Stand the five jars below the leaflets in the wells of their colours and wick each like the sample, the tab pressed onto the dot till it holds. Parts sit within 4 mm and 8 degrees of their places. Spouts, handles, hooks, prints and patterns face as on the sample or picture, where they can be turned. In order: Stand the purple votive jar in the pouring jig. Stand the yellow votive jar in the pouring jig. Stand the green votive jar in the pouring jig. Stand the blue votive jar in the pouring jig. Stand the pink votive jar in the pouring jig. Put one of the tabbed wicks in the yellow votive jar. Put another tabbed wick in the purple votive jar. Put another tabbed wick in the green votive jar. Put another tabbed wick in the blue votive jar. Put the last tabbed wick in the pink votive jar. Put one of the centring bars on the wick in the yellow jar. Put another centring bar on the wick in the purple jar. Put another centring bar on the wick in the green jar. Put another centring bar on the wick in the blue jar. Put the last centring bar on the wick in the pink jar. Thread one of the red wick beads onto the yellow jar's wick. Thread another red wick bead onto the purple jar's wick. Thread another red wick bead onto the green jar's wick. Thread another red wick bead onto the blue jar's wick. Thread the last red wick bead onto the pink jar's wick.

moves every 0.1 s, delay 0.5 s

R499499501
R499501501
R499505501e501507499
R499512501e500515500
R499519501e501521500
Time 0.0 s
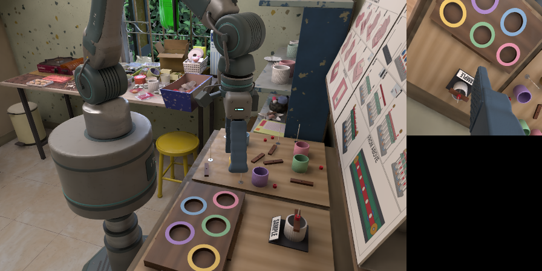C529 R514586388500600500498500600090e449476441

R499523501e502523499
R499524501e502523498
R499523502e502523499
R499521502e501522499
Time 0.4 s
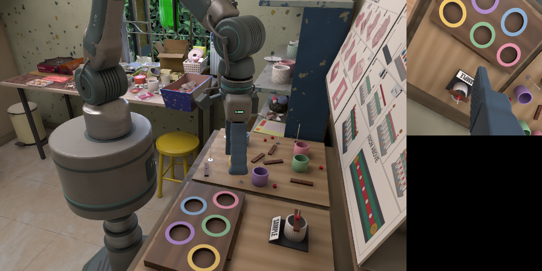C529 R514589388500600500498500600090e449479441

R498520501e501522499
R498519501e501522499
R499519501e501522500
R499519501e501522500
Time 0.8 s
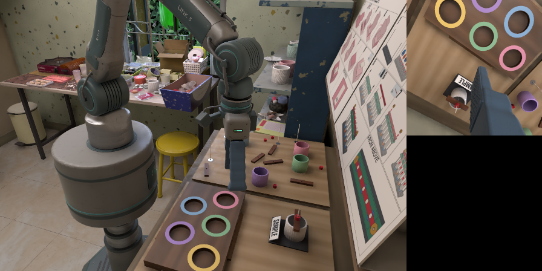C529 R514600388500600500498500600090e449489441

R499520501e501522499
R499520501e501522499
R499520501e501522499
R499517501e500521500
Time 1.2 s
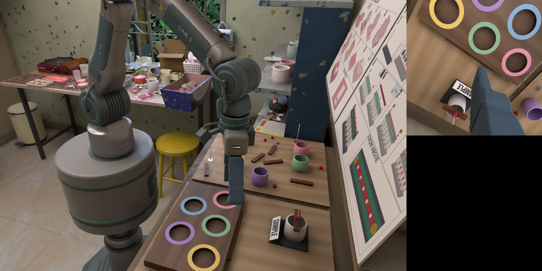C529 R514609388500600500498500600090e449498441

R499512501e499519501
Re499511501
R499500501
hold
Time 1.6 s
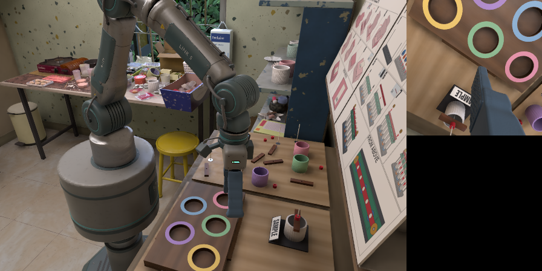C529 R514618388500600500498500600090e449507441

hold
hold
R500493503
R502487507
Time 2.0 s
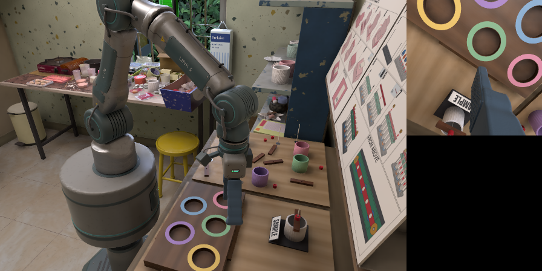C529 R514621388500600500498500600090e448512441

R508486519
R514490532
R519496542
R522503547500500500481
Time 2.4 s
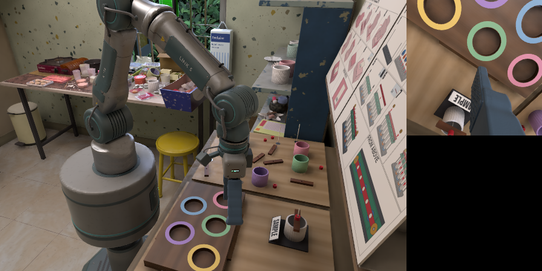C529 R514621388500600500498500600090e448512442

R522508549
R522510549
R522511548
R522512548
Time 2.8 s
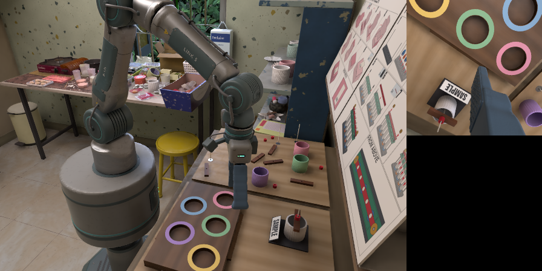C529 R520617400500600500498500600090e448510447

R522513548
R521514547
R521516546
R521517545501499499500
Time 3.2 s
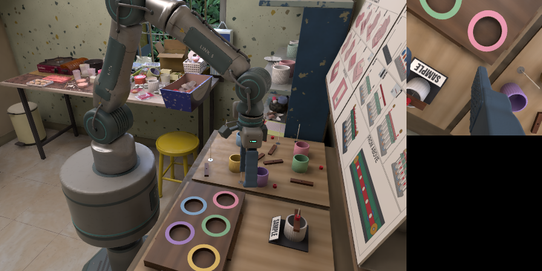C529 R530621421499600499498500600071e453511453

R518518539
R514518530
R508516518
R503513508
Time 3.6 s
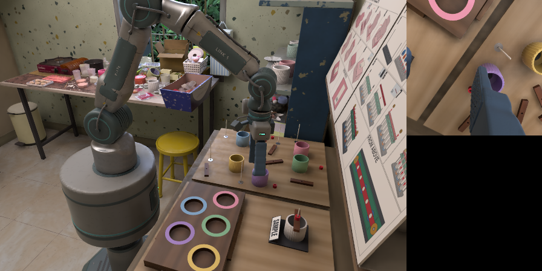C529 R540628441499600499498501600071e460513458

R500506502
hold
R499499500
hold
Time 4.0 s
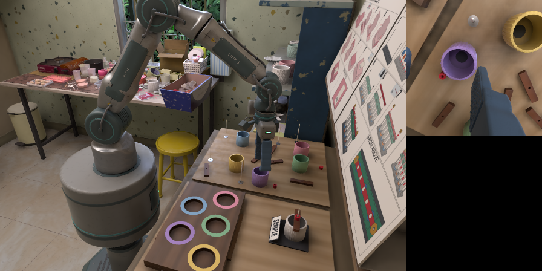C529 R546636454499600500497500600071e467517462

hold
hold
R499498500
hold
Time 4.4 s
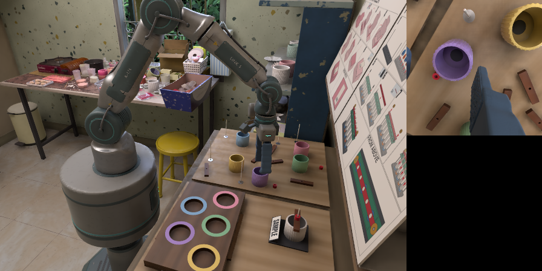C529 R546637454500600500497500600071e468517462

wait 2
R497505501
R496511502
R497518502499500500500
R499521500
R499518498
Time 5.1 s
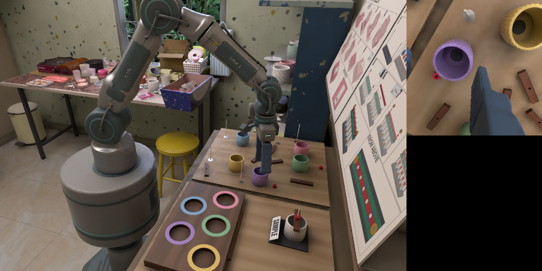C529 R546637454500600500497500600071e468517462

R499512496500500499478
R499506497
R500502498
hold
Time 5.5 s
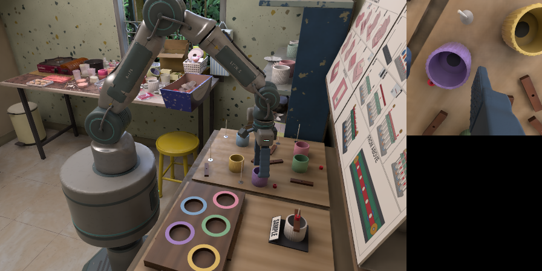C529 R545645455500600499497501600071e471519462

R499499500
hold
R499499500500500500493
R499499500500500500504
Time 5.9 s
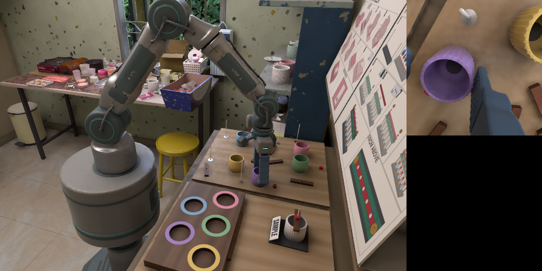C529 R545648453500600500497500600055e473521462

hold
hold
R499493501
R499484500
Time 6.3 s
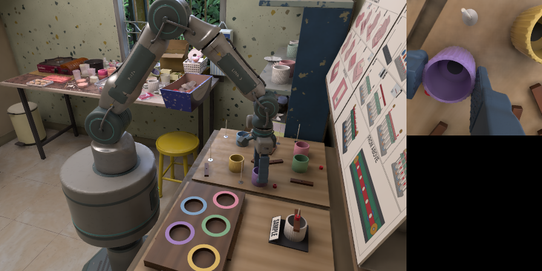C529 R545648453500600500497500600055e473521462

R496471498
R492461493
R483459485
R474465476
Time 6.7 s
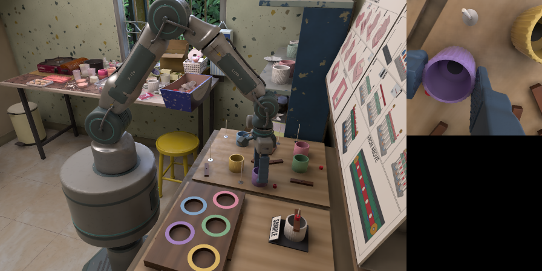C529 R545648453500600500497500600055e473520462

R466476469
R461485465500501501500
R460493463500502501500
R460497463499503501500
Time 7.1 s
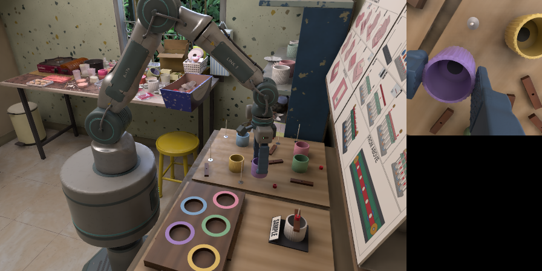C529 R542634450501600500497500600055e463515461

R459501463499504501500
R459502463499504501500
R460504463499504501500
R460505463499504501500
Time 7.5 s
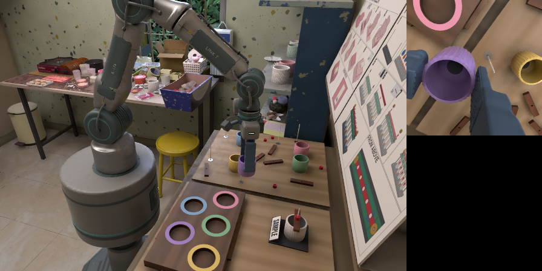C529 R527626436501600501499499600055e450509458

R460507463499504500500
R460508463499504500500
R460509463499504501500
R461511464499504501500
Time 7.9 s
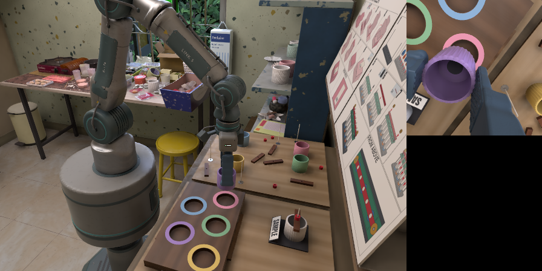C529 R510627420500600501504499600055e441507455

R466514469499504501500
R473516476499503501500
R483515486499502501500
R492513494
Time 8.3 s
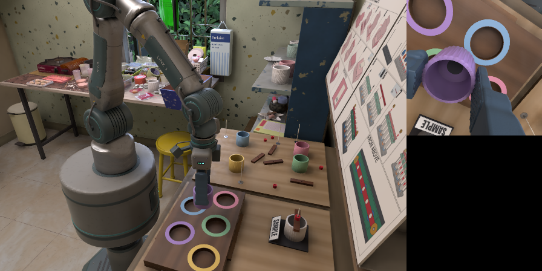C529 R494631404501600501510499599055e436506451

hold
R499501500
hold
hold
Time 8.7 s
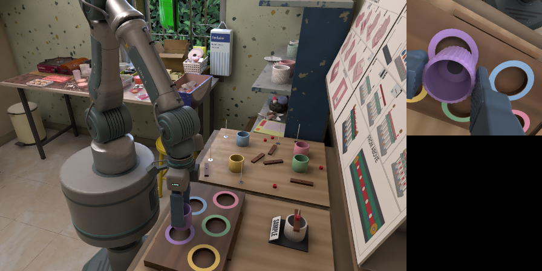C529 R482638393500600501515499599055e436507445

R500503500
R500507500
R500508500
R500507500
R499507501
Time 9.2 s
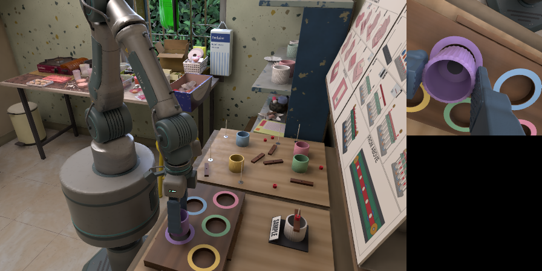C529 R482640393500600500515500599055e437508444

R499507501
R499504501
hold
hold
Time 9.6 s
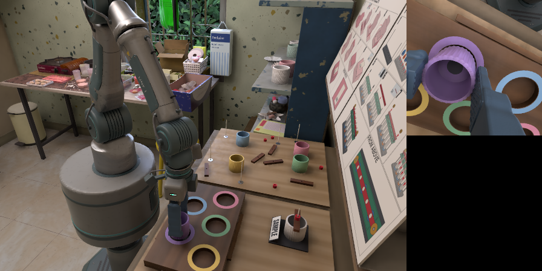C529 R482642392500600500515500599055e438509442

hold
R499499501500500500512
hold
hold
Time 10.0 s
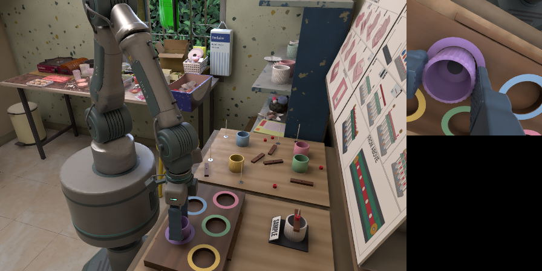C529 R482645392500600500515500599055e440509440

hold
hold
hold
R500495502
R500489504
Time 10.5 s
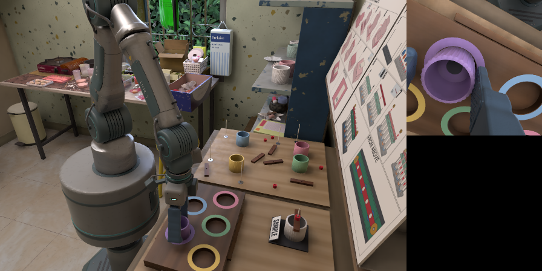C529 R482645392500600500515500599067e440509440

R501479507
R503472510
R510473521
R518480534
R524486544
R527490548500500500504
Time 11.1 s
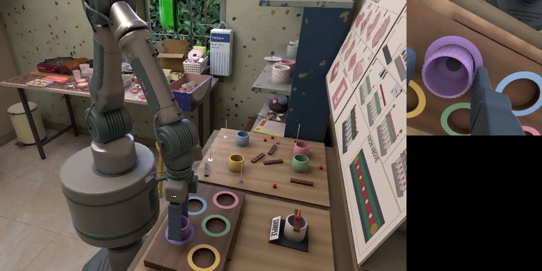C529 R482643393500600500515500599067e439509442

R527493550
R527495550
R527496550
R528497550
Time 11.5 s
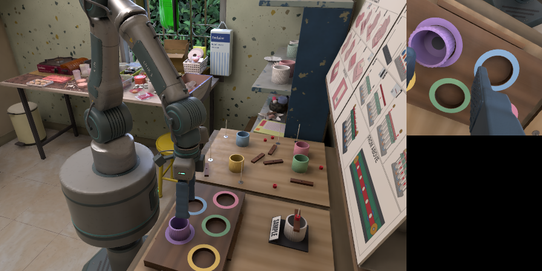C529 R488633404500600499515501599067e434506451

R528498551
R528498551
R528499550
R528500550
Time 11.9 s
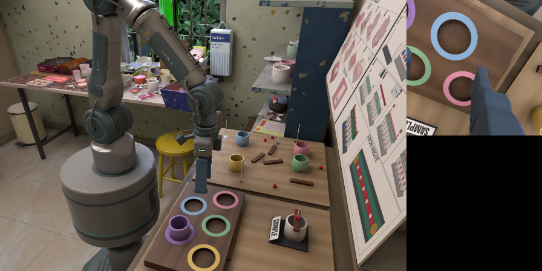C529 R501630427499600499515502599071e435505459

R528502550
R527505549
R524509543
R520512536
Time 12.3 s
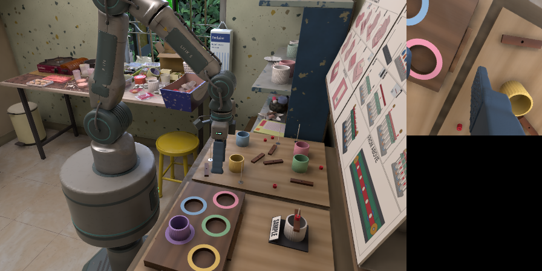C529 R514630448499600498515502599071e440506463

R512513522
R505512510
R502507502
hold
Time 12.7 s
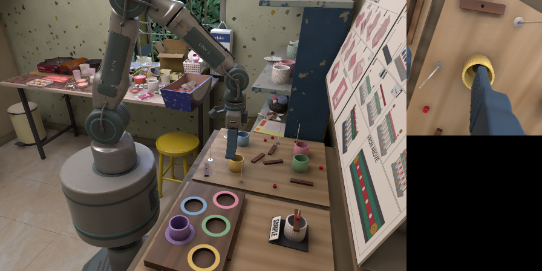C529 R525632469499600498515502599071e450508469

hold
R499499500
R499500500
R499505500
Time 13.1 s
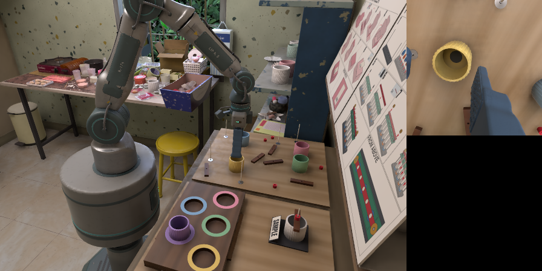C529 R528637475499600499515501599071e455511471

R500511499501500499500
R500518499
R499521499
R498519498
R498512497500500500478
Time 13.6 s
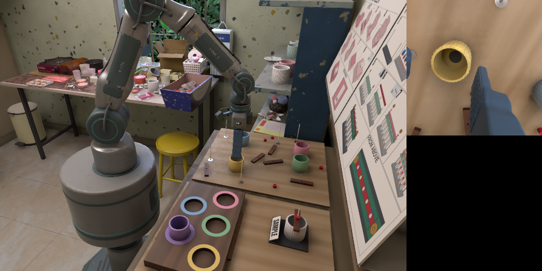C529 R528637475500600499515501599071e456511471

R498506497
R499502498
hold
hold
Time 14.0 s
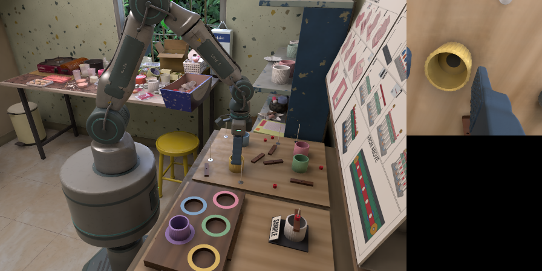C529 R529645474500600500515500599071e461513470

hold
R499500500500500500495
hold
hold
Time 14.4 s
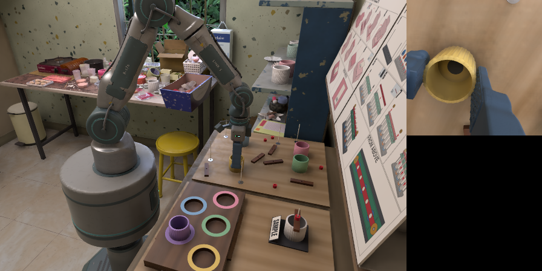C529 R528648473500600500515500599053e462514470

R498494500
R495487499
R486481491
R477479482
R473482469
R474486458
R478489452
R481491450
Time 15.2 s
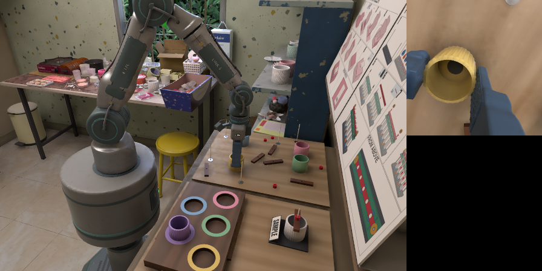C529 R528646473500600500515500599053e460513470

R484493449
R485493448
R486494447
R487494447
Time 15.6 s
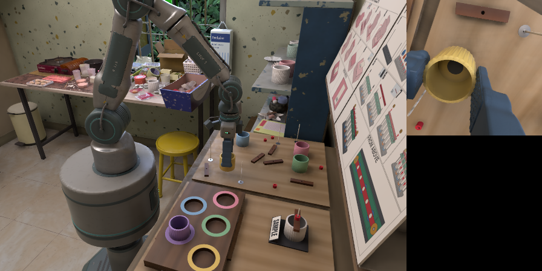C529 R517638458501600501515498599053e446507464

R489495447
R490495447
R490496447
R490497447
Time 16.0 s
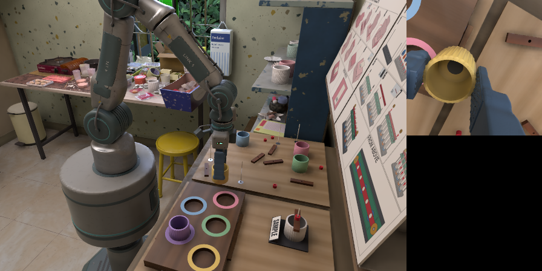C529 R511636440501600502515498599053e443507460

R491497447
R491498447
R491500447
R491503448
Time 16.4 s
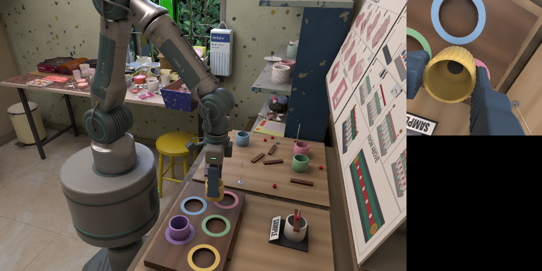C529 R506634417501600502515498599053e443507452

R492507454
R493510464
R496511478
R498510491
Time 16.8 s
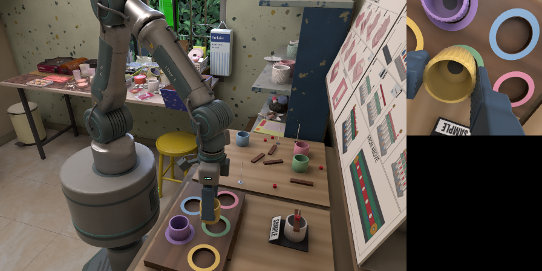C529 R502633392501600502515498599053e445511440

R499506498
R499501500499500500500
hold
hold
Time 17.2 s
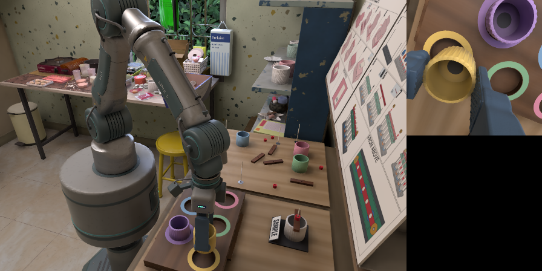C529 R499637374500600502515498599053e448516430

R500503501
R500507502
R499508501
R499507501
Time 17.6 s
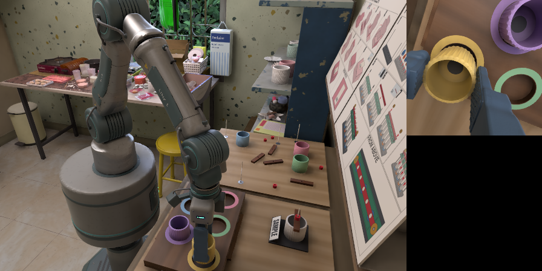C529 R498640373500600500515500599053e449516430

R499507501
R499507501
R499504501
hold
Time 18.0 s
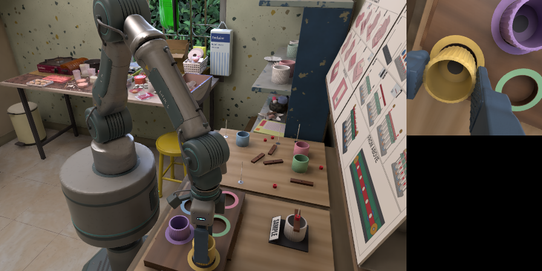C529 R499642373500600500515500599053e450517429

hold
R499500501500500500512
hold
hold
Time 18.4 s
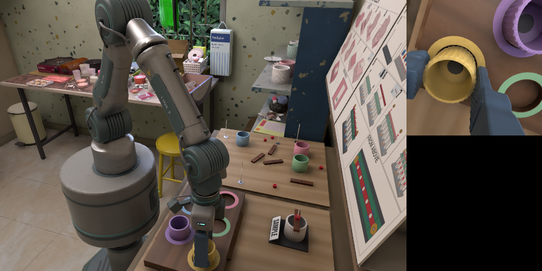C529 R499645373500600500515500599053e451518427

hold
hold
hold
hold
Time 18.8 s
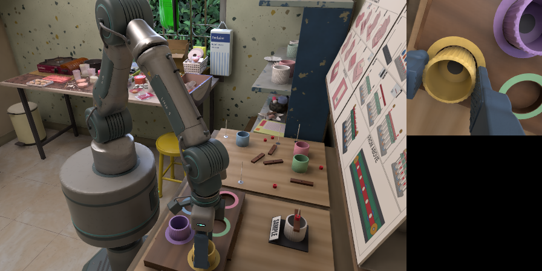C529 R499646373500600500515500599065e451518427

R499494502
R500489504
R501478505
R503470507
R510466515500499499500
R519470524500498498500
R527477533500498498500
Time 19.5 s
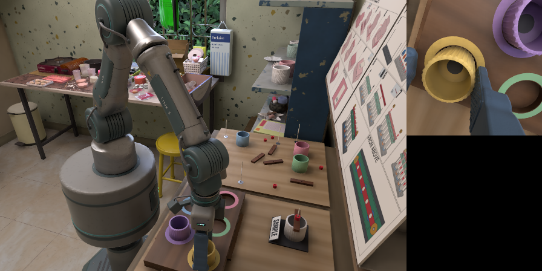C529 R499644373500600500515500599065e450517428

R532485538500498498506
R535490541500498498500
R535493541500498497500
R535495542500498497500
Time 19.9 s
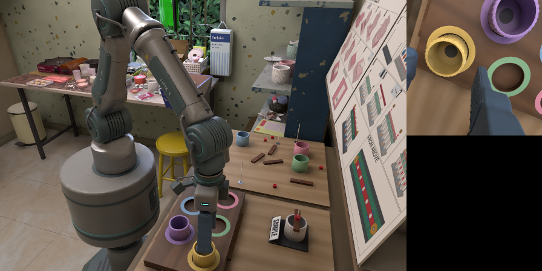C529 R503631379502600500514500599065e447513436

R534497542500498497500
R535499542500498497500
R535499542501498497500
R535500542501498497500
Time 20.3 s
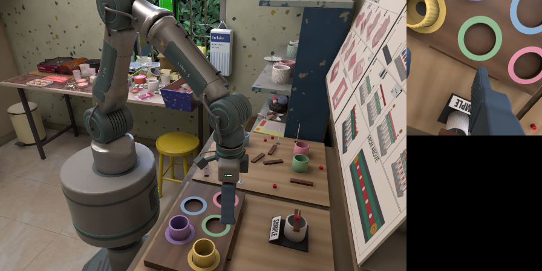C529 R516627394504600499511500599071e448512442

R536500541500498496500
R535501542500497496500
R535501542501497496500
R535501542501498497500
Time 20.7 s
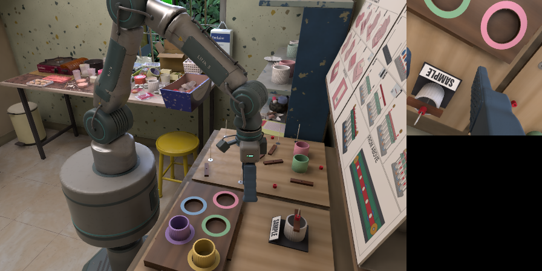C529 R533626413507600499508501600071e454512449

R536501541500498497500
R536502541500498497500
R535503541501498496500
R535504541501498496500
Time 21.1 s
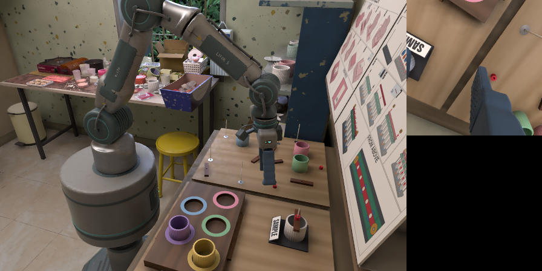C529 R548627431512599499504500600071e461514455

R535504541500498497500
R534505541500498497500
R533507540501498497500
R529510535501498497500
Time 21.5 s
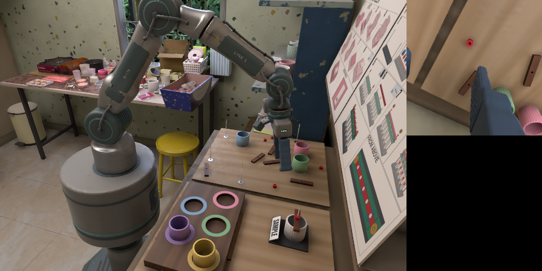C529 R564628449515599499502500600071e470519461

R524512528
R514512517500499498500
R506510508
hold
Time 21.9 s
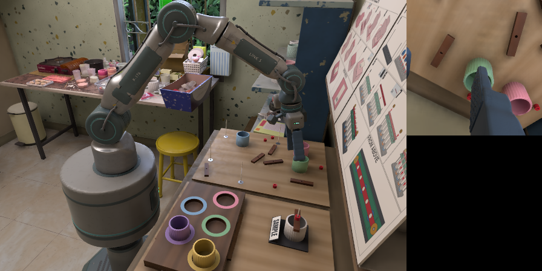C529 R579631466518598500499500600071e480526467

R499501500
hold
hold
R499505499501500500500
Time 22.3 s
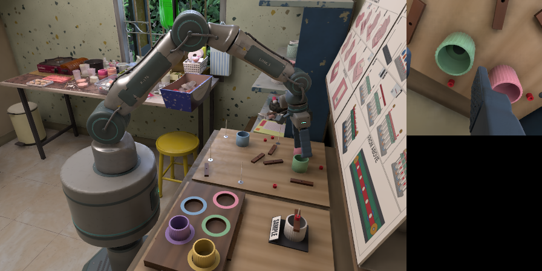C529 R586637475520598500498501600071e486531471

R500511499
R500518499
R499520499
R498518498
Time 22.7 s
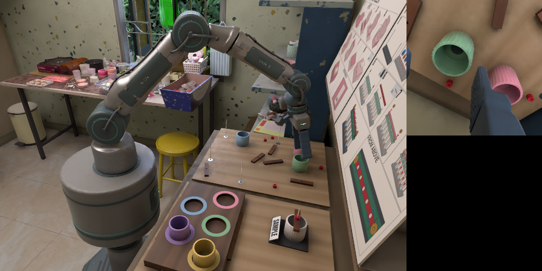C529 R586637475521598500497500600071e487531471

R499513497500500500478
R500506497
R500502497
hold
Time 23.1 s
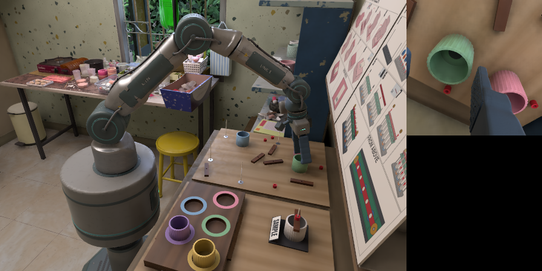C529 R586644474520598501497500600071e489534471

hold
hold
R499499500500500499493
hold
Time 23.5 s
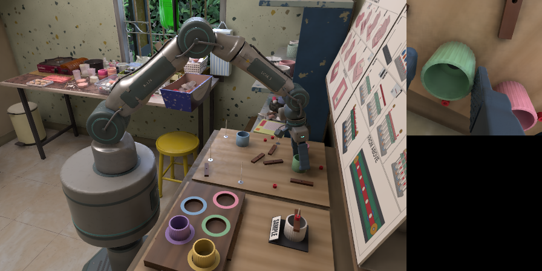C529 R586648473520598501497500600056e491536470

hold
R498493500
R496486498
R488480490
R478478480
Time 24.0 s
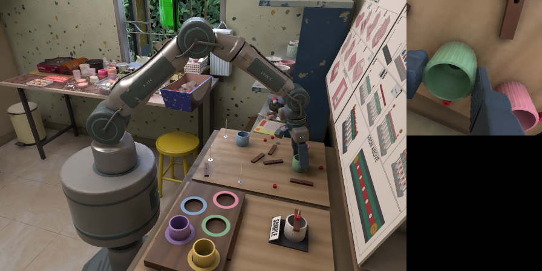C529 R586648473521598501497500600055e491536470

R469481472
R463486466
R460490464500500501500
R459491463
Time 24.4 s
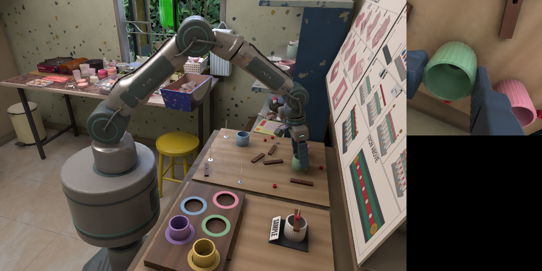C529 R586645472521598501497500600055e488532469

R459492463
R459493464
R459494464
R460494464
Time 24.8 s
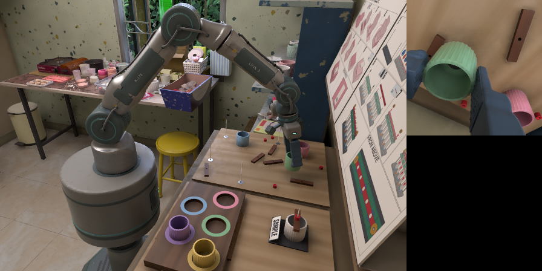C529 R574639462522598501497499600055e479525465

R459495463
R459495463
R459496463
R460496464
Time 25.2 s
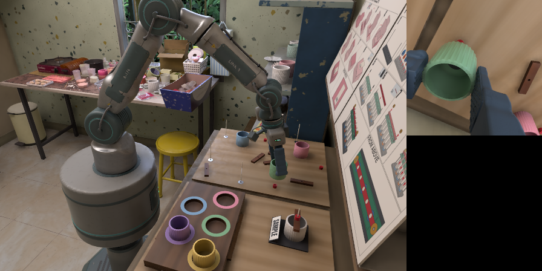C529 R557636446521598502497499600055e467517459

R460497464
R459498464499500501500
R459500463
R460503464
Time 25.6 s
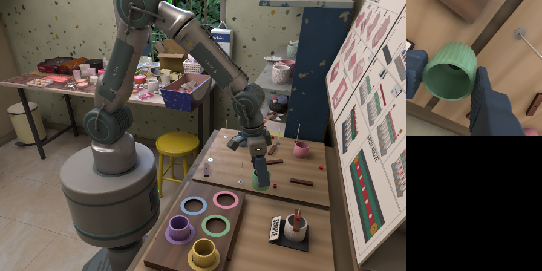C529 R538634428521598502497499600055e453511453

R466506468
R472510475
R483512485
R491510494
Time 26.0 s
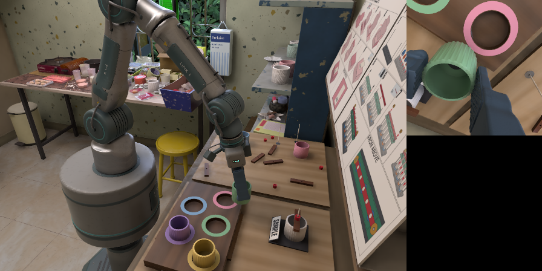C529 R521633412521598502497499600055e444508449

R497505499
hold
hold
hold
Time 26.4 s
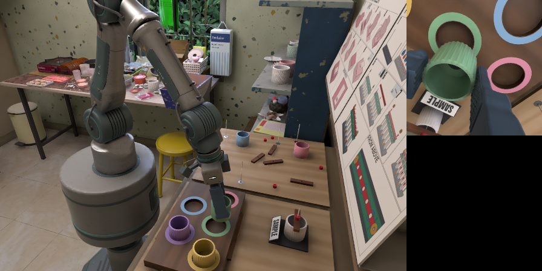C529 R508637400521598502497499600055e442509445

hold
R499503501
R500507501
R500509501
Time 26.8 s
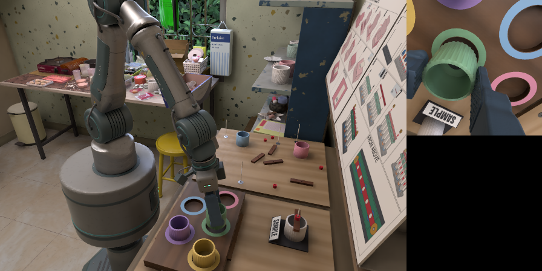C529 R507639399521598501497499600055e442509444

R500508501499500499500
R499507501
R499507501
R499504501
hold
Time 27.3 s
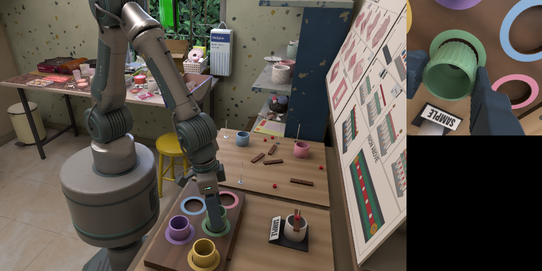C529 R507642399520598501497499600055e444510442

hold
R499500501500500500512
hold
hold
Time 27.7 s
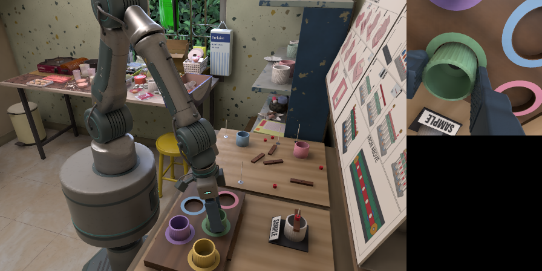C529 R507645399521598500497500600055e445511441

hold
hold
hold
hold
R499495502
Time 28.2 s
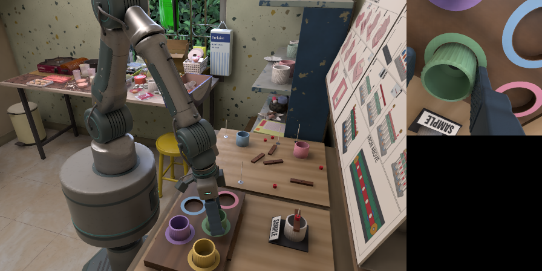C529 R507646399521598501497500600067e446511441

R499489504
R499480506
R500474509500500501500
R504475521500499501500
R508481535500498502500
R511487546500498502500
R512490551500498502504
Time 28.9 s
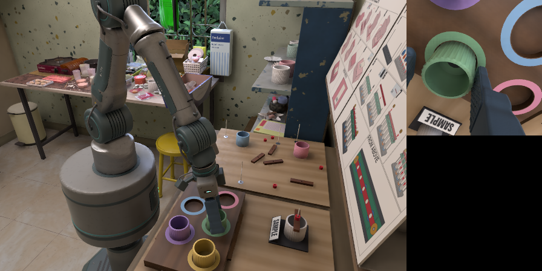C529 R507643400521598501497500600067e443509444

R512492553500498502500
R512494554501498503500
R512496554501498503500
R513496554501497502500
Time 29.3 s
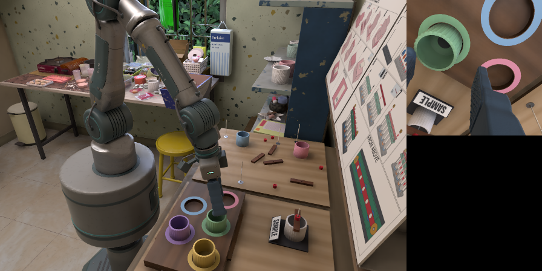C529 R509634411519598500496500600067e439506453

R513497554501497502500
R513497553501497502500
R513498553501497503500
R513498554501498503500
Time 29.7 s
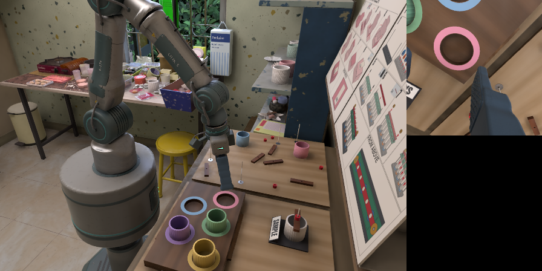C529 R515631433515599500493501600071e438505460

R512498554501498502500
R513498554501497502500
R513499553501497503500
R513500553501497503500
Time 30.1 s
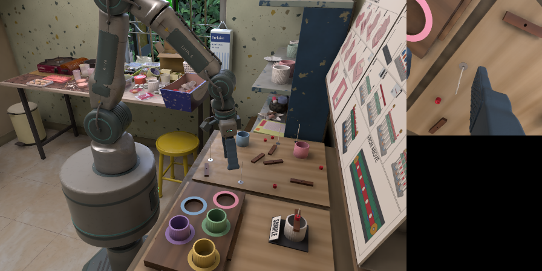C529 R521630455511599500489501599071e441506466

R513501553501498502500
R513502553501498502500
R513503553501498502500
R513505552500498502500
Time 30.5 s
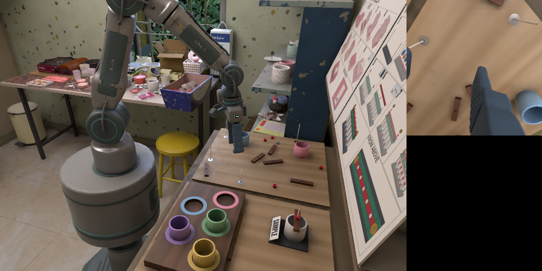C529 R526629478507600500486501599071e447507472

R511509545500498502500
R509512536501498502500
R505512522
R502510510
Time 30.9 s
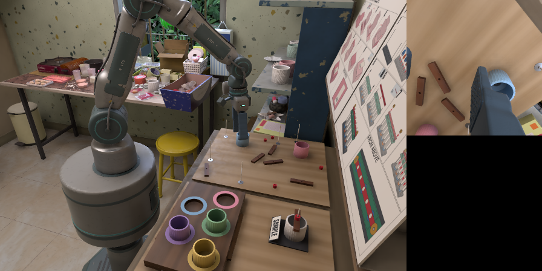C529 R532630500503600500483501599071e455511480

R500505502
hold
hold
hold
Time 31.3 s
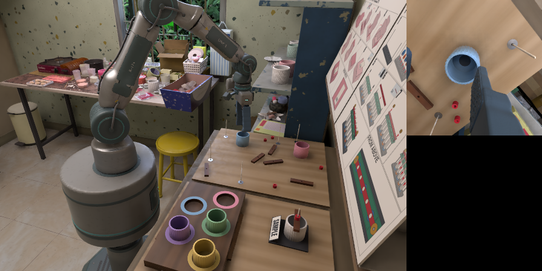C529 R536635518500600499480501598071e463517489

hold
hold
R499499498
hold
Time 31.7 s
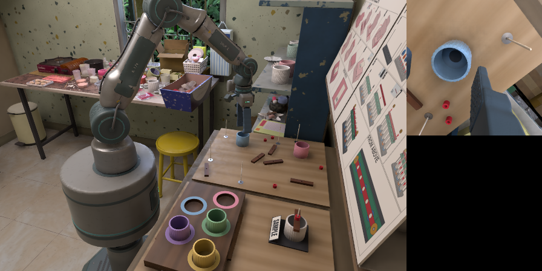C529 R537637520500600500480500598071e464517489

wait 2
R499504500500499500500
R499511500
R499518500
R500520499
R500518497
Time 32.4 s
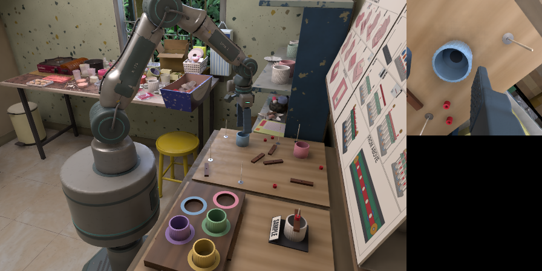C529 R537637520500600500480500598071e464517489

R500513496501500500478
R499506496
R499502497500500500500
R499499498
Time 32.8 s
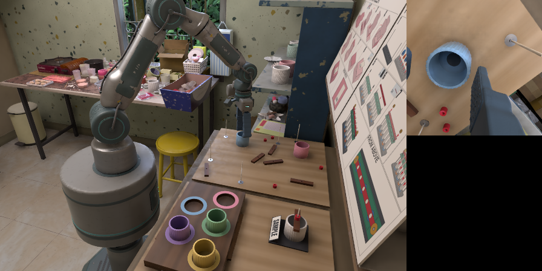C529 R537644520500600500480500598071e468520491

hold
hold
R499499499500500500494
hold
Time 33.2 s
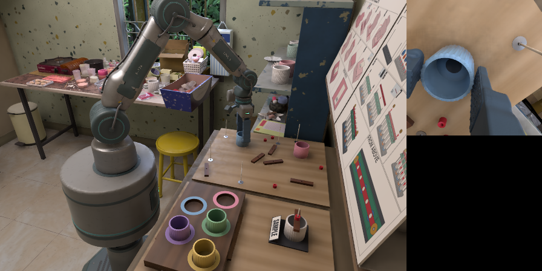C529 R537648519500600500480500598053e470521491

hold
R499492499
R498486496
R493480485
R486479472
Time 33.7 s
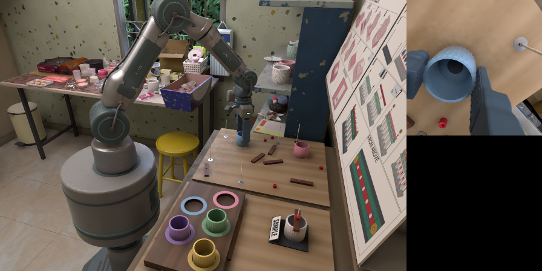C529 R537648518500600500480500598053e470521491

R480481461
R477486454
R476490450
R476491449
R475492450
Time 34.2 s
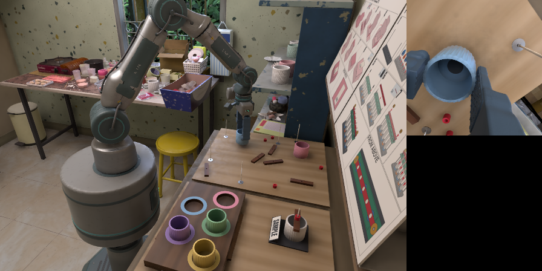C529 R535643515500600500479500598053e464517486

R475493450
R475494449
R475495449
R475495449
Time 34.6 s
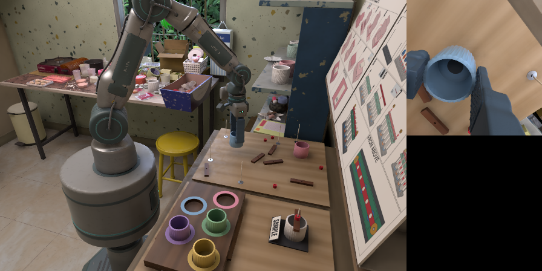C529 R527638498500600501480499598053e456511479

R475495450
R475496450
R475497449
R476497449
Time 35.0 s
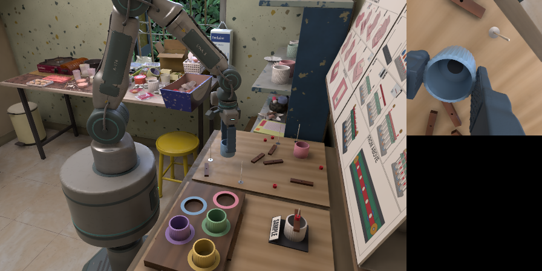C529 R516635474500600501480499598053e443506469

R476498449
R475500450
R475503451
R478507456
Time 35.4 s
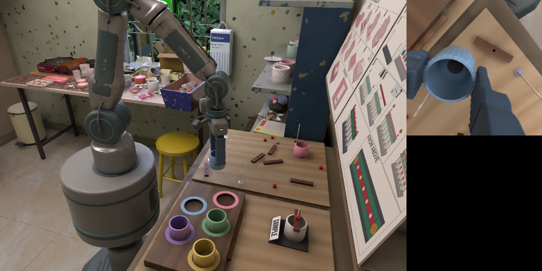C529 R505633453500600501480499598053e435504464

R483510464
R489511478
R495510490
R498506497
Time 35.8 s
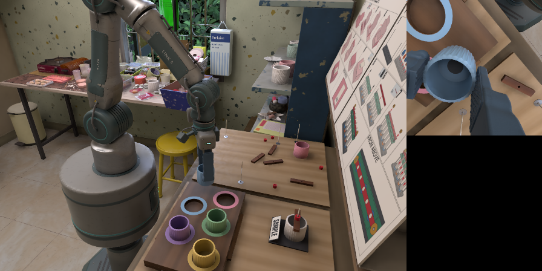C529 R495633431500600502480499598053e431504460

hold
hold
hold
hold
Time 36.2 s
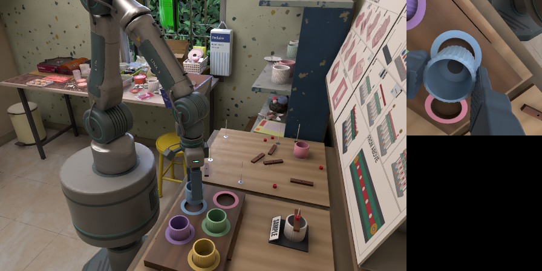C529 R489638419500600501480499598053e434505455

hold
R499499502
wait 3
R500503501500501499500
R500507501
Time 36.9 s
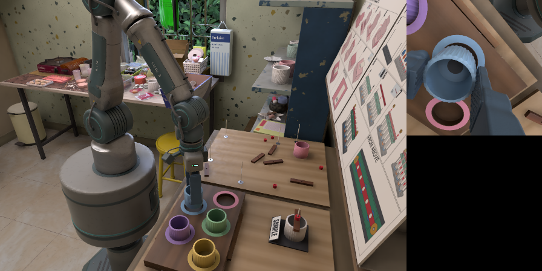C529 R489639418500600500480500598053e435505455

R499508501
R499508501
R499507501
R499507501
R499504501
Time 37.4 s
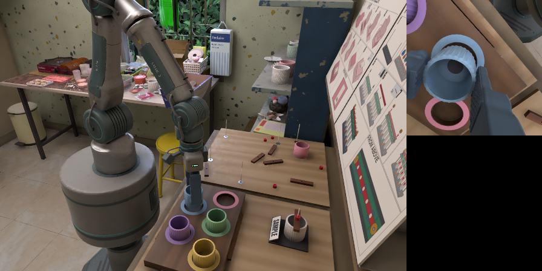C529 R489641418500600500480500598053e436505454

hold
hold
R500500500500500500512
hold
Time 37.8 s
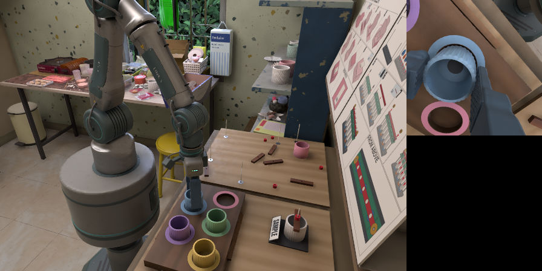C529 R489644419500600500480500598053e439506452

hold
hold
hold
hold
R499498501
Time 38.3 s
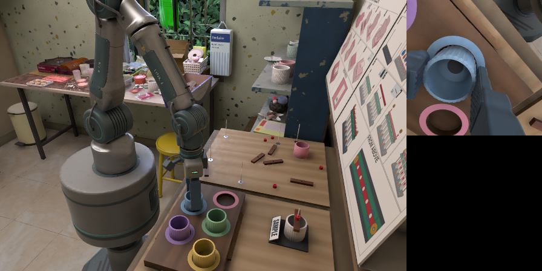C529 R489645419500600500480500598053e439506452

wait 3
R499495502
R498489504
R499477505500499499500
R503468507500498499500
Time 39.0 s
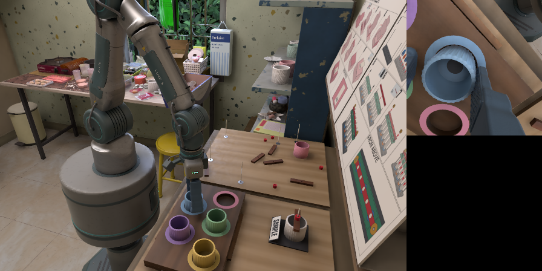C529 R489645418500600500480500598065e439507452

R514466513500497499500
R525471521500496499500
R536478528501495498500
R541485532501494498506
R544491534501493498500
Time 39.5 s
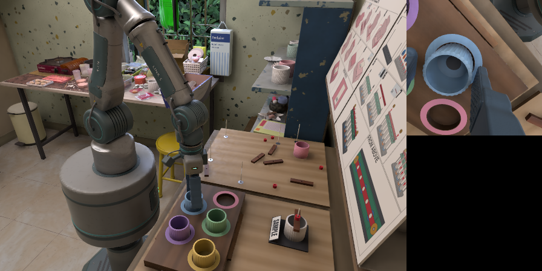C529 R489641420501600500480500598065e435505455

R544495535501493497500
R544497535502494497500
R545498535502494497500
R545500535502493496500
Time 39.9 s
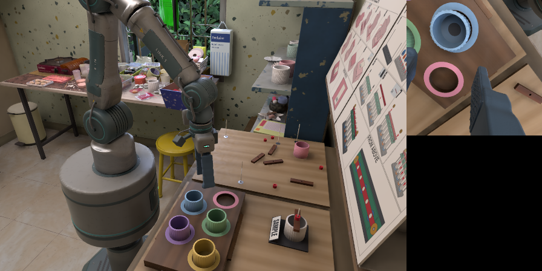C529 R501628429503600501473500596065e432504461

R545501535502493496500
R544501534502493497500
R545501535502492497500
R545502535502492496500
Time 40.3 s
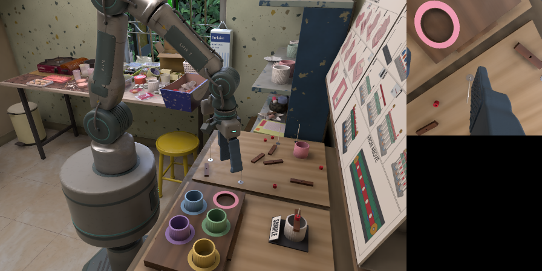C529 R518626442505600501465500594071e439506462

R544503535502493496500
R544503534502493497500
R545503534502493497500
R545504534502494497500
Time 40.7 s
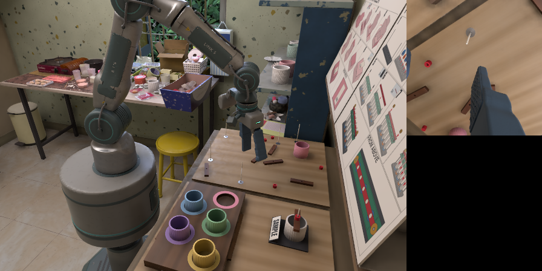C529 R537626456508600504456500590071e452509464

R544505534502494497500
R544507534502494497500
R543509533502494497500
R538511529502495497500
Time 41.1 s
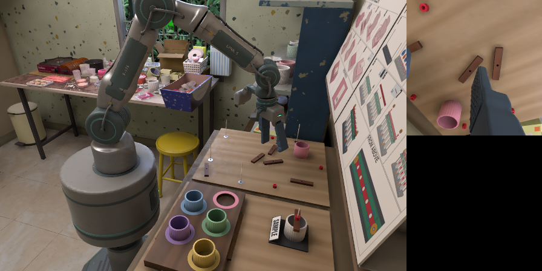C529 R558627473511599507445500584071e469518469

R531513524502496498500
R519513515502497498500
R509512507
R502506501
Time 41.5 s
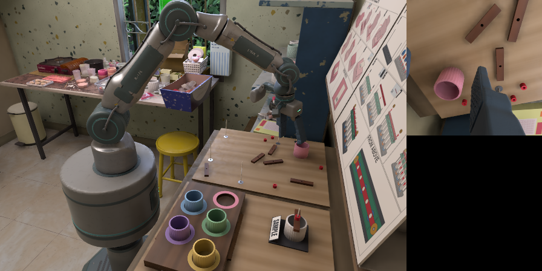C529 R577630487514599511438500579071e483528474

R500502499500499499500
hold
hold
hold
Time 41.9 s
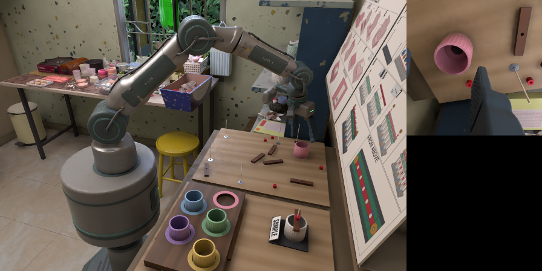C529 R589636496515598513434499575071e491536477

hold
R499498499
hold
R499498499
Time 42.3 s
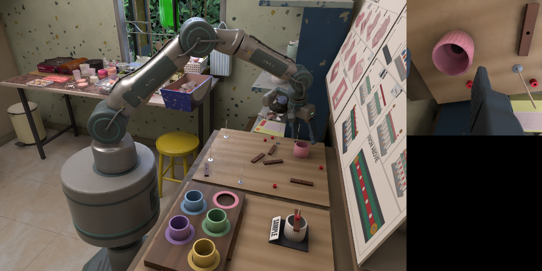C529 R589637497515598514433500575071e491537477

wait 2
R498505500
R498512500501501500500
R499519500
R500521499
R500518498
R501512497500500500478
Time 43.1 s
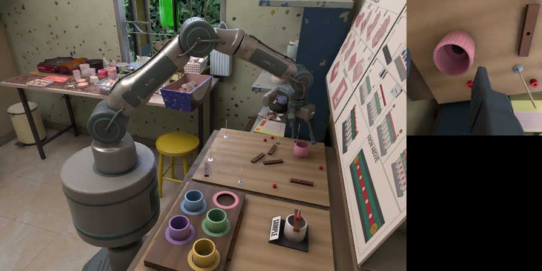C529 R589638496515598514433500575071e491537477

R501506497
hold
R500500499
hold
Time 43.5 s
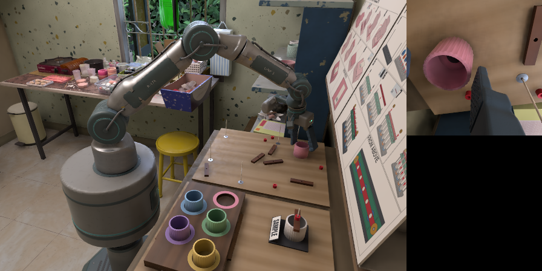C529 R589646496515598514434499575071e493539477

hold
R499499500500500500493
hold
hold
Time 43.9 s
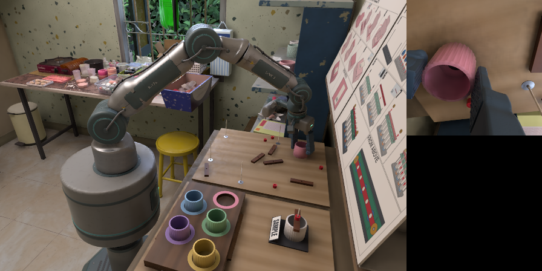C529 R590648495515598514434499575055e495541477

hold
R498492499
R496484497
R487477488500502499500
R476475479500503499500
R466475470500504500500
R461479465500504501500
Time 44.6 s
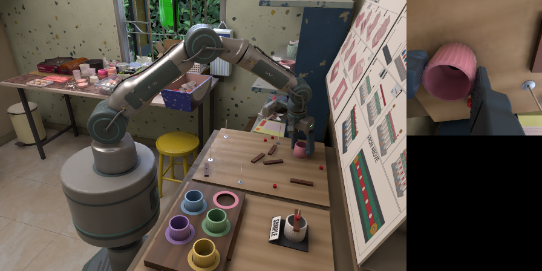C529 R590648495515598514434499575055e495541477

R459482463499504501500
R459483463499505501500
R459484463500505501500
R458484463500505501500
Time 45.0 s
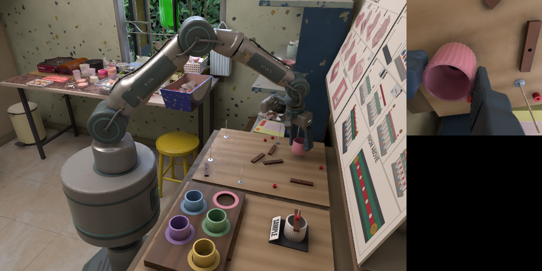C529 R583639489517598514436500577055e485530473

R458485462499505501500
R458486462499505501500
R458487463500505501500
R458488463500506501500
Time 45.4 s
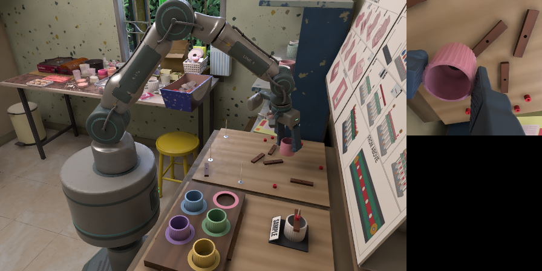C529 R566632474517598513442500581055e471519466

R457490462499506500500
R457492462499505500500
R457495462499505501500
R458500462499505501500
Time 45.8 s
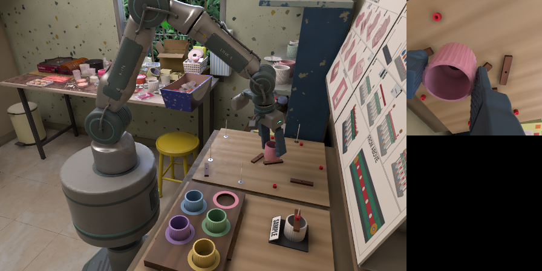C529 R549626458518598512448499585055e455511461

R460510464499504501500
R464520467499504501500
R474529477500504501500
R485533486499504501500
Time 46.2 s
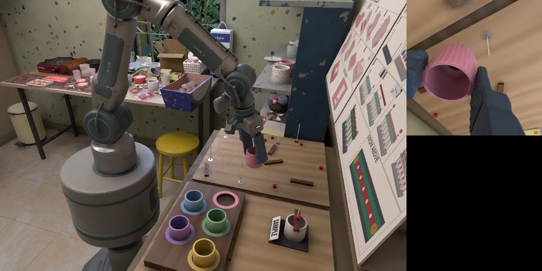C529 R531623442519598510454500589055e441506459

R493528494
R497518498
R499507500
R499501501
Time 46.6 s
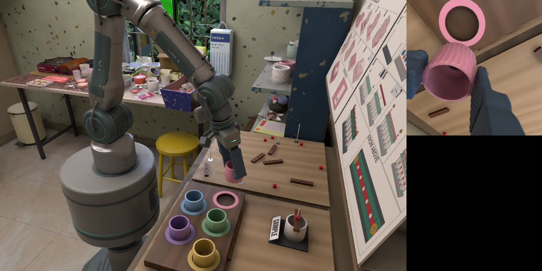C529 R515629427519598509460499592055e438506456

hold
hold
hold
hold
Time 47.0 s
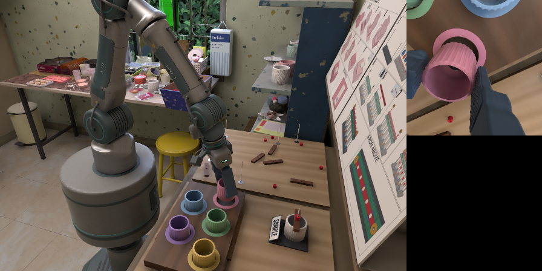C529 R512639424519598508463500593055e443507452

hold
R500499502
R500499502500501499500
hold
R499498500500500500500
hold
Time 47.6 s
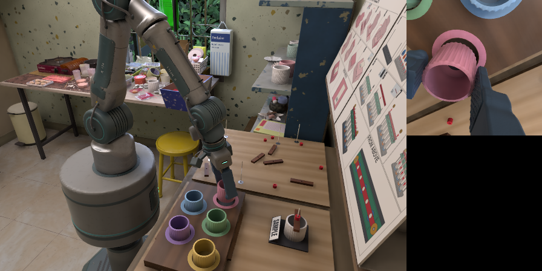C529 R512639424519598508463500593055e443507453

R499501501
R498505501
R498507501
R499508501
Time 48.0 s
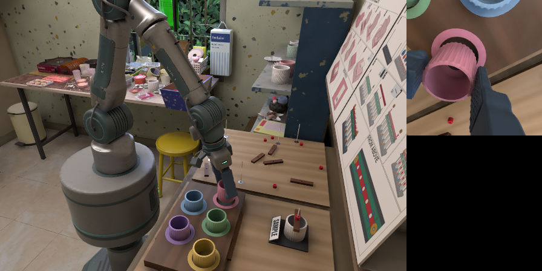C529 R513639425519598508463500593055e443507453

R499508501
R499508501
R499505501
hold
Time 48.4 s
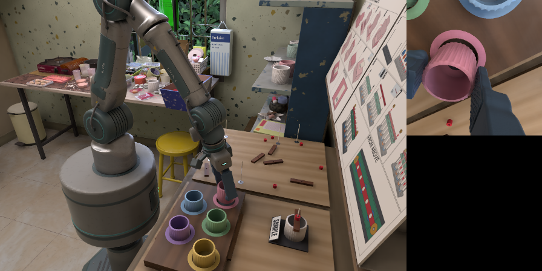C529 R512641425519598508463500593055e443508452

hold
R499499500500500500512
hold
hold
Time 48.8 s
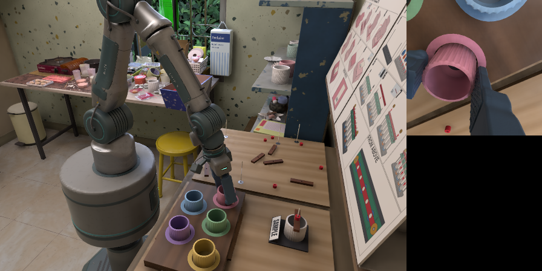C529 R512645425519598508463500593055e446509450

hold
hold
hold
hold
hold
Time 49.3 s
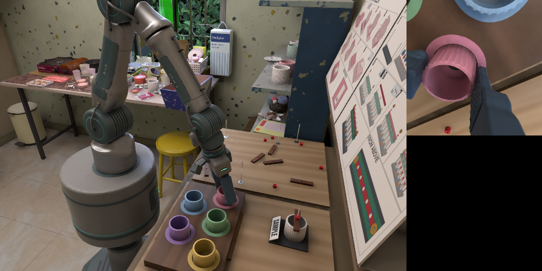C529 R512645425519598508463500593055e446509450

R499499501
hold
hold
R499496503
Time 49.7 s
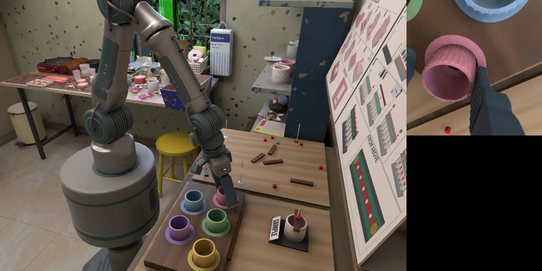C529 R512645425519598508463500593067e446509450

R498491504
R498482504
R500474504500501500500
R505469510500503500500
R511468517500505500500
R518470526500506500500
R523474532500506500460
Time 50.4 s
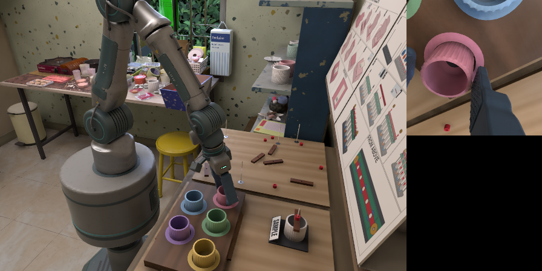C529 R512642426519598508463500593067e444508452

R524481534500506500460
R523488532501506500460
R518500526501505499460
R512510518501503499482
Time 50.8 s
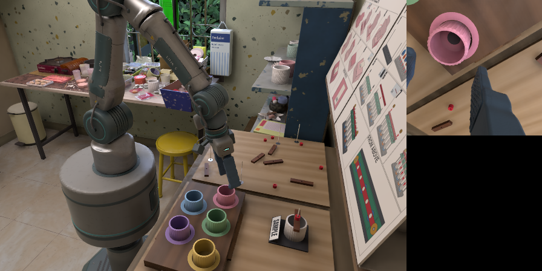C529 R517629432519598506469500595067e437505459

R505513509
R501510503500501499500
R499505501
hold
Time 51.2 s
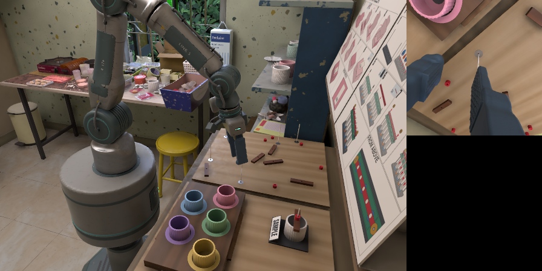C529 R527624445519598505478500597027e439505462

hold
hold
hold
R501504500
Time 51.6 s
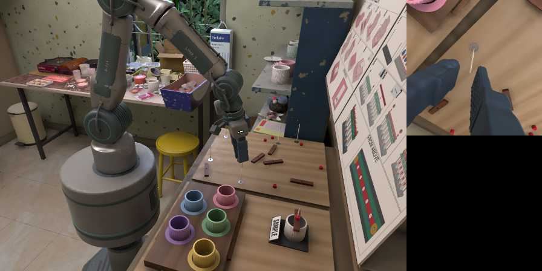C529 R528629448520598504480500598020e442506462

R502511501501501501500
R504517501
R504519500500500500500
R503516499
R501512499500500499480
R501506498
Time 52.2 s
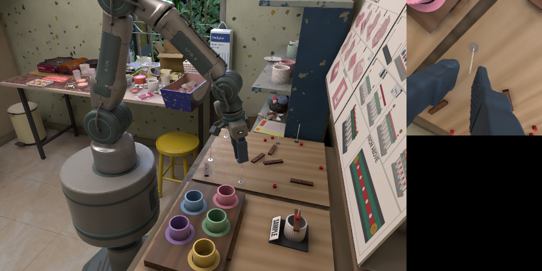C529 R529631448520598504480500598020e445507461

R500502499500500500500
hold
hold
hold
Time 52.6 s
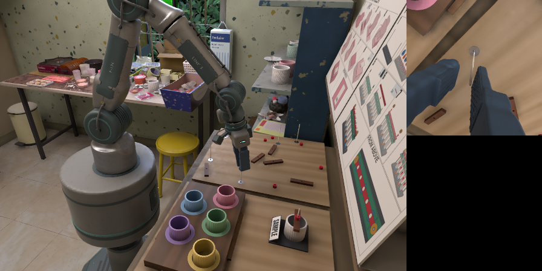C529 R530638448520598505480499598020e451509460

hold
hold
R499493500
R499485498500502500500
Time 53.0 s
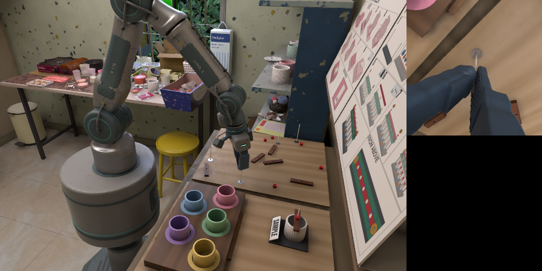C529 R531640447520598505480499598001e451509460

R496473492500506500500
R493466484500510500500
R488466472500513500500
R484472461499514500500
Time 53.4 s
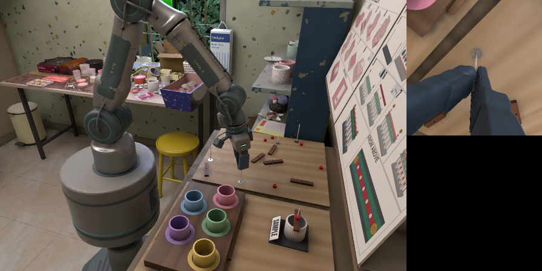C529 R531639447520598505480499598001e451509460

R481477454499515500500
R480481452499516501500
R480484451499517501500
R480485450499518500500
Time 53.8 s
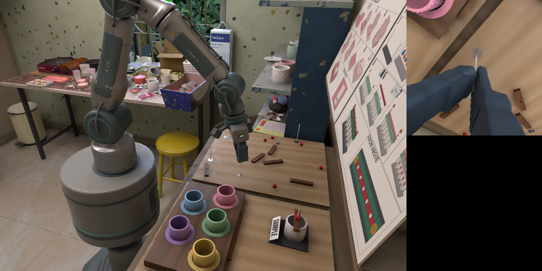C529 R528627440521598503493499600001e441506460

R479487450499518500500
R479488450499518501500
R480490450499517501500
R480491449499517500500
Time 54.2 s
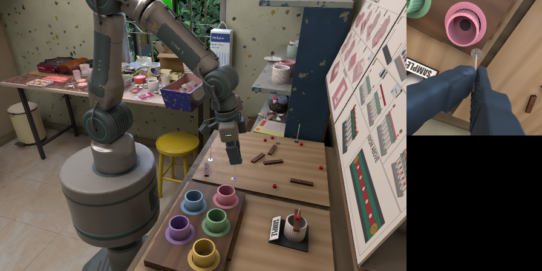C529 R520618420520598498516499599001e435505458

R479494449499517500500
R478496450499517501500
R479502451499516501500
R481508453499515500500
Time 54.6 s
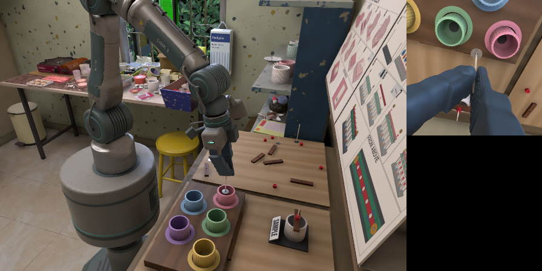C529 R512613399519598493541499591001e433505455

R484520463499513500500
R489529475499511501500
R494534488498508501500
R498532497499504500500
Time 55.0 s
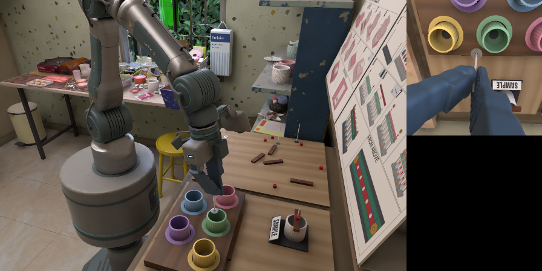C529 R503612377516598489562499578001e434506447

R499524502
R499516502
R499507501
hold
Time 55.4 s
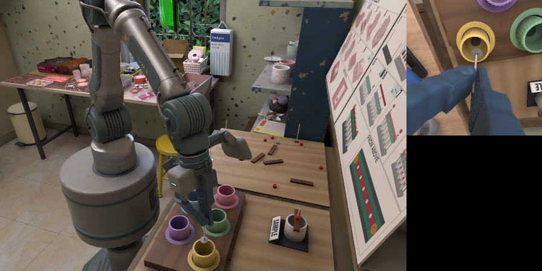C529 R499623365513598486574500567001e439510438

hold
R500502501499500500500
R501505501
R500506501
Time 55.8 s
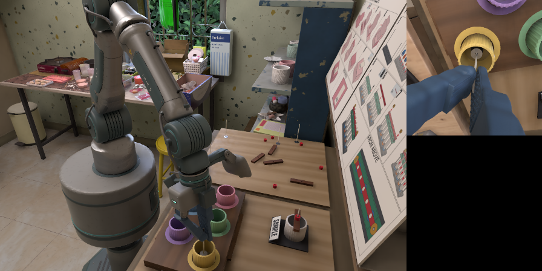C529 R499631365514598485575500566001e441511435

R499506501
R499506501
R499505501
R499503501
R499504501
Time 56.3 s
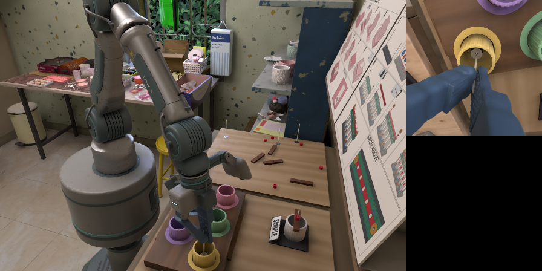C529 R499633365514598485575500566001e442512435

hold
hold
R499502501
R499499501
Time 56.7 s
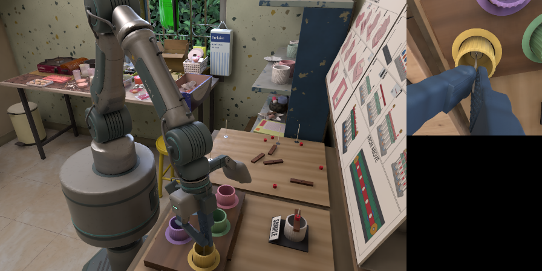C529 R499635365514598484575500566001e443512434

R499497501
R499495501
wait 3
R499499501
R499501501500500499512
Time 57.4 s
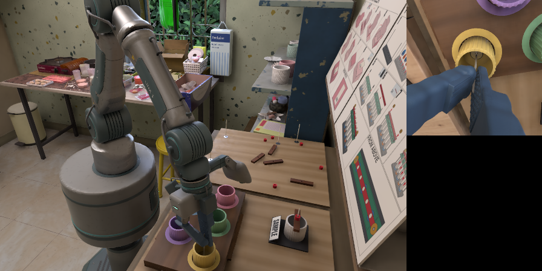C529 R499635365513598485575500566001e443512434

hold
R499500501500500500500
hold
hold
R499499501
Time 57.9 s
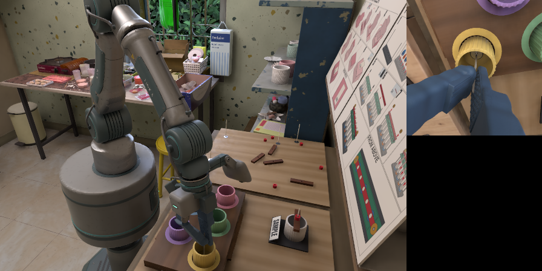C529 R499635365514598485575500566006e443512434

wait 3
R500494502
R501488504
R501478505
R501471508
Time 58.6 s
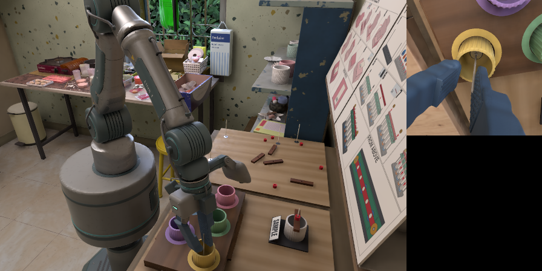C529 R499635365514598485575500566018e443512434

R501473522
R501480538
R501487550
R501491555
R501495557
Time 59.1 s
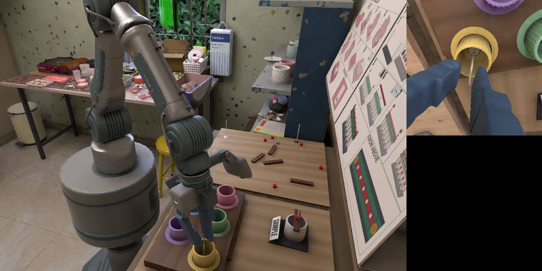C529 R500629367514598485575500566018e440510438

R502496558
R502498558
R501498558
R501499558
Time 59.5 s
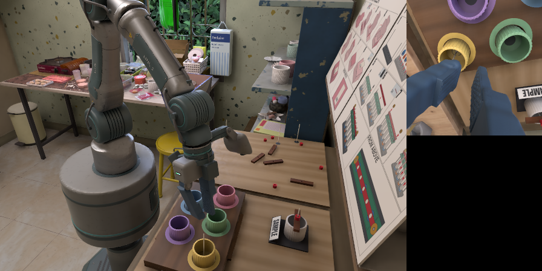C529 R500622380514598484575500566018e435506448

R502499558
R502500558
R502501558
R501501558
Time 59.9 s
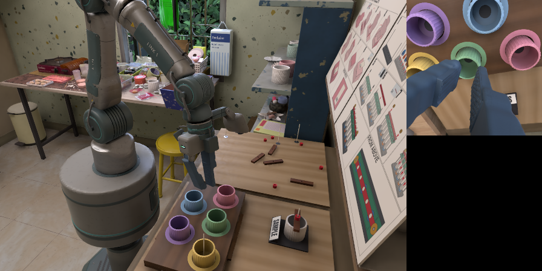C529 R501620407514598484575501566018e425503462

R502501558
R502502558
R502503557
R502505557
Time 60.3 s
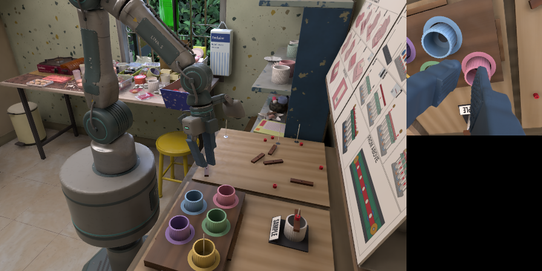C529 R502620429514598483575501566018e420502467

R502507556
R502510551
R501512542
R500513526
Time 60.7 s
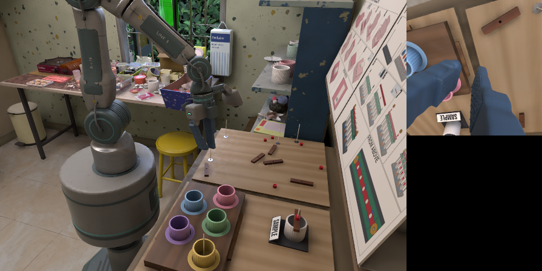C529 R503621456514598483575501566018e417502468

R500512513
R499507504
hold
hold
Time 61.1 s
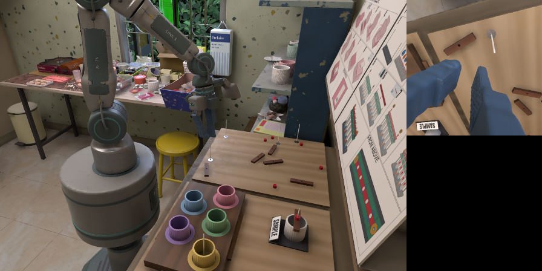C529 R504625478514598483575501566018e423503471

hold
hold
hold
R500499499
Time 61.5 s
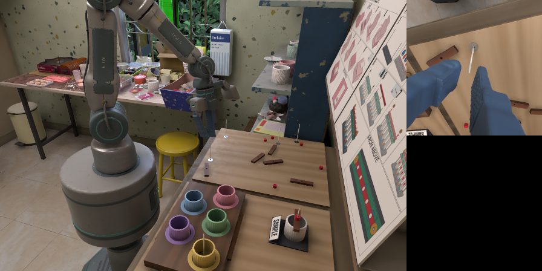C529 R504629483514598484575500566018e427503472

hold
hold
hold
R499505498
R500512497
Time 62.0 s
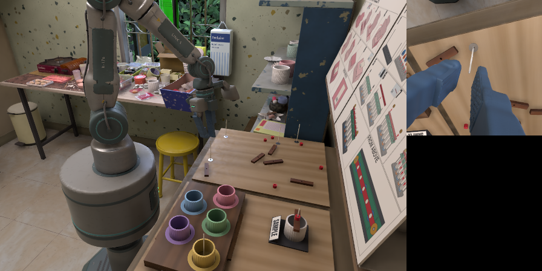C529 R504629483514598484575500567018e427503472

R501518497
R501519496
R500517496
R499512496501500500482
R498506497
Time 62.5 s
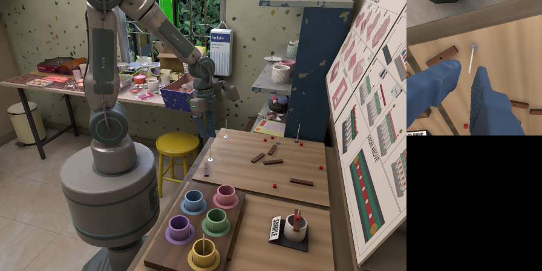C529 R504631483514598484575500566018e429503472

hold
R499500499
hold
hold
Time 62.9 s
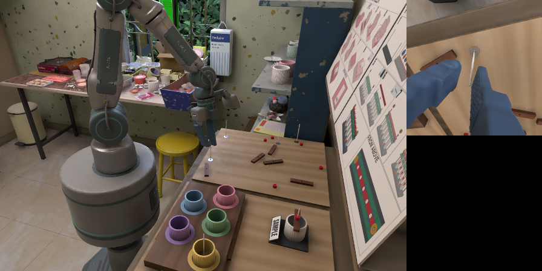C529 R505639481513598485575500566018e435504474

hold
R499499500
hold
hold
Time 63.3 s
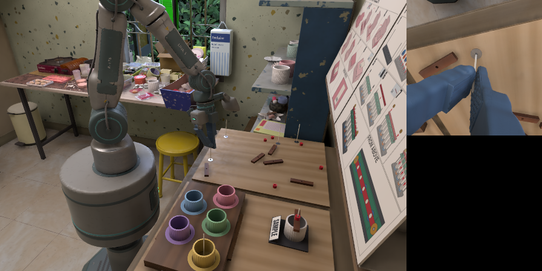C529 R505640481514598485575500567001e435505474

R499493499
R499485498
R497474492
R495467483
R492468469
R489473458
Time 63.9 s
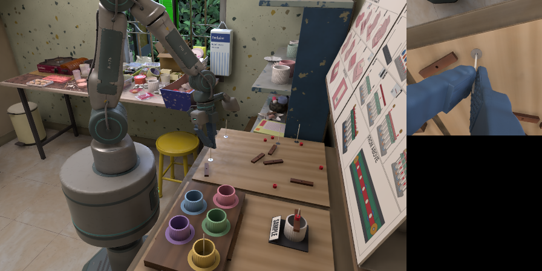C529 R505639481513598485575500567001e435504473

R488478451
R487482449
R487485449
R487486449
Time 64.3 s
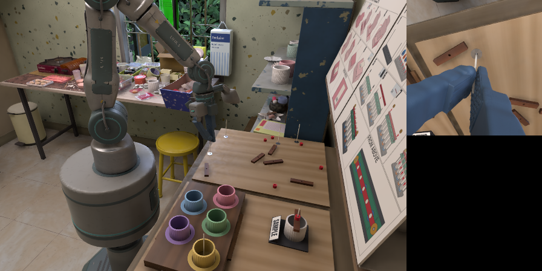C529 R503627473514598486574499567001e422503470

R487487448
R487489447
R487490447
R487491448
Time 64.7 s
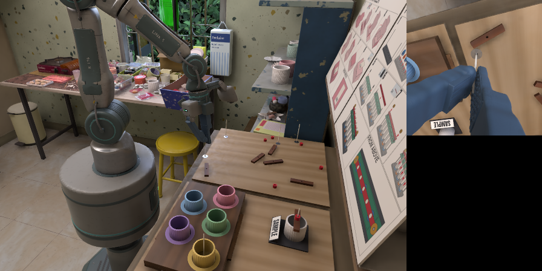C529 R498619452514598487574498567001e410503469

R486492447
R486493447
R487495447
R487498447
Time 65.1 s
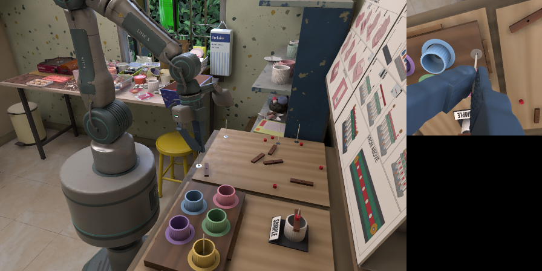C529 R493614430514598487574498567001e408503471

R487504447
R487510450
R489520461
R492529474
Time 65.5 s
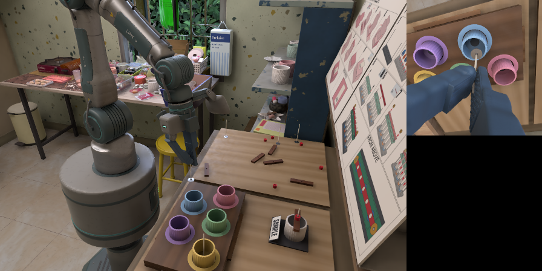C529 R488612411514598487574498567001e412502471

R496533487
R499532496
R499524501
R499516501
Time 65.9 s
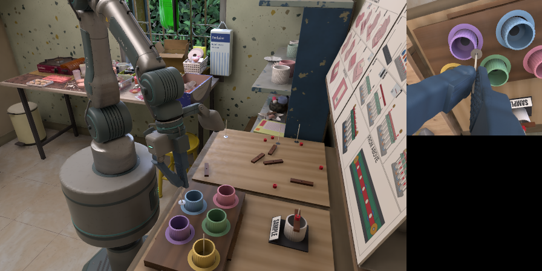C529 R483616388514598487575498567001e422503460

R499507501
hold
hold
hold
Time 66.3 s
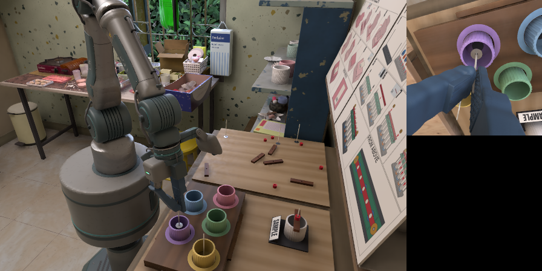C529 R482629384514598486575500567001e428505452

hold
hold
R499498502
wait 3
R499502501499500500500
R499506501
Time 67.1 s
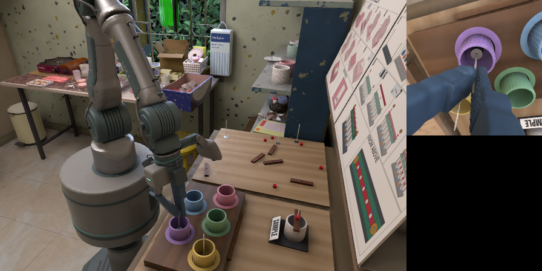C529 R482631384514598485575499567001e429505451

R500507501499500499500
R500507501
R499506501
R499505501
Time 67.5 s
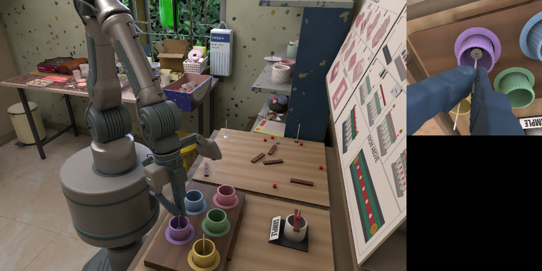C529 R482632385514598485575500567001e429505451

R499504501
R499505501
hold
hold
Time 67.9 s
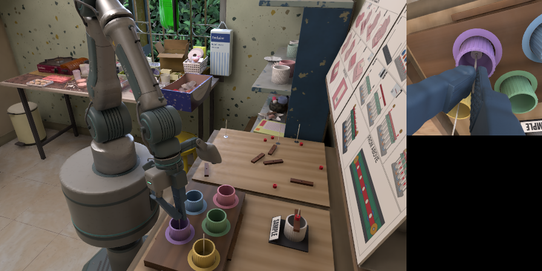C529 R482635385514598484575500566001e430505449

R499503501
R499500501
R499498501
R499496501
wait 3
R499500501
R500501501500500500512
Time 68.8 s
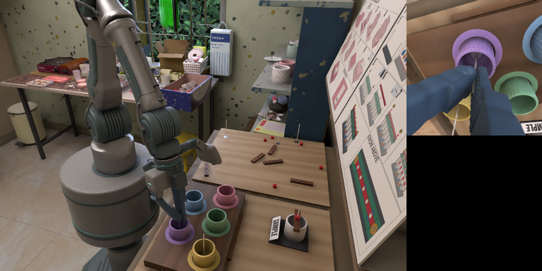C529 R482635385514598484575500566001e430505449

R500501501
R499500501
hold
R499499501
hold
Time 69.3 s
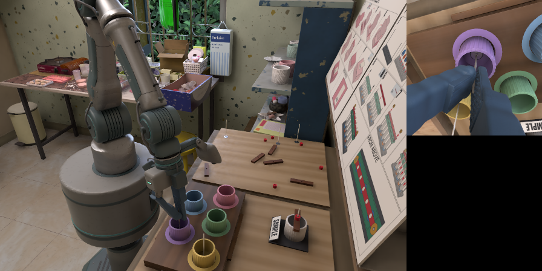C529 R482635385514598484575500566001e430505449

hold
hold
hold
R500494502
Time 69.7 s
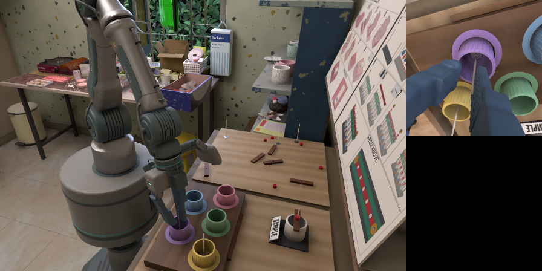C529 R482635385514598484575500566018e431505449

R501489503
R502479505
R503472508500499500500
R505473521500496500500
R508479535500494500500
R511485547500493500500
R513489552500492500500
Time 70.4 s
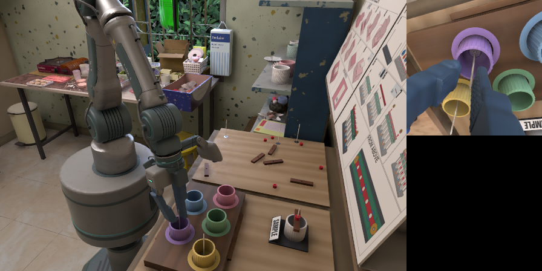C529 R483631386514598484575500566018e429505452

R513492554501491500500
R513493555501491500500
R514494555501491500500
R514495556501491500500
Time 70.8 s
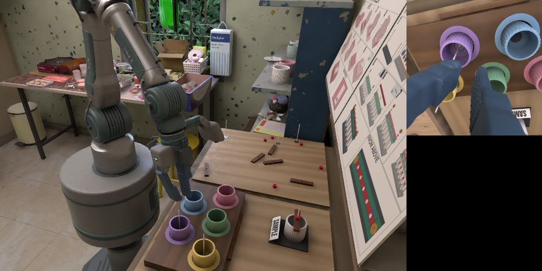C529 R487622399515598485570500572018e421503463

R514496556502490499500
R513496555502490499500
R513496555501490500500
R514496555501490500500
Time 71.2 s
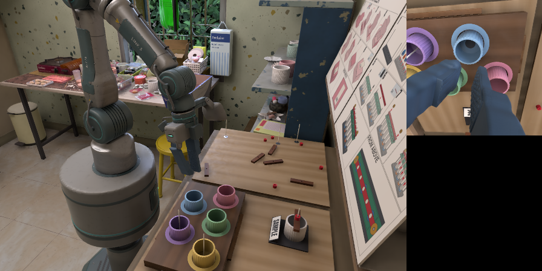C529 R493619422516598486560501580018e413502469

R515497556502489499500
R514497556502489499500
R514497556502490500500
R514498555501490500500
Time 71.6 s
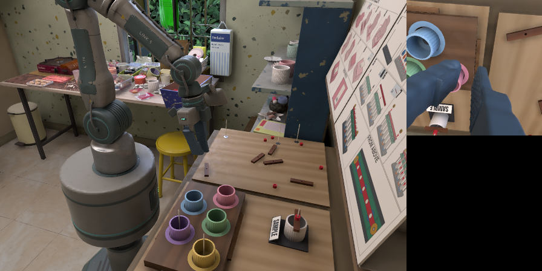C529 R498617442518598488550501587018e409503470

R514499555501490500500
R513499556502490500500
R514500556502490500500
R514501555502490500500
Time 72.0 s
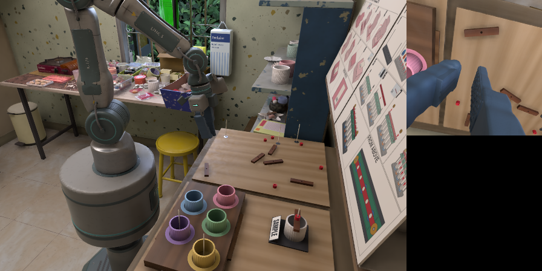C529 R505616468520598492534501594018e412502468

R514503555501490500500
R514504555501491500500
R514508554502491500500
R513512552502492500500
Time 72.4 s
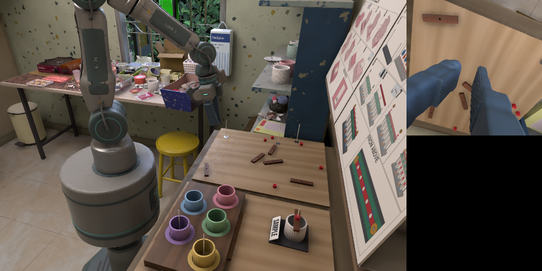C529 R511616492520598494521501598018e421503470

R510519543501492500500
R508523532501493499500
R504521517
R501515506502498500500
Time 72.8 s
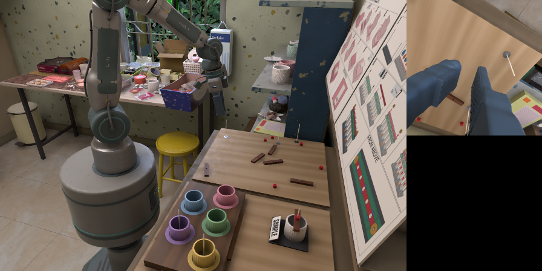C529 R517618515520598497508501600018e433504478

R500507501501498500500
hold
hold
hold
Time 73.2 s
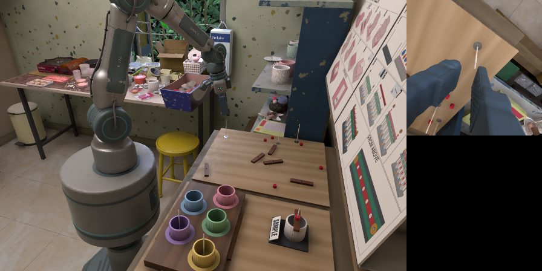C529 R521627529521598499499501600018e442508486

hold
hold
R499499498
R499499497
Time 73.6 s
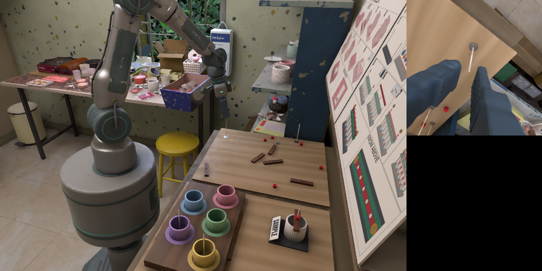C529 R521629529521598500497500600018e444508487

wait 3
R500504499
R500511499
R502517499501501500500
R503519499
R503516498
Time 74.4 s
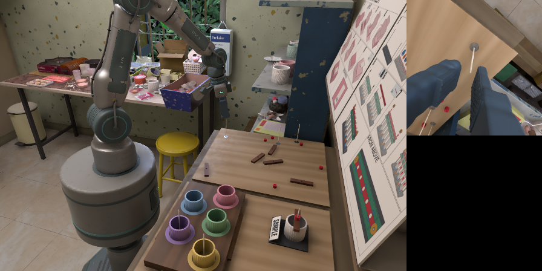C529 R521629529521598500497500600018e444508487

R502511497500500500482
R501506496
R500502497
hold
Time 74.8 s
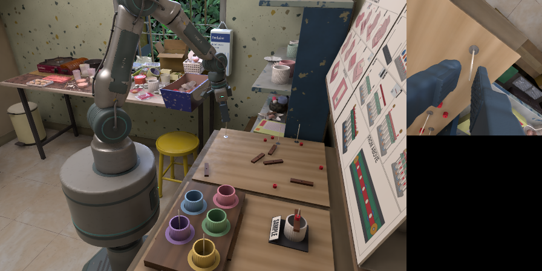C529 R522636529520598501498500600018e448510489

hold
hold
hold
R499493498
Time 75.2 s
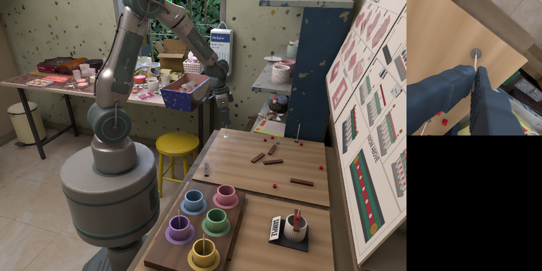C529 R523640528520598501498500600001e450511490

R499486495
R497480482
R495479468
R494481455
R494485448
R493488445499500500500
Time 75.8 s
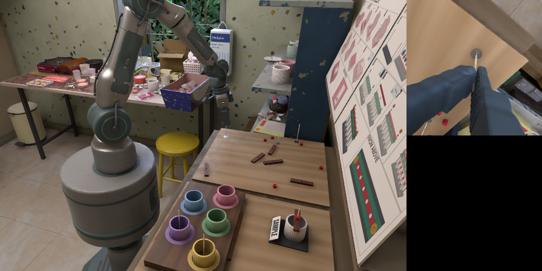C529 R523638527520598501498500600001e449510489

R493489444
R493489443
R493490443
R493490444
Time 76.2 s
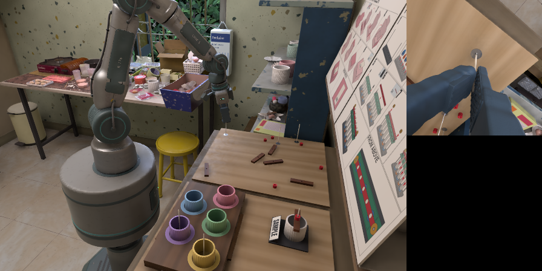C529 R521630513521598502498499600001e440506479

R492491444
R493491444
R493492444
R493492443
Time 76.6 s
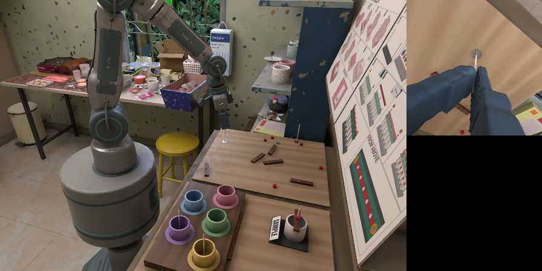C529 R519626489521598502497499600001e431504471

R493492443
R493492443
R493493444
R493494444
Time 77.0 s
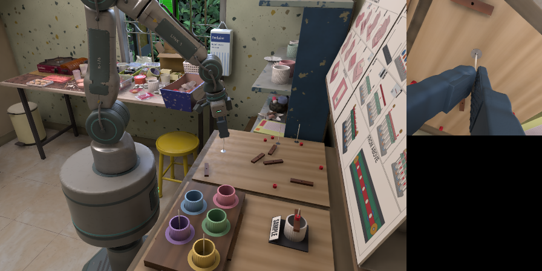C529 R516622466521598502497498600001e425503468

R493495443
R493495443
R493496443
R493498444
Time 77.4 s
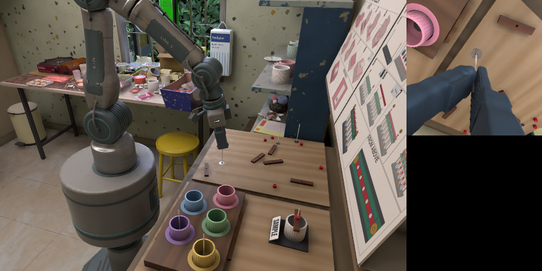C529 R513619442521598502497498600001e425503465

R493501445
R494506451
R495513461
R497522477
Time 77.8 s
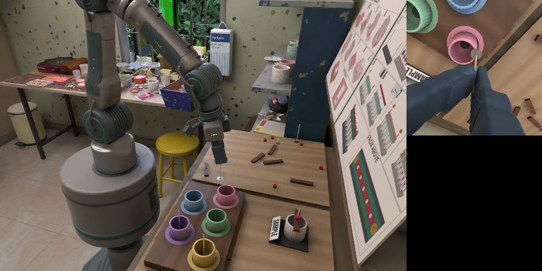C529 R510617418521598502497499600001e429504459

R499527491
R499524499
R499516501
R499507501
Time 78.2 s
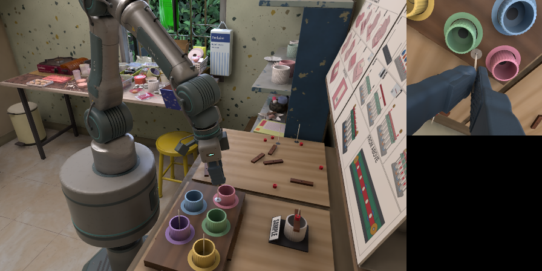C529 R508619396521598502497499600001e435506449

hold
hold
R499499501
hold
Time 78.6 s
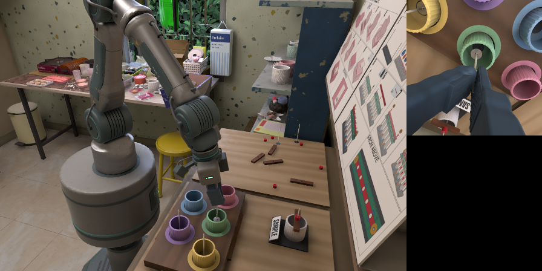C529 R507630392521598501498500600001e440508444

R499501502
R500504503500499499500
R500506503
R499507502
R499507501
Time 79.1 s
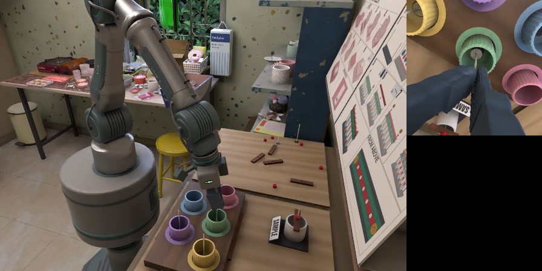C529 R507631392521598501498500600001e440509444

R499506501
R499504501
R500505501
R500506501
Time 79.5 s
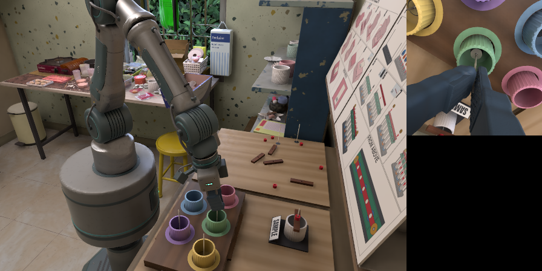C529 R507634392521598501497499600001e441509443

hold
R499504501
R499501501
R499499501
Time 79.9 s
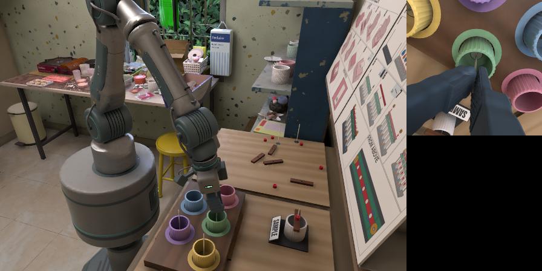C529 R507635392521598501497499600001e442509442

R500497501
R499496501
hold
hold
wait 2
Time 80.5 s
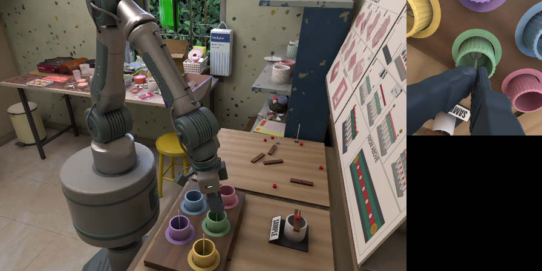C529 R507635392521598501497499600001e442509442

hold
R500498502
hold
R499498502
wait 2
R499500502
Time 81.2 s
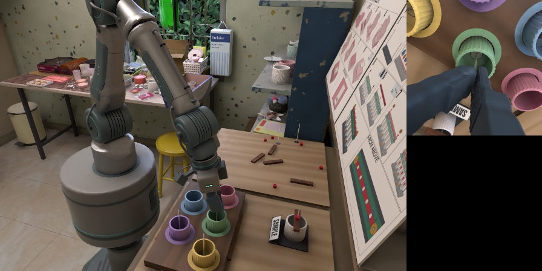C529 R507634393521598501497499600001e441509443

R499501502500500500512
R499502502
hold
hold
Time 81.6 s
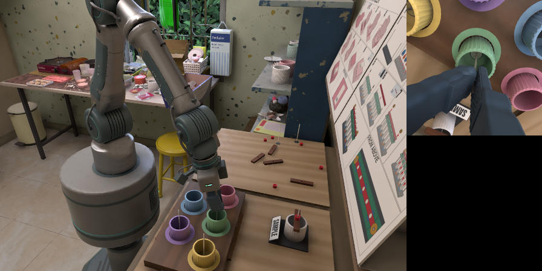C529 R507634393521598501497500600001e441509443

hold
hold
hold
R499495502
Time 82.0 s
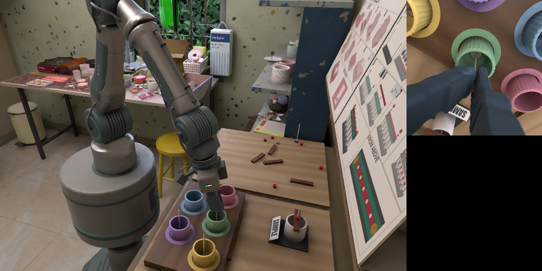C529 R507635393521598501497500600017e442509443

R499489504
R499479506500499500500
R501472508500498500500
R508473518500496500500
R517480530500493500500
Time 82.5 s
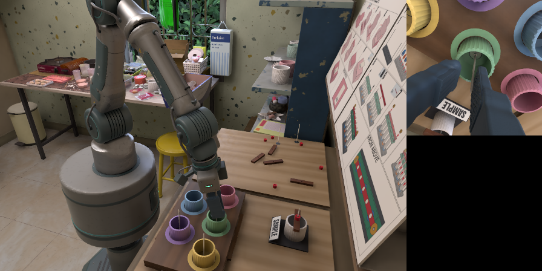C529 R507635393521598501497500600018e441509443

R523487541500490500500
R526491546500489500500
R526494549500489500500
R527495549501489500500
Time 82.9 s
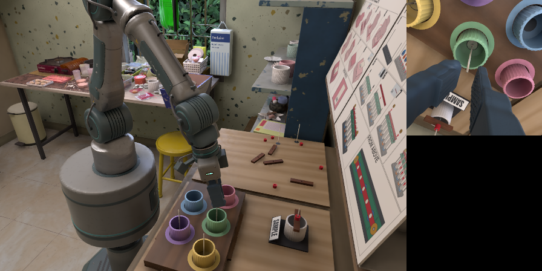C529 R508626396521598501495500600018e438507447

R527496549501488499500
R527498549501488499500
R527498549501488499500
R527499549501487500500
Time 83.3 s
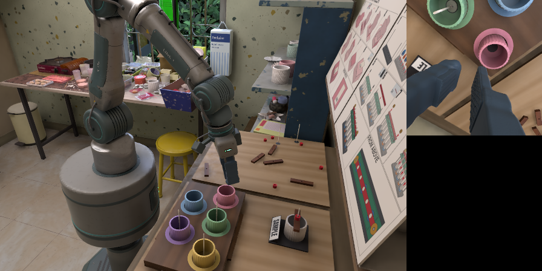C529 R520621416520598504479501598018e438506455

R527499548501487500500
R527499549501487499500
R527499549501487499500
R527500549501486499500
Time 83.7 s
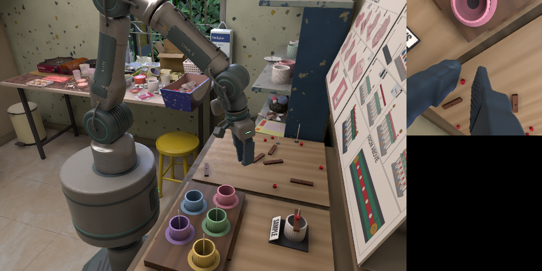C529 R532620436519598507462500593018e442507459

R527501548501486499500
R527501548501487500500
R527501548501488500500
R527501548501488499500
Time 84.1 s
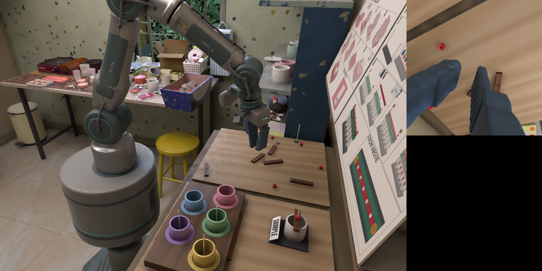C529 R543620457517598511445500584018e450509463

R527502548501488499500
R527503548501488499500
R527505547501489500500
R526506546501490500500
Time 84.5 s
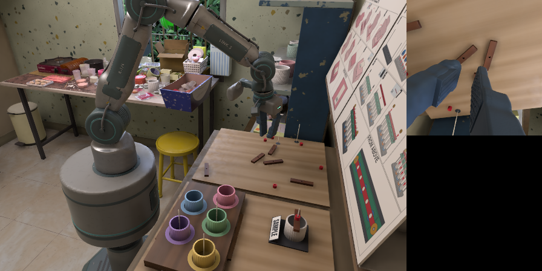C529 R555621477514598514430500572018e461513468

R523509540501491499500
R518511533501492499500
R511511520501494499500
R505510509
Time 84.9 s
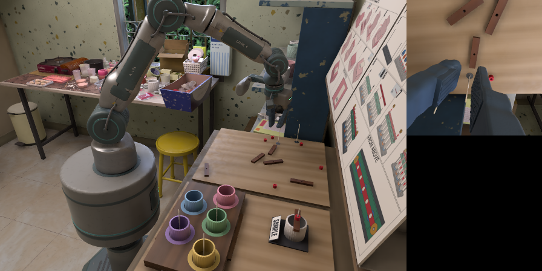C529 R567623498511598517419500558018e472520476

R500505502500499499500
hold
hold
hold
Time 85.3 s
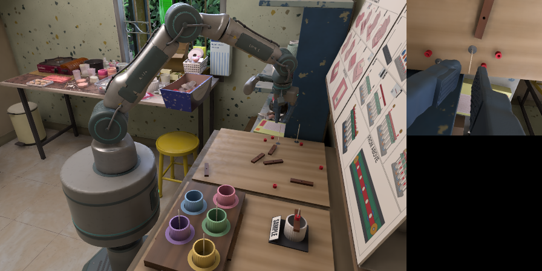C529 R575628512509598518413499548018e482528482

hold
hold
R499499498
R499499497
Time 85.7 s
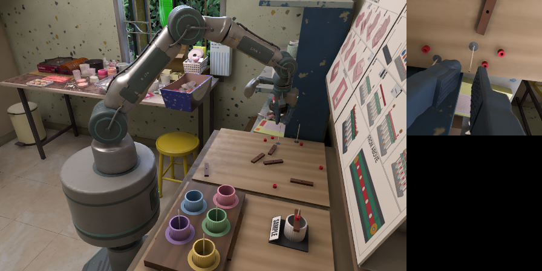C529 R575629513510598518412500548018e482529483

hold
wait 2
R500504501
R500510502501500500500
R501517503
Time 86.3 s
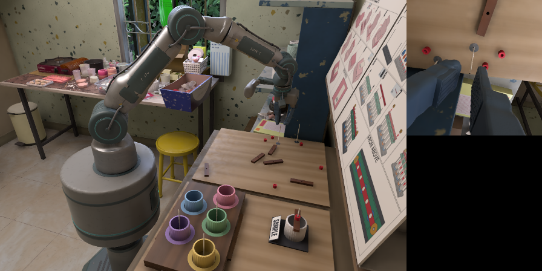C529 R575629512510598518412500548018e482529482

R502519503
R503517503
R502512501500500500482
R502505499
R501501499
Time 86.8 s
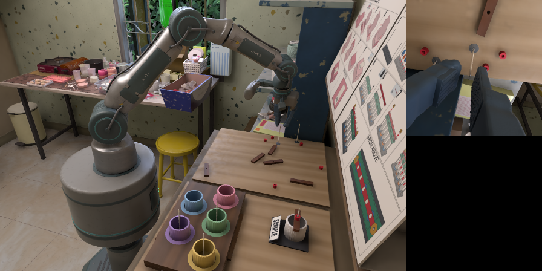C529 R576634513510598519412500548018e484530483

hold
hold
hold
hold
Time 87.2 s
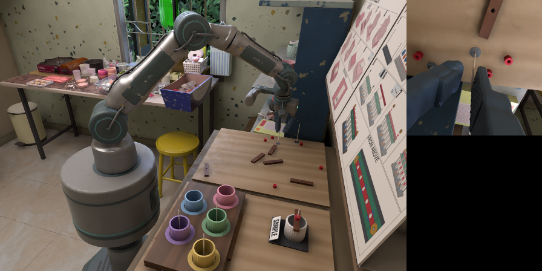C529 R577640514510598519412499548002e487533484

R499493499
R498485497
R492474490
R484468482500501500500
R474469471500502500500
R468476463
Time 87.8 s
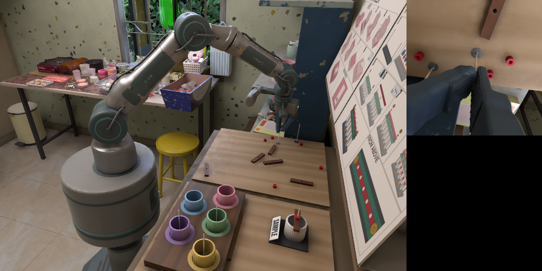C529 R577639514510598519412499548001e487533484

R465483459500502501500
R463487458
R463490458499502501500
R463491457499502500500
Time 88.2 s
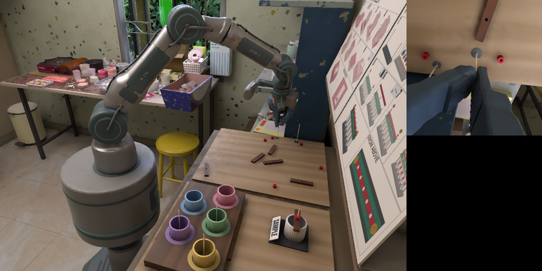C529 R573629509510598519413500549001e482528481

R463492457499502500500
R462492457500502501500
R462493457500502501500
R463494457499502501500
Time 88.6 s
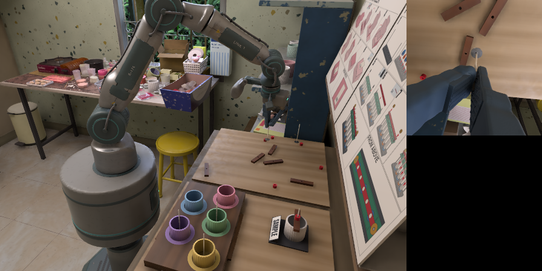C529 R556622489511598519414500551001e464515471

R463495457499502501500
R463495458499503501500
R462496457
R462496457499502501500
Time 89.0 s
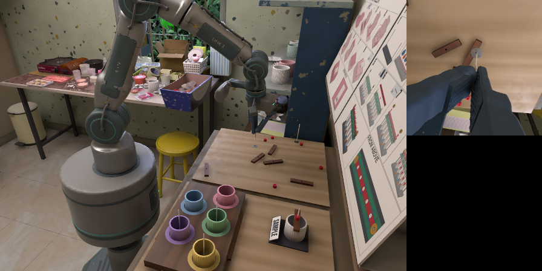C529 R541619471512597519416500554001e450509465

R463497457499502501500
R463497457499502501500
R463498457499502501500
R462499457499502501500
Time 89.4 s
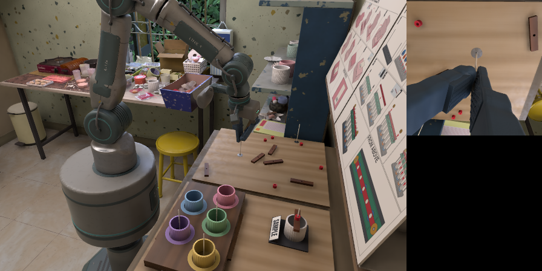C529 R525617453512598518418500557001e438505462

R463501457499502500500
R464504459499502500500
R468508464499502501500
R474513470
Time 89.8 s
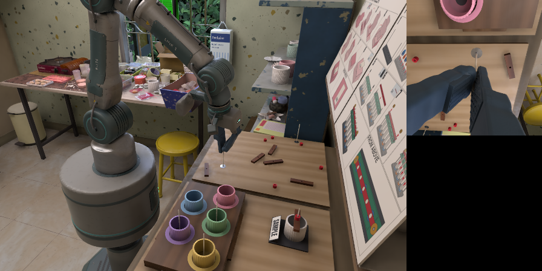C529 R510616435513598518419499559001e429504461

R485522482499501501500
R494529493
R499525499
R499516501
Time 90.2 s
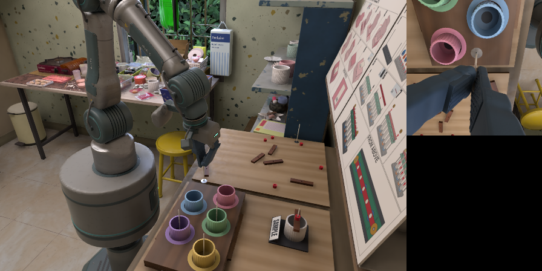C529 R495618417514597518421500561001e426503459

R498506501
hold
R499499500
hold
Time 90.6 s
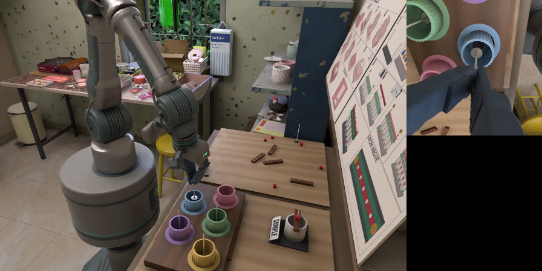C529 R491629413513598517421499562001e430505453

hold
hold
R499499502
R500499503
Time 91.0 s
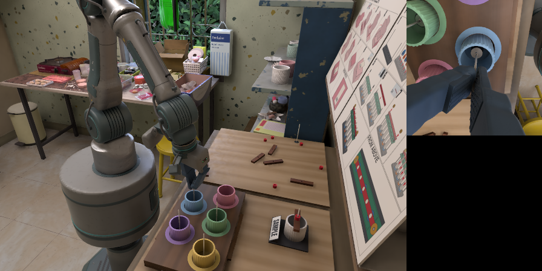C529 R491631413513598517421500562001e431505452

hold
R499498501
hold
hold
R499503501
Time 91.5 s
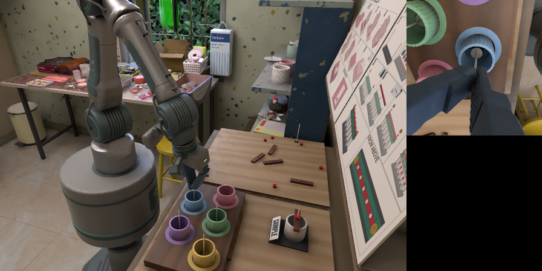C529 R491631413513598517421500562001e431505453

R498506501
R498507501499501500500
R498507501
R499506501500500500500
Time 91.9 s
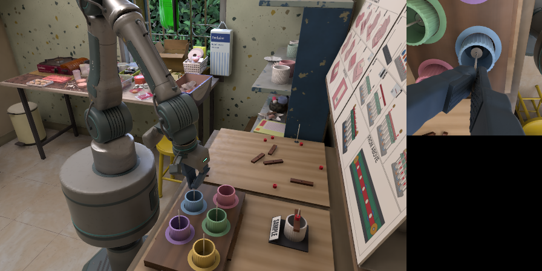C529 R491630413513598517421500562001e431505453

R500505501
R499504501
R499505501
hold
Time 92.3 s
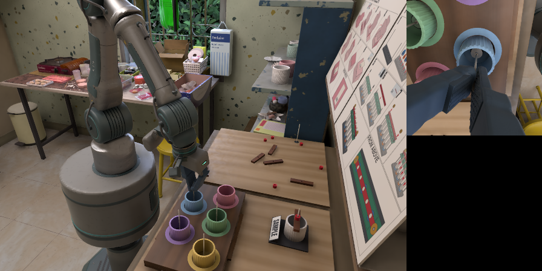C529 R491634413513598516422500563001e432505451

hold
R499502501
R499499501
R499497501
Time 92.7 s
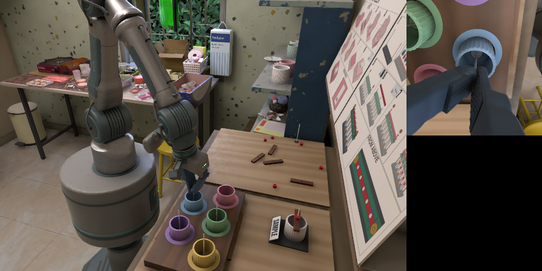C529 R491635413513598517422500562001e433505451

R499496501
R499496501
R499497501
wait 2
R499500501
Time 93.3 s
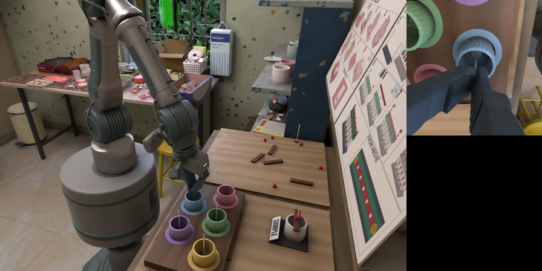C529 R491634413513598517422500562001e433505451

R499501502500500500512
R499501502
R499500501
hold
hold
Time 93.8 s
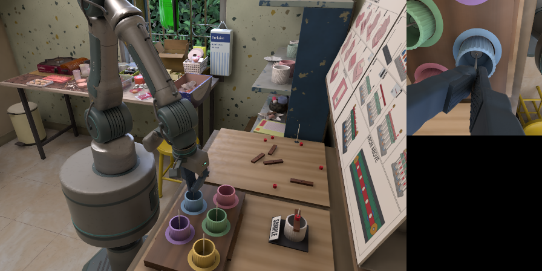C529 R491634413513598517422500562001e433505451

R499499501
hold
hold
hold
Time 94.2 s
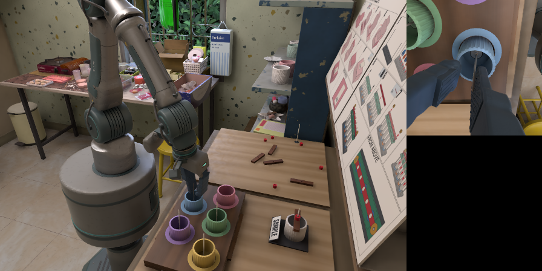C529 R491635413513598517422500562018e433505451

R497495502
R496489503
R497480504
R501473505
R512474514500498500500
R524480524500497500500
R533487532500497500500
R536491536500497500500
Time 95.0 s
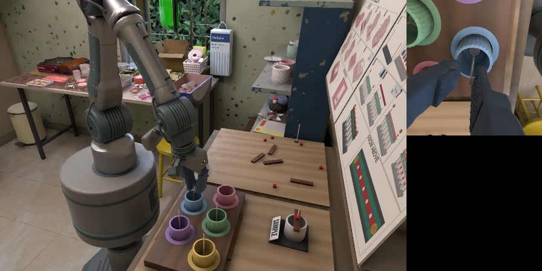C529 R490630414513598517422500562018e430505454

R538494539500497499500
R539496539501496499500
R539497539501496499500
R539498539501496499500
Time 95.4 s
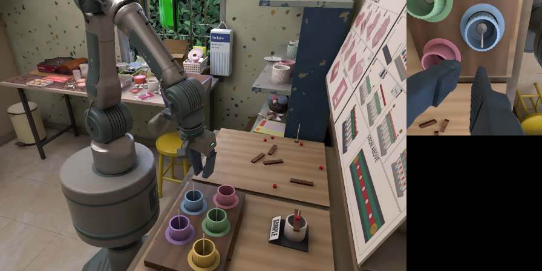C529 R499622423512598516420500560018e429504458

R539498539501496499500
R540498539501496499500
R540499539501496499500
R539499539501496499500
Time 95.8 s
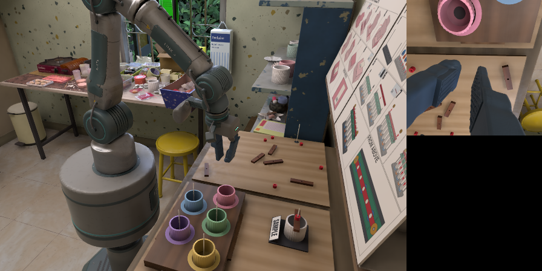C529 R516620439511598517417500556018e435505460

R539500538501496499500
R539500538501496499500
R540500538501496499500
R540500538501496499500
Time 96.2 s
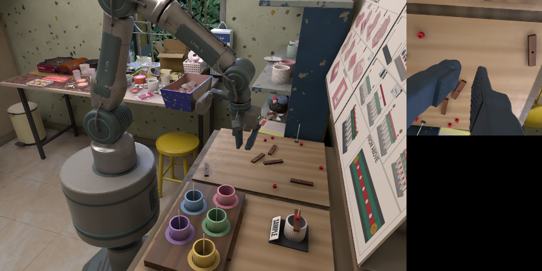C529 R533620455510598517414500551018e446507461

R540501538501496499500
R539502538501496499500
R539502538500496499500
R539502538500496499500
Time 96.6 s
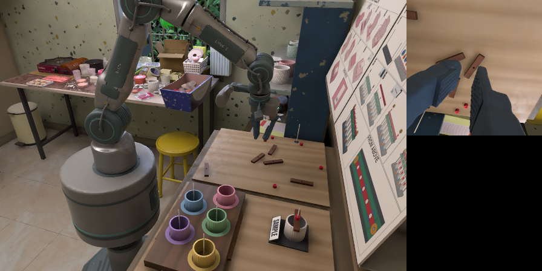C529 R547620469509598518411499546018e456511464

R540502538501497499500
R540503538501497499500
R539505537501496499500
R538507536501496499500
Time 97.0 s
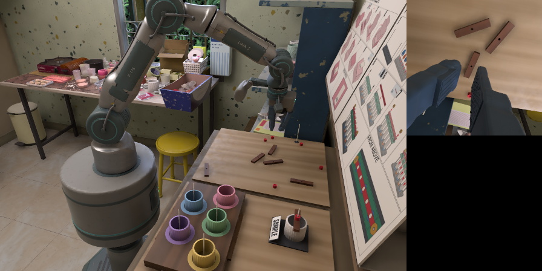C529 R567621487508598518408499540018e473520471

R533509531
R527511526500498499500
R516511516
R508510507501499499500
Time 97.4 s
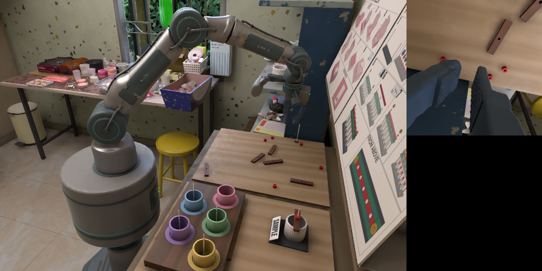C529 R584623504506598519406499535018e488533478

R502504501
hold
R499499499
hold
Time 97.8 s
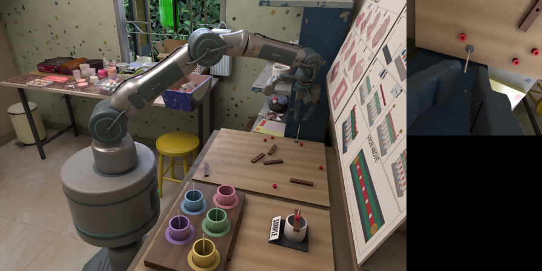C529 R595628515506598519405499532018e499548484

hold
hold
R498498498
hold
R499498498
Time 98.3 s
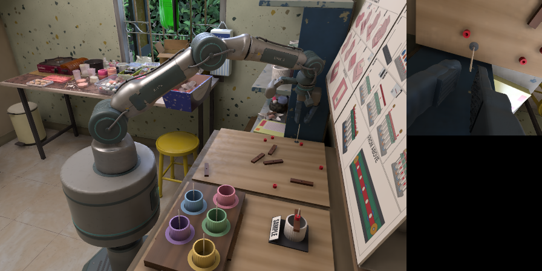C529 R596629516506598520405500532018e499549485

hold
hold
hold
R498505500
R499512502
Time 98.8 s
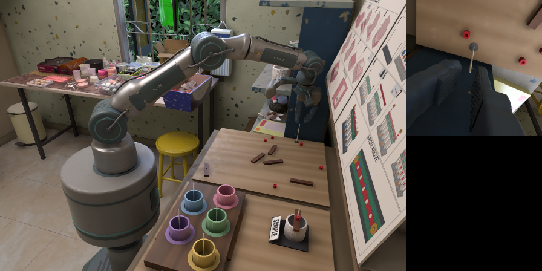C529 R596629515506598520405500532018e499549484

R500518503
R501520504
R501517503
R501512501500500500482
R502505500
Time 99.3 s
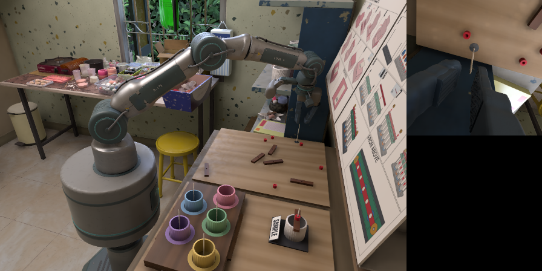C529 R596631515506598520405500532018e500550485

R501501499500500499500
hold
R499499499
hold
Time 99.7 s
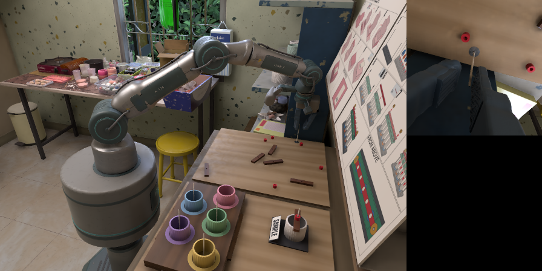C529 R597639517506598520405499532018e502553485

hold
hold
hold
R498493499
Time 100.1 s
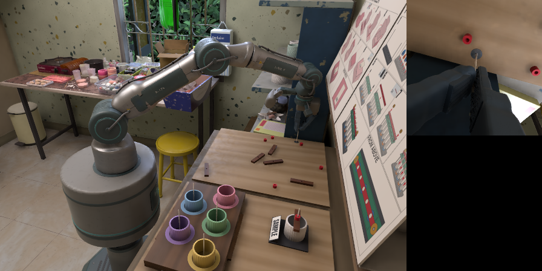C529 R597640517507598520405500532001e502553486

R497486497500501500500
R490480488500504500500
R481478478500507500500
R472480468500509500500
R467483462500510500500
R466487459500511501500
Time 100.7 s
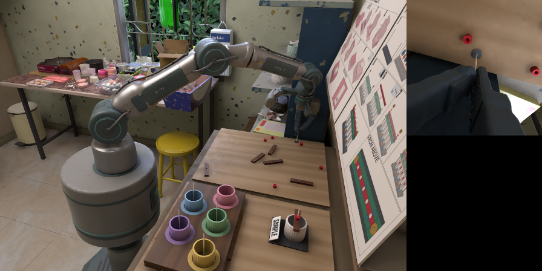C529 R597639517507598520405500532001e501552485

R466488458500512501500
R465490459500512501500
R465489459499512500500
R465490459499513501500
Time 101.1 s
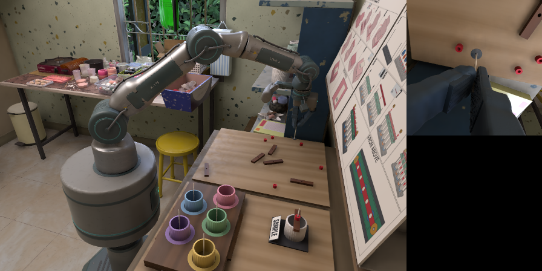C529 R589631507509598519409501542001e491536479

R465490459500513501500
R465491459500513501500
R465491459499513501500
R465491459499514501500
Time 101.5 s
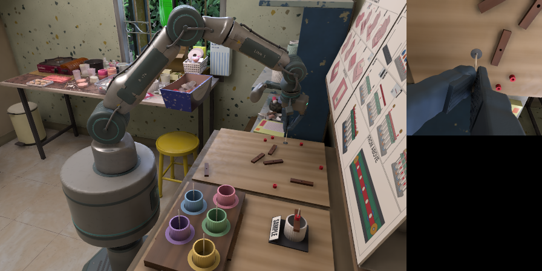C529 R575626489512598518418500557001e477523471

R465492459499513500500
R465492459500513500500
R465492459500513501500
R465493459499513501500
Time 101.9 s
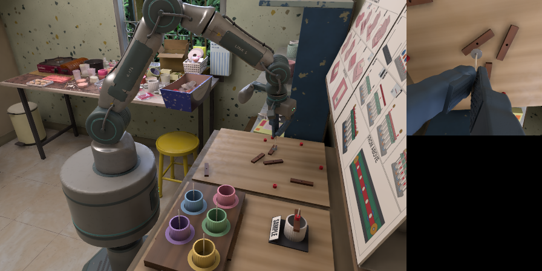C529 R560623472515598515430500572001e463514465

R465494459499513501500
R465495459499512501500
R465496459499511501500
R465498459499511500500
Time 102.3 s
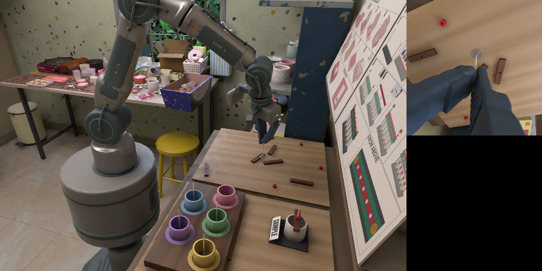C529 R545620454518598512446500584001e450509461

R466501460499511500500
R471507466499510501500
R479513475499508501500
R488522486
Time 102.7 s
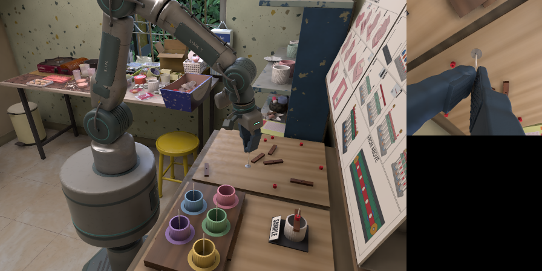C529 R531618436519598509462499593001e439506459

R495527495500502500500
R499523500
R500514501
R499506501
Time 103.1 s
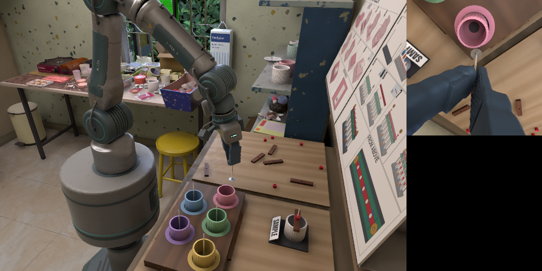C529 R518620421521598505477499597001e435505457

hold
R499498501
hold
hold
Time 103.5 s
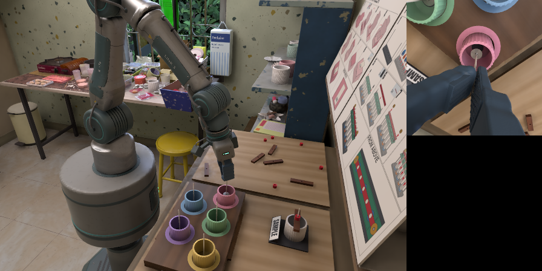C529 R516630418520598505480499598001e439506453

hold
R499499502
R500499503
hold
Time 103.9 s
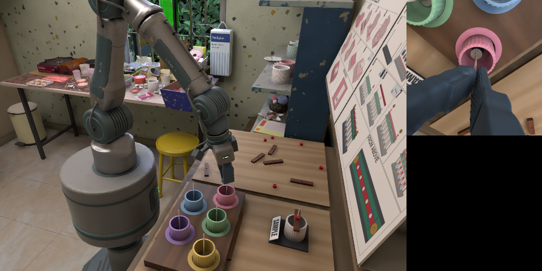C529 R516631418521598505480499598001e440506453

hold
hold
R498502500
R498506500
R498508500
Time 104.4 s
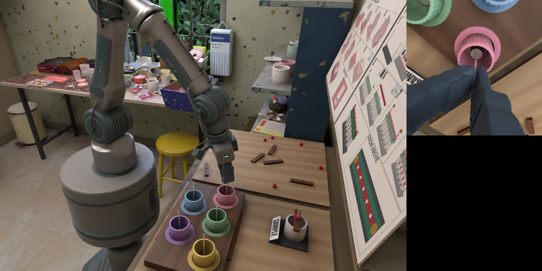C529 R516631419520598505480500598001e440506454

R499507500
R499506500499500500500
R499505501
R499504501
R499505501
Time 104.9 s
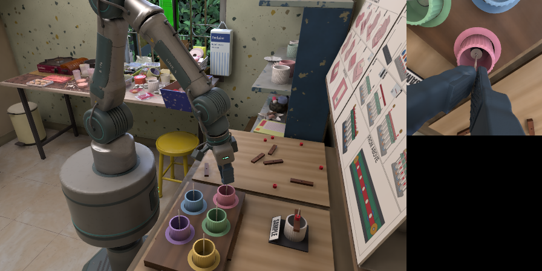C529 R516632419521598505480499598001e440507453

hold
hold
R499503501
R499500501
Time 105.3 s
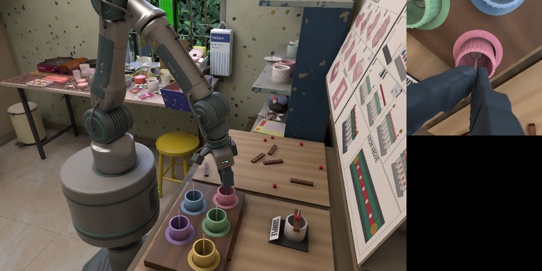C529 R516635418520598504480500598001e442507452

R499498501
R499496501
hold
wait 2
R499499501
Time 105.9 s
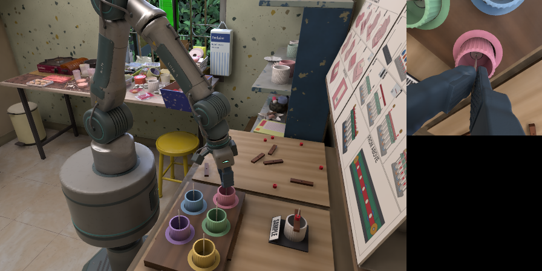C529 R516635418520598504480500598001e442507452

R499501502500500500512
hold
R499501501
hold
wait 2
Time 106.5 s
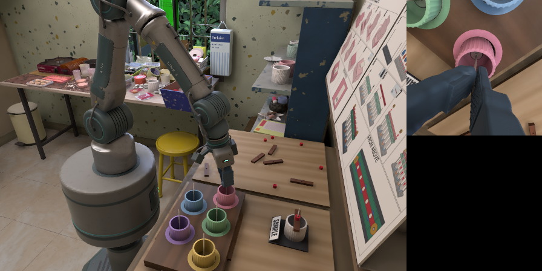C529 R516634418520598504480500598001e441507452

hold
hold
R498494502
R498488504
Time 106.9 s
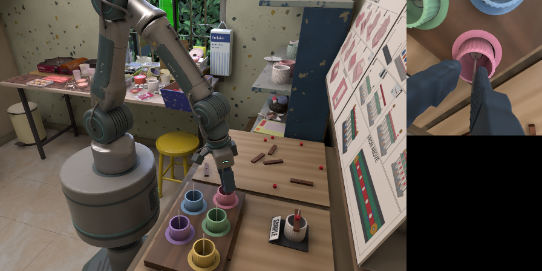C529 R516635419520598504480500598018e442507452

R498478506500500501500
R497471508500501502500
R494473517500502504500
R490482530501503506500
R486493542501504509500
R483501550501504511540
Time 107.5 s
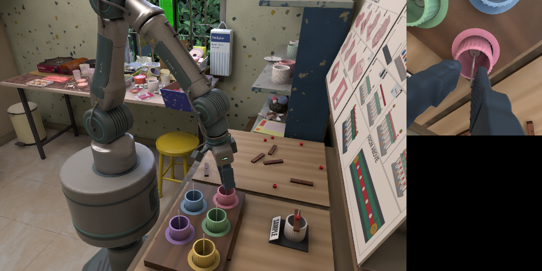C529 R515631420520598504480500598018e439506454

R482507553502504512540
R481511553503504512540
R481514552503505512540
R482516552503505512527
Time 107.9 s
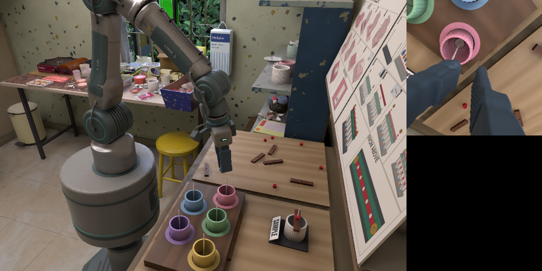C529 R512623431511599504484498599018e433504461

R483521550504504512500
R484525546504503511500
R487530534504503509500
R491532522504503507500
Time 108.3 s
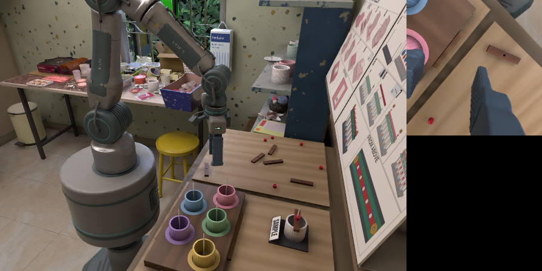C529 R505626451496600505490494599064e433504464

R495526511503502505500
R498516504502501503500
R499506501
hold
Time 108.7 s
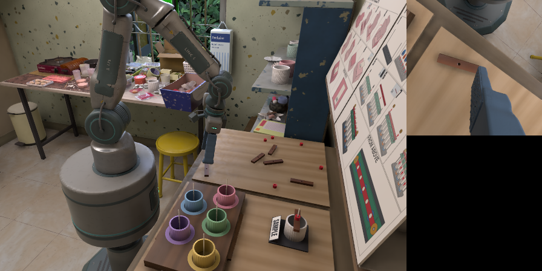C529 R498638472479597510498490599085e445507467

R499499500
hold
hold
hold
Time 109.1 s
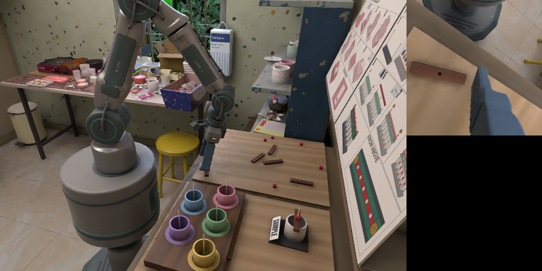C529 R497646475474596513501487599085e453510467

hold
R499499499
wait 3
R499504500
R499508500
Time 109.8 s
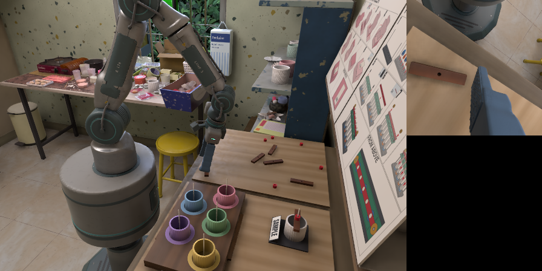C529 R497646475474596513501487599085e453510467

R499511500
R499512500
R499510499
R499506498
R499504498
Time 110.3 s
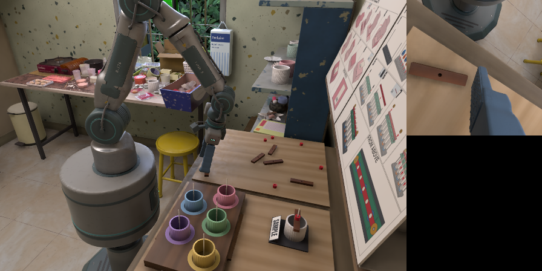C529 R497648474474596513501487599085e455510467

R499502499
R499501500
R499500500500501500484
hold
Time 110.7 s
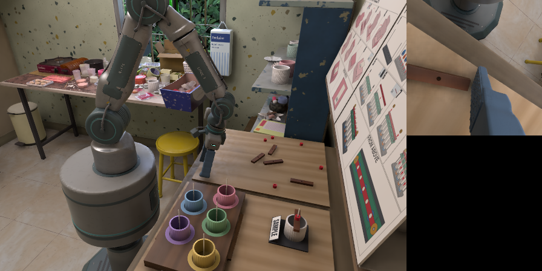C529 R497652474474596513501487599085e459512467

hold
hold
hold
hold
R499500500500500500493
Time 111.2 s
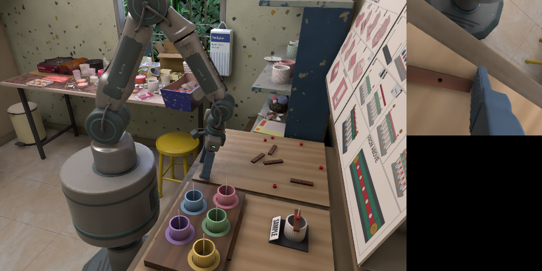C529 R497653474474596513501487599085e459512467

R499500500500500500504
hold
hold
hold
hold
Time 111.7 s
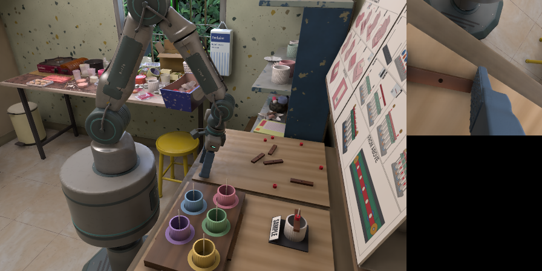C529 R497653474474596513502487599074e459512467

R499494500
R499486499
R499472496500501500500
R499462490500502500500
R499458478500503500500
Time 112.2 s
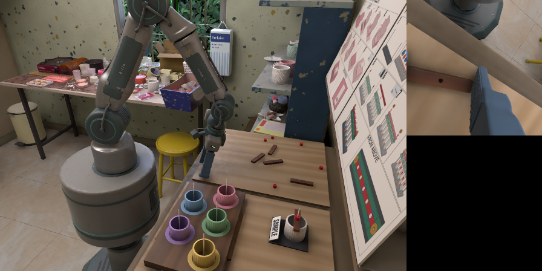C529 R497653474474596513502487599074e459512467

R500461467500504500500
R500468458500504501500
R500475452499504501500
R500481449499504501500
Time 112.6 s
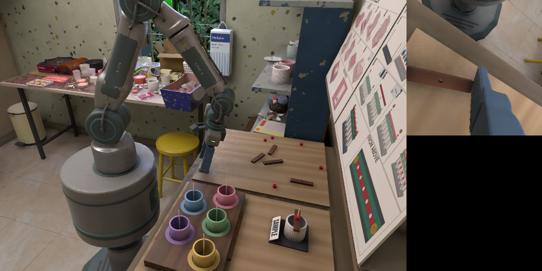C529 R497643472475596514503487599074e450509466

R499484447499504500500
R499487447499505500500
R500489447499505501500
R500490446499504501500
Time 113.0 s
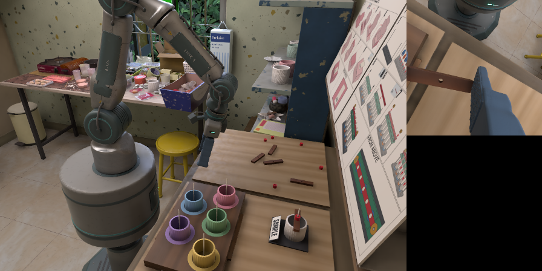C529 R497629455476596516509486599074e441506462

R500491446499504500500
R499492446499504500500
R499493446499504500500
R500494446499504500500
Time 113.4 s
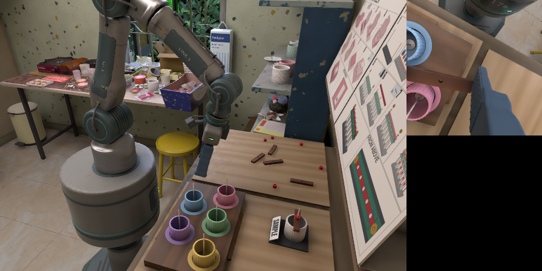C529 R497623433477596518516486598074e442507455

R500495446499504500500
R500498446499504501500
R500501447499504501500
R499506454499503500500
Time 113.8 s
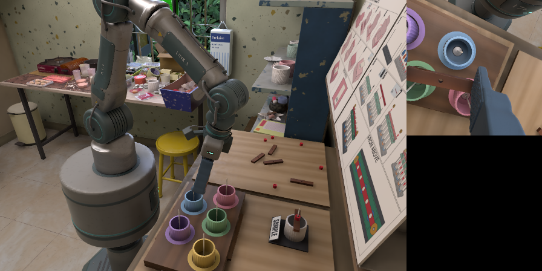C529 R497620413478596519521486597074e444509449

R499510463499503500500
R499511478
R500511491499501500500
R499506498
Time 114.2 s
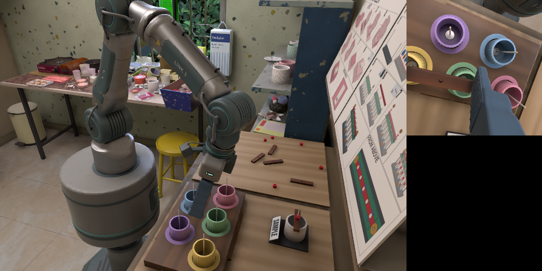C529 R498619387478595521528486595074e450515434

hold
R499499501
hold
hold
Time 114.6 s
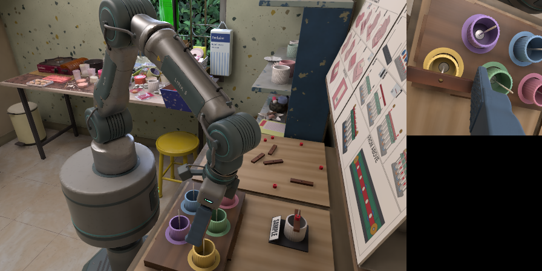C529 R498624376479596521531486594074e453520426

hold
hold
R499498502
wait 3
R499501501
R499504501499500499500
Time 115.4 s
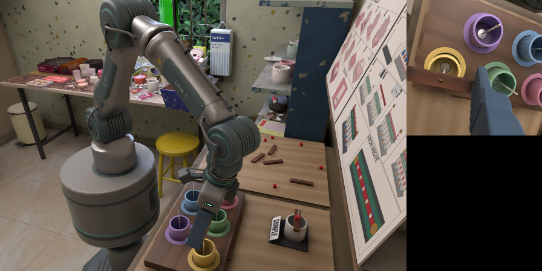C529 R498625376479596521531487594074e453520426

R499507501
R499508501
R499512500
R500516501
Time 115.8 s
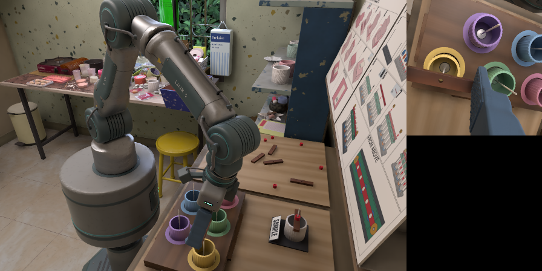C529 R498624376479596521531487594074e453520426

R499519501
R499518502500500500500
R499513501
R500507501
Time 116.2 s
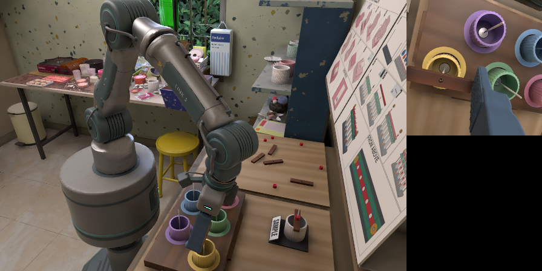C529 R498628376480596520531487594074e454520426

R499503501
hold
hold
R499499501500500500510
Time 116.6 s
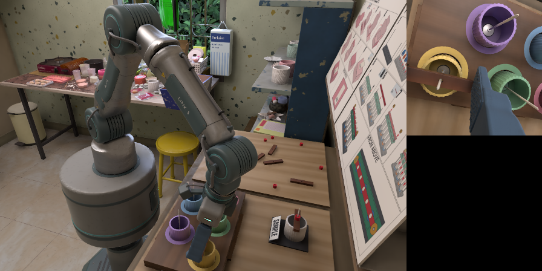C529 R498636376479596520531487594074e456523423

hold
hold
hold
hold
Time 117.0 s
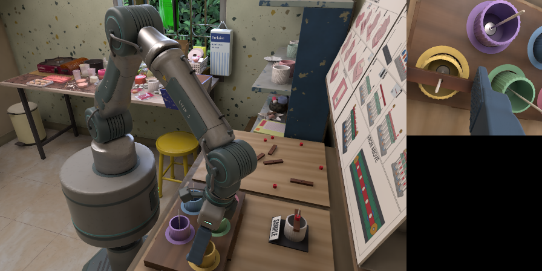C529 R498638376480596520531487594074e457523422

hold
R499494502
R500488503
R500475503500497501500
R499463502500493502500
R500452503501489503500
R502447506501485505500
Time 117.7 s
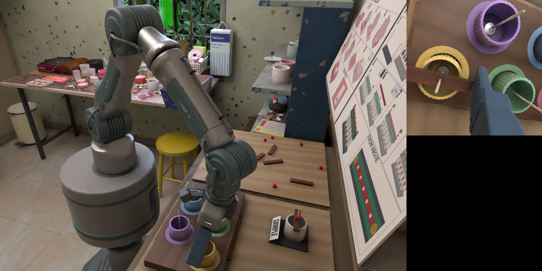C529 R498638376480596520531487594084e457523422

R508446511501483506500
R513451518500483506500
R519464528500483506500
R525478535500482506500
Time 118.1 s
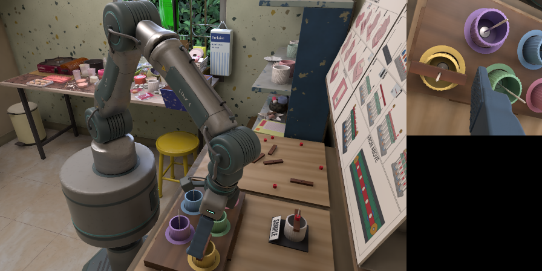C529 R498626377477595519525487596084e454519427

R528494538499482507500
R529505539499482506500
R528513537499482506500
R526516535498482505500
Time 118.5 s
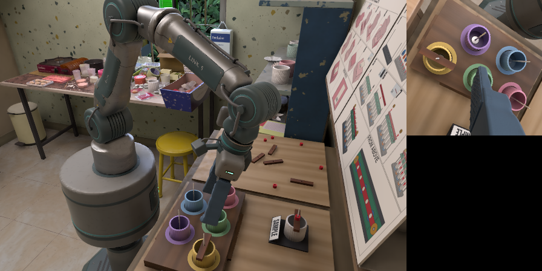C529 R502605382466593512502488599084e456517435

R526519534498482505500
R526520533498482505500
R527522531497483505500
R526522531497483504500
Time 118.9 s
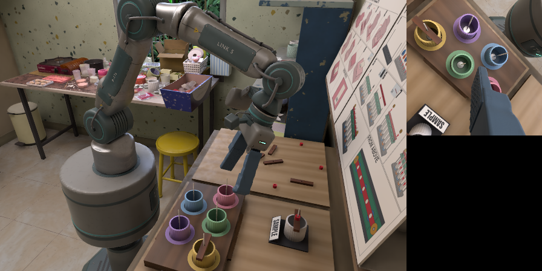C529 R515604398456590500476489596084e464519443

R527523531497482504500
R528523530496482504500
R530525530496482503500
R531525530496482503500
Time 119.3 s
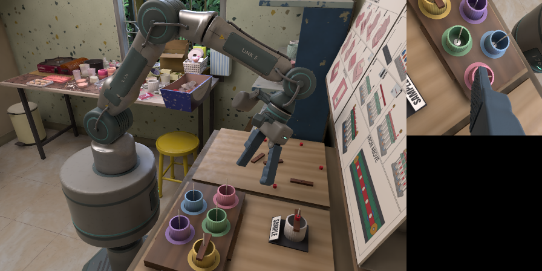C529 R525611411451586486455489589084e472522449

R533525529496482503500
R535526529495482502500
R538527528495483502500
R539526526495483502500
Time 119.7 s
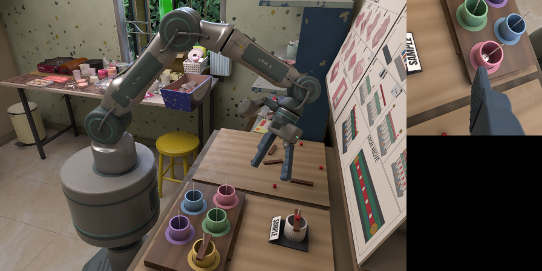C529 R539623425451580466432489572084e486531460

R537524519496485501500
R532520512497487501500
R522515505498491500500
R512511500498495500500
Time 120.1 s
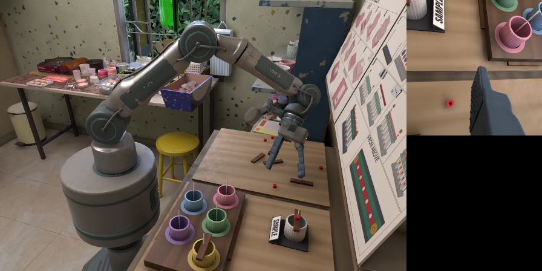C529 R554635438459575449415490552084e497543471

R504504498499497499500
hold
hold
hold
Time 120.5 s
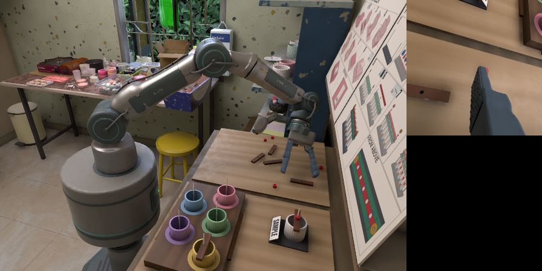C529 R569645445469571437407490535084e504556477

hold
hold
R499499499
R499499498
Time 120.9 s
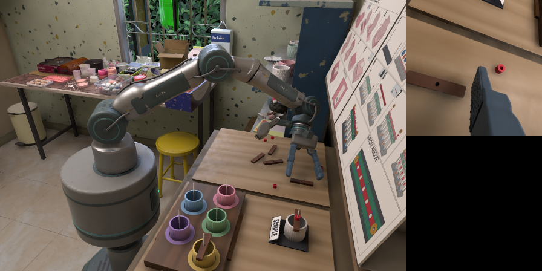C529 R571647445472570435405491531084e505557478

hold
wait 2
R499504500
R499508500
R500509500
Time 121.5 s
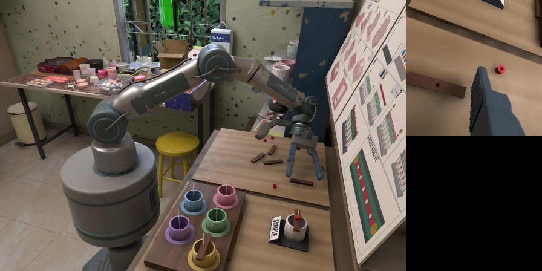C529 R571647444472571435405491531084e505557478

R501507500
R501504499
R500502499
hold
R499500500500500500484
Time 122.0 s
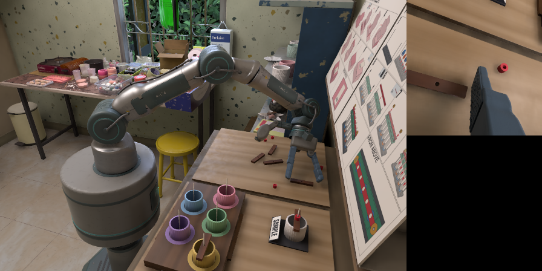C529 R571650444471570435406491531084e505558478

hold
hold
hold
hold
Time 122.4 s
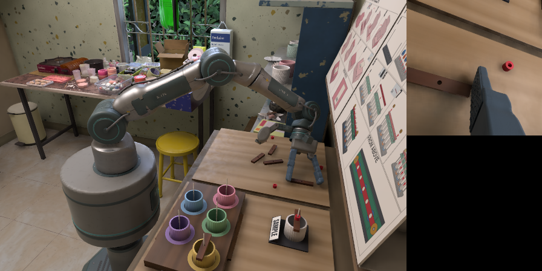C529 R572652444472570435406491531084e506560478

R499500500500500500493
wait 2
R498494500501501500500
R495486500501502500500
R486475499500506500500
R475467498500510500500
R465465494500513500500
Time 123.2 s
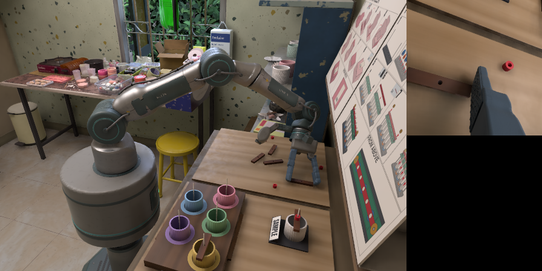C529 R572652444471570435406491532074e507560478

R459466489500515501500
R457467485500516501500
R457468483500517501500
R457468481500517501500
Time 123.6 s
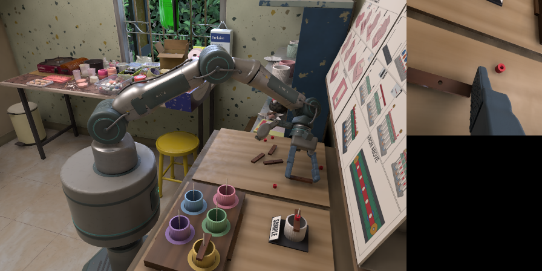C529 R568645444468571437408491537074e503553476

R458468479500517500500
R458468479500518500500
R459468478500518501500
R460469477500518501500
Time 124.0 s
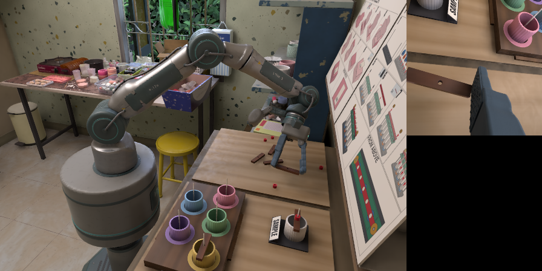C529 R551631439455571445417491556074e494539470

R460469477500519501500
R460470477500519501500
R461471476500518501500
R461472475499518500500
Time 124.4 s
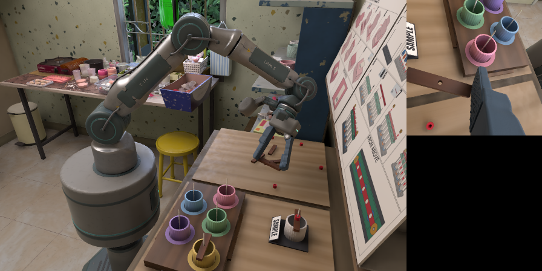C529 R534618431443571458434491575074e484529462

R461473475499518500500
R460476475500518501500
R459480473500517501500
R458488472500517501500
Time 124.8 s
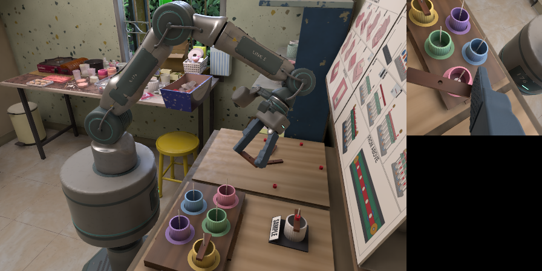C529 R518605421434571476457490589074e473521454

R459498473499516500500
R464514476499515501500
R471528481500515501500
R480541488500514500500
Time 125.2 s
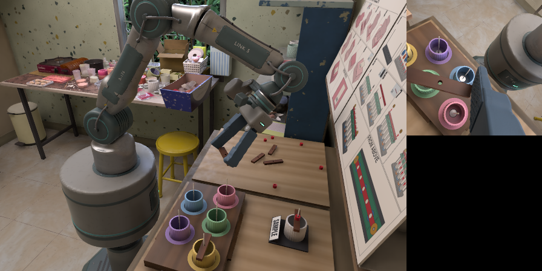C529 R501595410429571494482490598074e462516447

R487547494499514500500
R493544498499512499500
R497537500499510499500
R498526502500507499500
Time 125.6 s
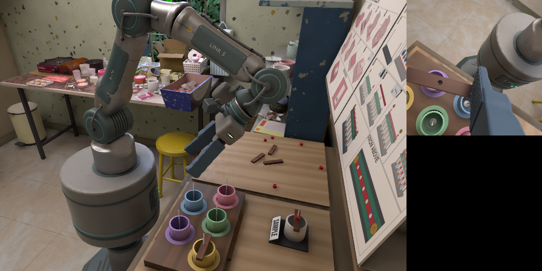C529 R486596399430571509503490599074e457515441

R499516502500505499500
R499506501
hold
hold
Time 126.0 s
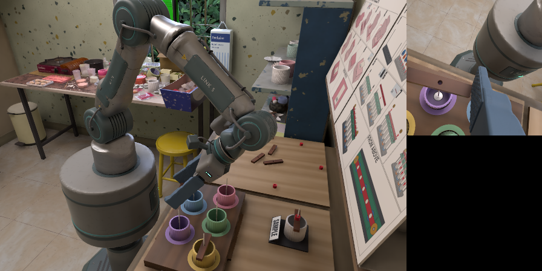C529 R480616395433570525526490596074e461522430

hold
hold
hold
R500499502
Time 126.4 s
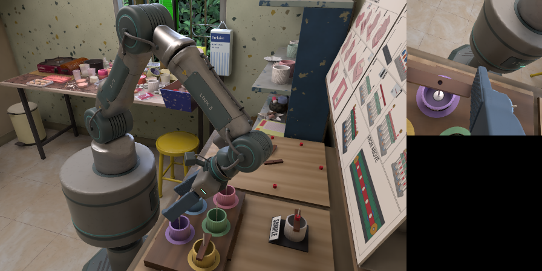C529 R480623396435570529531490594074e462523428

hold
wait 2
R499501501499500500500
R499504501
R499506501
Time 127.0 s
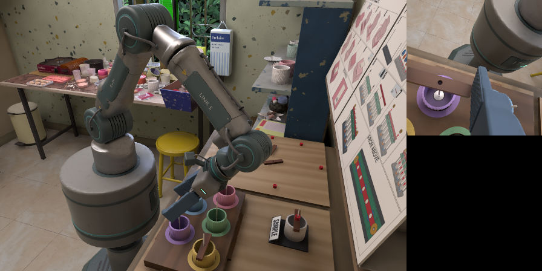C529 R480623396435570529531490594074e462523428

R499508501
R499512501
R499517501
R499519501
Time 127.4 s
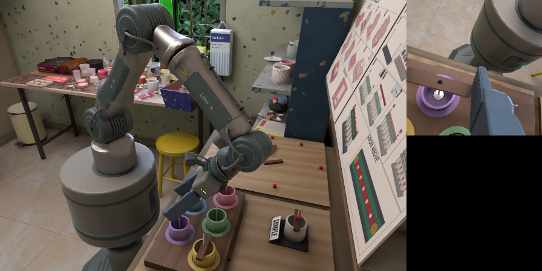C529 R480623396435570528531491595074e462523428

R499518501
R499513501
R499508501
hold
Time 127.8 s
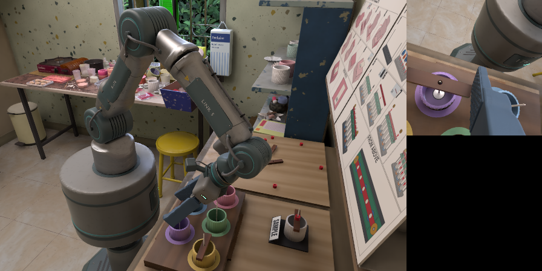C529 R480628396435570528531491595074e464525427

hold
R499499501
hold
R499499501500500500510
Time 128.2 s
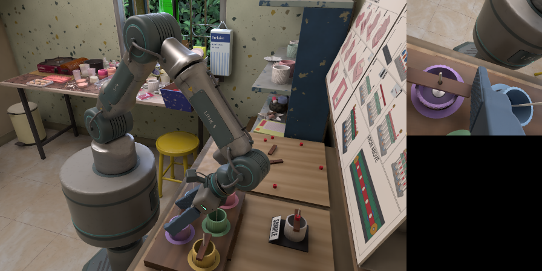C529 R480636396435570529531491595074e467528424

R499499501500500500509
hold
hold
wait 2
R500494502
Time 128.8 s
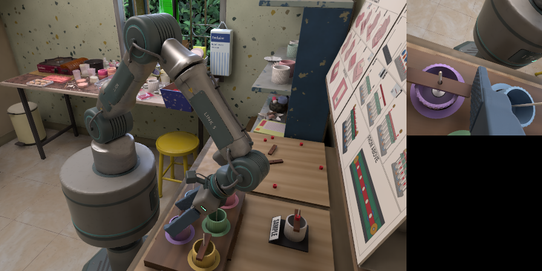C529 R480636396435570528531491595074e467528424

R500488504
R501477505500501499500
R503469507500502498500
R511468516499503497500
R520473529499504496500
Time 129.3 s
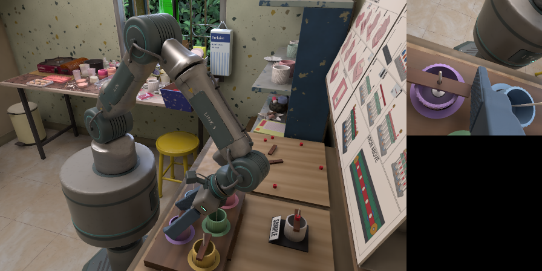C529 R480636396435570528531491595083e467528425

R528482539498505495500
R532490543498506495500
R533497545499506494500
R534500545499506494500
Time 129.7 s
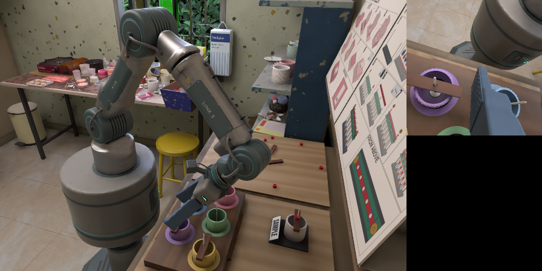C529 R482626398437572529533490594083e462522430

R533502546498506494500
R534504546498507493500
R534506546498507493500
R534506545498507493500
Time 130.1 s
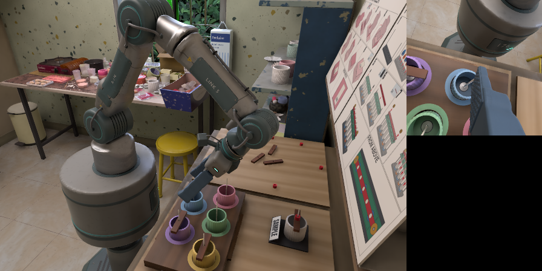C529 R494620415444577531539491592083e462519439

R534507545498507493500
R534508545497507492500
R534509545497507493500
R534509545497507493500
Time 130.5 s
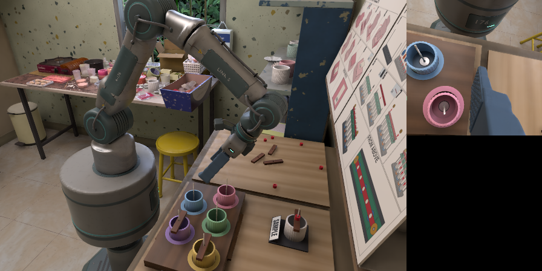C529 R507621431453582533545490589083e464518445

R534510544497507493500
R533511544497507493500
R533512544497507494500
R534514544497507494500
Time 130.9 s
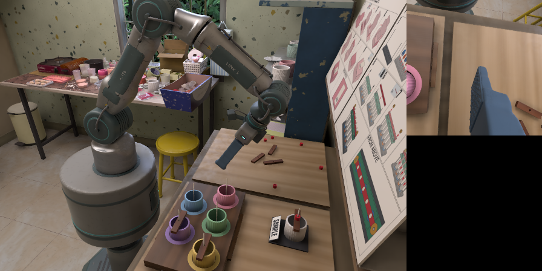C529 R523624452465588533553490584083e468518454

R533517543497506494500
R531521540497506494500
R525525532498505495500
R518527523498504495500
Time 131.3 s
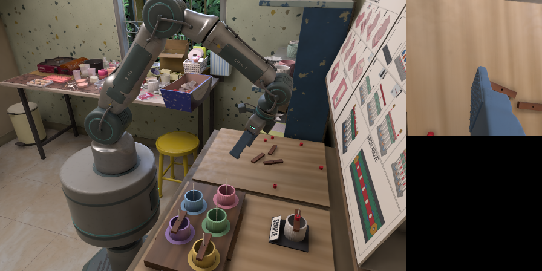C529 R538629471475592531560489579083e473521462

R510523512498503496500
R503516504499502497500
R500508500
hold
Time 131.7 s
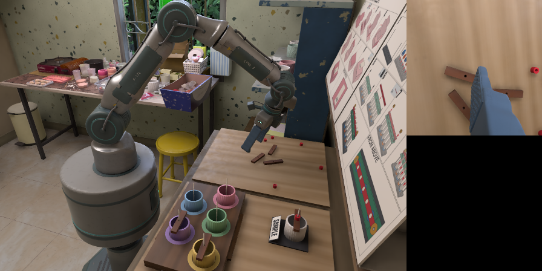C529 R551637489485595528566488574083e481526470

hold
hold
hold
hold
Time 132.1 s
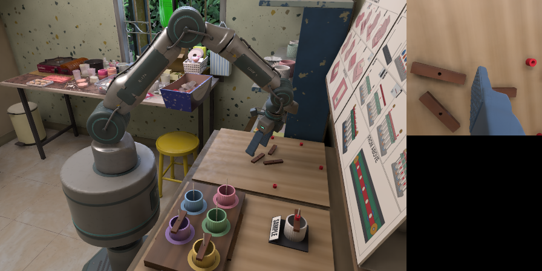C529 R555646493489596527568487572083e484529472

R499499499
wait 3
R499503500
R499508500
R499511500
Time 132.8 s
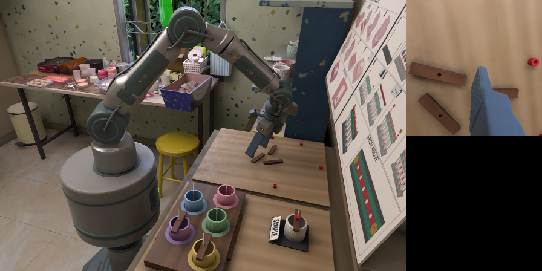C529 R555646493490596527568487572083e484529472

R499512499
R498509499500500500500
R497506498
R498503499
R499502499
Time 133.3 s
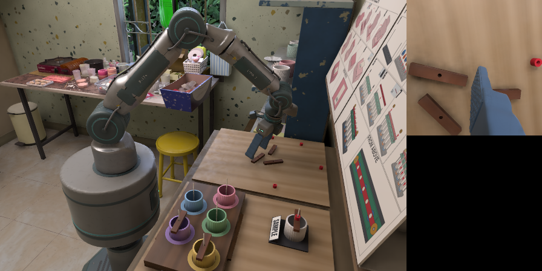C529 R555649493490596527568487572083e485530472

R499501500
hold
R499500500500500500485
hold
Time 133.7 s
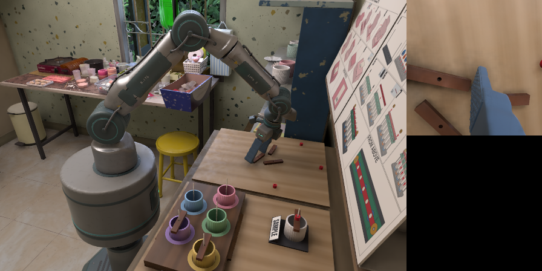C529 R555653493489596527568487572083e486531471

hold
hold
hold
hold
R499500500500500500493
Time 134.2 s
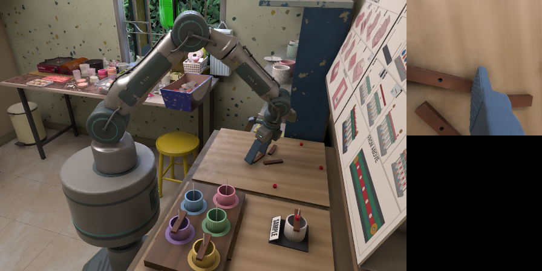C529 R555653492490596527568487572083e486531471

R499500500500500500504
hold
hold
hold
hold
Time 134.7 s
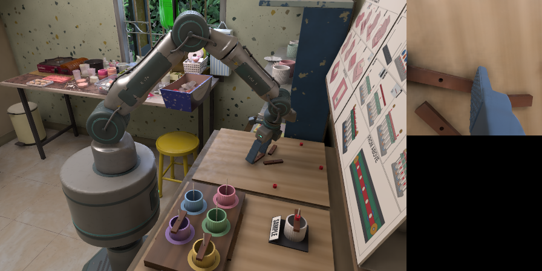C529 R555653492490596527568487572074e486531471

R499493499
R497486497
R492478487500498500500
R485474475500496500500
R480473464500495500500
R476474458500495501500
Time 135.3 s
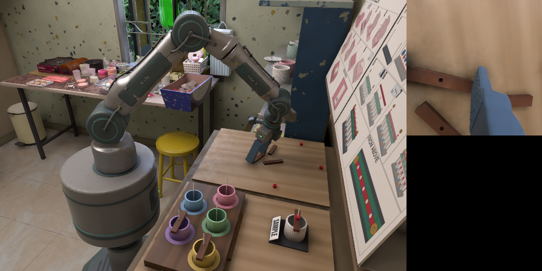C529 R555653492490596527568487572074e486531471

R475477455500494501500
R475478455500494501500
R475478455499494500500
R475478455499493500500
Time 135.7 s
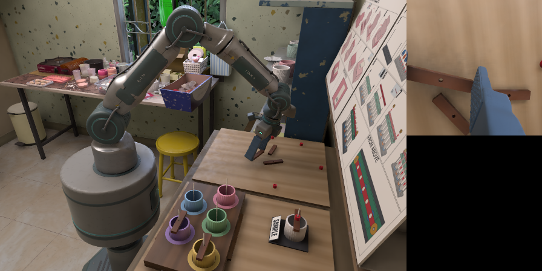C529 R551644485489596527565487575074e479525467

R474478454499493501500
R474479454499493501500
R474480454499493501500
R475481454500493501500
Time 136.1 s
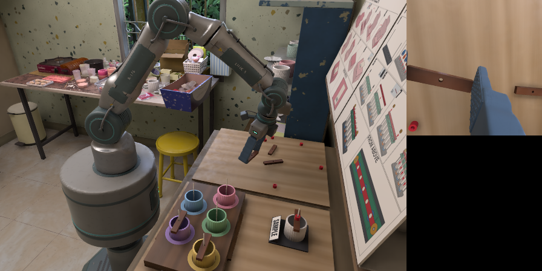C529 R542636469487596527560486579074e472520461

R475482454500493501500
R474482453499494500500
R473484453499494500500
R474487453499494501500
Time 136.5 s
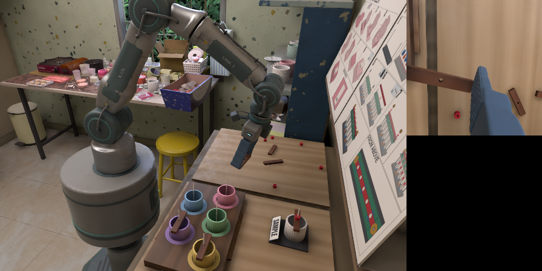C529 R530626447485596524550486585074e460514454

R474492453499494501500
R475499455499494501500
R480510463499495500500
R486519474499496500500
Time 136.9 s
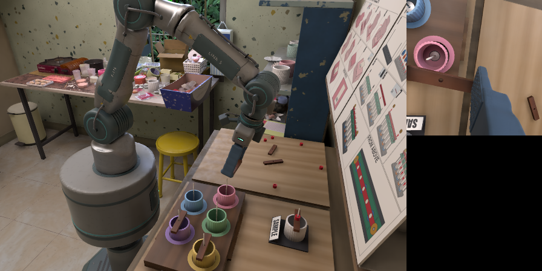C529 R520618427483596523542486589074e454512448

R492519487499497501500
R497514496
R499507500499499500500
hold
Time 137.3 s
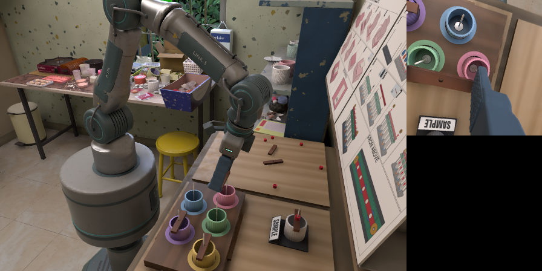C529 R509617407481596522535486593074e452513442

hold
hold
hold
hold
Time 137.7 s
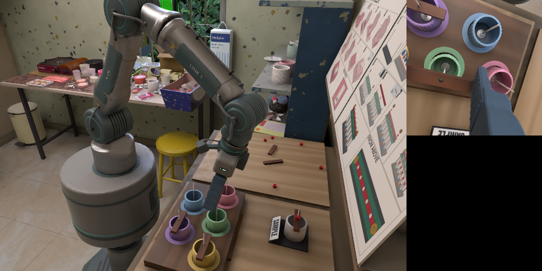C529 R506624402479596521531487594074e454515439

hold
R499499502
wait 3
R499501501
R500504501
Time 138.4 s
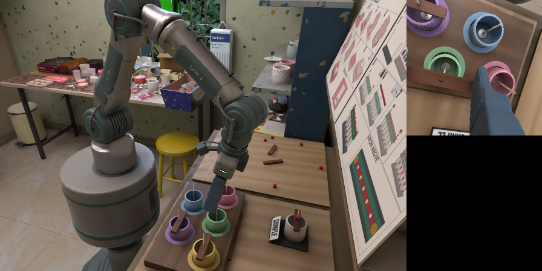C529 R506624402479596520531487594074e454515439

R500506501
R499508501
R499512501
R499517501
R499519501
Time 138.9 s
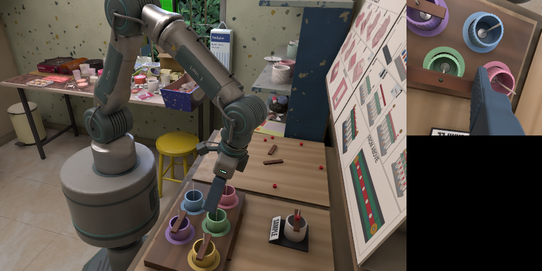C529 R507626402479596520531487594074e454515439

R499518502
R499512502
R499507501
hold
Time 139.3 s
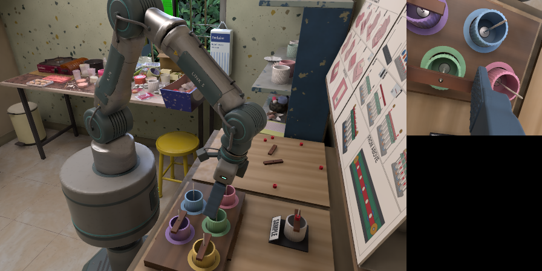C529 R507631402479596520531487594074e456516437

R499500501
hold
hold
R499499500500500499510
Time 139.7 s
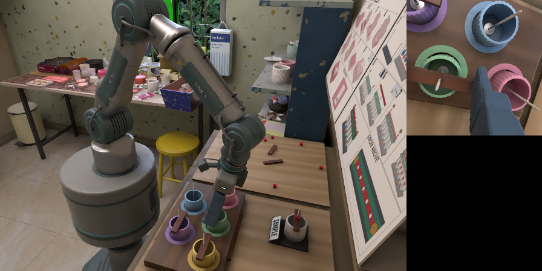C529 R507637403479596520531487594074e459518436

hold
R499499501
hold
hold
hold
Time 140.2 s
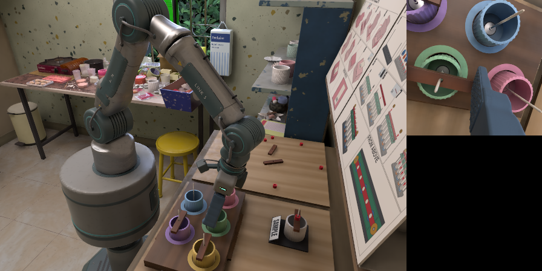C529 R507638403479596520531487594074e459518436

R500494502
R500488503500501500500
R500477503500502500500
R501467504499504499500
R506460510499508498500
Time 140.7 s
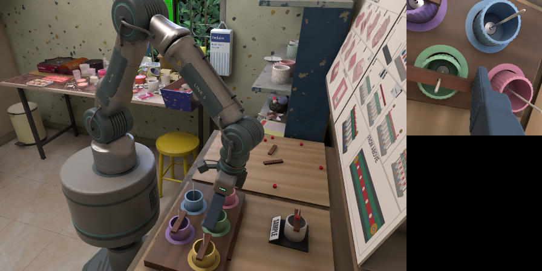C529 R507638403480596520531487594084e458518436

R512460519499511498500
R520470530499512498500
R526483538499513497500
R529496544499514497500
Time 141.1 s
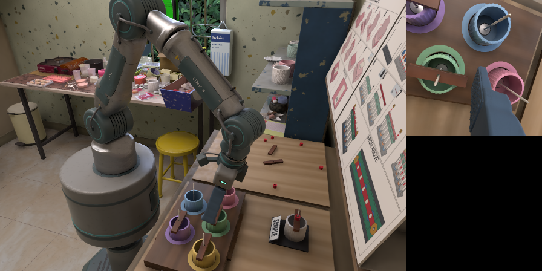C529 R507629404481596520534487593084e455515439

R529504545499514497500
R530509545498515497500
R530512544498515496500
R530514543498515496500
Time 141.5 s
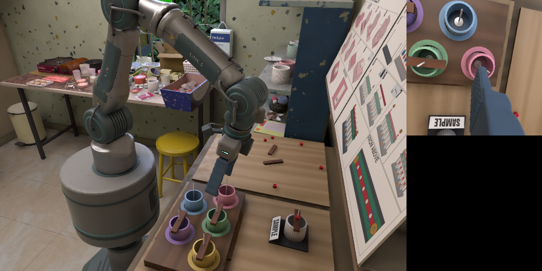C529 R515617415488597521549487586084e450511446

R530516543498516496500
R531517542498516497500
R531518541497516497500
R532518540497516497500
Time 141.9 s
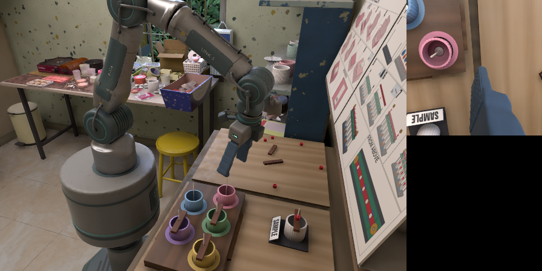C529 R528620434496598520566488574084e453511453

R532519539497515497500
R534519538497515497500
R536519536497514497500
R538519534497514497500
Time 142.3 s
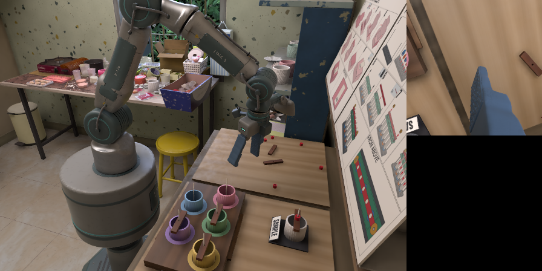C529 R542627451503599516581488557084e460513458

R538520530497513498500
R535519523498511498500
R530518515498509498500
R521514507499507499500
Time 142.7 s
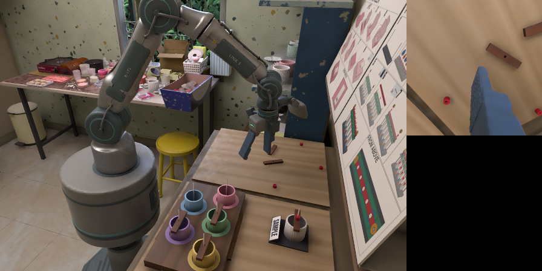C529 R556636467509599509592488538084e470519465

R512511502499504499500
hold
R500501500
hold
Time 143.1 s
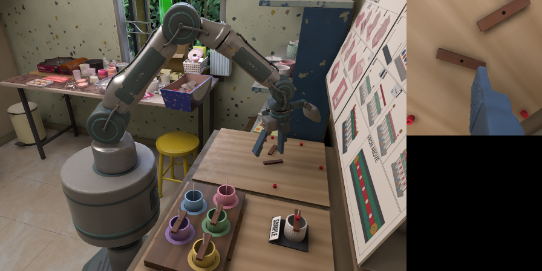C529 R570643477511599504596488524084e480526470

hold
hold
hold
R499498499
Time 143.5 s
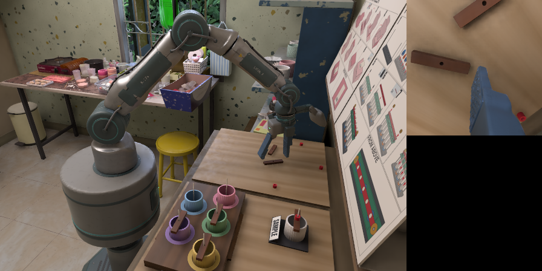C529 R574647478512599502597488519084e486531472

R499498498
hold
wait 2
R499503500
R499508501
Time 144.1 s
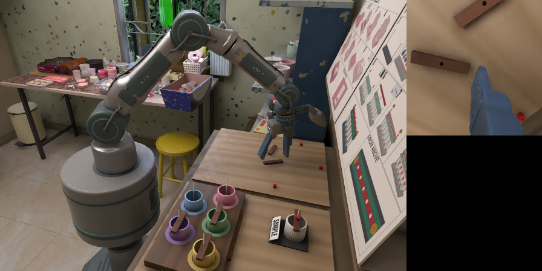C529 R574647478512599502597487519084e486531472

R498512501
R498512500
R498509499
R497505499
R497503500
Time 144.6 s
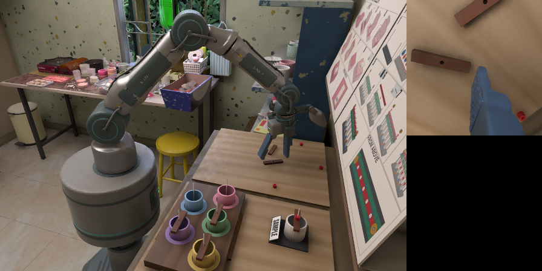C529 R574648478512599502597487519084e487531472

R498502500
hold
hold
R499500500500500500484
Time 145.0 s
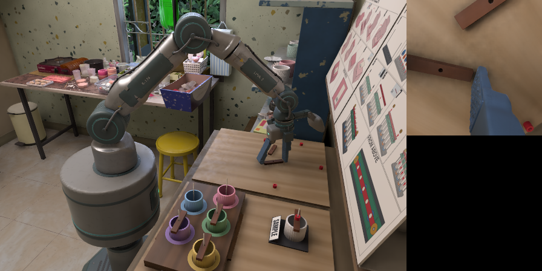C529 R574653478512599502597487519084e488533472

hold
hold
hold
hold
hold
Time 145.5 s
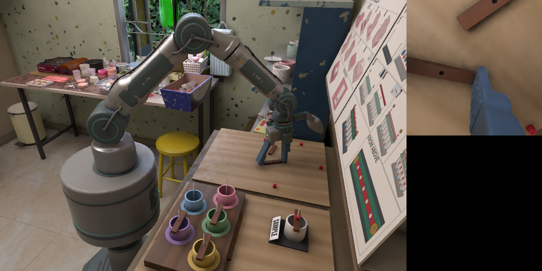C529 R574654478512599503597487519084e488533472

R500500500500500500493
R500500500500500500504
hold
hold
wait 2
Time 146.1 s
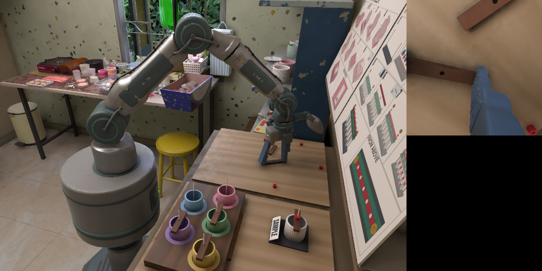C529 R573654478512599502597488519074e488533472

R499493499
R496485498500498500500
R486477491500494500500
R474474483500490500500
R464474475501488500500
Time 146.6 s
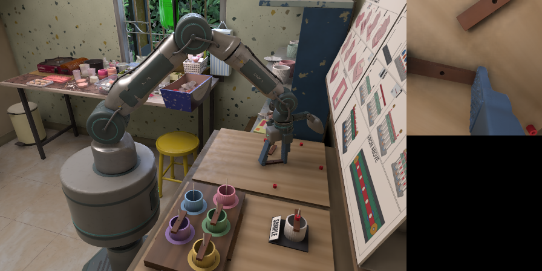C529 R574654478512599502597488519074e488533472

R459477471501486500500
R457479469500485501500
R456480469499484501500
R455481470499483501500
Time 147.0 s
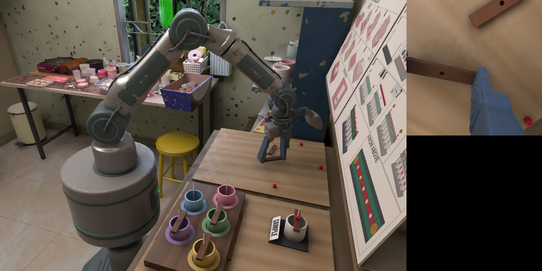C529 R568646474512599503595487527074e482527470

R454481469500483501500
R455481469500483501500
R455482469500482501500
R455483469499482501500
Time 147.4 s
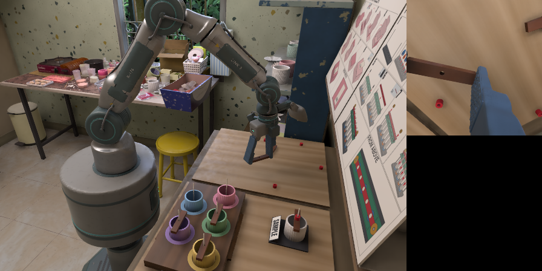C529 R551637462512599507587487547074e466516464

R454483468499483501500
R454484468499484501500
R454485468500484501500
R454488468500484502500
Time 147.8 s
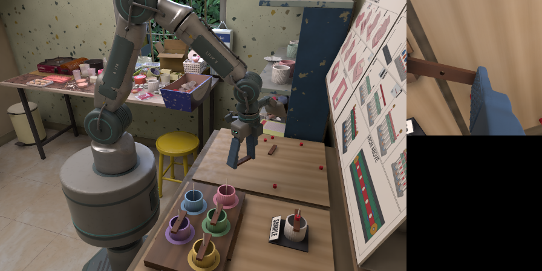C529 R532630449510599510572486568074e450509460

R454491469499485502500
R459497472499487501500
R465503476499489501500
R478508485499492501500
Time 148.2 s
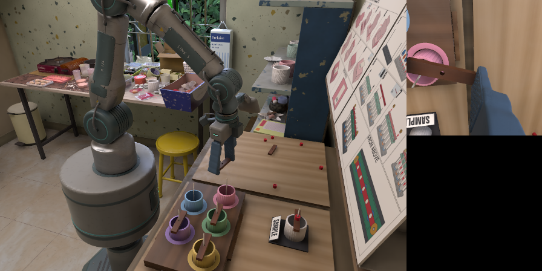C529 R513623435508599512553486584074e436505459

R489510493499495501500
R496507498
hold
hold
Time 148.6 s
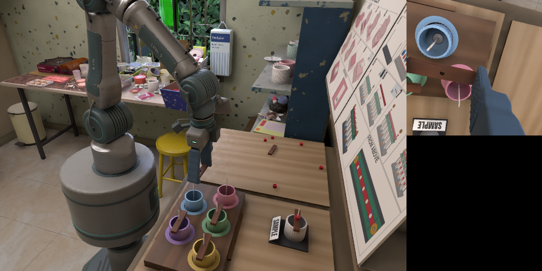C529 R496622423505599513535486592074e428504459

hold
hold
hold
R500499501
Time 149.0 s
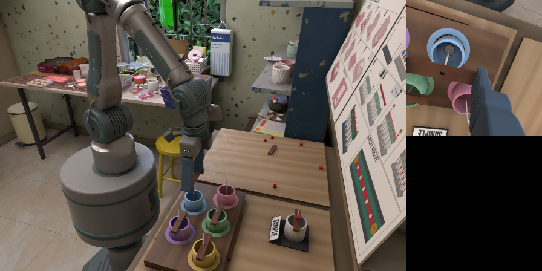C529 R493625421504599512531487594074e429504458

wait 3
R499501502
R498504502
R498507501
R499508501
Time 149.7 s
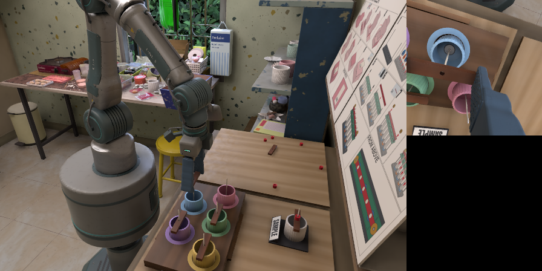C529 R493625421504599512531487594074e429504458

R500512501
R499517501
R499519501
R499518501
R499513501
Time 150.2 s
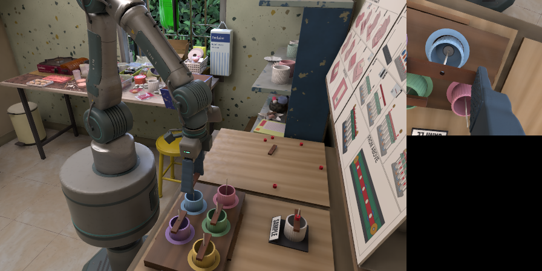C529 R493628421504599512531487594074e431504457

R499508501
hold
R499500501
hold
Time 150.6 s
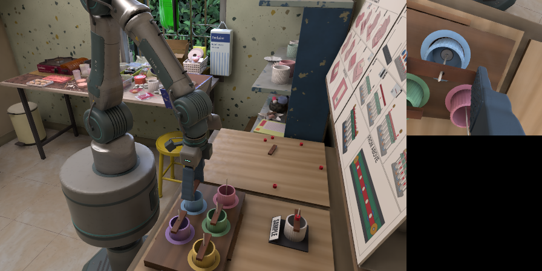C529 R493635421504599513531487594074e435505454

hold
R499499501500500500510
hold
hold
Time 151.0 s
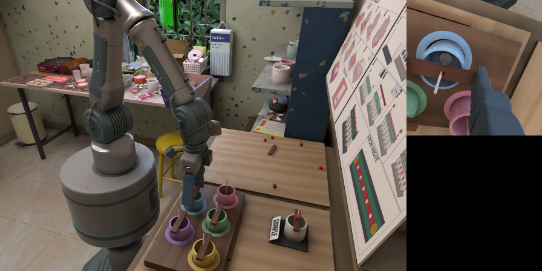C529 R493639421504599512531487594074e437506453

hold
hold
hold
R500494502
R500488503500499500500
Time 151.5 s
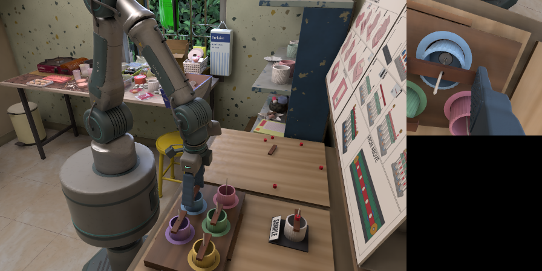C529 R493639422504599512531487594084e437506453

R500478503500496500500
R499469502500492499500
R500463502500487499500
R501461503500483500500
R503461504500481501500
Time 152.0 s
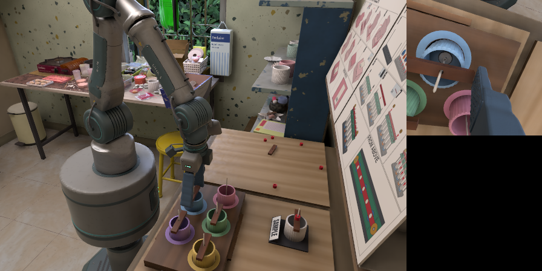C529 R493637422504599512531487594084e436506453

R504461506500481501500
R507463509500481500500
R510465512500481500500
R513469515500481500500
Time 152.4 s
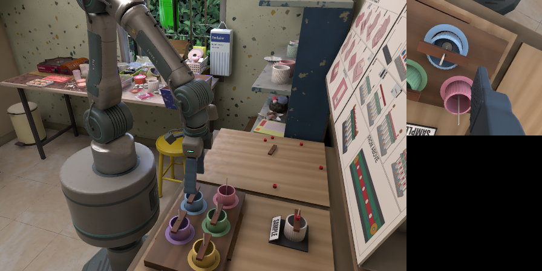C529 R494622423502599513514487598084e428504459

R516472517500481500500
R518478520500481500500
R520483522501481501500
R522487523501481500500
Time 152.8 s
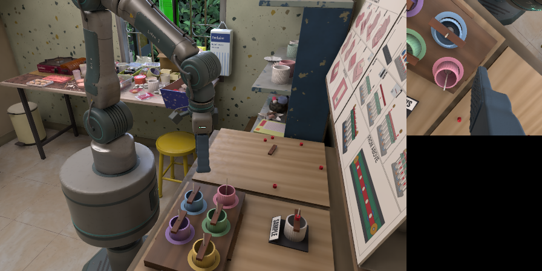C529 R497606426499599512486488598084e424503463

R522490523500481500500
R522494523500481500500
R522496523501481500500
R522498523501481500500
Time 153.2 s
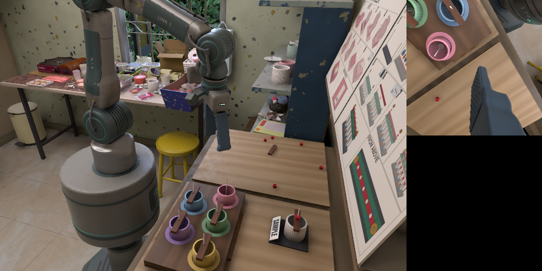C529 R505597434495599511459488590084e426503464

R522499523500481499500
R521501523500481499500
R521502522501481500500
R521503521501481500500
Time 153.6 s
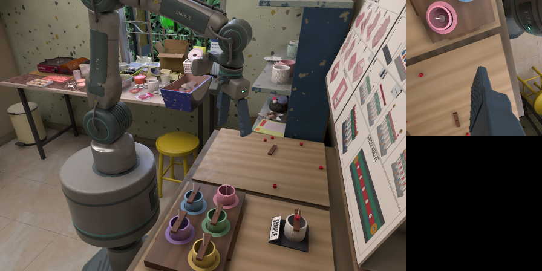C529 R514594442492599509437487577084e430504463

R522504521500481499500
R521505522500481499500
R521506522500482500500
R521507521500482500500
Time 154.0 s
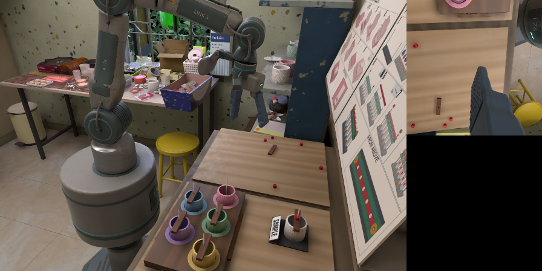C529 R523595452489599507418487556084e438505464

R521508521501481499500
R520509521501481499500
R520510520500481499500
R520512520500481500500
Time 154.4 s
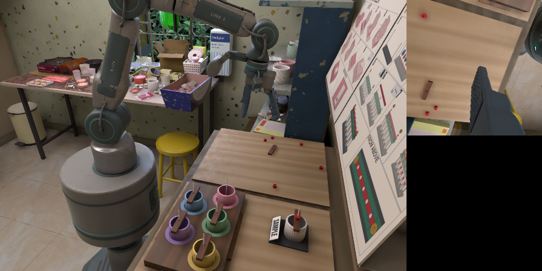C529 R534597462487599503405487527084e450509466

R520514521500481500500
R520517520500481499500
R519518519500481499500
R518521518500481499500
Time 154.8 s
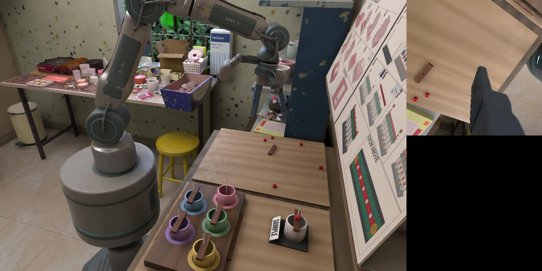C529 R544602471487599500401487499084e459512469

R517524516500482500500
R515527514501482500500
R513530512501481499500
R510533510500481499500
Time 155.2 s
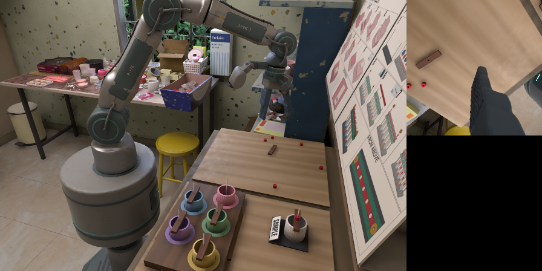C529 R552609480488599496405487471084e469518473

R507534508500481499500
R505536505500481499500
R504536503500481499500
R502533502500483500500
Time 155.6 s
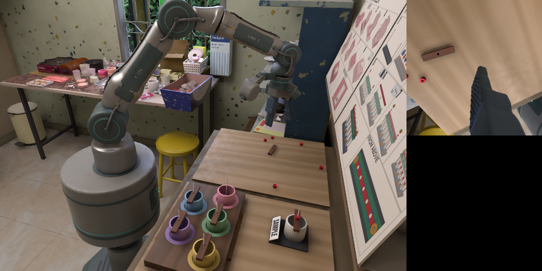C529 R559619486488599494415487449084e476523476

R501529501500486500500
R500520500500490499500
R499512500500494499500
R499504499
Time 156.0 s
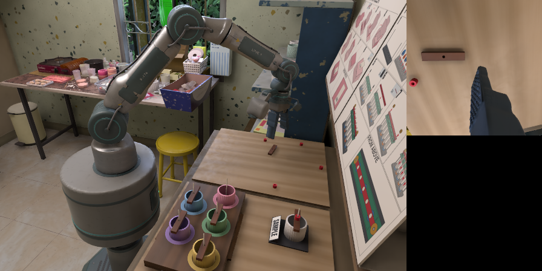C529 R562637489492599490436487425084e483529480

hold
hold
hold
R499498500
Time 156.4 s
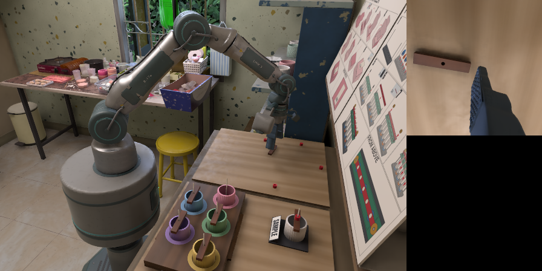C529 R563646489493599489448487416084e486532481

hold
R499498499
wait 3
R498502500500498500500
R498507500500497500500
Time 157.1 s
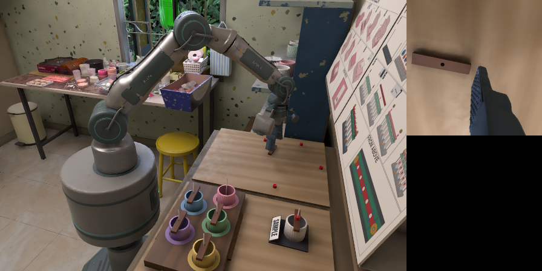C529 R563647489493599489449487415084e486533481

R499511500
R500513500
R500511501
R500507502
R500503501
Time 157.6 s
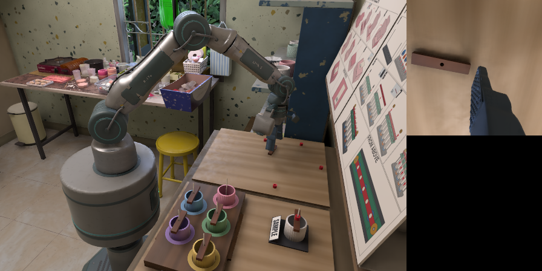C529 R562648489494599489450487414084e487533481

R499502500
hold
hold
R499499500501500500484
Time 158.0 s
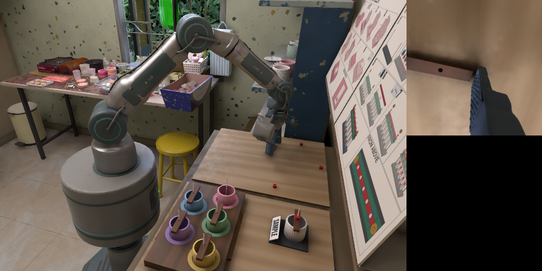C529 R563653490493599489451487414084e489535482

hold
R499499499500500500500
hold
hold
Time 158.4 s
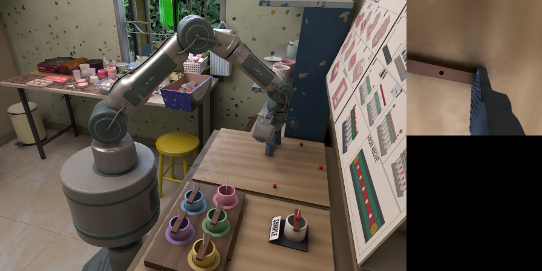C529 R563654490494599489451487414084e489535482

R499500499500500500493
R499500499500500500504
hold
hold
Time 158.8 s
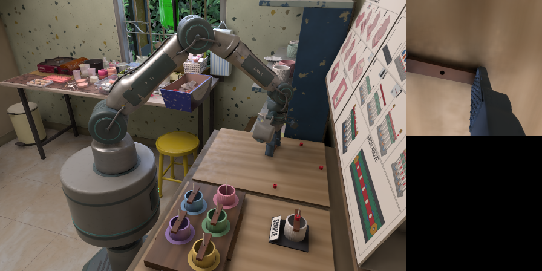C529 R563654490494599490451488414074e489535482

hold
hold
hold
R499494500499501500500
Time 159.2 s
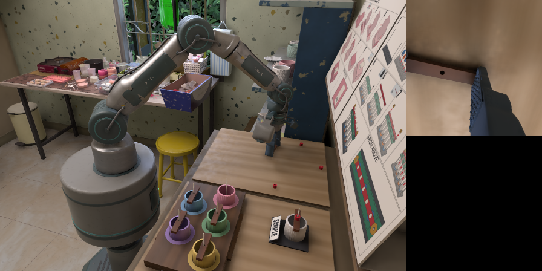C529 R563654490494599490451488414074e489535482

R499487500499503500500
R499477500500508500500
R498470499501513500500
R498466498500516500500
R497465497500518500500
R496464496500519500500
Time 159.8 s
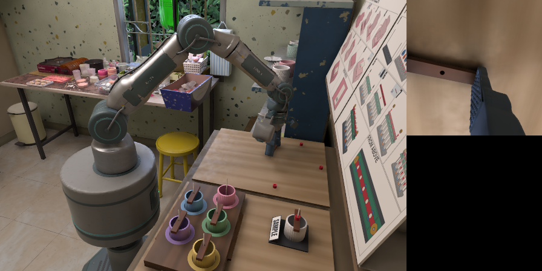C529 R563652490494599489449487415074e488535482

R495464495500519500500
R494466493500519501500
R493468492501519501500
R492469490501519500500
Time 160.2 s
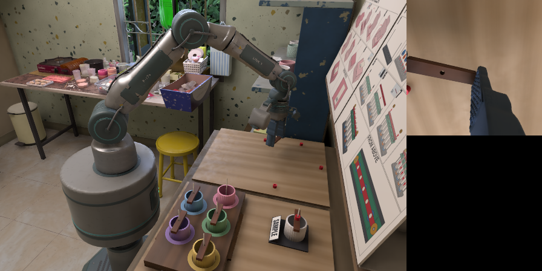C529 R562639489492599491431488428074e484530480

R490470488500518500500
R489472486500518500500
R488475485500519501500
R487476484500519501500
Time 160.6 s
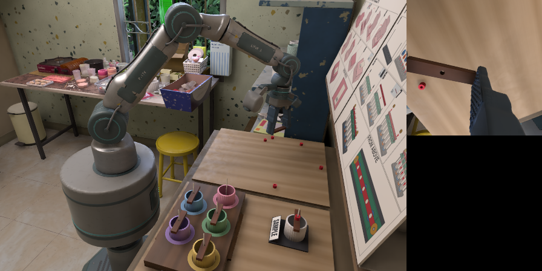C529 R560625487489599494414487451074e479525478

R486478483500518500500
R486479482500518500500
R486480482500519500500
R486482481500519500500
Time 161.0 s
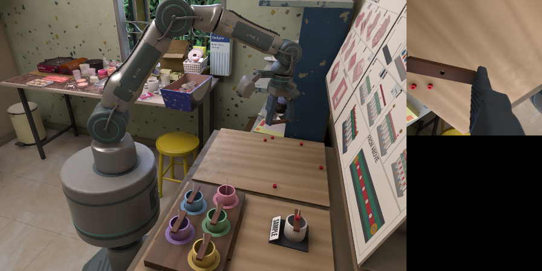C529 R556613481488599497404488477074e473520474

R485483481500518500500
R484484480500518501500
R484485480500519501500
R485486480500519500500
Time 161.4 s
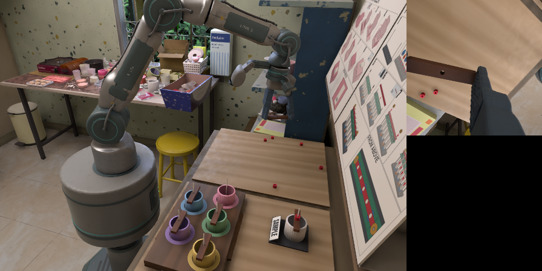C529 R551604474488599501401488504074e466516470

R484487480499518500500
R484488480499518500500
R484488479500519500500
R483490478500519500500
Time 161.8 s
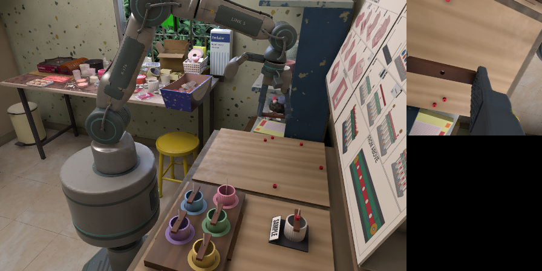C529 R545598465488599505406487531074e459512466

R483490478500519500500
R483492479500518501500
R483494478500518501500
R482497477500519500500
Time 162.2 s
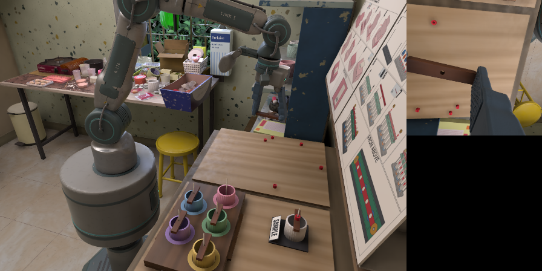C529 R539593458490599507416488553074e454510464

R481498476499519500500
R481502477499518500500
R483507477500518500500
R484514479500519500500
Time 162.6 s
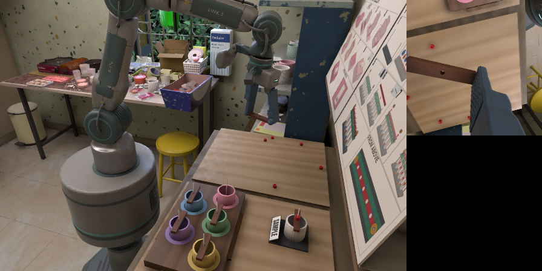C529 R532590447492599511437487577074e446507461

R486519481499519500500
R488523485499518500500
R490527489500518500500
R493530492500519500500
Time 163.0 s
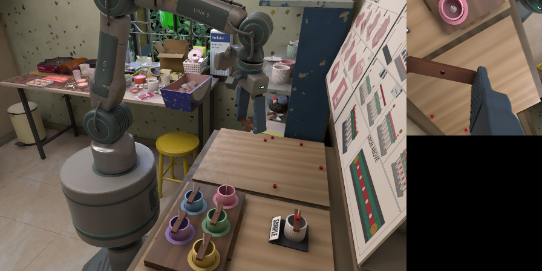C529 R524591437495599512461487591074e440506460

R495532494499519500500
R497532496499519500500
R497532498500518499500
R498530499500516499500
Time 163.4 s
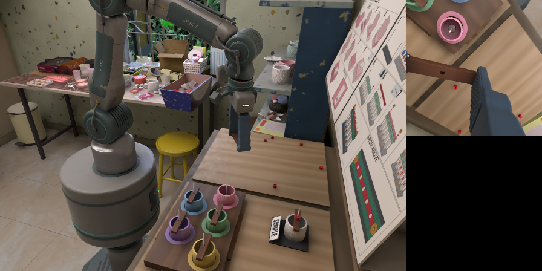C529 R519602430498599513488487598074e438506458

R498525499499514500500
R499517500499510500500
R499510501500506499500
R499503501
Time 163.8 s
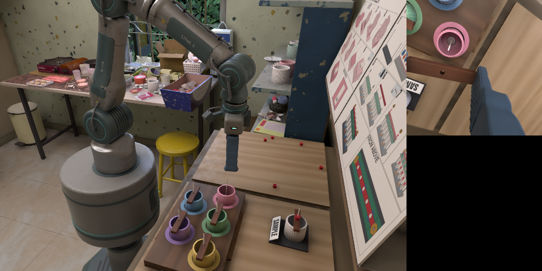C529 R518616427502599513516487598074e441507456

R499500501
hold
hold
hold
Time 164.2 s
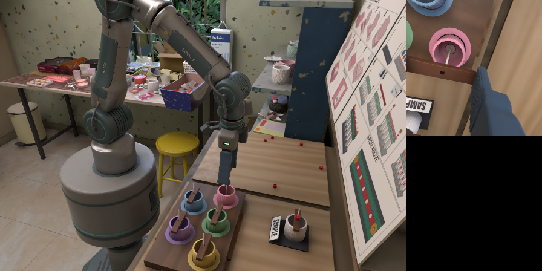C529 R518624427503599512530487594074e444507454

hold
R499499502
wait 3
R500501500
R500504500
R500506500
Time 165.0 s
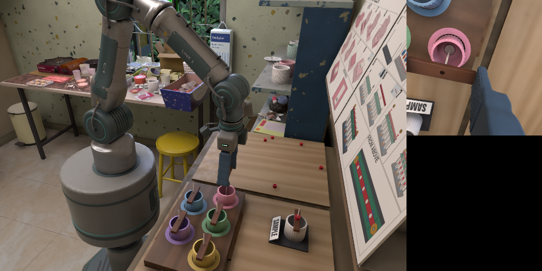C529 R518625427504599512531487594074e444507454

R499508501
R499513501
R499517501
R500519501499501500500
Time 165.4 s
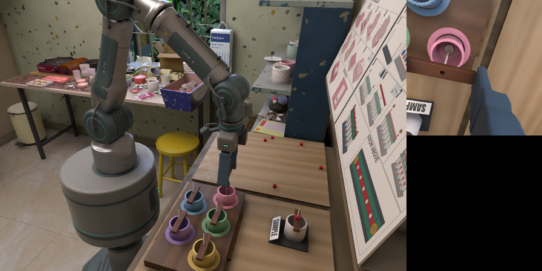C529 R518626427504599512531487594074e444508454

R499518501
R499514501500500500500
R499508501
R499503501
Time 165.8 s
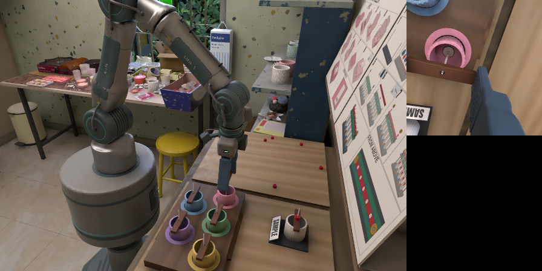C529 R518631427504599513531487594074e446508453

hold
hold
R499499501500500500510
hold
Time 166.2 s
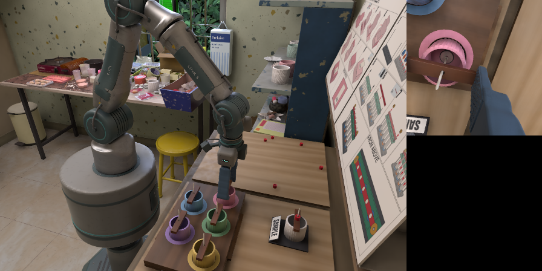C529 R518638427504599512532487594074e451511451

hold
hold
hold
hold
R500494502
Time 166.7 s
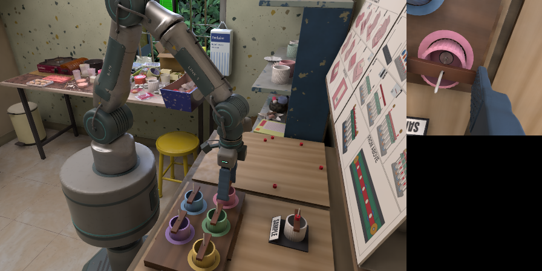C529 R518639427504599512532488594077e451511451

R500488503
R501475503501502499500
R503466503502505499500
R511465505503507499500
R521472508505508499500
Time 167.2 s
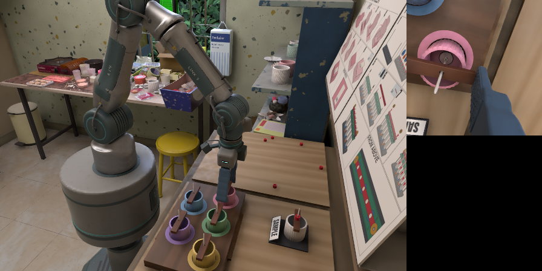C529 R518638428504599512532487594084e451510451

R535487511506511498500
R545502513506513496460
R550514515507514495460
R549520515507515495460
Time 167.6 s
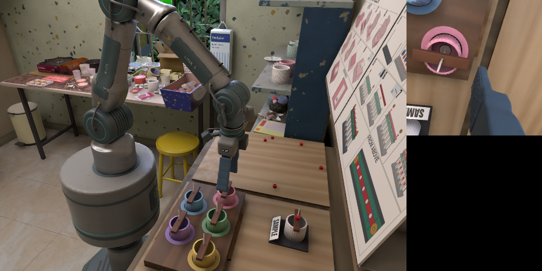C529 R521626429506599514537485592084e446508454

R546527514507515495460
R541532513506514494460
R530536509505513494476
R518535506503510495500
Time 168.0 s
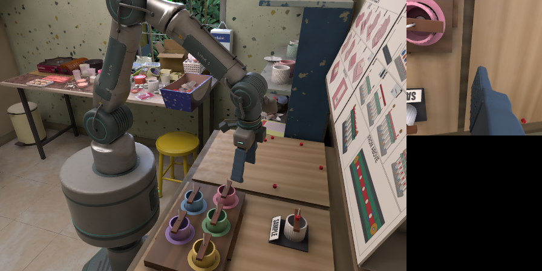C529 R538625434513597521552475582080e455512451

R507527503502507496500
R501517501501504497500
R499507500
R499502500500501499500
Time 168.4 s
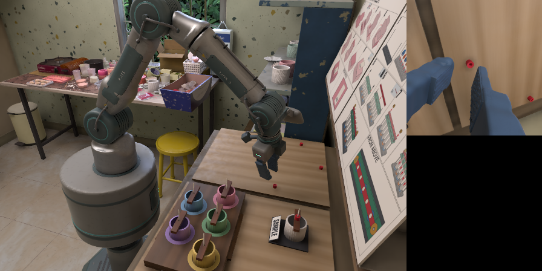C529 R556639439524594526566465567016e469520448

hold
hold
R502503504
R504508507
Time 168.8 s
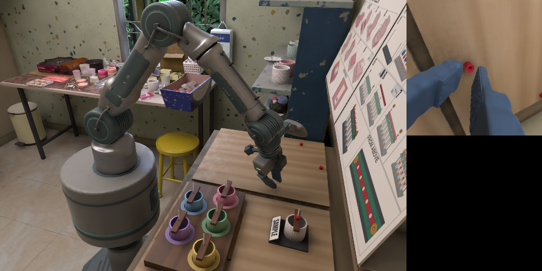C529 R558647439529592527569461561016e473523447

R504512507
R503511504
R501509502
R500507501
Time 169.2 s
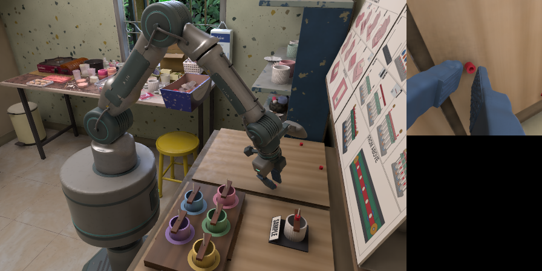C529 R558648440530592526569460561016e473523447

R499503501
R499503501500500500497
hold
R500502502500500500496
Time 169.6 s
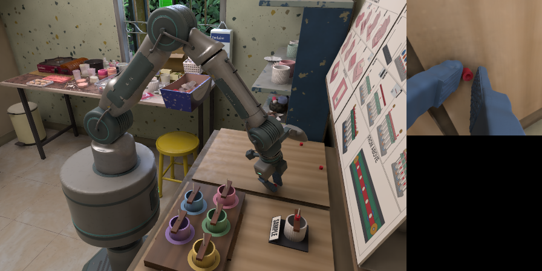C529 R560653441529592526569461561016e477526447

hold
R499501502500500500497
R499501501500500500497
hold
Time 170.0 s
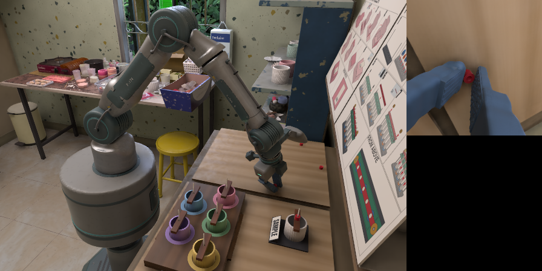C529 R560654441529592526569461561012e477526447

hold
R498495501
R497487499
R489478489
R480474478
R473474468
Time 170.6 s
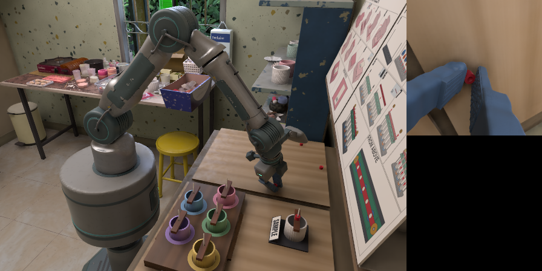C529 R560654441529592526569461561011e477526447

R469476464
R467479461
R466480460500500500500
R466481460
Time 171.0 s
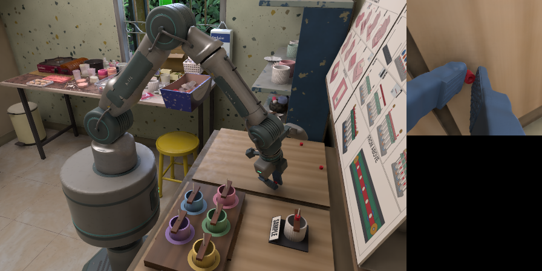C529 R557648438529592526569461561011e471522446

R466481461
R466481461
R466481460
R466482459
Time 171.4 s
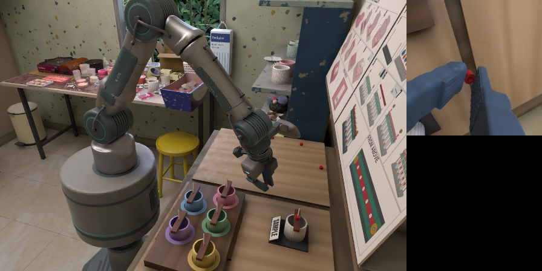C529 R545638422530592526569460561011e460517441

R466483459
R466484459
R465485459
R465487459
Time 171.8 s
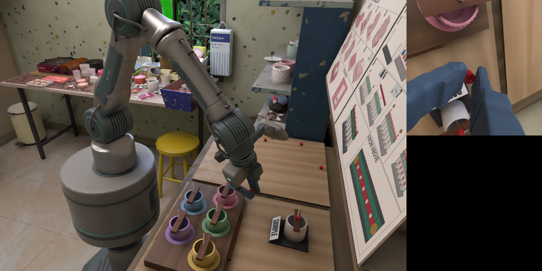C529 R530631405530592526569460561011e451514437

R466490460
R469497464
R474504470
R484509481
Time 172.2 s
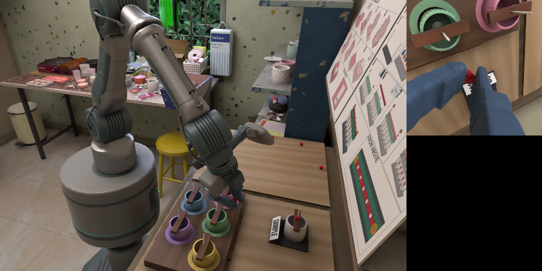C529 R518625390530592527569460561011e445513433

R493510492
R498506499
hold
hold
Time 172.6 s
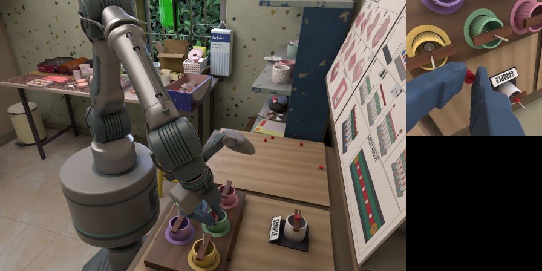C529 R504621373530592527569460561011e441515427

R499501501
R500504501
R500506501500500501500
R499507501499500502500
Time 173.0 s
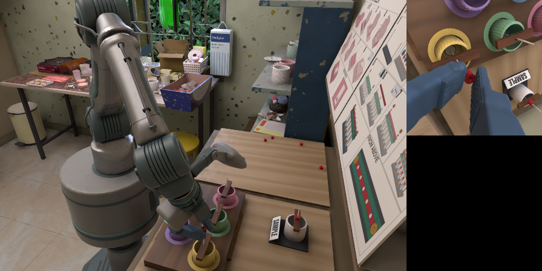C529 R500625367530592526569460561011e440517422

R499508501498500502500
R499509501497500503500
R499509501496500504500
R499509501496500504500
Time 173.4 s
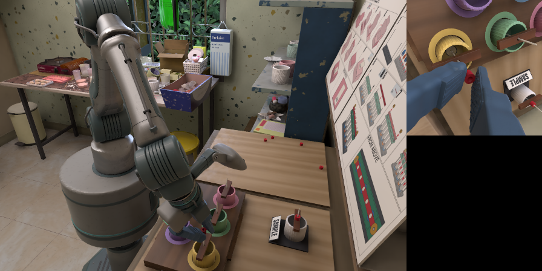C529 R500626367529592526569461561011e441517422

R499508501497500503500
R499507501
hold
R499500501
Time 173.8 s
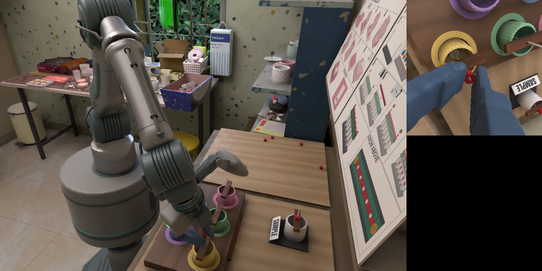C529 R500631367525594523571467562011e443518422

hold
hold
R499498501500500500505
hold
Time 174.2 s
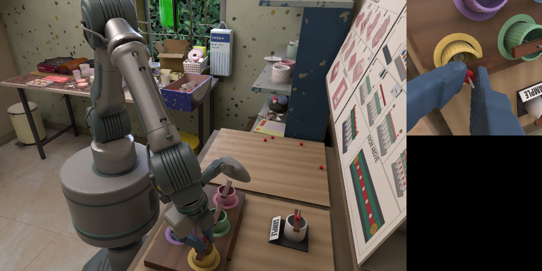C529 R500634367522595520572470563011e444518421

hold
hold
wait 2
R500494501
R500487502
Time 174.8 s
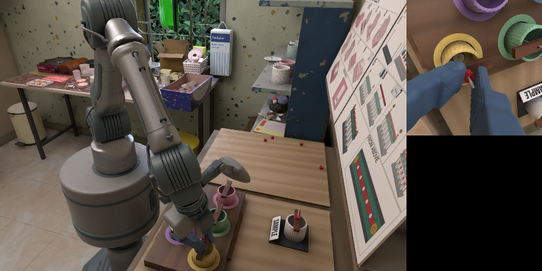C529 R500634367522595520572470563016e444518421

R499476502500501500500
R499469504500502499500
R504468514500504499500
R511474525500506500500
R519484537500508500500
R525494543501509499500
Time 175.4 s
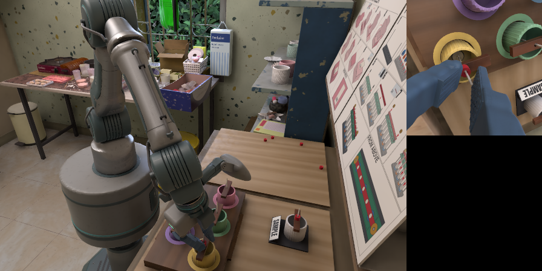C529 R500631368522595520572470563016e443517424

R527500545501509499500
R528505545501509499500
R529508545501510498500
R529509544501510498500
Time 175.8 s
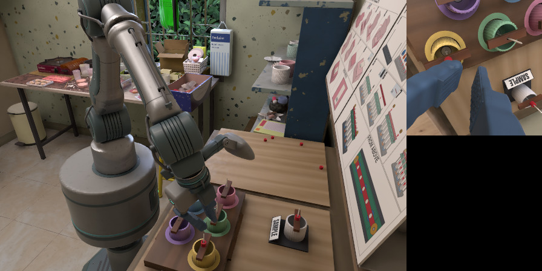C529 R503619375524595518576470558016e440512434

R529510543500510498500
R530511542500510498500
R531512542501511498500
R531513541501511498500
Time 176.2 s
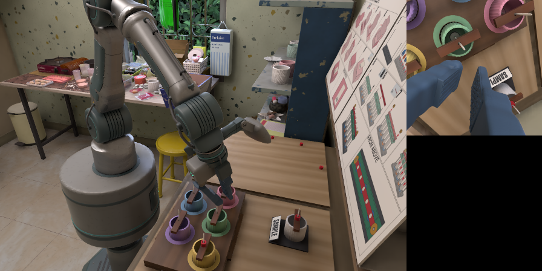C529 R515621394527595516583469546016e441509443

R532513540501511498500
R533513540500511498500
R534513539500511498500
R535513538500511498500
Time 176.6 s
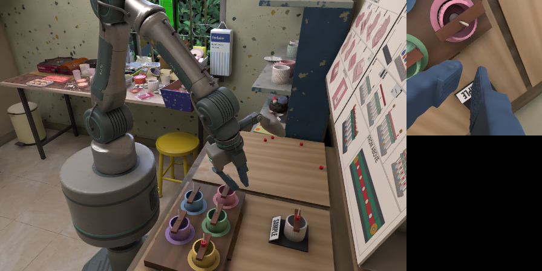C529 R528626412530595512589468533016e445509449

R536513536501511498500
R537513536501511498500
R538512535500511498500
R539511534500510498500
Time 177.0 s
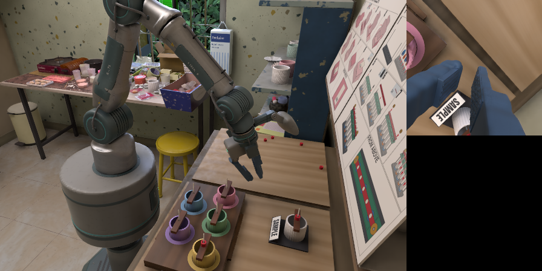C529 R542632429533594506592466518016e453511454

R541511532500510498500
R542511530500510498500
R543510527500510498500
R544509525500509498500
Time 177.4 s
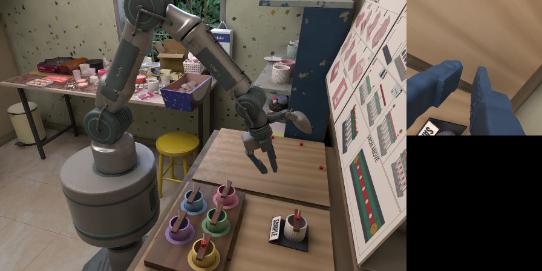C529 R558638444536593501593464502016e465516459

R547507521500509498500
R548506517500509498500
R544504510500508499500
R537502505500506499500
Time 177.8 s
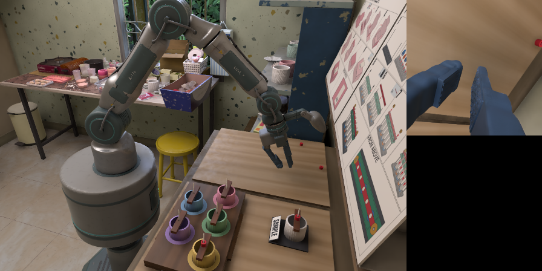C529 R576643458537593495592463488016e479525465

R525500500500505498500
R515499498
R506498498
hold
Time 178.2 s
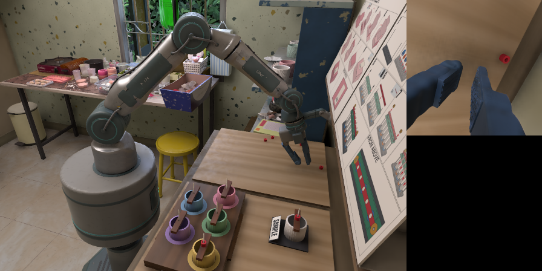C529 R596647466537592490589462476016e492537470

hold
hold
hold
hold
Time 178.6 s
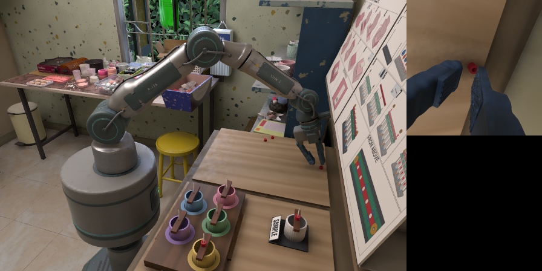C529 R606648467537592488587461471016e497543471

hold
R500499499
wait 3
R501503500500501500500
R504508499
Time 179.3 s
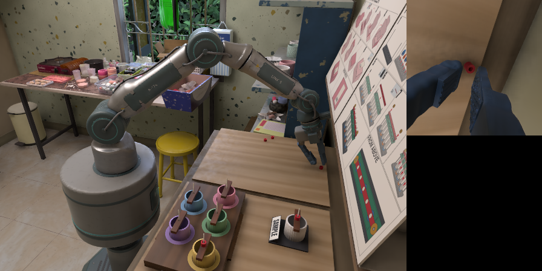C529 R606648466538592488587461471016e497543471

R505512499
R505512498
R503512498
R500510499
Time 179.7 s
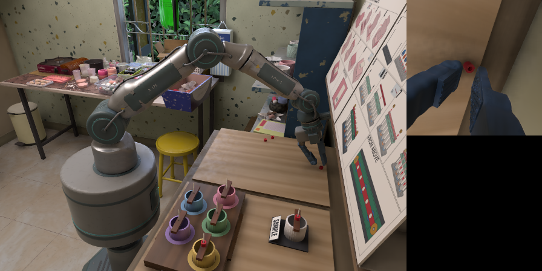C529 R607648466537592488587461471016e497544471

R499508499501500506496
hold
R499505499501500505493
hold
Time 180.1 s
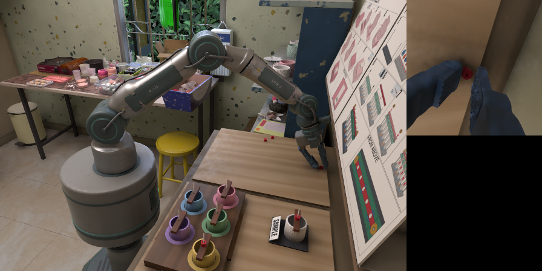C529 R609652466542590487585456471016e499546471

hold
hold
R499500498
R499495498
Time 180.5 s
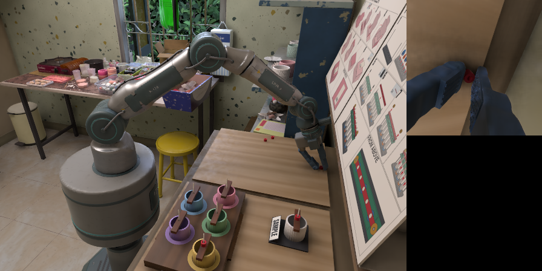C529 R609653466542590487585456471007e499547471

R497490499
R495485500
R494483501
R493488501500500503508
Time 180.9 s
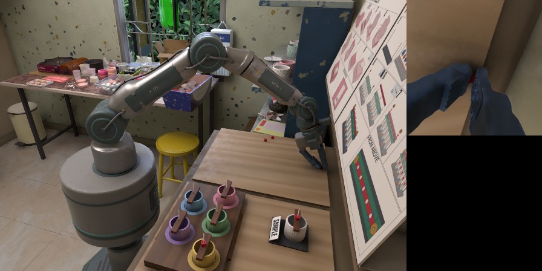C529 R609653466541590487585457471006e499547471

R495494501
hold
hold
hold
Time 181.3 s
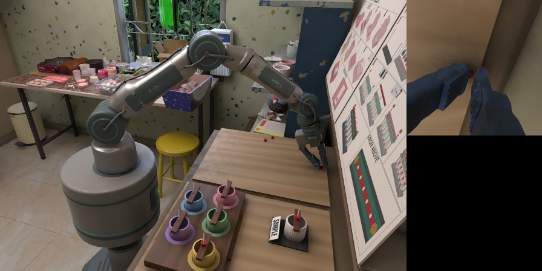C529 R607649466539591487586459470007e498544471

R499498500
hold
hold
hold
R498499500501499500500
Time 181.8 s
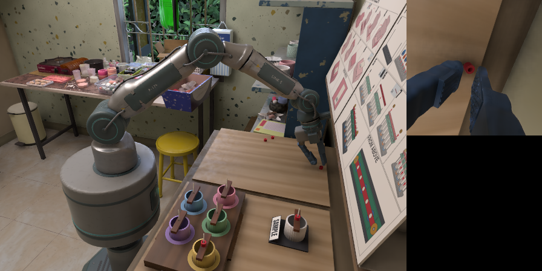C529 R606648466537592487587461470015e497544471

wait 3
R503504499
R506509498500500499500
R506511498
R505511498
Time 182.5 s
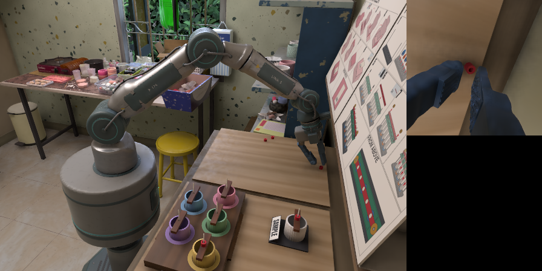C529 R606648466537592488587461471015e497543471

R502511498
R500511498500500505497
R499508499
R499505499501500505500
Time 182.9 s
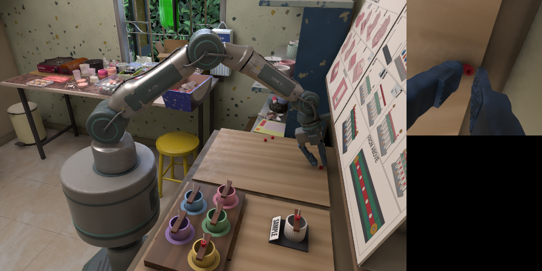C529 R608650466540591488586458471015e498545471

R499504499501499505496
hold
hold
hold
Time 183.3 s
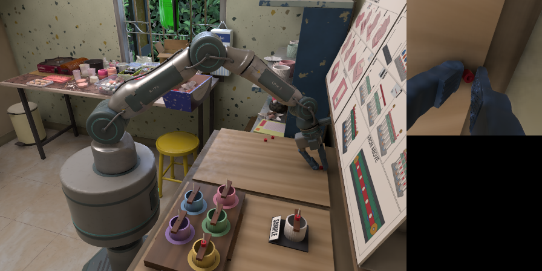C529 R609653466542590487585456471014e499547471

R497499499
R492494500501499505500
R477491500501497505500
R461489500501494503500
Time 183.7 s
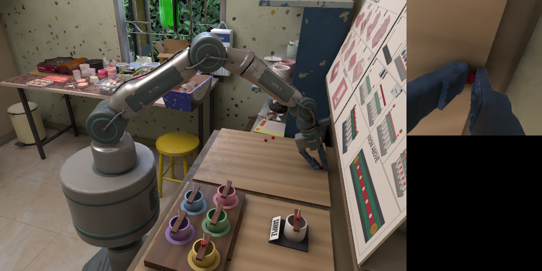C529 R609654466542590487585456472009e499547471

R450489497500492502500
R447489494500492501500
R447489490500491501500
R446488488500491501500
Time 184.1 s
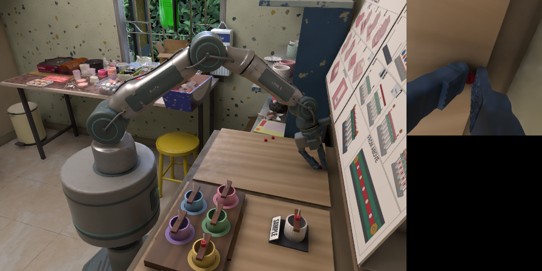C529 R605653466539591488587459473009e497543471

R447488485500491501500
R448487484500491501500
R449486482500490501500
R449486481500490501500
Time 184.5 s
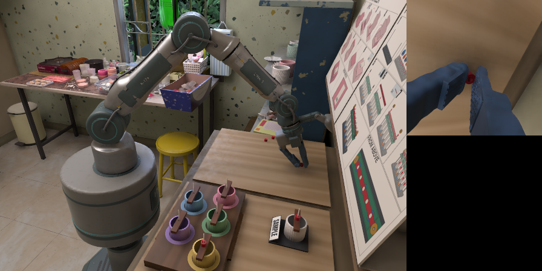C529 R587649464540591492590459482009e487532469

R450486480500490501500
R451485479500490501500
R451484478500490501500
R451484477500489501500
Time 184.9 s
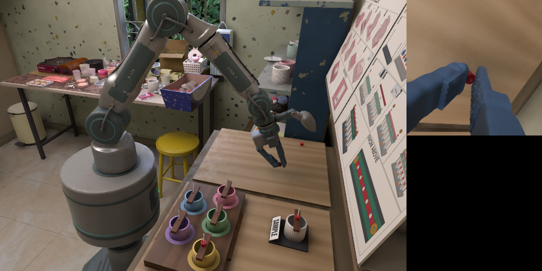C529 R562643457540591498591460497009e467517464

R452484476500489501500
R453484475500489501500
R453484473500490501500
R454484472500490501500
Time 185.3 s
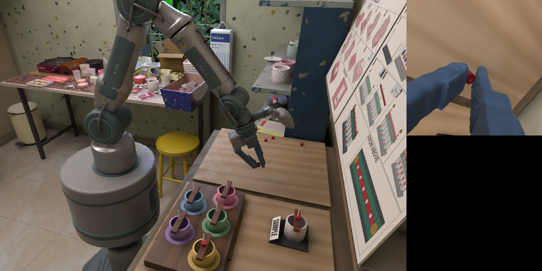C529 R541637448540592504591460510009e450509460

R455484471500489501500
R456483470500489501500
R456483469499490501500
R457484467499491501500
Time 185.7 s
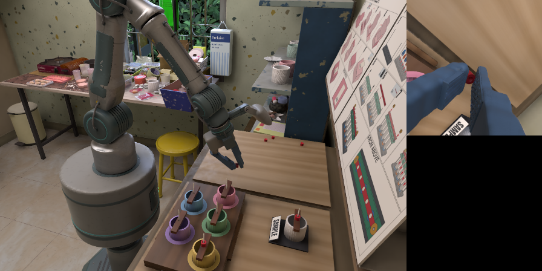C529 R521630437539592511588460524009e434505459

R458485465500491501500
R460486463500490502500
R463487460499490502500
R466490458499491501500
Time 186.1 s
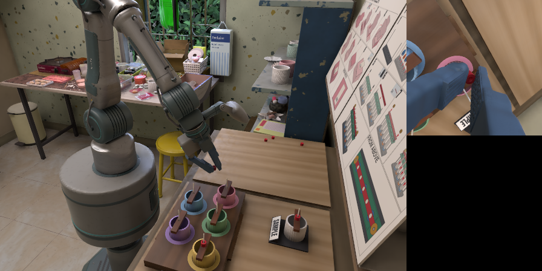C529 R503623424537591517583459538009e424503461

R473495456500492501500
R482502455500492501500
R496512462499493502500
R506519473499494501500
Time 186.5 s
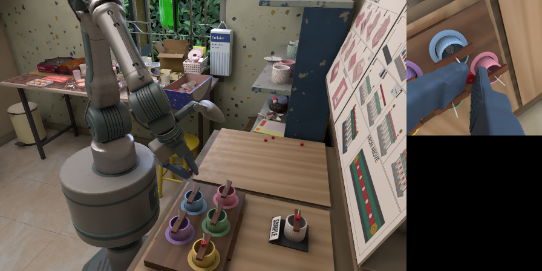C529 R487617409534591522577460549009e421503459

R510517486499496501500
R507512493
R503505498499499500500
hold
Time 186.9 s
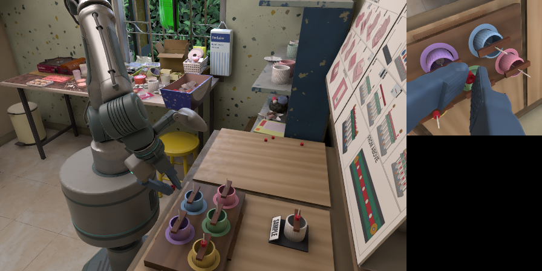C529 R479619391531591526571459558009e426505446

hold
hold
hold
hold
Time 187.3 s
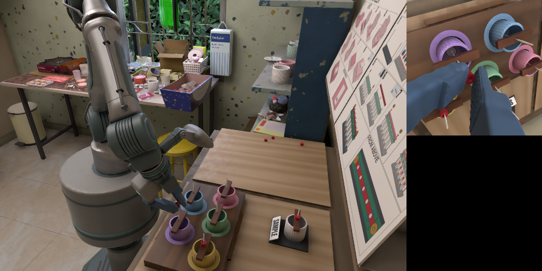C529 R483624387529592527569460561009e430508439

R499499502
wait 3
R500501501
R500503500
R500505500499500501500
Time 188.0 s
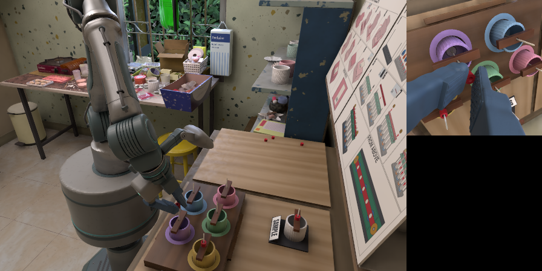C529 R483625387529592527569460561009e430508438

R500506500
R499507501498500502500
R499508501497500503500
R499508501496500504500
R499508501496500504500
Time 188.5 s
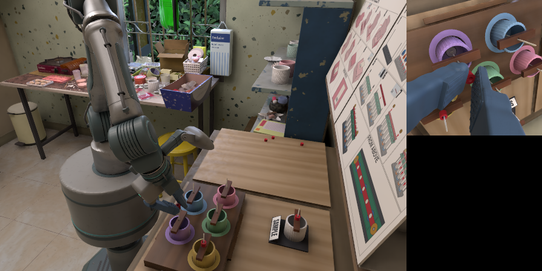C529 R483626387529592526569461561009e431508437

R499508501497500503500
R499506501
R499503501
hold
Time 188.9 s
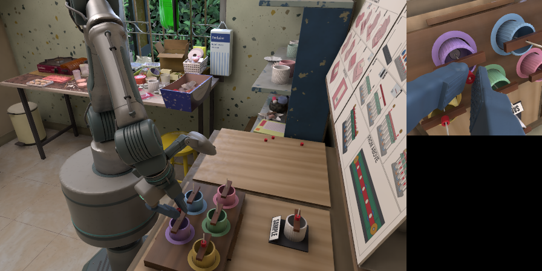C529 R483630387525594523570466562009e432509437

hold
hold
R499499501500500500507
hold
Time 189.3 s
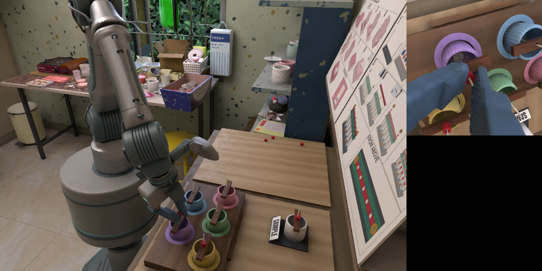C529 R483633387522595520571470563009e433509437

hold
hold
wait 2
R499493501
R499486501
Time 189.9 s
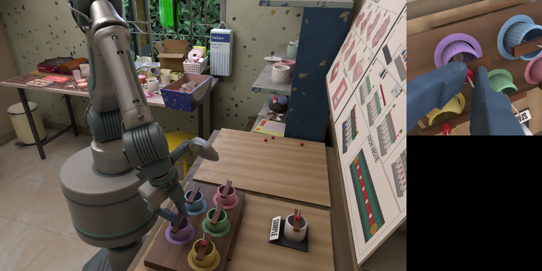C529 R483633387522595520571470563016e433509437

R500473502500498500500
R501462505500495500500
R507457514500490499500
R514459525500487499500
R521468536501485500500
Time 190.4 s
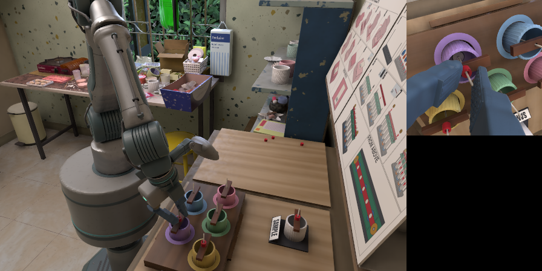C529 R483631387522595520571470563016e432508438

R525477543501485500500
R527485546501484499500
R528490548502484499500
R528495549502483499500
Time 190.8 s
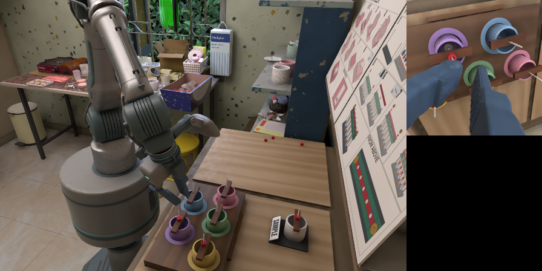C529 R487614392520595523562470572016e429505447

R529497549502483499500
R529498549502483499500
R529500549502483499500
R528501549502482499500
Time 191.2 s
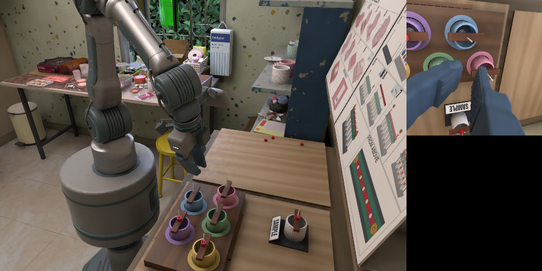C529 R498607411514595528544469584016e429504455

R528502548502482499500
R529503548502481499500
R529504548502481499500
R529505549502481500500
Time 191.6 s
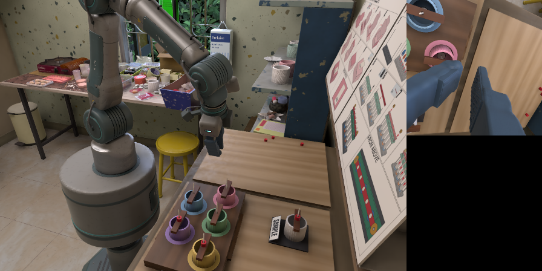C529 R509607429508595531525468591016e432504457

R528506549502482500500
R529507548502482500500
R528508547502481499500
R528509547502481499500
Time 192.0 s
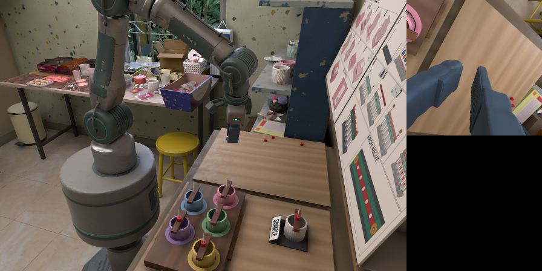C529 R521608449499594533499467594016e440506458

R528510547502482500500
R528511547502483500500
R528513546502483500500
R527515545501483500500
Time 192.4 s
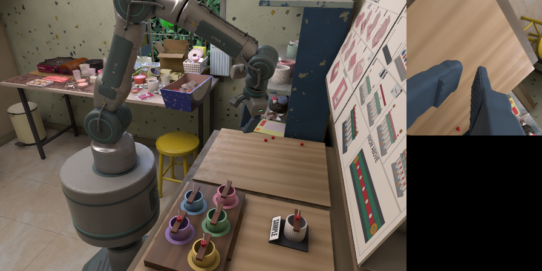C529 R534610469489594533474465590016e453510461

R527518544501484500500
R526522543502484500500
R524527540502484500500
R521534534501485500500
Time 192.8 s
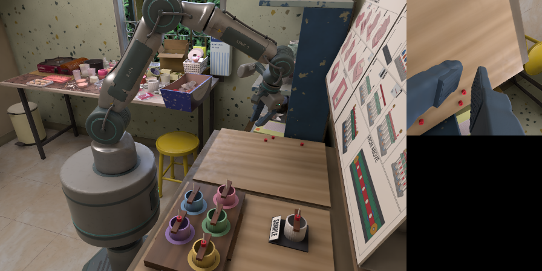C529 R547616491479593530448463577016e472520470

R517540528501486500500
R511542518501487500500
R505538509501489500500
R501527503501493500500
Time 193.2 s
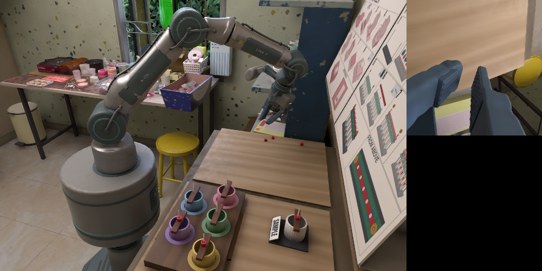C529 R559625510471592525432462562016e488534479

R500517500501496499500
R500507498500498499500
hold
hold
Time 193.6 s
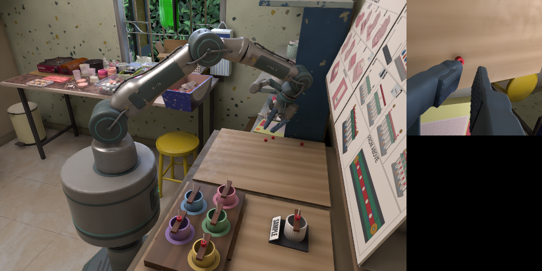C529 R564643519465592520421460547016e499549486

hold
hold
hold
R499498498
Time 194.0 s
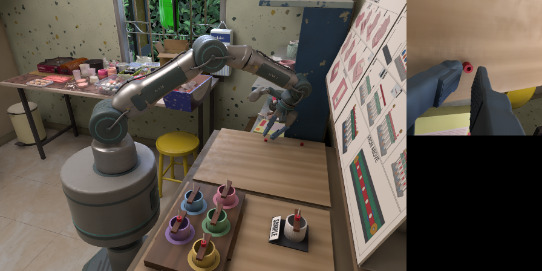C529 R564648519465592518419461544016e500552487

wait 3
R497504501
R495510502501500500500
R494512502
R494511502
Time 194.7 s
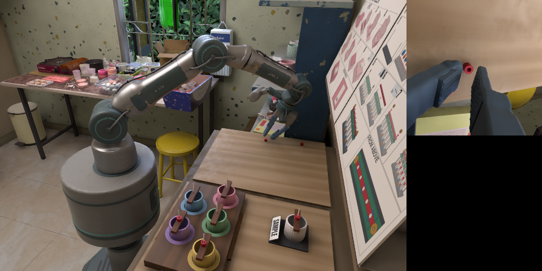C529 R564647518465592518419461544016e500551487

R496509501
R498507500
hold
R498503500500500500497
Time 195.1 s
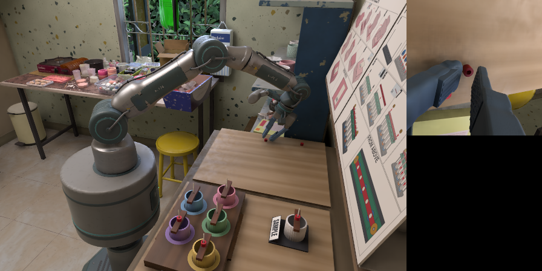C529 R563651519465592519419460543016e501552487

hold
R498503500500500501496
hold
R498501500501500500497
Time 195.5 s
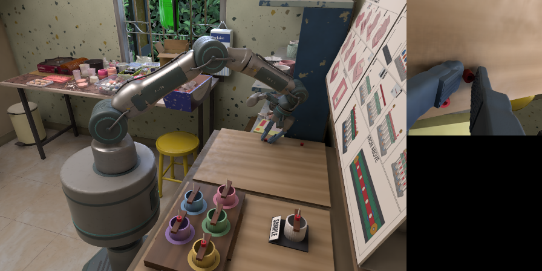C529 R563654520466592519419461544015e501552488

R498501500501500500497
hold
R498501500500500501500
hold
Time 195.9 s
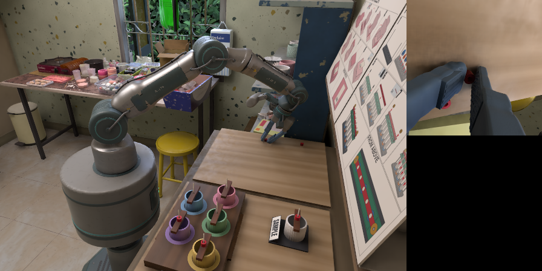C529 R563654519465592519419461544011e501553488

hold
R498495500
R496489497
R492481487500501500500
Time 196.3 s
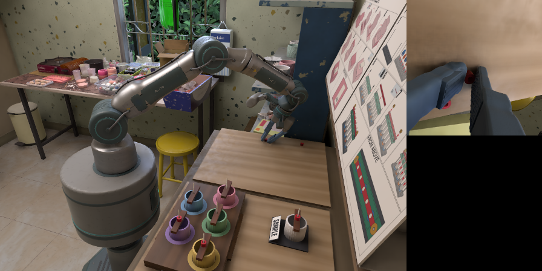C529 R563654519466592519419461544011e501553488

R487477474
R482478462500501500500
R479481456500502500500
R478483453
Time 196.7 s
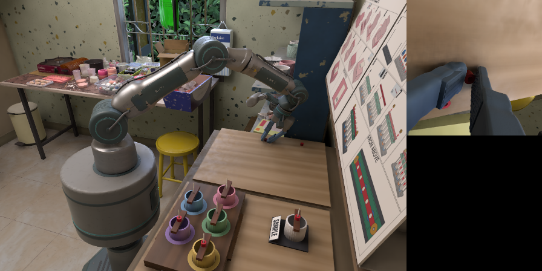C529 R562652519465592519419460544011e500551488

R478484453500501501500
R478485453500502501500
R478486453
R477486452499502500500
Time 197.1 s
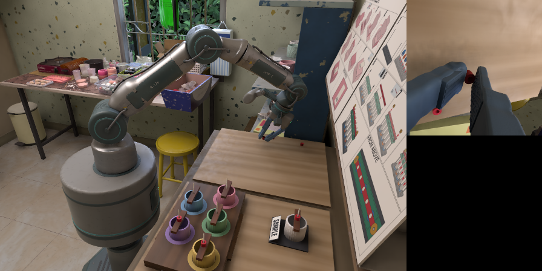C529 R556644505466592520420461546011e493540480

R477486453
R477486453500502501500
R478486453
R478487453499502500500
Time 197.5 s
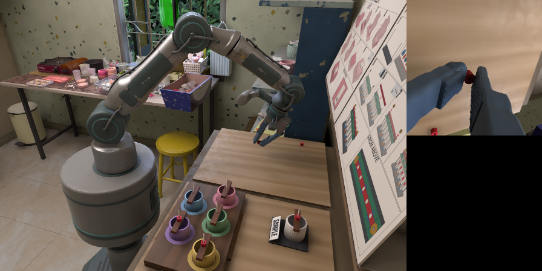C529 R547638485466592521421460547011e485530470

R477487453499502500500
R477487453
R478488453499501501500
R478488454499502501500
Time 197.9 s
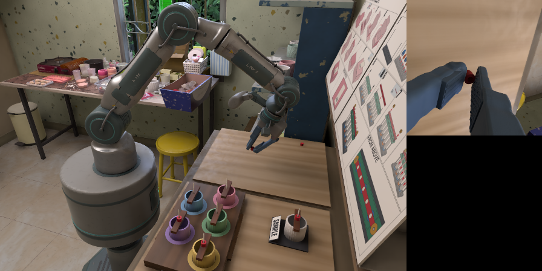C529 R537633465467592523423460549011e477524460

R477488453499502500500
R477489453499502500500
R477489453
R478490453499501501500
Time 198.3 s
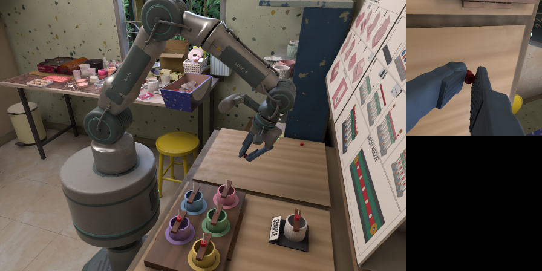C529 R529628447468592523424460551011e471520454

R478492453499502500500
R477494453499502500500
R477496454
R480501459499501501500
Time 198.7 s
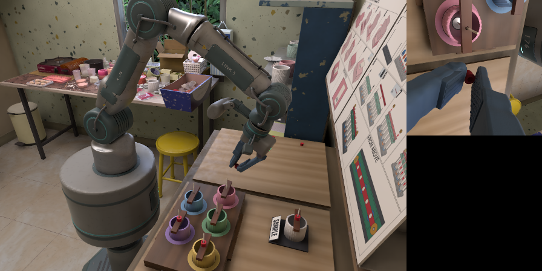C529 R518623424468592524426460554011e463517445

R484506467
R490509480
R495509492499500500500
R499505499
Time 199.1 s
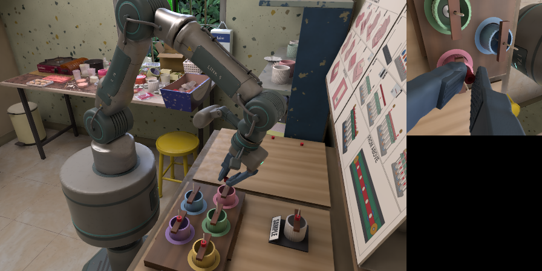C529 R510621406469592525427461556011e460517439

R499501500
hold
hold
hold
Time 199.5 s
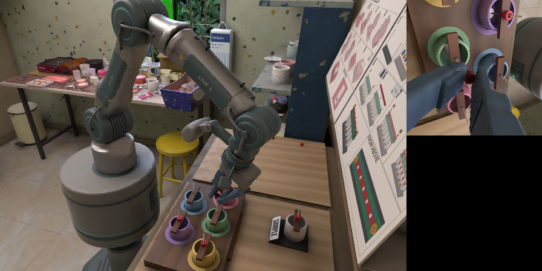C529 R505624394469592525428460557011e459520432

hold
R499498502
R499498503
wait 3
R500501501
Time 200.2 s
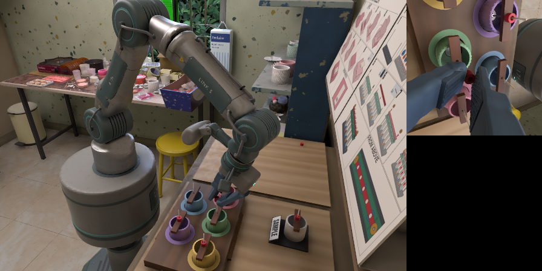C529 R504625394469592524428460557011e459520432

R500504501500501500500
R500506501
R499507501499500499500
R499508501498500497500
R499509501497500496500
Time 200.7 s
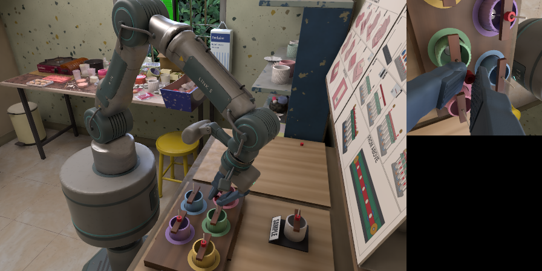C529 R505625394469592524428460557011e459520432

R499509501496500495500
R500510501496500495500
R500509501
R499507501499500498500
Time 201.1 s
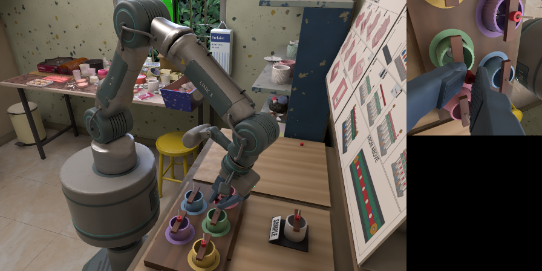C529 R505629394470593524428462558011e460520432

R499504501
hold
hold
R499499501500500500505
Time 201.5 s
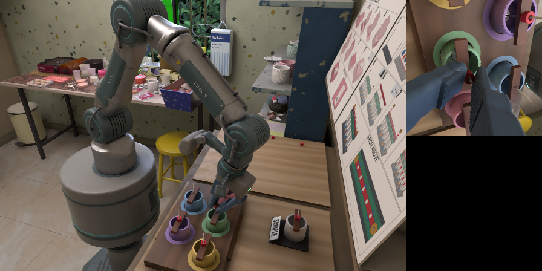C529 R505633394476595519426469559011e459519433

hold
hold
hold
hold
hold
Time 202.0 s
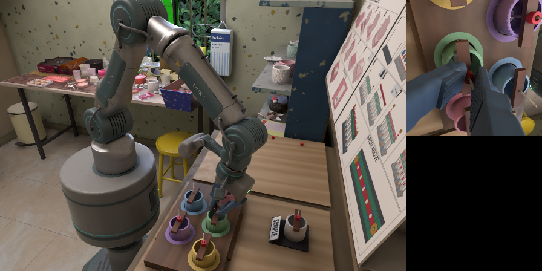C529 R505635394477595519425470559011e458519433

R499493501
R499486501
R500478503
R502473507500499500500
R508476521501499500500
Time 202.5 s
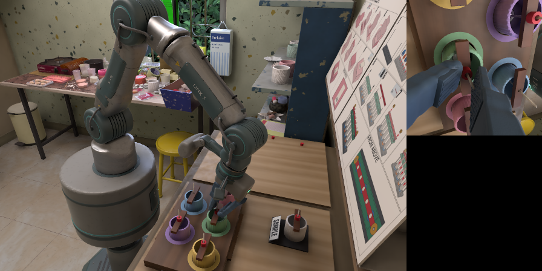C529 R505635394477595519425470559016e458519433

R515483535502498500500
R519490546502497500500
R521495551502497500500
R521498553503498500500
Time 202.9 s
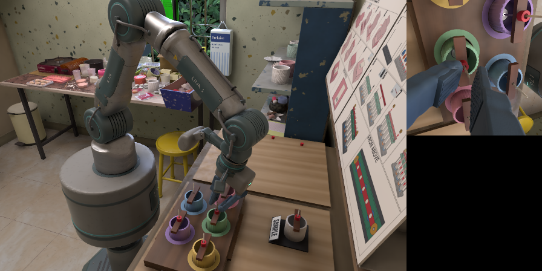C529 R505627396477595519425470559016e456517435

R521500553503498500500
R521502553503497499500
R521502553503497499500
R521503553503497499500
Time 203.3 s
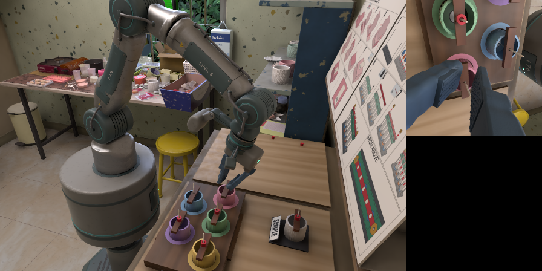C529 R513622413476595520423469556016e457515443

R522504552503497500500
R522504552504497500500
R522504552504497499500
R522505552503497499500
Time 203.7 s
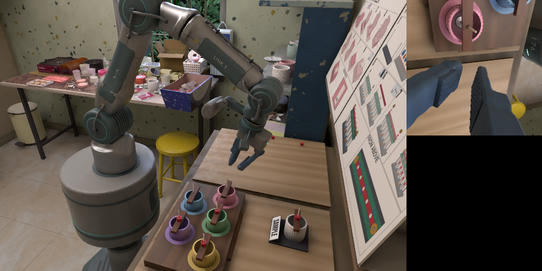C529 R522623435475594522421467551016e461515451

R523505552503497499500
R524506552504497500500
R524506551504498500500
R525507550504498500500
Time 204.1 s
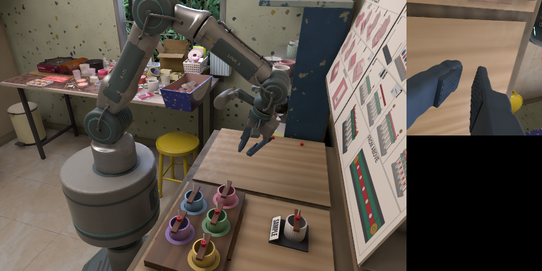C529 R532625457474593525418465546016e467517458

R526507550503497499500
R527508549503497499500
R527509549503497499500
R528510547503498500500
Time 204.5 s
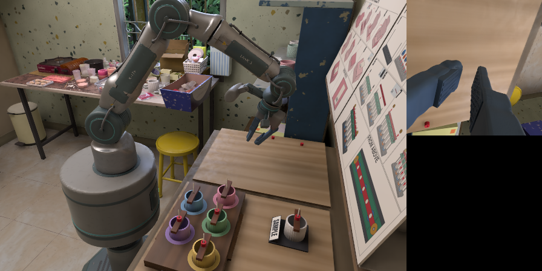C529 R542628479472592527417463541016e476522465

R529511546503498500500
R531515544503498500500
R532518540503498499500
R529522531503498499500
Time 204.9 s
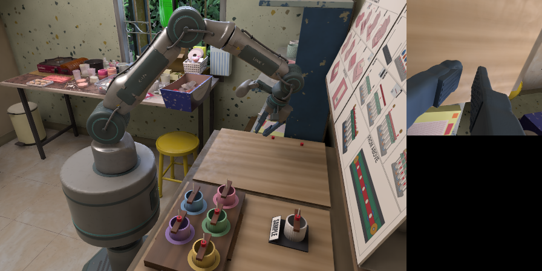C529 R553631500471591529415462536016e486531474

R524523521503498500500
R517520510
R509515503
hold
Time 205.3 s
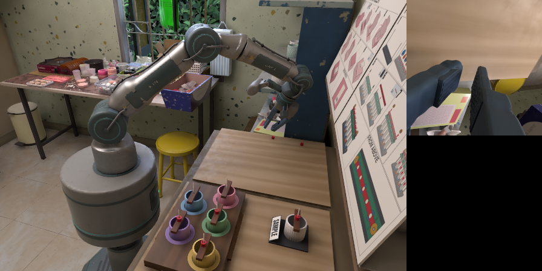C529 R565636517469590530414460532016e495542481

R500501498
hold
R499500499
R498500500
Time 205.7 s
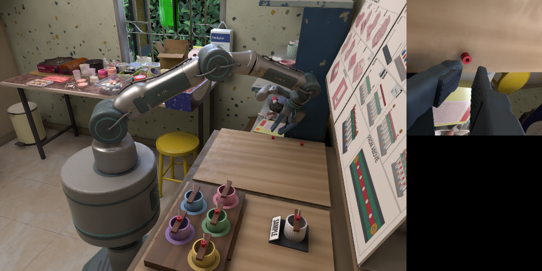C529 R574646526468589532414458529016e505560486

R497504501
R495508503501500499500
R494511504
R495510503
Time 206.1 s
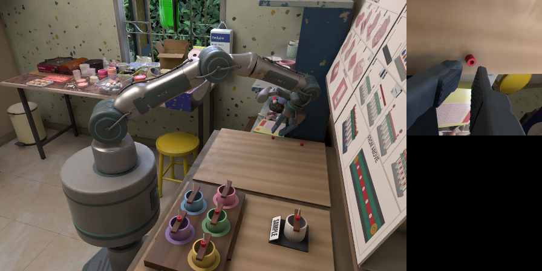C529 R574647525468589532414459529016e505560486

R496510502
R498508500
hold
R498505499500500501497
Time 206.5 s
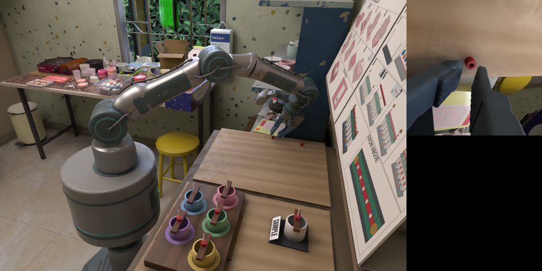C529 R573650527469589533413459529016e505559487

hold
R497504500500499501494
R497503500
hold
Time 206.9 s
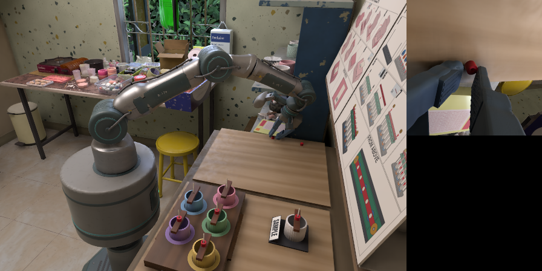C529 R573653527470590533413460529015e505560487

hold
R498501500501500500497
hold
hold
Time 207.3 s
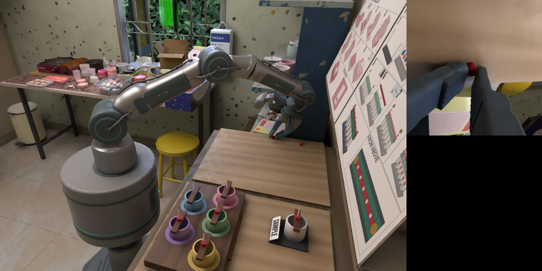C529 R573653527469590532413460528010e505560487

R497495500500501501500
R496487498500503501500
R493475491500506500500
R487467482500510500500
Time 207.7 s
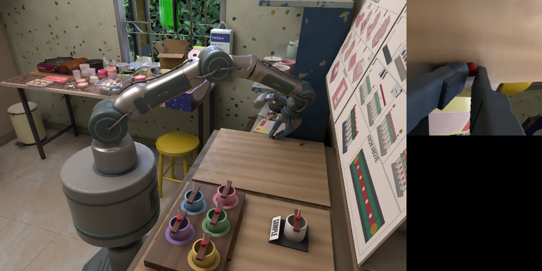C529 R573653527470590532413460528009e505560487

R479468471501513500500
R473473463501514500500
R471479459500515500500
R470482458500515501500
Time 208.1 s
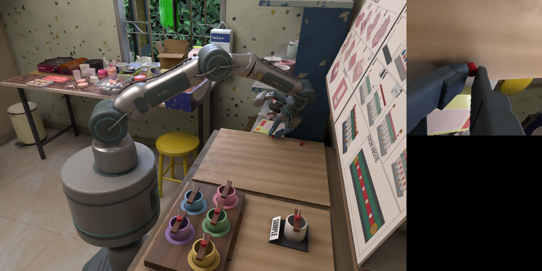C529 R571649526470589533414460532009e503555486

R469485457500516501500
R469486457500516501500
R469486457499516500500
R470487457499517500500
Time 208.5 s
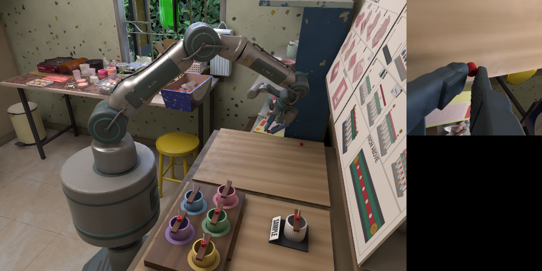C529 R561638512479589540423460549009e490536477

R469488457499517501500
R469489457500518501500
R470489457500518501500
R469489457499518501500
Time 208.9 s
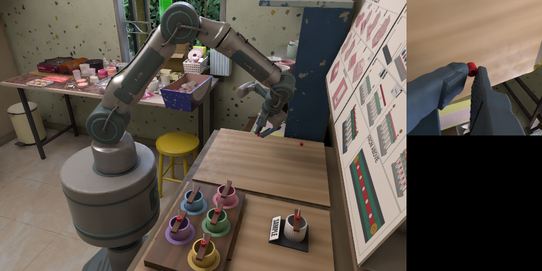C529 R549632494488589544437459566009e476522467

R469490457499518501500
R469490457499517500500
R470491456499517500500
R470491456499517501500
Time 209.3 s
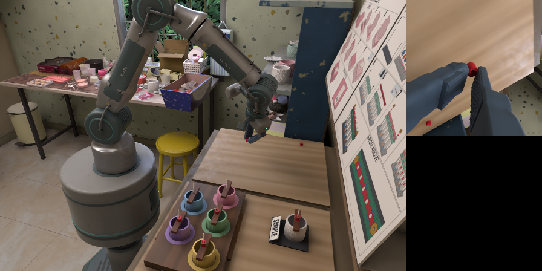C529 R536627475500589546457459580009e460513460

R469492456500517501500
R469492456500516501500
R469493456499516501500
R469494456499516501500
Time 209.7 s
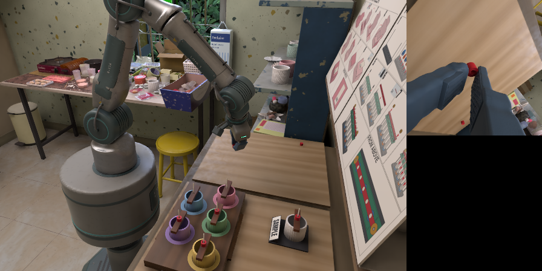C529 R523623456512589544480459589009e445507456

R469497455499515500500
R469499456499514501500
R473503461499512501500
R478507469499510501500
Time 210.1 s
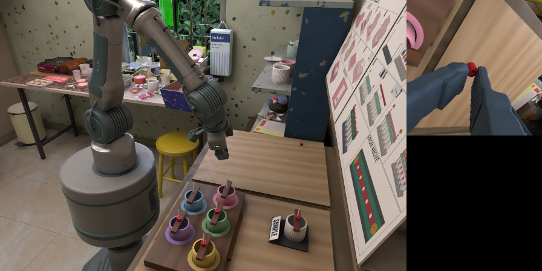C529 R512621440521589541500458591009e436505455

R486510480499508501500
R493509490499505501500
R498505497
R499501500
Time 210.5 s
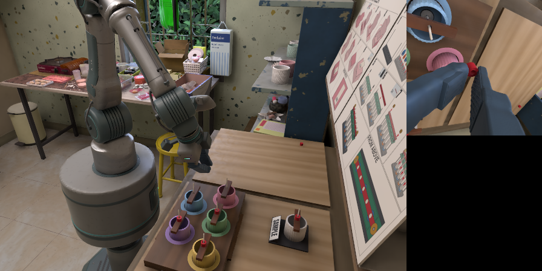C529 R497620419530589535522458588009e428504453

hold
hold
R500501500
R501503500499500500500
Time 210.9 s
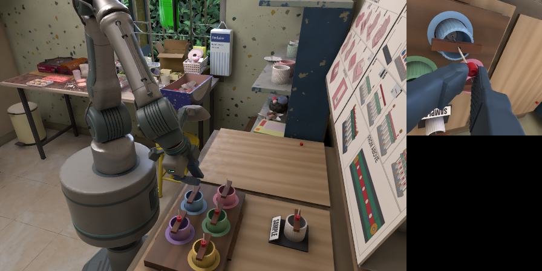C529 R494624413532589532529458586009e429505451

R500505500498500500500
R499506501498500500500
R499507501497500500500
R499508501496500501500
R499509501495500502500
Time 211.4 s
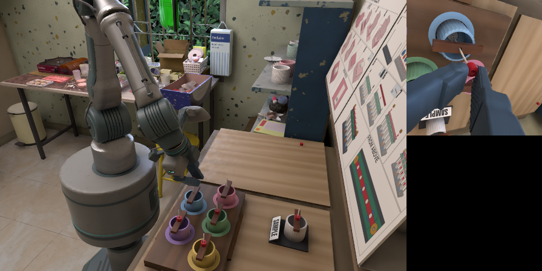C529 R494625413532589532529459586009e429505450

R499509501494500502500
R499508501
R499506501498500500500
hold
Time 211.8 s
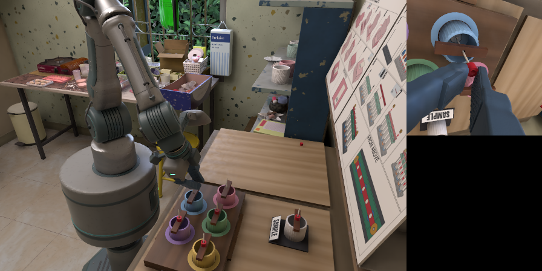C529 R494628413532591528529462588009e430505450

R499500501
hold
hold
R499499501500500500506
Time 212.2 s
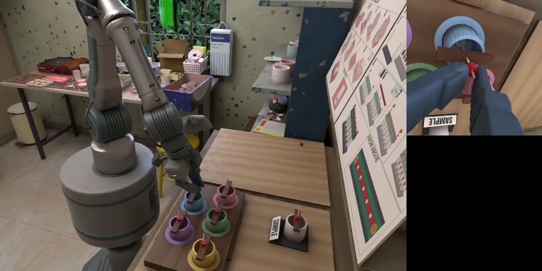C529 R494632413529593523530469590009e431505450

hold
hold
hold
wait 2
R499493501
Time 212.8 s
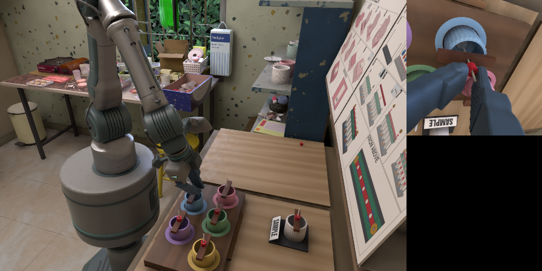C529 R494633413530593522530469590009e431505450

R499487502
R499478503500501500500
R501473506500502501500
R507477518501504502500
R516486531502507502500
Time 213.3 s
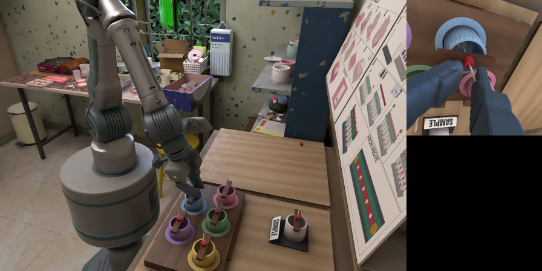C529 R494633413529593522530469590015e430505450

R524495540502509502500
R528501545503510502500
R529505546503510502500
R530507546503510502500
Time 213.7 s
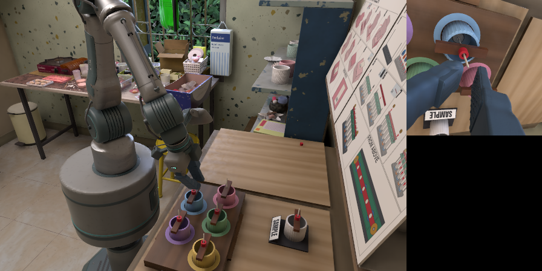C529 R494624415529593522532469590015e426503457

R531509545504511502500
R532509545504511502500
R533510544505512501500
R534510544505512501500
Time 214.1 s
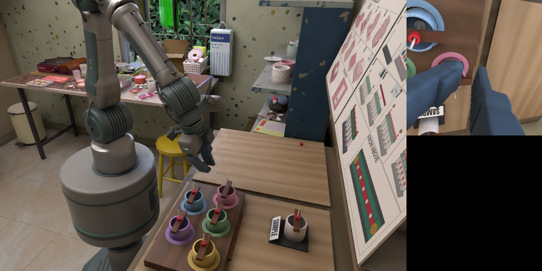C529 R504622429528594521543469584015e425503461

R534511542505512501500
R535511542505512501500
R536511541505512501500
R537511540505512501500
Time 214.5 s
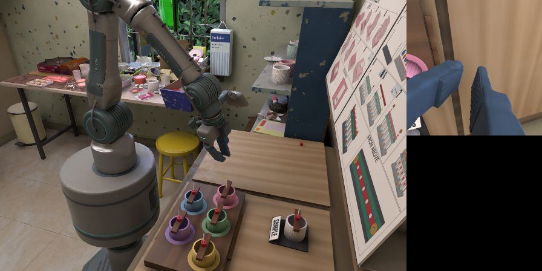C529 R519627451527594520559468574015e434504462

R539511539505513501500
R540511538505513500500
R541510537505512500500
R541510535505512500500
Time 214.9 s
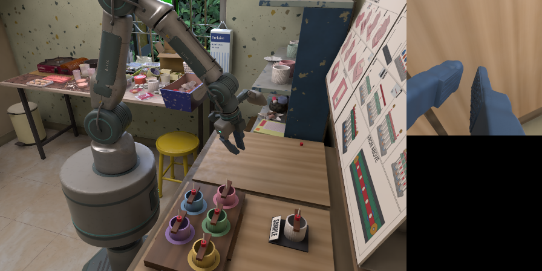C529 R532631466528594521571465561015e443506464

R543510533505512499500
R545509532505511499500
R546508530505511499500
R547509528505511499500
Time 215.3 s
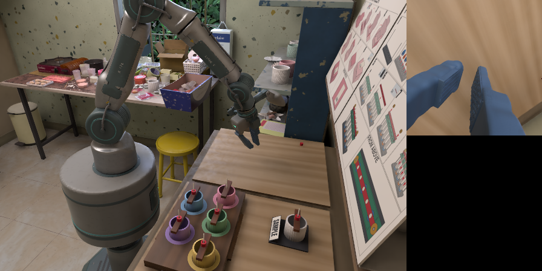C529 R550637485530593521583464543015e462514470

R549508524504510499500
R551507520504510498500
R547506514504509498500
R540505508503507498500
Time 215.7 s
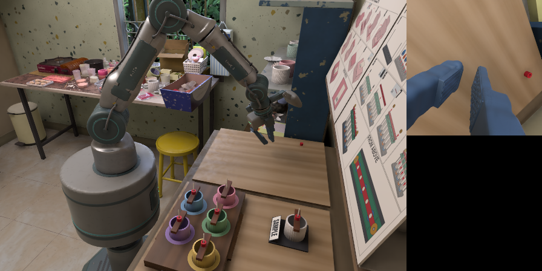C529 R569641500532592522589462526015e476522476

R529503502502505498500
R518502499
R508500498501502499500
hold
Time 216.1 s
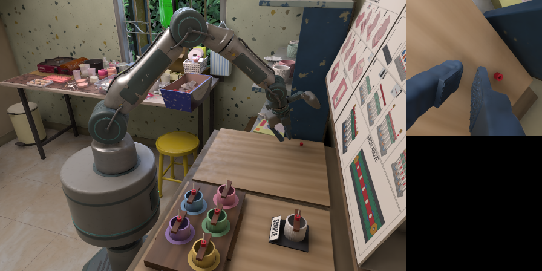C529 R589645510536591522592461510015e488535481

hold
hold
hold
R499499499
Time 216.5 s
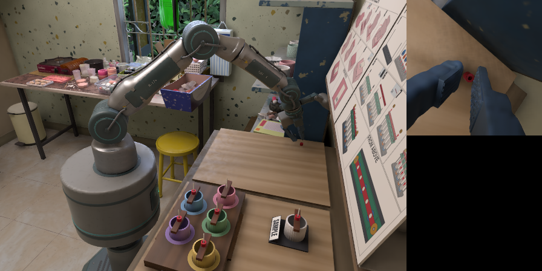C529 R600647511539590522592460503015e494540482

R499499498
hold
hold
hold
R502503502
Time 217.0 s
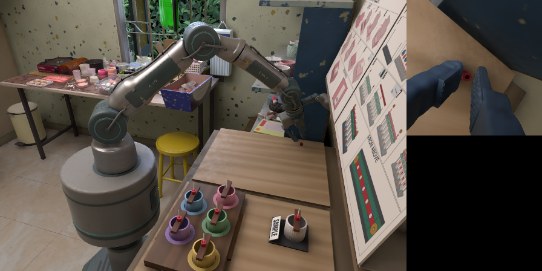C529 R601647511539589522591460502015e494540482

R505508504
R505512505
R504511503
R502509501
R500506499
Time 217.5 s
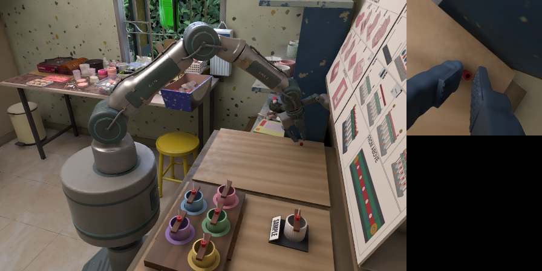C529 R601647511539589522591459502015e494541482

R499504499
hold
R499504499500500500497
hold
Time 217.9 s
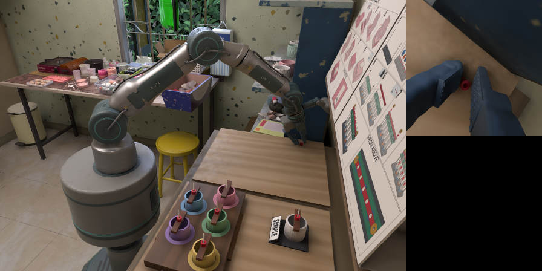C529 R603653513539589522591460502015e497545483

R499503499500499500494
hold
hold
hold
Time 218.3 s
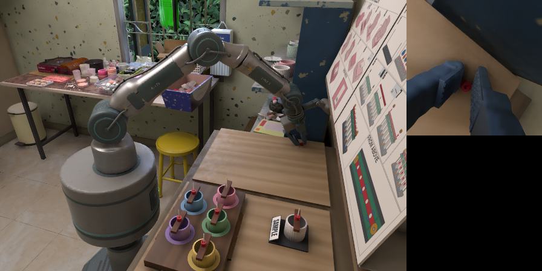C529 R603653513539590522591460502014e497545483

R498496498
R495491495
R485486484
R473484473500499499500
R465485465500498500500
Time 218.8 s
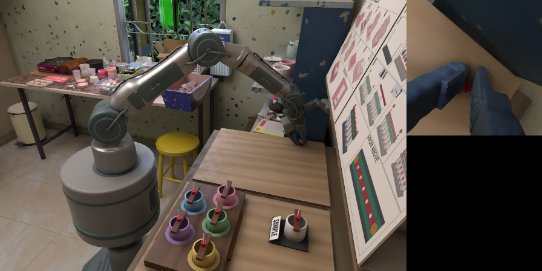C529 R603653512539590522591460503010e497546483

R463486462500498500500
R462486461500498501500
R461485461500498501500
R461485460500498501500
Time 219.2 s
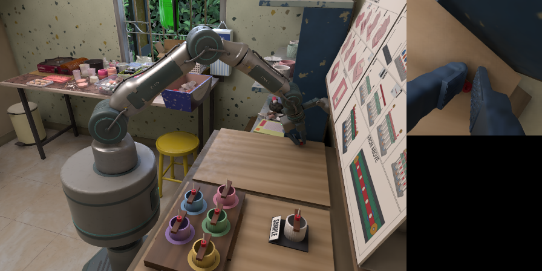C529 R599650508539589522591460503010e492539480

R462485460500498501500
R462486461500497501500
R461486461
R461485461500498500500
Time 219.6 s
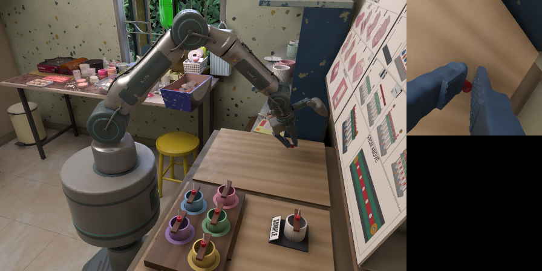C529 R584644492539589523591459506010e481526471

R461485461500497500500
R462486461500497501500
R462486461
R461486461499498501500
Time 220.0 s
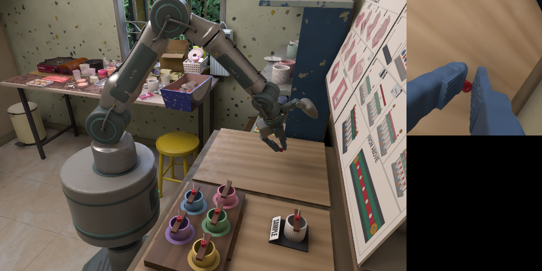C529 R570639477538589525591459508010e472519465

R461486461499497501500
R461487460499497501500
R461488460500498501500
R461488460500498501500
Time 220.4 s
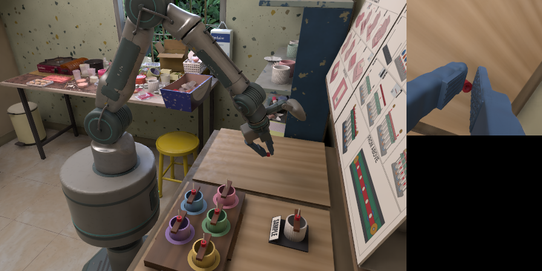C529 R554633461538589526590458511010e459513459

R462490461500498501500
R466492465499498501500
R470495470499498501500
R479499479
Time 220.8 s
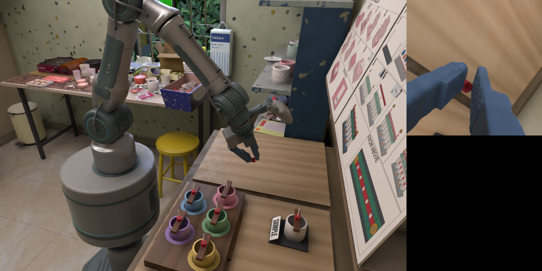C529 R536627442536589527590459515010e444507454

R487503488
R494502496
R498500499
hold
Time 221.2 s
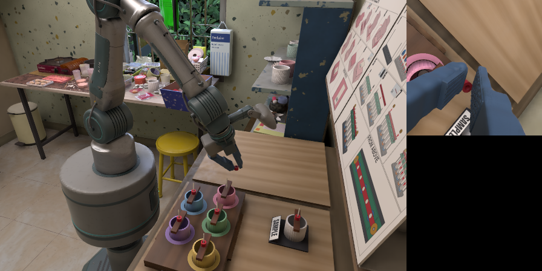C529 R522623428536589529589458517010e438506452

hold
hold
hold
hold
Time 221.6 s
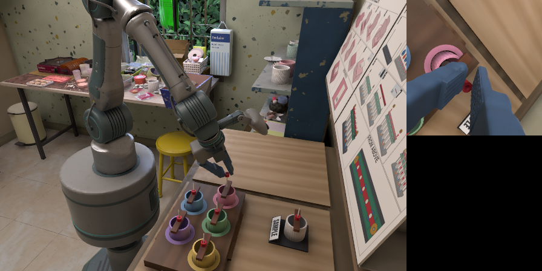C529 R516624421535589529589459518010e436506451

R498499502
hold
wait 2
R500501501
R500503501
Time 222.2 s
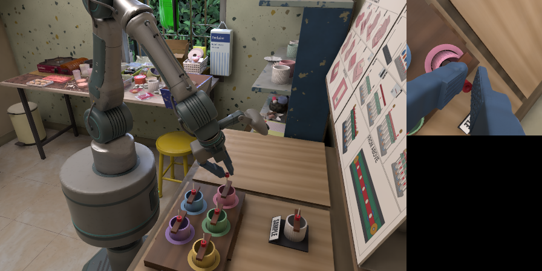C529 R516624421535589529590459518010e436506451

R500505501500500501500
R499506501500500502500
R499507501499500503500
R499508501499500504500
R500509501499500505500
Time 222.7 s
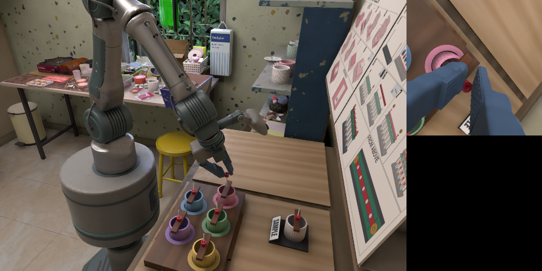C529 R516625422535589529590459518010e437506450

R500509501498500505500
R499507501499500504500
R498505501
R499503501
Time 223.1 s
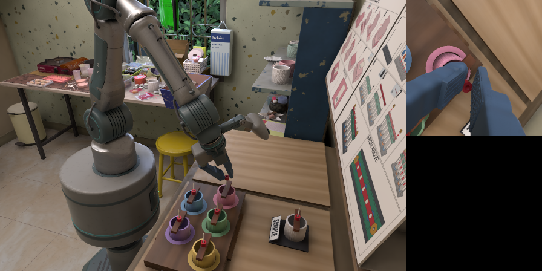C529 R516628422531591528591463518010e440507449

hold
hold
hold
R499499501499500500505
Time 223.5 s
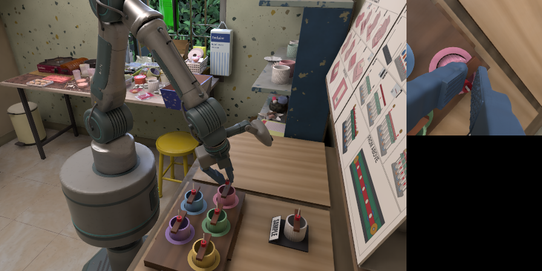C529 R516632422525593527593469519010e443508447

hold
hold
hold
hold
hold
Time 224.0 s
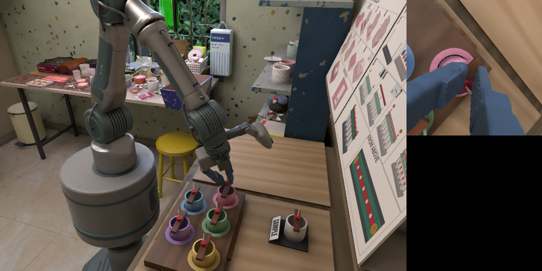C529 R516633422525593527593469519010e443509447

R499493501
R500486501
R500476502
R500469507499500502500
R503468520497501504500
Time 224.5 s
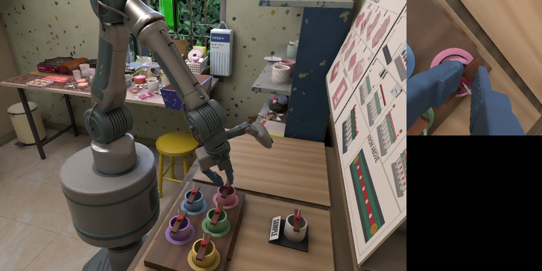C529 R516633422525593526593469519015e443508447

R508473534495501505500
R511479545493501506500
R512483550493501507540
R513486552493501507540
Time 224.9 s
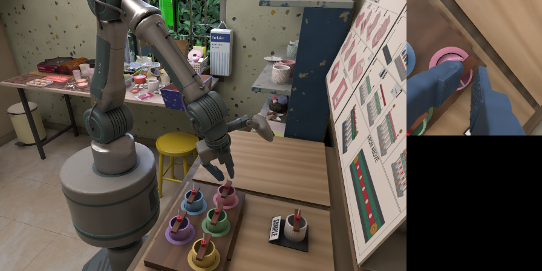C529 R517624423524594526594470519016e439507451

R513488552493501507540
R513491552493501507540
R512494551494501507534
R511502545495500506500
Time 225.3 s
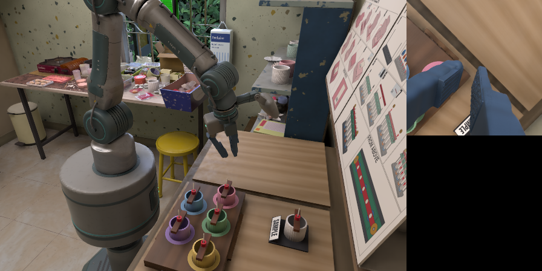C529 R521615440516597516596481520017e434504461

R509509536496500504500
R504513521498500503500
R500512508
R499507501500500500500
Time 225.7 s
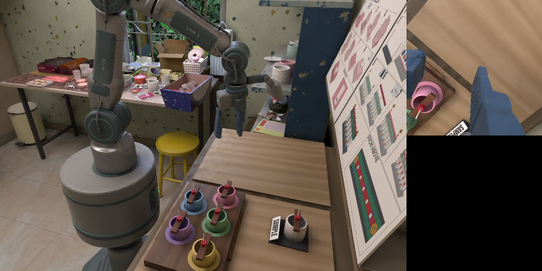C529 R526611459506600506598492520065e436505465

hold
hold
hold
hold
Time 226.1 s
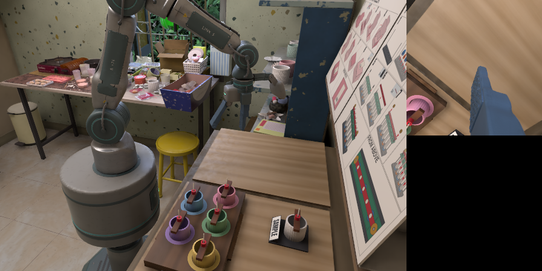C529 R530616472500600500598500520090e445507469

hold
R499499499
hold
hold
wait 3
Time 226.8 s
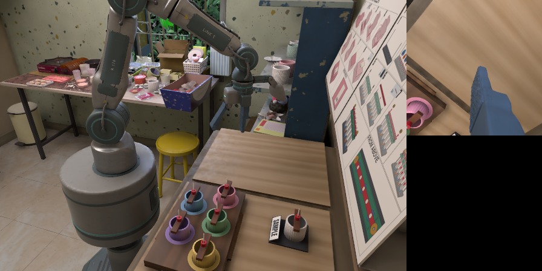C529 R530617472500600500598500520090e445507469

hold
hold
hold
hold
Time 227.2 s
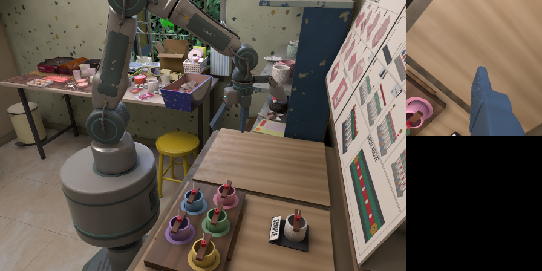C529 R530617472500600500598500520090e445507469

hold
hold
hold
hold
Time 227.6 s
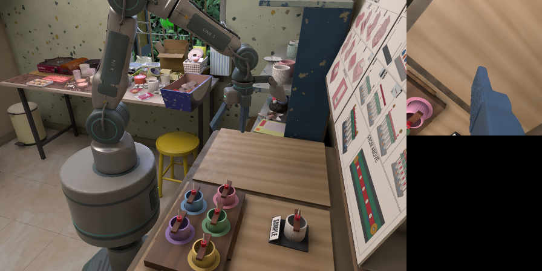C529 R530617472500600500598500520090e445507469

done
